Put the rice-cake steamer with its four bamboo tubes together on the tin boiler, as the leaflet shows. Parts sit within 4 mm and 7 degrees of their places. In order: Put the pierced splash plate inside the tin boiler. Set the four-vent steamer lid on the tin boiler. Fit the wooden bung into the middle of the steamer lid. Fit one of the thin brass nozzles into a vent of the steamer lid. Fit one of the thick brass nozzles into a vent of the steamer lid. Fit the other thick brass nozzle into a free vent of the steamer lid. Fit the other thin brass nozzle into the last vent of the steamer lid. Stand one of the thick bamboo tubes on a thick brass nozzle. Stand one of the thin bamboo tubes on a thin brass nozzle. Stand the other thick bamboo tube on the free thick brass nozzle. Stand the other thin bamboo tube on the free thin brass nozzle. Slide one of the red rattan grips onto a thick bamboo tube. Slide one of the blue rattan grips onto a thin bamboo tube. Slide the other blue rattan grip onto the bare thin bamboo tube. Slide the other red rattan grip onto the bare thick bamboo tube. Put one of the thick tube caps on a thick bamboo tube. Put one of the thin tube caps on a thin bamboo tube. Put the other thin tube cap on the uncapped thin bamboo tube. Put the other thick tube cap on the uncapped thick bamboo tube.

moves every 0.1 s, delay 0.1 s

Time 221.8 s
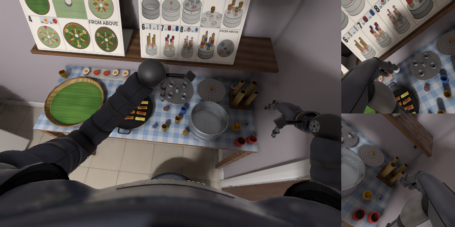C563 R601640316500600500508500600096t515488623i521606624m504606625r487607622l472604602e593615216 L495625348500600500492500400096t515512623i521394624m504394625r487393622l472396602e432615286 E504563

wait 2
Li501500500r500511501l500502501
Li502500500m501500500r500542494l502524507
Lm502500500r502564467l506554496
Lr503552448l507562468
Li501500500r502525456l504539454
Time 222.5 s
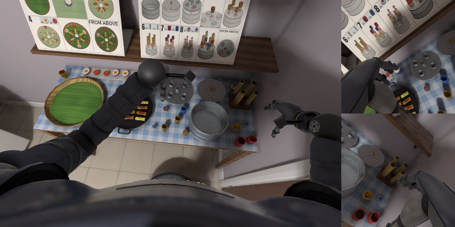C563 R601640316500600500508500600096t515488623i521606624m504606625r487607622l472604602e593615216 L495625348500600500492500400096t515512623i523395624m505394625r488449604l476436606e432615286 E504563

Ll502512462
Lr500500495l500500484
Lr500499495l501500495
hold
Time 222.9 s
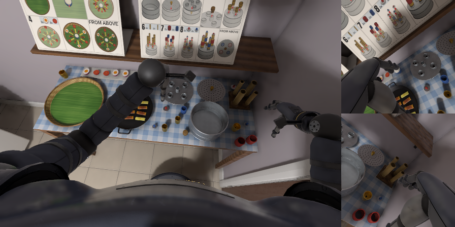C563 R601640316500600500508500600096t515488623i521606624m504606625r487607622l472604602e593615216 L495625348500600500492500400096t515512623i524395624m506394625r490461570l478462561e432615286 E504563

Ri501500500r500489501l500498501
Ri502500500m501500500r500458494l502476507 Ll500499499
Rm502500500r502436467l506446496
Rm502500500r503448447l507438468
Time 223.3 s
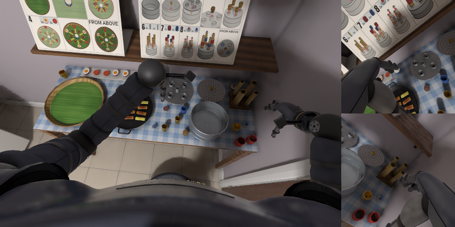C563 R601640316500600500508500600096t515488623i522605624m504606625r487578620l473590608e593615216 L495625348500600500492500400096t515512623i524395624m506394625r490460567l479461560e432615286 E504563

Ri501500500r502475456l504461454
Rl502488463
Rl500501483
Rr500501495l501501494
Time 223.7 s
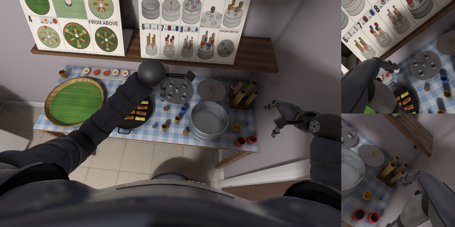C563 R601640316500600500508500600096t515488623i524605624m506606625r490539571l478539563e593615216 L495625348500600500492500400096t515512623i524395624m506394625r490460566l479461560e432615286 E504563

B500500503
Rr500500498 B500500511
Rr500500499 B500500522
L499500500 B500500534
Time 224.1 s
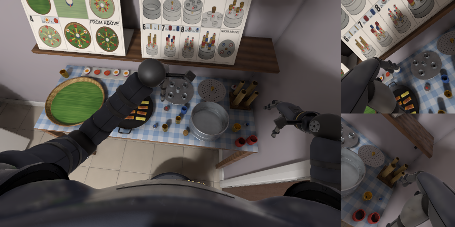C563 R601640316500600500508500600096t515488623i524605624m506606625r490540567l479539560e593615217 L495625348500600500492500400096t515512623i524395624m506394625r490460566l479461560e431615286 E504563

R498500501r500501499 L498500500 B500500544
B500500553
B500500561
L499500500 B500500568
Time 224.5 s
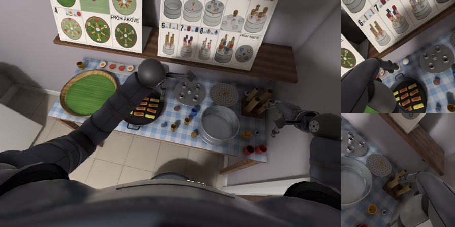C563 R600640316500600500508500600096t515488623i524605624m506606625r490540566l479539560e593615219 L495625348500600500492500400096t515512623i524395624m506394625r490460566l479461560e430615285 E504563

R499499500 B500500573
B500500577
L499500500 B500500580
B500500581
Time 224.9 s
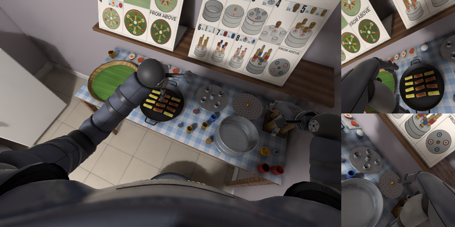C563 R600640316500600500508500600096t515488623i524605624m506606625r490540566l479539560e593615220 L495625348500600500492500400096t515512623i524395624m506394625r490460566l479461560e430615284 E504563

R500500500 B500500580
R500500500 B500500578
B500500575
B500500570
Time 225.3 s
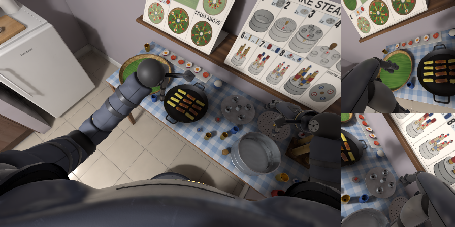C563 R600640317500600500508500600096t515488623i524605624m506606625r490540566l479539560e593615219 L494626348500600500492500400096t515512623i524395624m506394625r490460566l479461560e430615284 E504563

B500500563
B500500554
R501500499 B500500545
L501500499 B500500535
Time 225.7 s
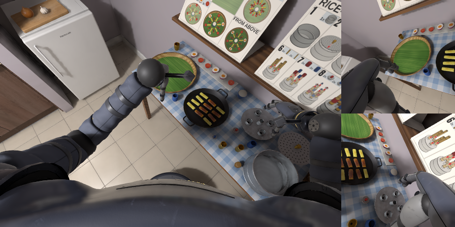C563 R600640317500600500508500600096t515488623i524605624m506606625r490540566l479539560e593615218 L495626348500600500492500400096t515512623i524395624m506394625r490460566l479461560e431615285 E504563

B500500525
R501500499 B500500514
L502499500 B502500508
R501500499 B507500512
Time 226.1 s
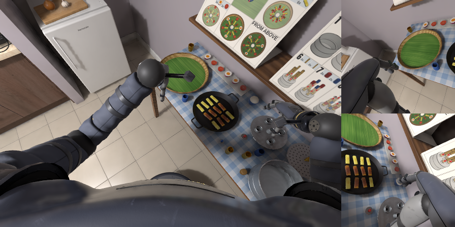C563 R601640316500600500508500600096t515488623i524605624m506606625r490540566l479539560e593615217 L495626348500600500492500400096t515512623i524395624m506394625r490460566l479461560e432615286 E504563

B515500526
R499500503 B524501541
L497502504 B531502554
B537502563
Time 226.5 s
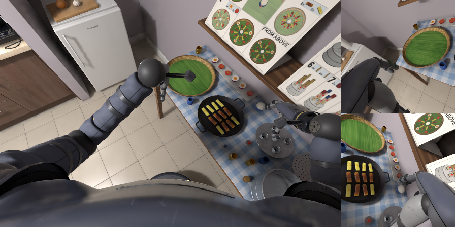C563 R600640317500600501508499600096t515488623i524605624m506606625r490540566l479539560e593615222 L495625349500600500492500400096t515512623i524395624m506394625r490460566l479461560e430615288 E504563

R498501503 B541503569
B543503573
B542503573
B541503569
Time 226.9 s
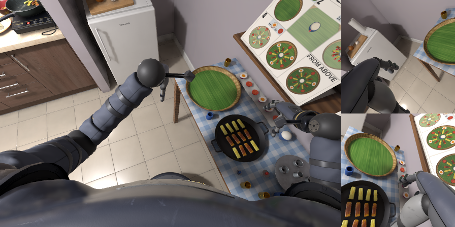C563 R600640317500600500508500600096t515488623i524605624m506606625r490540566l479539560e593615221 L494625348500600500492500400096t515512623i524395624m506394625r490460566l479461560e430615286 E504563

B537502564
B532502554
B524501542
B516501528
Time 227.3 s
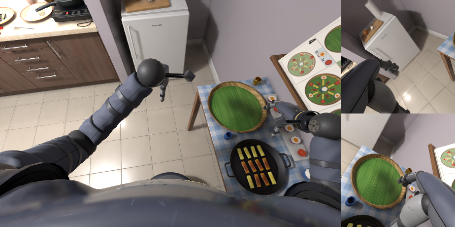C563 R600641316500600500508500600096t515488623i524605624m506606625r490540566l479539560e593615218 L495626348500600500492500400096t515512623i524395624m506394625r490460566l479461560e431615285 E504563

R501499495 L501498497 B508501513
L502498496
hold
R501499499 L501500499
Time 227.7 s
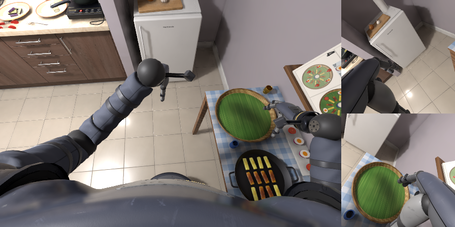C563 R601640316500600500508500600096t515488623i524605624m506606625r490540566l479539560e593615216 L495625348500600500492500400096t515512623i524395624m506394625r490460566l479461560e432615286 E504563

hold
hold
hold
hold
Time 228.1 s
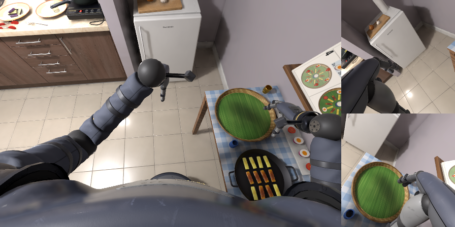C563 R601640316500600500508500600096t515488623i524605624m506606625r490540566l479539560e593615216 L495626348500600500492500400096t515512623i524395624m506394625r490460566l479461560e432615286 E504563

hold
R497507498500502502500 L497506495500498498500 B500500500
R492517496500504505500 L492515491500496495500
R486529493501506509500 L486526486500494491500
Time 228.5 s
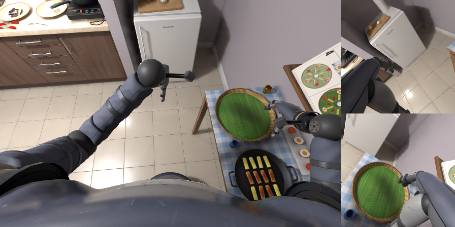C563 R600642316498600500510500600096t515488623i524605624m506606625r490540566l479539560e590616215 L494627347502600500494500400096t515512623i524395624m506394625r490460566l479461560e430617282 E504563

R482537490502508512500 L482533481500493488500
R481540488502508513500 L481535478500492487500
R483536489503507511500 L484532479501492488500
R488527493502506508500 L489523486501494491500
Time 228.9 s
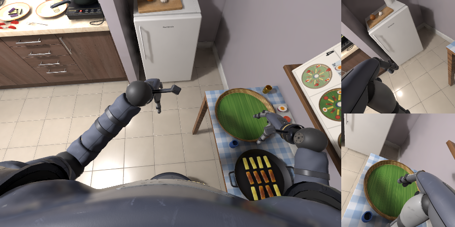C563 R592658312481598504520500598096t515488623i524605624m506606625r490540566l479539560e579618209 L488641340519598501505500400096t515512623i524395624m506394625r490460566l479461560e420621263 E504563

R493517496501504505500 L493515492501496495500
R497508499 L497508497500498498500
hold
R500500500500500500500
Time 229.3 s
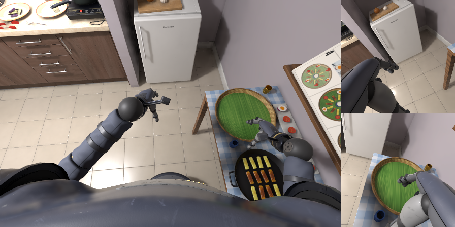C563 R589664311475597506525500597096t515488623i524605624m506606625r490540566l479539560e575618207 L485646336526597502510500400096t515512623i524395624m506394625r490460566l479461560e417621257 E504563

hold
B500500499
B500500492
B500500480
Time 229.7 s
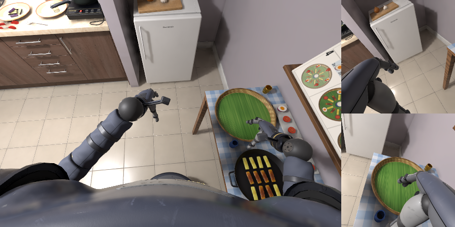C563 R589664311475597506525500597096t515488623i524605624m506606625r490540566l479539560e575618207 L485646336526597502510500400096t515512623i524395624m506394625r490460566l479461560e418621258 E504563

R501500500 B500500465
B500500451
R502500499 L502499500 B500500440
B501500432
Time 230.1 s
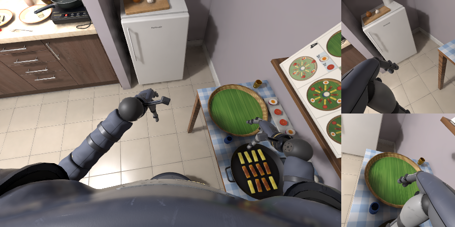C563 R589664311475597506525500597096t515488623i524605624m506606625r490540566l479539560e575618205 L486646336526597502510500400096t515512623i524395624m506394625r490460566l479461560e419621259 E504563

L501500500500501500500 B501500427
B500500425
B500500426
R500500499 B501500431
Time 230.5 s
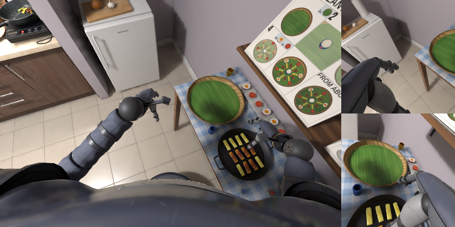C563 R589664310475597506525500597096t515488623i524605624m506606625r490540566l479539560e575618205 L486646336526597502509500400096t515512623i524395624m506394625r490460566l479461560e418621260 E504563

B501500438
B500500447
L499500500 B500500459
B501500474
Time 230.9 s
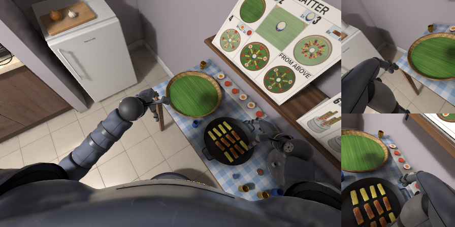C563 R589664310475597506525500597096t515488623i524605624m506606625r490540566l479539560e575618206 L486646336525597502509500400096t515512623i524395624m506394625r490460566l479461560e418621259 E504563

R498500500 B501500489
R498500501 L498500500500499500500 B500500494
B500500490
B501500481
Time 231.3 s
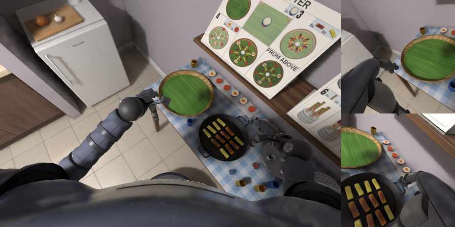C563 R589664310475597506525500597096t515488623i524605624m506606625r490540566l479539560e575618206 L485646336525597502510500400096t515512623i524395624m506394625r490460566l479461560e418621258 E504563

B501500472
L502500500 B501500463
R501500500 B502500455
B502500448
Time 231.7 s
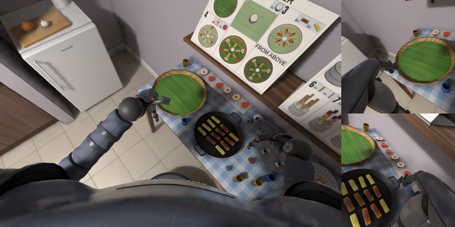C563 R589664311475597506525500597096t515488623i524605624m506606625r490540566l479539560e575618206 L486646336526597502510500400096t515512623i524395624m506394625r490460566l479461560e418621259 E504563

B502500442
R500500499 B502500436
R501500499 L501500500 B502500430
B503500426
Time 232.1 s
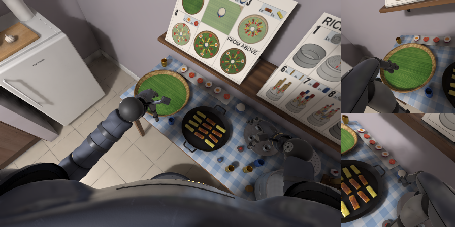C563 R589664310475597506525500597096t515488623i524605624m506606625r490540566l479539560e575618205 L486646336526597502510500400096t515512623i524395624m506394625r490460566l479461560e419621260 E504563

L501500500500501500500 B503500422
R500500500 B503500419
B503500417
B503500416
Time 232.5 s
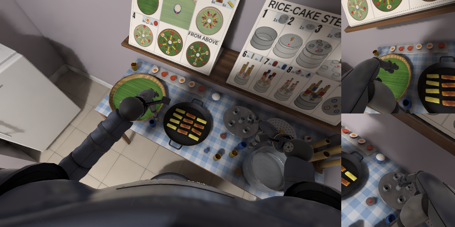C563 R589664310475597506525500597096t515488623i524605624m506606625r490540566l479539560e575618204 L486646336526597502509500400096t515512623i524395624m506394625r490460566l479461560e419621260 E504563

R500500499500501500500 B503500415
B503500416
B503500417
B503500420
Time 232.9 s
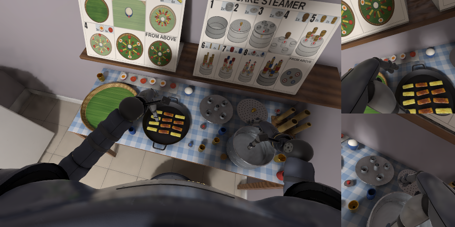C563 R589664310475597507526500597096t515488623i524605624m506606625r490540566l479539560e574618204 L486646336525597502509500400096t515512623i524395624m506394625r490460566l479461560e419621260 E504563

B503500423
B503500428
B502500433
B502500439
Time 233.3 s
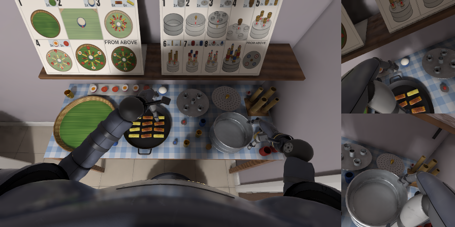C563 R589664310475597507526500597096t515488623i524605624m506606625r490540566l479539560e575618205 L486646336525597502509500400096t515512623i524395624m506394625r490460566l479461560e418621260 E504563

B502500445
R499499501 L499499499 B502500453
R499500501 B502500460
R499500501500499500500 L499500500 B501500468
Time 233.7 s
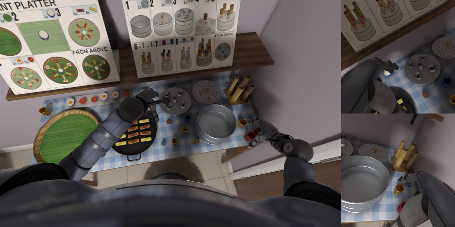C563 R589664310475597507526500597096t515488623i524605624m506606625r490540566l479539560e575618206 L486646336525597502509500400096t515512623i524395624m506394625r490460566l479461560e418621259 E504563

B501500476
L499500500 B501500485
R499499500 L499500500500499500500
L499500500
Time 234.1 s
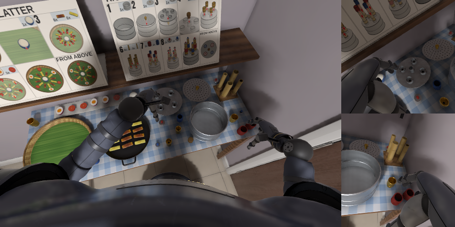C563 R589664311475597506525500597096t515488623i524605624m506606625r490540566l479539560e575618207 L485646336525597502509500400096t515512623i524395624m506394625r490460566l479461560e417621258 E504563

hold
R500500500
hold
L500500500
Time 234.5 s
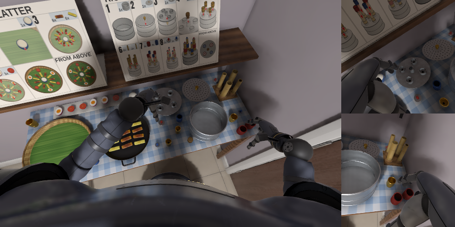C563 R589664311475597506525500597096t515488623i524605624m506606625r490540566l479539560e575618207 L485646336525597502510500400096t515512623i524395624m506394625r490460566l479461560e418621257 E504563

hold
hold
L500509505501500499500t500493501i500511501m500507500
L501519510502500498500t500488501i500515501m500512500
L502531517504500498500t500488501i500513500m500512500
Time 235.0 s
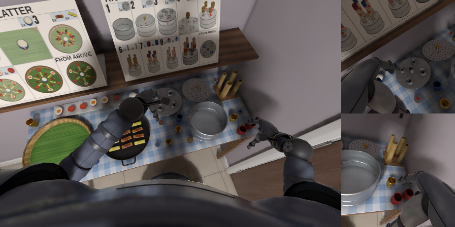C563 R589664311475597506525500597096t515488623i524605624m506606625r490540566l479539560e576618207 L486650338527596503510501400088t515506624i524405626m506400625r490460566l479461560e418621257 E504563

L503540523505500497500t500487500i500511500m500512500
L503545526505500496500t500488500i500512500m500512500
L501543529505500495500t500487500i500513500m500512500
L501539530504501495500t500488500i500506500m500512500e508500515
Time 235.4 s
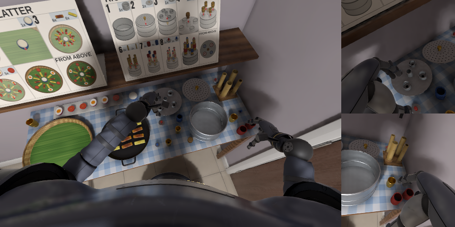C563 R589664311475597506525500597096t515488623i524605624m506606625r490540566l479539560e575618207 L487668349532594509510507401058t515491624i524420625m506415625r490460566l479461560e422622258 E504563

L500535530503501495500t500496500i500505500m500505500e508498520
L500525524502501496500t500497500m500505500
L500515515t500497500m500503500
L500506507500500499500t500498500m500502500
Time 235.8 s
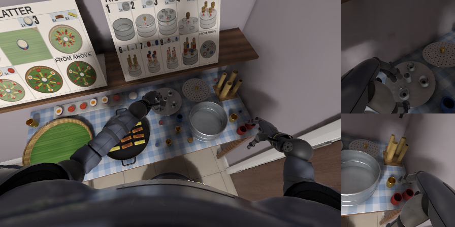C563 R589664310475597506525500597096t515488623i524605624m506606625r490540566l479539560e575618207 L487679359537592511508509401046t515484624i524424625m506423625r490460566l479461560e425621265 E504563

Lt501489499i500506499m500506499r500500498l500500498
Lt500498500i500502500m500502500r500500499l501500500
Li500499500m501500500
Lt499504500r500500501l500500501
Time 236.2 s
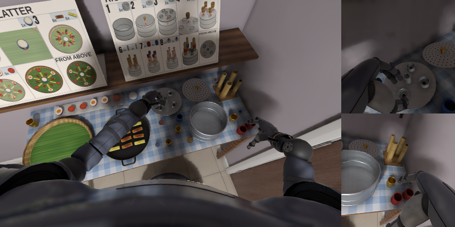C563 R589664311475597506525500597096t515488623i524605624m506606625r490540566l479539560e575618207 L487680360537592511509508401038t515479624i524427625m506426625r490460565l479461559e425621266 E504563

hold
R500499500e501503500 Le498503500
Re501506500 Le497506500
Re501508500 L500499500e496508500
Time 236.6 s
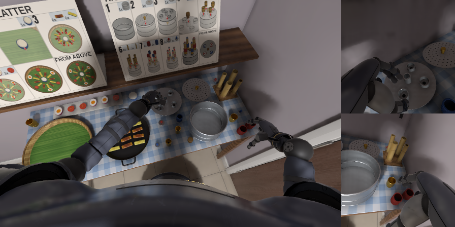C563 R589663311475597506525500597096t515488623i524605624m506606625r490540566l479539560e576618207 L487678360537592511509508401042t515482624i524425625m507425625r490460566l478461559e424621266 E504563

Re502509500 Le496509500
Re503511500 Le496510500
Re503513500 Le496512500
Re503514501 Le495514500
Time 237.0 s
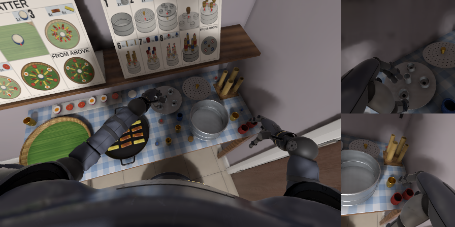C563 R589658311475597506525500597096t515488623i524605624m506606625r490540566l479539560e577618207 L487673360537592511509508401042t515482624i524425625m507425625r490460566l478461559e423621266 E504563

Re504516501 L500499500e495515501
Re505518501 Le494516501
Re506519502 Le494518502
R500499500e506520503 Le495519502
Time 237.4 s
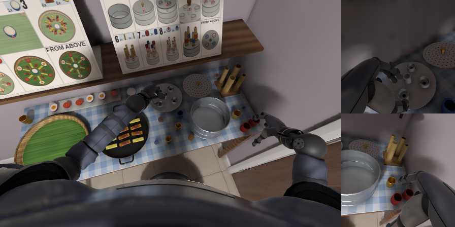C563 R589650311475597506525500597096t515488623i524605624m506606625r490540566l479539560e578617207 L487666360537592511509508401042t515482624i524425625m507425625r490460566l478461559e421620267 E504563

Re507520504 Le495519502
Re507520504 Le495519503
Re507521505 Le495519503
Re508521506 Le496519504
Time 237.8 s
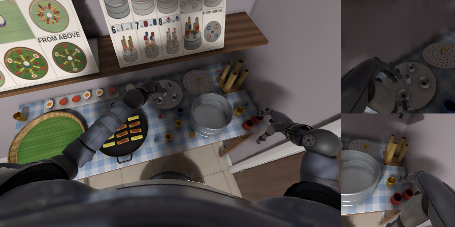C563 R589641311475597507525500597096t515488623i524605624m506606625r490540566l479539560e581617209 L487656360537592511509509401042t515482624i524425625m507425625r490460566l478461559e419619268 E504563

Re509521506 Le496519504
Re509520507 Le497519505
Re509520507 Le497518505
Re509520508 Le497518505
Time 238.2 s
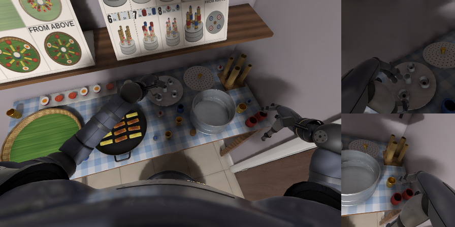C563 R589632311475597507525500597096t515488623i524605624m506606625r490540566l479539560e585617211 L487647360537592511509509401042t515482624i524425625m507425625r490460566l478461559e418618270 E504563

Re510520509 Le498518505
Re510520509 Le498518506
Re511519510 L500500500e498518506
Re511519510 Le499518506
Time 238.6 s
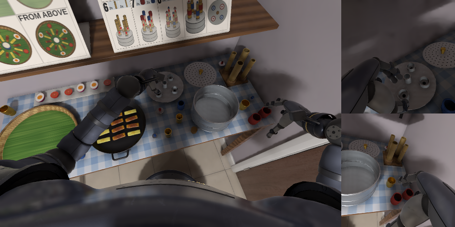C563 R589623311475597507525500597096t515488623i524605624m506606625r490540566l479539560e589616215 L487638360537592511509509401042t515482624i524425625m507425625r490460566l478461559e417617273 E504563

R500501500e511518511 Le499517507
Re509515510 Le499514506
Re507512508 Le499511505
Re506509507 Le500509503
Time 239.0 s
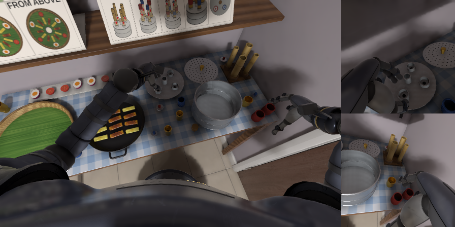C563 R589616311475597506525500597096t515488623i524605624m506606625r490540566l479539560e593616219 L487631360537592511509509401042t515482624i524425625m507425625r490460566l478461559e417616276 E504563

Re505507505 L500501500e500508503
Le500506502
hold
hold
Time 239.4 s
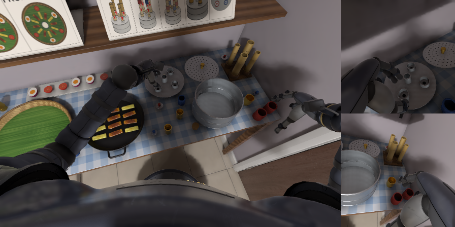C563 R589613311475597506525500597096t515488623i524605624m506606625r490540566l479539560e594615221 L487628360537592511509508401042t515482624i524425625m507425625r490460566l478461559e417615277 E504563

hold
R500501500
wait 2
R498501509t500502501i500496501m500498500 L499507509500501498500
R495502520501500499500t500510501i500486501m500489500 L499515521499502496500
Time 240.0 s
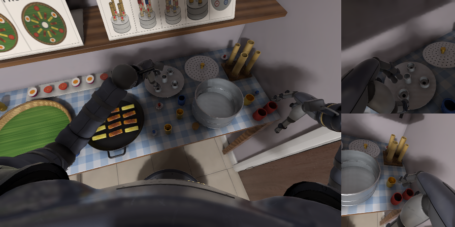C563 R589613312475597506525500597096t515488623i524604625m506606625r490540566l479539560e595615222 L487629361538592511508508401042t515482624i524425625m507425625r490460566l478461559e417615277 E504563

R491503535t500511501i500486501m500488500 L498523535497503494500
R488503546502500498500t500513501i500489500m500488500 L498527544496504493500
R487503551502500498500t500512500i500490500m500488500 L497526543496504493500
R486503551502500498500t500512500i500489500m500488500 L498521535497503494500
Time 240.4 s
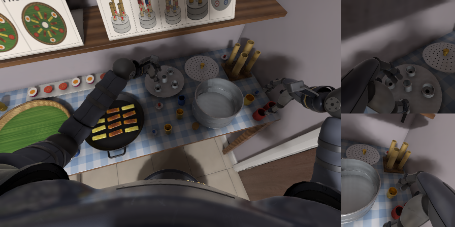C563 R585614329477597508525498597072t515503625i524588626m506591625r490540566l479539560e597616238 L487640377547588503503502400042t515482624i524425625m507425625r490460566l478461559e420612285 E504563

R486503550503500498500t500512500i500489500m500488500 L501516521499501496500
R486503549503500498500t500512500i500489500m500488500 L504513510500500498500
R485505549503500498500t500511500i500495500m500488500e485500541 L503508503
R483507549503500497500t500508500i500494500m500495500 L501502501500500500500
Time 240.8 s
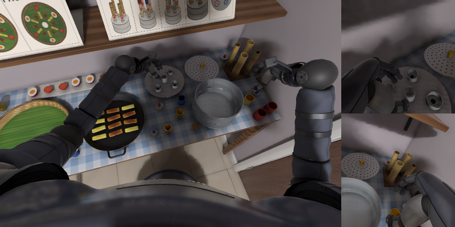C563 R579616351480597511524494597043t515517625i524575626m506575625r490540566l479539560e593616257 L488645383550586501502501400042t515482624i524425625m507425625r490460566l478461559e423611289 E504563

R479511547503500497500t500502500m500496500
R477513545504500496500t500499500i500499500m500499500
R475517543504501495500t500504499i500497499m500496499r500500499 L500500500
R473520540504501495500t500502500i500499500m500499500
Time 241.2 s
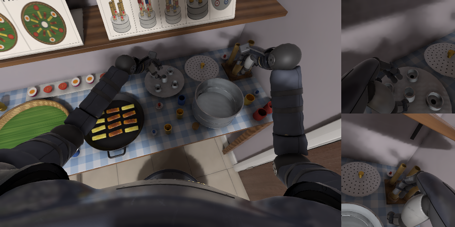C563 R570621371486598515524489596037t515520624i524572625m506572625r490540566l479539560e585614270 L488645383550587501502501400042t515482624i524425625m507425625r490460566l478461559e423611289 E504563

R471523537504501494500t500505499i500497499m500498499
R469525535504501494500t500500501i500501500m500501500e480496520
R468527534504501494500t500499500i500501500e486492521
R469527534504501493500e491488524
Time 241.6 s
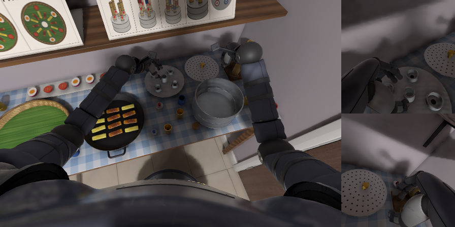C563 R558632387495598519524483596033t515523625i524571625m506571625r490540566l479539559e577612280 L488645383550587501502501400042t515482624i524425625m507425625r490460566l478461559e423611289 E504563

R469527533504501493500e491484526
R471526531504501494500e482486525
R476522525504501496500e476490519
R481518518503501497500
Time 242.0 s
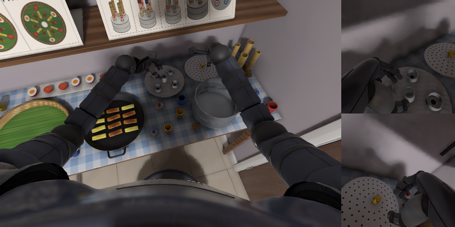C563 R547642400504597524523476594035t515522624i524572625m506571625r490540566l479539559e570606290 L488645383550587501502501400042t515482624i524425625m507425625r490460566l478461559e423611289 E504563

R490515511
R496513506
R499507503
hold
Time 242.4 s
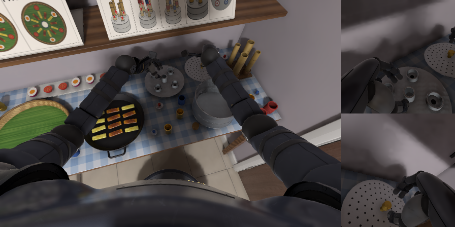C563 R544647404506597525523474594035t515522624i524572625m506571625r490540566l479539559e565604293 L488645383550587501502501400042t515482624i524425625m507425625r490460566l478461559e423611289 E504563

R500501499
hold
hold
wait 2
R501499500
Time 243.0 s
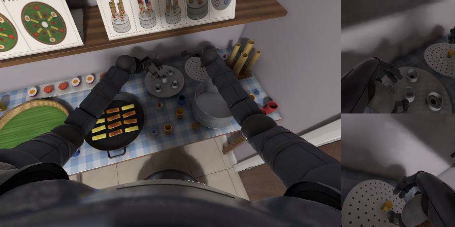C563 R544648404506597525523474594035t515522624i524572625m506571625r490540566l479539559e565605293 L488645383550587501502500400042t515482624i524425625m507425625r490460566l478461559e423611289 E504563

hold
hold
hold
R500509503
R500518505t500504500i500496500m500497500
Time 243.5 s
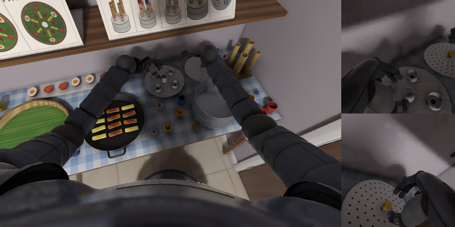C563 R545648404506597525523474594035t515522624i524572625m506571625r490540566l479539559e565604293 L488645383550587501502501400042t515482624i524425625m507425625r490460566l478461559e423611289 E504563

R500520505t500505500m500496500
R500517504i500495500m500496500
R501509502t500504500i500495500m500496500
R501503500t500504500i500495500m500496500
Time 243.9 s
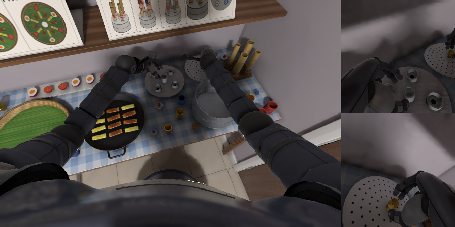C563 R545656406506597525523475594026t515526624i524567625m506567625r490540566l479539559e562603295 L488645383550587501502501400042t515482624i524425625m507425625r490460566l478461559e423611289 E504563

Ri500495500m500496500
Rt500504500i500495500m500496500
Rt500504500i500499500m500496500
Rt500499500m500496500
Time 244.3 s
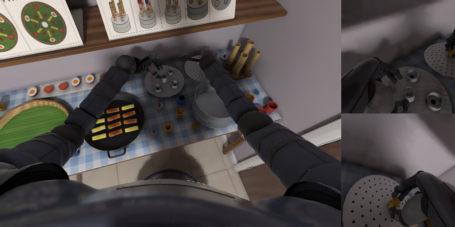C563 R545656406506597525523474594017t515530625i524563626m506562625r490540566l479539559e562603295 L488645383550587501502501400042t515482624i524425625m507425625r490460566l478461559e423611289 E504563

Rt500501500i500498500m501500500
Rt500507498i499494499m500498499l500500499
R500498500t501513496i499492498m500496498r500500497l500500497
R500491499
R500480498500498500500t501512497i499492498m500495498r500500497
R500467492500493500500r500500497l501501498
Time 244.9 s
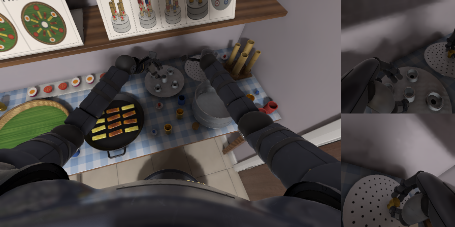C563 R545653405506597525523475594015t515532624i524561626m506561625r490540563l479540557e564604294 L488645383550587501502500400042t515482624i524425625m507425625r490460566l478461559e423611289 E504563

R500458486500488500500t501512497m500494498l501501498
R500454480500484500500t502515496i498492497r500500497l501501498e537502489
R500452476500483500500t502517495i498491497m500494497r500500497l500500498e539499489
R501457468500486500500m499493497l500500498e536500486
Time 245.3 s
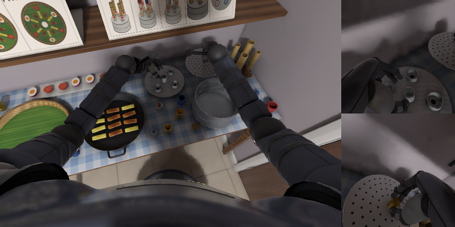C563 R545636399501597526506474596014t515531624i524561626m506561625r490540560l479541554e578605289 L488645383550587501502500400042t515482624i524425625m507425625r490460566l478461559e423611289 E504563

R502464461500491500500i498491497r500501497l500500498e532503481
R505475454499498500500l500501498
R507485449499504500500
R508493447499508500500
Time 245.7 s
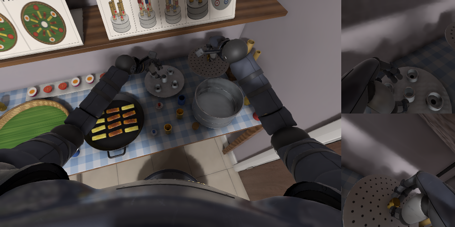C563 R546622382499597526497474596014t515532624i524561626m505560625r490541557l478541552e589608279 L488645383550587501502500400042t515482624i524425625m507425625r490460566l478461559e423611289 E504563

R509498447499510500500m500494497r500501499l500501499
R509500447499511500500
R509500447500512500500
R509499451500511500500m500494498r499502499
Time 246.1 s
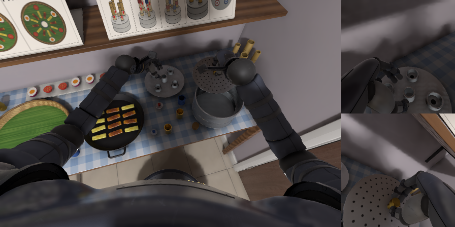C563 R549621359503597526511474596014t515532624i524561626m506560624r490542556l478542551e592614263 L488645383550587501502500400042t515482624i524425625m507425625r490460566l478461559e423611289 E504563

R508500457499509500500e505506472
R505501470499507500500e504503480
R503503482499505500500
R501505491
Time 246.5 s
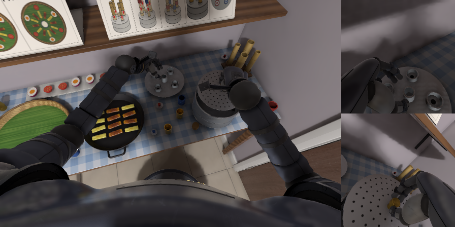C563 R552621344506597526522474594014t515532624i524561626m506560625r490543555l478542551e593616254 L488645383550587501502501400042t515482624i524425625m507425625r490460566l478461559e423611289 E504563

R501507495
R500505498
hold
R500500500
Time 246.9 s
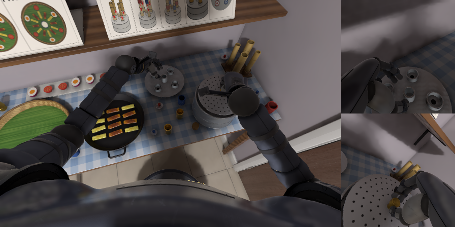C563 R552624342506597525523474594014t515532624i524561626m506560625r490543555l478542551e593617251 L488645383550587501502501400042t515482624i524425625m507425625r490460566l478461559e423611289 E504563

hold
R500500500
R500502500498501501500
R500505501496501502500
R500506502495500502500
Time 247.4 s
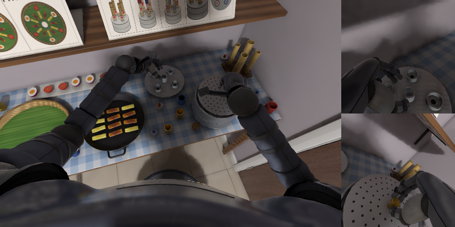C563 R552625342505597523524477594014t515532624i524561626m506560625r490543555l478542551e593617252 L488645383550587501502501400042t515482624i524425625m507425625r490460566l478461559e423611289 E504563

R499506501496499502500
R499505500
R500505500499500500500
R500506500
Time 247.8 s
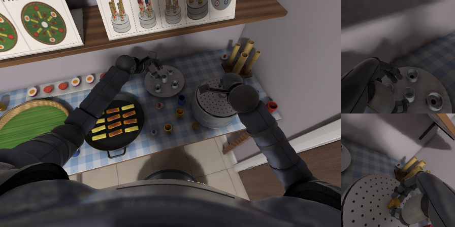C563 R552627342503598518524482595014t515532624i524561626m506560625r490543555l478542551e593617252 L488645383550587501502500400042t515482624i524425625m507425625r490460566l478461559e423611289 E504563

R500508500
R500509499
R500508499
R500505499
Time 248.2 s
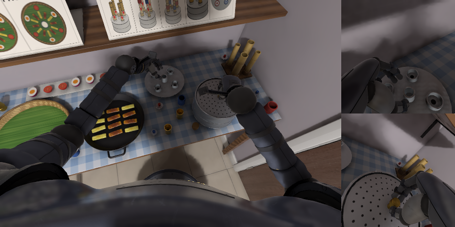C563 R552631342503598518524482595014t515532624i524561626m506560625r490543555l478542551e592617251 L488645383550587501502500400042t515482624i524425625m507425625r490460566l478461559e423611289 E504563

hold
hold
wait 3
R499499500
hold
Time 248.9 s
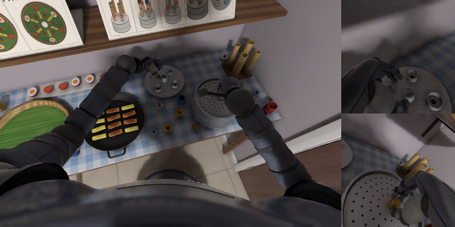C563 R552632342503598518524482595014t515532624i524561626m506560625r490543555l478542551e592617250 L488645383550587501502501400042t515482624i524425625m507425625r490460566l478461559e423611289 E504563

hold
R500499500
hold
R500500500
R500505500
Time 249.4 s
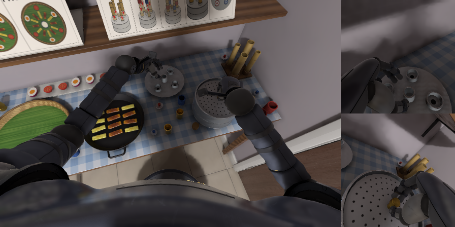C563 R552632342503598518524482595014t515532624i524561626m506560625r490543555l478542551e592617251 L488645383550587501502501400042t515482624i524425625m507425625r490460566l478461559e423611289 E504563

R500511499
R500518499
R500522499
R500518500
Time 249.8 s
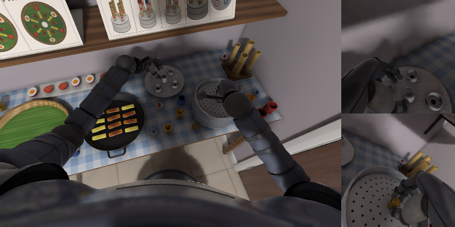C563 R552639342503598518524482595014t515532624i524561626m506560625r490543555l478542551e592618247 L488645383550587501502501400042t515482624i524425625m507425625r490460566l478461559e423611289 E504563

R500512500t502513496i499493497m500496498
R500506500t501504499i500498499m500499499
Rt500499500i500501500m500501500
R500501500t500498500i500502500m500502500
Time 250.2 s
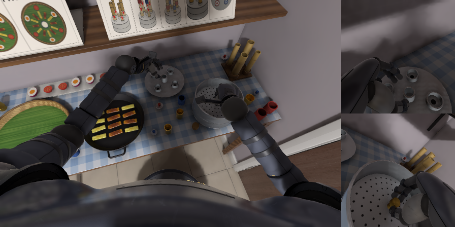C563 R552642342503598518524482595016t515531624i524562626m506561625r490543555l478542551e592618246 L488645383550587501502501400042t515482624i524425625m507425625r490460566l478461559e423611289 E504563

Rt500497500i499503500m500503500e503499501
Rt500496500i500504500m500504500
Rt500492500i500509500m500509500r500498504l501498503
Rt500494500r500499503l501497504
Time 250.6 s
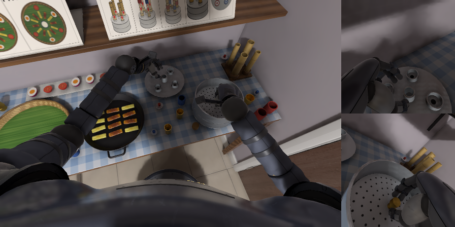C563 R552642342503598518524482595026t515526625i524567626m506566625r490543556l478542551e592618247 L488645383550587501502500400042t515482624i524425625m507425625r490460566l478461559e423611289 E504563

Ri500505500r500498507l500498504
Rr500499503l501498504
R500497499m501500501r501497504 L501501500
R500490498r500499503l501499503 L503505500
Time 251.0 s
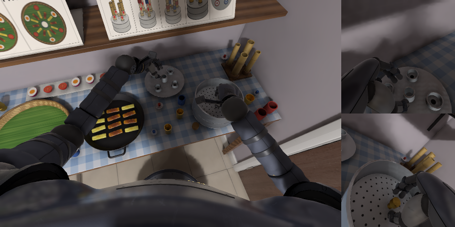C563 R552642342503598518524482595035t515522624i524572626m506572625r490540562l479539557e592618247 L488645383550587501502501400042t515482624i524425625m507425625r490460566l478461559e423611289 E504563

R500482497r500500502 L506510500
R502480496499501500500r500500502 L508515500
R507480496498501501500r500500502l500500501 L509517500
R518481497495502501500r500500502l500501501 L508514499
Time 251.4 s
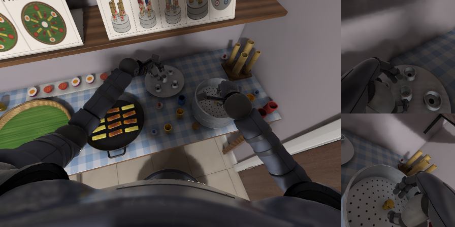C563 R553634340503599517525483595035t515522624i524572626m507571626r490539565l479538559e593617248 L492651383550586501502500400042t515482624i524425625m507425625r490460566l478461559e426612289 E504563

R529483497492503501500r500501501 L505508499t500495500i500505500m499505500
R540484496491504501500 L503504500
R547486494493503501500e529483497 Lt500495500i500505500m500505500
R551495491498501500500e534480479 Lt500496500i500505500m500505500
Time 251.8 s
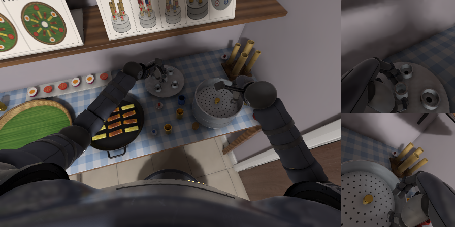C563 R569627338502600506530494595035t515522624i524572626m507571626r490540566l479539559e602612249 L493653383550587501502500400033t515477624i524429625m506429625r490460566l478461559e428613289 E504563

R550506488503499499500 Lt500497500i500505500m500505500
R546513487507497499500 Lt500497500i500505500m500505500
R541515488509496499500 Lt500502500i500505500m500505500
R530513491507497499500 Li500505500m500502500
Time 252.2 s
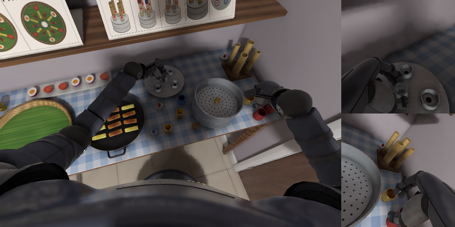C563 R589632333502599514526486596035t515522624i524572626m507571626r490540566l479539559e614603231 L493653383550587501502501400026t515476624i524434626m506434626r490460566l478461559e428613289 E504563

R518509495505498499500 Lt501493499i499503499m500503499r500500499
R508504498 Lt502481496i499507498m500507497r500500497l501500498
Lt503474492i498510496m500510495
Lt502481495i499509497m500508497r500500497l501499497
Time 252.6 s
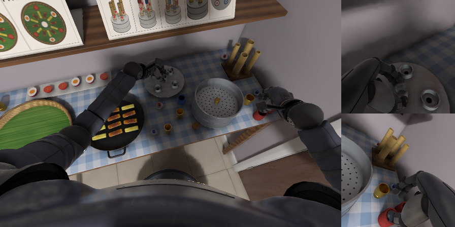C563 R594634332503598518524482595035t515522624i524572626m507571626r490540566l479539559e616600225 L493653383550587501502500400022t515474624i524436625m507436625r490460564l479461558e428613289 E504563

Lt502480494i498511496m499510496r500500497
Ll501500498
Lt502479494m499511496r500500497l500500498
L500494499t502478493i499511496l500500498
L500486498500499500500i499512496r500499497l500500498
L501475491500498500500t502476492m500511495r500499497l500499498
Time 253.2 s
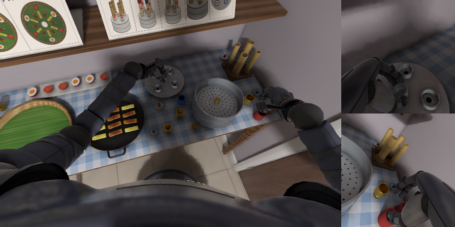C563 R594634332503598518524482595035t515522624i524572626m507571626r490540566l479539559e616600225 L493652383550587501502500400022t515474624i524437625m506437625r490460560l479460554e427613288 E504563

L503466480500496500500t503473491i498513496m500513495l500499498
L506461471500493499500m500513494r500499498l500499498e494507485
L506459466500492500500
L509459464500492500500t504472490r500499499l500499499
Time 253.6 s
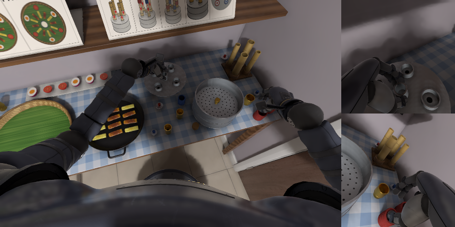C563 R594634332503598518524482595035t515522624i524572626m507571626r490540566l479539559e616600225 L495638374550586505510500400021t514473624i524437625m506437625r490459557l478459552e425615283 E504563

L513460464500493500500
L521464465500495500500
L530469467500497499500i497514495r499499499e520503501
L539478471499500499500e515496513
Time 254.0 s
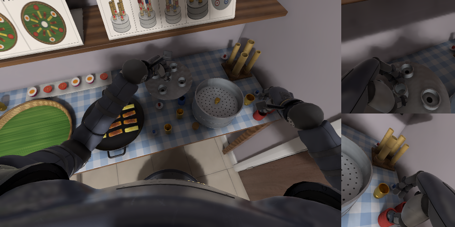C563 R594634332503598518524482595035t515522624i524572626m507571626r490540566l479539559e616600225 L501622359549586511519501402021t514473624i524437625m506437625r490458556l478458551e431618279 E504563

L546486477499503500500e509489525
L550494482500505500500e511486530
L551500486500506500500e521491522
L552502488500506499500e531496512
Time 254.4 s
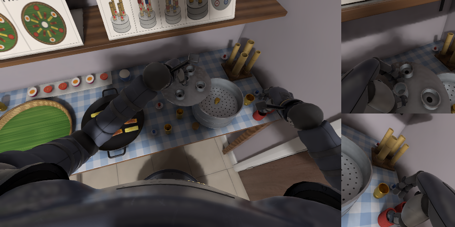C563 R594634332503598518524482595035t515522624i524572626m507571626r490540566l479539559e616600225 L521618350550586508515501401021t514473624i524437625m506437625r489457556l478458551e437614289 E504563

L553501487500507499500
L549501488500507499500
L544501490500506499500
L534501492500504499500e522495504
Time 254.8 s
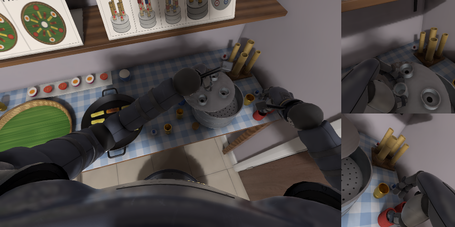C563 R594634332503598518524482595035t515522624i524572626m507571626r490540566l479539559e615600225 L542619344551586503506500400021t514473624i524437625m506437625r489457556l478458551e452613291 E504563

L522502494500503500500e511494507
L511504497e502495507
L505506498e498497505
L501505499e496498503
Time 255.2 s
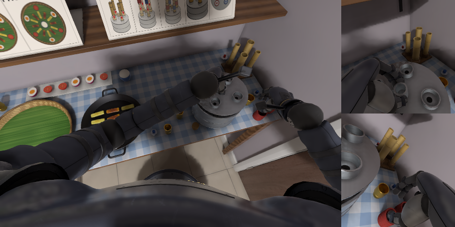C563 R594634332503598518524482595035t515522624i524572626m507571626r490540566l479539559e616600225 L551621342551586501502500400021t514473624i524437625m506437625r489457556l478458551e455611294 E504563

Le497499502
hold
hold
L500500500
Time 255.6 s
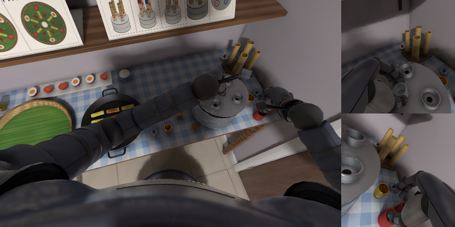C563 R594634332503598518524482595035t515522624i524572626m507571626r490540566l479539559e616600225 L551622342551586501502500400021t514473624i524437625m506437625r489457556l478458551e454610294 E504563

L501503501500500503500e502496505
L501506502500500507500e504492510
L500507502e502492510
L500505501e498495507
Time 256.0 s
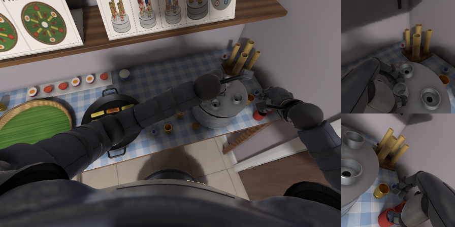C563 R594634332503598518524482595035t515522624i524572626m507571626r490540566l479539559e616600225 L552624343546589501502501400021t514473624i524437625m506437625r489457556l478458551e455608297 E504563

L499505499e498498503
L499504499500500500500e499500501
L499506500
L500506500
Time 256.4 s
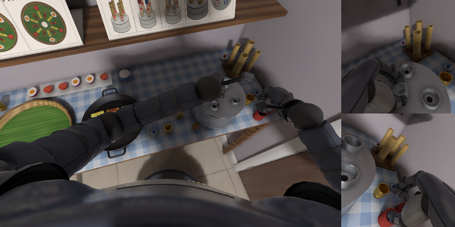C563 R594634332503598518524482595035t515522624i524572626m507571626r490540566l479539559e616600225 L552627343546589501502500400021t514473624i524437625m506437625r489457556l478458551e454608298 E504563

hold
hold
L500501500t503479493i498510496m499510496
L500502500t501493498i499504499m500503499
Lt500501500i500499500m500499500
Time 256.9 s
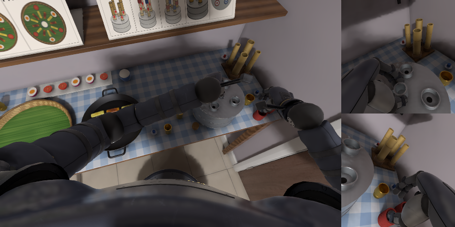C563 R594634332503598518524482595035t515522624i524572626m507571626r490540566l479539559e616600225 L552628343546589501502501400023t514474624i523436625m506436625r489457556l478458551e454608297 E504563

Lt500502500i500498500m501498500
Lt500503500i500497500m500497500
Lt500504500i500496500m500496500
Lt500508500i500490500m500490500r500501504l501502503
Lt500505500l500501503
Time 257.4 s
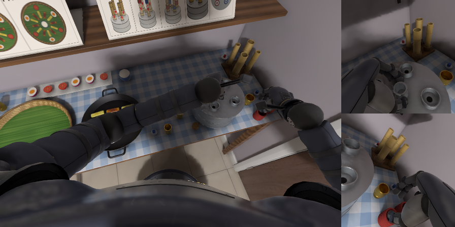C563 R594634332503598518524482595035t515522624i524572626m507571626r490540566l479539559e616600225 L552629343546589501502500400031t514478624i524432625m506432625r489457556l478458551e454608297 E504563

Li500494500m500494500r500502507l500501504
Lt501500500l500501502
R500502500t500495500i500505500m500506500 L498497500r500500504l501502504
R500509500499499499500t500492500i500508500m500508500 L494489500r500500502
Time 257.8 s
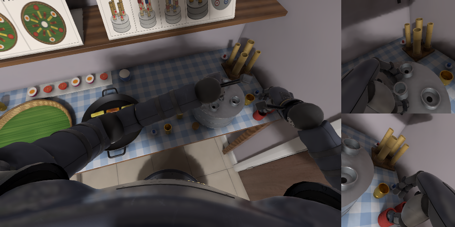C563 R594634332503598518524482595035t515522624i524572626m507571626r490540566l479539559e616600225 L552629343546589501502500400042t515482624i524425625m506425625r490460563l478460555e454608297 E504563

R501515501498498498500 L488481500500499500500t500498500r500500503l501501504
R501516504497497498500 L481476500500498501500t500493500i500503500m500503500r500500501l501500501
R500513510496496499500 L473476500499497501500t500499500i500501500m500501500r500500501l500500501
R499508520494494500500 L462477501499495502500t500494499i500504499m500503499r500500499l500499500e477496506
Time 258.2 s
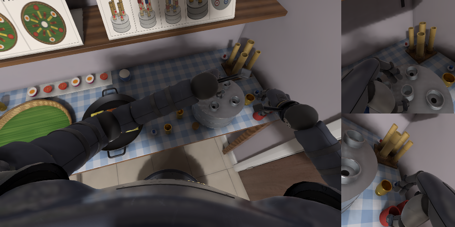C563 R594640333505599515521485597050t515514624i524579626m507579626r490540566l479539559e615601228 L545620343545589502504500400037t515478624i524426625m506426625r490459565l479461559e450607299 E504563

R499503528493493501500 L454479502499493502500t500502500i500499500m500499500r500500501l500500501e472496505
R498500533492493502500 L450480503498492502500i500499500
R498499531493494503500 L451482501498492502500m500499501
R498500523495495502500 L457488497498493503500
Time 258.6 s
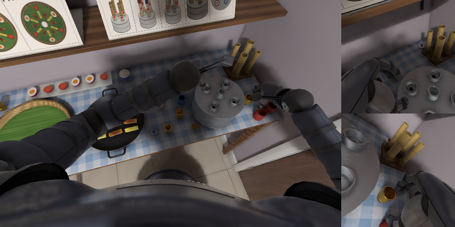C563 R594641345502600504511496599050t515514624i524580626m507579626r490540566l479539559e617600244 L526611344543590505515499401038t515479624i524426625m506426625r490459566l478461560e438606300 E504563

R498503513497497501500 L466495493498494503500
R499506506 L477502490499495503500
R500507502 L487511487499497502500e489504492
R500504500500500500500 L497524480499498502500e491508487
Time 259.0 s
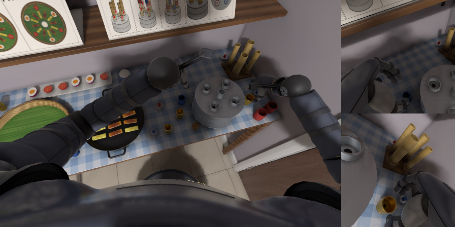C563 R593643350500600500508500600050t515514624i524580626m507579626r490540566l479539559e615601249 L513610341539592507523498403039t515480624i524426625m506426625r490459566l478461560e431608297 E504563

L505533475500499502500
L512539472501500502500
L516541471501501502500
L518542471500501502500
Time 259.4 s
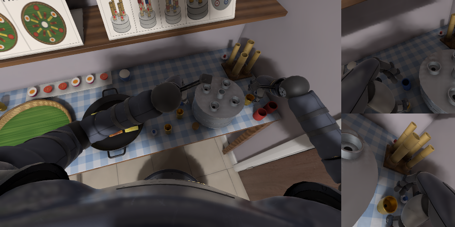C563 R593644350500600500507500600050t515514624i524580626m507579626r490540566l479539559e615601249 L515625330536593508524499403039t515480624i524426625m506426625r490459566l478461560e431614288 E504563

L518541472500501502500e507512481
L517538474e507509484
L514533479501501501500
R500500500 L510524488
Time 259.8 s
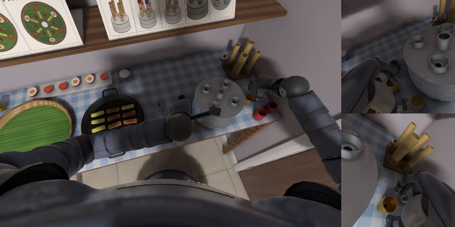C563 R593644350500600500508500600050t515514624i524580626m507579626r490540566l479539559e615601249 L522642319534594508522500403039t515480624i524426625m506426625r490459566l478461560e434618280 E504563

L507516495
hold
hold
hold
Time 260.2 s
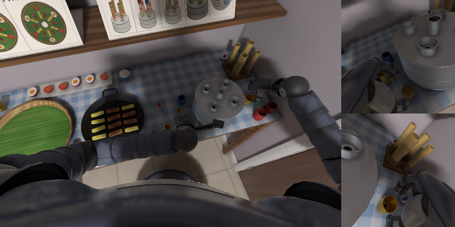C563 R593644350500600500508500600050t515514624i524580626m507579626r490540566l479539559e615601249 L525648317534594508522500402039t515480624i524426625m506426625r490459566l478461560e435619279 E504563

hold
L503509501
L506517502t500496500i500503500m500505500
L507519502i500504500
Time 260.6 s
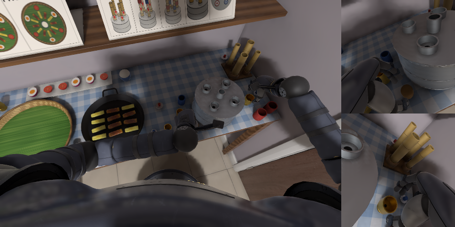C563 R593644350500600500508500600050t515514624i524580626m507579626r490540566l479539559e615601249 L526651317534594508522500402037t515479624i524426625m506427626r490459566l478461560e436620278 E504563

L506516502t500496500i500504500m500505499
L503510501t500497500i500504500m500505499
Lt500497500i500504500m500505500e500499503
Lt500497500i500504500
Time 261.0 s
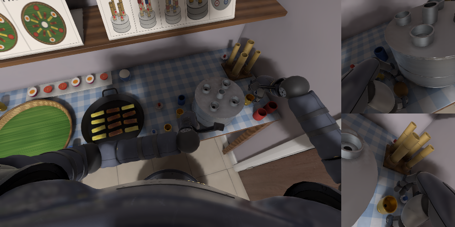C563 R593644350500600500508500600050t515514624i524580626m507579626r490540566l479539559e615601249 L528656318534594508522500402027t515475624i524432625m506434625r490459566l478461560e437620278 E504563

Lt500497500i500504500m500499500
Lt500502500i500504500
Lt499500500i500499500m500501500
Lt500493498i499502499m500505499r500500499l501500499
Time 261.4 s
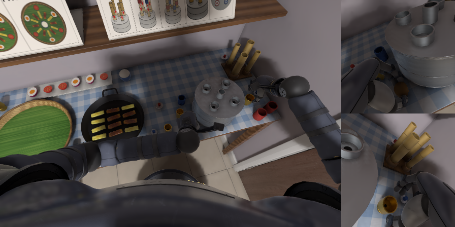C563 R593644350500600500508500600050t515514624i524580626m507579626r490540566l479539559e615601249 L528655318534594508522500402027t515476624i524435625m506433625r490459566l478461560e437620278 E504563

Lt501487497i499504498m500507498r500500497l501500497
L500498500t501490498i500504499m500505498
L500490500t501490498i500504499m500505498r500500497
R500500500 L499480499500501500500t501490498i499505499m500506498r500500497l501499497
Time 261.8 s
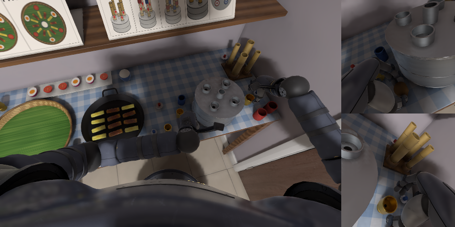C563 R593644350500600500508500600050t515514624i524580626m507579626r490540566l479539559e615601249 L528654318534594508522500402023t515473624i524434625m506435625r490460563l479461557e437620278 E504563

L495467498500503500500i499505499
L491457498500505500500t500490498r500500497e493493513
L489451498500507500500t500488497i499505499r500499497l500500498e493491518
L490450500500507500500t501486497i499506499m500507498l500500498e497490519
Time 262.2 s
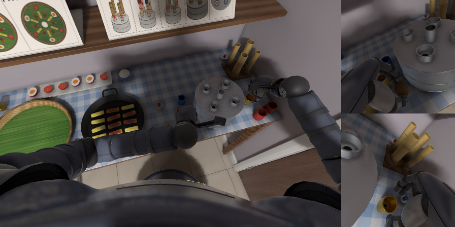C563 R593644350500600500507500600050t515514624i524580626m507579626r490540566l479539559e615601249 L525637317534594506515501401023t515473624i524435625m506435625r490459560l479460554e435617283 E504563

L498456506499506500500t501485496i499507498r500499497l500500498e506490520
L509463513500506500500t501484496m499508497l500499498e516489522
L522473522500504500500i499508498r500499498e526488523
L532481529500503500500
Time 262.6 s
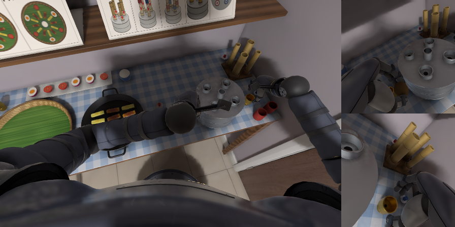C563 R593644350500600500508500600050t515514624i524580626m507579626r490540566l479539559e615601249 L528621322535594503507500400022t515472624i524435625m506435625r490458557l478460552e441612292 E504563

L539486534
L540489535500501500500r500499499l500499499e536482520
L537491532500501500500e529476525
L532492528500501499500e520471527
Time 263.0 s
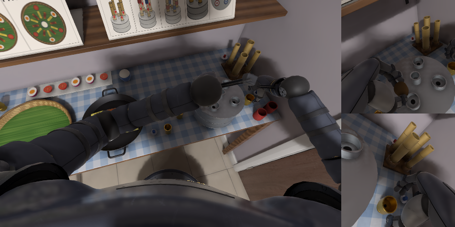C563 R593644350500600500508500600050t515514624i524580626m507579626r490540566l479539559e615601249 L544616336534594501505500400022t515472624i524435625m506436625r490457556l478459551e455604301 E504563

L522496520e512477521
L513499513e507485513
L506504506e501492507
L503506503e498495505
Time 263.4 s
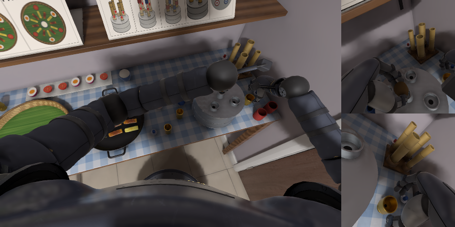C563 R593644350500600500508500600050t515514624i524580626m507579626r490540566l479539559e615601249 L551615342535594501504500400022t515472624i524435625m506436625r490457556l478458551e459597308 E504563

hold
hold
hold
L501502499501500503500e503495503
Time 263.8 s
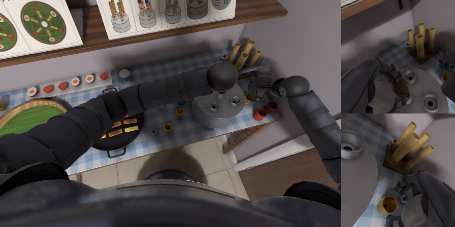C563 R593644350500600500508500600050t515514624i524580626m507579626r490540566l479539559e615601249 L551616342535594501504500400022t515472624i524435625m506436625r490457556l478458551e459596309 E504563

L501503499502500506500e505490506
L501504499e503490507
L500506500500500502500e499494505
L499507500e498496504
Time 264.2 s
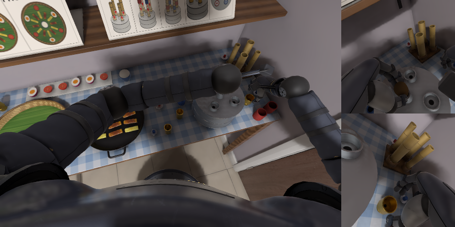C563 R593644350500600500508500600050t515514624i524580626m507579626r490540566l479539559e615601249 L552619342530595503504502400022t515472624i524435625m506436625r490457556l478458551e459593311 E504563

L499507500e497496504
Le498497502
hold
L500500500
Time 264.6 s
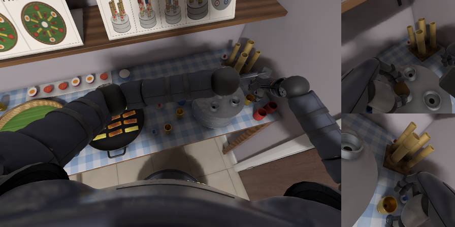C563 R593644350500600500508500600050t515514624i524580626m507579626r490540566l479539559e615601249 L552621342530595503504502400022t515472624i524435625m506436625r490457556l478458551e459592312 E504563

hold
L500501500
L500503500e499498502
L500506500e498496504
L500506500e497495504
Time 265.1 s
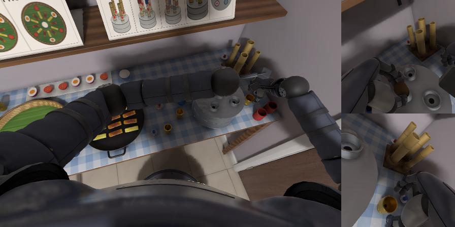C563 R593644350500600500507500600050t515514624i524580626m507579626r490540566l479539559e615601249 L552622342530595503504502400022t515472624i524435625m506436625r490457556l478458551e458591313 E504563

L500505500t500489497i499506498m500506498e498495504
L500503500t500496499i500502499m500502499e498494505
L499502500t500501500i500499500m500499500e498494505
Lt500502500i500498500m500498500
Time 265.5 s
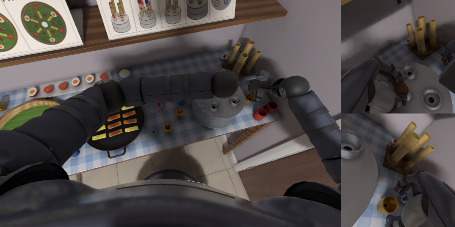C563 R593644350500600500507500600050t515514624i524580626m507579626r490540566l479539559e615601249 L552623342530595503504502400023t515473624i524434625m506435625r490457556l478458551e458589315 E504563

L500501499t500503500i500497500m500496500
Lt500504500i500496500m500496500
Lt500506500i500494500m500493500r500500503l500501504
Lr500501504l500501503
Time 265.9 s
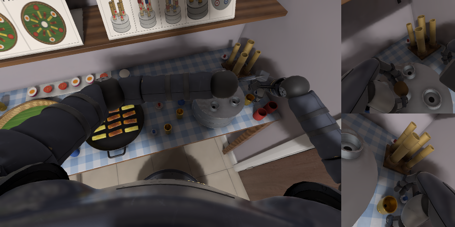C563 R593644350500600500508500600050t515514624i524580626m507579626r490540566l479539559e615601249 L552624342530596503504502400031t515477624i524430625m506431625r490457556l478458551e458589315 E504563

Lt500503500m501496500r500502507l501502506
L499498500r500501504l500501503
L497492500r499499503
L495485500r500500502l500500502
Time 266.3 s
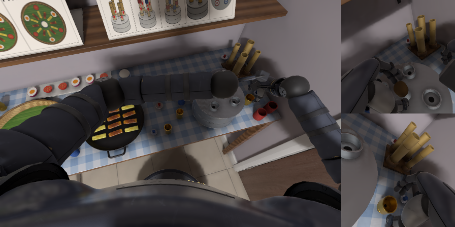C563 R593644350500600500508500600050t515514624i524580626m507579626r490540566l479539559e615601249 L551623342530596503504501400039t515480624i524427625m506426625r490459562l478460556e457588315 E504563

L493484499r500500502
L492486498t500501500i500499500m500499500
L490492497500499499500r500501501l501500502
L486499496500498499500i500499500r500501501
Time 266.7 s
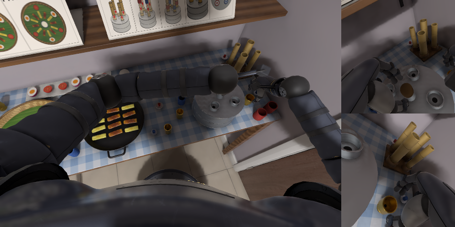C563 R593644350500600500508500600050t515514624i524580626m507579626r490540566l479539559e615601249 L548617342530595503504502400040t515481624i524426625m507426625r490459564l478461558e455587316 E504563

L476507492499497498500e477507497
L466513488498495497500r500500501e467511494
L459519486498494498500r500500501e462515490
L457523486499493500500e464515487
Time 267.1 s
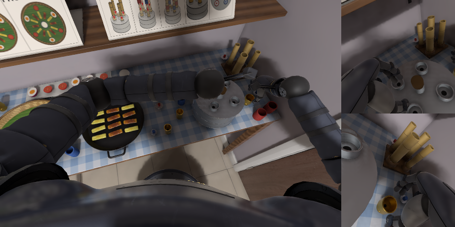C563 R593644350500600500508500600050t515514624i524580626m507579626r490540566l479539559e615601249 L537621338533594503510500401041t515481624i524425625m507425625r490460566l479461559e442592314 E504563

L459526488499491503500e469513487
L462529490499490506500e477512487
L465530492498490508500e484510489
L469529494498491509500
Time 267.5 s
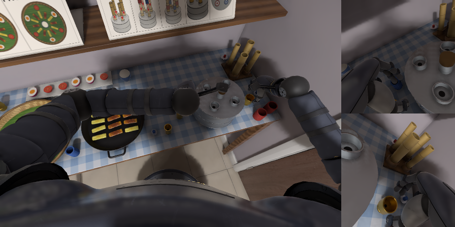C563 R593644350500600500508500600050t515514624i524580626m507579626r490540566l479539559e615601249 L520632333527596506524500403041t515481624i524425625m507425625r490460566l479461560e431597308 E504563

L476524496498493508500
L485519498499495506500
L493515500499497503500
L498511500500498501500
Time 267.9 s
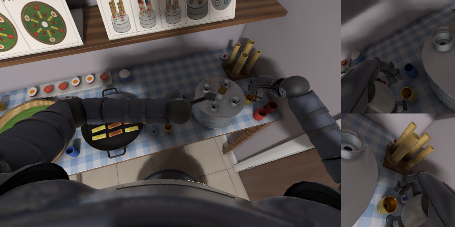C563 R593644350500600500508500600050t515514624i524580626m507579626r490540566l479539559e615601249 L510642332517598506533500405041t515481624i524425625m507425625r490460566l479461560e430600305 E504563

L499506500
L500502500
hold
hold
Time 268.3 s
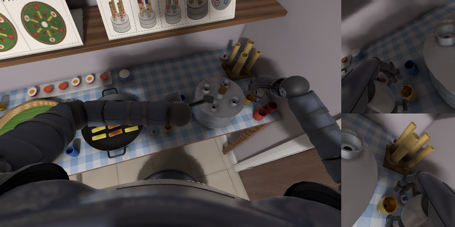C563 R593644350500600500508500600050t515514624i524580626m507579626r490540566l479539559e615601249 L510644332517598507534500406041t515481624i524425625m507425625r490460566l479461560e430600305 E504563

L502509500
L503518501t500496500i500504500m500504500e503503498
L503521501t500495500m500505500
L503517502i500505500
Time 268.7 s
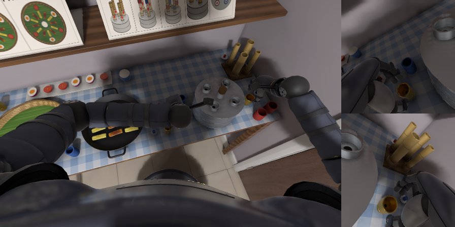C563 R593644350500600500508500600050t515514624i524580626m507579626r490540566l479539559e615601249 L511650332516598506534501406035t515479624i524428625m507428625r490460566l479461560e431601304 E504563

L502510501t500496500i500504500m500505500
Lt500496500i500504500m500505500
Li500504500m500505500
Lt500501500i500505500m499500500
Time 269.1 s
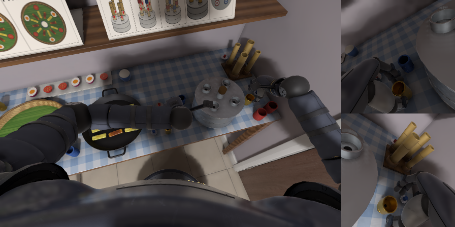C563 R593644350500600500508500600050t515514624i524580626m507579626r490540566l479539559e615601249 L512653333517598507534501406028t515476624i524433625m507432626r490460566l479461560e431602303 E504563

Lt500499500i499500500m500501500
Lt501491498i499502499m500504498r500500499l500500499
Lt502484496i499504498m500507497r500500497l500500497
Lt501487497m500506498
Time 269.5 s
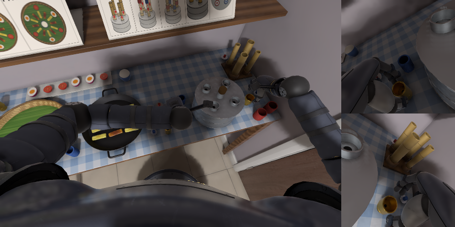C563 R593644350500600500508500600050t515514624i524580626m507579626r490540566l479539559e615601249 L511653333517598506534500406026t515474624i523433625m506433625r490460565l479461559e431602303 E504563

L500499500i500505499r500500497
L500491500r500500497l501499498
L501481501500501500500l501499498
L504470505500503500500m499507498r500500497l501499498e501488512
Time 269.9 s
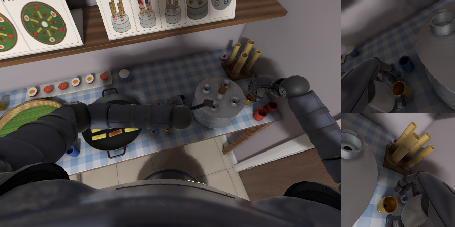C563 R593644350500600500508500600050t515514624i524580626m507579626r490540566l479539559e615601249 L512649333517598506533500406026t515474624i524433625m507433625r490460561l479460555e431601304 E504563

L508461510500505500500r500500497l500500498e504483516
L511455514500507500500e506480519
L513453515500508500500t501487497i499506499r500499497l500500498e508479519
L515454516500508500500t501485496i499507498m500507497l500499498e511478519
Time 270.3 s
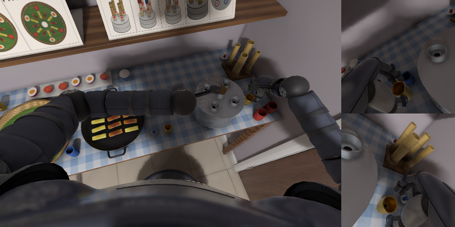C563 R593644350500600500508500600050t515514624i524580626m507579626r490540566l479539559e615601249 L516631338517598505524501403025t515474624i524434625m506433625r490460558l479460553e433593311 E504563

L518457517500507500500t501483496i499508498m500508497e516478517
L526467518500505500500r499499499l500499499e524482514
L533477518500503500500l500499499e531485511
L536487516r499499499e534489508
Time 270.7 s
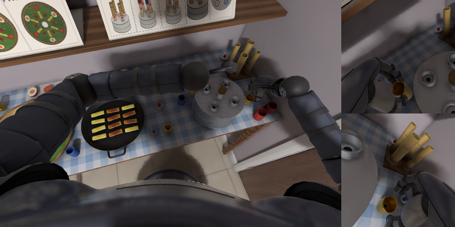C563 R593644350500600500508500600050t515514624i524580626m507579626r490540566l479539559e615601249 L527617345518598503517500401025t515474624i524434625m506434625r490458557l478458551e443586318 E504563

L534494514500500499500e532492504
L525498510
L514500506500500499500
L506504503t501486496i498506498m500507497r500499500
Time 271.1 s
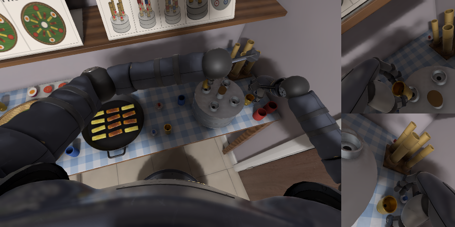C563 R593644350500600500508500600050t515514624i524580626m507579626r490540566l479539559e615601249 L537615350518598503517500401025t515474624i524434625m506434625r490458556l478458551e452583319 E504563

L503506502t501489497i499505499m500506498
L501505500
L500502500
hold
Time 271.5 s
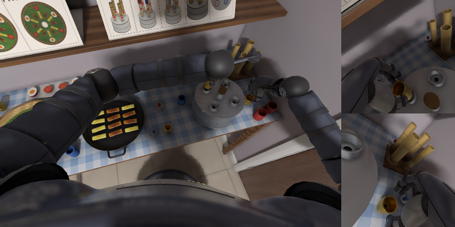C563 R593644350500600500508500600050t515514624i524580626m507579626r490540566l479539559e615601249 L539617350518598503516500401025t515474624i524434625m506433625r490457556l478458551e454584318 E504563

hold
L500502499
L500504499
L500505500
L499506500
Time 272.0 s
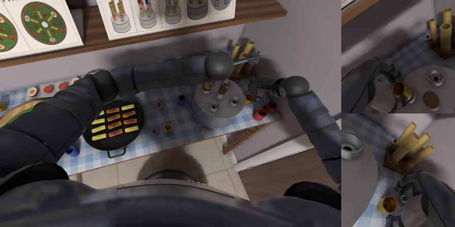C563 R593644350500600500508500600050t515514624i524580626m507579626r490540566l479539559e615601249 L539619350518598503516500401025t515474624i524434625m506433625r490457556l478458551e454585318 E504563

L499507500
L500507500
hold
hold
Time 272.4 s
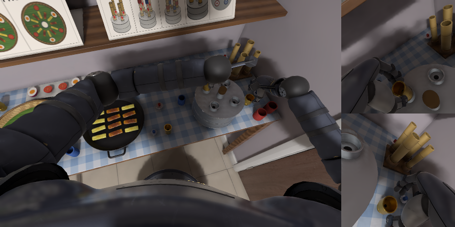C563 R593644350500600500508500600050t515514624i524580626m507579626r490540566l479539559e615601249 L539622350518598503516500401025t515474624i524434625m506433625r490457556l478458551e454586317 E504563

hold
L500503499
L500506499
L500507500
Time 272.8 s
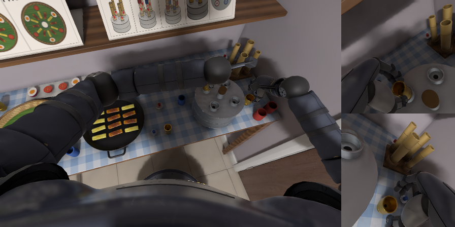C563 R593644350500600500508500600050t515514624i524580626m507579626r490540566l479539559e615601249 L539623350518598503516500401025t515474624i524434625m506433625r490457556l478458551e454586317 E504563

L500506500t500492498i499504499m500504499
L500504500t500497500i500501500m500501500
Lt500501500i500499500m500499500
Lt500502500i500498500m500498500
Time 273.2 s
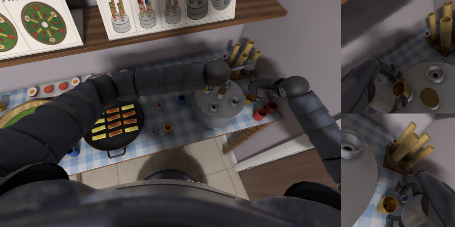C563 R593644350500600500508500600050t515514624i524580626m507579626r490540566l479539559e615601249 L539624350518598503516500401027t514475624i524433626m506433625r490457556l478458551e454587316 E504563

L499501500t500503500i500496500m500497500
Lt500504500i500495500m500496500
L500500500t500505500i500494500m500494500r500501502l501502502
Lr500502506l500501503
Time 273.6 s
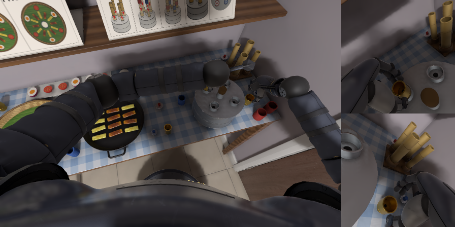C563 R593644350500600500508500600050t515514624i524580626m507579626r490540566l479539559e615601249 L539625350518598503516500401036t514479624i524428625m506428625r490457556l478458551e454587316 E504563

Lr500501504l500501504
R500501500 L499498500t501501500r500501503l500501503
R500509500 L498492499r500500502l501503504
R499518500500499500500t500506500i500495500m500495500 L496484497l501502503e496492505
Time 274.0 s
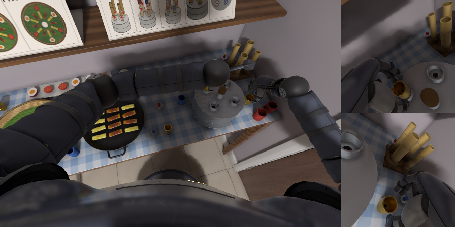C563 R593645350500600500508500600050t515514624i524580626m507579626r490540566l479539559e615602249 L539623350519598503516500401041t515481624i524425625m506425625r490459561l478460556e453587316 E504563

R499521501m500494500 L493473492500503498500r500500502l501500504
R500518501t500506500i500494500m500494500 L490464485499506496500r500500502l500500502
R500510500t500505500i500494500m500494500 L488462478497509495500r500500502
Rt500504500i500494500m500494500 L487465473496512494500r500500502l500500501
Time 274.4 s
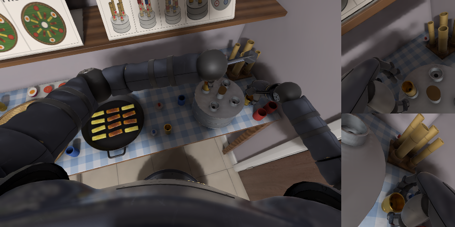C563 R593653350500600500507500600038t515520625i524573626m507573626r490540566l479539559e613604248 L535610344524597500509498400041t515481624i524425625m506425625r490459564l478461559e447584319 E504563

Rt500499500i500497500m500499500 L488469473496512493500e476495503
Rt501507499i499497499m500497498r500500499 L489473476497510494500e478490505
Rt501514497i499495498m499494497r500500497l500500498 L492481482497507496500r500501501e484487506
Rt502520496i499492498m499492497 L496488489498505497500e490489504
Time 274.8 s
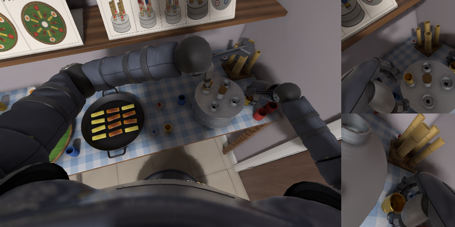C563 R593653350500600500507500600036t515520625i524571625m506571625r490540565l479539559e613604248 L531598334531595492494493400041t515481624i524425625m506425625r490459566l478461560e439580321 E504563

R500500500t501518496r500500497l501500497 L499495495e495494502
Rt501518496i499491499m500491498r500500497 L499498498499501500500
Ri499490498r500500497l501501498
Rr500500497l500500498 L500500500
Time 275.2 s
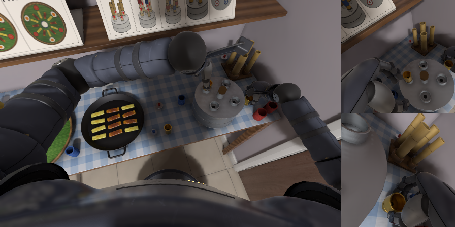C563 R593653350500600500507500600035t515522624i524571626m506571626r490540561l479540556e613604248 L530597332532594490491492401041t515481624i524425625m506425625r490460566l478461560e437578321 E504563

R500499500 L500499500
R500491501i499491498r500500497l500500498 L497494495499502498500
R499480502500501500500 L492487490498505496500
R497467507500504500500r500501498l500501498 L486482486497507494500
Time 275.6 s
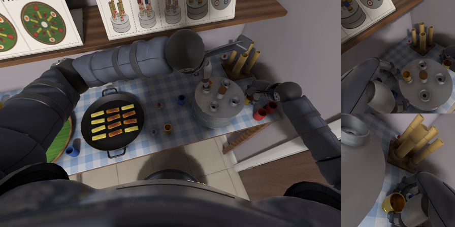C563 R593649350500600500507500600034t515522624i524571626m506571626r491540558l479540553e613603249 L529594330534593487488491401041t515481624i524425625m506425625r490460566l478461560e435578321 E504563

R494458513500507500500 L481481485496507493500
R491453517500509500500 L479486489496506493500
R487453517500508500500r499501499l500501499 L478493496497504493500
R479458513499503500500 L473502504499502493500
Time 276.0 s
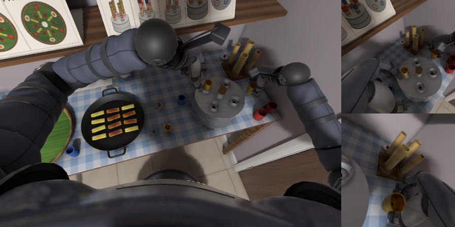C563 R590630357500600500518500598034t515522624i524571626m506571626r490541557l478541552e612602259 L521588326542588480478488403041t515481624i524425625m506425625r490460566l478461560e423580318 E504563

R470464508499497500500 L468510510500500492500
R461473501500491500500r500501499 L464517516500497491500
R455481496500486500500 L462522522501495491500e449509462
R456487493499484501500 L462526525502495491500e452505459
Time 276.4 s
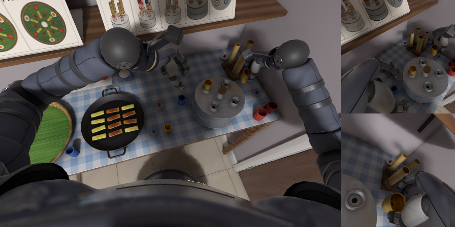C563 R574618358500600500507500600034t515522624i524571626m506571626r490542556l478541551e608601268 L507594332553583482480491402041t515481624i524425625m506425625r490460566l478461560e403585305 E504563

R461490494499485501500 L463527526502495491500e458503459
R473495495499489501500 L464527526502494492500e465501462
R484498497500493501500 L465527525503494492500e471498465
R492503498 L467526523503495492500
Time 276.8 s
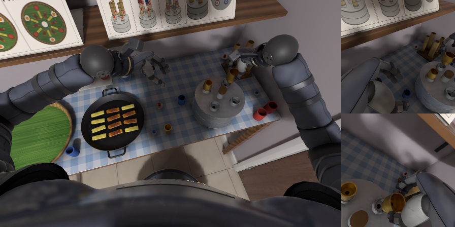C563 R562616356499600499490501600034t515522624i524571626m506571626r490542556l478541551e605601272 L492606344564576489487496401041t515481624i524425625m506425625r490460566l478461560e387585288 E504563

R496506499500499500500 L470523521503495493500
R499505500 L477517516502496495500
R500502500 L486511510501498497500
L494505505
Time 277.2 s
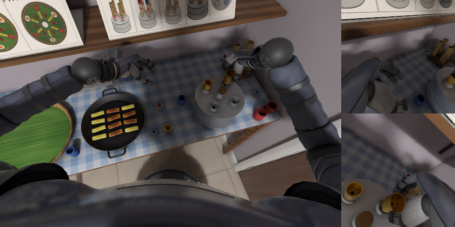C563 R561618356499600499490501599034t515522624i524571626m506571626r490542556l478541551e605602272 L482613351570571494492500400041t515481624i524425625m506425625r490460566l478461560e381584281 E504563

hold
L500500500
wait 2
R500502500
R500504500501499499500
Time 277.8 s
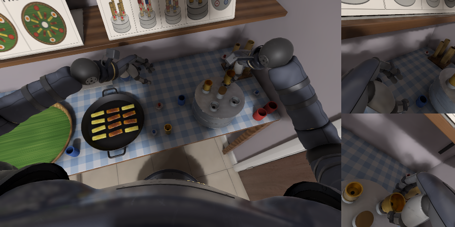C563 R561618356499600499490501599034t515522624i524571626m506571626r490542556l478541551e605602271 L481614352570571494492500400041t515481624i524425625m506425625r490460566l478461560e381584281 E504563

R500505500
R500505500
R500506500
R500507500
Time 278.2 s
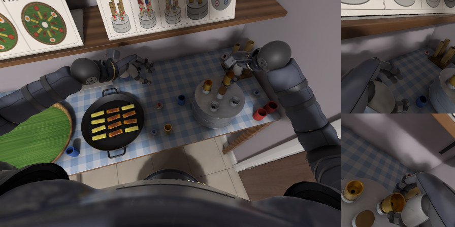C563 R561620356500600499489501599034t515522624i524571626m506571626r490542556l478541551e605603270 L481614352570571494492500400041t515481624i524425625m506425625r490460566l478461560e381584281 E504563

hold
hold
hold
R500503499
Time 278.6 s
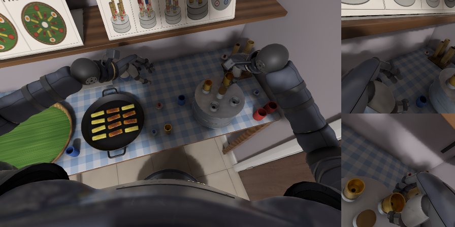C563 R561622356500600499489501599034t515522624i524571626m506571626r490542556l478541551e605603270 L481614352570571494492500400041t515481624i524425625m506425625r490460566l478461560e381584281 E504563

R500506500t500518496r500501500
R500507500
R500505500t500513497i499493499m500494498
R500503500t500504499i500498499m500498499
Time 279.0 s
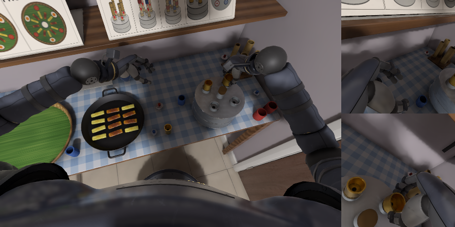C563 R561624356500600499489501599034t514522624i524571626m506571626r490543556l478541551e604604269 L481614352570571494492500400041t515481624i524425625m506425625r490460566l478461560e381584281 E504563

R500502500t501499500i500501500m500501500r500499500
Rt501498500i500502500m500502500
Rt501497500i500504500m500503500
Rt500496500i500505500m500504500
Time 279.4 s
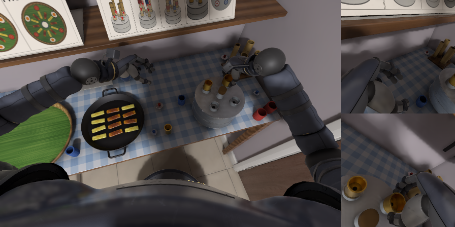C563 R561625356500600500489500599039t515519624i524573626m506573626r490542556l478541551e604604269 L482614352570571494492500400041t515481624i524425625m506425625r490460566l478461560e381584281 E504563

Rt500494500i500506500m500507500r500498503l500499501
Rt500496500r500499506l501498506
Rt500498500r500499506
Rl500499503
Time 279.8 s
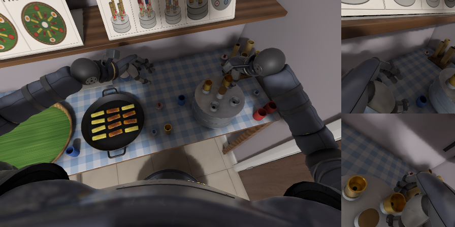C563 R561625356500600500489501599050t515514624i524579625m506579626r490540560l479540555e604604269 L481614352570571494492500400041t515481624i524425625m506425625r490460566l478461560e381584281 E504563

Rr500500502l500500502 Le504512495
Rr500500502l500500502 Le510523490
Le515529487
Rr500500502l500500502 Le518530486
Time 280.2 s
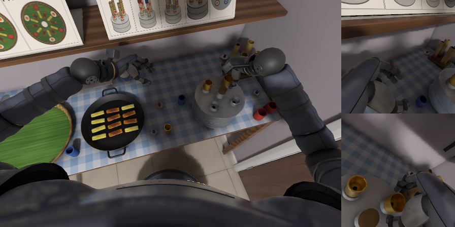C563 R561625356500600499489501599051t515514624i524579625m506580626r490540564l478539558e604604269 L481613352570571494492500400041t515481624i524425625m506425625r490460566l478461560e385591278 E504563

Rr500500502 Le521531486
Le524532487
Le528532487
Le532531487
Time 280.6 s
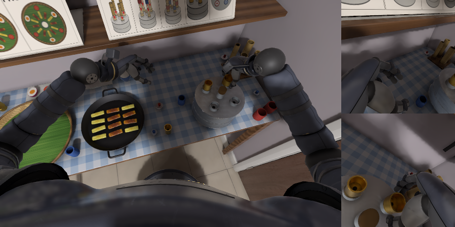C563 R561625356500600499489501599051t515514624i524579625m506580626r490540566l478539560e604604269 L481613352571571494492500400041t515481624i524425625m506425625r490460566l478461560e395604272 E504563

Le535529487
Le538527489
Le538524490
hold
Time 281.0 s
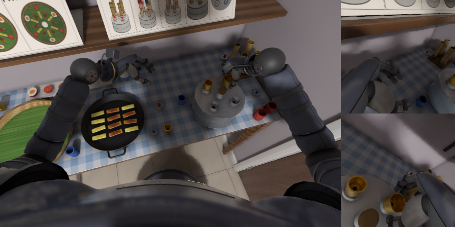C563 R561625356500600500489500599051t515514624i524579625m506580626r490540566l478539560e604604269 L481613352571571494492500400041t515481624i524425625m506425625r490460566l478461560e410616267 E504563

Le509505498
hold
hold
hold
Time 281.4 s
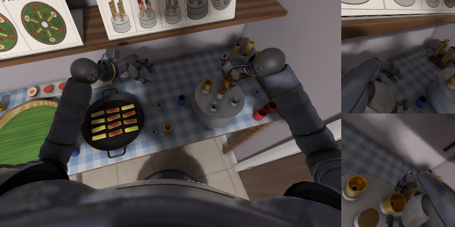C563 R561625356500600500489501599051t515514624i524579625m506580626r490540566l478539560e604604269 L482614352571571494492500400041t515481624i524425625m506425625r490460566l478461560e413617266 E504563

E504500
E522500
E546500
E563500
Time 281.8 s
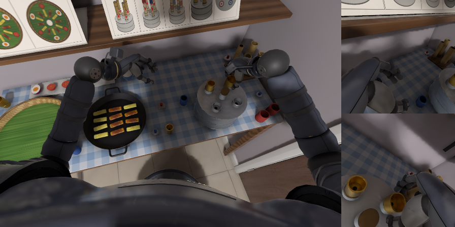C563 R569625351500600500496500600051t515514624i524579625m506580626r490540566l478539560e606604261 L490613353570571489485500401041t515481624i524425625m506425625r490460566l478461560e415617273 E508563

E559500
hold
hold
hold
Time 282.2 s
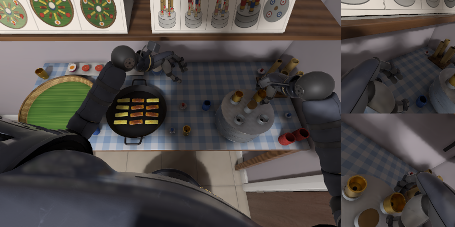C563 R590625335500600500516500599051t515514624i524579625m506580626r490540566l478539560e609604239 L513613353566571475465500406041t515481624i524425625m506425625r490460566l478461560e424617289 E520563

hold
hold
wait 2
R500490500 L489503501500497499500t500504500i500495500m501495500
R500481500 L476507502500494499500
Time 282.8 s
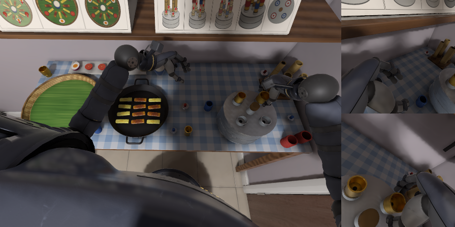C563 R591624335500600499517501599051t515514624i524579625m506580626r490540566l478539560e609604239 L514613353566571475465500406041t515481624i524425625m506425625r490460566l478461560e423617288 E520563

R497479499 L461511502501490498500
R493483497 L451513502501488498500t500502500m500499500
R485487493501499500500 L447516503501487498500
R476490489501498499500 L447516503501486497500
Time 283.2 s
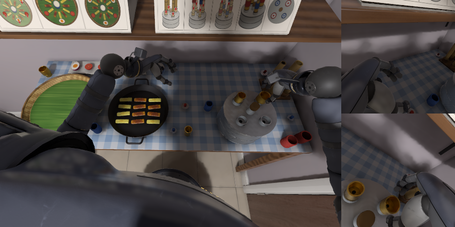C563 R589616334500600500517500599051t515514624i524579625m506580626r490540566l478539560e610602241 L496618354571569486480501402050t515485624i524421625m507420626r490460566l478461560e412616274 E520563

R464492483502497499500 L446516503501486497500
R456490480502496499500 L446516503501487498500e487494463
R457489480502496499500 L446517504501487498500
R465488484501497499500 L447517504501486498500
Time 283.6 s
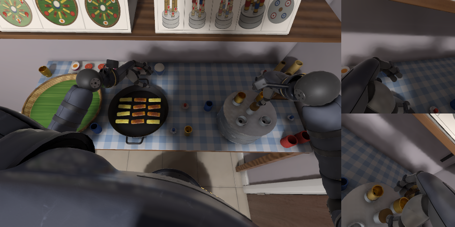C563 R573612327502600503512497599051t515514624i524579625m506580626r490540566l478539560e606606243 L473625357575566502500503400050t515486624i524421625m507420626r490460566l478461560e405613258 E520563

R479488490 L447516504501486499500
R492488496500499500500 L447516504501486499500
R505486502500500500500 L447516504502486498500
R515482507499501501500 L448517503502486498500
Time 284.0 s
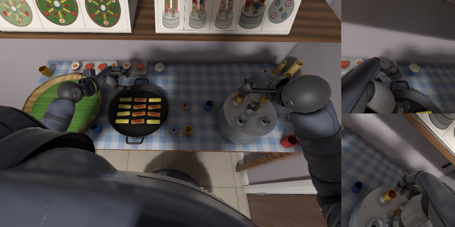C563 R566607324502600504509495599051t515514624i524579625m506580626r490540566l478539560e605605246 L450632359574564519520505402050t515486624i524421625m507420626r490460566l478461560e403610247 E520563

R529478514498502501500 L448517503502487499500
R540476519498503501500 L448516504502487499500
R544476520498504501500 L447516504502486499500
R541477518498504501500 L448515504501486499500
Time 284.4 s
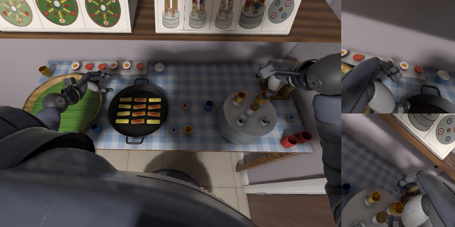C563 R579597330501600502513498599051t515514624i524579625m506580626r490540566l478539560e610598252 L427639362571562535539507408050t515486624i524421625m507420626r490460566l478461560e402608242 E520563

R531483514498503501500 L447513505501486499500
R520489509 L447511507501486500500
R509495504 L447509509500485501500
L447506510498485502500
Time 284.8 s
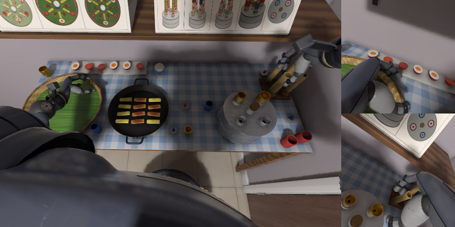C563 R591591335500600499517501599051t515514624i524579625m506580626r490540566l478539560e612593255 L404644365562560550557508418050t515486624i524421625m507420626r490460566l478461560e402609243 E520563

L447502512497485502500
L447500514496485502500
L448498515495485502500
L449497516494485502500
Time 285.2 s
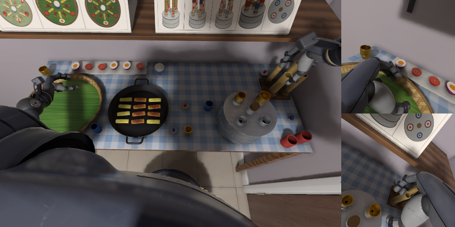C563 R591591335500600500517500599051t515514624i524579625m506580626r490540566l478539560e612594255 L381645371549564559573506432050t515486624i524421625m507420626r490460566l478461560e400609252 E520563

L449496517494485502500
L448495517494486502500
L448495517494486502500
L449495517494485502500
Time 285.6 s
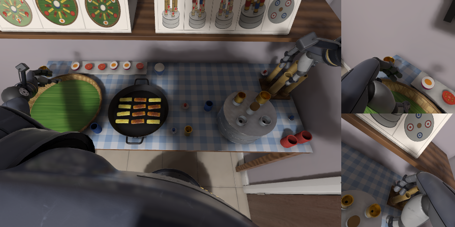C563 R591591335500600500517500599051t515514624i524579625m506580626r490540566l478539560e612594255 L358644378535570562586503449050t515486624i524421625m507420626r490460566l478461560e398608266 E520563

L453496516494486501500
L459496514495488501500
L471498511496492501500
L484501508497495501500
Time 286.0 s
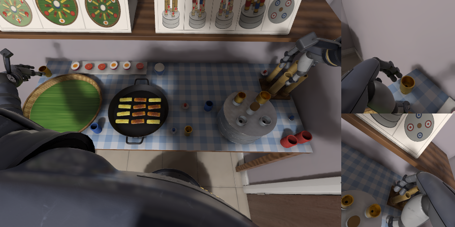C563 R591591335500600500517500599051t515514624i524579625m506580626r490540566l478539560e612594254 L339642385523575562594500465050t515486624i524421625m507420626r490460566l478461560e395603280 E520563

L493504507
L498506506500498500500
L500504504500499500500
hold
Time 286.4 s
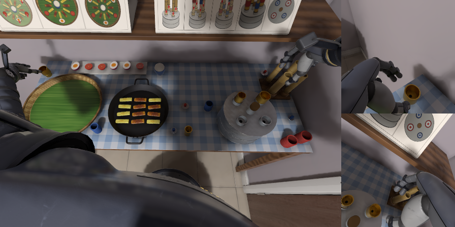C563 R591591335500600500517500599051t515514624i524579625m506580626r490540566l478539560e612594255 L336644387521576561595500469050t515486624i524421625m507420626r490460566l478461560e395602284 E520563

hold
hold
L501505504
L503511509
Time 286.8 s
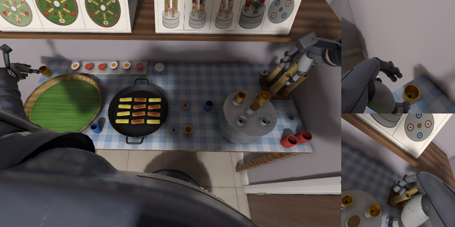C563 R591591335500600500517500599051t515514624i524579625m506580626r490540566l478539560e612594255 L336645388520576561595500468050t515486624i524421625m507420626r490460566l478461560e395602285 E520563

L505515513
L505517514
L504514511
L503509508t500495500i500504500m500505500
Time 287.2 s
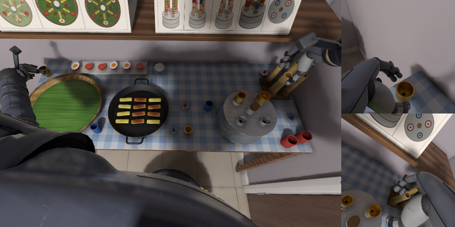C563 R591591335500600500517500599051t515514624i524579625m506580626r490540566l478539560e612594254 L338652393521576561595500468050t515486624i524421625m507420626r490460566l478461560e398600292 E520563

L502504504i500505500
L500501502t500495500i500505500m500505500
L500501500t500496500i500505500m500505500
Lt500496500i500505500m500505500
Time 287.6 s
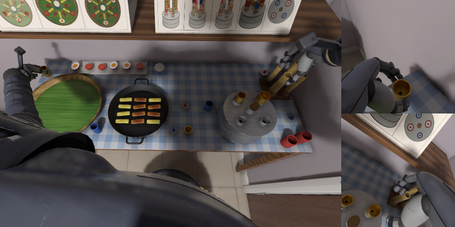C563 R591591335500600500517500599051t515514624i524579625m506580626r490540566l478539560e612594255 L339653395520576561595500468040t515481624i524426625m506426626r490460566l478461560e398600294 E520563

Lt500496500i500505500m500505500
Lt500499500i500501500m500501500
Lt500492498i499503499m500503498r500500499l500500499
Lt501485497i499506498m500506497r500500497l501500497
Lt501482496i499508498m499509497
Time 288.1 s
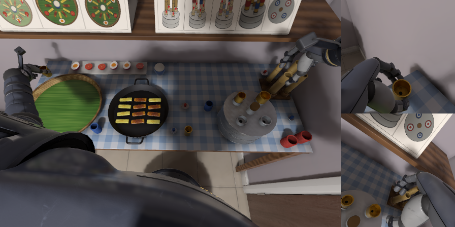C563 R591591335500600500517500599051t515514624i524579625m506580626r490540566l478539560e612594255 L339653395520576561595500468036t515480624i524428625m507428625r490460566l478461560e398600294 E520563

Lr500500497l501499497
L500498500i499509499r500500497l501499497
L500492499
L501485497500501500500r500500497l500500498
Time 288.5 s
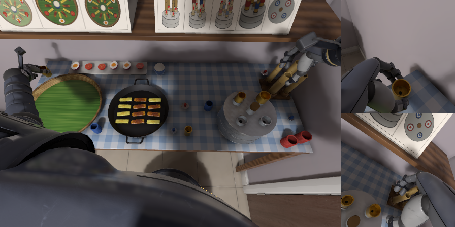C563 R591591335500600500517500599051t515514624i524579625m506580626r490540566l478539560e612594255 L339653395520576561595500468035t515479624i524429625m506429625r490460562l479460556e398600293 E520563

L502483491500502500500i499508498r500500497l500500498
L504484483501504501500
L506485470502508501500t501483496r500499498l500499498
L509484458503512500500
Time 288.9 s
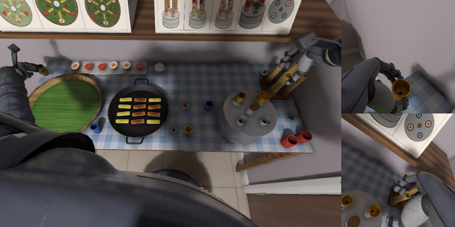C563 R591591335500600499517501599051t515514624i524579625m506580626r490540566l478539560e612594254 L340646389522576561593501464035t515479624i524429625m506429625r490460559l479460553e395603281 E520563

L511483450504515500500
L512482447504516500500r500499499l500499499
L512481448504515500500
L512481449504515500500
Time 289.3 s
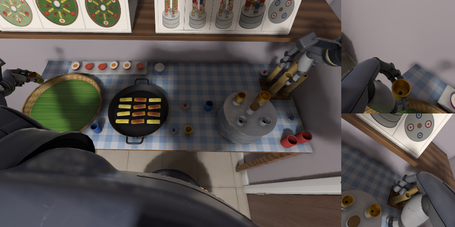C563 R591591335500600500517500599051t515514624i524579625m506580626r490540566l478539560e612594255 L345639368534574558584504446035t515479624i524429625m506429625r490459557l478459552e392602256 E520563

L512482448504516499500r499499499
L514482449504516499500
L521484454504516499500
L529486461504515498500
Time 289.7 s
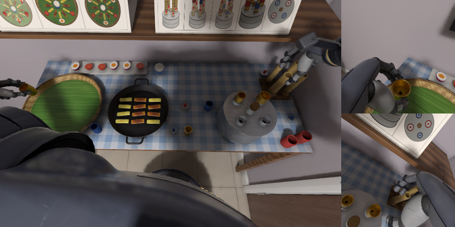C563 R591591335500600500517500599051t515514624i524579625m506580626r490540566l478539560e612594255 L351631347547571553571507429035t515479624i524429625m506429625r490458556l478458552e394600238 E520563

L539490473503514498500
L548494486502512498500
L553499500501510498500
L555502510500508499500
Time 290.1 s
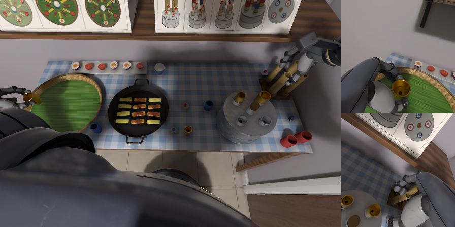C563 R591591335500600500517500599051t515514624i524579625m506580626r490540566l478539560e612594255 L369627336557568546556508418035t515479624i524429625m506429625r490458556l478458551e401602229 E520563

L555503515500507499500
L554503515500506499500
L554504515500505499500
L554503516500505499500
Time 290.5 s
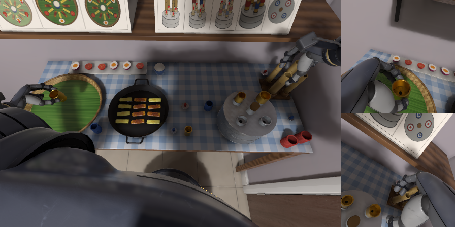C563 R591591335500600500517500599051t515514624i524579625m506580626r490540566l478539560e612594255 L392629342562568540548508413035t515479624i524429625m506429625r490458556l478458551e406605228 E520563

L554503516500506499500
L553503516500506499500
L553504515499505499500
L554503515499505499500
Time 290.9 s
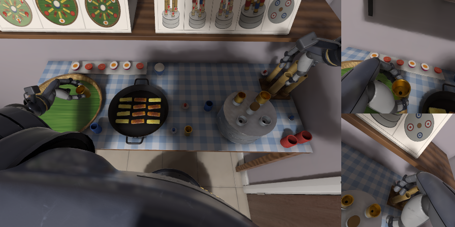C563 R591591335500600500517500599051t515514624i524579625m506580626r490540566l478539560e612594255 L416630348566567535541507409035t515479624i524429625m506429625r490458556l478458551e410610232 E520563

L554503515500505499500
L554503516500506499500
L554503516499506499500
L554503516499505500500
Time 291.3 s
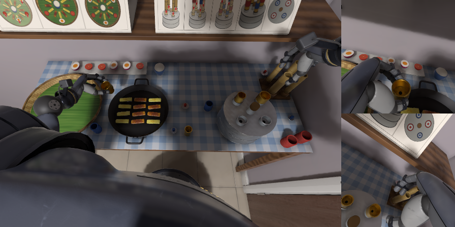C563 R591591335500600500517500599051t515514624i524579625m506580626r490540566l478539560e612594255 L439632355569566529534505406035t515479624i524429625m506429625r490458556l478458551e417616240 E520563

L553503515500505500500
L553503515500505499500e513510523
L554504515499505499500e513509525
L554503514499506500500e512507526
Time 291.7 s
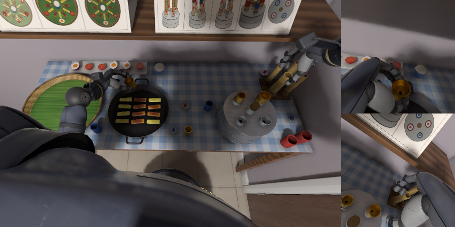C563 R591591335500600500517500599051t515514624i524579625m506580626r490540566l478539560e612594255 L462633361572566523527504404035t515479624i524429625m506429625r490458556l478458551e424621250 E520563

L555501510500506500500e511506525
L555499505500506500500e507504523
L555497497499506500500t502483497i498509498m501508498r500499499l500500499e512504517
L554494490499506501500e512503514
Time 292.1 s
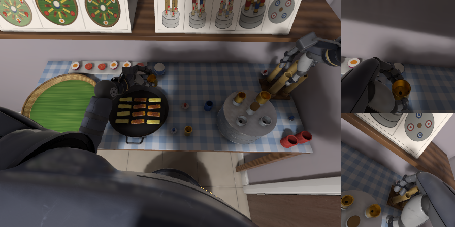C563 R591591335500600500517500599051t515514624i524579625m506580626r490540566l478539560e612593255 L486634364573566516518504402035t515479624i524429625m506429625r490458556l478458551e429624260 E520563

L552492482499505502500e509502511
L549489477499505502500e507502509
L547488472499506502500e505501510
L546488470499506502500e503500514
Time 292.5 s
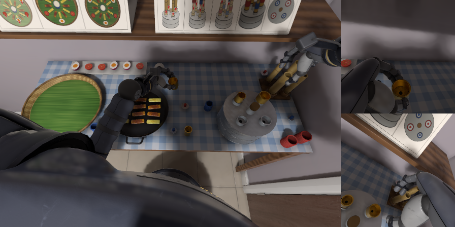C563 R591591335500600500517500599051t515514624i524579625m506580626r490540566l478539560e612594255 L506631357572568510511502401035t515479624i523429625m507429625r490457556l478458551e432624263 E520563

L546488469499506503500e505500516
L546488470499506503500e512501517
L546487469499506502500e514501521
L546487469499506502500e514499528
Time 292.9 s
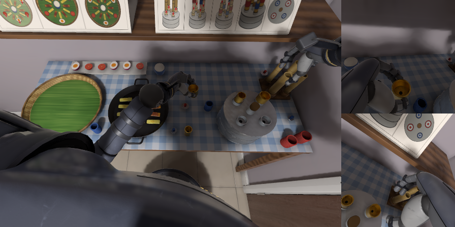C563 R591591335500600500517500599051t515514624i524579625m506580626r490540566l478539560e612594255 L528626342570571502502501400035t515479624i523429625m507429625r490457556l478458551e437625271 E520563

L545487469499506503500e516496534
L545488470499506503500e520494537
L545488469499506502500e525491539
L545488469499505502500e530489537
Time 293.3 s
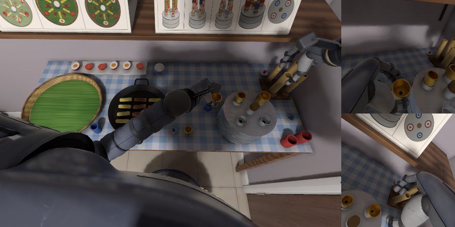C563 R591591335500600500517500599051t515514624i524579625m506580626r490540566l478539560e612594255 L547621328567574496494500400035t515479624i523429625m507429625r490457556l478458551e446623286 E520563

L542489472499505503500e536491523
L537490475499505502500e537495508
L527493481500504501500
L516497488500502501500
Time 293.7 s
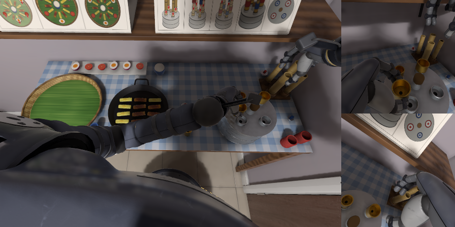C563 R591591335500600500517500599051t515514624i524579625m506580626r490540566l478539560e612594255 L564616316564576491487499401035t515479624i523429625m507429625r490457556l478458551e460620291 E520563

L507502495
L503506498500501500500
L501505499
hold
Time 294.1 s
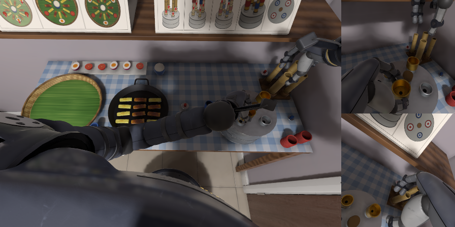C563 R591591335500600500517500599051t515514624i524579625m506580626r490540566l478539560e612594255 L567618314563577490485499401035t515479624i523429625m507429625r490457556l478458551e462620290 E520563

hold
L500501499500500503500
L500503498500500506500
L500504499500500505500
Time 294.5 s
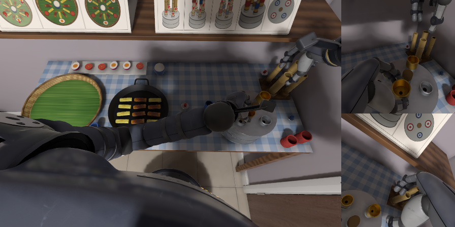C563 R591591335500600500517500599051t515514624i524579625m506580626r490540566l478539560e612594255 L567618314561579490485499401035t515479624i523429625m507429625r490457556l478458551e464620291 E520563

L500505500
L500506500
L499507500
hold
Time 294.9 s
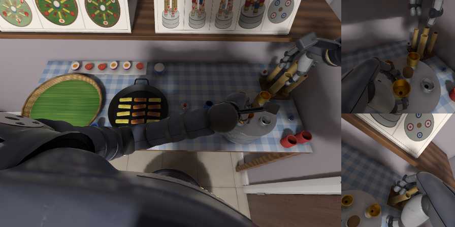C563 R591591335500600500517500599051t515514624i524579625m506580626r490540566l478539560e612594255 L567621314559580490485498401035t515479624i523429625m507429625r490457556l478458551e463620290 E520563

hold
L500500500
hold
hold
L500503500
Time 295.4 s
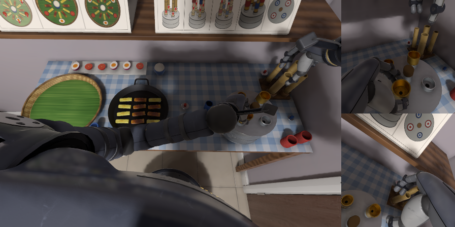C563 R591591335500600500517500599051t515514624i524579625m506580626r490540566l478539560e612594255 L567622314559580490486498401035t515479624i523429625m507429625r490457556l478458551e463620290 E520563

L500506499
L500507499
L500505500t501487497i500507498m499506498
L500503500t500496500i500502500m500502500
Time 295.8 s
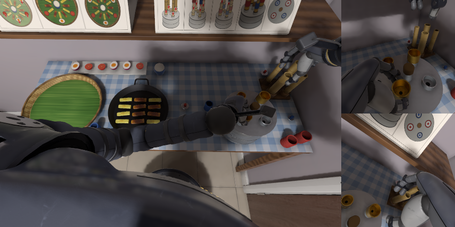C563 R591591335500600500517500599051t515514624i524579625m506580626r490540566l478539560e612594255 L567624314558581490486498401035t515479624i523429625m506429625r490457556l478458551e462620289 E520563

L500502500t500501500i500499500m500499500
Lt500502500i499497500m501498500
Lt500503500i499496500m500496500
Lt500504500i500496500m500495500
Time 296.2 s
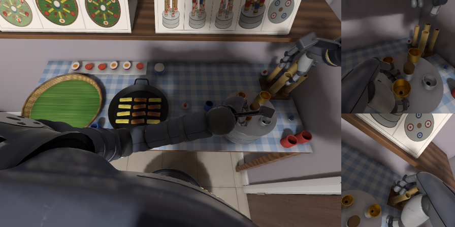C563 R591591335500600500517500599051t515514624i524579625m506580626r490540566l478539560e612594255 L567625314559580490486498401040t515482625i523426625m507427625r490457556l478458551e462621289 E520563

Lt500505500i500494500m500494500r500502504l501501504
Lt500503500r500501503l500501503
Li500497500r500502507l501502506
L499498500r500501504l500501503
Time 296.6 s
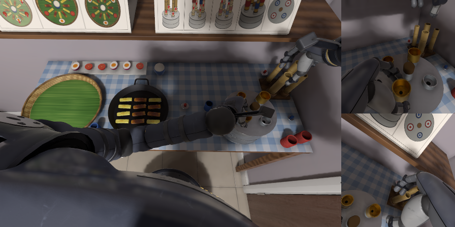C563 R591591335500600500517500599051t515514624i524579625m506580626r490540566l478539560e612594255 L567625314559580490486498401050t515486625i523421625m507421625r490459560l478460554e462621289 E520563

L494492501e497498506
L489485502r500500502l500500502
L486482503r500500502
L486483504r500500502
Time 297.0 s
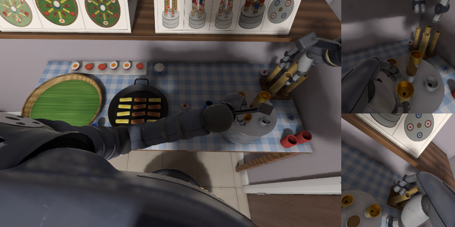C563 R591591335500600500517500599051t515514624i524579625m506580626r490540566l478539560e612594255 L563620314559580490486498401050t515486625i523421625m507421625r490460564l478461558e460620291 E520563

L489489507r500500502l501500502
L492495512499499499500r500500502
L492502524499499498500
L491508536499498497500
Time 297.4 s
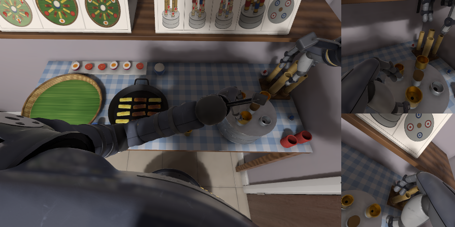C563 R591591335500600500517500599051t515514624i524579625m506580626r490540566l478539560e612594255 L559617320560580490486498401050t515486625i523421625m507421625r490460566l479461559e457619294 E520563

L489511545499498497500e480493517
L488512549499497496500e478490523
L488511549499497496500e480490520
L489510544498498496500
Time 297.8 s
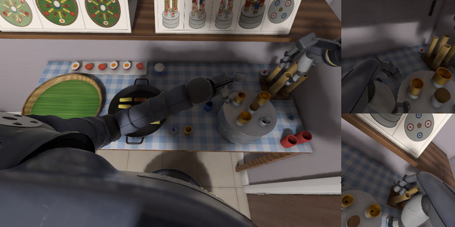C563 R591591335500600500517500599051t515514624i524579625m506580626r490540566l478539560e612594254 L555622340564576491490496401050t515486625i523421625m507421625r490460566l479461560e449616302 E520563

L492506532499498496500
L495502519500498497500
L500496501501500497500
L504490485501501497500
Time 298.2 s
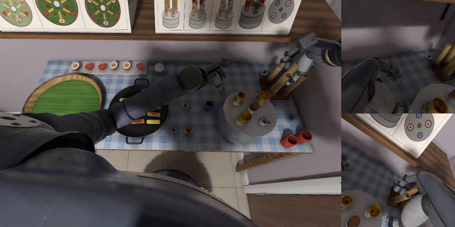C563 R591591335500600500517500599051t515514624i524579625m506580626r490540566l478539560e612594254 L553623349568573491491496400050t515486625i523421625m507421625r490460566l479461560e446615303 E520563

L504486473501501498500
L503484469501500498500
L499487476
R498501500t500504500i500496500m500495500 L493492486501499499500
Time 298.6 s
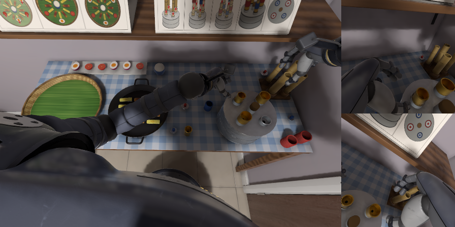C563 R591591335500600500517500599051t515514624i524579625m506580626r490540566l478539560e612594255 L554617338570571492490498400050t515486625i523421625m507421625r490460566l479461560e447617299 E520563

R491507498500500501500i500498500m500498499 L483494495501497499500e486501496
R481514494t501510499i499495500m500495499r500500498l501500498 L474495501501495499500
R469522489500500502500t500501500i500499500m500499500r499500500l501500500 L463495510500494500500
R460528485501499503500t501507499i500495499m500495499r500500499l500500499 L455497517500492500500
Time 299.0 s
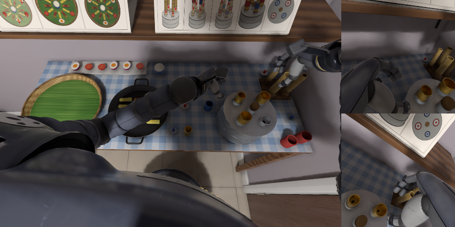C563 R583597332498600500517501599040t515521624i523575626m506575625r490540565l479539559e609598253 L544615339571570497497499400050t515486625i523421625m507421625r490460566l479461560e438618297 E520563

R456532484501499503500t500498500i501500500m500499500r500500501l500500501 L451498520500491500500e462494496
R455533485500499503500i500501500 L451499520500491501500e462492496
R456532485500499503500 L454498520500491501500e465490495
R456532485501499504500 L459498518501492500500e469490494
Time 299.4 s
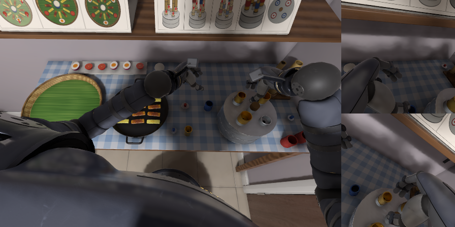C563 R567609327494600500515500599040t515520624i524575625m506574625r490540566l479539559e604605248 L526614347570571506509499400050t515486625i523421625m507421625r490460566l479461560e426616295 E520563

R456533484501499504500 L469499512501494500500
R456533484500499503500i500499500 L480500507500496500500
R456532484500499503500 L491499504
R457532485501499503500
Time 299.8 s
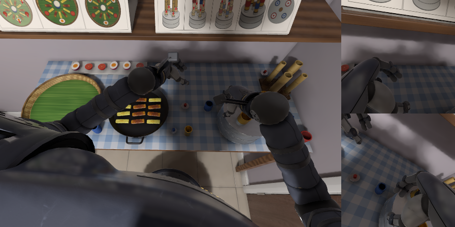C563 R545624320489599501514500599041t515519624i524575625m506574625r490540566l479539560e591616239 L514613352570570511517499401050t515486625i523421625m507421625r490460566l479461560e416612293 E520563

R457533485501499503500e479513483
R457532485500499503500
R462528486500499503500
R469524489500499503500
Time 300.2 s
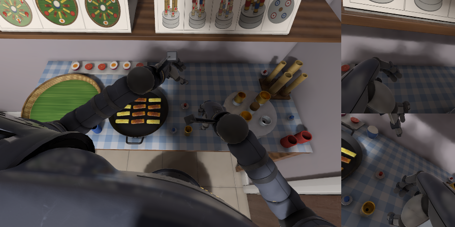C563 R527638313485599502512500599040t515519624i524574625m506574625r490540566l479539560e582621233 L514613352570571511517500401050t515486625i523421625m507421625r490460566l479461560e416612293 E520563

R481520493
R491516497
R497508499
R499503500
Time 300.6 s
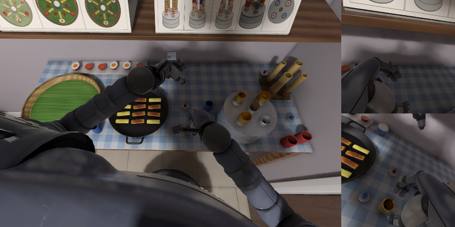C563 R522644312483599502512500599040t515519624i524574625m506574625r490540566l479539560e579622230 L514613352570571511517500401050t515486625i523421625m507421625r490460566l479461560e416612293 E520563

hold
hold
R499509500
R497518500t500503500i500496500m500497500
R496521500t500504500i500495500m500496500
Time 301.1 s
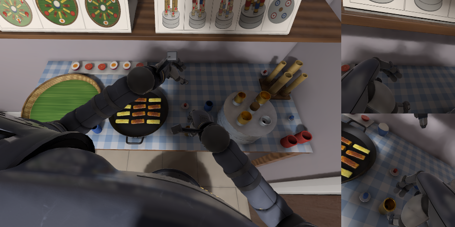C563 R521647312483599501512501599040t515519624i524574625m506574625r490540566l479539560e578623228 L514613352570571511517500401050t515486625i523421625m507421625r490460566l479461560e416612293 E520563

R497517500501500500500i500495500m500496500 L500500500
R498510500t500503500i500495500m500496500
Rt500503500i500495500m500496500
Rt500503500i500495500m500496500
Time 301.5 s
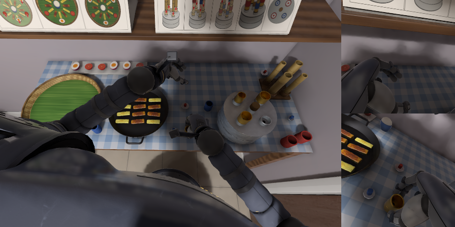C563 R520653312483599502512500599031t515523624i524568625m506569625r490540566l479539560e578623227 L514613352570571511517499401050t515486625i523421625m507421625r490460566l479461560e416612293 E520563

Rt500503500i500495500m500496500
Rt499500500i500499500m500501500
Rt500507499i499497499m500498499r500500499l500500499
Rt501514497i499494498m500495498r500500497l500500497
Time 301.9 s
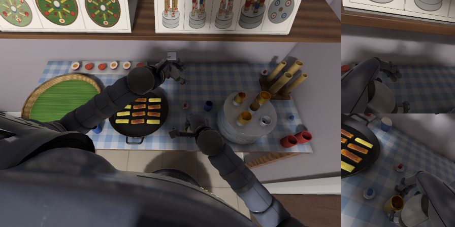C563 R520653312483599502512500599029t515523624i524566626m506567625r490540566l479539560e578623227 L514613352570571511517500401050t515486625i523421625m507421625r490460566l479461560e416612293 E520563

Rt502518495i499492497m500492497l501500497
R501498500t502516496r500500497
R501491500t502516496i498491498m500491498r500500497l501501498
R503482501m500491497l501500498
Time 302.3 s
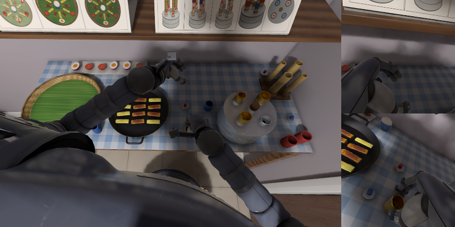C563 R520652312483599502512500599025t515526624i524565625m506567625r490540563l479539557e578623227 L514613352570571511517499401050t515486625i523421625m507421625r490460566l479461560e416612293 E520563

R512473504r500500497l500500498e510496511
R521468506r500500497l500500498
R530464509500499500500
R534463510i499491497m499492497r500501497l500501498
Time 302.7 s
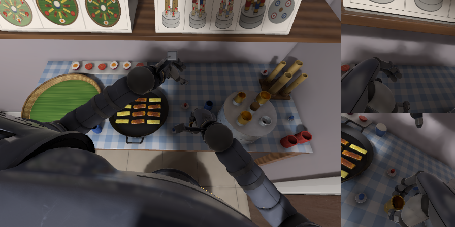C563 R526640314483598502512500599025t516525624i523565626m507566625r490540559l479540554e584621232 L514613352570570511517499401050t515486625i523421625m507421625r490460566l479461560e416612293 E520563

R537462510
R536461510499499500500
R536461511t501517496r499501499l500501499
R536461511500499500500
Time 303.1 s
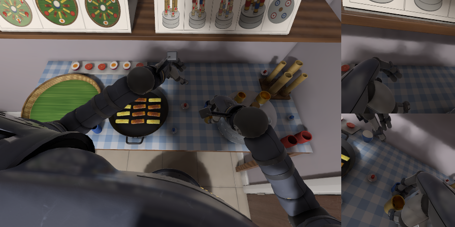C563 R542624318483598502510500599025t516525624i524564625m506566625r490541557l479541552e593615239 L514613352570571511517500401050t515486625i523421625m507421625r490460566l479461560e416612293 E520563

R536462511e525481517
R537462511r500502499
R537462510
R537463509500499500500
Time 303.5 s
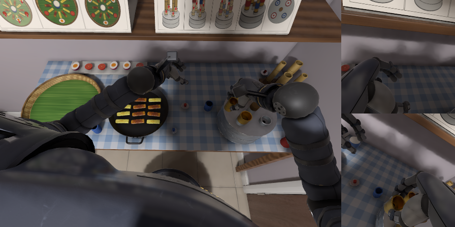C563 R558608322483598502510500600025t515525624i524564625m506566625r490543556l478542551e603607245 L514613352570571511517500401050t515486625i523421625m507421625r490460566l479461560e416612293 E520563

R536472506
R535483501
R534498494499501500500
R534511488
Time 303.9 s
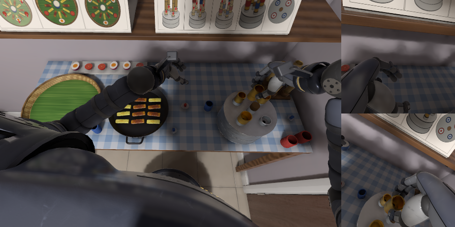C563 R573597324483598502509500600025t515525624i524564625m506566625r490543556l478542551e611601243 L514613352570571511517499401050t515486625i523421625m507421625r490460566l479461560e416612293 E520563

R532526483499501500500
R529534480500502500500
R524533480500502500500
R518527484
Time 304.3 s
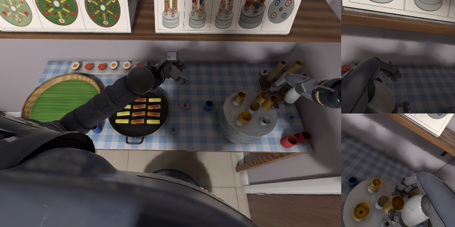C563 R586609317482598501511501599025t515525624i524564625m506566625r490543556l478542551e613602224 L514613352570571511517499401050t515486625i523421625m507421625r490460566l479461560e416612293 E520563

R511521491
R505515496
R501508499
hold
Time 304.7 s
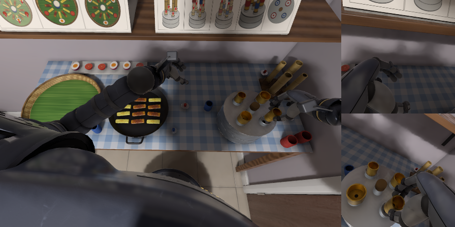C563 R590617313482598501512501599025t515525624i524564625m506566625r490543556l478542551e613602217 L514613352570571511517499401050t515486625i523421625m507421625r490460566l479461560e416612293 E520563

R500500500
hold
hold
R499501500500500498500
R498503500499500496500
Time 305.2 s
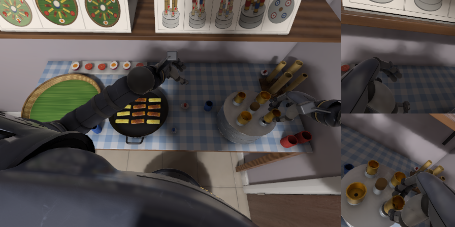C563 R590617313484599501512501599025t515525624i524564625m506566625r490543556l478542551e613602217 L514613352570571511517500401050t515486625i523421625m507421625r490460566l479461560e416612293 E520563

R498505500
R499506500t500517496i499492498
R500507500
R500507500
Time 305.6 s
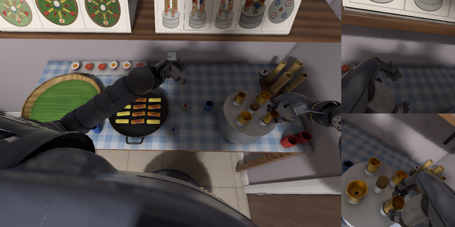C563 R590620313486599500512502599025t515525624i524564625m506566625r490543556l478542551e612603217 L514613352570571511517499401050t515486625i523421625m507421625r490460566l479461560e416612293 E520563

hold
R500502500
hold
hold
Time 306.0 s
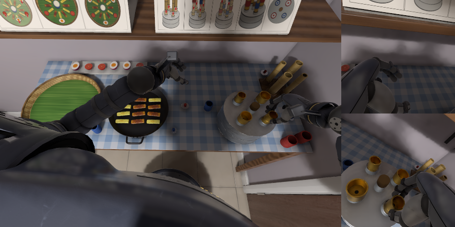C563 R590621313486599500512501599025t514525624i524564625m506566625r490543556l478542551e612603216 L514613352570571511517499401050t515486625i523421625m507421625r490460566l479461560e416612293 E520563

R500503499
R500506499
R500506500
R500505500t501513497i499494498m500494498
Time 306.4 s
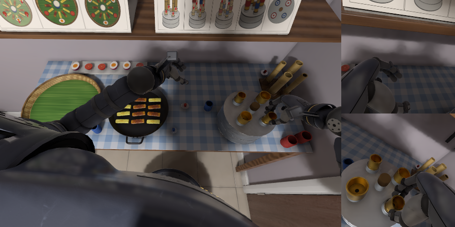C563 R590623313486599500512502599025t514525624i524564625m506566625r490543556l478542551e611604216 L514613352570571511517499401050t515486625i523421625m507421625r490460566l479461560e416612293 E520563

R500504500t500504499i500498499m500498499
Rt500499500i500501500m500501500
Rt500498500i500502500m500502500
Rt500497500i500503500m500503500
Rt500496500i500504500m500504500
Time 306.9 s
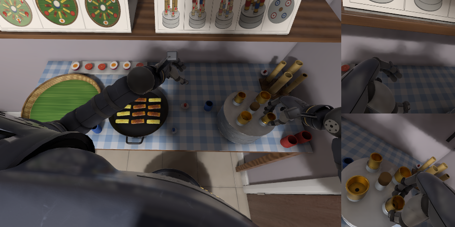C563 R590624313486599500512501599029t514523624i524566625m506568625r490543556l478542551e611604215 L514613352570571511517500401050t515486625i523421625m507421625r490460566l479461560e416612293 E520563

Rt500494500i500509500m500506500r500498503l500499502
Rt501497500i500507500r500499503l501498506
Rr500498506
R500499500r500499503l500499502 L500499500500501500500
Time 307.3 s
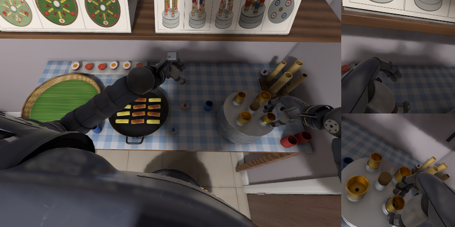C563 R590624313486599500512501599041t515518624i524574625m506574625r490542559l479540555e611604215 L514613352570571511517500401050t515486625i523421625m507421625r490460566l479461560e416612293 E520563

R501491500r500500502l500500502 L500496497500506500500
R502482500r500500502l500500502 L499493494500511499500
R500479501501500501500l501499502 L499490492500515499500
R497481503500500502500r500500502l500500502 L499488491500518498500
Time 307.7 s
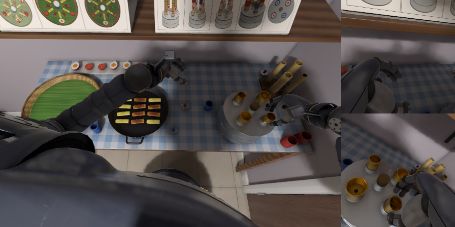C563 R590619313486599500512501599041t515518624i524575625m506575625r490541562l478539558e613602217 L514611350571570504506499400050t515486625i523421625m507421625r490460566l479461560e410608296 E520563

R489483507500499504500r500500502 L499487491500519498500
R480485511500497508500r500500502l500500501e493506522 L499487491500519498500
R469483516500496512500 L500487491500519498500
R461480521500496514500r500499501 L500487491499518498500
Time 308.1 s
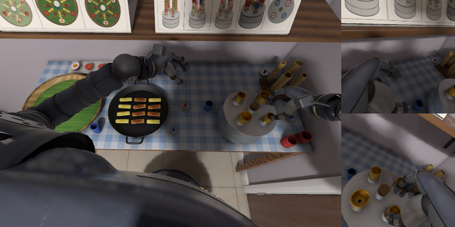C563 R584612317477597500509502600041t515518624i524575625m506575625r490541565l478539560e611604226 L514606345571568484478500402050t515486625i523421625m507421625r490460566l479461560e401598301 E520563

R457478523500495515500r500499501 L500487491499518498500
R456478523499495516500 L500487491499519498500
R456479522499495516500 L500487491499519498500
R456480520499495516500 L500487491499518498500
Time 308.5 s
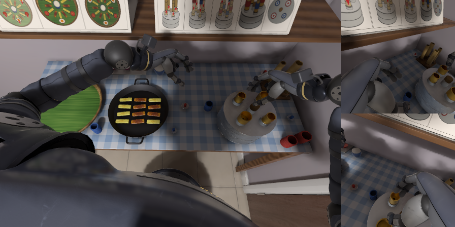C563 R565603326456590497501504600041t515518624i524575625m506575625r490540566l478539560e604607243 L514600341566566464453500412050t515486625i523421625m507421625r490460566l479461560e397589307 E520563

R459484514499496515500 L500489492499516498500
R463490507499497514500 L500491494499512498500
R470498496499498512500 L501495496499507499500
R478506485500499510500
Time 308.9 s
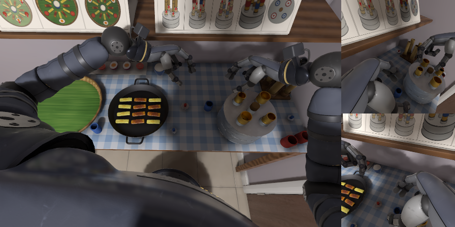C563 R547597331439579493494505600041t515518624i524575625m506575625r490540566l478539560e596610250 L513596337559564451436500423050t515486625i523421625m507421625r490460566l479461560e398586310 E520563

R485515471501501508500e487520464
R491524460501501507500 L500499499
R495529454501501505500
R498530453501502504500
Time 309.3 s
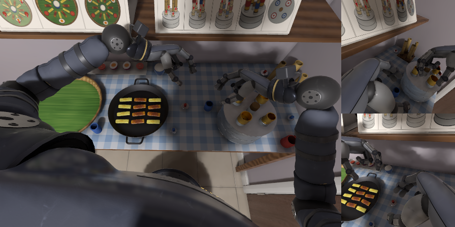C563 R541604318430571494495503600041t515518624i524575625m506575625r490540566l478539560e591617230 L513596337558564450435500424050t515486625i523421625m507421625r490460566l479461560e398586310 E520563

R499530452501502503500
R499530453501502503500e488496427
R499530453501502503500e485490428
R499530453500502503500e485482429
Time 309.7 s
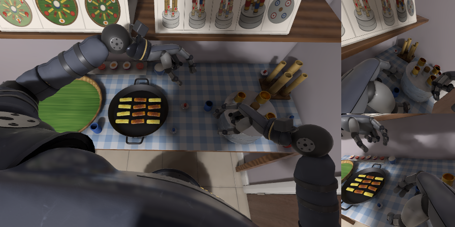C563 R540617298427568498498501600041t515518624i524575625m506575625r490540566l478539560e586616198 L513596337558564450435500424050t515486625i523421625m507421625r490460566l479461560e398586310 E520563

R499530454500501503500e486476435
R499528458501501503500
R499521469
R500513480500501501500
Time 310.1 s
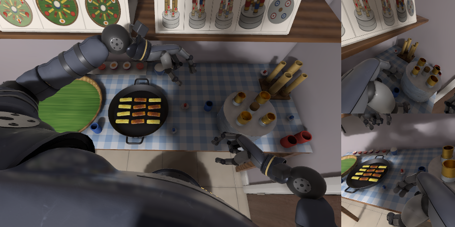C563 R540629280424565500500500600041t515518624i524575625m506575625r490540566l478539560e581606175 L513596337558564450435500424050t515486625i523421625m507421625r490460566l479461560e398586310 E520563

R500506491
hold
hold
L500500500
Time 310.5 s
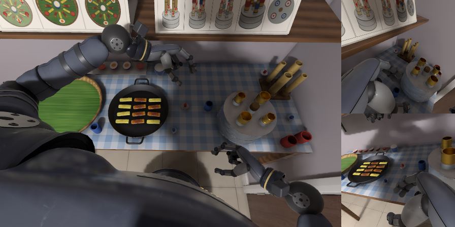C563 R540631276423564501501500600041t515518624i524575625m506575625r490540566l478539560e580604172 L513596337558564450435500424050t515486625i523421625m507421625r490460566l479461560e398586310 E520563

B499500500
B492500499
B479500499
B465500498
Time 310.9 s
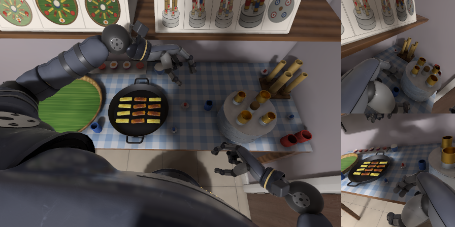C564 R539631275423564500501500600041t515518624i524575625m506575625r490540566l478539560e579604170 L513596336558564450435499424050t515486625i523421625m507421625r490460566l479461560e398586308 E520563

B453500498
B444500497
B440500496
B440500496
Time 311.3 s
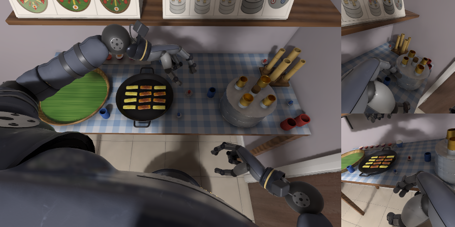C563 R540631276423564501501500600041t515518624i524575625m506575625r490540566l478539560e580604172 L513596337558564450435500424050t515486625i523421625m507421625r490460566l479461560e398587311 E520563

B445500496
B453500497
B465500497
B479500499
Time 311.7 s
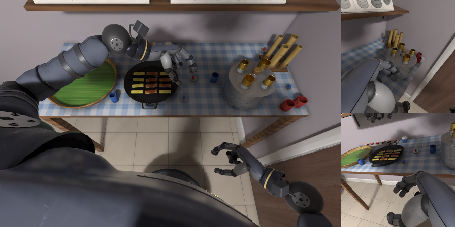C563 R540631277423564501501500600041t515518624i524575625m506575625r490540566l478539560e580604173 L513596337558564450435500424050t515486625i523421625m507421625r490460566l479461560e399587311 E520563

B492500498
B501500492
B504500482
B505500471
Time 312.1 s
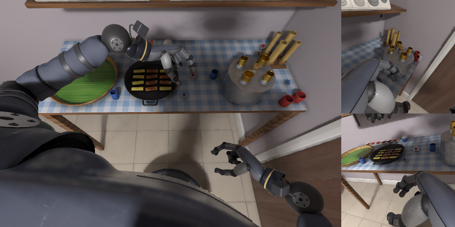C563 R540631276423564501501500600041t515518624i524575625m506575625r490540566l478539560e580604172 L513596337558564450435500424050t515486625i523421625m507421625r490460566l479461560e398586310 E520563

B507500460
R501500498 L501499499 B509500450
L502500501 B510500442
B511499434
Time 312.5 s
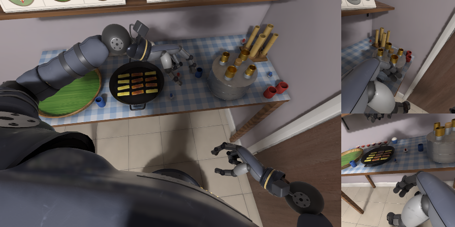C563 R540631276423564501501500600041t515518624i524575625m506575625r490540566l478539560e580604172 L514596337558564450435500424050t515486625i523421625m507421625r490460566l479461560e399587310 E520563

B512499428
L501500499 B512499424
B513499422
B514499420
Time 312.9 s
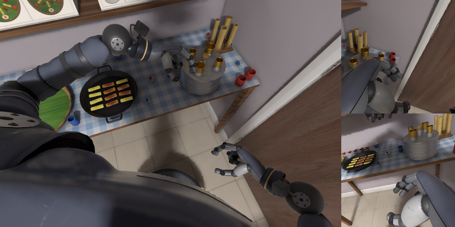C563 R540631276423564501501500600041t515518624i524575625m506575625r490540566l478539560e580604172 L514596337558564450435500424050t515486625i523421625m507421625r490460566l479461560e399587311 E520563

B514499419
B513499420
B513499423
B512499428
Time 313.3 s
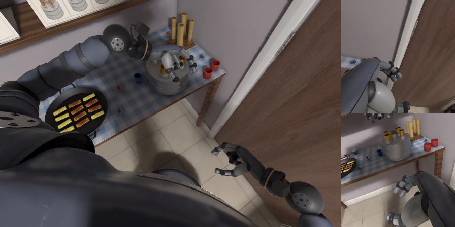C563 R540631276423564501501500600041t515518624i524575625m506575625r490540566l478539560e580604172 L514596337558564450435500424050t515486625i523421625m507421625r490460566l479461560e399587310 E520563

B511499433
B510499441
B509499449
B507499458
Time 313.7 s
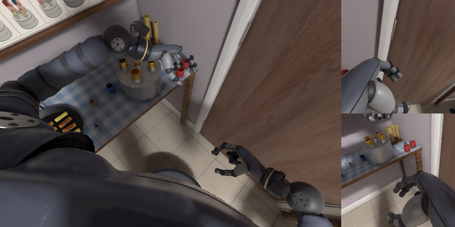C563 R540631276423564501501500600041t515518624i524575625m506575625r490540566l478539560e580604172 L514596337558564450435500424050t515486625i523421625m507421625r490460566l479461560e399587310 E520563

B505500468
L498499499 B503500479
B502500490
R499500500 L498500500 B504500502
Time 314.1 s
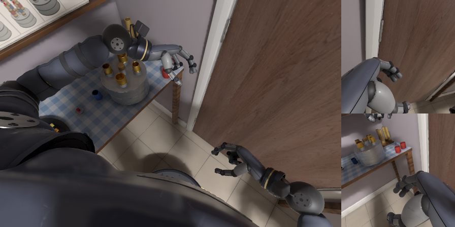C563 R540631276423564501501500600041t515518624i524575625m506575625r490540566l478539560e580604172 L513596337558564450435500424050t515486625i523421625m507421625r490460566l479461560e398586310 E520563

R499500501 B510500516
B520500531
L500501503 B529501545
B537502557
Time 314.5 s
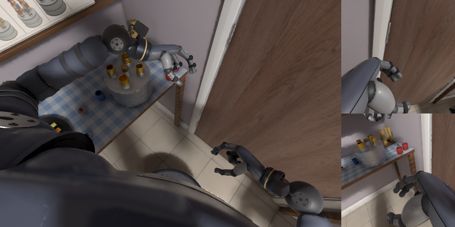C563 R539631277423564501501500600041t515518624i524575625m506575625r490540566l478539560e580604173 L513596337558564450435500424050t515486625i523421625m507421625r490460566l479461560e398586311 E520563

L499501502 B543502566
R499500501 B547503571
B550503575
B551503575
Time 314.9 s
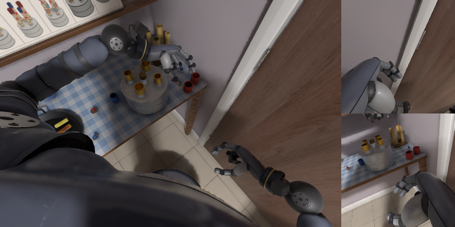C563 R539631276423564501501500600041t515518624i524575625m506575625r490540566l478539560e580605172 L513596337558564450435500424050t515486625i523421625m507421625r490460566l479461560e398586310 E520563

B549503573
B545503569
B540503561
B533502549
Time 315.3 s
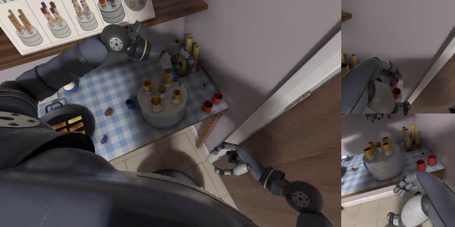C563 R539631276423564501501500600041t515518624i524575625m506575625r490540566l478539560e580604172 L513596337558564450435499424050t515486625i523421625m507421625r490460566l479461560e398586310 E520563

B525501536
B516501521
L501499498 B506501509
R500499497
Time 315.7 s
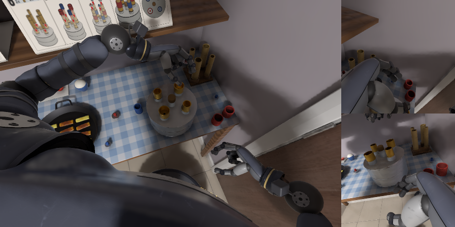C563 R539631276423564500501500600041t515518624i524575625m506575625r490540566l478539560e580604171 L513596337558564450435499424050t515486625i523421625m507421625r490460566l479461560e398586309 E520563

R500499497
hold
hold
hold
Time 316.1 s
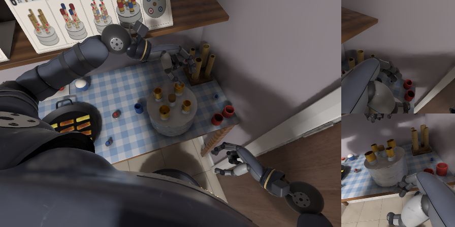C563 R540631276423564501501500600041t515518624i524575625m506575625r490540566l478539560e580604172 L513596337558564450435500424050t515486625i523421625m507421625r490460566l479461560e398586310 E520563

hold
hold
B500500500
Le507514495
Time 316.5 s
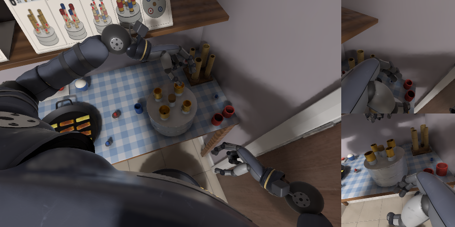C563 R540631276423564501501500600041t515518624i524575625m506575625r490540566l478539560e580604172 L513596337558564450435500424050t515486625i523421625m507421625r490460566l479461560e398586310 E520563

Le515527489
Le521533486
Le523532486
Le526531486
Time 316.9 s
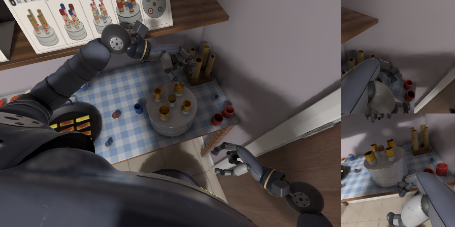C563 R540631276423564501501500600041t515518624i524575625m506575625r490540566l478539560e580604172 L513596337558564450435500424050t515486625i523421625m507421625r490460566l479461560e406599305 E520563

Le529530486
Le532528486
Le535526486
Le528519490
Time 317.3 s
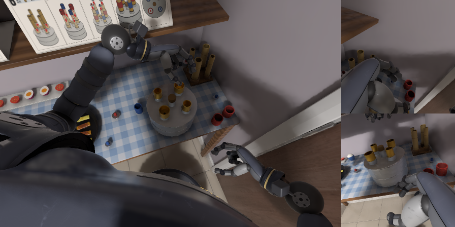C563 R540631276423564501501500600041t515518624i524575625m506575625r490540566l478539560e580604172 L513596337558564450435500424050t515486625i523421625m507421625r490460566l479461560e419611298 E520563

hold
hold
hold
R501501510499503499500t500497500i499503500m500503500 L496505504499496497500t500495500i500505500m500505500
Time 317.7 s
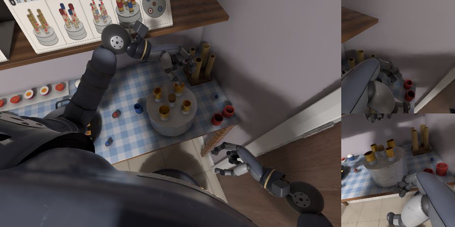C563 R540631276423564501501500600041t515518624i524575625m506575625r490540566l478539560e580604172 L513596337558564450435500424050t515486625i523421625m507421625r490460566l479461560e423613297 E520563

R502503522498507498500 L493510508498492493500
R503506537497512497500 L490513510497489491500t500495500i500505500m500505500
R503507547496516497500i500501500e472531537 L488515512497487489500i500501500m499502500
R504507553496517496500e466532544 L488516512497487489500t501491499i500504500m499504499r500500498l500500498
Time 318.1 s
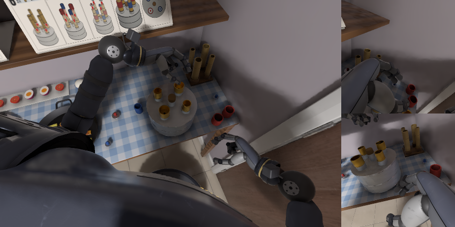C563 R541633291426567510517504598047t515516624i523578625m506577625r490540566l478539560e573614183 L510600341573554457447504415040t515481625i523426625m507426625r490460566l479461560e421617286 E520563

R504507553495517496500e468527547 L488517512498487489500t500498500i500502500m500502500r501500500l500501500
R503506553496518497500e482520547 L489517513499487488500t500501500i500501500m501500500r500500501
R502504553497518498500e496514545 L489518515499486488500m500498500r500500501l500500501
R501501551498518499500e501510544 L490519518499487488500t500502500
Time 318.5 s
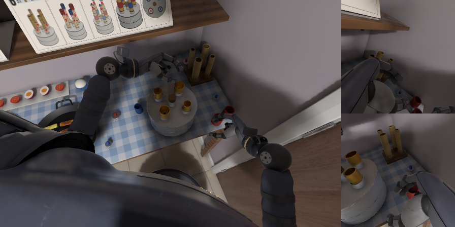C563 R543636314433571524542509590047t515516624i523578625m506577625r490540566l478539560e566623203 L506607348588539472466509406037t515479625i523427626m507427625r490460566l479461559e424621271 E520563

R499498550499519499500e499507543 L491521522499487488500
R497495548501519499500e497505541 L493524529499488488500
R496493546502519500500e496503541 L496525535499489489500e519505503
R495491544503519500500e495501540 L501524541499492492500e513501520
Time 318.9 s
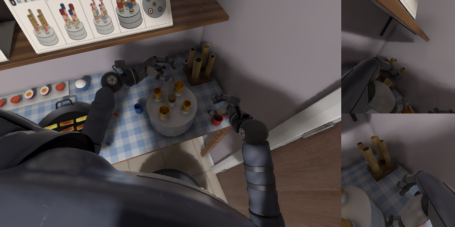C563 R542634336442571541565509576047t515516624i523578625m506577625r490540566l478539560e565626221 L503616360597523488485512402038t515480625i523427626m506426625r490460566l478461560e431624267 E520563

R493489543504519500500e494498540 L505523545498495494500e515499532
R492488542505518500500e495496541 L509521548496498497500e518496541
R492488541505518499500e496494543 L512519548495501500500e519492548
R492488541504518499500e496490546 L514517548495503501500
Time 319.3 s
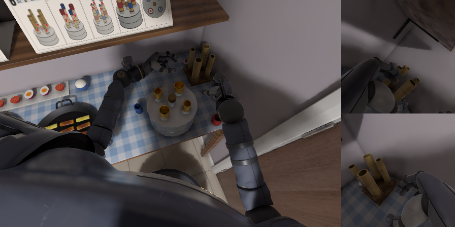C563 R540629354456568559582504556047t515516624i523578625m506577625r490540566l478539560e563624239 L507625380598517489488508401038t515480625i523427626m506426625r490460566l478461560e439622284 E520563

R492488540504518499500e496487547 L514517547496503501500
R494491533504515499500e497486541 L512516543496503502500
R495494525503511499500e498487531 L510514536496502502500
R496499517502506500500e499490521 L509509525497501501500
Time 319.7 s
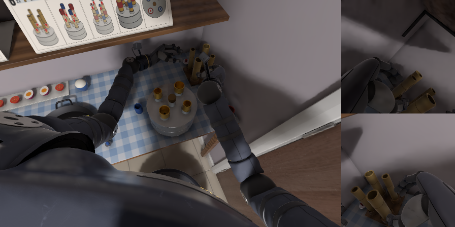C563 R538626369471565571593500537047t515516624i523578625m506577625r490540566l478539560e562618256 L512632398597517483483502401038t515480625i523427626m506426625r490460566l478461560e448614305 E520563

R496503511e501494513 L509506514
R498503505e501497507 L509504506499500501500
R499500502500500500500e501499503 L509503502
L505502500500500501500
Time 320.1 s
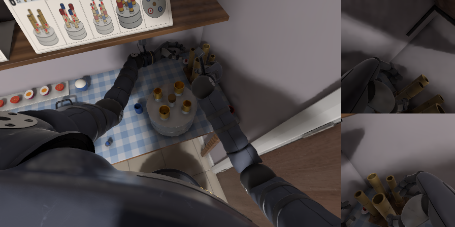C563 R537626373473564572594500535047t515516624i523578625m506577625r490540566l478539560e562617260 L515634402597517482482500402038t515480625i523427626m506426625r490460566l478461560e451610311 E520563

hold
hold
L500500500
R500501500
R499504504
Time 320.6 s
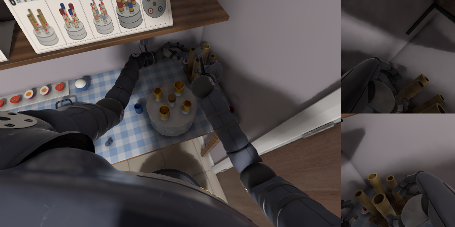C563 R537626373473564572594500535047t515516624i523578625m506577625r490540566l478539560e562617260 L516634402597518482482500402038t515480625i523427626m506426625r490460566l478461560e452610311 E520563

R497508508e502495508
R495510512e506491514
R496512514e507489516
R495512514e506489517
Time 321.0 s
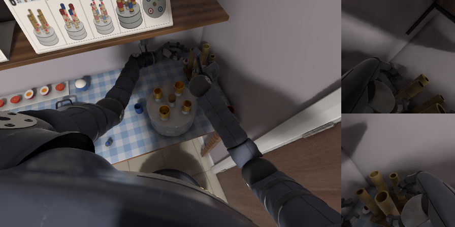C563 R535631378473564572594500535047t515516624i523578625m506577625r490540566l478539560e564614265 L516634402597518483482500402038t515480625i523427626m506426625r490460566l478461560e452610311 E520563

R495512513e504489516
R496510511e502491513
R497506508t500505500i500496500m500496500e502492510
R498503504i500495500m500495500e503494507
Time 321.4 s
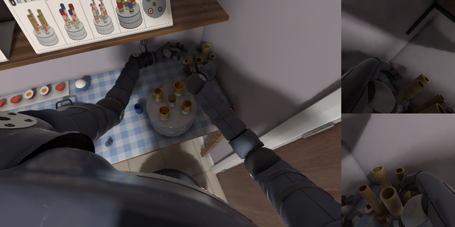C563 R533635382473564572594500535046t515516624i523577625m506577625r490540566l478539560e565610271 L516634402597518483482500402038t515480625i523427626m506426625r490460566l478461560e452610311 E520563

Rt500505500i500495500e504496505
R500501500t500505500i500495500m500495500
Rt500504500i500495500m500495500
R500500500t500504500i500495500m500495500
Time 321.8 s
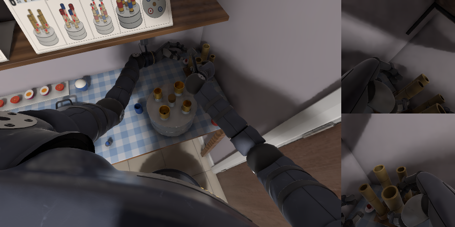C563 R533636383473564572594500535033t515523625i523570625m506570625r490540566l478539560e566609272 L516634402597518483482500402038t515480625i523427626m506426625r490460566l478461560e452610311 E520563

Rt500504500i500495500m500495500
Rt500500499i500498500m500495500
Rt500505499m500499499
R500500500t501512497i500496498m500497498r500501498l501501498
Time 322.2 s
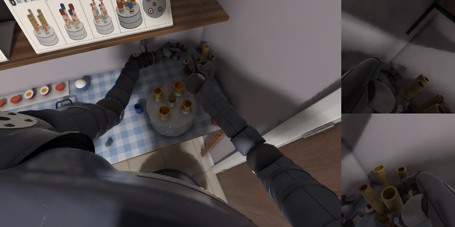C563 R533635383473564572594500535030t515522624i524568626m506567626r490540566l478539560e566609272 L516634402597518483482500402038t515480625i523427626m506426625r490460566l478461560e452610311 E520563

Rt501519496i499493498m500495497r500500497
R500498500i499492498m500493498l501500497
R500489500m500492498r500500497l501500497
R500481500i499491498r500500497
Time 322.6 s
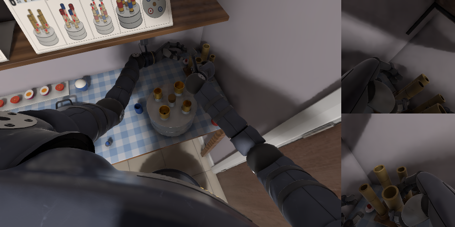C563 R533634383473564572594500535027t515526624i524568625m506568625r490540563l479539557e566608272 L516634402597518483482500402038t515480625i523427626m506426625r490460566l478461560e452610311 E520563

R500478499t502516496m500492497r500500497l500500498
R499480497501500500500r500500497l500500498
R496484493502499499500e505500499
R491487486504498498500r500501497l500501498e506503495
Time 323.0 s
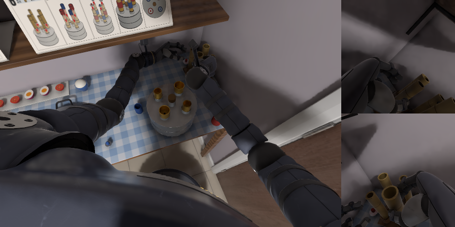C563 R532626381473564572593499536027t515525624i524568625m506567625r490540559l479540554e568608273 L516634402597518483482500402038t515480625i523427626m506426625r490460566l478461560e452610311 E520563

R484485474507497497500e507509486
R479482463509495496500e507513479
R477478457509495495500r499501499l500501498e507513479 L500499499
R480473456507495496500e507510482
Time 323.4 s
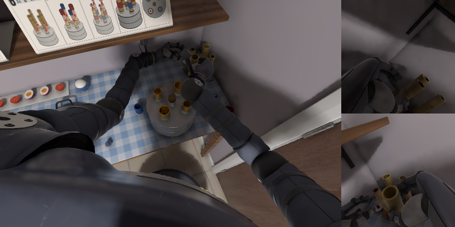C563 R524618368472557577591490541027t515525624i524568625m506567625r490541557l479541552e571612265 L516634402597518482482500402038t515480625i523427626m506426625r490460566l478461560e452610311 E520563

R487467458503497497500e505506488
R493462461498499497500r500501499e502502495
R499460465494500498500e497499503
R503461470492501499500e494496510
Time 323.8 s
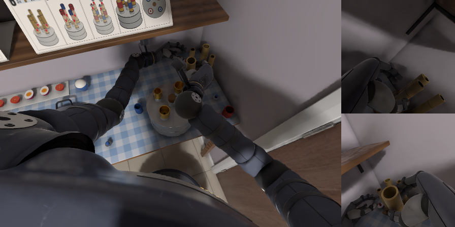C563 R521602351472559576589487543027t515525624i524568625m506567625r490542556l478541551e571614263 L516634402597518482482500402038t515480625i523427626m506426625r490460566l478461560e452610311 E520563

R502468479492500499500
R497477487492498499500
R493485496492496500500
R488490502492493500500
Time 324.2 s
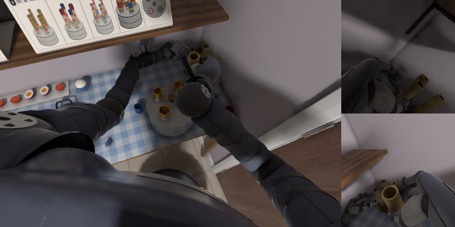C563 R520592344470567568588491547027t515525624i524568625m506567625r490542556l478541551e567611268 L516634402597518482482500402038t515480625i523427626m506426625r490460566l478461560e452610311 E520563

R481494510491489501500e497484522
R477498514490487501500e504477528
R480500514491489501500e507477525
R485502510494492500500e507481518
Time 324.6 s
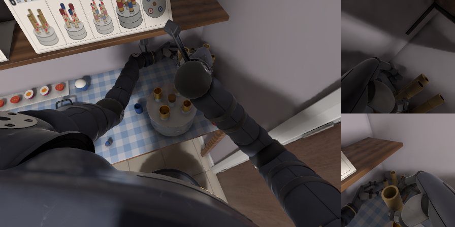C563 R511591348460575553579499561027t515525624i524568625m506567625r490542556l478541551e568604278 L516634402597518483482500402038t515480625i523427626m506426625r490460566l478461560e452610311 E520563

R491505505496495500500e508488510
R496507502498497500500e508494504
Re505498501
R500502500
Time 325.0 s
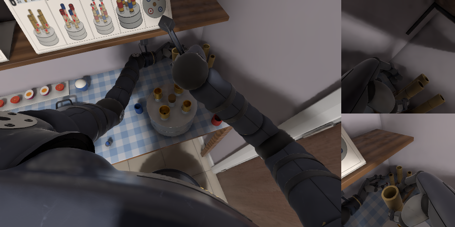C563 R508594350458577548576502565027t515525624i524568625m506567625r490542556l478541551e570600280 L516634402597518483482500402038t515480625i523427626m506426625r490460566l478461560e452610311 E520563

hold
hold
R500503499499500499500
R500505499499500497500
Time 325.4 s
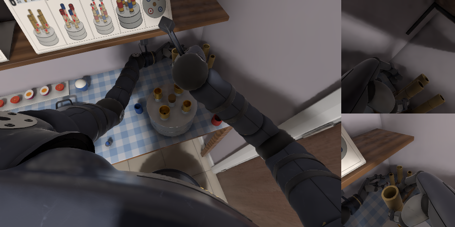C563 R508594350458577548576502565027t515525624i524568625m506567625r490542556l478541551e570600280 L516634402597518483482500402038t515480625i523427626m506426625r490460566l478461560e452610311 E520563

R500506499
R500506499
R500506500
R500505500
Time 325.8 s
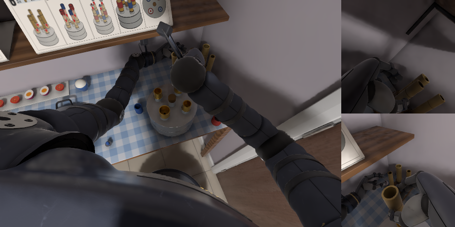C563 R508597350460578547576500565027t515525624i524568625m506567625r490542556l478541551e570601279 L516634402597518483482500402038t515480625i523427626m506426625r490460566l478461560e452610311 E520563

R503505496504500504500
R506506493508500507500
R505504494506500505500
hold
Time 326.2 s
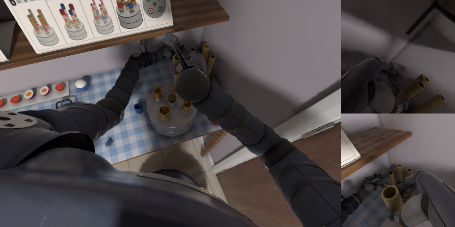C563 R510599348455572553576500565027t515525624i524568625m506567625r490542556l478541551e574605274 L516634402597518482482500402038t515480625i523427626m506426625r490460566l478461560e451610311 E520563

hold
hold
hold
R503502497503500502500
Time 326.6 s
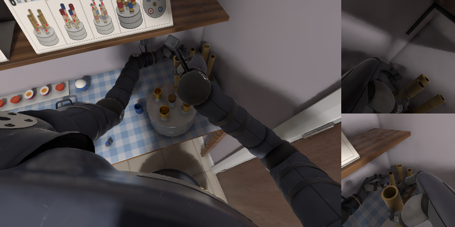C563 R510599348455572553576500565027t515525624i524568625m506567625r490542556l478541551e574605274 L516634402597518483482500402038t515480625i523427626m506426625r490460566l478461560e452610311 E520563

R504504495505500504500e511505489
R503507495504500504500e511505489
R502508497
R501510499501500501500
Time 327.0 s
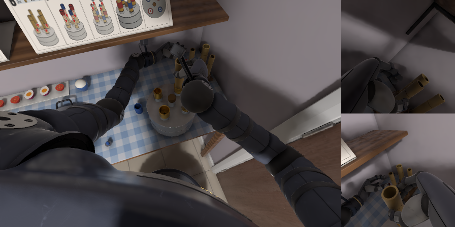C563 R511602347452567557576500565027t516525624i524568625m506567625r490542556l478541551e578607270 L516634402597518483482500402038t515480625i523427626m506426625r490460566l478461560e452610311 E520563

R500510500t501512497i499493498m500494498
R500507500t500504499i500498499m500498499
Rt500499500i500501500m500501500
R500501500t500498500i500502500m500502500
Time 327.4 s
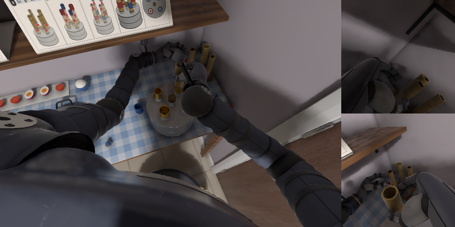C563 R511604347452566557576500565029t516524624i524568625m506568625r490542556l478541551e578608268 L516634402597518483482500402038t515480625i523427626m506426625r490460566l478461560e452610311 E520563

Rt500497500i500503500m500503500
Rt500496500i500504500m500504500
Rt500493500i500508500m500508500r500500503l500500503
Rr500499504l500499503
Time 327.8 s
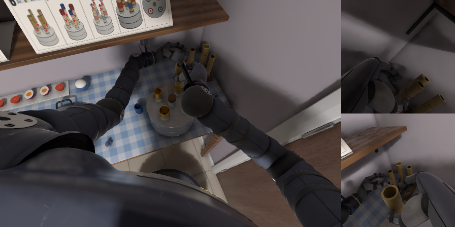C563 R511605347452566557576500565039t515519624i524573625m506573625r490542557l478541551e578608268 L516634402597518483482500402038t515480625i523427626m506426625r490460566l478461560e452610311 E520563

Rm500505500r500498507l501498506
Rl500499504
Rr500500504l500500503e497503498
Rr500500502l500500502e488512489
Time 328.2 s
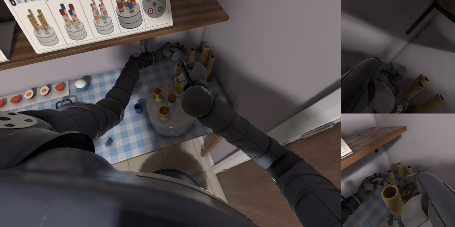C563 R511604347452566557576500565047t515516624i524578625m506578625r490540563l478540557e578609268 L516634402597518483482500402038t515480625i523427626m506426625r490460566l478461560e452610311 E520563

Rr500500502e477519481
Re472521477
Rl500500501e469519476
Rr500500501e467517476
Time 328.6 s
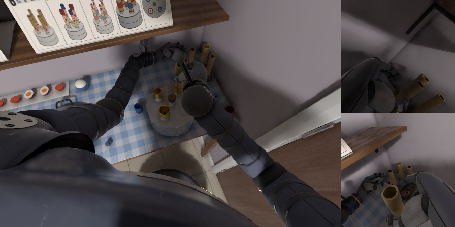C563 R511604347451567557576500565047t515515624i524578625m506578625r490540565l478540558e567617259 L516634402597518483482500402038t515480625i523427626m506426625r490460566l478461560e452610311 E520563

Re467514477
Re477508485
hold
hold
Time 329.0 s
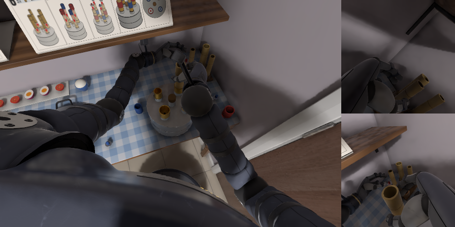C563 R511604347452567557576500565047t515515624i524578625m506578625r490540566l478540559e558620253 L516634402597518483482500402038t515480625i523427626m506426625r490460566l478461560e452610311 E520563

Rl501499501
hold
R501499498 L499500499
R505493493e511498504 L492500497
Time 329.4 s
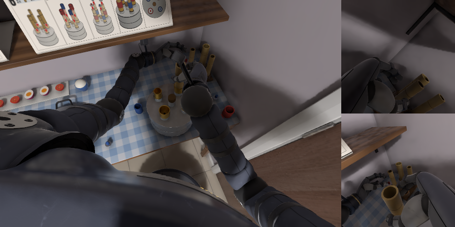C563 R511604346452566557576500565047t515515624i524578625m506578625r490540566l479539560e558620253 L516634402597518482482500402038t515480625i523427626m506426625r490460566l478461560e452610311 E520563

R511486488e519496507 L483500494
R515482485e517496505 L471499489
R515482484e511498501 L461499485
R512488486499501500500e506500498 L456500483
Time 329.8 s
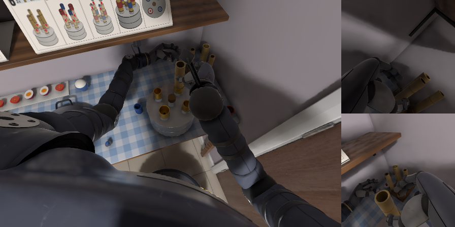C563 R516598340452566557576500565047t515515624i524578625m506578625r490540566l479539560e564619254 L505634398597518483482500402038t515480625i523427626m506426625r490460566l478461560e443614305 E520563

R511496489499503500500 L455500483
R514507490500508500500 L455500483
R519515489501512500500 L456500483
R523521486501515499500 L459500484
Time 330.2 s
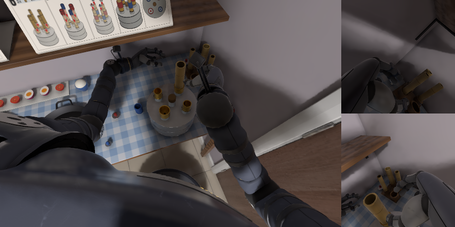C563 R523600336458566562583500556047t515515624i524578625m506578625r490540566l479539560e565621249 L486634391597518483483500402038t515480625i523427626m506426625r490460566l478461560e432616297 E520563

R526523485500517499500e505507474 L464499486
R528522485500518500500e504506475 L473499490
R530520485501519500500e503505476 L484500494
R532517484501519500500e503505477 L493501497
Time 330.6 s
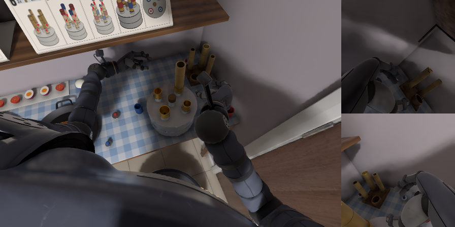C563 R536609330476566571594500533047t515515624i524578625m506578625r490540566l479539560e567624238 L474634387597518483483500402038t515480625i523427626m506426625r490460566l478461560e426616293 E520563

R534513483501518500500e503503479
R535509483501518500500e503502481
R534506483501517500500e503501484
R527503487500513500500e502501489
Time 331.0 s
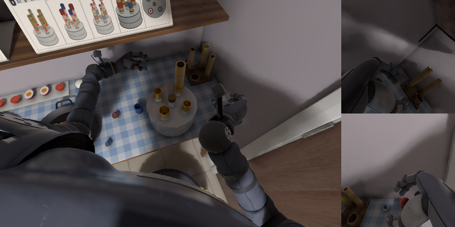C563 R551613322495565576600500507047t515515624i524578625m506578625r490540566l479539560e569625229 L473634386597518483482500402038t515480625i523427626m506426625r490460566l478461560e425616293 E520563

R518502492500509500500e501500493
R509501496e500500497
Re500500499
hold
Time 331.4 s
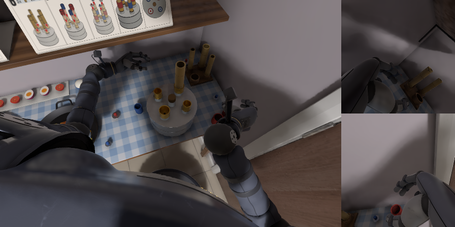C563 R556613320501565576600500499047t515515624i524578625m506578625r490540566l479539560e569625227 L473634386597518483482500402038t515480625i523427626m506426625r490460566l478461560e425616293 E520563

hold
B497500501
B488500504
B475500509
B462500514
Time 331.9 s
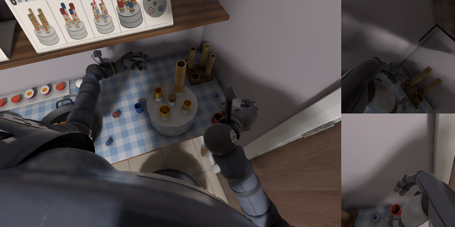C564 R556614320500565576600500500047t515515624i524578625m506578625r490540566l479539560e568625224 L473635386597518482482500402038t515480625i523427626m506426625r490460566l478461560e424616290 E520563

R498498496501500500500 B451499517
B443499520
B438499521
R500499499 L499499499 B436499521
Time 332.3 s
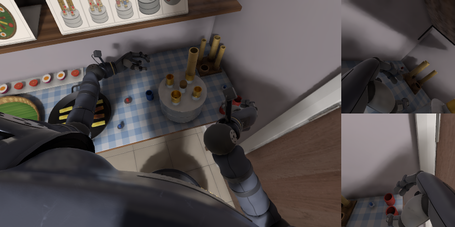C563 R556614320500564576600500500047t515515624i524578625m506578625r490540566l479539560e568625224 L473634386597518482482500402038t515480625i523427626m506426625r490460566l478461560e424616289 E520563

B438499522
B443499520
L501500501 B450499517
L502501502 B460499513
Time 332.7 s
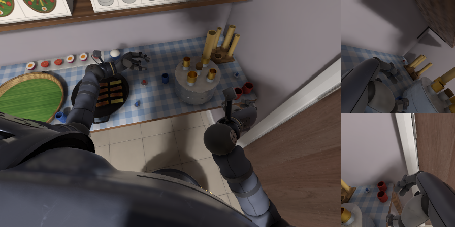C563 R556613320501564577600500499047t515515624i524578625m506578625r490540566l479539560e568625226 L473634387597517483482500402038t515480625i523427626m506426625r490460566l478461560e424616291 E520563

B473500509
B487500504
R502502503 L502502503 B497500504
B502500511
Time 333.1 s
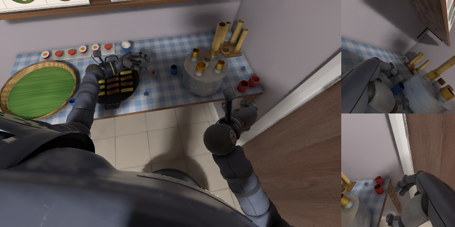C563 R556613320501564577600500499047t515515624i524578625m506578625r490540566l479539560e569625228 L473634387597518483482500402038t515480625i523427626m506426625r490460566l478461560e425616294 E520563

B503500523
L498500499 B503500534
R498499499 B504500544
B505500553
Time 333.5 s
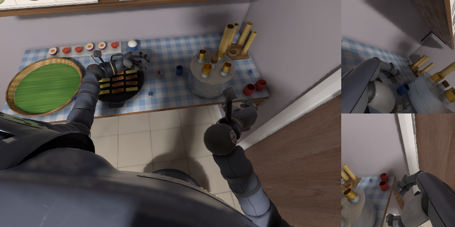C563 R556613320500564577600500500047t515515624i524578625m506578625r490540566l479539560e569625229 L473634386597518483482500402038t515480625i523427626m506426625r490460566l478461560e424616292 E520563

L499500501 B506500562
R500500501 B506500568
B506500573
L499500499 B507500577
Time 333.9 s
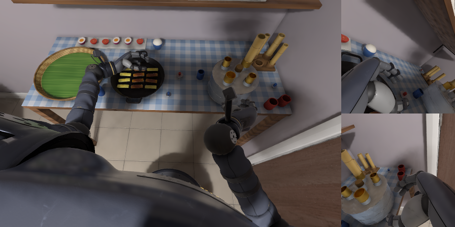C563 R555614320500564577600500500047t515515624i524578625m506578625r490540566l479539560e569625229 L472634386597518483482500402038t515480625i523427626m506426625r490460566l478461560e423616291 E520563

R499500500 B508500581
B508500582
L500500500 B507500581
B507500579
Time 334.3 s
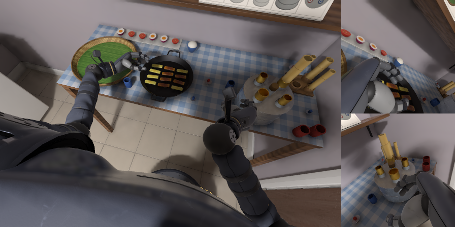C563 R555614320500564576600500499047t515515624i524578625m506578625r490540566l479539560e568625230 L472634386597518483482500402038t515480625i523427626m506426625r490460566l478461560e423616291 E520563

B507500576
B506500571
L501500500 B506500564
B505500556
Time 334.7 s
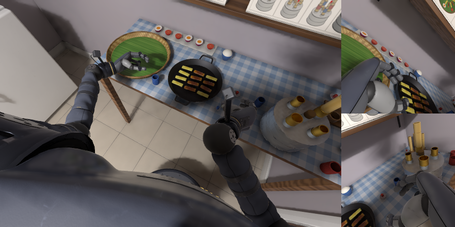C563 R555614320500564576600500499047t515515624i524578625m506578625r490540566l479539560e569625229 L472634386597518483482500402038t515480625i523427626m506426625r490460566l478461560e423616291 E520563

L501500500 B505500547
R501500499 L501500500 B504500538
L502499500 B503500527
R501500499 B501500516
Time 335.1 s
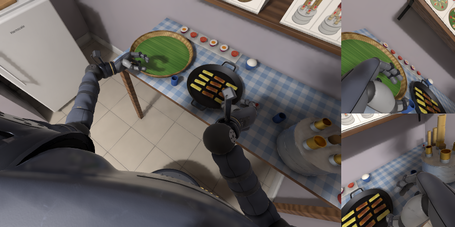C563 R556614320501564577600500499047t515515624i524578625m506578625r490540566l479539560e569625228 L473634386597518483482500402038t515480625i523427626m506426625r490460566l478461560e425616292 E520563

L502500500
R501499499 B501500495
B503500486
L501500500 B505500478
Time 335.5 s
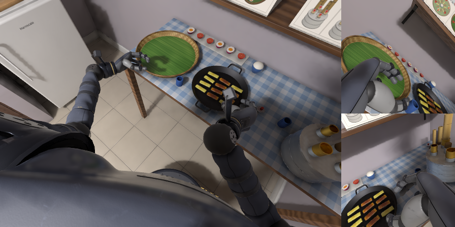C563 R556613320501564577600500499047t515515624i524578625m506578625r490540566l479539560e569625227 L473634387597517483482500402038t515480625i523427626m506426625r490460566l478461560e425616293 E520563

R501501500 B506500471
L501500500 B508500464
L501499500 B509500457
R501500500 B511499451
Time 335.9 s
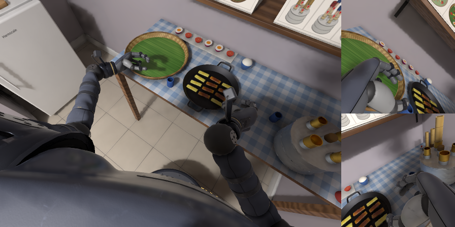C563 R556613320501564577600500499047t515515624i524578625m506578625r490540566l479539560e569625226 L473634386597518483482500402038t515480625i523427626m506426625r490460566l478461560e427616295 E520563

B512499445
L502500500 B514499440
R501500500500501500500 B515499434
L501500500 B515499429
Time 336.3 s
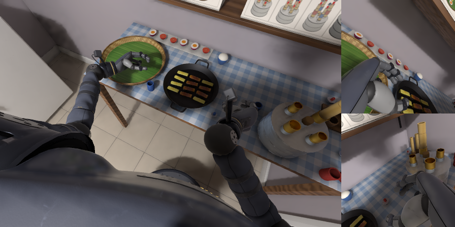C563 R556613320500564577600500500047t515515624i524578625m506578625r490540566l479539560e569625227 L473634386597518483482500402038t515480625i523427626m506426625r490460566l478461560e426616293 E520563

B516499425
B517499422
B518499419
B518498417
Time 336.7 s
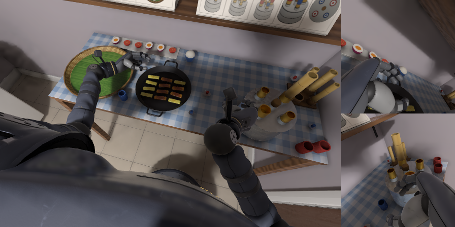C563 R556613320501564577600500499047t515515624i524578625m506578625r490540566l479539560e569625226 L474634387597517482482500402038t515480625i523427626m506426625r490460566l478461560e428616296 E520563

B519498415
R501500499 B519498415
B518498417
B518498417
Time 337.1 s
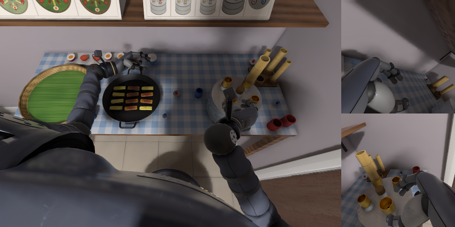C563 R556614320501564577600500499047t515515624i524578625m506578625r490540566l479539560e569625225 L474634386597518482482500402038t515480625i523427626m506426625r490460566l478461560e428616296 E520563

B518498419
B518498421
R500500500 B517498425
B515498428
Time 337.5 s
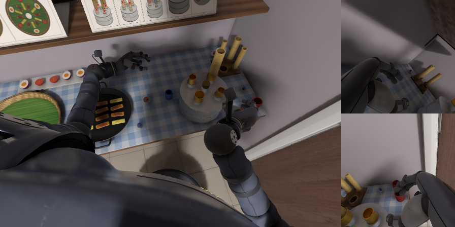C563 R556614320501564577600500499047t515515624i524578625m506578625r490540566l479539560e569625226 L474634386597518482482500402038t515480625i523427626m506426625r490460566l478461560e428616296 E520563

B514499433
B514499437
B513499442
B511499448
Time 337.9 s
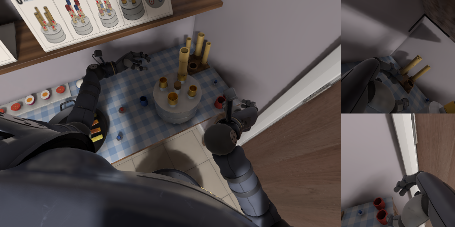C563 R556613320501564577600500499047t515515624i524578625m506578625r490540566l479539560e569625226 L474634387597518482482500402038t515480625i523427626m506426625r490460566l478461560e427616295 E520563

B509499455
R499499499 L499499499 B508499462
B506499469
R499500500 B505499476
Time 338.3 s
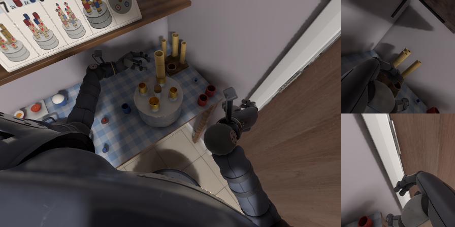C563 R556613320501564577600500499047t515515624i524578625m506578625r490540566l479539560e569625227 L474634387597518482482500402038t515480625i523427626m506426625r490460566l478461560e426616294 E520563

L498500499 B503499484
R499500500500499500500 L498500499 B502499492
hold
hold
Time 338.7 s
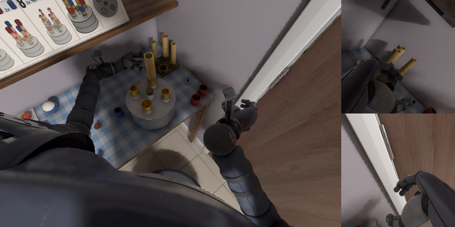C563 R556614320500564577600500500047t515515624i524578625m506578625r490540566l479539560e569625227 L473634386597518482482500402038t515480625i523427626m506426625r490460566l478461560e425616293 E520563

hold
hold
L498502509500496500500 B500500500
L495504519500492500500
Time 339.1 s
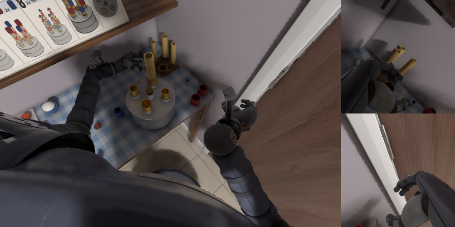C563 R556613320500564577600500500047t515515624i524578625m506578625r490540566l479539560e569625227 L473635388597518485484500401038t515480625i523427626m506426625r490460566l478461560e426616293 E520563

L493507530500487500500
L492509537500484500500
L492508537500484500500
L493507533500485500500
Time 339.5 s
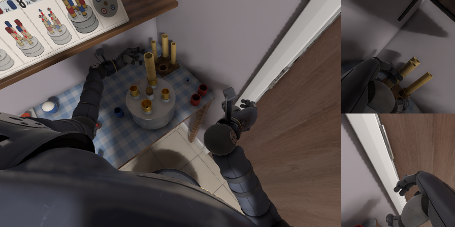C563 R556614320500564577600500500047t515515624i524578625m506578625r490540566l479539560e569625227 L470638403598517505505500400038t515480625i523427626m506426625r490460566l478461560e431615299 E520563

L496506524500489500500
L501504515500493501500
L505502509
L507502505500498500500
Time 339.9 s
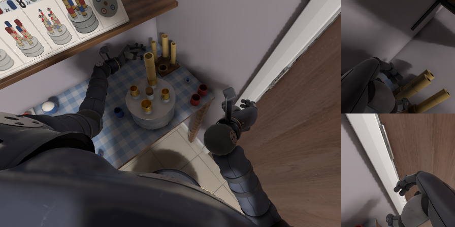C563 R556614320500564577600500500047t515515624i524578625m506578625r490540566l479539560e569625227 L470640411597518516516500401038t515480625i523427626m506426625r490460566l478461560e435613303 E520563

L505502502
hold
L500499500
hold
L501500500
L506501501
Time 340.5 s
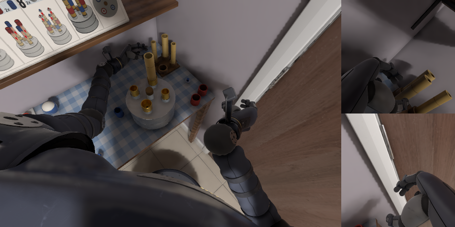C563 R556613320500564577600500500047t515515624i524578625m506578625r490540566l479539560e569625227 L471640411597517517517500401038t515480625i523427626m506426625r490460566l478461560e436614304 E520563

L512502502
L517502503
L518503503
L515503502
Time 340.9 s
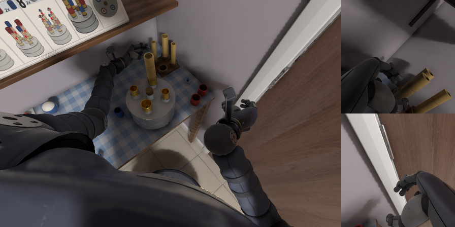C563 R556614320500564577600500500047t515515624i524578625m506578625r490540566l479539560e569625227 L476641412597517516517500401038t515480625i523427626m506426625r490460566l478461560e440613305 E520563

L511502502t500495500i500505500m500504500
L506501501t500494500
L503500500i500505500m500504500
Lt500495500i500506500m500504500
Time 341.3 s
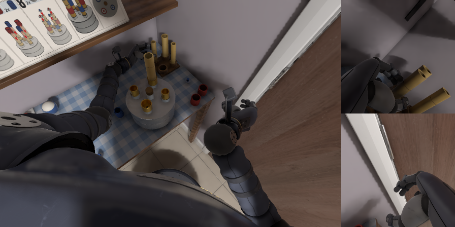C563 R556614320500564577600500500047t515515624i524578625m506578625r490540566l479539560e569625227 L480642413597517517517500401030t515475625i523431626m506430625r490460566l478461560e441613305 E520563

L500500500t500496500i500505500m500504500
Lt500496500i500506500m500504500
Lt499500500i500501500m500504501
Lm500504500
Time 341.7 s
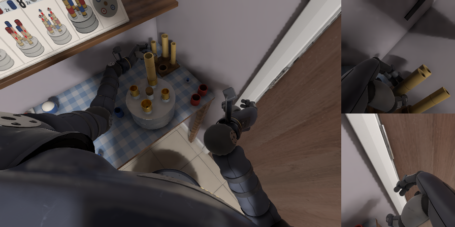C563 R556614320500564577600500500047t515515624i524578625m506578625r490540566l479539560e569625227 L480642413597517517517500401022t515472625i524436626m506434625r490460566l478461560e442613305 E520563

Lm500505500
Lt500493499i500505499m500501499
Lt501486496i499508498m500503498r500500498l501500498
L500498500t502480494i499510497m500506497r500500497
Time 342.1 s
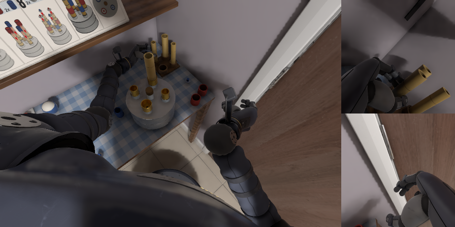C563 R556614320500564577600500500047t515515624i524578625m506578625r490540566l479539560e569625227 L480642413597517517517500401021t515473625i524437626m506436626r490460566l478461559e442613305 E520563

L500491500t502481494m500507497l501500497
L500483500i499510497m500508497r500500497
L500479499r500500497l501500497
L500479498
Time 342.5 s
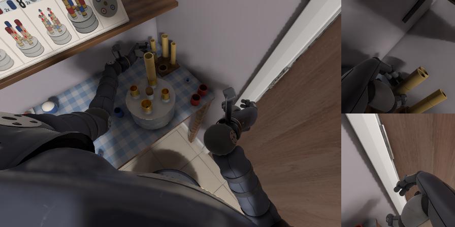C563 R556614320500564577600500500047t515515624i524578625m506578625r490540566l479539560e569625227 L480637413597517517517500401019t515470624i524437626m507436625r490460562l479461556e440614303 E520563

L499485494500498500500r500500497l500500498
L498489488500496499500l500500498
L497491474500491498500
L495488462501487497500t503483495r500499497l500499498e490520444
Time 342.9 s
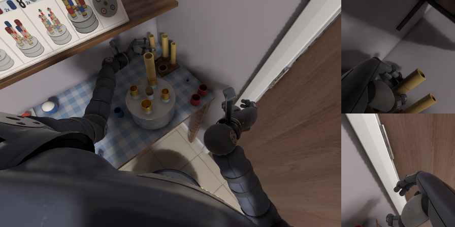C563 R556614320500564576600500500047t515515624i524578625m506578625r490540566l479539560e569625227 L479631409596517521521500402019t515470624i524437626m507436625r490460559l479461554e437619293 E520563

L494484453501486497500e489518437
L492479451502487497500e487511438
L491474453502491496500e486504446
L490469457502496496500i498511497r499499499l500499499e489500455
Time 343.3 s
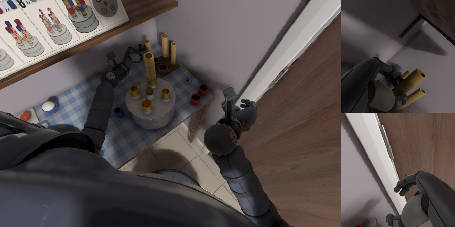C563 R556613320500564577600500500047t515515624i524578625m506578625r490540566l479539560e569625227 L476623391591513540540500408019t515471624i524437626m507436625r490459557l479460552e431624268 E520563

L489466462502502496500
L488465464502506496500
L487467462501508497500t503483495r500498499l500499500
L486471459501509497500
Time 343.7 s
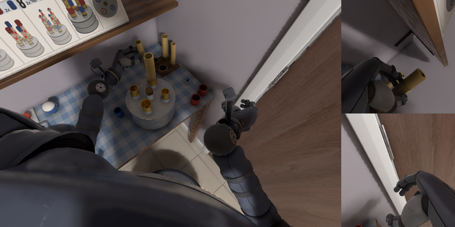C563 R556614320500564577600500500047t515515624i524578625m506578625r490540566l479539560e569625227 L471609374592507538538500407019t515471624i524437626m507436625r490458556l478459551e422621254 E520563

L485478456501510496500e473485468
L485484454501511497500e481485465
L487489457501510497500
L489492463501509497500
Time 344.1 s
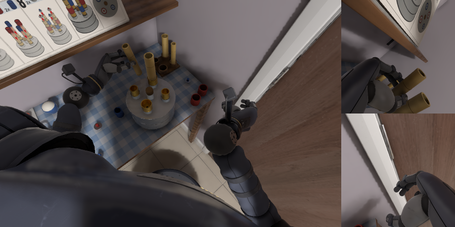C563 R556613320500564577600500500047t515515624i524578625m506578625r490540566l479539560e569625227 L465600355597503525525499403019t516471624i524437626m507436625r490457556l478458551e414615240 E520563

L491497474501506498500
L494500484501504499500
L497505493
L499507497
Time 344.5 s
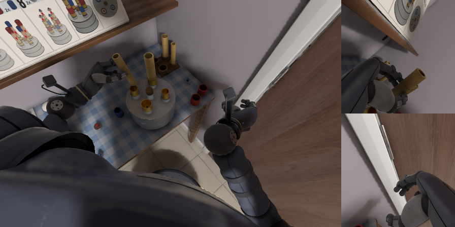C563 R556614320500564577600500500047t515515624i524578625m506578625r490540566l479539560e569625227 L462599344599501517517500401019t516471624i524437626m507436625r490457556l478458551e415613233 E520563

L500505499
hold
hold
hold
L500503500
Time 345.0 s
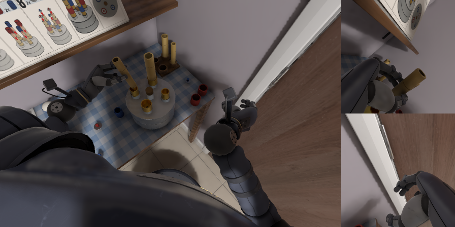C563 R556614320500564577600500500047t515515624i524578625m506578625r490540566l479539560e569625227 L462600344599501517517500401019t516471624i524437626m507436625r490457556l478458551e416613233 E520563

L500506499500500501500
L500507499
L499507500
L499506500
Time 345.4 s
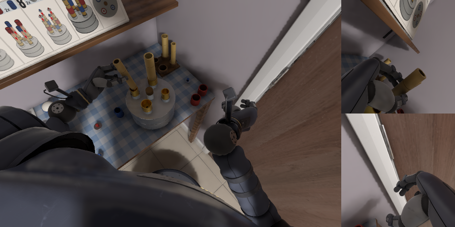C563 R556614320500564577600500500047t515515624i524578625m506578625r490540566l479539560e569625227 L462603344599502517517500401019t516471624i524437626m507436625r490457556l478458551e417614233 E520563

L500505500500500501500
L503503500500500506500
L506502501499500510500
L505501501499500508500
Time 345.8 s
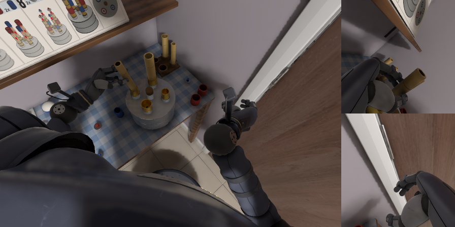C563 R556614320500564577600500500047t515515624i524578625m506578625r490540566l479539560e569625227 L462605344598507517517501401019t516471624i524437626m507436625r490457556l478458551e414613233 E520563

hold
hold
L502501500499500503500
L504503501499500506500
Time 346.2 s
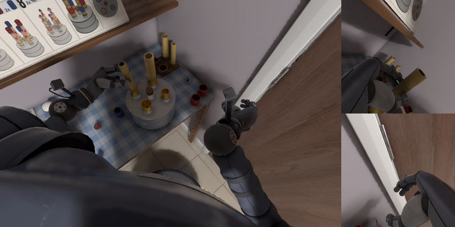C563 R556614320500564577600500500047t515515624i524578625m506578625r490540566l479539560e569625227 L463606344598512517517501401019t516471624i524437626m507436625r490457556l478458551e412612233 E520563

L504505501499500505500
L502507500499500503500
L501509500
L500509500t502487497i498509497m499505498
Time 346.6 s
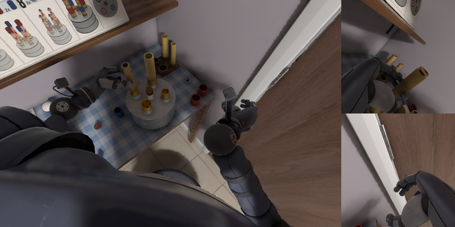C563 R556614320500564577600500500047t515515624i524578625m506578625r490540566l479539560e569625227 L464608344597519516517500401019t516471624i524437626m507436625r490457556l478458551e411611234 E520563

L500507500t501496499i499503499m500502499
Lt500501500i500499500m500499500
Lt500502500i500498500m500498500
Lt500503500i500497500m500496500
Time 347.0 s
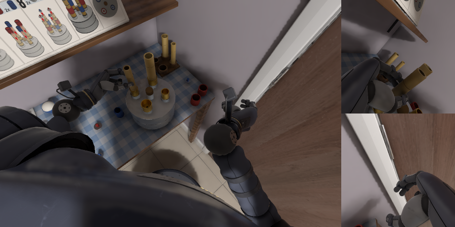C563 R556614320500564577600500500047t515515624i524578625m506578625r490540566l479539560e569625227 L464611344597519516517501401023t516473625i524436626m507435625r490457556l478458551e412612234 E520563

Lt500504500i500496500m500496500
Lt499507500i500490500m500493500r500502504l501502503
Lt499505499i500492499m500494500l500501503
Lt499503500i500495499r500502507l500501504
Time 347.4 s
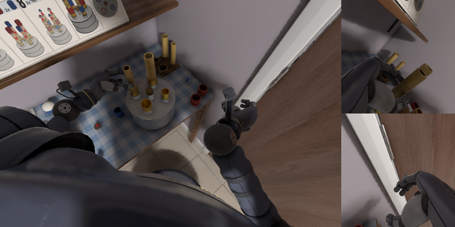C563 R556614320500564577600500500047t515515624i524578625m506578625r490540566l479539560e569625227 L464611344597519516517500401036t516479624i524427626m506428625r490459559l478459553e412611234 E520563

Lr500500504l500501502
L498500499r500500502l501502504
L490498498r500500502
L482497497r500500502l501501504
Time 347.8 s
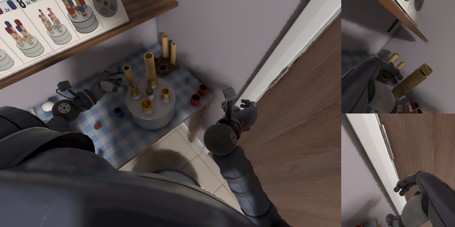C563 R556614320500564577600500500047t515515624i524578625m506578625r490540566l479539560e569625227 L463610344597519517517500401038t515480625i524426625m507427625r490459563l479461557e411611233 E520563

L480497497r500500502l500500502
L482499500501500499500t500504500i500496500m500495500r500500502
L487504505501499498500
L492510511502498497500t500504500r500501501
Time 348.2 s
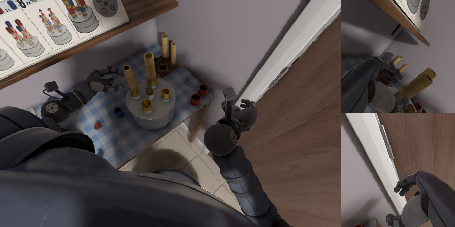C563 R556613320500564577600500500047t515515624i524578625m506578625r490540566l479539560e569625227 L455610344597517517517501402044t515482625i524423625m507423625r490459565l478461559e411610233 E520563

L493521522504496495500m500499500
L493530532505495493500
L496534540506495494500
L500532544505496496500e520518542
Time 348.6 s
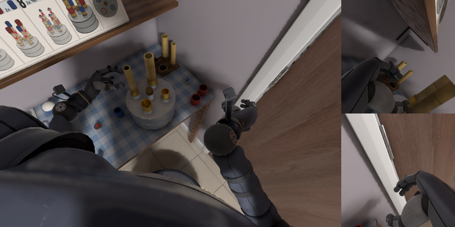C563 R556613320500564577600500500047t515515624i524578625m506578625r490540566l479539560e569625227 L453621357597508524523506403047t515484625i524422625m507422625r490460566l478461559e421619243 E520563

L506526547502497498500e510511545
L512520549500498502500e505506547
L519513549498500505500
L523508549496502507500
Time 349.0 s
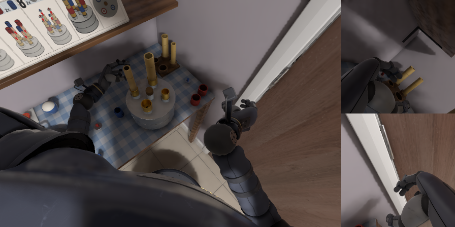C563 R556614320500564577600500500047t515515624i524578625m506578625r490540566l479539560e569625227 L458630378596508525525508403047t515484625i524422625m507422625r490460566l478461559e425623263 E520563

L524506550495502508500
L524506550495502509500
L524506549495502509500
L525505549495502509500
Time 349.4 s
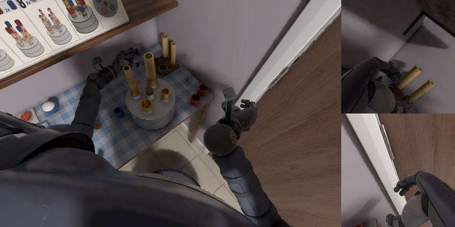C563 R556614320500564577600500500047t515515624i524578625m506578625r490540566l479539560e569625227 L469633398596520521520504402047t515484625i524422625m507422625r490460566l478461559e426619286 E520563

L525505549496502509500
L523505547496502508500
L520505538497502507500
L517504527498502505500
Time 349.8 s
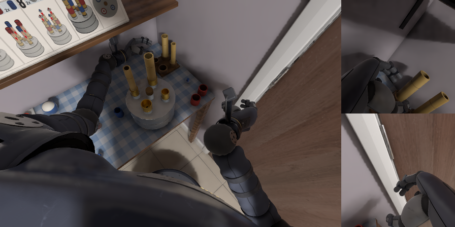C563 R556614320500564577600500499047t515515624i524578625m506578625r490540566l479539560e569625227 L478636417594531515516501401047t515484625i524422625m507422625r490460566l478461559e433610307 E520563

L514504515498501503500
L512503507
L507502503
hold
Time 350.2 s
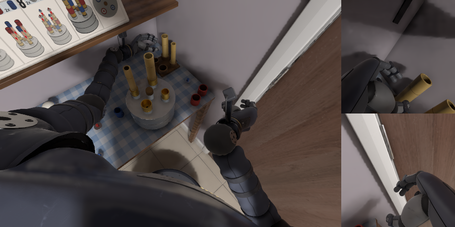C563 R556614320500564577600500500047t515515624i524578625m506578625r490540566l479539560e569625227 L483637422593534514515500401047t515484625i524422625m507422625r490460566l478461559e438607314 E520563

hold
L501500500
L506503501
L513505502
L518506503
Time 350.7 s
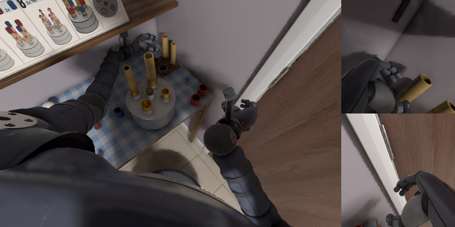C563 R556614320500564577600500500047t515515624i524578625m506578625r490540566l479539560e569625227 L485638422593534514515500401047t515484625i524422625m507422625r490460566l478461559e440606314 E520563

L519507503
L517506502
L513504502t500495500i500504500m500504500
L507503501t500494500m500505500
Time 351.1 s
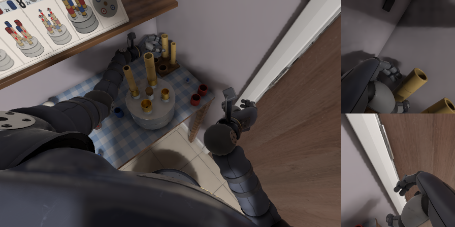C563 R556614320500564577600500500047t515515624i524578625m506578625r490540566l479539560e569625227 L492641423593534514515500401047t515484625i524422625m507422625r490460566l478461559e445605316 E520563

L503501501i500504500m500505500
Lt500495500i500504500m500505500
Lt500495500i500504500m500505500
Lt500495500i500504500m500505500
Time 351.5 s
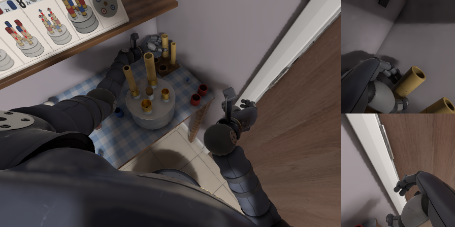C563 R556614320500564577600500500047t515515624i524578625m506578625r490540566l479539560e569625227 L494641424593534514515500401034t515478625i524428625m507429625r490460566l478461559e446605317 E520563

Lt500495499i500504500m500505500
Lt500500499i500504500m500499500
Lt500495499i500501500m500502499
Lt501488497i499503499m499505498r500500498l501499498
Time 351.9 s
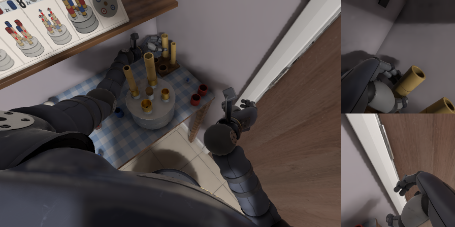C563 R556614320500564577600500500047t515515624i524578625m506578625r490540566l479539560e569625227 L494642424593534514515500401031t515477624i524431625m507430626r490460566l478461559e446605317 E520563

Lt502481496i499505499m499508498r500500497
L500498500t502482495i499508498m499509497l501499497
L500491500t501483496m500509497r500500497
L500482499t501484496r500500497l500500498
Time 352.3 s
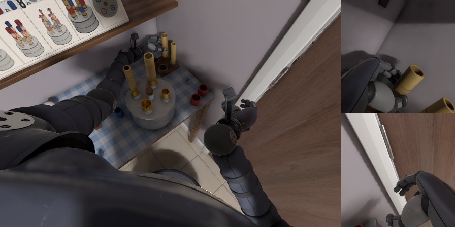C563 R556614320500564577600500500047t515515624i524578625m506578625r490540566l479539560e569625227 L494641424593534514515500401028t515473624i524430625m506430625r490460563l479460557e445605316 E520563

L499479498l500500498
L498482497r500500497l500500498
L495487495
L491493490500500500500r500499497l500499498e483507488
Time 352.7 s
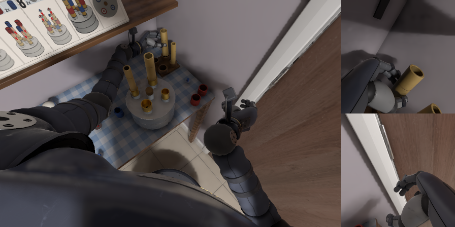C563 R556614320500564577600500500047t515515624i524578625m506578625r490540566l479539560e569625227 L493633423593534514515500401028t515474624i524431625m506431625r490460560l479460554e441607313 E520563

L482497479e473512477
L472499469500499500500
L466500463r500499498l500499498
L464500461500499500500
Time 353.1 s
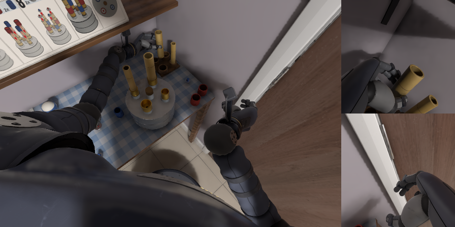C563 R556613320500564577600500500047t515515624i524578625m506578625r490540566l479539560e569625227 L484632413592535516517500401028t515474624i524431625m506431625r490459558l478459553e427613301 E520563

L465500460
L465500460500499500500r499498499
L465501460
L464501460
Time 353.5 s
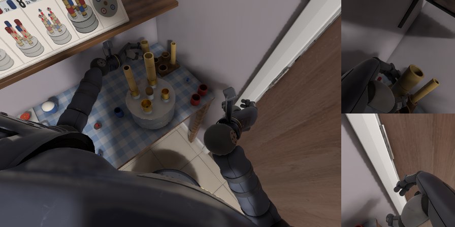C563 R556613320500564577600500500047t515515624i524578625m506578625r490540566l479539560e569625227 L469632396592535517519500402028t515474624i524431625m506431625r490458556l478458551e414615283 E520563

L464501461500500500500
L465501461500499501500
L468502461500498501500
L472503464500498500500
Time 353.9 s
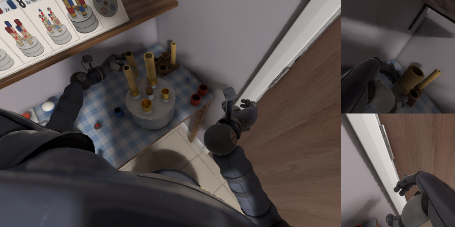C563 R556613320500564577600500500047t515515624i524578625m506578625r490540566l479539560e569625227 L453633379591537519520500402028t515474624i524431625m506431625r490457556l478458551e405613265 E520563

L480504473500498500500
L488503483
L494502492
L498501498500500500500
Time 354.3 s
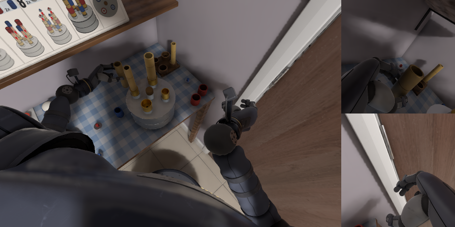C563 R556613320500564577600500500047t515515624i524578625m506578625r490540566l479539560e569625227 L446634369590537521523500403028t515474624i524431625m506431625r490457556l478458551e404612256 E520563

L500500500
hold
hold
hold
Re501496498 Le500497501
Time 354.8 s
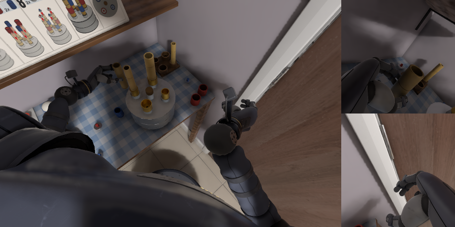C563 R556613320500564577600500500047t515515624i524578625m506578625r490540566l479539560e569625227 L446634369590537521523500403028t515474624i524431625m506431625r490457556l478458551e404612256 E520563

R500501500 L500501500
Re502491494 Le504494501
Re502489493 Le506493501
Re503486493 Le507491501
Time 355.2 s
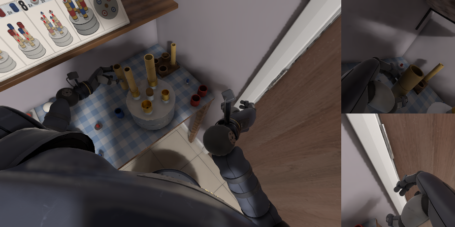C563 R556617320500564577600500499047t515515624i524578625m506578625r490540566l479539560e569625225 L445637369590537521523500403028t515474624i524431625m506431625r490457556l478458551e405613256 E520563

Re503486493 Le508491501
Re503484492 Le509490502
Re503482492 Le510489502
Re503481492 Le510487503
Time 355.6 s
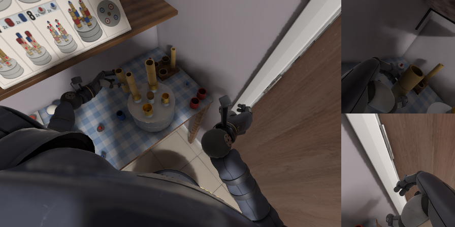C563 R556623320501564577600500499047t515515624i524578625m506578625r490540566l479539560e571625222 L446644369591537521523500403028t515474624i524431625m506431625r490457556l478458551e409616257 E520563

Re503479492 L500500500e510486504
Re502478492 Le511485504
Re502478493 Le511485505
Re502479494 Le511484506
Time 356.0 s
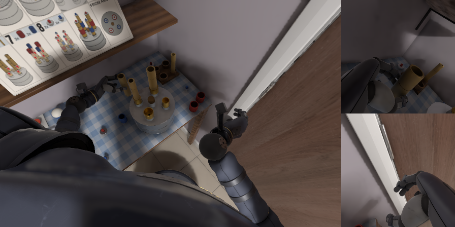C563 R556632320501564577600500499047t515515624i524578625m506578625r490540566l479539560e571625219 L446653369591537521523500403028t515474624i524431625m506431625r490457556l478458551e414618259 E520563

Re501479495 Le511484506
Re501479495 Le510484507
Re501479496 L500500500500500501500e509483507
Re501479496 Le510483508
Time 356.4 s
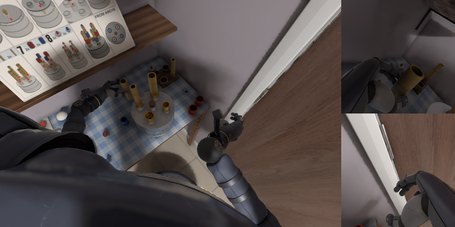C563 R556641320500564577600500499047t515515624i524578625m506578625r490540566l479539560e572624217 L446662369590537521522500403028t515474624i524431625m506431625r490457556l478458551e418620261 E520563

Re500479497 Le510483509
Re500479497 Le509482510
Re500479498 Le508481511
Re500479499 Le508481512
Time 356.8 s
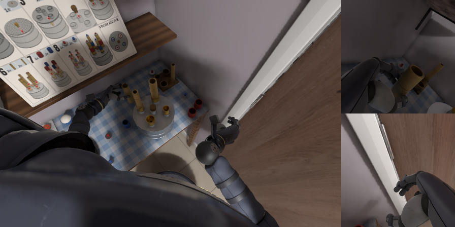C563 R556650320501564577600500499047t515515624i524578625m506578625r490540566l479539560e572624216 L446671369590537521522500403028t515474624i524431625m506431625r490457556l478458551e422622266 E520563

Re500479500 Le508481513
Re499479500 Le507480514
R500499500e499482500 Le506482513
Re499486500 L500499500t501485496i499509498m500510497e504486510
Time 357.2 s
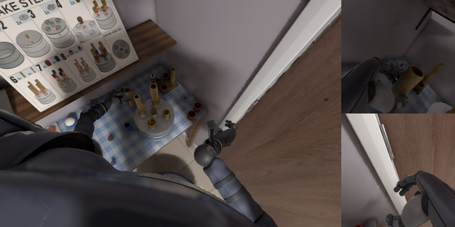C563 R556659320501564577600500499047t515515624i524578625m506578625r490540566l479539560e571624216 L446679369590537521523500403028t515474624i524431625m506431625r490457556l478458551e425622271 E520563

Re499490500 Le503489508
R500499500e499492500 Le502491507
Re500494500
hold
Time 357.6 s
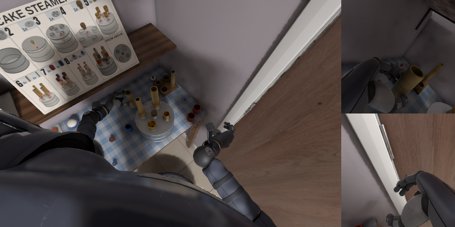C563 R556663320500564577600500500047t515515624i524578625m506578625r490540566l479539560e571624216 L446683369590537521523500403028t515474624i524431625m507431625r490457556l478458551e427622274 E520563

hold
hold
hold
L499503490499497501500
L498505479499494502500
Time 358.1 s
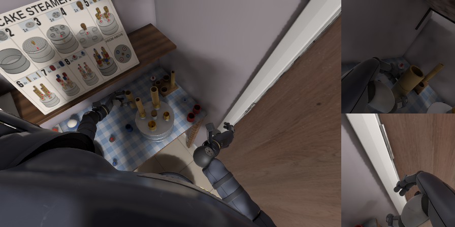C563 R556663320500564576600500500047t515515624i524578625m506578625r490540566l479539560e571624216 L445684368590538522524500403028t515474624i524431625m507431625r490457556l478458551e427622272 E520563

L499503470499494503500
L499497469499495503500
L501485466499497503500
L502472465499499502500
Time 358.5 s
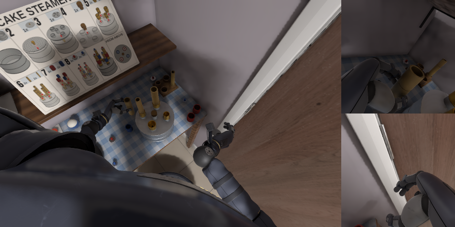C563 R556663320500564577600500500047t515515624i524578625m506578625r490540566l479539560e571624216 L445682355586543528531500405028t515474624i524431625m507431625r490457556l478458551e428623254 E520563

L502463464500502502500e476480448
L503459464500503502500e470474452
L506457464500504501500e474473455
L509457465500504501500
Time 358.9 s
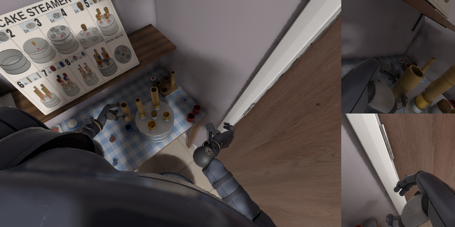C563 R556663320500564577600500500047t515515624i524578625m506578625r490540566l479539560e571624216 L446667340585546525528500404028t515474624i524431625m507431625r490457556l478458551e418614232 E520563

L518460469500504501500
L528464474499505501500
L539472483499505501500
L547480491500505501500
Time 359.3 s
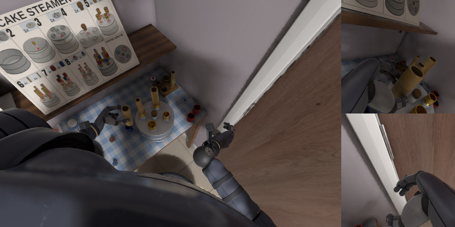C563 R556663320500564577600500500047t515515624i524578625m506578625r490540566l479539560e571624216 L457652328585549519522499403028t515474624i524431625m507431625r490457556l478458551e410604221 E520563

L550486497500505501500
L548490501500504501500
L538495502500503500500
L527499501500502500500
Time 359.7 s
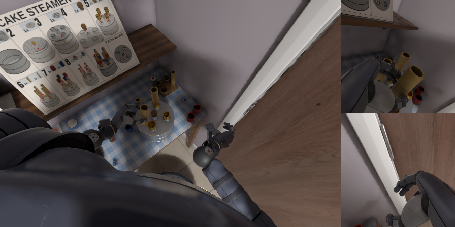C563 R556663320500564576600500500047t515515624i524578625m506578625r490540566l479539560e571624216 L476647327586550514517500401028t515474624i524431625m507431625r490457556l478458551e413607223 E520563

L515503500e505505504
L507506500e495501506
Le494499505
hold
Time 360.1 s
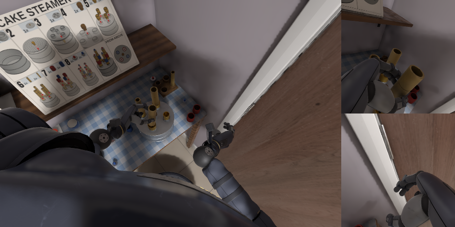C563 R556663320500564577600500500047t515515624i524578625m506578625r490540566l479539560e571624216 L481649327586550514516500401028t515474624i524431625m507431625r490457556l478458551e414608225 E520563

hold
L501500499
hold
hold
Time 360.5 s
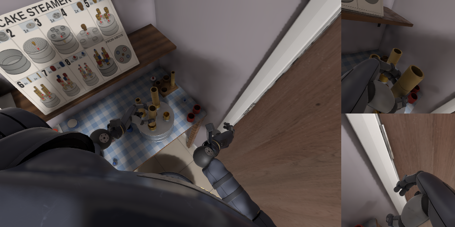C563 R556663320500564577600500500047t515515624i524578625m506578625r490540566l479539560e571624216 L481649327586550514516500401028t515474624i524431625m507431625r490457556l478458551e413608225 E520563

L501503500501500503500
L502506499501500506500
L502507499
L501506500
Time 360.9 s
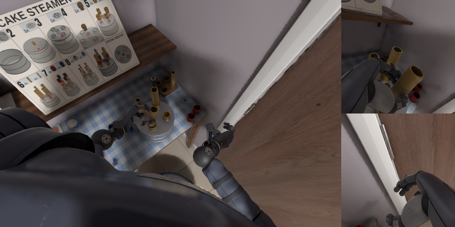C563 R556663320500564577600500500047t515515624i524578625m506578625r490540566l479539560e571624216 L481651327583554514516501401028t515474624i524431625m507431625r490457556l478458551e417609223 E520563

L500506500
L499505500
L499503500501501497500
L497503499501501495500
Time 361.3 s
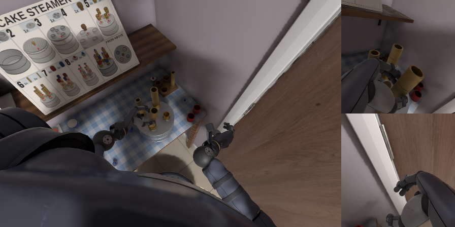C563 R556663320500564577600500500047t515515624i524578625m506578625r490540566l479539560e571624216 L481653327584553514515502401028t515474624i524431625m507431625r490457556l478458551e414609226 E520563

L496503498501501494500e472491516
L495503499501500493500e479493513
L496502500501499495500e486495509
L498502500e493498505
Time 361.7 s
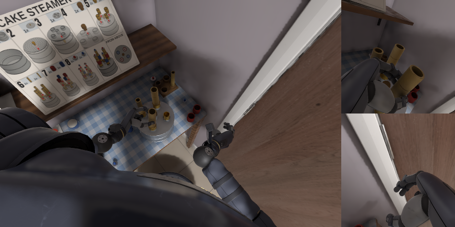C563 R556663320500564577600500500047t515515624i524578625m506578625r490540566l479539560e571624216 L480654327588545514515502401028t515474624i524431625m507431625r490457556l478458551e404606231 E520563

Le498499501
Le500500500
Le500500500
Le500500500
hold
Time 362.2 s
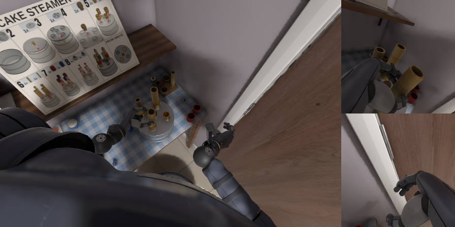C563 R556663320500564577600500500047t515515624i524578625m506578625r490540566l479539560e571624216 L479654327588545515515502401028t515474624i524431625m507431625r490457556l478458551e403605232 E520563

L499502500500500498500
L496504500500500496500t502485497
L496505499501500495500
L497507499501500496500
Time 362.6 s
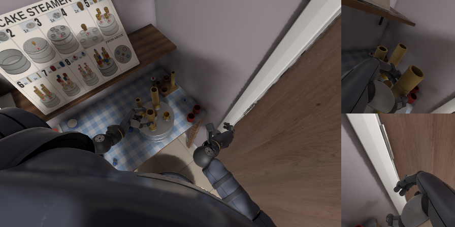C563 R556663320500564577600500500047t515515624i524578625m506578625r490540566l479539560e571624216 L478656327590541515515502401028t515475625i524432625m507432625r490457556l478458551e411608227 E520563

L499509499
L500510500500500499500t502484496m499508497
L500508501t501492499i499503499m500504499
L500504500t500501500i500499500m501500500
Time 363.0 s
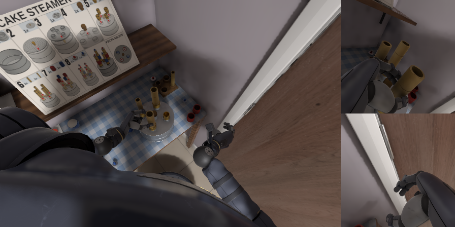C563 R556663320500564577600500500047t515515624i524578625m506578625r490540566l479539560e571624216 L478659326591539515515502401028t516475625i524432625m506432625r490457556l478458551e417611226 E520563

Lt500502500i500498500m500498500
Lt499503500i500497500m500497500
L500501500t500503500i500496500m500496500
Lt500508500i500492500m500492500r500502502l500501502
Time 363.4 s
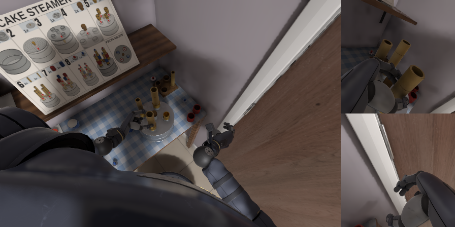C563 R556663320500564577600500500047t515515624i524578625m506578625r490540566l479539560e571624216 L478660326591539515515502401035t515478625i524428625m507428625r490457556l478458551e418611226 E520563

Li500494500r500501504l500501503
Lt500505499m499496500r500502507l501502506
L500499500l500501504
R504500495498499500500 L494497499r500500504l500500503
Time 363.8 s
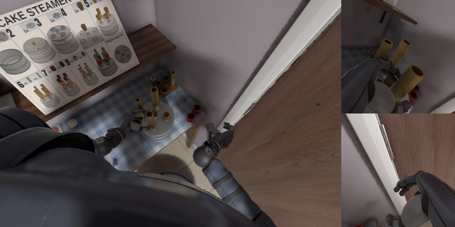C563 R556663320500564577600500500047t515515624i524578625m506578625r490540566l479539560e571624216 L478660326591539515516502401047t515485624i524423625m506422625r490459562l478460556e418611226 E520563

R511500488495497501500 L485493497r500500502l500500502
R520501477492494501500 L479491495t500499500r500500502e486490495
R527502467488491501500 L478492494r500500502
R530501461485491501500e542480471 L480497492501502499500r500500502l501500501
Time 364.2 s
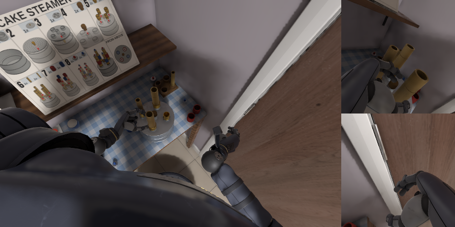C563 R563664311494573568600502508047t515515624i524578625m506578625r490540566l479539560e581621207 L471657325591539515515502401047t515484624i524423625m506422625r490459565l478460558e413607224 E520563

R528500458485493501500e540477473 L484503490501504497500
R525500455485496499500e533477475 L487510487502506497500r500501501
R520500453485499498500e525478476 L490514484502507497500l500501501
R514498452485501497500 L496513482502507498500
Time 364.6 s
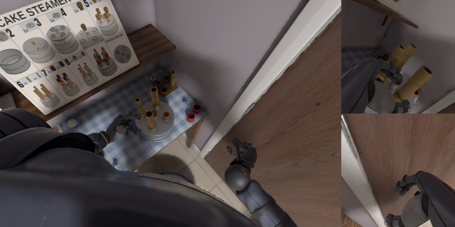C563 R573664291490586550599504514047t515515624i524578625m506578625r490540566l479539560e595611196 L464660319593535509508504400047t515484624i524423625m506422625r490460566l479460559e414608222 E520563

R510497450485504497500 L505508482501506501500
R507497451486507497500 L519504480499506505500
R503497453488509497500e498492483 L533501475498507510500
R501497463490508497500e497495488 L542500472499508513500
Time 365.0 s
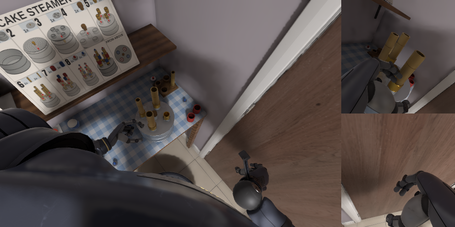C563 R576663269496595532600502505047t515515624i524578625m506578625r490540566l479539560e598605187 L472663310591541499498503400047t515484624i524423625m506422625r490460566l478461560e414605220 E520563

R500498475493506498500e497498492 L545500470499508515500
R500500487496503499500 L541500472499507514500
L535499477500507511500
L530499480501506509500e501500499
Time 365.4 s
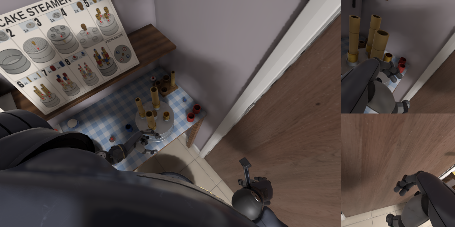C563 R577663262500597526600501500047t515515624i524578625m506578625r490540566l479539560e597604185 L489663297581558490487501401047t515484624i524423625m506422625r490460566l478461560e406601221 E520563

L524499485501504507500
L518500488500503506500
R501500499 L510500493
hold
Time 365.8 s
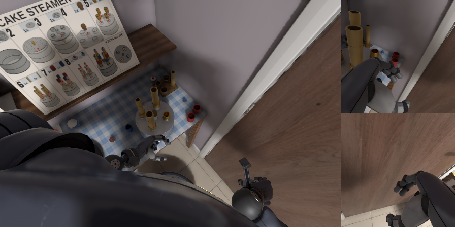C563 R576663262500597526600501499047t515515624i524578625m506578625r490540566l479539560e596604185 L496663292575565487482501402047t515484624i524423625m506422625r490460566l478461560e414602215 E520563

hold
hold
hold
hold
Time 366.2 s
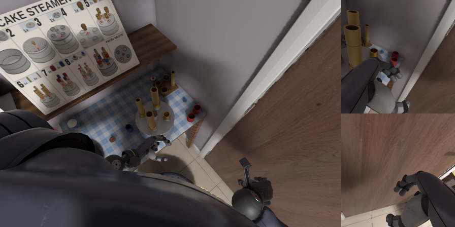C563 R577663262500597526600500500047t515515624i524578625m506578625r490540566l479539560e597604185 L496663292575564486482500402047t515484624i524423625m506422625r490460566l478461560e414602215 E520563

R501500499 L501500499
R501500499 L501500499
R500500500
hold
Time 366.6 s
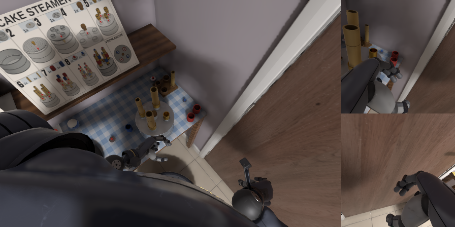C563 R577663262500597526600501500047t515515624i524578625m506578625r490540566l479539560e597604185 L496663292575565486482500402047t515484624i524423625m506422625r490460566l478461560e414602215 E520563

hold
hold
B499500496
B494500483
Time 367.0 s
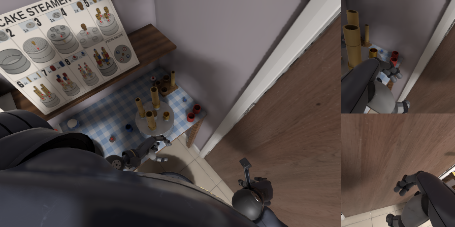C563 R577663262500597526600501500047t515515624i524578625m506578625r490540566l479539560e597604185 L496663292575565486482500402047t515484624i524423625m506422625r490460566l478461560e414602215 E520563

B488500465
R500500497 L500499498 B484501450
B482501443
R500500498500501500500 B482501448
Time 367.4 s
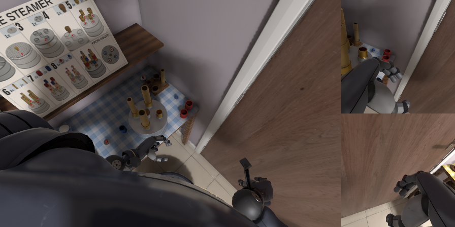C563 R577663262500597526600501500047t515515624i524578625m506578625r490540566l479539560e597604185 L497663292575564486482500402047t515484624i524423625m506422625r490460566l478461560e414602215 E520563

B486501461
B493500479
B502500489
R500500504 B512500482
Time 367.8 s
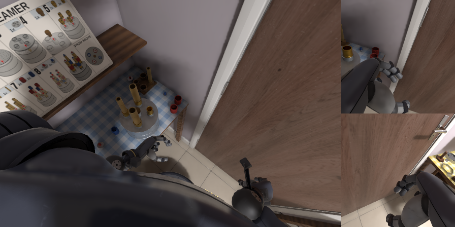C563 R577663262500597526600500499047t515515624i524578625m506578625r490540566l479539560e597604186 L497663292575564487482501402047t515484624i524423625m506422625r490460566l478461560e415602215 E520563

R501500503 B522499464
B530499447
R502501501 B535498438
B538498432
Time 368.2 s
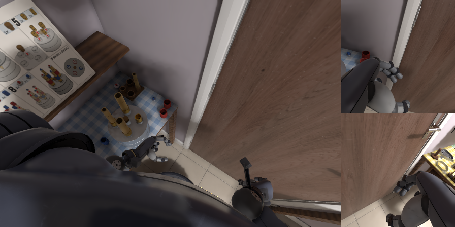C563 R577663262500597526600500499047t515515624i524578625m506578625r490540566l479539560e597604185 L497663292575564486482500402047t515484624i524423625m506422625r490460566l478461560e414602215 E520563

B538498433
R500500499 L501500500500501500500 B535498440
B529499451
L500499498500500500500 B520499466
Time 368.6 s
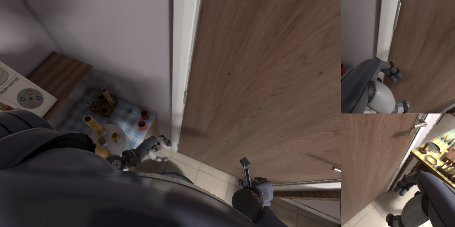C563 R577663261500597525600501499047t515515624i524578625m506578625r490540566l479539560e596604184 L497663292575564486481500402047t515484624i524423625m506422625r490460566l478461560e414602214 E520563

B510500484
R499499498 L498499497 B502500500
B499500514
B499500525
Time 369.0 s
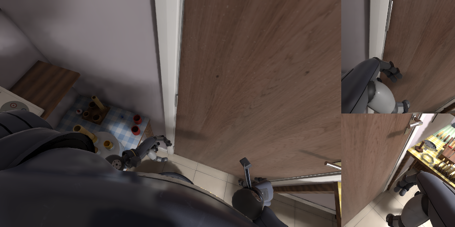C563 R577663262500597526600501499047t515515624i524578625m506578625r490540566l479539560e597604185 L497663292575565486481500402047t515484624i524423625m506422625r490460566l478461560e414602215 E520563

R499500501500499499500 B500500535
R500501503 B500500544
R500501502500500500500 L500500501 B500500553
B500500560
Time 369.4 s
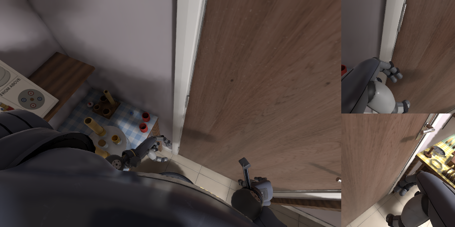C563 R577663262500597526600500499047t515515624i524578625m506578625r490540566l479539560e596605184 L496663292575565486481500402047t515484624i524423625m506422625r490460566l478461560e414602214 E520563

L498500499500499500500 B500500567
B500500572
R500500501 B500500577
B500500580
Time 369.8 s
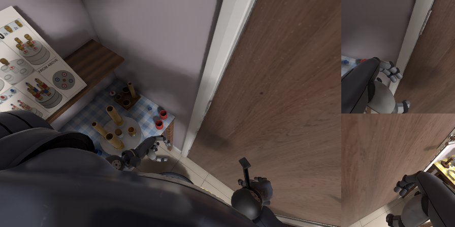C563 R577663262500597526600500499047t515515624i524578625m506578625r490540566l479539560e597605185 L496663292575565486482500402047t515484624i524423625m506422625r490460566l478461560e414602215 E520563

B500500582
B500500581
B500500580
B499500578
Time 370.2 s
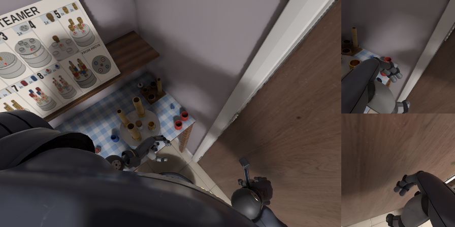C563 R577663262500597526600500499047t515515624i524578625m506578625r490540566l479539560e596605185 L496663292575565486482500402047t515484624i524423625m506422625r490460566l478461560e414602214 E520563

B499500575
B500500569
B500500562
B500500554
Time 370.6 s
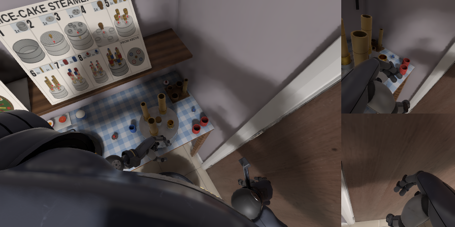C563 R577663262500597526600500499047t515515624i524578625m506578625r490540566l479539560e596605185 L496663292575565486482500402047t515484624i524423625m506422625r490460566l478461560e414602214 E520563

B500500546
R500500499 B500500537
L501500500 B500500527
B500500516
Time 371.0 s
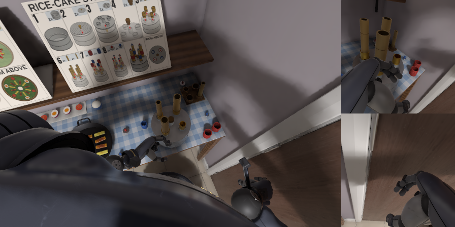C563 R577663262500597526600500499047t515515624i524578625m506578625r490540566l479539560e597605185 L496663292575565486482500402047t515484624i524423625m506422625r490460566l478461560e414602214 E520563

R501499499 L501500500500501500500
hold
R500500500
hold
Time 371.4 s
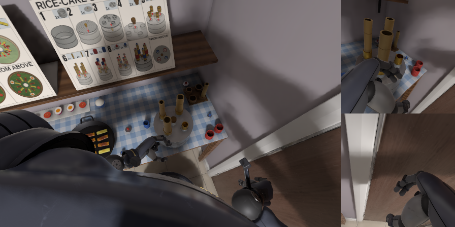C563 R577663262500597526600500499047t515515624i524578625m506578625r490540566l479539560e597604185 L496663292575565486481500402047t515484624i524423625m506422625r490460566l478461560e414602215 E520563

hold
hold
R498496503500504500500
R496492506499507500500
R495493507499507500500
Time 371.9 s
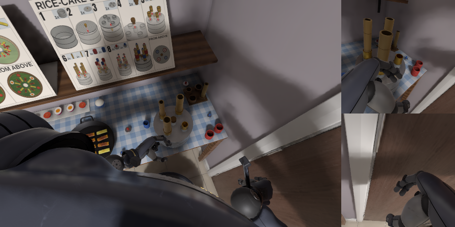C563 R576661263501597525600500494047t515515624i524578625m506578625r490540566l479539560e594607186 L496663292575565486481500402047t515484624i524423625m506422625r490460566l478461560e414602215 E520563

R494498509499505500500
R492507513
R490515516500499500500
R486525523500496500500
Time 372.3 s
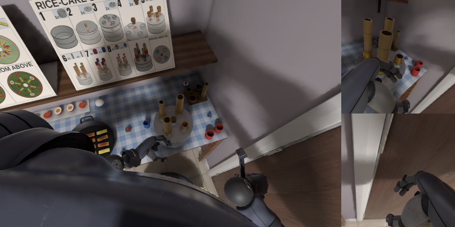C563 R573664268502597525600500490047t515515624i524578625m506578625r490540566l479539560e588612191 L496663292575565486481500402047t515484624i524423625m506422625r490460566l478461560e414602215 E520563

R482531527501495500500e484517524
R480532529501495500500e484516525
R482529526501496500500e485513523
R487521519500497500500
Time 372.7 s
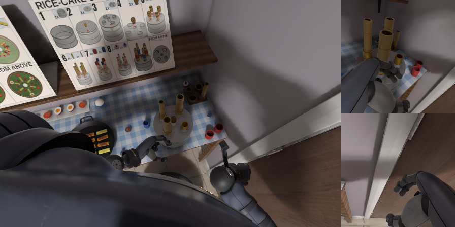C563 R565677280501597526600500497047t515515624i524578625m506578625r490540566l479539560e581619201 L497663292575565486481500402047t515484624i524423625m506422625r490460566l478461560e414602215 E520563

R493513511500498500500
R497506505
hold
hold
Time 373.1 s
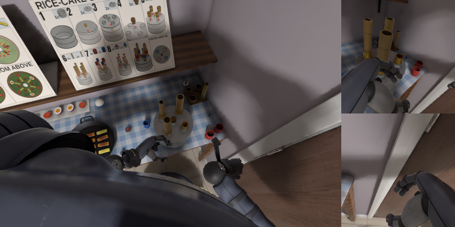C563 R563680283501597526600500499047t515515624i524578625m506578625r490540566l479539560e579621204 L496663292575565486481500402047t515484624i524423625m506422625r490460566l478461560e414602215 E520563

hold
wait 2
R499499500
hold
hold
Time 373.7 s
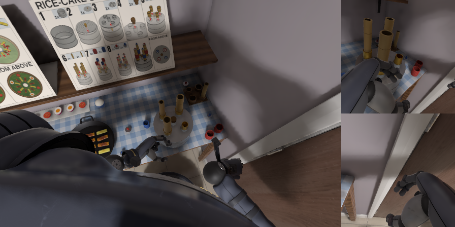C563 R563680283501597526600500499047t515515624i524578625m506578625r490540566l479539560e579621204 L496663292575565486481500402047t515484624i524423625m506422625r490460566l478461560e414602215 E520563

hold
B496500505
B485500517
B470499533
R498499497501499500500 B457498548
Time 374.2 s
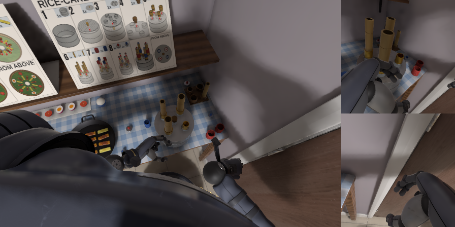C564 R562680282500597525600500499047t515515624i524578625m506578625r490540566l479539560e578620201 L496663291575565485481499402047t515484624i524423625m506422625r490460566l478461560e413602209 E520563

B448497558
B443497562
L500500499 B445497559
L501500501 B452498552
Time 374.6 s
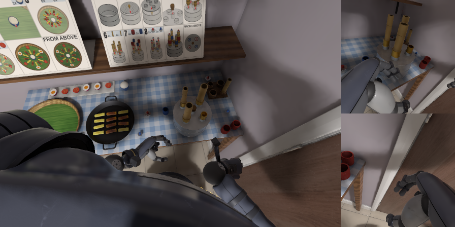C563 R563680284500597526600500500047t515515624i524578625m506578625r490540566l479539560e580621204 L497663292575564486481500402047t515484624i524423625m506422625r490460566l478461560e414602211 E520563

B464498540
B479499523
L502501503 B492500503
L503501504 B498500484
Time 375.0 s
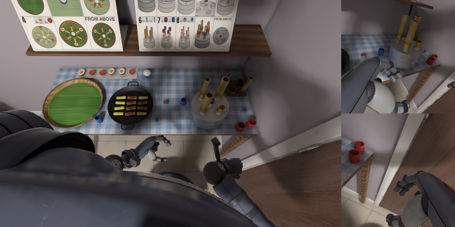C563 R563680284500596526600500500047t515515624i524578625m506578625r490540566l479539560e580621205 L496663293575564486481501402047t515484624i524423625m506422625r490460566l478461560e414602217 E520563

B497500467
R501500499 B493500452
R500499496500501500500 L500499497 B491500440
B490500434
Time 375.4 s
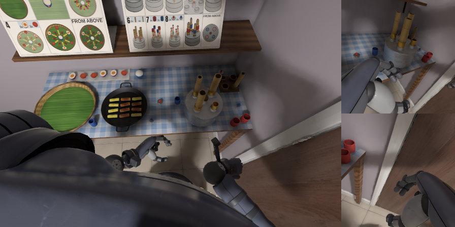C563 R563680283500597526600500499047t515515624i524578625m506578625r490540566l479539560e578620200 L496663291575565486481500402047t515484624i524423625m506422625r490460566l478461560e413602215 E520563

L500500499 B490500433
B491500438
B493500447
B495500462
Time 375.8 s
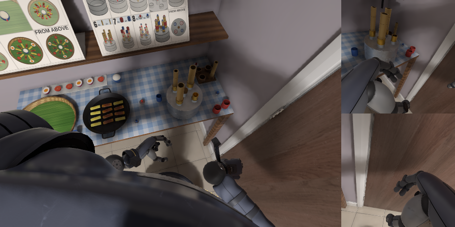C563 R563680283500597526600500499047t515515624i524578625m506578625r490540566l479539560e579621202 L497663292575565486481500402047t515484624i524423625m506422625r490460566l478461560e414602216 E520563

B497500480
B502500490
L499500501 B512500483
B524499465
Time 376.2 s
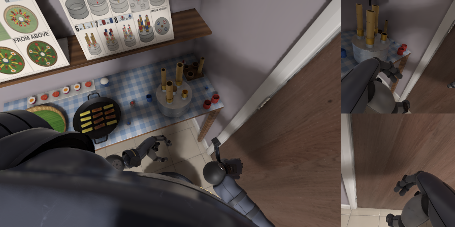C563 R563680284500597526600500499047t515515624i524578625m506578625r490540566l479539560e579621205 L497663292575564486481500402047t515484624i524423625m506422625r490460566l478461560e415602218 E520563

B534498449
L503501504 B540498441
B542498439
R501500499 B540498440
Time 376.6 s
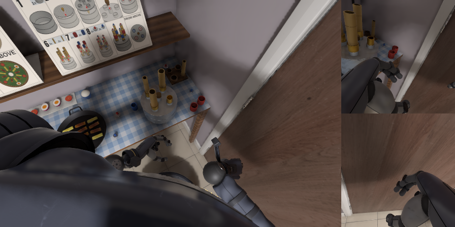C563 R563680283501597526600500499047t515515624i524578625m506578625r490540566l479539560e579621203 L497663292575564486481500402047t515484624i524423625m506422625r490460566l478461560e415602218 E520563

B535498447
B526499461
B514499480
R499499499
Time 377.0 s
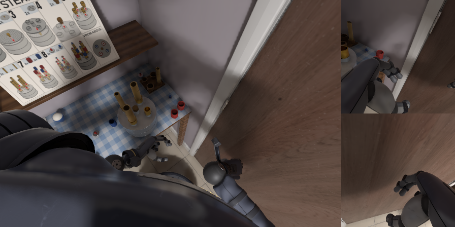C563 R563680283500597525600500499047t515515624i524578625m506578625r490540566l479539560e579620203 L496663291575565486481500402047t515484624i524423625m506422625r490460566l478461560e414602214 E520563

L497499497
hold
hold
hold
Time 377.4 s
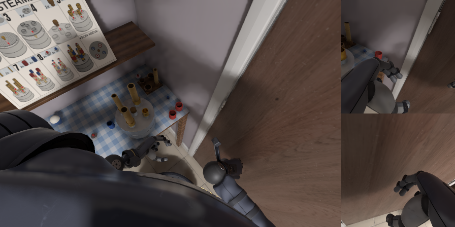C563 R563680284501597526600500499047t515515624i524578625m506578625r490540566l479539560e580621205 L497663292575564486481500402047t515484624i524423625m506422625r490460566l478461560e414602216 E520563

hold
hold
hold
hold
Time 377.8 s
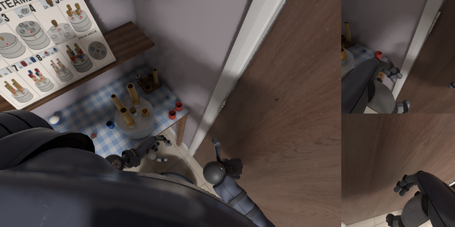C563 R563680283500597526600500499047t515515624i524578625m506578625r490540566l479539560e579621204 L496663292575565486481500402047t515484624i524423625m506422625r490460566l478461560e414602215 E520563

hold
L500500511500498501500t500496500i500504500m500504500e505505503
L500500523501497503500i500502500m500502499e511511506
L501499537501495505500t499498500i500502500m500503500e518518511
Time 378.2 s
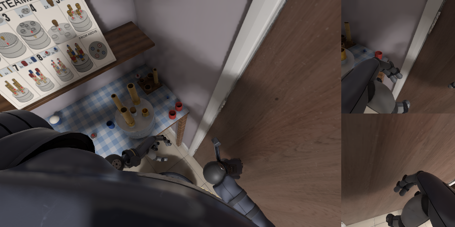C563 R563680283500597526600500499047t515515624i524578625m506578625r490540566l479539560e579621204 L496663295575565487483500401043t516482624i524424625m506424625r490460566l478461560e416604216 E520563

L500498547501493507500t500497500i500501500m500502500e522523517
L500498552501492508500t500491498i499505499m500505499r500500497l501499498e522524524
L500498554501491508500t500498500i500501500m500501500r500500499l501500500e520524529
L501498554501491508500t500493499i500504500m500504499r500499498l501500499e517523534
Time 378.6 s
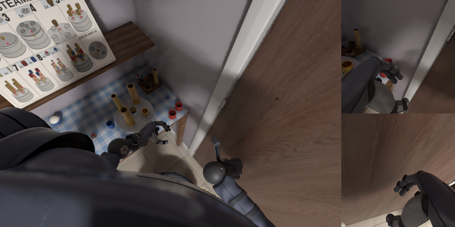C563 R563680283500597526600500499047t515515624i524578625m506578625r490540566l479539560e579621204 L496663315569573495493500400033t515476623i523428625m506428625r490460565l479461559e425614226 E520563

L501498553501491508500t500504501i500499501m500498501r500500502l500500501e514521538
L500498552501491508500e511518542
L499499553500491507500i500498500l500500501e507515546
L496499553500490507500e504511549
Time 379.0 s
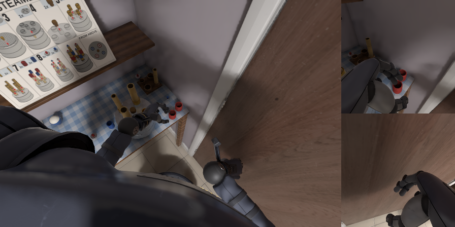C563 R563680283500597526600500499047t515515624i524578625m506578625r490540566l479539560e579621204 L497662338560580505506502400036t515478624i523427626m506427625r490460566l479461559e429622244 E520563

L494500553500489506500e504508548
L491501552500488505500e506505545
L488501551499487504500e510503541
L485501550499486503500e511501539
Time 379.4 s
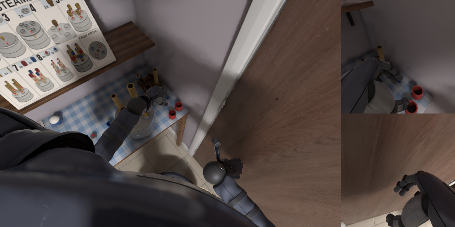C563 R563680283500597526600500499047t515515624i524578625m506578625r490540566l479539560e579621204 L493663361552584513522502402037t515479624i524427625m506426625r490460566l479461560e432624264 E520563

L482502549499485502500e511499537
L480503548499484502500e516499533
L478504548499483501500e516497534
L479504548499483500500e513494536
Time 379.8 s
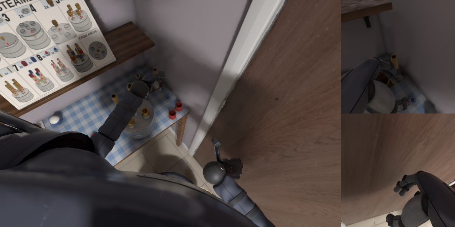C563 R563680283500597526600500499047t515515624i524578625m506578625r490540566l479539560e579621204 L485664383546586523543501410037t515479624i524427625m506426625r490460566l479461560e438623279 E520563

L478504547500483501500e515491537
L480503543500484501500e512488537
L483503538499486500500e510487534
L488503528499490500500
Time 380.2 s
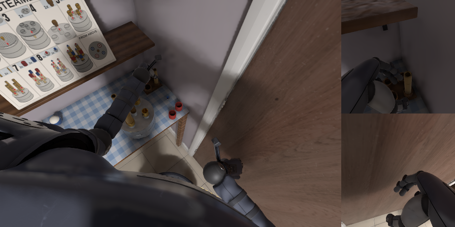C563 R563680283500597526600500499047t515515624i524578625m506578625r490540566l479539560e579621204 L476666403539586532563500422037t515479624i524427625m506426625r490460566l479461560e442619295 E520563

L494504518500494501500
L499506510500497501500
L501507506
L501505503
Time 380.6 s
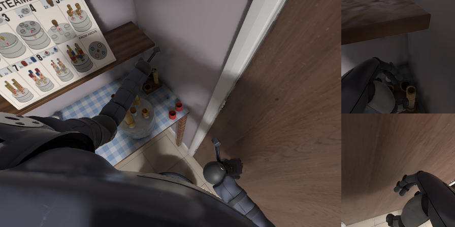C563 R563680283500597526600500499047t515515624i524578625m506578625r490540566l479539560e579621204 L474668410536587534569500428037t515479624i524427625m506426625r490460566l479461560e446616301 E520563

hold
hold
hold
hold
hold
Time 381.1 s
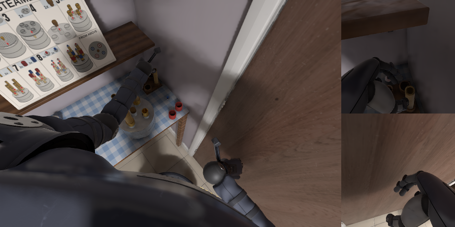C563 R563680283500597526600500499047t515515624i524578625m506578625r490540566l479539560e579621204 L474669411536587534569500428037t515479624i524427625m506426625r490460566l479461560e447616301 E520563

hold
L499500501
hold
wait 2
L502505502
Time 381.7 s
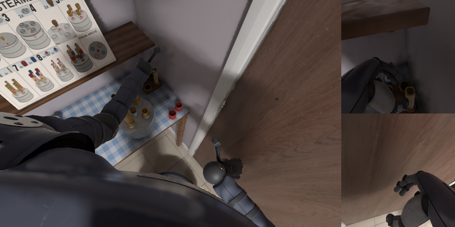C563 R563680283500597526600500499047t515515624i524578625m506578625r490540566l479539560e579621204 L474669411536587534569500428037t515479624i524427625m506426625r490460566l479461560e447616301 E520563

L505512505
L508517506500499500500
L509518507
L508515506
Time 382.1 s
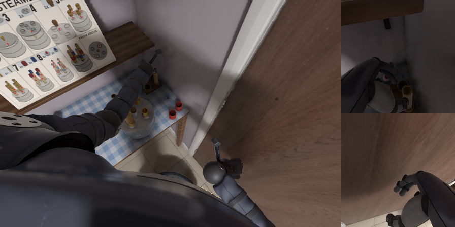C563 R563680283500597526600500499047t515515624i524578625m506578625r490540566l479539560e579621204 L476675413536587534570500428037t515479624i524427625m506426625r490460566l479461560e451614305 E520563

L505511504501500500500t500496500i500503500m500504500
L503506502t500495500i500504500m500505500
L501502501i500504500m500505500
Lt500496500i500504500m500505500
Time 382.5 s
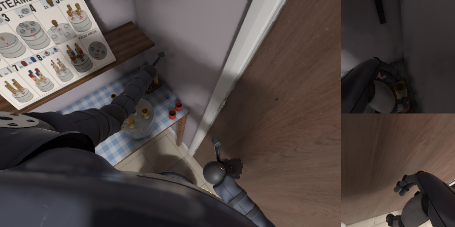C563 R563680283500597526600500499047t515515624i524578625m506578625r490540566l479539560e579621204 L478679415536586535570500428031t515476624i524430625m506430625r490460566l479461560e454612307 E520563

Lt500497500i500504500m500505500
Lt500497500i500504500m500505500
Lt499497500i500504500m500505500
Lt499496500i500504500m500506500
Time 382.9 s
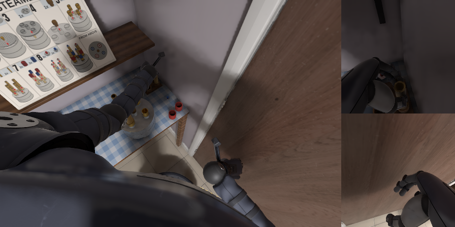C563 R563680283500597526600500499047t515515624i524578625m506578625r490540566l479539560e579621204 L478679415536586535570500428022t516472624i524434625m506436626r490460566l479461560e454612307 E520563

Lt500501500i500504500m500500499
Li500504500
Li500505500m500499499
L500499500t500498500i500500499m500501500
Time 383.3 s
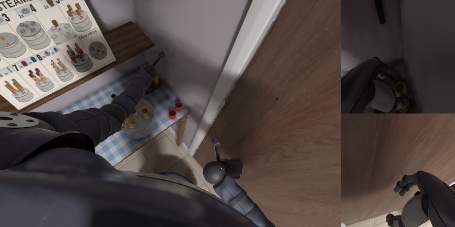C563 R563680283500597526600500499047t515515624i524578625m506578625r490540566l479539560e579621204 L478679415536586535570500428021t515474624i524438625m506436625r490460566l479461560e454612307 E520563

L500491500t500491498i500502499m500504499r500500499l500500499
L500482500t501487497m500505498r500500497l500500497
L500478499t501490498i499503500l501500497
L500479498t501490498i499504499m500505498r500500497
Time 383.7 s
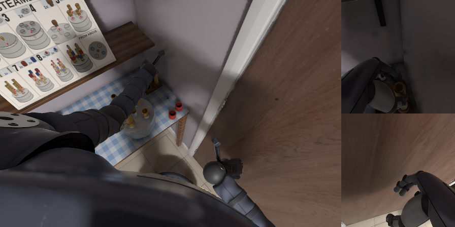C563 R563680283500597526600500499047t515515624i524578625m506578625r490540566l479539560e579621204 L478674415536587535570500428018t515471624i524439625m506437625r490460565l479461558e452614305 E520563

L501483493500502500500t500490497i499506498m500506498r500500497l501499497e486504494
L503486488499505500500t500489497e481505491
L505485476499509501500t500487496i499507498m500508497r500500497e477510481
L508480464499513501500t501486496r500500497l500500498e472512472
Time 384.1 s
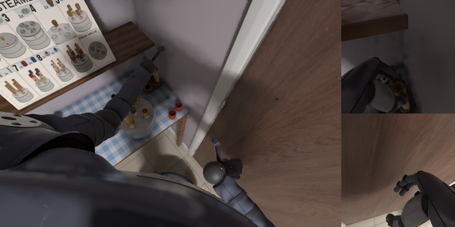C563 R563680283500597526600500499047t515515624i524578625m506578625r490540566l479539560e579621204 L479667411537587533566500425017t515471624i524440625m506437625r490460561l479460555e445617300 E520563

L510476456499515501500t501486496m499509497l500500498
L510474454499516501500t501484496i499506498r500499497l500500498
L510475454498517502500m499510497l500499498
L511476455498517502500t501484495
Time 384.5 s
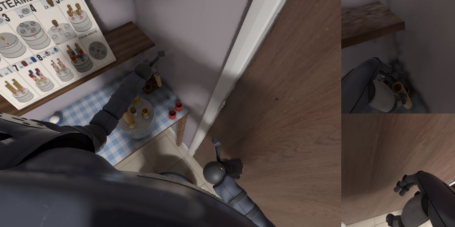C563 R563680283500597526600500499047t515515624i524578625m506578625r490540566l479539560e579621204 L483657392541588523549501413016t516470624i524441625m506437625r490460558l479460552e432620288 E520563

L511476455499517501500m500510496r500499499e468497483
L510475454499517501500e468494486
L507475454499517502500e468491488
L503476454499517503500i498506498r499499499l500499499
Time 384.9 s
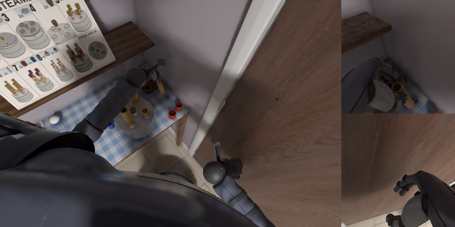C563 R563680283500597526600500499047t515515624i524578625m506578625r490540566l479539560e579621204 L487646372543590512526500403015t516469624i524441625m506437626r490459557l478459551e419618281 E520563

L492478456499517504500
L480481459499517504500
L473486465499515504500
L473490472499513504500
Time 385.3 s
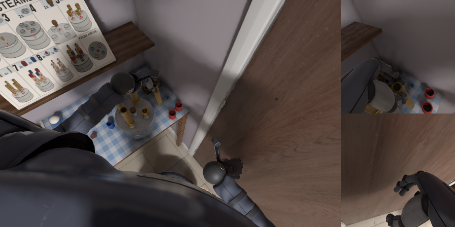C563 R563680283500597526600500499047t515515624i524578625m506578625r490540566l479539560e579621204 L482638353539592501502500400016t516469624i523441625m506437626r490458556l478458551e401609275 E520563

L479495481499509503500t499485496r500499500
L488499489500505502500
L495503495500503501500
L498505498
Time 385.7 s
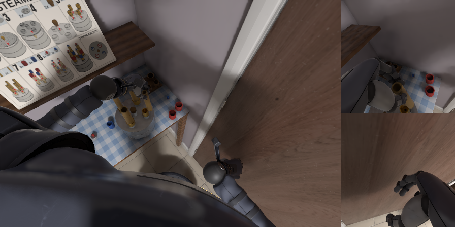C563 R563680283500597526600500499047t515515624i524578625m506578625r490540566l479539560e579621204 L475636345535594497491500400016t515470624i523441625m506437626r490457556l478458550e392602272 E520563

L498505500
L499502500
hold
hold
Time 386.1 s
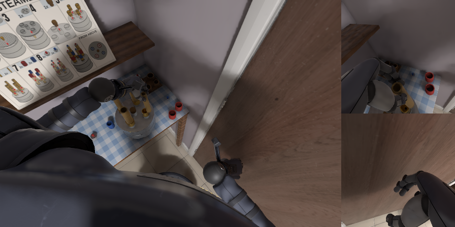C563 R563680283500597526600500499047t515515624i524578625m506578625r490540566l479539560e579621204 L474638345535594496490500401016t515470624i523441625m506437626r490457556l478458550e392602272 E520563

L502500500500500504500
L503500500501500508500
L503500500502500511500
L503500499502500512500
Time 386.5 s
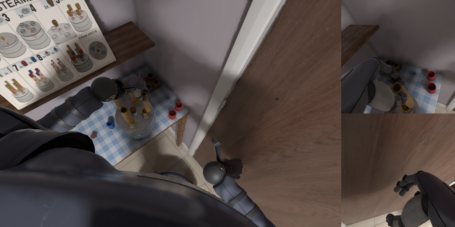C563 R563680283500597526600500499047t515515624i524578625m506578625r490540566l479539560e579621204 L474638345528596497490500401016t515470624i523441625m506437626r490457556l478458550e394604274 E520563

L503500499501500511500
L502500499501500508500
hold
L501500500500500501500
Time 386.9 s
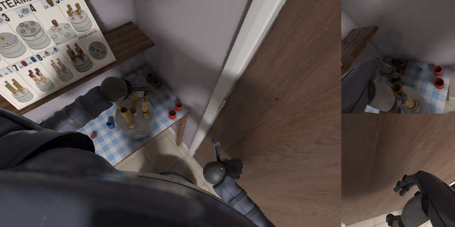C563 R563680283500597526600500499047t515515624i524578625m506578625r490540566l479539560e579621204 L475638345514599499490501401016t515470624i523441625m506437626r490457556l478458550e398606278 E520563

hold
L500500500
Lt499485495m500511495
L500502499501500501500
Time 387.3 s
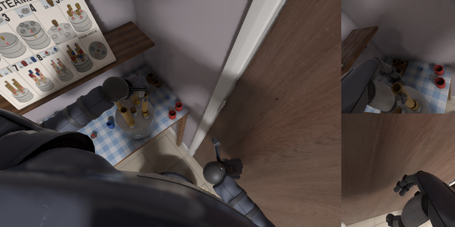C563 R563680283500597526600500499047t515515624i524578625m506578625r490540566l479539560e579621204 L475638345514599499490501401016t515470624i523441625m506437626r490457556l478458550e398606278 E520563

L501504499501500502500
L501506499501500502500
L501506500
L500506500
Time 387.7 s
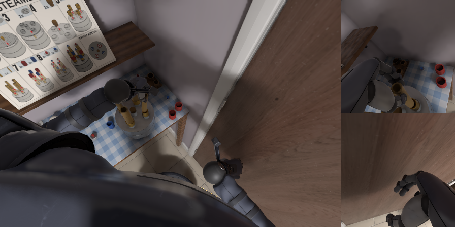C563 R563680283500597526600500499047t515515624i524578625m506578625r490540566l479539560e579621204 L475640345512599500490502401016t515470624i523441625m506437625r490457556l478458550e399607277 E520563

L499505500500500499500
L494505500500500494500
L488504501499500490500e479484488
L490502501499500492500e483486492
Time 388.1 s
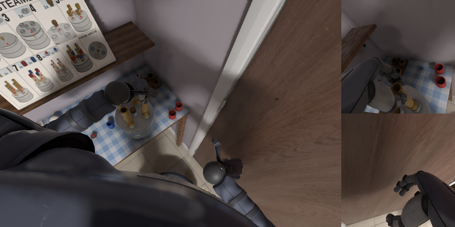C563 R563680283500597526600500499047t515515624i524578625m506578625r490540566l479539560e579620204 L474642345517599500490502401016t515470624i523441625m506437625r490457556l478458550e395604274 E520563

Le493495497
L500500500500500499500
hold
hold
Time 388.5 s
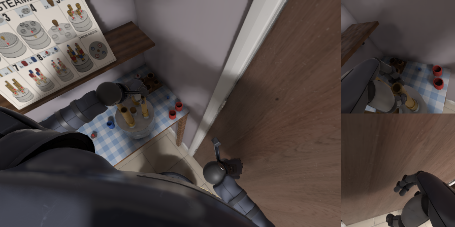C563 R563680283500597526600500499047t515515624i524578625m506578625r490540566l479539560e579621204 L472643345522597499490502401016t515470624i523441625m506437625r490457556l478458550e393603273 E520563

L496502500500500497500t500484495i500504498
L492504500500500494500
L493506500500500495500
L496507500500500497500
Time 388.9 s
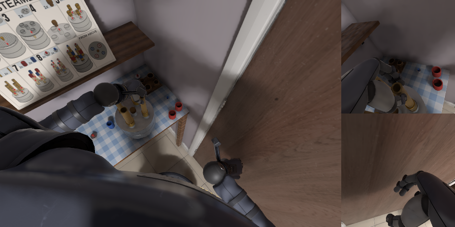C563 R563680283500597526600500499047t515515624i524578625m506578625r490540566l479539560e579621204 L470644345527596499490502401016t515470624i524441624m506437625r490457556l478458550e390601271 E520563

L499509501
L501510500t500488497i499503500m500508497
L501507500t500496499i500501500m500503499
Lt500501500i500499500m500499500
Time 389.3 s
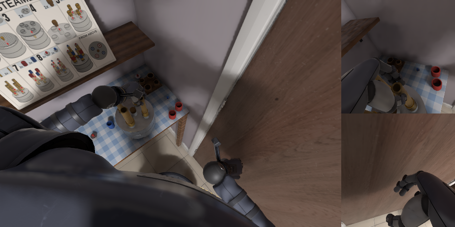C563 R563680283500597526600500499047t515515624i524578625m506578625r490540566l479539560e579621204 L470647345529596499490502401016t515470624i524441625m506437625r490457556l478458550e391601269 E520563

Lt500502500i500498499m500498500
Lt500503500i500497500m500497500
L500501500t500504500i500495500m500496500
Lt500508500i500490501m500492500r500500503l500502504
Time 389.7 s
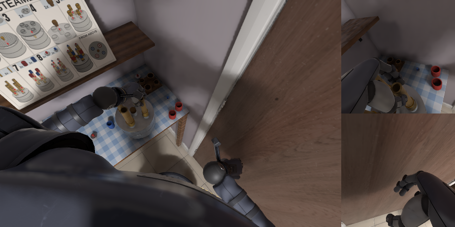C563 R563680283500597526600500499047t515515624i524578625m506578625r490540566l479539560e579621204 L470648345529596499490502401022t515473624i524438624m506434625r490457556l478458550e391601269 E520563

Lt500506500i500490501r500501504l500501503
Lr500502507l501502506
Li500496500r500501504l501501502
L499498500r500499503l501502503
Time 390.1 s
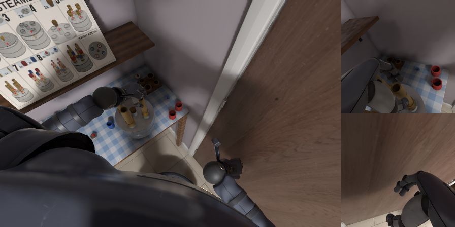C563 R563680283500597526600500499047t515515624i524578625m506578625r490540566l479539560e579621204 L470648345529596499490502401037t515479624i524428625m506427625r490459561l478460555e391601269 E520563

L497490500r500500502l501501503
L495481500r500500502
L494478500
L496480500t500505500i500495500m500495500r500501501l500500501
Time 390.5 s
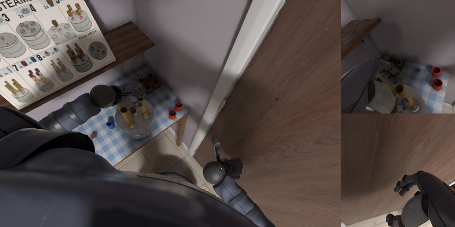C563 R563680283500597526600500499047t515515624i524578625m506578625r490540566l479539560e579621204 L468642345529596499490502401038t515480624i524427625m506427625r490459564l479461558e388598270 E520563

L501487501t500508500i500492500m500492500r500501501
L508495503499499500500t500507500
L520505505499497500500r500500501
L531513507499495500500
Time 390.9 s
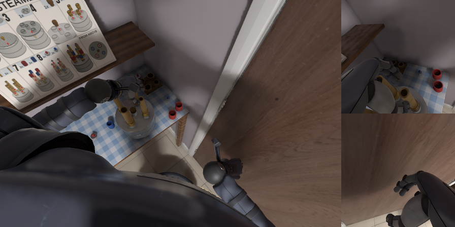C563 R563680283501597526600500499047t515515624i524578625m506578625r490540566l479539560e579621204 L470638346529596499491502400052t515487624i524420625m506419626r490460565l479462559e391601273 E520563

L541518510499495500500
L546521511500494500500
L545526513500493499500
L539532514500493497500e544522505
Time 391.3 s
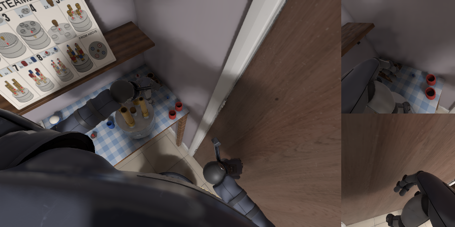C563 R563680283500597526600500499047t515515624i524578625m506578625r490540566l479539560e579621204 L487647350529596500499501400053t515487624i524419625m506419626r490459566l479462559e412616277 E520563

L531538516500493495500
L523543517500493494500
L516546518501493493500
L512549518501493493500
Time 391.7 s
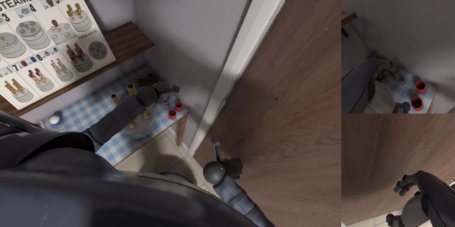C563 R563680283500597526600500499047t515515624i524578625m506578625r490540566l479539560e579621204 L501663357536593503509499400053t515487624i524419625m506419626r490459566l479462559e426622277 E520563

L510549519502492492500
L509549519502492492500
L509547517502493493500e525502509
L508542515502494494500e522500514
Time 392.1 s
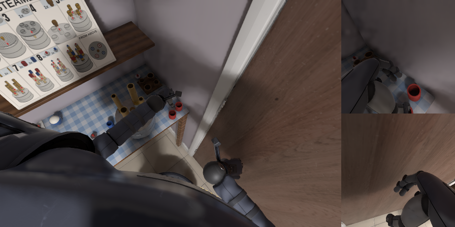C563 R563680283500597526600500499047t515515624i524578625m506578625r490540566l479539560e579621204 L506684365545589508520499402053t515487624i524419625m506419626r490459566l479462559e439624278 E520563

L506531510501496496500e519500510
L504519505
L502508502
hold
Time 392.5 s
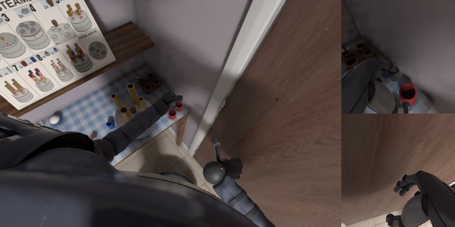C563 R563680283500597526600500499047t515515624i524578625m506578625r490540566l479539560e579621204 L509695369549587511524499403053t515487624i524419625m506419626r490459566l479462559e445624281 E520563

hold
hold
L503508501
L508516502
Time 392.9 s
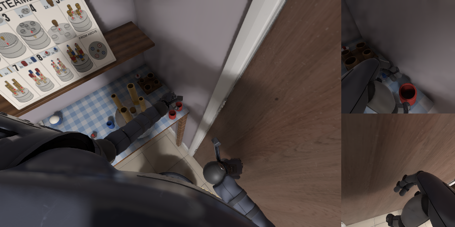C563 R563680283500597526600500499047t515515624i524578625m506578625r490540566l479539560e579621204 L510696369549587512524500403053t515487624i524419625m506419626r490459566l479462559e446624282 E520563

L510518503501499500500
L508515502t500495500i500504500m500504500
L505510501t500494500i500505500m500505500
Li500505500m500505500
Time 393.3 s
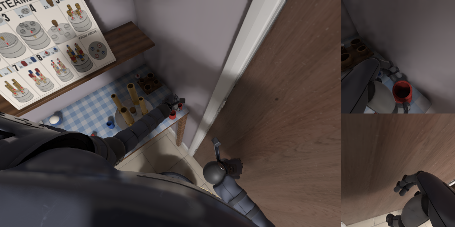C563 R563680283500597526600500499047t515515624i524578625m506578625r490540566l479539560e579621204 L513703370549586513525500403050t515485624i524421625m506421626r490459566l479462559e454623283 E520563

Lt500496500i500505500m500505500
L499500500t500496500i500505500m500505500
Li500504500m500505500
Lt500501500i500501500m501500500
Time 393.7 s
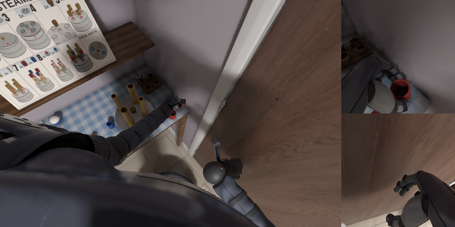C563 R563680283500597526600500499047t515515624i524578625m506578625r490540566l479539560e579621204 L513703370549586513525500403040t515481624i524427625m506426626r490459566l479462559e455623283 E520563

Lt501494499i499502500m500503499r500500499l500499500
Lt501487498i499505499m500506498r500500497l500499498
Lt501481496i499507499m500509497l501500497
Lt501483496r500500497l501499497
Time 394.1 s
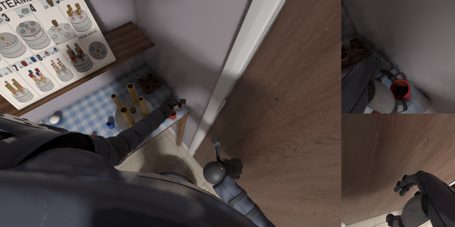C563 R563680283500597526600500499047t515515624i524578625m506578625r490540566l479539560e579621204 L513703370549586513525500403038t515480624i524427625m506427625r490459564l479461558e455623283 E520563

R501500499500501500500 L500498500t501483496i499509498m500510497r500500497l501499497
R508501497499505501500 L500491499
R515501493499509502500 L499482498r500500497l500500498
R520501488499513502500 L497471493500501500500l500500498
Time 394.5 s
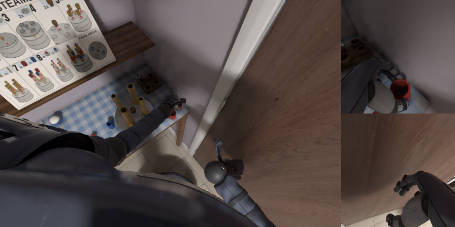C563 R566681282501597525600501492047t515515624i524578625m506578625r490540566l479539560e579620203 L513699370549586513525500403037t515480624i524428625m506427625r490459561l479460555e452624282 E520563

R522501484499516502500 L495462486500502500500r500499497l500500498e467502487
R520501479500517501500 L494456480500503500500e461500488
R516500476500517500500 L493455477500503500500r500499498l500499498e462498488
R512499473500517499500 L494457472499505500500e464497487
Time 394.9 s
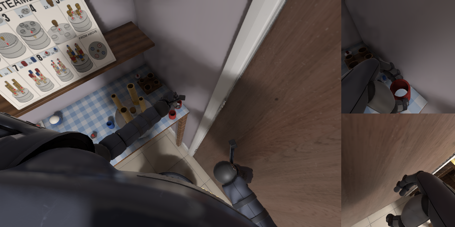C563 R574681273505597524595503468047t515515624i524578625m506578625r490540566l479539560e578619197 L511682363549587512522501402037t515480624i524428625m506427625r490459558l479460552e437624276 E520563

R507498472500517497500e486498482 L494461467499507500500r500499498e465495485
R503498475500513497500e479499482 L495469460500510500500e465493484
R500499482500509498500e477499484 L496477455500512499500e465491484
R499500490e485499491 L497484452500514499500e465489485
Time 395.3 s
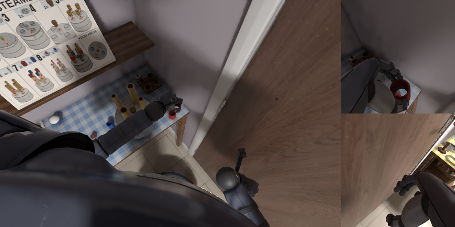C563 R577680263512597522587501450047t515515624i524578625m506578625r490540566l479539560e571618190 L508668346550587505509500400037t515480624i524428625m506427625r490458556l478459551e422621269 E520563

R499500497 L498489451500515500500e467487487
L499492453500515500500
L499494458499513500500
L499496468499510500500
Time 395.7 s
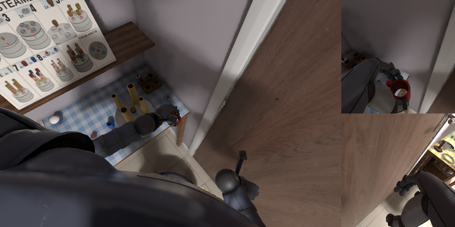C563 R577680262513597522586500450047t515515624i524578625m506578625r490540566l479539560e570618189 L507664326549587495488500401037t515480624i524428625m506427625r490458556l478459551e410616264 E520563

L499497480500506500500
L500498491500503500500
hold
hold
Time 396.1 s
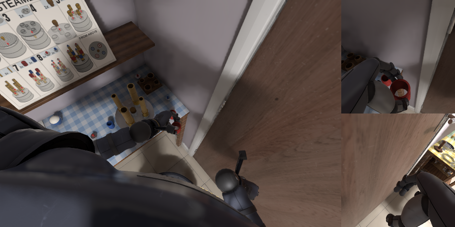C563 R577680262513597522586500450047t515515624i524578625m506578625r490540566l479539560e570618189 L507663320549587492483500402037t515480624i524428625m506427625r490458556l478459551e407615263 E520563

hold
B500500501
B499500508
B497500522
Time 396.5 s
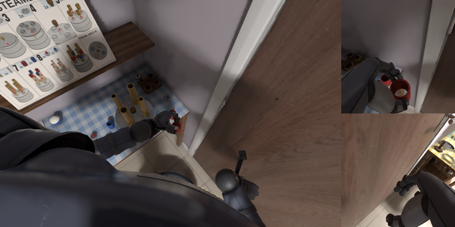C563 R576680262513597522586500450047t515515624i524578625m506578625r490540566l479539560e569618189 L507663320549587491483500402037t515480624i524428625m506427625r490458556l478459551e407615263 E520563

L499500500 B495500537
L498500499 B494500549
R499499500 B493500559
B492500566
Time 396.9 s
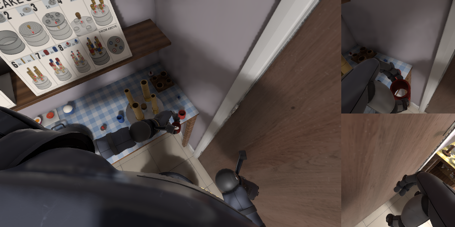C563 R577680262513597522586500450047t515515624i524578625m506578625r490540566l479539560e570618189 L507663320549587491483500402037t515480624i524428625m506427625r490458556l478459551e407615263 E520563

R500500501 B491499570
B492499570
B493499567
L500500500 B493499560
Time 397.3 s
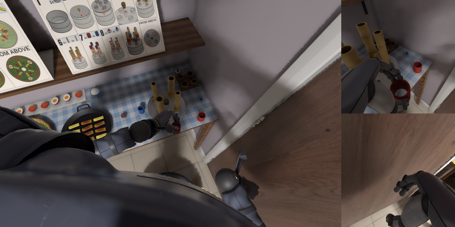C563 R577680263513597522586500450047t515515624i524578625m506578625r490540566l479539560e570618190 L507663320549587491483500402037t515480624i524428625m506427625r490458556l478459551e407615263 E520563

B494500551
B496500538
R501500499 B498500524
Lt500483497i500508499r499499500l500499500 B501500512
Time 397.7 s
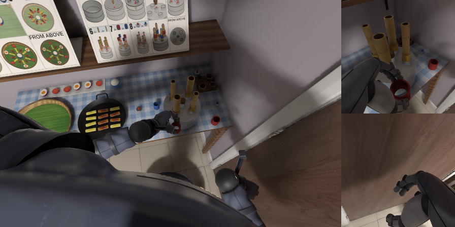C563 R577680263513597522586500450047t515515624i524578625m506578625r490540566l479539560e570618190 L507663320549587491483500402037t515480624i524428625m506427625r490458556l478459551e407614263 E520563

L502500501 B504500512
L502500501 B509500525
L500500501 B514500541
B518501555
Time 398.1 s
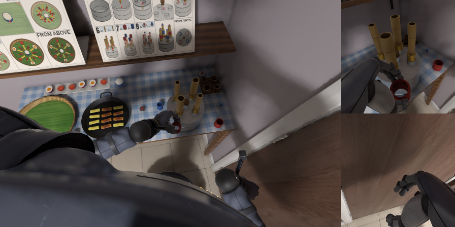C563 R577680263513597522586500450047t515515624i524578625m506578625r490540566l479539560e570618190 L507663320549587492483500402037t514480624i525428625m507427625r490457556l478458551e407615264 E520563

R499500502 B521501567
L499501501 B524502574
B527502580
L499500500 B528502584
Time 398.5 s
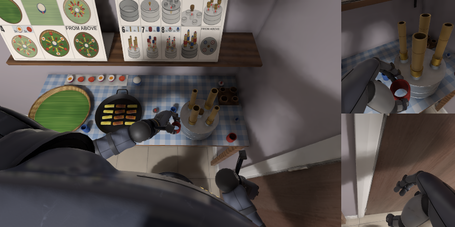C563 R576680263513597522586500450047t515515624i524578625m506578625r490540566l479539560e570618190 L507663320549587492483500402037t514480624i525428625m507427625r490457556l478458551e407615263 E520563

B527502584
Lt502482496 B526503580
R499500500 B524502572
B520502560
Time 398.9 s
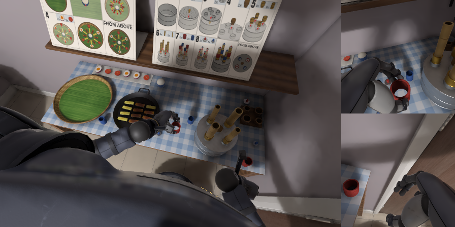C563 R576680262513597522586500450047t515515624i524578625m506578625r490540566l479539560e569618189 L507663320549587491483500402037t514480624i525428625m507427625r490457556l478458551e407614263 E520563

B516502548
R500499498 B511501534
L501500498 B506501517
hold
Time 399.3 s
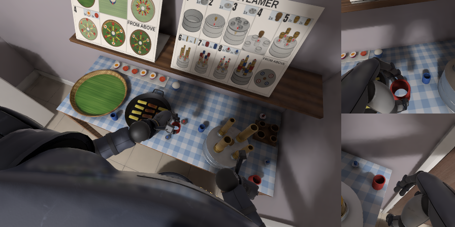C563 R576680262513597522586500450047t515515624i524578625m506578625r490540566l479539560e569618189 L507663320549587491483500402037t515480624i525428625m507427625r490457556l478458551e407614262 E520563

R501500498 L501499498
hold
hold
hold
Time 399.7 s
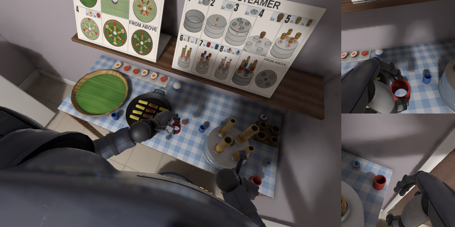C563 R577680262513597522586500450047t515515624i524578625m506578625r490540566l479539560e570618190 L507663320549587491483500402037t515480624i525428625m507427625r490457556l478458551e407615263 E520563

L500500501t503482496m499509498
hold
hold
R501499500 L501498499 B500500500
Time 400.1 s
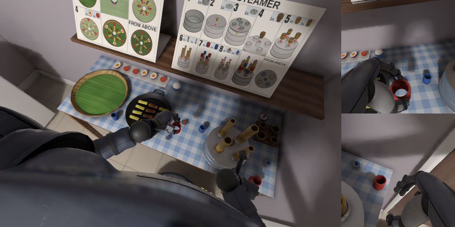C563 R577680262513597522586500450047t515515624i524578625m506578625r490540566l479539560e570618189 L507663320549587491483500402037t516480624i525428625m506427626r490457556l478458551e407615263 E520563

R507496502497501500500e495502502 L507492497500503500500
R515490504494502500500e492504506 L515483494500507501500
R524480506493503500500e492504507 L525472491500510502500
R530471506493502500500e488504506 L533463488500513502500
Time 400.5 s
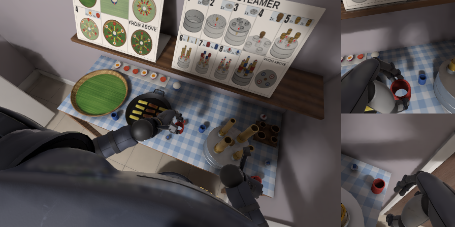C563 R583676263513598515585497448047t515515624i524578625m506578625r490540566l479539560e568619191 L513656317547587488474500403037t516480624i525428625m506427626r490457556l478458551e410616268 E520563

R530464503497501500500e482502499 L537458486501515502500
R527460499502500500500e484499492 L537458485501516502500
R525458497504499499500e487498491 L537459484501516502500
R523458497505498499500e497497492 L538461484500515502500
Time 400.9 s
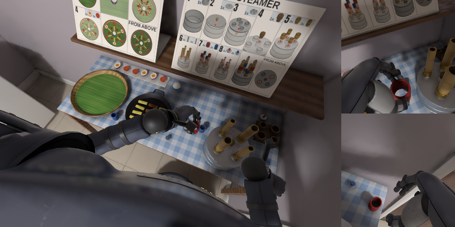C563 R595659264512598515585497448047t515515624i524578625m506578625r490540566l479539560e561619190 L528639311540589479453500412037t516480624i525428625m506427626r490457556l478458551e421619281 E520563

R522461498505498499500e503498495 L543468482501515502500t500483496
R520466498504498499500e498500499 L547477480502516502500
R515476499503499500500e496501502 L547488479502514502500
R508485499 L542496480502512502500
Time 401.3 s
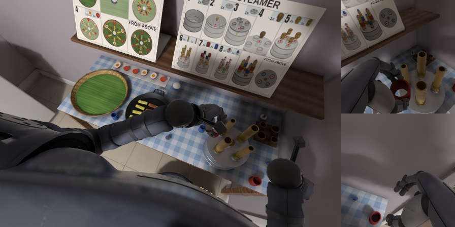C563 R602645263512597521587500450047t515515624i524578625m506578625r490540566l479539560e560619188 L547628302532591473435501424037t515480624i525428625m506427626r490457556l478458551e442621291 E520563

R503492499 L531501484501509502500
L519503490501505501500
L509506496501502500500
L503507498
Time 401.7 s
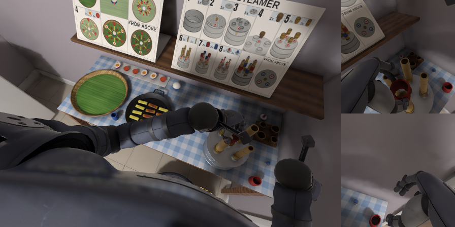C563 R603643263512597522586500450047t515515624i524578625m506578625r490540566l479539560e561619189 L556630297528592472428500430037t515480624i525428625m506427626r490457556l478458551e452621292 E520563

L501505499
L500502500
hold
hold
L500502500
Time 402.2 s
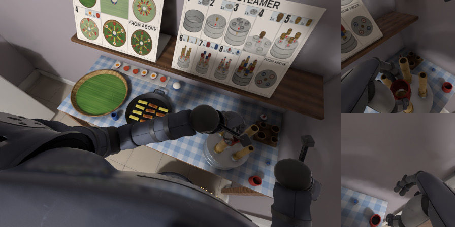C563 R603643263512597522586500450047t515515624i524578625m506578625r490540566l479539560e561619189 L557631297528592472428501430037t515480624i525428625m506427626r490457556l478458551e452621291 E520563

R500500500 L501504500501500500500
L501506500
L500506500
L499506500
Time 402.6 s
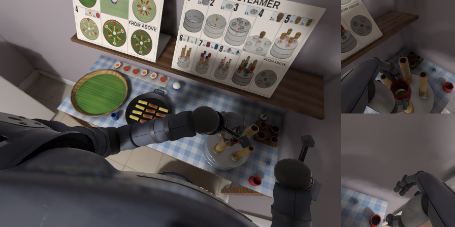C563 R603643263512597522586500450047t515515624i524578625m506578625r490540566l479539560e561619189 L557633297528592473428501430037t515480624i525428625m506427626r490457556l478458551e451621290 E520563

L499505500
L498505502497500497500
L497505503495500495500
L497504503496500496500
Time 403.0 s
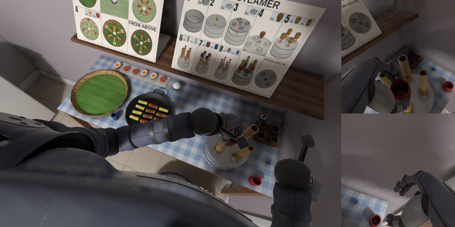C563 R603643263512597522586500450047t515515624i524578625m506578625r490540566l479539560e561619189 L557635297530591471428501430037t515480624i525428625m506427626r490457556l478458551e448621290 E520563

hold
hold
hold
hold
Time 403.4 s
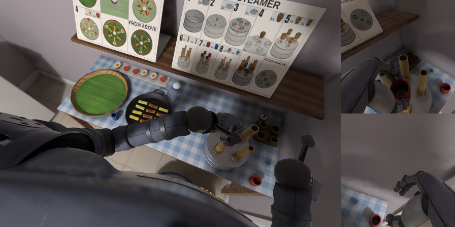C563 R604643263513597522586500450047t515515624i524578625m506578625r490540566l479539560e561619189 L556636298532589468428501430037t515480624i525428625m506427626r490457556l478458551e447621290 E520563

hold
L500500499
hold
hold
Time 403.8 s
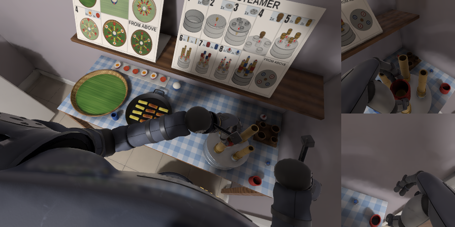C563 R604643263513597522586500450047t515515624i524578625m506578625r490540566l479539560e561619189 L556636298532589468428501430037t515480624i525428625m506427626r490457556l478458551e447621289 E520563

hold
L500502501498500498500
L499505502497500497500
L498510502497500497500
L498515501
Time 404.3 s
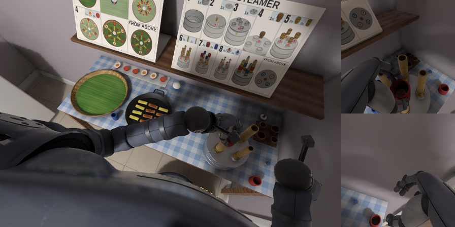C563 R603643263512597522586500450047t515515624i524578625m506578625r490540566l479539560e561619189 L556637298535587466428501430037t515480624i525428625m506427626r490457556l478458551e445622289 E520563

L499522500
L500527499
L500530500
L500531500
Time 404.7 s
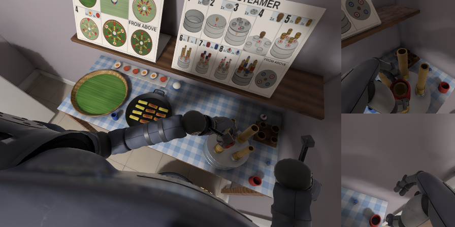C563 R603643263512597522586500450047t515515624i524578625m506578625r490540566l479539560e561619189 L556647298535587465428501430037t515480624i525428625m506427626r489457556l478458551e443622286 E520563

L500530500
L500528500
L500521500
L500514500t500487498i499506499m500506499
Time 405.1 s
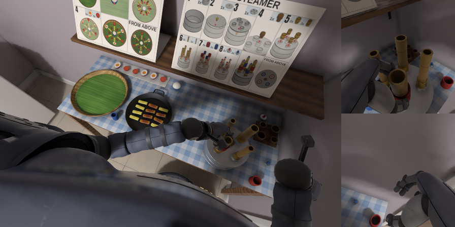C563 R604643263512597522586500450047t515515624i524578625m506578625r490540566l479539560e561619189 L556660298535587465428501430037t515480624i525428625m506427626r490457556l478458551e442623284 E520563

L500507500t500496500i500502500m500502500
Lt500501500i500499500m500499500
Lt500502500i500498500m500498500
Lt500503500i500497500m500497500
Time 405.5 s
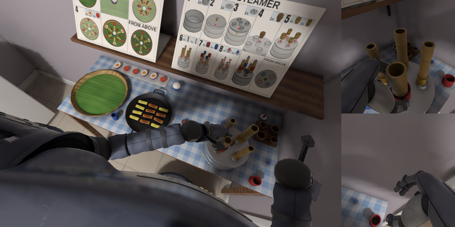C563 R604643263513597522586500450047t515515624i524578625m506578625r490540566l479539560e561619189 L556662298536587465428501430041t515482624i525427626m506425626r490457556l478458551e442623283 E520563

Lt500504500i500496500m500496500
L500500500t500506500i500493500m500494500r500502503l501502503
Lt500504500i499494500r500501503l500501503
Lm500497499r500502507l500501504
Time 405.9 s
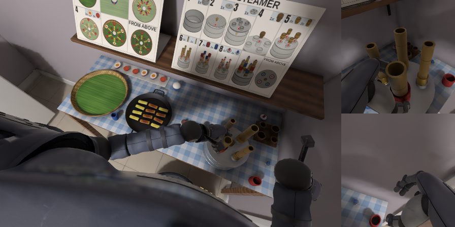C563 R603643263512597522586500450047t515515624i524578625m506578625r490540566l479539560e561619189 L556662298535587465428501430052t515487625i524420626m506420626r490458559l478459553e442623283 E520563

R500501501t500497500i500504500m500504500 L499498501i499499500l500501502e499498505
R501508502501499501500 L496491503r500500504l501502504
R501518503502499503500 L493482507r500500502
R502531505503498506500 L489472511r500500502l501501503
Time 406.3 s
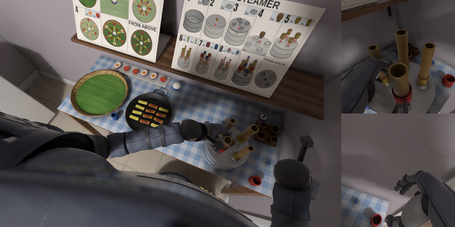C563 R604647264510597523587503450053t515513624i524581625m506581625r490540566l479539560e560619188 L554659299535587465428501430054t515488624i524419626m506419625r490459564l478461557e440622286 E520563

R502542505504496507500e498496491 L486465514
R502548502506496506500e499493486 L486467514r500500501l500500502
R501549498508496503500e497491482 L488472511t500496500i500504500m500504500
R500548493510496501500e494489479 L490482506i500502500m500501500l500499500
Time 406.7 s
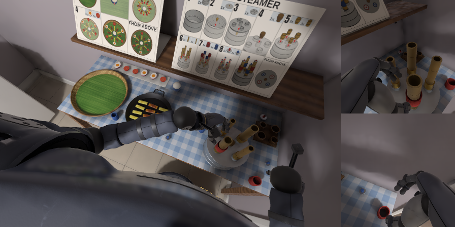C563 R604666265501595531589513456054t515513624i524582625m506582625r490540566l479539560e559616183 L549645305536587465429501430052t515487625i524420626m506419625r490459566l478461560e436619291 E520563

R499548489511496499500e493488478 L490492502500501501500t501491499i500504499m500504499r500500498l501499498
R499546486512496497500e492488481 L487501496501501501500t500499500i500501500m500501500r500501500l501500500
R499544485512496496500e492490485 L482509491502500502500t500493499i500505499m500504499r500500499l501500499
R498536488510497497500e499493490 L473520485503500503500t499502500i500501500m500501500r500500501l500500501
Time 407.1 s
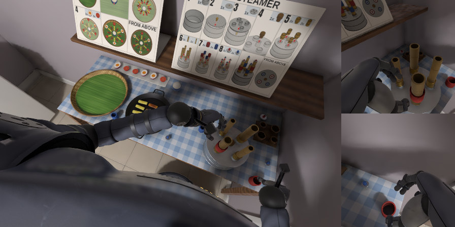C563 R604686261502589546592517464054t515513624i524582625m506582625r490540566l479539560e556612175 L543645304534588466428501430043t515481624i523423625m506422625r490460565l479461559e430619291 E520563

R498527492507498498500e506497495 L466527481503500504500r500500501
R499519498504499498500e506501501 L463530478503500505500m500500501l500500501
R500513502e502503505 L462530478504501505500
R500506503 L462530478504501505500i500499500
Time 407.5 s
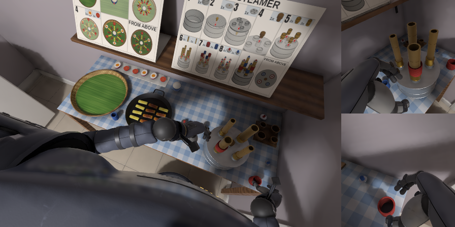C563 R604695260503585552593517467054t515513624i524582625m506582625r490540566l479539560e558612175 L528657296528592471428500431044t515483624i524424625m506423625r490460566l479461559e416617282 E520563

L463531480504500505500
L468531485503499505500
R500500500 L475530492502498505500
L486526502501497504500
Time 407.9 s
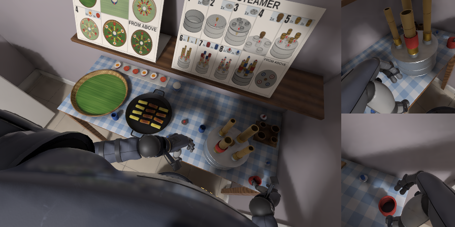C563 R604695260503585552593517467054t515513624i524582625m506582625r490540566l479539560e558612176 L514670290522595476429498430044t515483624i524423625m506424625r490460566l479461559e407613273 E520563

L496522512500496503500
L509520524499494503500
L519520535498492503500
L525517541497491502500e535513520
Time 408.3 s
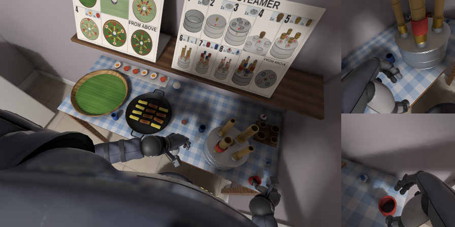C563 R604695260503585552593517467054t515513624i524582625m506582625r490540566l479539560e558612176 L516679299520595476435494424044t515483624i524423625m506424625r490460566l479461559e413617274 E520563

L528515543496491501500
L529514544496491501500
L529513543497491501500
L529513543497491501500
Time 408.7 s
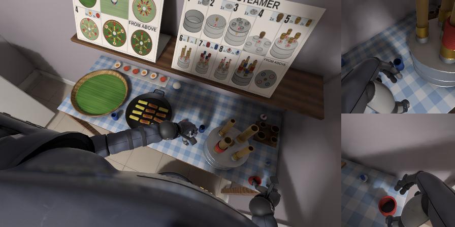C563 R604695260503585552593517467054t515513624i524582625m506582625r490540566l479539560e557612176 L529686317521594473446489417044t515483624i524423625m506424625r490460566l479461559e430621283 E520563

L529513542497491501500
L527511539497492501500
L523510534497493501500
L516509524498495500500
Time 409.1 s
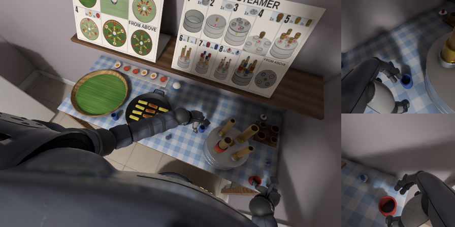C563 R604695260503585552593517467054t515513624i524582625m506582625r490540566l479539560e557612176 L540691333523593471456483412044t515483624i524423625m506424625r490460566l479461559e448621291 E520563

L510508513499497500500
L505508505
L504507501501499500500
L502505499
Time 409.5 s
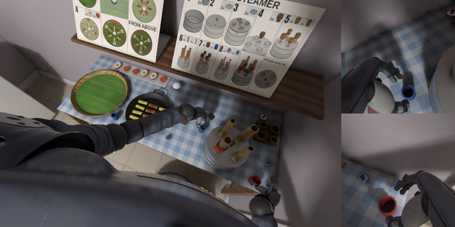C563 R604695260503585552593517467054t515513624i524582625m506582625r490540566l479539560e558612176 L544695337524593470458482411044t515483624i524423625m506424625r490460566l479461559e454620293 E520563

hold
hold
hold
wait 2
L499500501
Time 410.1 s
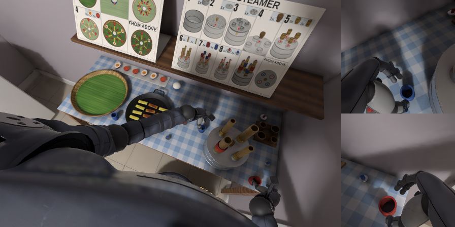C563 R604695260503585552593517467054t515513624i524582625m506582625r490540566l479539560e557612176 L544695337524593471459483411044t515483624i524423625m506424625r490460566l479461559e455620292 E520563

hold
hold
hold
L502509497
L505517495t500496500i500503500m500504500
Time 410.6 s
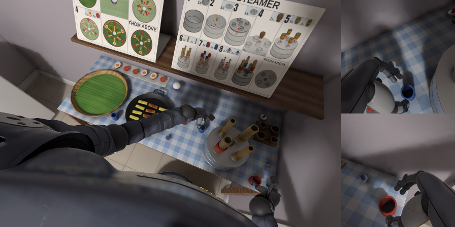C563 R604695260503585552593517467054t515513624i524582625m506582625r490540566l479539560e557612176 L544695337524593471459483411044t515483624i524423625m506424625r490460566l479461559e455620292 E520563

L506519494t500495500i500504500m500505500
L505515495i500504500m500505500
L502509496t500496500i500504500m500505500
Lt500497500i500504500m500505500
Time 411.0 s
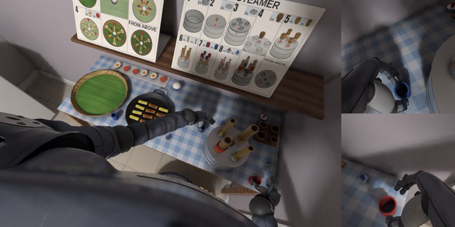C563 R604695260503585552593517467054t515513624i524582625m506582625r490540566l479539560e557612176 L546703334524593471459482411036t515478624i523427625m506429625r490460566l479461559e460620291 E520563

L499501500t500497500i500504500m500505500
Lt500502500i500504500m500499500
Li500504500
Lt500496499i500501500m500502499
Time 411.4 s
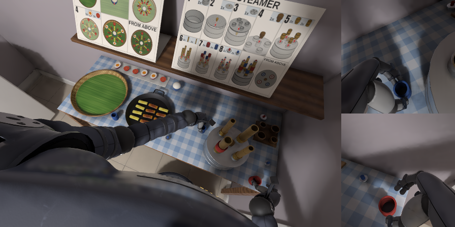C563 R604695260503585552593517467054t515513624i524582625m506582625r490540566l479539560e558612176 L546703334524593471459483411032t515479624i524431625m506431625r490460566l479461559e460620291 E520563

Lt501487498i500502499m500507498r500500498l500500498
Lt502485497i499503499m500508498r500500497l501500497
L500498500t501489498m500505499
L500491500t501489498i499505499m500506498r500500497l501499497e493500503
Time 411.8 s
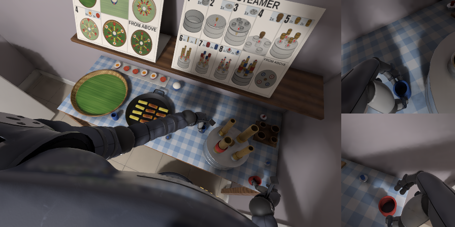C563 R604695260503585552593517467054t515513624i524582625m506582625r490540566l479539560e557612176 L546703334524593471459483411029t515476624i524431625m506433625r490460564l479461557e460620291 E520563

L500482499r500500497
L501469498500499500500i500506499m500507498l500500498
L501458495500498501500r500500497l500500498
L502451494500498501500t500488497l500500498
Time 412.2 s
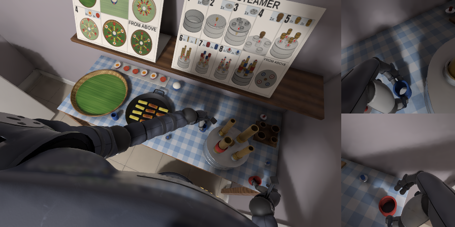C563 R604695260503585552593517467054t515513624i524582625m506582625r490540566l479539560e557612176 L546693334524593471460483410029t515476624i524431625m506433625r490460561l479460555e454621291 E520563

L502449493500498501500t500485496i499507498m500508497r500499497l500499498
L502448493500498501500t501484496l500499498e493499503
L502448493500498501500t501483496i499509498m500510497r500499498e496498505
L502448493500498502500r500499498l500499499e501498506
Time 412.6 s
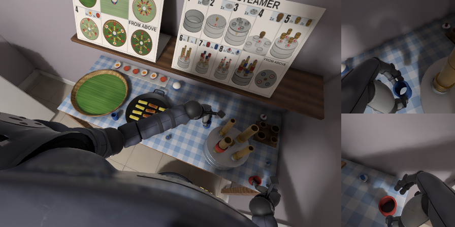C563 R604695260503585552593517467054t515513624i524582625m506582625r490540566l479539560e557612176 L546671331524593473463483409028t515475624i524432625m506433625r490459558l478459552e450621291 E520563

L503447493500498502500l500499499
L504447493500498502500
L504448492500498501500r500498499
L505450492501499501500e513491518
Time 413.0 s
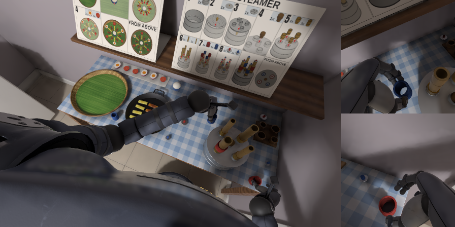C563 R604695260503585552593517467054t515513624i524582625m506582625r490540566l479539560e557612176 L547649328523594474467483407028t515476624i524432625m506433626r490458556l478458551e454620293 E520563

L509454492501499502500e515487525
L517464490501501503500e524487521
L526475488502504503500
L532486486503506504500
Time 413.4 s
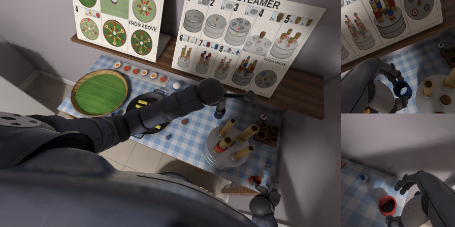C563 R604695260503585552593517467054t515513624i524582625m506582625r490540566l479539560e558612176 L553632324520595476467484407028t515476624i524432625m506433626r490457555l478458551e464615301 E520563

L534492486503506504500e532487508
L527497489503505503500e522487511
L516500494502503501500e511490510
L507504497e503495507
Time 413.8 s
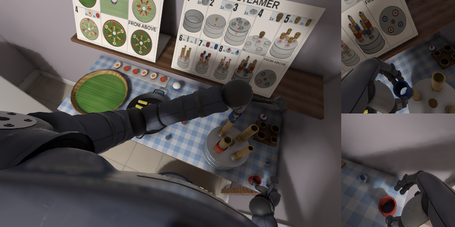C563 R603695260503585552593517467054t515513624i524582625m506582625r490540566l479539560e557612176 L564629319513597480461486409028t515476624i524432625m506433626r490457555l478458551e473610305 E520563

L502506499e499497505
L500505499e498499503
hold
hold
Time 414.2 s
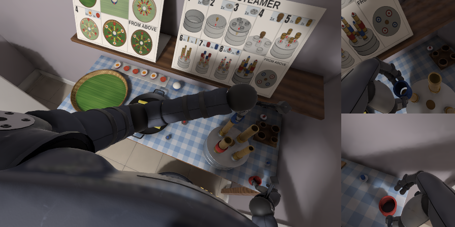C563 R604695260503585552593517467054t515513624i524582625m506582625r490540566l479539560e558612176 L566631318514597480460486409028t515476624i524432625m506433626r490457555l478458551e473609306 E520563

hold
L500501500502501501500
L499502500504501501500
L499503499505500501500
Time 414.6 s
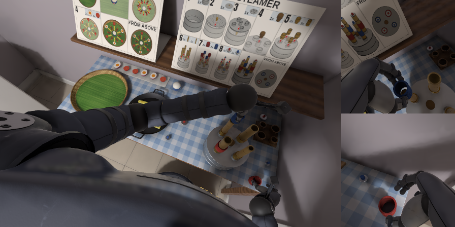C563 R604695260503585552593517467054t515513624i524582625m506582625r490540566l479539560e557612176 L566631318513597481460488409028t515476624i524432625m506433626r490457555l478458551e473609306 E520563

L499504499504500502500
L500505499
L500505500
L500506500
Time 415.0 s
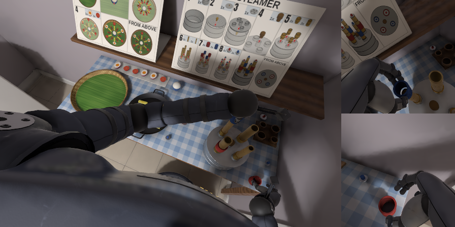C563 R604695260503585552593517467054t515513624i524582625m506582625r490540566l479539560e557612176 L565633318511598486460491409028t515476624i524432625m506433626r490457555l478458551e473610306 E520563

L499506501500500499500
L497505501499500496500
L496505502497500493500
L496505502
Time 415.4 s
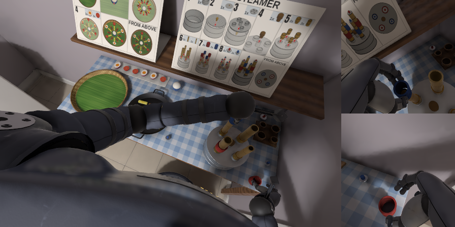C563 R604695260503585552593517467054t515513624i524582625m506582625r490540566l479539560e557612176 L565635318515598485459492409028t515476624i524432625m506434625r490457555l478458551e469611305 E520563

hold
hold
hold
hold
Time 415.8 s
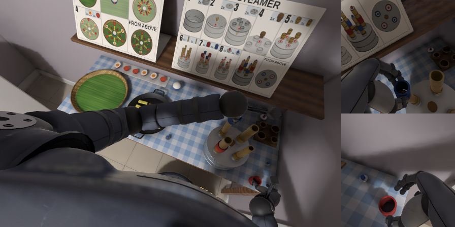C563 R604695260503585552593517467054t515513624i524582625m506582625r490540566l479539560e558612176 L565636319517597483459492409027t515476624i525432625m506434625r490457555l478458551e468612305 E520563

L501496499501500502500
L502491498502500504500
L503489498502500504500
L503489499501500504500
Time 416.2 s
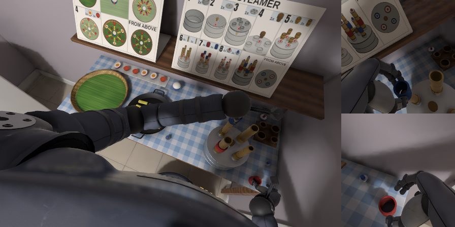C563 R604695260503585552593517467054t515513624i524582625m506582625r490540566l479539560e558612176 L565633318514598485460492409027t515475624i524432625m506434625r490457555l478458551e472610305 E520563

hold
Lt502484496i498508498m500509496
hold
L500499500
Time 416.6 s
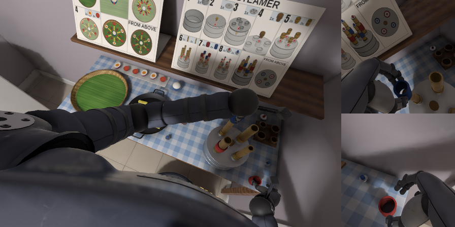C563 R604695260503585552593517467054t515513624i524582625m506582625r490540566l479539560e557612176 L565631318511598486460491409026t516475624i524433625m506435625r490457555l478458551e473609306 E520563

L500499500501500500500
hold
hold
L499501500501500497500
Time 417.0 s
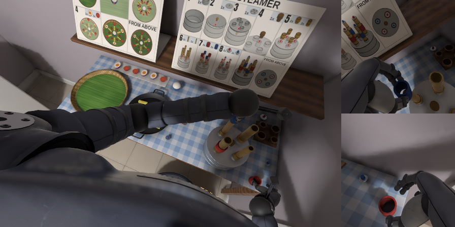C563 R604695260503585552593517467054t515513624i524582625m506582625r490540566l479539560e557612176 L565631318511598486460492409026t516475624i524433625m506435625r490457555l478458551e473609306 E520563

L498503500502500494500
L498504500503500493500
L498504500503500493500
L499504499
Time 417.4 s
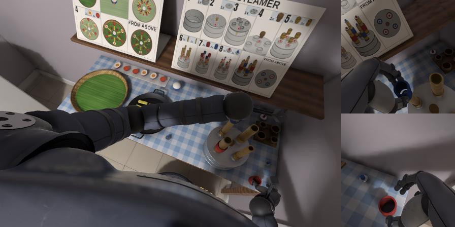C563 R604695260503585552593517467054t515513624i524582625m506582625r490540566l479539560e558612176 L565632318519598490459498409026t516475624i524433625m506435624r490457555l478458551e469612305 E520563

L499506500500500498500
L500506500t500483496m499507498
L500506500
L498505501499500497500
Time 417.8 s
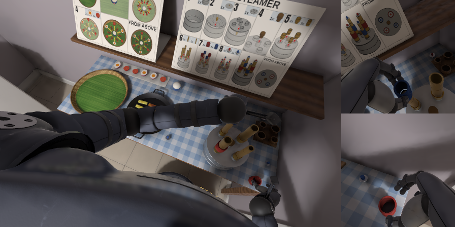C563 R604695260503585552593517467054t515513624i524582625m506582625r490540566l479539560e557612176 L565634318522597490459500409026t516475624i524433625m506435625r490457555l478458551e467613304 E520563

L496505502497500493500e484503500
L496504501
L497503500499500498500
hold
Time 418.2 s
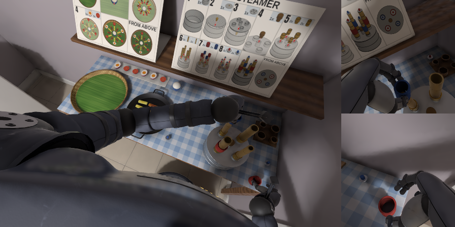C563 R604695260503585552593517467054t515513624i524582625m506582625r490540566l479539560e558612176 L564636319528595488459500409027t516475624i524432625m505435625r490457555l478458551e463614304 E520563

hold
L502497500501500502500
L502492499502500504500
L503490499502500504500
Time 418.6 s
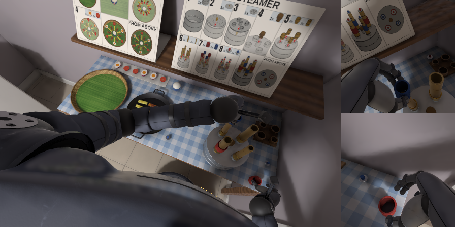C563 R604695260503585552593517467054t515513624i524582625m506582625r490540566l479539560e557612176 L564635319526596488459500409027t516476624i524432626m505434625r490457555l478458551e464613304 E520563

L503490499502500504500
L502493499t499483496
hold
hold
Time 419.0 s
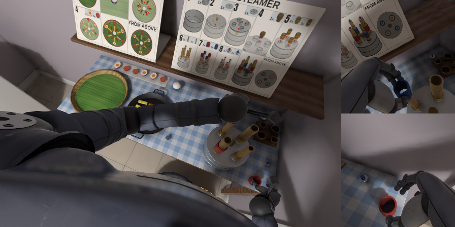C563 R604695260503585552593517467054t515513624i524582625m506582625r490540566l479539560e557612176 L565632318522597491459500409028t515476624i524432625m505434625r490457555l478458551e467612305 E520563

hold
L498502500500500499500
L498505500499500497500
L498507500
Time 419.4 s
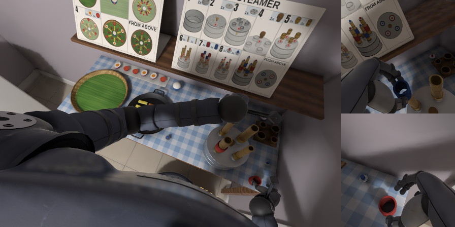C563 R604695260503585552593517467054t515513624i524582625m506582625r490540566l479539560e557612176 L565632318523597490459501409028t514476624i524432625m505434625r490457555l478458551e466612304 E520563

L499507500
L500506500t502483496
L500505500500500499500
L498506501499500496500
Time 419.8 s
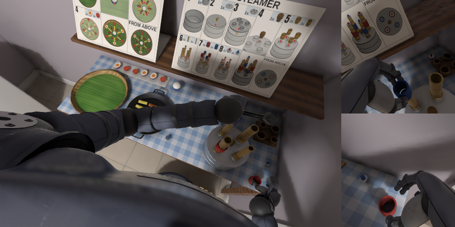C563 R604695260503585552593517467054t515513624i524582625m506582625r490540566l479539560e558612176 L565635318525596490459501409027t514476624i524432625m505434625r490457555l478458551e465613304 E520563

L496507502497500494500
L496505501497500495500
hold
hold
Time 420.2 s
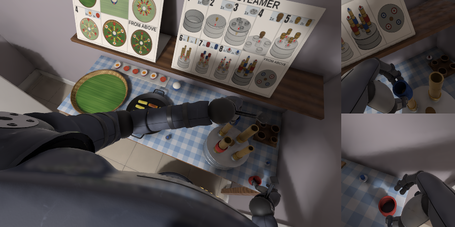C563 R604695260503585552593517467054t515513624i524582625m506582625r490540566l479539560e558612176 L564637318531594487459500409027t514476624i524432625m505434625r490457555l478458551e461615302 E520563

hold
hold
hold
L498502501499500498500
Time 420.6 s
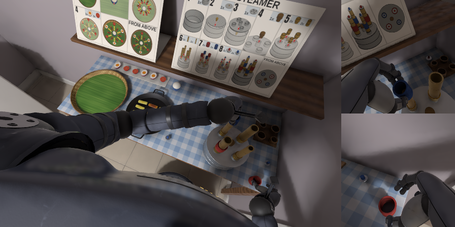C563 R604695260503585552593517467054t515513624i524582625m506582625r490540566l479539560e557612176 L564637319531594487459501409027t514476624i524432625m505434625r490457555l478458551e460615303 E520563

L498505501499500496500
L498510501499500496500
L499515501
L500523500e494502497
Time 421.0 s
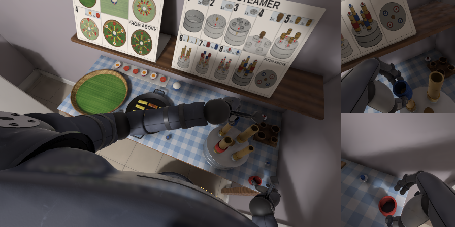C563 R604695260503585552593517467054t515513624i524582625m506582625r490540566l479539560e558612176 L563640319535592485459501409027t515476624i524432625m505434625r490457555l478458551e457616301 E520563

L500528499
L500530500
L500531500
L500530500
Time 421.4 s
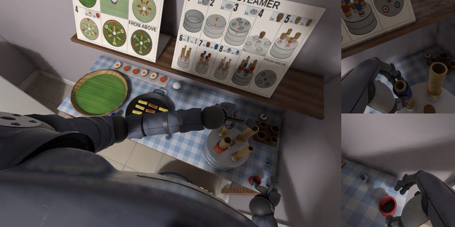C563 R604695260503585552593517467054t515513624i524582625m506582625r490540566l479539560e557612176 L563652319535593485459501409027t515476624i524432625m505434625r490457555l478458551e455617298 E520563

L500527500
L500521500
L500514500t501487497i499507498m501506497
L500507500t500496499i500502499m500502499
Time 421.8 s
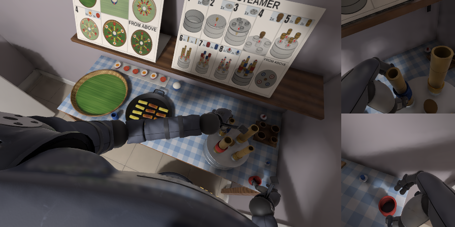C563 R604695260503585552593517467054t515513624i524582625m506582625r490540566l479539560e557612176 L563662319535592485459501409027t515476624i524432625m505434625r490457555l478458551e455619296 E520563

Lt500501500i500499500m500499500
Lt500502500i500498500m499498501
Lt500503500i500497500m500497500
Lt500504500i500496500m500496500
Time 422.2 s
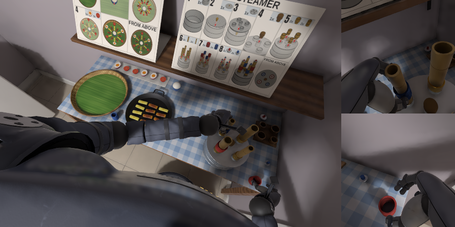C563 R604695260503585552593517467054t515513624i524582625m506582625r490540566l479539560e557612176 L563663319535592485459501409032t515478625i524430625m505433625r490457555l478458551e455619295 E520563

Lt500506500i500493500m500491500r500502504l501502504
L500500500t500504500i500495500m500492500l500501503
Lm501495500r500502507l501502506
L499498500l500501503
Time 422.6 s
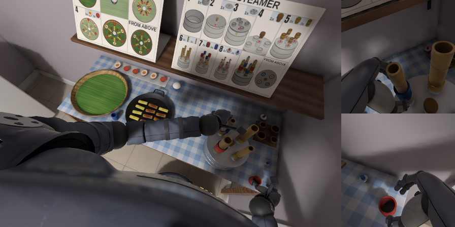C563 R604695260503585552593517467054t515513624i524582625m506582625r490540566l479539560e557612176 L563663319535592485459501409044t515483625i524424625m505424625r490459559l478460554e455619295 E520563

L496490502r500500503l500500503e496497507
L492480504r500500502l500500502
L488470505r500500502l501501502
L486463505l501501502
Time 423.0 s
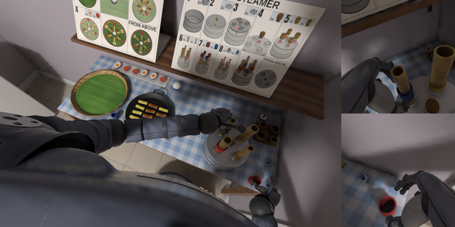C563 R604695260503585552593517467054t515513624i524582625m506582625r490540566l479539560e557612176 L561657320535592486459501409045t515484624i524424625m506424625r490459564l478460558e452618298 E520563

L485462506r500500502
L487466505t500499500e491493514
L490478505
L492492503499498500500
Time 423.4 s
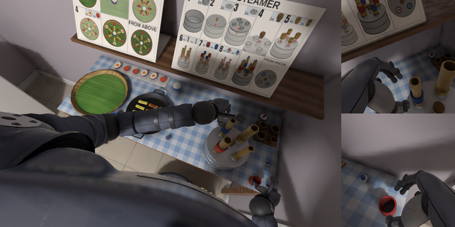C563 R604695260503585552593517467054t515513624i524582625m506582625r490540566l479539560e558612176 L555642322536592486459502409045t515483624i524424625m506424625r490459566l479461559e448615303 E520563

L492508503499495499500
L491522503499493498500
L488537503498490498500
L486547504498487497500
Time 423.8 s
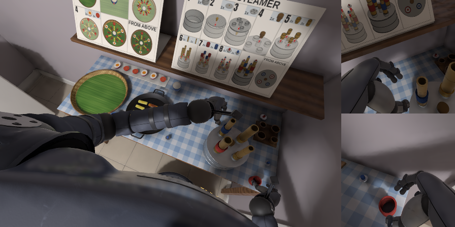C563 R604695260503585552593517467054t515513624i524582625m506582625r490540566l479539560e557612176 L552647324538591487467500406044t515483625i524424625m506424625r490459566l479461559e444618298 E520563

L485552504498485496500e490511473
L484553504498485496500e493509473
L483553504498485496500e497509473
L483551505499485496500e501508473
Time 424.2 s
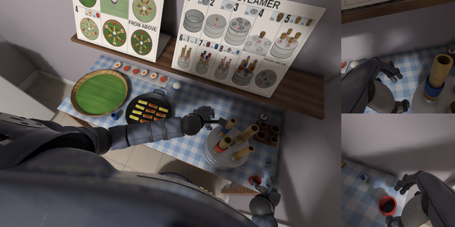C563 R604695260503585552593517467054t515513624i524582625m506582625r490540566l479539560e558612176 L545670326545589492487498401044t515483625i524424625m506424625r490459566l479461559e441622286 E520563

L479545508499483497500e502507476
L473537511498482499500
L467523516498482501500
L463508520498483502500
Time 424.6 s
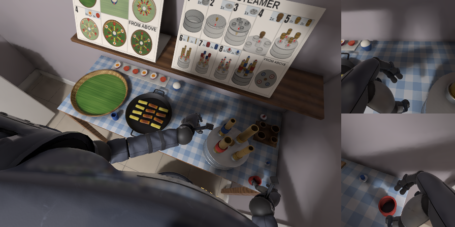C563 R604695260503585552593517467054t515513624i524582625m506582625r490540566l479539560e557612176 L535687330548587502512495401044t515483625i524424625m506424625r490459566l479461559e441624278 E520563

L460493523497484503500
L459482524497486505500e482496506
L459475525496487506500e481494510
L460473526496487505500e483494511
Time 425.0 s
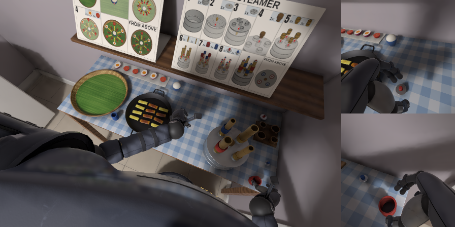C563 R604695260503585552593517467054t515513624i524582625m506582625r490540566l479539560e558612176 L518684340542590509534493406044t515483625i524424625m506424625r490459566l479461559e434623279 E520563

L461473525495488505500
L461473525495488505500
L461473525495488505500
L459474524495488505500e488492514
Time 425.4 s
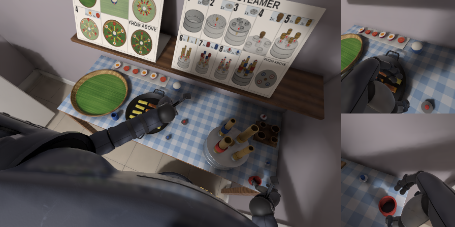C563 R604695260503585552593517467054t515513624i524582625m506582625r490540566l479539560e557612176 L501672351535593509552489415044t515483625i524424625m506424625r490459566l479461559e428620283 E520563

L457477522495487504500e486491513
L453483520496486503500e484492509
L450492514498486503500e481493501
L448500507499486502500e479494494
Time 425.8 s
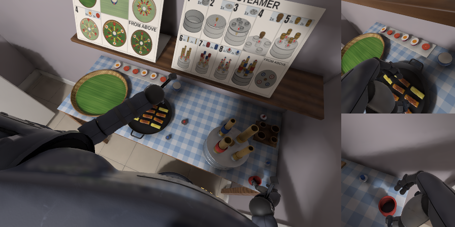C563 R604695260503585552593517467054t515513624i524582625m506582625r490540566l479539560e557612176 L482664361528596510568488428044t515483625i524424625m506424625r490459566l479461559e420617287 E520563

L449510500501486502500e478495486
L450518495502487502500e478495481
L452523491503487502500e480495478
L453525489504488501500
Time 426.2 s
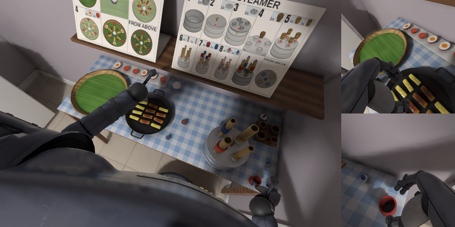C563 R604695260503585552593517467054t515513624i524582625m506582625r490540566l479539560e558612176 L460669361523596516581490442044t515483625i524424625m506424625r490459566l479461559e411615280 E520563

L454526488504488501500
L454527488504488502500
L454527488504488502500
L455526488504489502500e490496485
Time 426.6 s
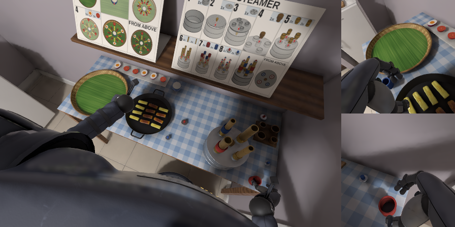C563 R604695260503585552593517467054t515513624i524582625m506582625r490540566l479539560e558612176 L440680356517595525590495457044t515483625i524424625m506424625r490459566l479461559e406613270 E520563

L458524489504489502500e492497488
L462522491503490502500e497499491
L472518493502493502500e500500494
L482513497502495502500
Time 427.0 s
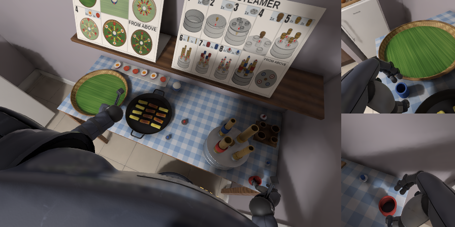C563 R604695260503585552593517467054t515513624i524582625m506582625r490540566l479539560e558612176 L422690352511594532596499471044t515483625i524424625m506424625r490459566l479461559e404612266 E520563

L492511499
L497510501
L500506502
hold
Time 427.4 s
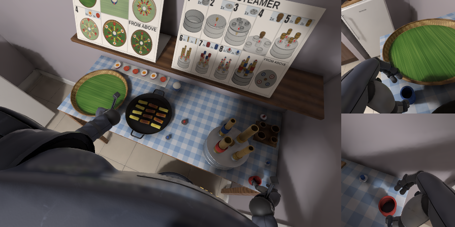C563 R604695260503585552593517467054t515513624i524582625m506582625r490540566l479539560e557612176 L418695352509594533597500474044t515483625i524424625m506424625r490459566l479461559e405613266 E520563

hold
hold
L501509501499499500500
L501518502t500495500i500504500m500504500
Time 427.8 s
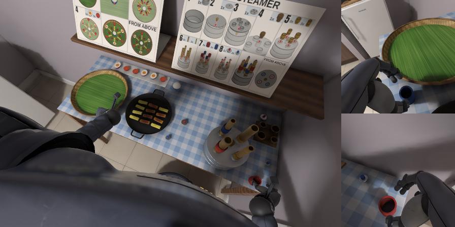C563 R604695260503585552593517467054t515513624i524582625m506582625r490540566l479539560e558612176 L419696353509594533597500474044t515483625i524424625m506424625r490459566l479461559e406614267 E520563

L502520504i500505500m500505500
L502516505t500495500m500505500
L501509503t500495500i500505500m500505500
Lt500496500i500505500m500505500
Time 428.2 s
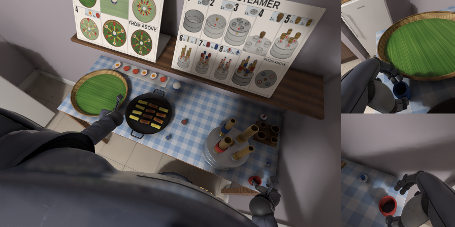C563 R604695260503585552593517467054t515513624i524582625m506582625r490540566l479539560e557612176 L419703354508594533597500475033t515477625i524429625m506429625r490459566l479461559e411616269 E520563

Lt500495500i500505500m500505500
Lt500500499i500505500m499500500
Lt500494499i499501500m500502499
Lt501487497i499504499m500505498r500500498l500499498
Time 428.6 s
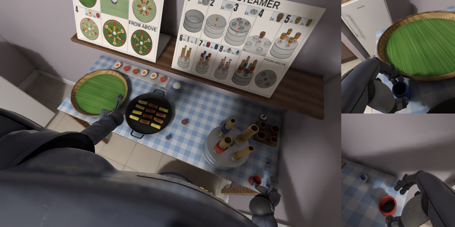C563 R604695260503585552593517467054t515513624i524582625m506582625r490540566l479539560e558612176 L419703354508594533597500475030t515477624i524433626m506431625r490459566l479461559e411616270 E520563

Lt502481495i499506498m500508497r500500497l501500497
Lt502482495i499508497l501500497
L500499500i499509498m500509497r500500497l501500497
L501491500r500500497
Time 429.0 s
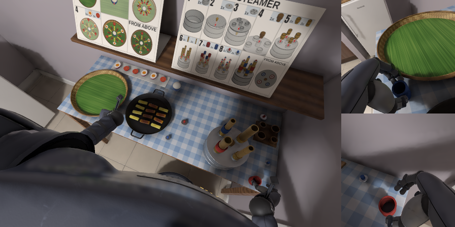C563 R604695260503585552593517467054t515513624i524582625m506582625r490540566l479539560e558612176 L419703354508594533597500475028t515474624i524432625m506431625r490459563l479461556e411616270 E520563

L504482500500502500500l500500498
L512475499500506500500r499500497l500500498e485492495
L521471498500510500500e483490496
L531469497499515500500r500499497l500499498
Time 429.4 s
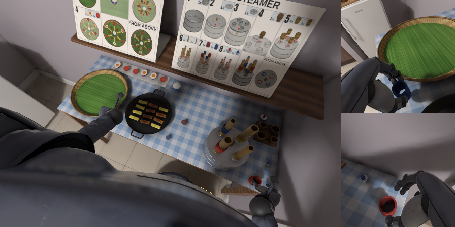C563 R604695260503585552593517467054t515513624i524582625m506582625r490540566l479539560e558612176 L424693354511594532594500467027t515474624i524432626m507431625r490460559l479461554e406613268 E520563

L536466497499517500500
L538465496499518500500
L539465496499519500500r499499498l500499499e487491504
L539466497499519500500e489491508
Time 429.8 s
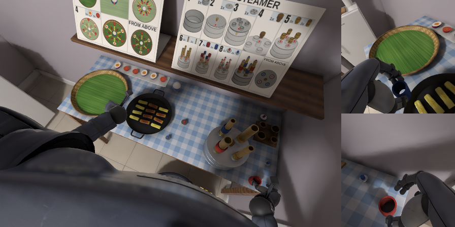C563 R604695260503585552593517467054t515513624i524582625m506582625r490540566l479539560e557612176 L440678352518595527582500443027t515474624i524432626m507431625r490459557l479460552e400610268 E520563

L539466497499519500500e491492510
L539465497500519500500e494493512
L539465497500518500500e496495514
L539465497499518500500e499496516
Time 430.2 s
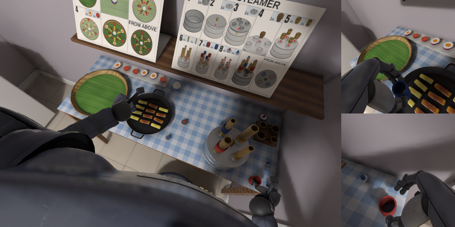C563 R604695260503585552593517467054t515513624i524582625m506582625r490540566l479539560e558612176 L457663350524595520564500423027t515474624i524432626m507431625r490458556l478459551e398607273 E520563

L539465496499518500500e501497518
L539465497500519500500
L539465497500519500500
L539465497499519501500
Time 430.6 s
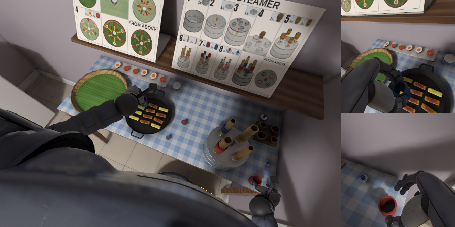C563 R604695260503585552593517467054t515513624i524582625m506582625r490540566l479539560e558612176 L474648348528595512541500409027t515474624i524432626m507431625r490458556l478459551e399606281 E520563

L540465496499518501500
L540466496500518500500e516501527
L540468495500519500500
L539472492500519501500
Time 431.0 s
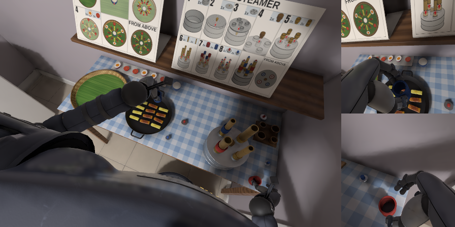C563 R604695260503585552593517467054t515513624i524582625m506582625r490540566l479539560e557612176 L491634346529596504515500401027t515474624i524432626m507431625r490458556l478459551e406607292 E520563

L540476489500518500500
L541480485500518500500
L543485481500519501500
L543490477500519501500e529504517
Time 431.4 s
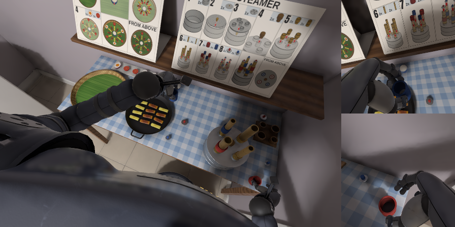C563 R604695260503585552593517467054t515513624i524582625m506582625r490540566l479539560e558612176 L509625339528596497487500401027t515474624i524432626m507431625r490458556l478459551e419610300 E520563

L543495475500518501500e530504514
L543499472500518500500e531506509
L544501469500518500500e532506506
L544503468500518500500
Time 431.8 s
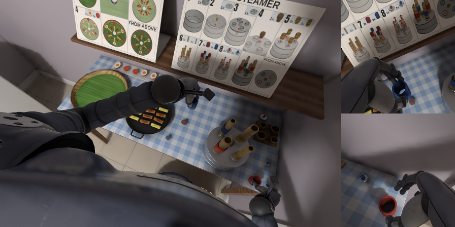C563 R604695260503585552593517467054t515513624i524582625m506582625r490540566l479539560e557612176 L527624327524596490461500408027t515474624i524432626m507431625r490458556l478459551e432612305 E520563

L545503468501518501500
L545503468501519501500
L545502468500519500500
L544503468500518500500
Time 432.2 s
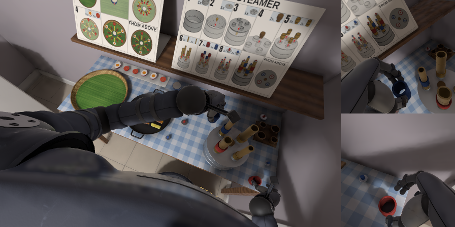C563 R604695260503585552593517467054t515513624i524582625m506582625r490540566l479539560e557612176 L546626312519597485437500422027t515474624i524432626m507431625r490458556l478459551e448613306 E520563

L544503468501518500500e537497504
L544503468501518500500
L544502469501518500500
L541502471501517500500
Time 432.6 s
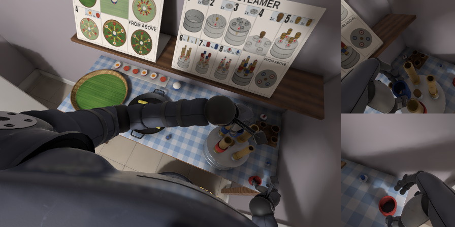C563 R604695260503585552593517467054t515513624i524582625m506582625r490540566l479539560e557612176 L565627299514597482419501442027t515474624i524432626m507431625r490458556l478459551e464611306 E520563

L536502474500515500500
L525502481500510499500e521489505
L515503488500506499500e511488511
L507506495500503499500e504493508
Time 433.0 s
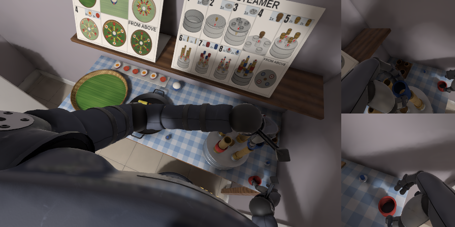C563 R603695260503585552593517467054t515513624i524582625m506582625r490540566l479539560e557612176 L576628290511598481410501456027t515474624i524432626m507431625r490458556l478459551e474607308 E520563

L503508498
L500505500500501500500
hold
L500500500
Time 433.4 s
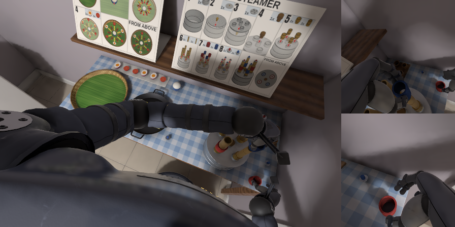C563 R604695260503585552593517467054t515513624i524582625m506582625r490540566l479539560e557612176 L577630289510598480409501458027t515474624i524432626m507431625r490458556l478459551e475607309 E520563

hold
Lt502484496i498510497m499509497r500499499l500499499
L499503499501500499500
L499507498502500499500
L499508498
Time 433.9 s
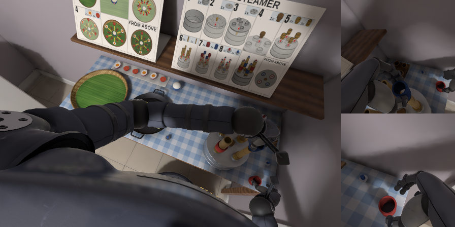C563 R604695260503585552593517467054t515513624i524582625m506582625r490540566l479539560e557612176 L577631289511598481409502458027t515475624i524433625m506432625r490457556l478458551e474608308 E520563

L500507499
L500506501
L500506501
L499506503496500498500
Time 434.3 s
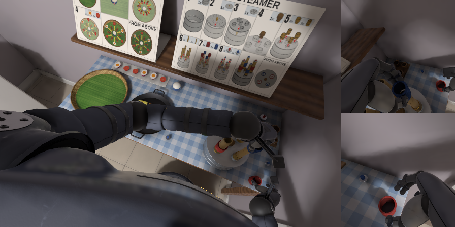C563 R604695260503585552593517467054t515513624i524582625m506582625r490540566l479539560e557612176 L577634289511598482409503458027t516475624i524433625m506432625r490457555l478458550e473608307 E520563

L498506504493500497500
L497504504495499498500
hold
Lt499483495m500507498
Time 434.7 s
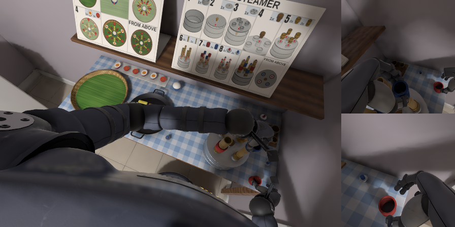C563 R604695260503585552593517467054t515513624i524582625m506582625r490540566l479539560e558612176 L577636290514596476410502457027t517475624i524433625m506432625r490457555l478458550e471609307 E520563

hold
hold
L500500500
L500502501499500499500
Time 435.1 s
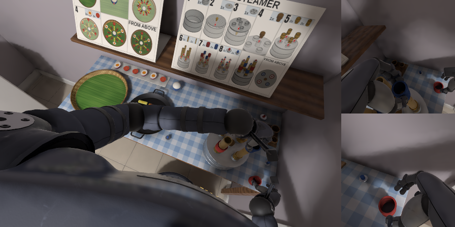C563 R604695260503585552593517467054t515513624i524582625m506582625r490540566l479539560e557612176 L576636290514596476410502457028t515475624i524433625m506432625r490457555l478458550e470609307 E520563

L499504502497500498500
L499507502496500498500
L499511501
L500518500499500499500
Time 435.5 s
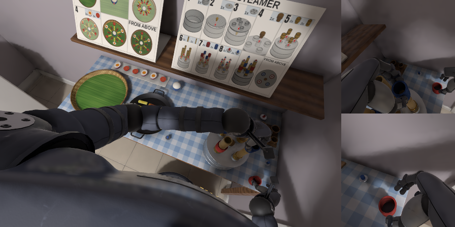C563 R604695260503585552593517467054t515513624i524582625m506582625r490540566l479539560e557612176 L576638290516595472410503457028t515475624i524433625m506432625r490457555l478458550e468611306 E520563

L500526500
L500529500
L500530500
L499531499
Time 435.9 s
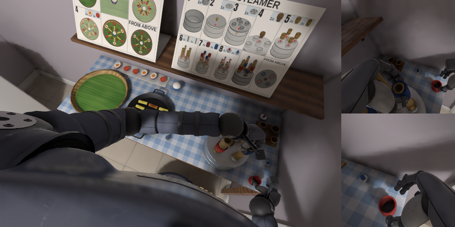C563 R604695260503585552593517467054t515513624i524582625m506582625r490540566l479539560e557612176 L576649290516594472410503457028t515475624i524433625m506432625r490457555l478458550e466613303 E520563

L500529500
L500524500
L500517500e500500499
L500510500500500500500t500491498i500504499m500504499e500499501
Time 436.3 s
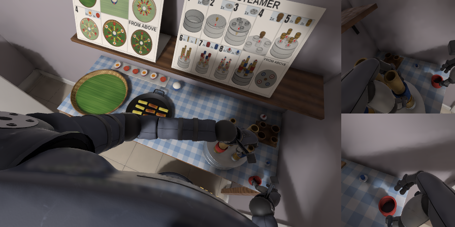C563 R604695260503585552593517467054t515513624i524582625m506582625r490540566l479539560e557612176 L576661290516594472410503457028t515475624i524433625m506432625r490457555l478458550e466615301 E520563

L500505501t501500500i500501500m500501500
Lt500501500i500498500m500498500
Lt500502500i500497500m500497500
Lt500503500i500496500m500496500
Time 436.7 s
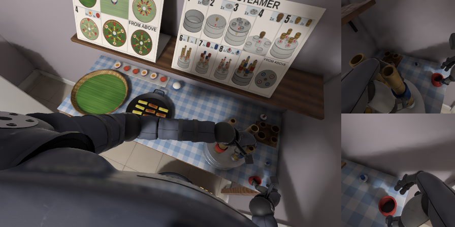C563 R604695260503585552593517467054t515513624i524582625m506582625r490540566l479539560e558612176 L577662290516594472410503457031t515477624i524431625m506431625r490457555l478458550e466615301 E520563

Lt500506500i500493500m500494500r500501502l500501501
Lr500502506l501502505
Lt500503500r500501505l500502504
Lr500502504l501502506
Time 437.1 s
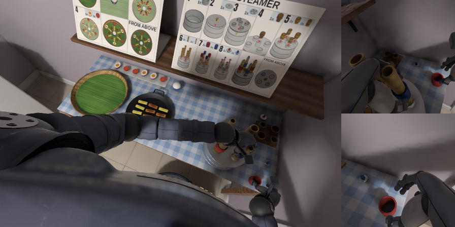C563 R604695260503585552593517467054t515513624i524582625m506582625r490540566l479539560e557612176 L576663290516594472410503457043t515482624i524425625m506425625r490459559l478460553e466615301 E520563

R500499500499501501500 L499494501r500501505
R500497501496504502500 L497484504l501501504
R501495502493507503500 L495473508r500499503
R500494503491509504500e502508513 L493464512r500500502
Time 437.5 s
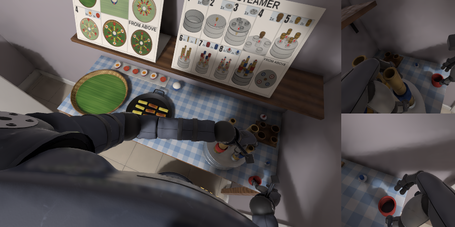C563 R604695260503587549591518462054t515513624i524582625m506582625r490540566l479539560e557613178 L576658291517594472410503457044t515483624i524424625m506424625r490460565l479461559e465614303 E520563

R499495503492509504500e507507512 L492459513r500500501
R499498503494506503500e510506510 L492457514
R501502503496504502500 L487461514
R501505503 L478465516499501501500
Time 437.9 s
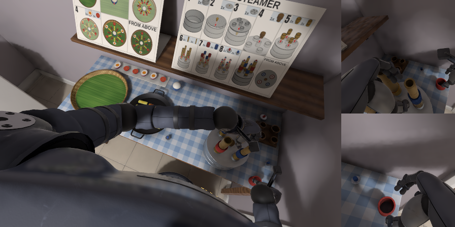C563 R604693260504592539585518451054t515513624i524582625m506582625r490540566l479539560e560616182 L572640297517594472410503457044t515483624i524424625m506424625r490460566l479461559e462609310 E520563

R500506502499501500500 L469468519499501502500
L463468522499501502500
L461471523499501502500
L461476524499501502500e466482518
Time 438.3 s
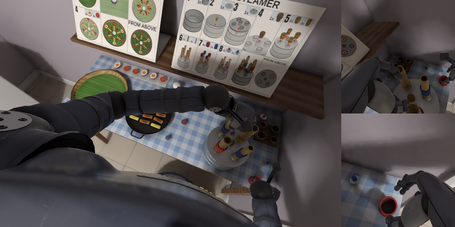C563 R604695261504592538584517449054t515513624i524582625m506582625r490540566l479539560e560617184 L559627305515595471409501458044t515483624i524424625m506424625r490460566l479461559e451603319 E520563

L465488523
L470503521
L477520518500500499500
L483534516501499498500
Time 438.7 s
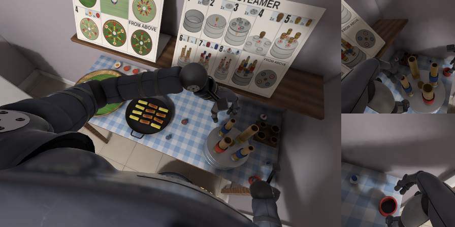C563 R604695261504592538585517449054t515513624i524582625m506582625r490540566l479539560e560617184 L545624315513595470409500458044t515483624i524424625m506424625r490460566l479461559e437600321 E520563

L488537513501499498500
L493529508
L497517504
hold
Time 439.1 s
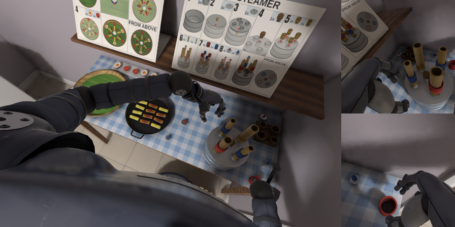C563 R604695261504592538585517449054t515513624i524582625m506582625r490540566l479539560e560617184 L541637320516594471410502457044t515483624i524424625m506424625r490460566l479461559e431602317 E520563

hold
hold
hold
R500508504
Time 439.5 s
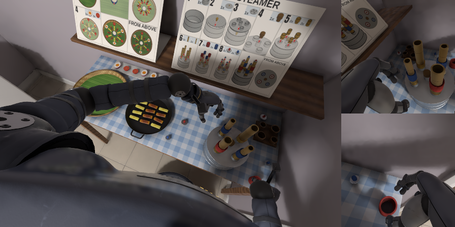C563 R604695261504592538585517449054t515513624i524582625m506582625r490540566l479539560e560617184 L540638320516594471410502457044t515483624i524424625m506424625r490460566l479461559e431602317 E520563

R501517507t500505500i500496500m500496500e504505512
R501519508t500506500i500495500m500495500
R501516507i500495500
R500509504t500504500i500495500m500495500
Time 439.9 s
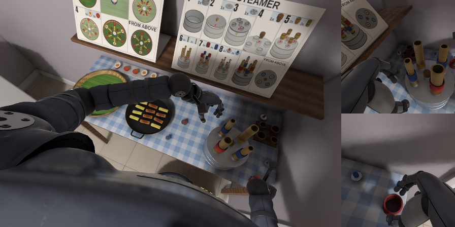C563 R604702264504592538585517449045t515518624i524577625m506577625r490540566l479539560e561619189 L540638320516595471410502457044t515483624i524424625m506424625r490460566l479461559e431602317 E520563

Rt500504500i500495500m500496500
Ri500495500m500495500
R500500500t499499500i500495500m500501500 L500500500
Rt500504500i499499500m500499500l500500499
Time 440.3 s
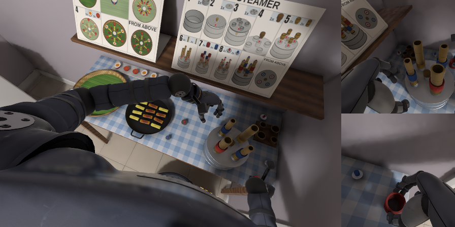C563 R604703265504592538585517449041t515518625i524573625m506575625r490540566l479539560e561619190 L541638320516595471410502457044t515483624i524424625m506424625r490460566l479461559e431602317 E520563

Rt501512498i499497499m500496499r500500497l500501498
Rt502519496i499494499m500492498l501500497
Rt501515497i499494499m500493498r500500497l501500497
R500498500t501515497i499492499m500491498r500500497l501500497
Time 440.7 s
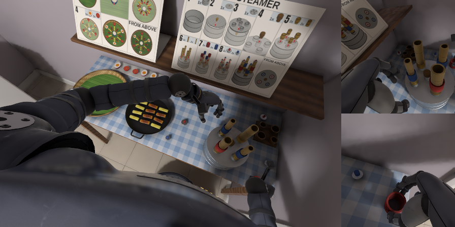C563 R604703265504592538585517449038t516521624i524573625m506575625r490540563l479539557e561619190 L541638320516594471410502457044t515483624i524424625m506424625r490460566l479461559e431602317 E520563

R500491500i499491498r500500497
R500482502r500500497l500500498
R498471509r500500497l500500498
R496463517t501516497l500500498e502501501
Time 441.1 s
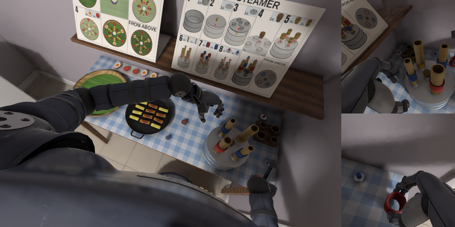C563 R604696266504592538585517449037t516521624i524572625m506574625r490540560l479539554e560619188 L541638320516595471410502457044t515483624i524424625m506424625r490460566l479461559e431602317 E520563

R495458523501500500500m500491497r500501497l500501498e502503506
R496456527501500499500t501517496l500501498e504504511
R495455528501500499500e508505515
R496455528501500499500e508507519
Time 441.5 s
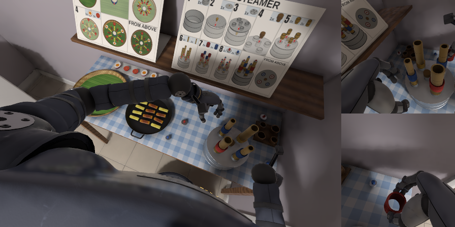C563 R602677277505592539585517449037t516521624i524572625m506574625r490541557l479540552e562620192 L541638320516595471410502457044t515483624i524424625m506424625r490460566l479461559e431602317 E520563

R497455527r499501499l500501499e505508522
R499455528501499500500e505507526
R504456528502498499500e510506528
R509456527502497499500r500502499l500501500e515505529
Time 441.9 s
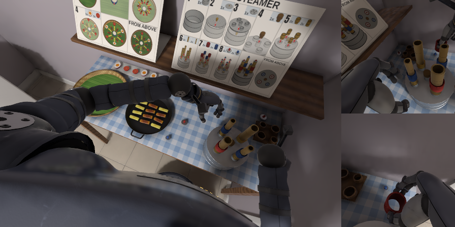C563 R602658289505591541585517451037t516521624i524572625m506574625r490542556l478541551e565623203 L541638320516595471410502457044t515483624i524424625m506424625r490460566l479461559e431602317 E520563

R516457526502495499500e520503529
R520459525502493499500e523500528
R516463522502492499500e522498525
R509468520502490500500e519497520
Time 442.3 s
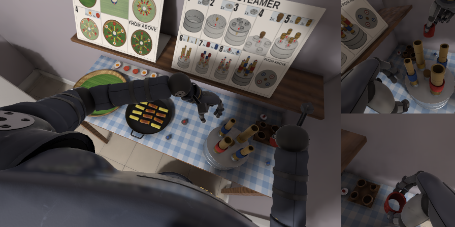C563 R609640299503590544590517459037t516521624i524572625m506574625r490543556l478542551e574624214 L540638320516595471410502457044t515483624i524424625m506424625r490460566l479461559e431602317 E520563

R498474516502489500500e514497513
R486480512501488499500
R472486510502485499500
R462490508502483500500
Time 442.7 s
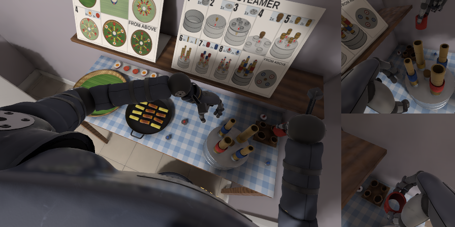C563 R603631305495589545596517477037t516521624i524572625m506574625r490543556l478542551e578623218 L541638320516595471410502457044t515483624i524424625m506424625r490460566l479461559e431602317 E520563

R459493506502484500500
R463495505501486500500e497501497
R473498503501490500500e499500498
R484501502501494500500
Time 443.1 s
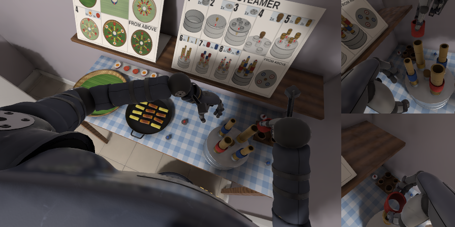C563 R588629308486588545599517497037t516521624i524572625m506574625r490543556l478542551e576623217 L541638320516594471410502457044t515483624i524424625m506424625r490460566l479461559e431602317 E520563

R492505501500496500500
R496506500500498501500
R499505500
R500502500
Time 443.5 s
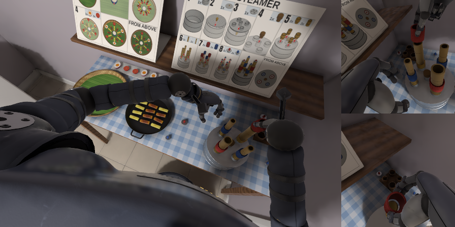C563 R585631308484588545598517501037t516521624i524572625m506574625r490543556l478542551e575623216 L541638320516595471410502457044t515483624i524424625m506424625r490460566l479461559e431602317 E520563

hold
hold
R499501500500500497500
R499503500499500495500
R498504500499500495500
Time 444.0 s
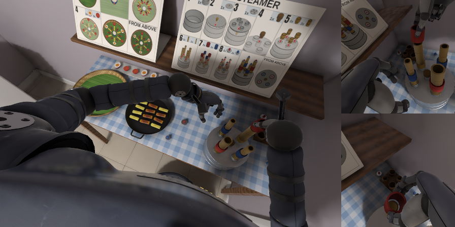C563 R585631308486589545599515501037t516521624i524572625m506574625r490543556l478542551e575623215 L541638320516595471410502457044t515483624i524424625m506424625r490460566l479461559e431602317 E520563

R499504500499501495500
R499505500
R500506500500500499500
R500506500
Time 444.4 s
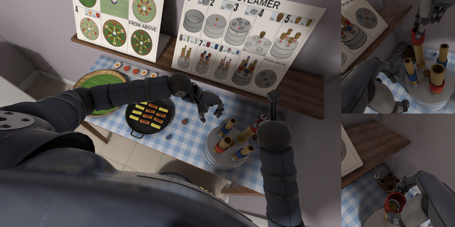C563 R585633308492590543600510500037t516521624i524572625m506574625r490543556l478542551e575623215 L541638320516595471410502457044t515483624i524424625m506424625r490460566l479461559e431602317 E520563

R500505500
R500505503496500500500
R499505504493500500500
R499503504494500500500
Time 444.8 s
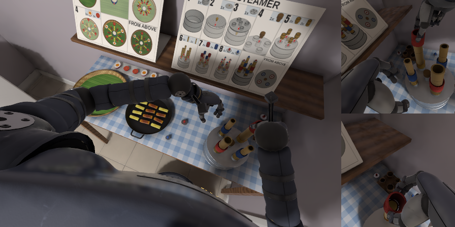C563 R585636309492591540600509500037t516521624i524573625m506573625r490543556l478542551e575624218 L541638320516595471410502457044t515483624i524424625m506424625r490460566l479461559e431602317 E520563

hold
hold
hold
hold
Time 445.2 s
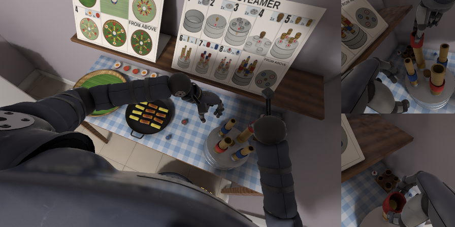C563 R585636309491593537600510499037t516521624i524573625m506573625r490543556l478542551e575624219 L541638320516594471410502457044t515483624i524424625m506424625r490460566l479461559e431602317 E520563

hold
R501502501498500500500
R500505502496500500500
R500510502496500500500
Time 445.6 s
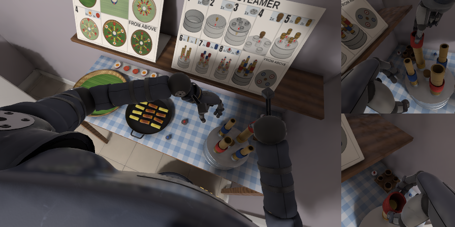C563 R585637309491593535600509499037t516521624i524573625m506573625r490543556l478542551e575624220 L541638320516595471410502457044t515483624i524424625m506424625r490460566l479461559e431602317 E520563

R500515501e502499499
R500522500
R500528499
R500530499
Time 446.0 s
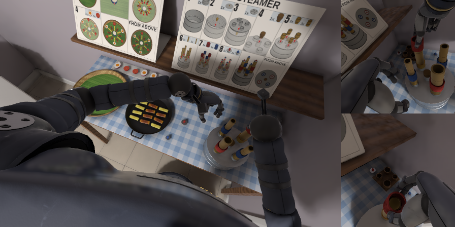C563 R585645309491594532600509499037t516521624i524572625m506573625r490543556l478542551e574624218 L541638320516595471410502457044t515483624i524424625m506424625r490460566l479461559e431602317 E520563

R500530500
R499529500
R499527500e500500495
R500521500
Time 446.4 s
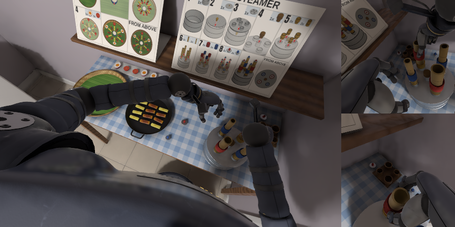C563 R585657309491594532600509499037t516521624i524572625m506573624r490543556l478542551e573624214 L541638320516595471410502457044t515483624i524424625m506424625r490460566l479461559e431602317 E520563

R501514500t500513498i499493499m500494499
R500507500t500504500i500498500m500498500
Rt500499500i500501500m500501500
Rt500498500i500503500m500502500
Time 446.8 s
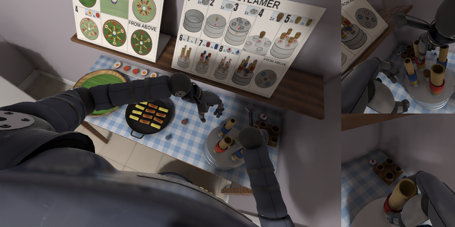C563 R585662310492594533600509499038t515520625i524573625m506573625r490543556l478542551e573624214 L541638320516595471410502457044t515483624i524424625m506424625r490460566l479461559e431602317 E520563

R500501500t500497500i500504500m500503500
Rt500497500i500504500m500504500
Rt500494500i500506500m500506500r500498504l501498503
Rr500499503l500499503
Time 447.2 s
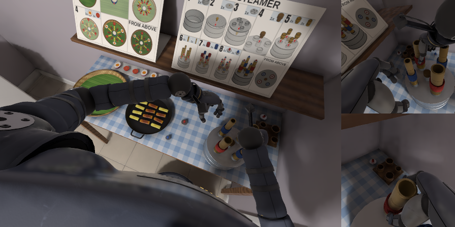C563 R585663309491594533600509499046t515516625i524577625m506577625r490543556l478542551e573624214 L541638320516595471410502457044t515483624i524424625m506424625r490460566l479461559e431602317 E520563

Rr500498507l501498505
R500498499r500499504l500499503 L499501501t500496500i500504500m501504500
R501491497r500500504l500500502 L497509504502498500500t500489500i500511500m501511500
R502481493r500500502l500500502 L493520508503496501500t501495500i500502500m500502500
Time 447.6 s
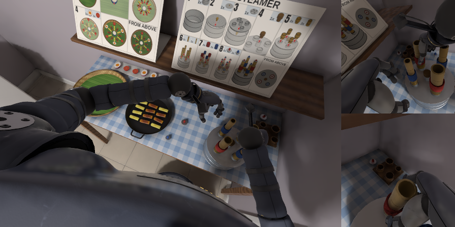C563 R585662309491594533600510499054t515512625i524581625m506581625r490541562l478540556e573624213 L540638320516595472410502457040t515481624i524426625m506426625r490460566l479461559e431603316 E520563

R503470490r500500502 L489533514505494503500t500499500i500502500m500502500
R503464487r500500502e508497496 L485543519506492504500t500497500i500504500m500504500
R503463487r500500502l500500502e509497498 L484548521507491504500i500505500m500505500
R504465488e507498500 L484548521507491505500i500505500m500505500
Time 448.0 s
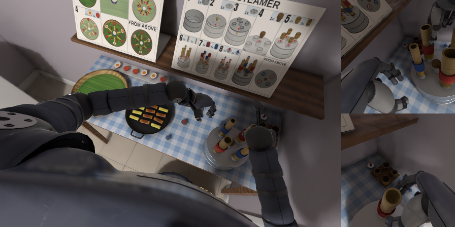C563 R586649305492594533600509499054t515512625i524581625m506581625r490541565l478540558e576623212 L535654327514597480414502449028t515475624i524432625m507432625r490460566l479461559e428606311 E520563

R504474492r500499501e505499503 L485548521507491505500t500496499m500502499
R505483497500501500500l501499501e503499505 L485548521507491505500t501491498i499505499m500505498r500499498l500499498
R509490503500503499500e502500509 L484548521506491506500t500498500i499501500m500501500r500499500l500499500
R513494509501505498500e502500513 L485547521506491506500t500495499i499503499m500503499r500500499l500500499
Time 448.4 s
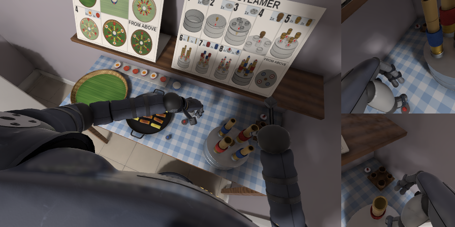C563 R588639302492594533600509498054t515512625i524581625m506581625r490540566l478539560e577623213 L528675337508599491421501438016t516468623i524437625m506437624r490460565l479461558e430611305 E520563

R524497517502509497500e503501521 L486546520506491505500t499504501i500498500m500498501r500500502l500500501
R534498524502513496500e504500528 L487542518506492505500m500498501
R542502523500514496500e506498530 L492532512504495503500r500500501
R545508518498514497500e509496527 L497522505502498502500
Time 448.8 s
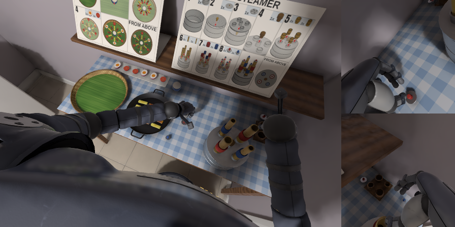C563 R600638310501594535598505483054t515512625i524581625m506581625r490540566l479539560e579623224 L522693345501600499429500429019t515470624i523436625m506436625r490459566l478461559e436615300 E520563

R545514508495512498500 L499511502501499501500
R541516501493509499500
R530513497494506500500
R518508498496504500500
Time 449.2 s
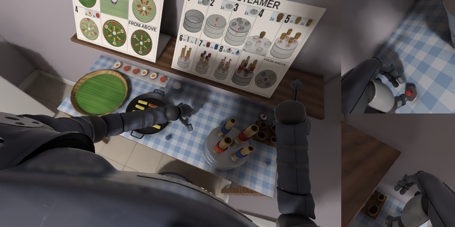C563 R619644312508596527595501467054t515512625i524581625m506581625r490540566l479539560e583621231 L522698346500600500430500429021t515471624i523435625m506435625r490460566l478461559e437616299 E520563

R508504499
hold
hold
hold
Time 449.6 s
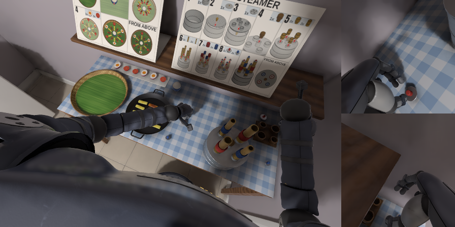C563 R622645312509597524594500465054t515512625i524581625m506581625r490540566l479539560e584620231 L522697346500600500430500429021t515471624i523435625m506435625r490460566l478461559e437616299 E520563

L501509500
L501518500t500496500i500503500m500505499
L500520500t500495500m500505499
L500517500i500503500m500505500
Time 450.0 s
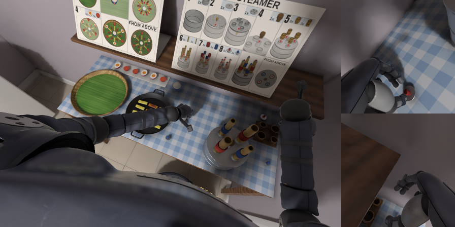C563 R622645312509597524594500465054t515512625i524581625m506581625r490540566l479539560e584620231 L522702346500600500430500429017t515470624i523437625m506438625r490460566l478461559e441617298 E520563

L500510500t500496500i500504500m500504500
Lt500496500m500504500
Lt500496500i500504500m500505500
Lt500501500i500504500m500500501
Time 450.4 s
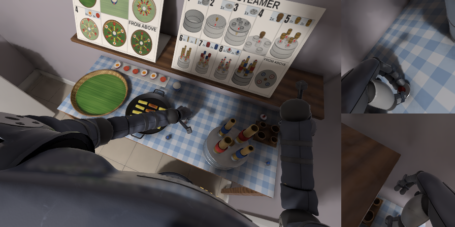C563 R622645312509597524594500465054t515512625i524581625m506581625r490540566l479539560e584620231 L522706346500600500430500429008t515465624i523441625m507442625r490460566l478461559e442618298 E520563

Li500504500m500499500
hold
Lt501493499i500500499m500504499r500500499
Lr500500497l501500498
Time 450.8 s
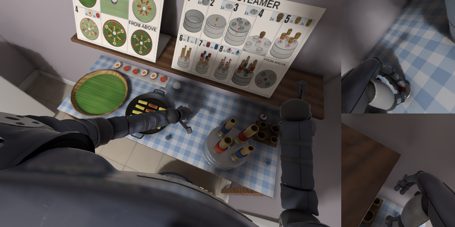C563 R622645312509597524594500465054t515512625i524581625m506581625r490540566l479539560e584620231 L522706346500600500430500429008t515467624i524444625m507442625r490460566l478461559e442618298 E520563

L500499499
L500491499t500496499i500501500r500500497l501500497
L502481497r500499497
L506469491i499502500m499504498l500499498
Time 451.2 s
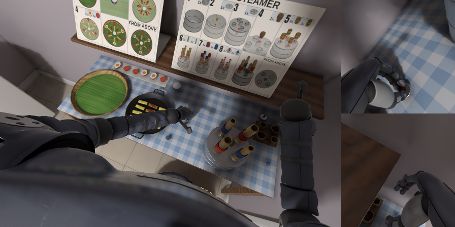C563 R622645312509597524594500465054t515512625i524581625m506581625r490540566l479539560e584620231 L522703346500600500430500429006t516464625i524443625m507443626r490460563l479461557e440617298 E520563

L511461483499500499500e485497501
L515457477
L518455475499500499500t499495498i500502499r500500499l500500499
L518455474498500499500t499493498i500503499m500505498r500500498
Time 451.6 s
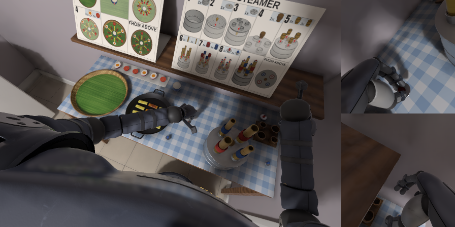C563 R622645312509597524594500465054t515512625i524581625m506581625r490540566l479539560e584620231 L527687338502600500430501428006t516464625i523443625m506444626r490459561l479460555e435617297 E520563

L518454475r500499498l500500499
L518454474499501499500l500500499
L518454474499501499500e509501503
L518455474r500500499e514501504
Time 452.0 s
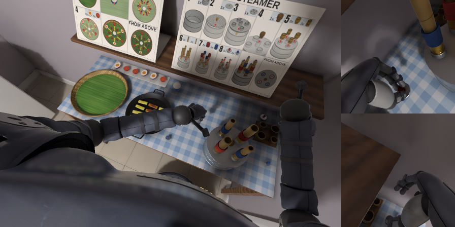C563 R622645312509597524594500465054t515512625i524581625m506581625r490540566l479539560e584620231 L535667327503600498430501429005t515464625i524444625m506444626r490458559l478460554e436618296 E520563

L519455474498500499500e519501502
R500500500 L519454475
L518455474
L518457474499501499500
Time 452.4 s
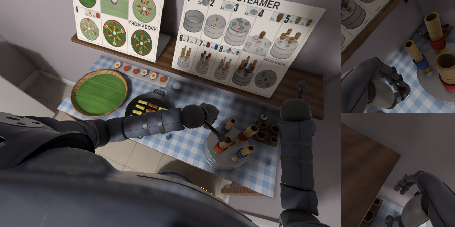C563 R622645312509597524594500465054t515512625i524581625m506581625r490540566l479539560e584620231 L542647316505600497430501429005t515464625i524444625m506444626r490458558l478460553e445618296 E520563

L519462473498501499500
L522473472497500498500
L523484472496500497500
L518494478496500497500e518502493
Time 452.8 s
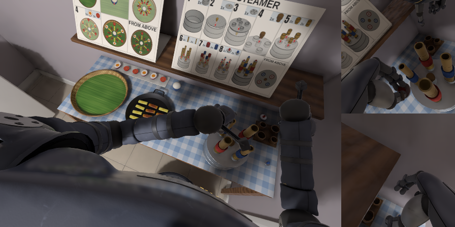C563 R622645312509597524594500465054t515512625i524581625m506581625r490540566l479539560e584620231 L551633304507600493430500429005t515464625i524444625m506444626r490458558l478460553e458619293 E520563

L511500485
L505504493499500499500
L502506497499500499500
L501505499
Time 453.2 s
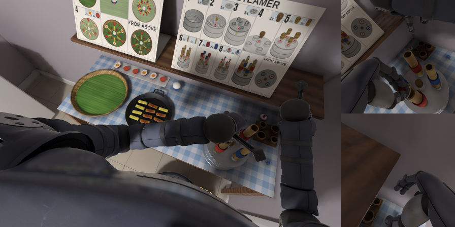C563 R622645312509597524594500465054t515512625i524581625m506581625r490540566l479539560e584620231 L555633298510599490430500429005t515464625i524444625m506444626r490458558l478460553e460620292 E520563

hold
Lt498493498i500501500l501499499
hold
hold
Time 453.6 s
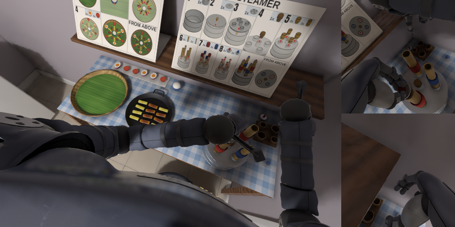C563 R622645312509597524594500465054t515512625i524581625m506581625r490540566l479539560e584620231 L556634298510599490430500429005t515464625i524444625m506444626r490458558l479459553e460620292 E520563

L500501500
L500503499501500500500t499495499l500500501
L500505499r500500501l500501501
L500506499
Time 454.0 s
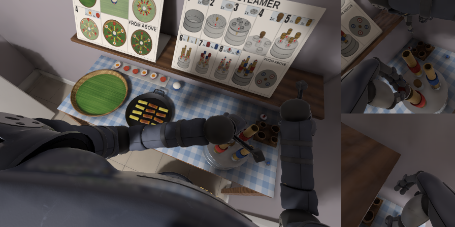C563 R622645312509597524594500465054t515512625i524581625m506581625r490540566l479539560e584620231 L556635298510599491430500429005t514464625i524444625m506444626r490458558l479459553e460620291 E520563

L500506500m500504498r500500501l500501501
L500505500501499500500
L500505500504499503500
L501505499506500506500
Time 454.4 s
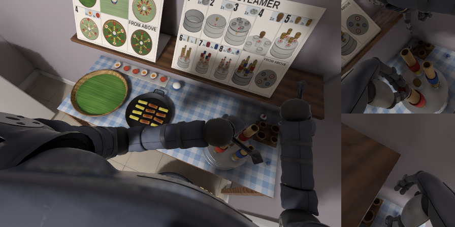C563 R622645312509597524594500465054t515512625i524581625m506581625r490540566l479539560e584620231 L556638298509599492430501429006t514464625i524444625m506443626r490458559l478460554e460620291 E520563

hold
hold
hold
hold
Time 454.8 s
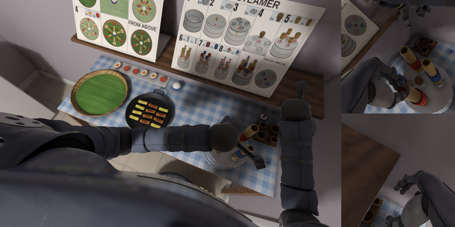C563 R622645312509597524594500465054t515512625i524581625m506581625r490540566l479539560e584620232 L556639298504600497430501429006t514464625i524444625m506443626r490458559l478460554e461620291 E520563

hold
L501502499503500503500t500496499r500500501
L502503498504500505500t500499500i499500500m500501500r500500501
L502502498503500503500t500501500i500499500m500499500r500500499
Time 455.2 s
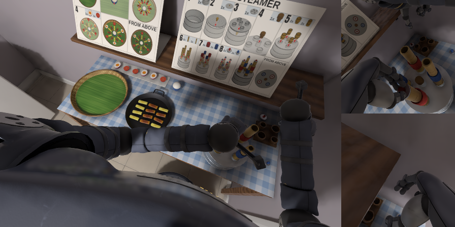C563 R622645312509597524594500465054t515512625i524581625m506581625r490540566l479539560e584620231 L556639298502600499430501429006t514465625i524444625m506443626r490458560l478460554e464620291 E520563

Lt500502500i500498500m500497500r500500499
Lt500503500i501496500m500496500
Lt500504500i500495500m500495500
Lt500506499i500493500m500494499r500500502l500500502
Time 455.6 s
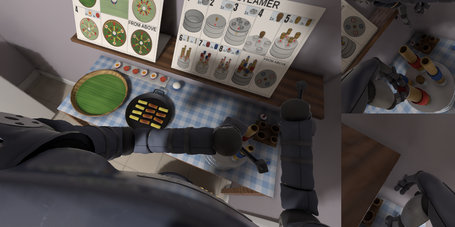C563 R622645312509597524594500465054t515512625i524581625m506581625r490540566l479539560e584620231 L556639298500600501430501429012t514467625i524441625m506440626r490458559l478460554e464620291 E520563

Lt501504499l500500503
hold
R499502498500501500500t500506500i499494500m500495501 L500498499t501500500m500499500r500500502
R495508491500504501500t500512500i499488500m500489501 L500490500l500500502
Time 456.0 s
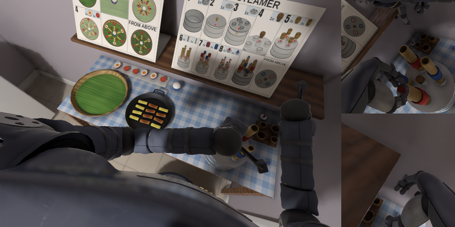C563 R622645312509597524594500465054t515512625i524581625m506581625r490540566l479539560e584621231 L556639298500600501430501429021t515472624i524436625m506435625r490458561l478460557e464620291 E520563

R489517482501507503500t500512500i500488500m500488500 L500483500r499500502
R484527472502511505500t500511500i500489500m500488500e483507478 L499482501r499500502
R481534466502513506500t500503500i500495500m500494500 L496487501
R482539464501514506500t499503500i500496500m500496500 L493495504r500500502
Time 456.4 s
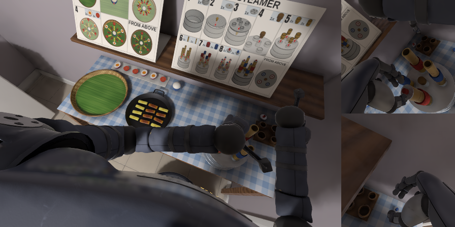C563 R617654303507597525589506454027t516525625i524567625m506567626r490540566l479539560e577623223 L556633298501600501430501429021t515471624i524435625m506435625r490458564l478460559e466619292 E520563

R488541467499512506500t500502499 L488504509499500500500r500501501l501501501
R499545473495507505500t500501500i500499500 L478514517498500500500e472500508
R510547481492502503500t500503499i500498499m500498499 L470522523497500500500r500501501
R522547489489498502500t500499500i500501500m500500499e514497507 L465527526497501500500
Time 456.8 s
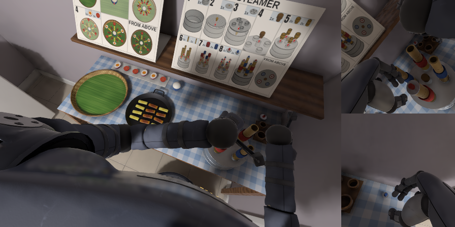C563 R614673290503598521581510442023t515527624i524565625m506565625r490540566l479539560e571624217 L549637303500600499430500429021t515471624i524435625m506435625r490459565l479461559e455619295 E520563

R528544495488494501500t500501500i500501500m500501500 L464530525
R529540498488493501500m500501501 L464532523498500500500
R524534499490495500500 L464534519
R515525499494497500500t500501500 L464536516
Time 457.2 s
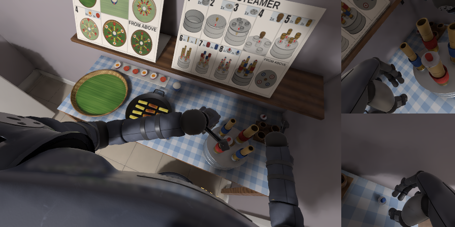C563 R624691287500600504585503447022t515528624i524565625m506565625r490540566l479539560e578623225 L534650313500600496429497429021t515471624i524435625m506435625r490460566l479461560e435618295 E520563

R506516499497498500500 L464538512
R501507500 L466540509501500500500e464492493
R500502500 L467541506502500500500e469492491
L468541505e473493489
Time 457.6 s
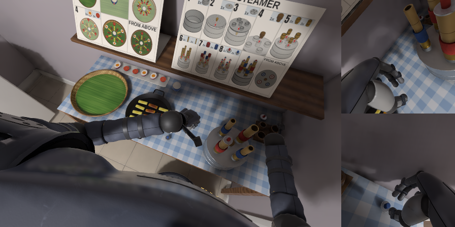C563 R627697287500600500586500449021t515529624i524565625m506565626r490540566l479539560e579622228 L519666318500600496429497429021t515471624i524435625m506435625r490460566l479461560e420614292 E520563

L467542505502499500500e477494489
L467542506
L468540505502500500500
L472536505
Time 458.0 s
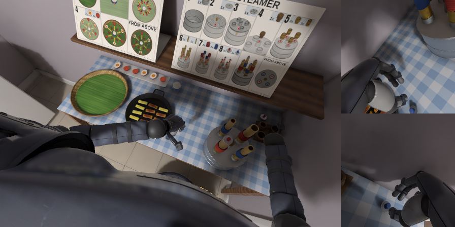C563 R627697287500600500586500449021t515529624i524565625m506565626r490540566l479539560e579622228 L505684321500600498430499429021t515471624i524435625m506435625r490460566l479461560e411612288 E520563

L478532503
L487524502
L495516500
L500507500
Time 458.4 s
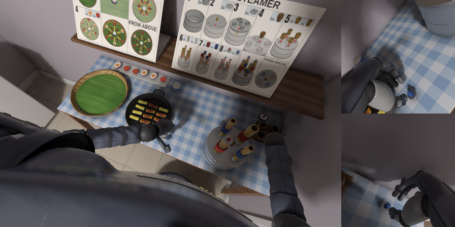C563 R627697287500600500586500449021t515529624i524565625m506565626r490540566l479539560e579622228 L497696322500600499430500429021t515471624i524435625m506435625r490460566l479461560e410613285 E520563

L500502500
hold
hold
R500509500
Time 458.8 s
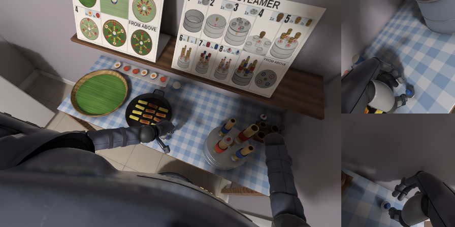C563 R627697287500600500586500449021t515529624i524565625m506565626r490540566l479539560e579622228 L497697322500600499430500429021t515471624i524435625m506435625r490460566l479461560e411613285 E520563

R500518500t500504500i500496500m500495499
R500520500m500494499
R499517500t500504500i500495500m500495500
R499510500t500504500i500495500m500496500
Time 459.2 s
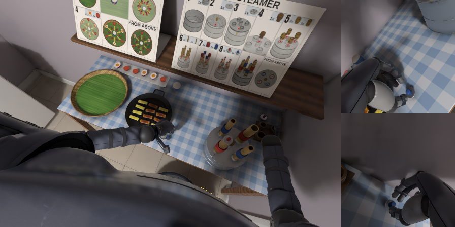C563 R627705286499600500586500448013t515532624i524561625m506560625r490540566l479539560e578622231 L497697322500600499430500429021t515471624i524435625m506435625r490460566l479461560e410613285 E520563

Rt500504500i500495500m500496500
Ri500495500m500495500
Rt499504500i500495500m500495500
Rt499499500m500501500
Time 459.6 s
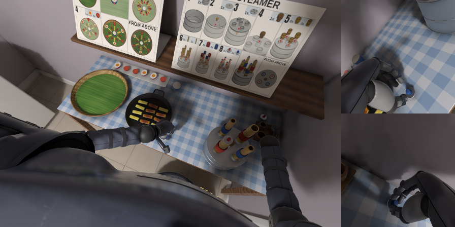C563 R627706287500600500586500449007t515534625i524556626m507556626r490540566l479539560e578622232 L497697322500600500430500429021t515471624i524435625m506435625r490460566l479461560e411613285 E520563

Rt500505498i499498499m500499499r500500499l500500499
Rt501508497m500498498r500500497l500500497
Rt501507498i499500499l501500497
R500499500t501505499i500498499m499496499r500500497
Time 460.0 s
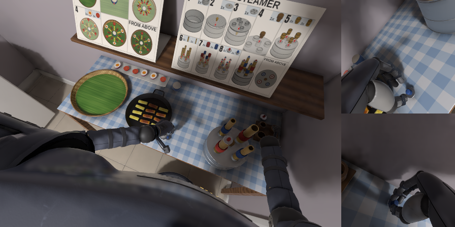C563 R627706287500600500586500449006t515536624i524556626m507557625r490540564l479539557e578622232 L497697322500600499430500429021t515471624i524435625m506435625r490460566l479461560e411613285 E520563

R499491500i500497499r500500497l500501498
R498480499
R491469497501498499500m500497499r500501498e500501477
R483461494501496499500t500506499l500501499e498502469
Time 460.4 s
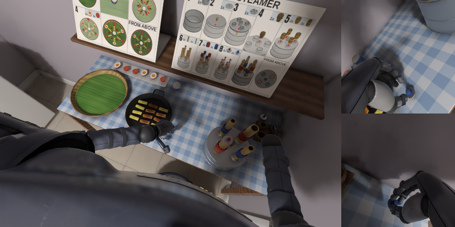C563 R626698286500600500586500449005t516535624i524556625m506555626r490540561l479540555e578623226 L497698322500600499430500429021t515471624i524435625m506435625r490460566l479461560e410613284 E520563

R477455492501495499500i499497499r500501499e496501468
R475453492501495500500t500507498m500497498r500501498l500501498e495500470
R474452495502493500500i499496499e497499474
R476451499502491499500e500498479
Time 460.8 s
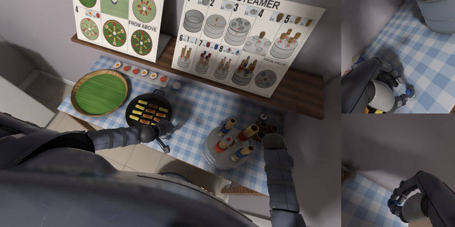C563 R616678284501600503590500457005t515536624i524556625m506556625r490541559l478541554e577623214 L497697322500600499430500429021t515471624i524435625m506435625r490460566l479461560e411613285 E520563

R479451504501488499500e505497487
R481452510501485500500e509497495
R485455516501483500500e513497502
R489459521501482500500e515496507
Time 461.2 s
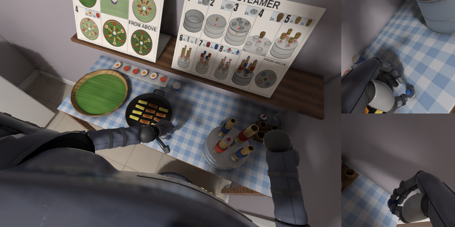C563 R608658287502600506597500476005t515536624i524556626m506556625r490542559l478541553e580622211 L497697322500600500430500429021t515471624i524435625m506435625r490460566l479461560e411613285 E520563

R492463523501481500500e517495511
R494466524501481500500
R494469523501481501500
R493470523501482501500
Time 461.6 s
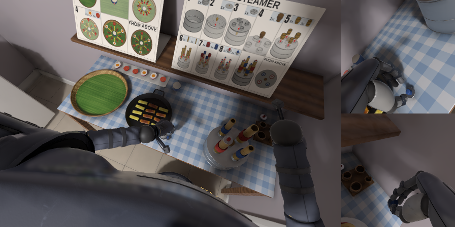C563 R604643297500600507600500504005t515536624i524556626m506556625r490542559l478541553e587620216 L497697322500600499430500429021t515471624i524435625m506435625r490460566l479461560e411613285 E520563

R489473522502482500500t501504499i499497499m500497499
R485477521502482500500
R480482519502481501500r500500501l501499501
R476485517501481501500m500498499e507497511
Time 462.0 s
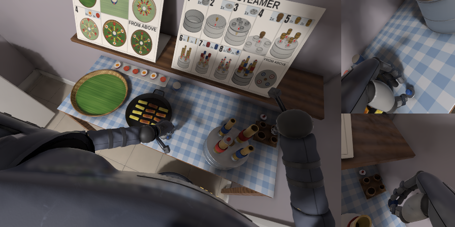C563 R598633306497600509595500531005t516535625i524556626m506556625r490542559l478541554e591618222 L497697322500600499430500429021t515471624i524435625m506435625r490460566l479461560e411613285 E520563

R471490516501482501500e504498510
R467494515502482501500e500500509
R462499513502482501500e496502506
R459502511501482501500
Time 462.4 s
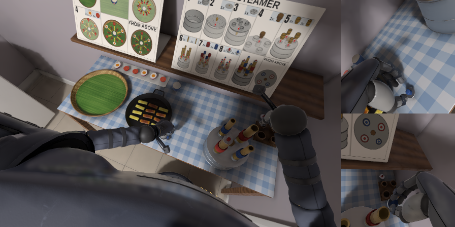C563 R584630313494599509583500555005t516535625i524556626m506556625r490541560l479540554e591618226 L497697322500600499430500429021t515471624i524435625m506435625r490460566l479461560e410613285 E520563

R458503510501482501500
R461504509501484501500
R471504507501488501500t500505498
R482504505501492501500
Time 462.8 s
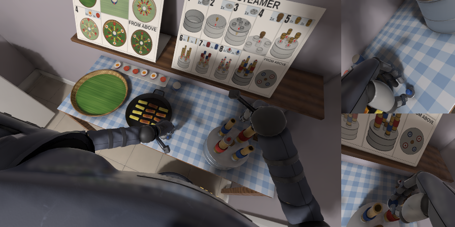C563 R569632317491599509569500573005t516535624i524556626m506556625r490541560l479540554e588619229 L497697322500600499430500429021t515471624i524435625m506435625r490460566l479461560e411613285 E520563

R491506503501496501500
R496508501500498501500
hold
R500502499
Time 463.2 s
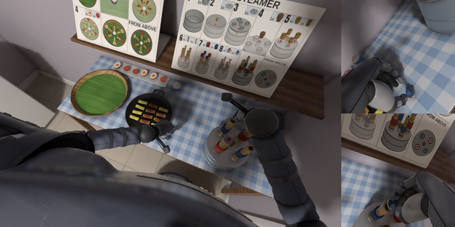C563 R566634318490599508565500576005t515535624i524556626m506556625r490541560l479540554e587620228 L497697322500600500430500429021t515471624i524435625m506435625r490460566l479461560e410613285 E520563

hold
R500500500
hold
R499501500501500500500
R499503500
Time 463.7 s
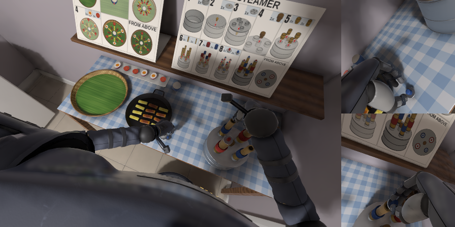C563 R566634318490599509566500576005t515535624i524556626m506556625r490541560l479540554e587620228 L497697322500600499430500429021t515471624i524435625m506435625r490460566l479461560e411613285 E520563

R499504499
R500505499
R500506500
R500506500500500499500
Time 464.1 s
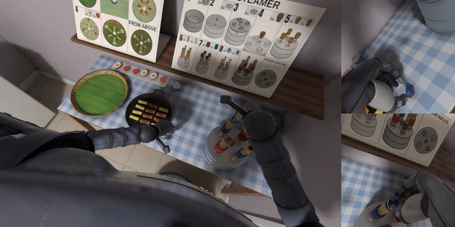C563 R565637318490599509565500576005t515535624i524556626m506556625r490541560l479540554e587620226 L497697322500600499430500429021t515471624i524435625m506435625r490460566l479461560e411613285 E520563

R499505501497500496500
R498505501494500493500
hold
hold
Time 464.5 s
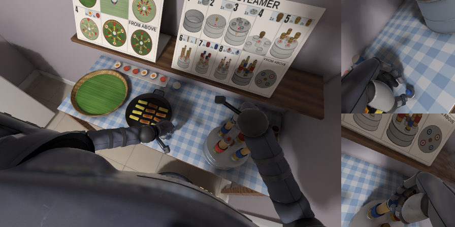C563 R565639318496600504565499576005t515535624i524556626m506556625r490541560l479540554e586620230 L497697322500600499430500429021t515471624i524435625m506435625r490460566l479461560e411613285 E520563

hold
hold
R501500500
R500500501500500499500t500504499i499498499e503498503
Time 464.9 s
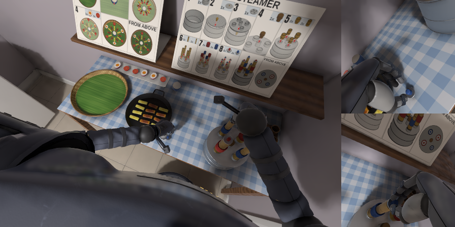C563 R565639318496600504565499576005t515535624i524556626m506556625r490541560l479540554e585620230 L497697322500600500430500429021t515471624i524435625m506435625r490460566l479461560e410613285 E520563

R499502501498500497500t500501500i500499500m500499500
R498503502496500496500t500499500i500501500m500501500
R498503501497500497500t500498500i500502500m500502500
Rt500497500i500504500m500504500
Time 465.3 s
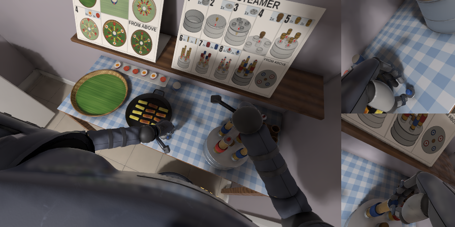C563 R565640318501600500565499576008t515534624i524557626m506557625r490541560l479540554e585620232 L497697322500600499430500429021t515471624i524435625m506435625r490460566l479461560e411613285 E520563

Rt500496500i500505500m500505500
Rt500495500i500507500m500507500r500500502l500500502
Rt500497500r500500503l500500503
Rr499500503
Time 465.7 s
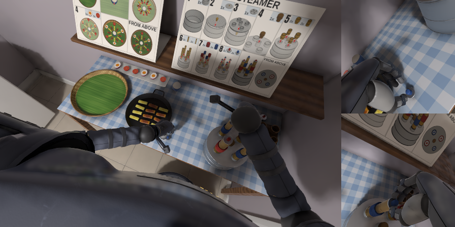C563 R565640318501600500565499576020t515529624i524564626m506564625r491541562l479540556e585620233 L497697322500600500430500429021t515471624i524435625m506435625r490460566l479461560e411613285 E520563

R500498500 L500501500
R500492500r500500502l500500502 L500509500501500500500
R500485500r500500502 L501517500t500496500i500503500m500504500
R502483499500501501500 L501520500t500495500i500504500
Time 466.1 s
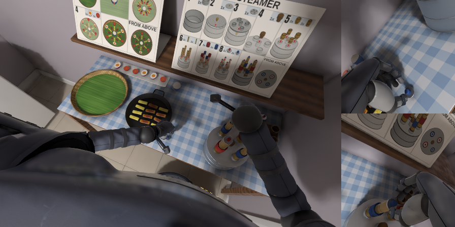C563 R565637318501600500565499576021t515529624i524565626m506565625r490541564l479540558e585620234 L497701322500600500430500429020t515471624i524436625m506435625r490460566l479461560e412614284 E520563

R504485498500502501500r500499501l500499501 L501517501500499500500t500495500m500505500
R507489497500504501500r500499501 L500510501t500495500i500504500m500505500
R510492495500506502500 Lt500496500i500504500m500505500
R516495492500509504500 Lt500495500i500504500m500505500
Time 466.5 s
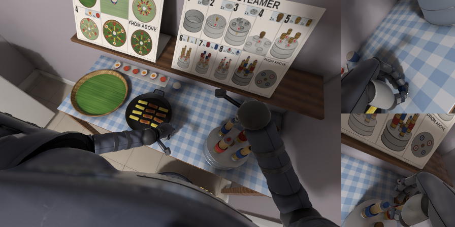C563 R568631317499600501570500572021t515529624i524565626m506565625r490540566l478539559e585619235 L497706322500600500430500428008t515465625i524441625m506442625r490460566l479461560e415616282 E520563

R521497489501512505500 L500500499t499500500i500504500m500505500
R520498490501511505500 Lt500498499i500501500m500501500
R515499493501508503500 Lt500493497i499502499m500502498r500500499l500500499
R508500496500504501500 Lt501490497i499501499r500500497l501500497
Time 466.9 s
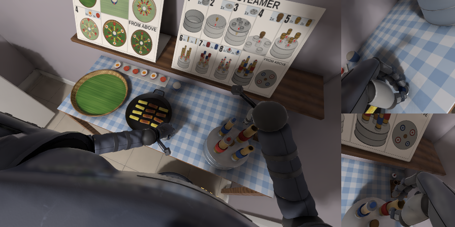C563 R575630313492600503579505561021t515529624i524565626m506565625r490540566l478539559e586620231 L497706322500600500430500428006t515465624i524443625m507444626r490460566l479461560e415616282 E520563

R502500499 Li499503499m500503499
Lt500493498r500500497
R500500500500500500500 Lm499504499r500500497l501500497
R500500500
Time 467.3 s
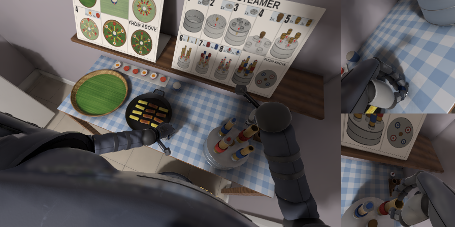C563 R576630312492600503580505560021t515529624i524565626m506565625r490540566l478539559e586620230 L497706322500600500430500428005t515463624i524442625m507443626r490460562l479461556e415616282 E520563

Re488505499 Lr500500497
Re472510497 Lr500499498l500499499
Re463512496
Re460510497
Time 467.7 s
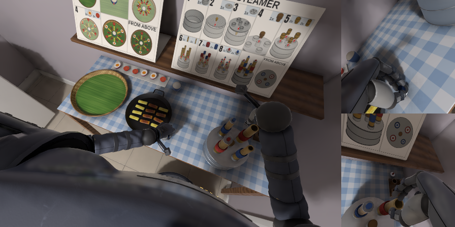C563 R576630313492600503580505560021t515529624i524565626m506565625r490540566l478539559e576623229 L497706322500600500430500428005t515463624i524442626m506444625r490459559l479460554e415616282 E520563

Re459509499 Lr500499499l500499499
Re459506500
Re469503500
hold
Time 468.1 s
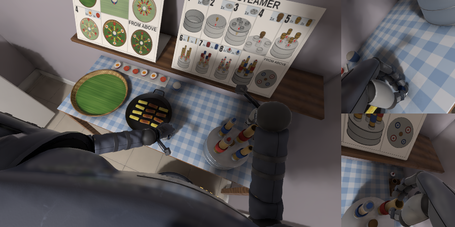C563 R576630313492600503580505560021t515529624i524565626m506565625r490540566l478539559e561626229 L497706322500600500430500428005t515463624i524442626m506444625r490458559l479459553e415616282 E520563

hold
hold
R510500495501505502500e508500497 L501490499
R519499490502510504500e517499494 L503480498500501500500
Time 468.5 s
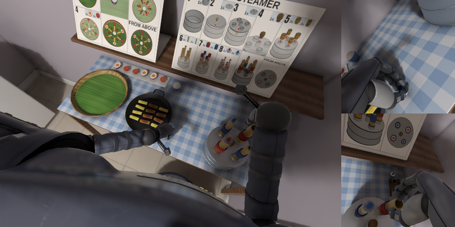C563 R577630312491600503581505558021t515529624i524565626m506565625r490540566l478539559e561626229 L498704322500600500430500428005t515463624i524442626m506444625r490458558l479459553e415616282 E520563

R525499486503514506500e524498490 L510470494500504500500
R529501484503516507500e527497486 L519463489500507499500
R531504482505517507500e522497479 L525459485499509499500
R530508480506517506500e507498473 L529458483499511499500
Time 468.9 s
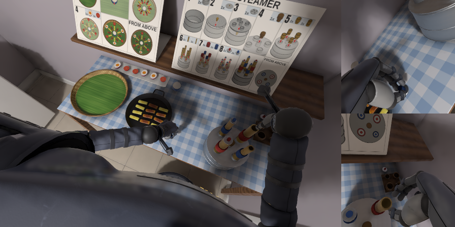C563 R588631306483598512592511539021t515529624i524565626m506565625r490540566l478539559e571625222 L504690318501600500424501435005t515463624i524442626m506444625r490458558l479459553e411613287 E520563

R528515478508515505500e493499464 L530457482499511500500
R526522475511514504500e492496452 L529456482499511500500t500495499i499505499
R522532472513512503500e487492440 L529456482498511499500
R518541471515509501500e485485433 L530456482498511499500
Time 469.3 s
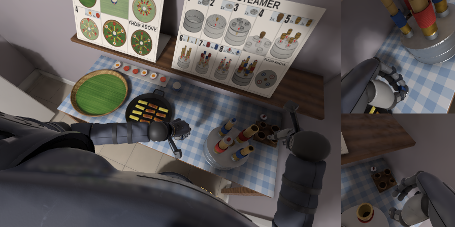C563 R599640296481593530597513521021t515529624i524565626m506565625r490540566l478539559e568623203 L517671310502600498415501448005t515464624i524443626m506445625r490458558l479459553e415612294 E520563

R514547471516506499500e480479435 L530457483499511500500
R511549471516503498500 L530457483499511500500
R509550471516502498500e480478456 L530456483498511499500e529499522
R508551472516502498500e486482467 L529457483498511499500e533498523
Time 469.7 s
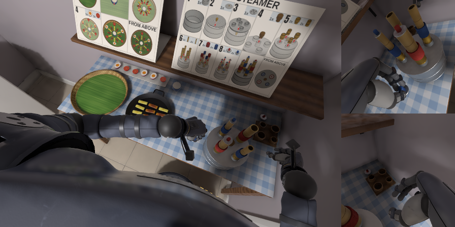C563 R605660285485584552598507517021t515529624i524565626m506565625r490540566l478539559e560614180 L530652303502600497407501463005t515464625i523443626m506445625r490458558l479459553e426612302 E520563

R507550474516501498500e483489481 L530457483499511500500
R507546476514501498500e479496494 L532458483499511500500
R504534481510501498500e482501502 L537463484498510500500
R502522488507501499500 L543471487497509500500
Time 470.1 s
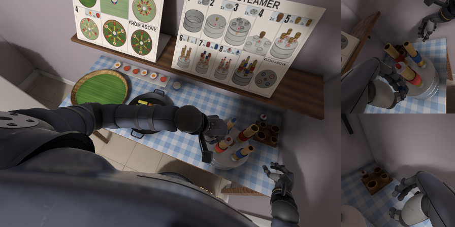C563 R608678275488573568599501517021t515529624i524565626m506565625r490540566l478539559e553611175 L544635295502600495403500478005t515464625i523443626m506445625r490458558l479459553e444610310 E520563

R500511495 L549482490496508500500
L552493493496507499500
L551501496496505499500
L546504497496503499500
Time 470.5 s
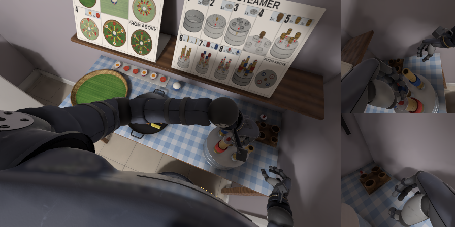C563 R608681274488571570599500516021t515529624i524565626m506565625r490540566l478539559e551612175 L565631291501599489401499488005t515464625i523443626m506445625r490458558l479459553e466608311 E520563

L533505498497502499500
L520505499
L510507501
L504508501500500499500
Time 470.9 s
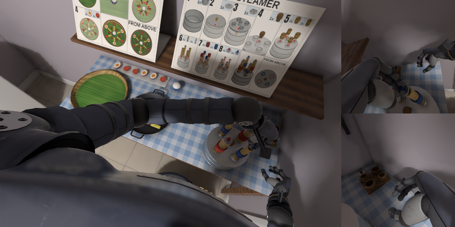C563 R608681274488571570599500516021t515529624i524565626m506565625r490540566l478539559e551612176 L575633291501599486401499490005t515464625i523443626m506445625r490458558l479459553e475606309 E520563

L501506500
hold
hold
hold
L500501500
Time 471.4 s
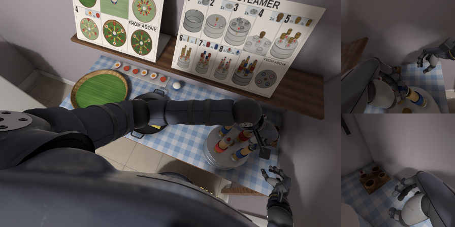C563 R608681274488571570599500516021t515529624i524565626m506565625r490540566l478539559e551612176 L576635290501599486400500490005t515464625i523443626m506445625r490458558l479459553e474607309 E520563

L500502500
L500503500
L500505500
L500506500
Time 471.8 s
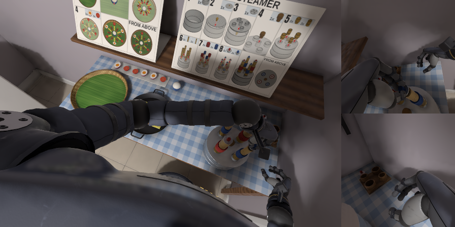C563 R608680274488571570599500516021t515529624i524565626m506565625r490540566l478539559e552612176 L576635290501599486400500490005t515464625i523443626m506445625r490458558l479459553e474607308 E520563

L500506500
L500505499504500500500
L500505498508500501500e503495505
L500502498507500501500e503494506
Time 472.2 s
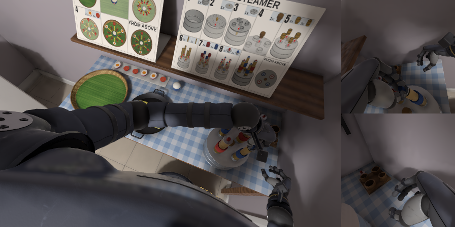C563 R608680274488571570599500516021t515529624i524565626m506565625r490540566l478539559e552612175 L576638290501600491400500490005t515464625i523443626m506445625r490458558l479459553e475607308 E520563

hold
hold
L500500500t500493498i499504498m501501499
Lt500495498i500503498
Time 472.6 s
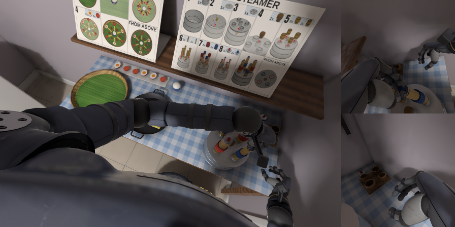C563 R608681274488571570599500516021t515529624i524565626m506565625r490540566l478539559e551612176 L576639290500600494400500490005t515464625i523443626m506445625r490458558l479459553e475606309 E520563

L500502498503500500500t500498500i500501500m500501500e502498503
L500503497505500501500t500501500i500499500m499500500e503496504
L500502498504500501500t500502500i499498500m499498500
L500501500502500500500t500504500i500497500m500497500
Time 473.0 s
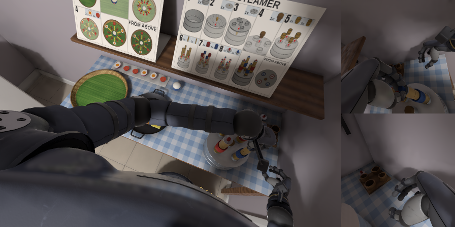C563 R608680274488571570599500516021t515529624i524565626m506565625r490540566l478539559e551612176 L576639290500600499400500490008t515465625i524441625m506443625r490458558l479459553e476605310 E520563

Lt500505500i500495500m500495500
Lt500506500i500494500m500493500r500501503l500500502
L500499500m500494500r500502503l500500503
Li500498500r500502504l500501503
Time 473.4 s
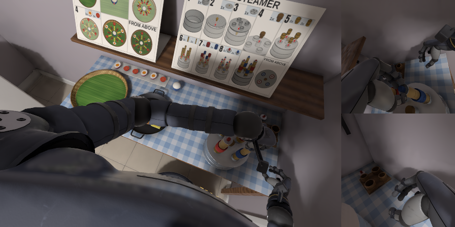C563 R608680274488571570599500516021t515529624i524565626m506565625r490540566l478539559e552612175 L576640290500600500400500490020t515471625i523435625m506436625r490459561l478459555e476605310 E520563

Lr500501503l500500503
L500500500l500500502
L500495500r500500502l500500502e501495506
L500486500r500500502e504487514
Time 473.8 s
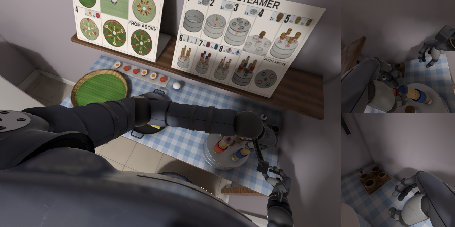C563 R608680274488571570599500516021t515529624i524565626m506565625r490540566l478539559e551612176 L576639290500600500400500490022t515472625i524435625m506435625r490460564l478460558e476604311 E520563

L498481501e504484516
L496482502500499500500
L492486505499498500500r500499501l501501501
L484492510498496500500t500499500
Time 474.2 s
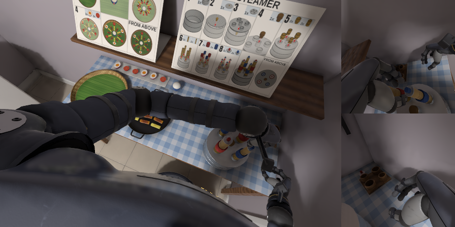C563 R608681274488571570599500516021t515529624i524565626m506565625r490540566l478539559e551612175 L574631291500600499401500489022t515472625i524435625m506435625r490460565l478460559e476600316 E520563

L473495517497494500500
L461496524496491499500
L454496529495489499500
L451496530495488499500e447506502
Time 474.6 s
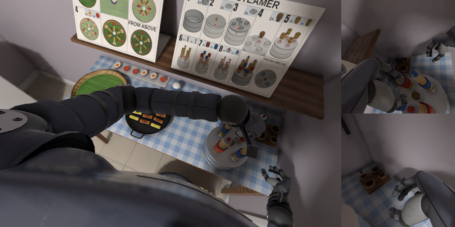C563 R608681274488571570599500516021t515529624i524565626m506565625r490540566l478539559e551612175 L560629300502600494403500476021t515471625i524435625m506435625r490460566l479461559e460602319 E520563

L451496530495488499500
L452497530495488499500
L452497530496489498500
L452497530496488498500
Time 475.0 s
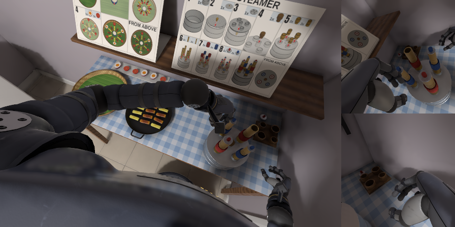C563 R608681274488571570599500516021t515529624i524565626m506565625r490540566l478539559e551612176 L539628313506599488408501460021t515471625i524435625m506435625r490460566l479461559e436602319 E520563

L451496530495488498500
L451496530495489498500
L452497529496489498500
L455497528496489497500
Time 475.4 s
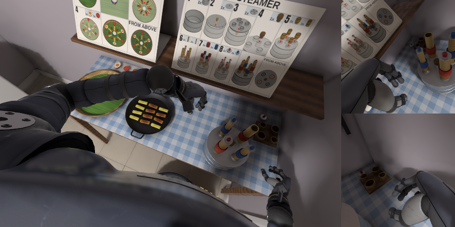C563 R608681274488571570599500516021t515529624i524565626m506565625r490540566l478539559e552612175 L519626326512598483417500445021t515471625i524435625m506435625r490460566l479461559e414595315 E520563

L463497523497491498500
L474498516498494499500
L486499509499496499500
L495500504
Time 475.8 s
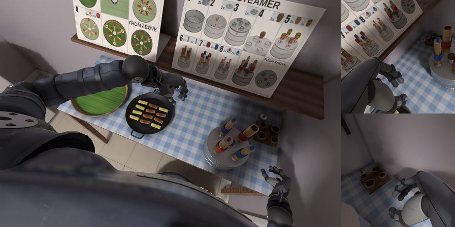C563 R608681274488571570599500516021t515529624i524565626m506565625r490540566l478539559e552612176 L507625333517597481423501436021t515471625i524435625m506435625r490460566l479461559e402589311 E520563

hold
hold
hold
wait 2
R501499500e501503497 L500499500e500500504
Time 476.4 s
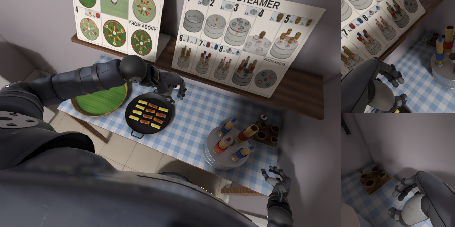C563 R608681274488571570599500516021t515529624i524565626m506565625r490540566l478539559e552612176 L507625333517597481423501436021t515471625i524435625m506435625r490460566l479461559e401588311 E520563

Re502505495 Le500502505
Re502507494 Le500506505
Re502508493 Le501509504
Re503510492 Le501511505
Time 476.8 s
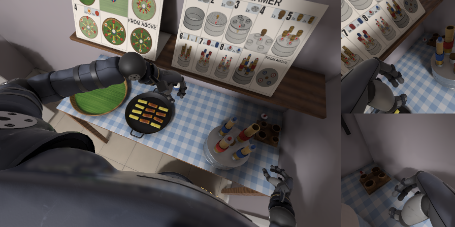C563 R608677274488571570599500516021t515529624i524565626m506565625r490540566l478539559e552611173 L507622333517597481423501436021t515471625i524435625m506435625r490460566l479461559e401587313 E520563

Re503511492 Le501512506
Re503512491 Le502513507
Re504513491 L500499500e502514507
Re504514491 Le503514507
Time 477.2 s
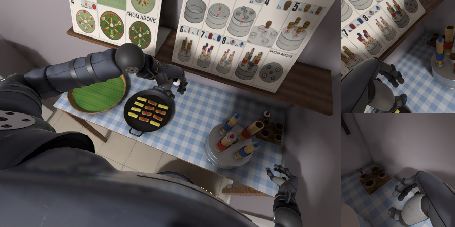C563 R608669274488571570599500516021t515529624i524565626m506565625r490540566l478539559e554609170 L507614333517597481423501436021t515471625i524435625m506435625r490460566l479461559e401585316 E520563

Re504514492 Le503514508
Re505514492 Le503514508
Re505514492 Le504514508
Re505514493 Le504514508
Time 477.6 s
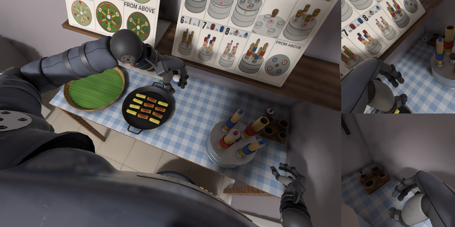C563 R608660274488571570599500516021t515529624i524565626m506565625r490540566l478539559e556606166 L507605333517597481423501436021t515471625i524435625m506435625r490460566l479461559e403582319 E520563

Re505514493 Le504513508
R500500500e505512494 Le504512507
Re504510495 Le504510506
Re503509497 L500501500e503508505
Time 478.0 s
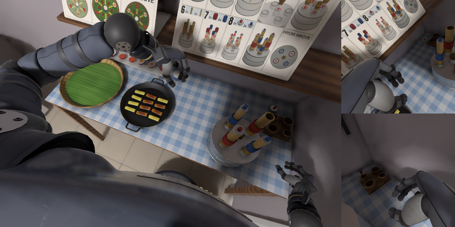C563 R608652274488571570599500516021t515529624i524565626m506565625r490540566l478539559e557603164 L507596333517597481423501436021t515471625i524435625m506435625r490460566l479461559e404579321 E520563

R500501500e503507497 Le503507504
Re502505498
hold
hold
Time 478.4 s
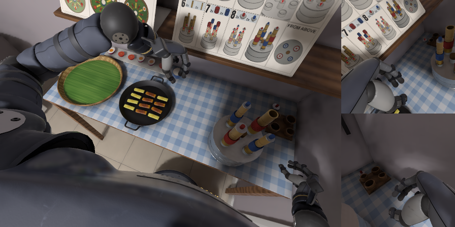C563 R608648274488571570599500516021t515529624i524565626m506565625r490540566l478539559e558601163 L507593334517597481423501436021t515471625i524435625m506435625r490460566l479461559e405577323 E520563

hold
hold
R505504509497501499500
R511508519494503497500
R518512530490506496500
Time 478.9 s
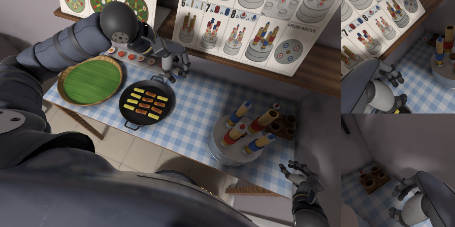C563 R610649276490573568599500515021t515529624i524565626m506565625r490540566l478539559e560606168 L507593334517597481423501436021t515471625i524435625m506435625r490460566l479461559e405577323 E520563

R523516537486509497500e510538554
R525517541485510497500e514537563
R525517542485510497500e514531567
R524516543484508497500e516523570
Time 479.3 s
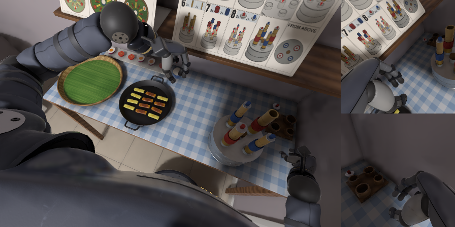C563 R620656291501585553600497503021t515529624i524565626m506565625r490540566l478539559e565620193 L507593333517597481423501436021t515471625i524435625m506435625r490460566l479461559e405577323 E520563

R524514545484506497500e519515571
R523511548484502498500e523507569
R520509550485498498500e525499566
R517505551487493498500
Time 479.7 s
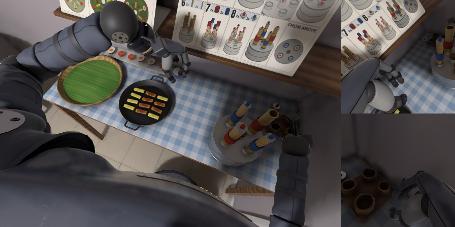C563 R629662307507594535600494497021t515529624i524565626m506565625r490540566l478539559e572624216 L507593333517597481423501436021t515471625i524435625m506435625r490460566l479461559e405577323 E520563

R514502550488489498500
R511499546490486498500 L500500499
R507498543491484498500
R505497540493484498500
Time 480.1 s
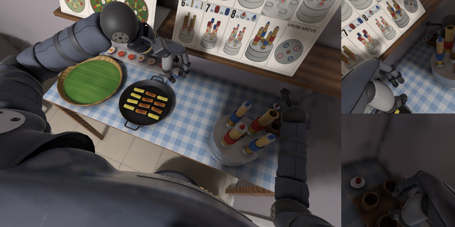C563 R636664330506599516598492516021t515529624i524565626m506565625r490540566l478539559e583618243 L507593333517597481423501436021t515471625i524435625m506435625r490460566l479461559e405577322 E520563

R505496539494484498500
R505496537494484497500
R504497535495485497500
R502499526496489498500
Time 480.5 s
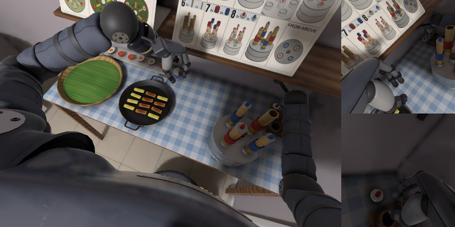C563 R638662346507600507591491540021t515529624i524565626m506565625r490540566l478539559e588611257 L507593333517597481423501436021t515471625i524435625m506435625r490460566l479461559e405577323 E520563

R501502516498493498500
R501506508499496499500
R501508503
hold
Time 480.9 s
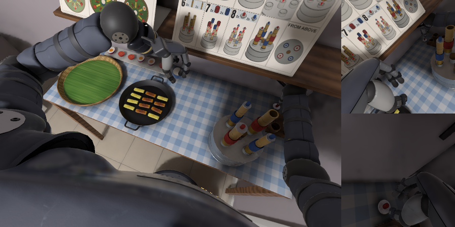C563 R639664353508600504587491548021t515529624i524565626m506565625r490540566l478539559e589608262 L507593333517597481423501436021t515471625i524435625m506435625r490460566l479461559e405577323 E520563

R499502500
hold
hold
R501509500
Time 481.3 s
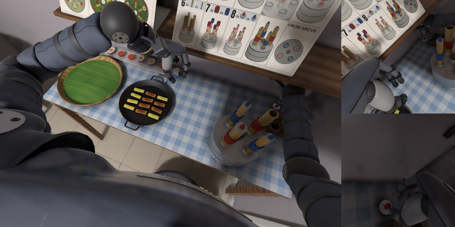C563 R639665353508600504587491548021t515529624i524565626m506565625r490540566l478539559e589608262 L507593333517597481423501436021t515471625i524435625m506435625r490460566l479461559e405577323 E520563

R503518500t500504500i500495500m500496500
R503521501t500505500i500494500m500495500
R502517501i500494500m500495500
R500510500t500504500i500494500m500495500
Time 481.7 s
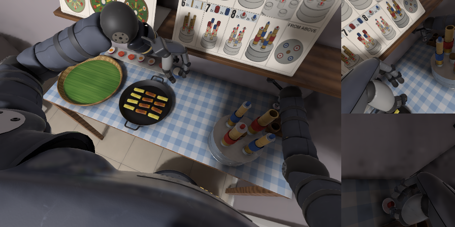C563 R640672353508600504587491548013t515532624i524560626m506561625r490540566l478539559e588606265 L507593333517597481423501436021t515471625i524435625m506435625r490460566l479461559e405577323 E520563

Rt500504500i500494500m500495500
Rt500504500i500494500m500495500
Rt500499500i500498500
Rt500504498i499497498m500498498
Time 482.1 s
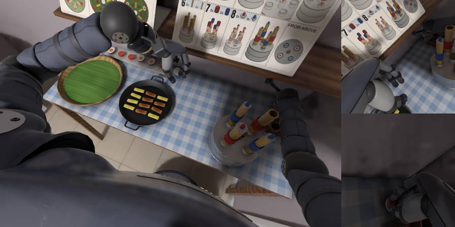C563 R640673353508600504587491548006t515534625i524555626m506556626r490540566l478539559e588606266 L507593333517597481423501436021t515471625i524435625m506435625r490460566l479461559e405577323 E520563

Rt500508497i499497498m500498498r500500497l501500497
hold
Rt501508498i499497499m500497499r500500497
R500498500i499496499r500500497l501501497
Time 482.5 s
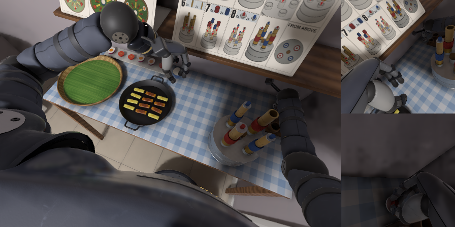C563 R640674353508600504587491548005t515535624i524555625m506557625r490540563l479539557e588606265 L507593333517597481423501436021t515471625i524435625m506435625r490460566l479461559e405577322 E520563

R499491498501499500500
R497483495r500500497
R492475485504498499500r500501498l500501498e504517467
R486470476507497498500e503523453
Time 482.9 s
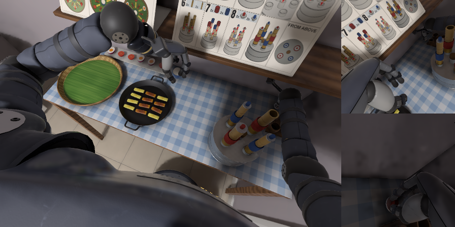C563 R639668351508600506587490549005t515536624i524554626m506557625r490540560l479540554e589610258 L507593333517597481423501436021t515471625i524435625m506435625r490460566l479461559e405577322 E520563

R481469468508497497500e501523445
R479469465508497498500r500501499
R479470464508497499500
R480470464507498499500
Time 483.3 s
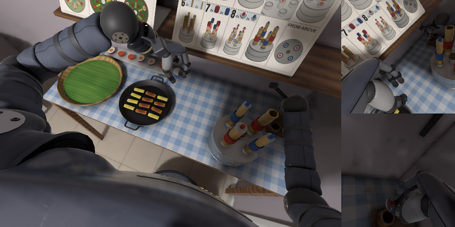C563 R631655339511598518584481551005t515536624i524554626m506557625r490542559l479541553e588618235 L507593333517597481423501436021t515471625i524435625m506435625r490460566l479461559e405577323 E520563

R481470463505501500500
R482470462504504501500
R483470462502507502500
R484471463500509503500e491503480
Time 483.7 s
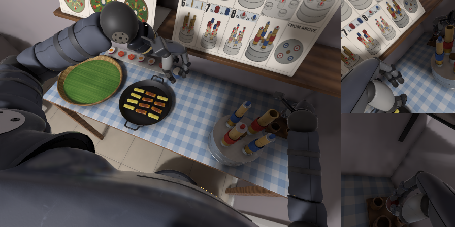C563 R623642323512596525585477547005t515536624i524554626m506557625r490542558l479541553e584621219 L507593333517597481423501436021t515471625i524435625m506435625r490460566l479461559e405577323 E520563

R486473465498511504500e492502488
R488476468497511504500
R491482476497509503500
R495489485498506502500
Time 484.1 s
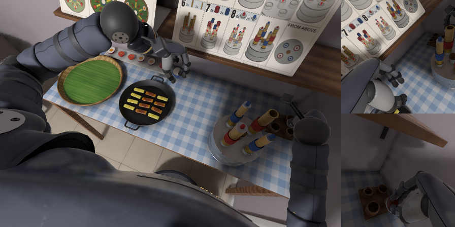C563 R617631309511597522592482535005t515536624i524554626m506557625r490542558l479541553e581622215 L507593333517597481423501436021t515471625i524435625m506435625r490460566l479461559e405577323 E520563

R498495493499504502500
hold
R500500500499500500500
hold
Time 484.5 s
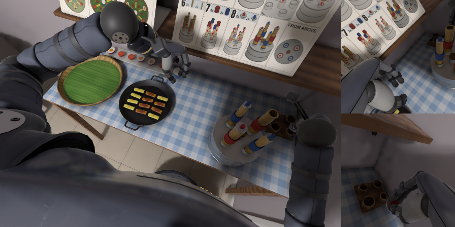C563 R616629306510597520594484531005t515536624i524554626m506557625r490542558l479541553e580622216 L507593333517597481423501436021t515471625i524435625m506435625r490460566l479461559e405577323 E520563

hold
hold
Re500496498 L500501500e499497499
Re499492496 Le498495497
R500501500e497489495 Le498493496
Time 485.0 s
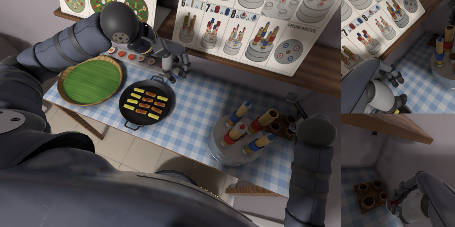C563 R616630306510598520594484531005t515536624i524554626m506557625r490542558l479541553e580622215 L507594333517597481423501436021t515471625i524435625m506435625r490460566l479461559e404577322 E520563

Rt502507499e496487494 Le497492495
Re496485494 Le497490494
Re496483493 Le497489493
Re495481493 Le497488493
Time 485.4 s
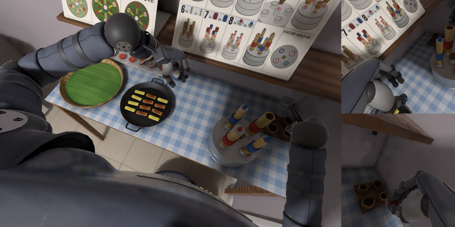C563 R616636306510598520594484531005t516536625i524555626m506556625r490542558l479541553e579621213 L507600333517597481423501436021t515471625i524435625m506435625r490460566l479461559e403579320 E520563

Re495480493 Le497486493
Re495480494 Le497486493
Re495480494 Le497486493
Re496480495 Le498486493
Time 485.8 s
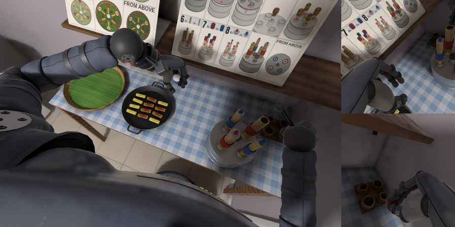C563 R616645306510598520594484531005t516536625i524555626m506556625r490542558l479541553e576621210 L507609333517597481423501436021t515471625i524435625m506435625r490460566l479461559e402582317 E520563

Re496480496 Le498486493
R500500500e496480496 Le498486493
Re496480497 Le499486494
Re497481498 Le499487494
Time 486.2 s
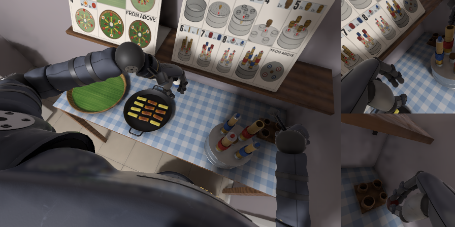C563 R616654306510598520594484531005t516536625i524555626m506556625r490542558l479541553e575622209 L507617333517597481423501436021t515471625i524435625m506435625r490460566l479461559e401584314 E520563

Re497484498 L500499500e500489495
R500499500e498487499 Le500491496
Re498490499 Le500493498
hold
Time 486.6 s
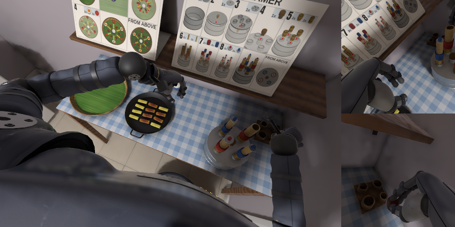C563 R616660306510598520594484531005t516536625i524555626m506556625r490542558l479541553e574622209 L507624333517597481423501436021t515471625i524435625m506435625r490460566l479461559e401587312 E520563

hold
hold
hold
hold
R497492492500504502500
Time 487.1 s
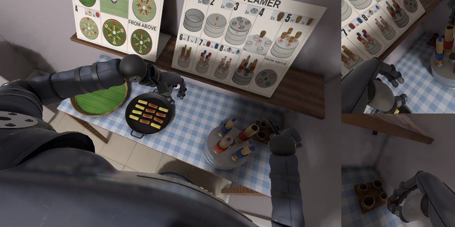C563 R616661306510598520594484531005t516536625i524555626m506556625r490542558l479541553e574623208 L507625333517597481423501436021t515471625i524435625m506435625r490460566l479461559e401587312 E520563

R493484482499508503500
R486475474498510505500
R480468471497510506500e485498492
R476467479497506506500e488499497
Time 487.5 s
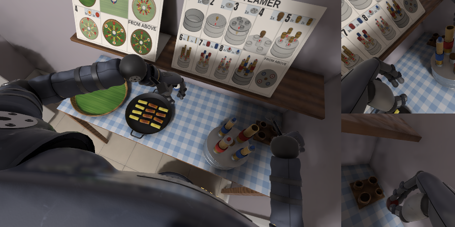C563 R611653298506598517597490520005t516536625i524555626m506556625r490542558l479541553e568623205 L507625333517597481423501436021t515471625i524435625m506435625r490460566l479461559e401587312 E520563

R473469492497500505500e493501505
R468471509498493503500e504502513
R466471523499486501500e511502521
R467475529499483501500e510502527
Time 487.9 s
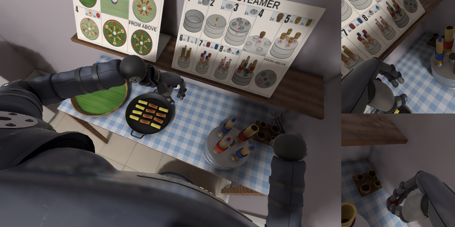C563 R599641297501599515597496524005t516536625i524555626m506556625r490542558l479541553e569624210 L507625333517597481423501436021t515471625i524435625m506435625r490460566l479461559e401588312 E520563

R469479530500483501500e513501527
R476486524500486500500e512499521
R485493515500491500500t500507497i499497499e507500513
R491500508500495501500
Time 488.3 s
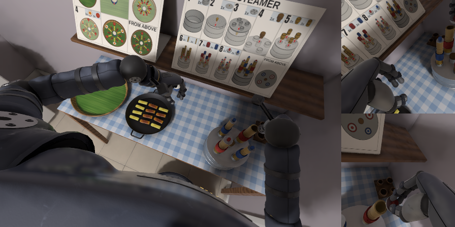C563 R587633308498599514589496545005t516536625i524555626m506556625r490542558l479541553e573624219 L507625333517597481423501436021t515471625i524435625m506435625r490460566l479461559e401588312 E520563

R496504504500497500500
R498503502
hold
R500500500501500501500
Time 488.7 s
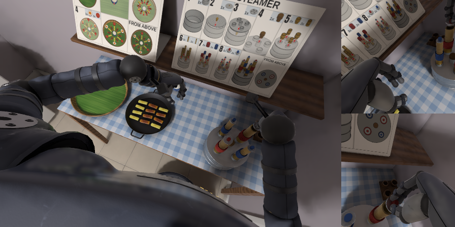C563 R585634310497599514588496548005t515536624i524555626m506556625r490542558l479541553e573624219 L507625333517597481423501436021t515471625i524435625m506435625r490460566l479461559e401588312 E520563

hold
hold
R499501500
R498503500500500499500
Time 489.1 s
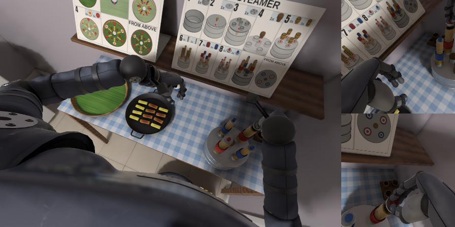C563 R586634310496599514588496548005t515536624i524555626m506556625r490542558l479541553e572624219 L507625333517597481423501436021t515471625i524435625m506435625r490460566l479461559e401588312 E520563

R499505500
R500506500
R501506500
R500505500499500500500
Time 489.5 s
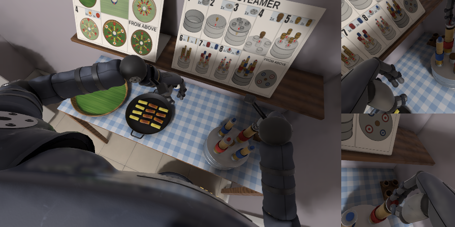C563 R585637310497599514588496548005t515536624i524555626m506556625r490542558l479541553e572624217 L507625333517597481423501436021t515471625i524435625m506435625r490460566l479461559e401588312 E520563

R500505500496500498500
R499504502493500496500
R499503502494500497500
hold
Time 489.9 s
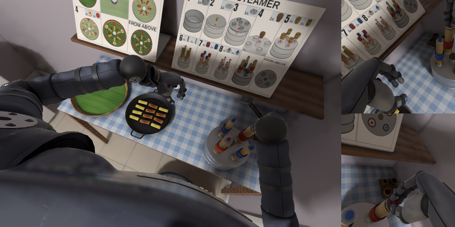C563 R585639310500600508588496548005t515536624i524555626m506556625r490542558l479541553e572625221 L507625333517597481423501436021t515471625i524435625m506435625r490460566l479461559e401588312 E520563

hold
hold
hold
hold
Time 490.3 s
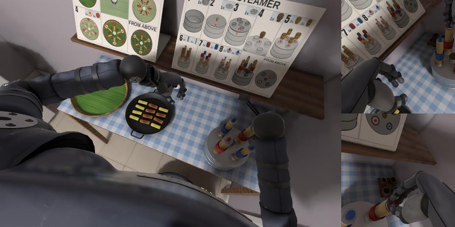C563 R585639310501600507588496548005t515536624i524555626m506556625r490542558l479541553e572625221 L507625333517597481423501436021t515471625i524435625m506435625r490460566l479461559e401588312 E520563

R499502501498500498500t500504499i500498499m500498499
R499503502495500497500t501500500i500499500m500499500
R499502502t500498500i500502500m500502500
R499501501499500499500t500497500i500503500m500503500
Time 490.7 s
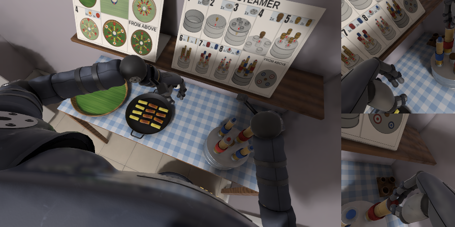C563 R585640310503600502587496548006t516535624i524555626m507557626r490542558l479541553e572625223 L507625333517597481423501436021t515471625i524435625m506435625r490460566l479461559e401588312 E520563

Rt500497500i500504500m500505500
Rt500494500i500509500m500507500r500500502l500500502
Rt500493500r500500503l500499502
Rt500493500r500500504
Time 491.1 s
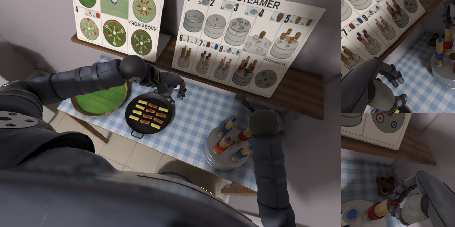C563 R585640310504600502587496548017t515530624i524562626m507563625r490542559l479541554e572625223 L507625333517597481423501436021t515471625i524435625m506435625r490460566l479461559e401588312 E520563

Rr499500503l500500502
Rt499497500l500500502
R500499500r500500502
R500492499r500500502l500500502
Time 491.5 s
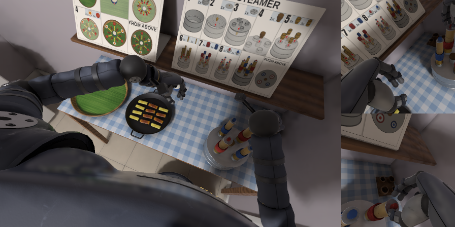C563 R585640310504600502587496548025t515525624i524565626m507565625r490542563l478540556e572625223 L507625333517597481423501436021t515471625i524435625m506435625r490460566l479461559e401588312 E520563

R500483500t500502501
R501478502500499500500t500504501r500499501l500500502
R502477506500497501500t501500500i500504500m500504500r500499501
R505474516501494503500t500490500i500512500m500513500
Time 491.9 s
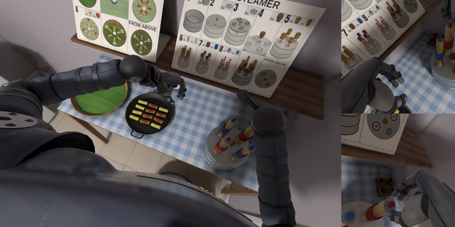C563 R585633311504600503587496549024t515527625i524565626m507565625r490541565l478540558e573624228 L507625333517597481423501436021t515471625i524435625m506435625r490460566l479461559e401588312 E520563

R510473526502490504500t500481500i500520500m500520500r500499501l501499501e516492529
R515470532503487505500t500480500i500520500m500520500
R518468532504487506500
R519469523505490506500
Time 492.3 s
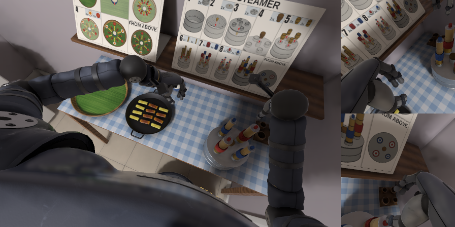C563 R590621322497600506578499562063t515508625i524586626m507586626r490540566l479539560e580620241 L507625333517597481423501436021t515471625i524435625m506435625r490460566l479461559e401588312 E520563

R521471510506494506500
R523474494507499506500
R524478481507503506500
R520484478506504505500
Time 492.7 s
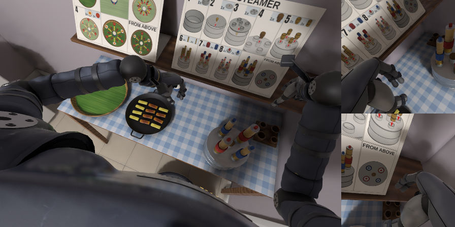C563 R599609324487598514574500567070t515504625i524589626m507589625r490540566l479539560e585618243 L507625333517597481423501436021t515471625i524435625m506435625r490460566l479461559e401588311 E520563

R514491483505504504500
R507496491
hold
hold
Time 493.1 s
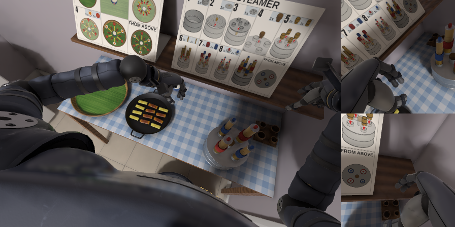C563 R603605319483596521577500564070t515504625i524589626m507589625r490540566l479539560e585619240 L507625333517597481423501436021t515471625i524435625m506435625r490460566l479461559e401588312 E520563

R500500500
hold
hold
hold
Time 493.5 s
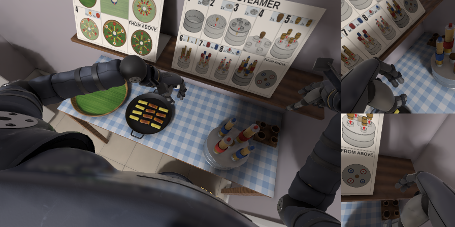C563 R603605319483597520577500564070t515504625i524589626m507589625r490540566l479539560e585619240 L507625333517597481423501436021t515471625i524435625m506435625r490460566l479461559e401588312 E520563

R501500500
hold
hold
hold
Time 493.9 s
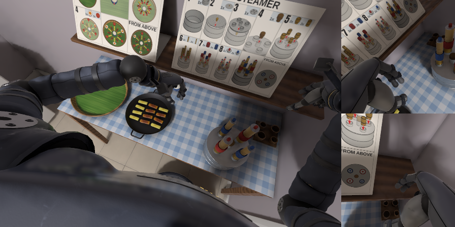C563 R604605319483597520577500564070t515504625i524589626m507589625r490540566l479539560e585619240 L507625333517597481423501436021t515471625i524435625m506435625r490460566l479461559e401588312 E520563

hold
hold
hold
hold
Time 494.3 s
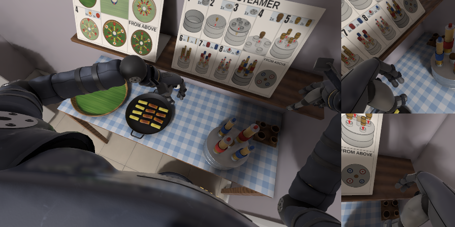C563 R604605319483597520577500564070t515504625i524589626m507589625r490540566l479539560e585619240 L507625333517597481423501436021t515471625i524435625m506435625r490460566l479461559e401588312 E520563

done
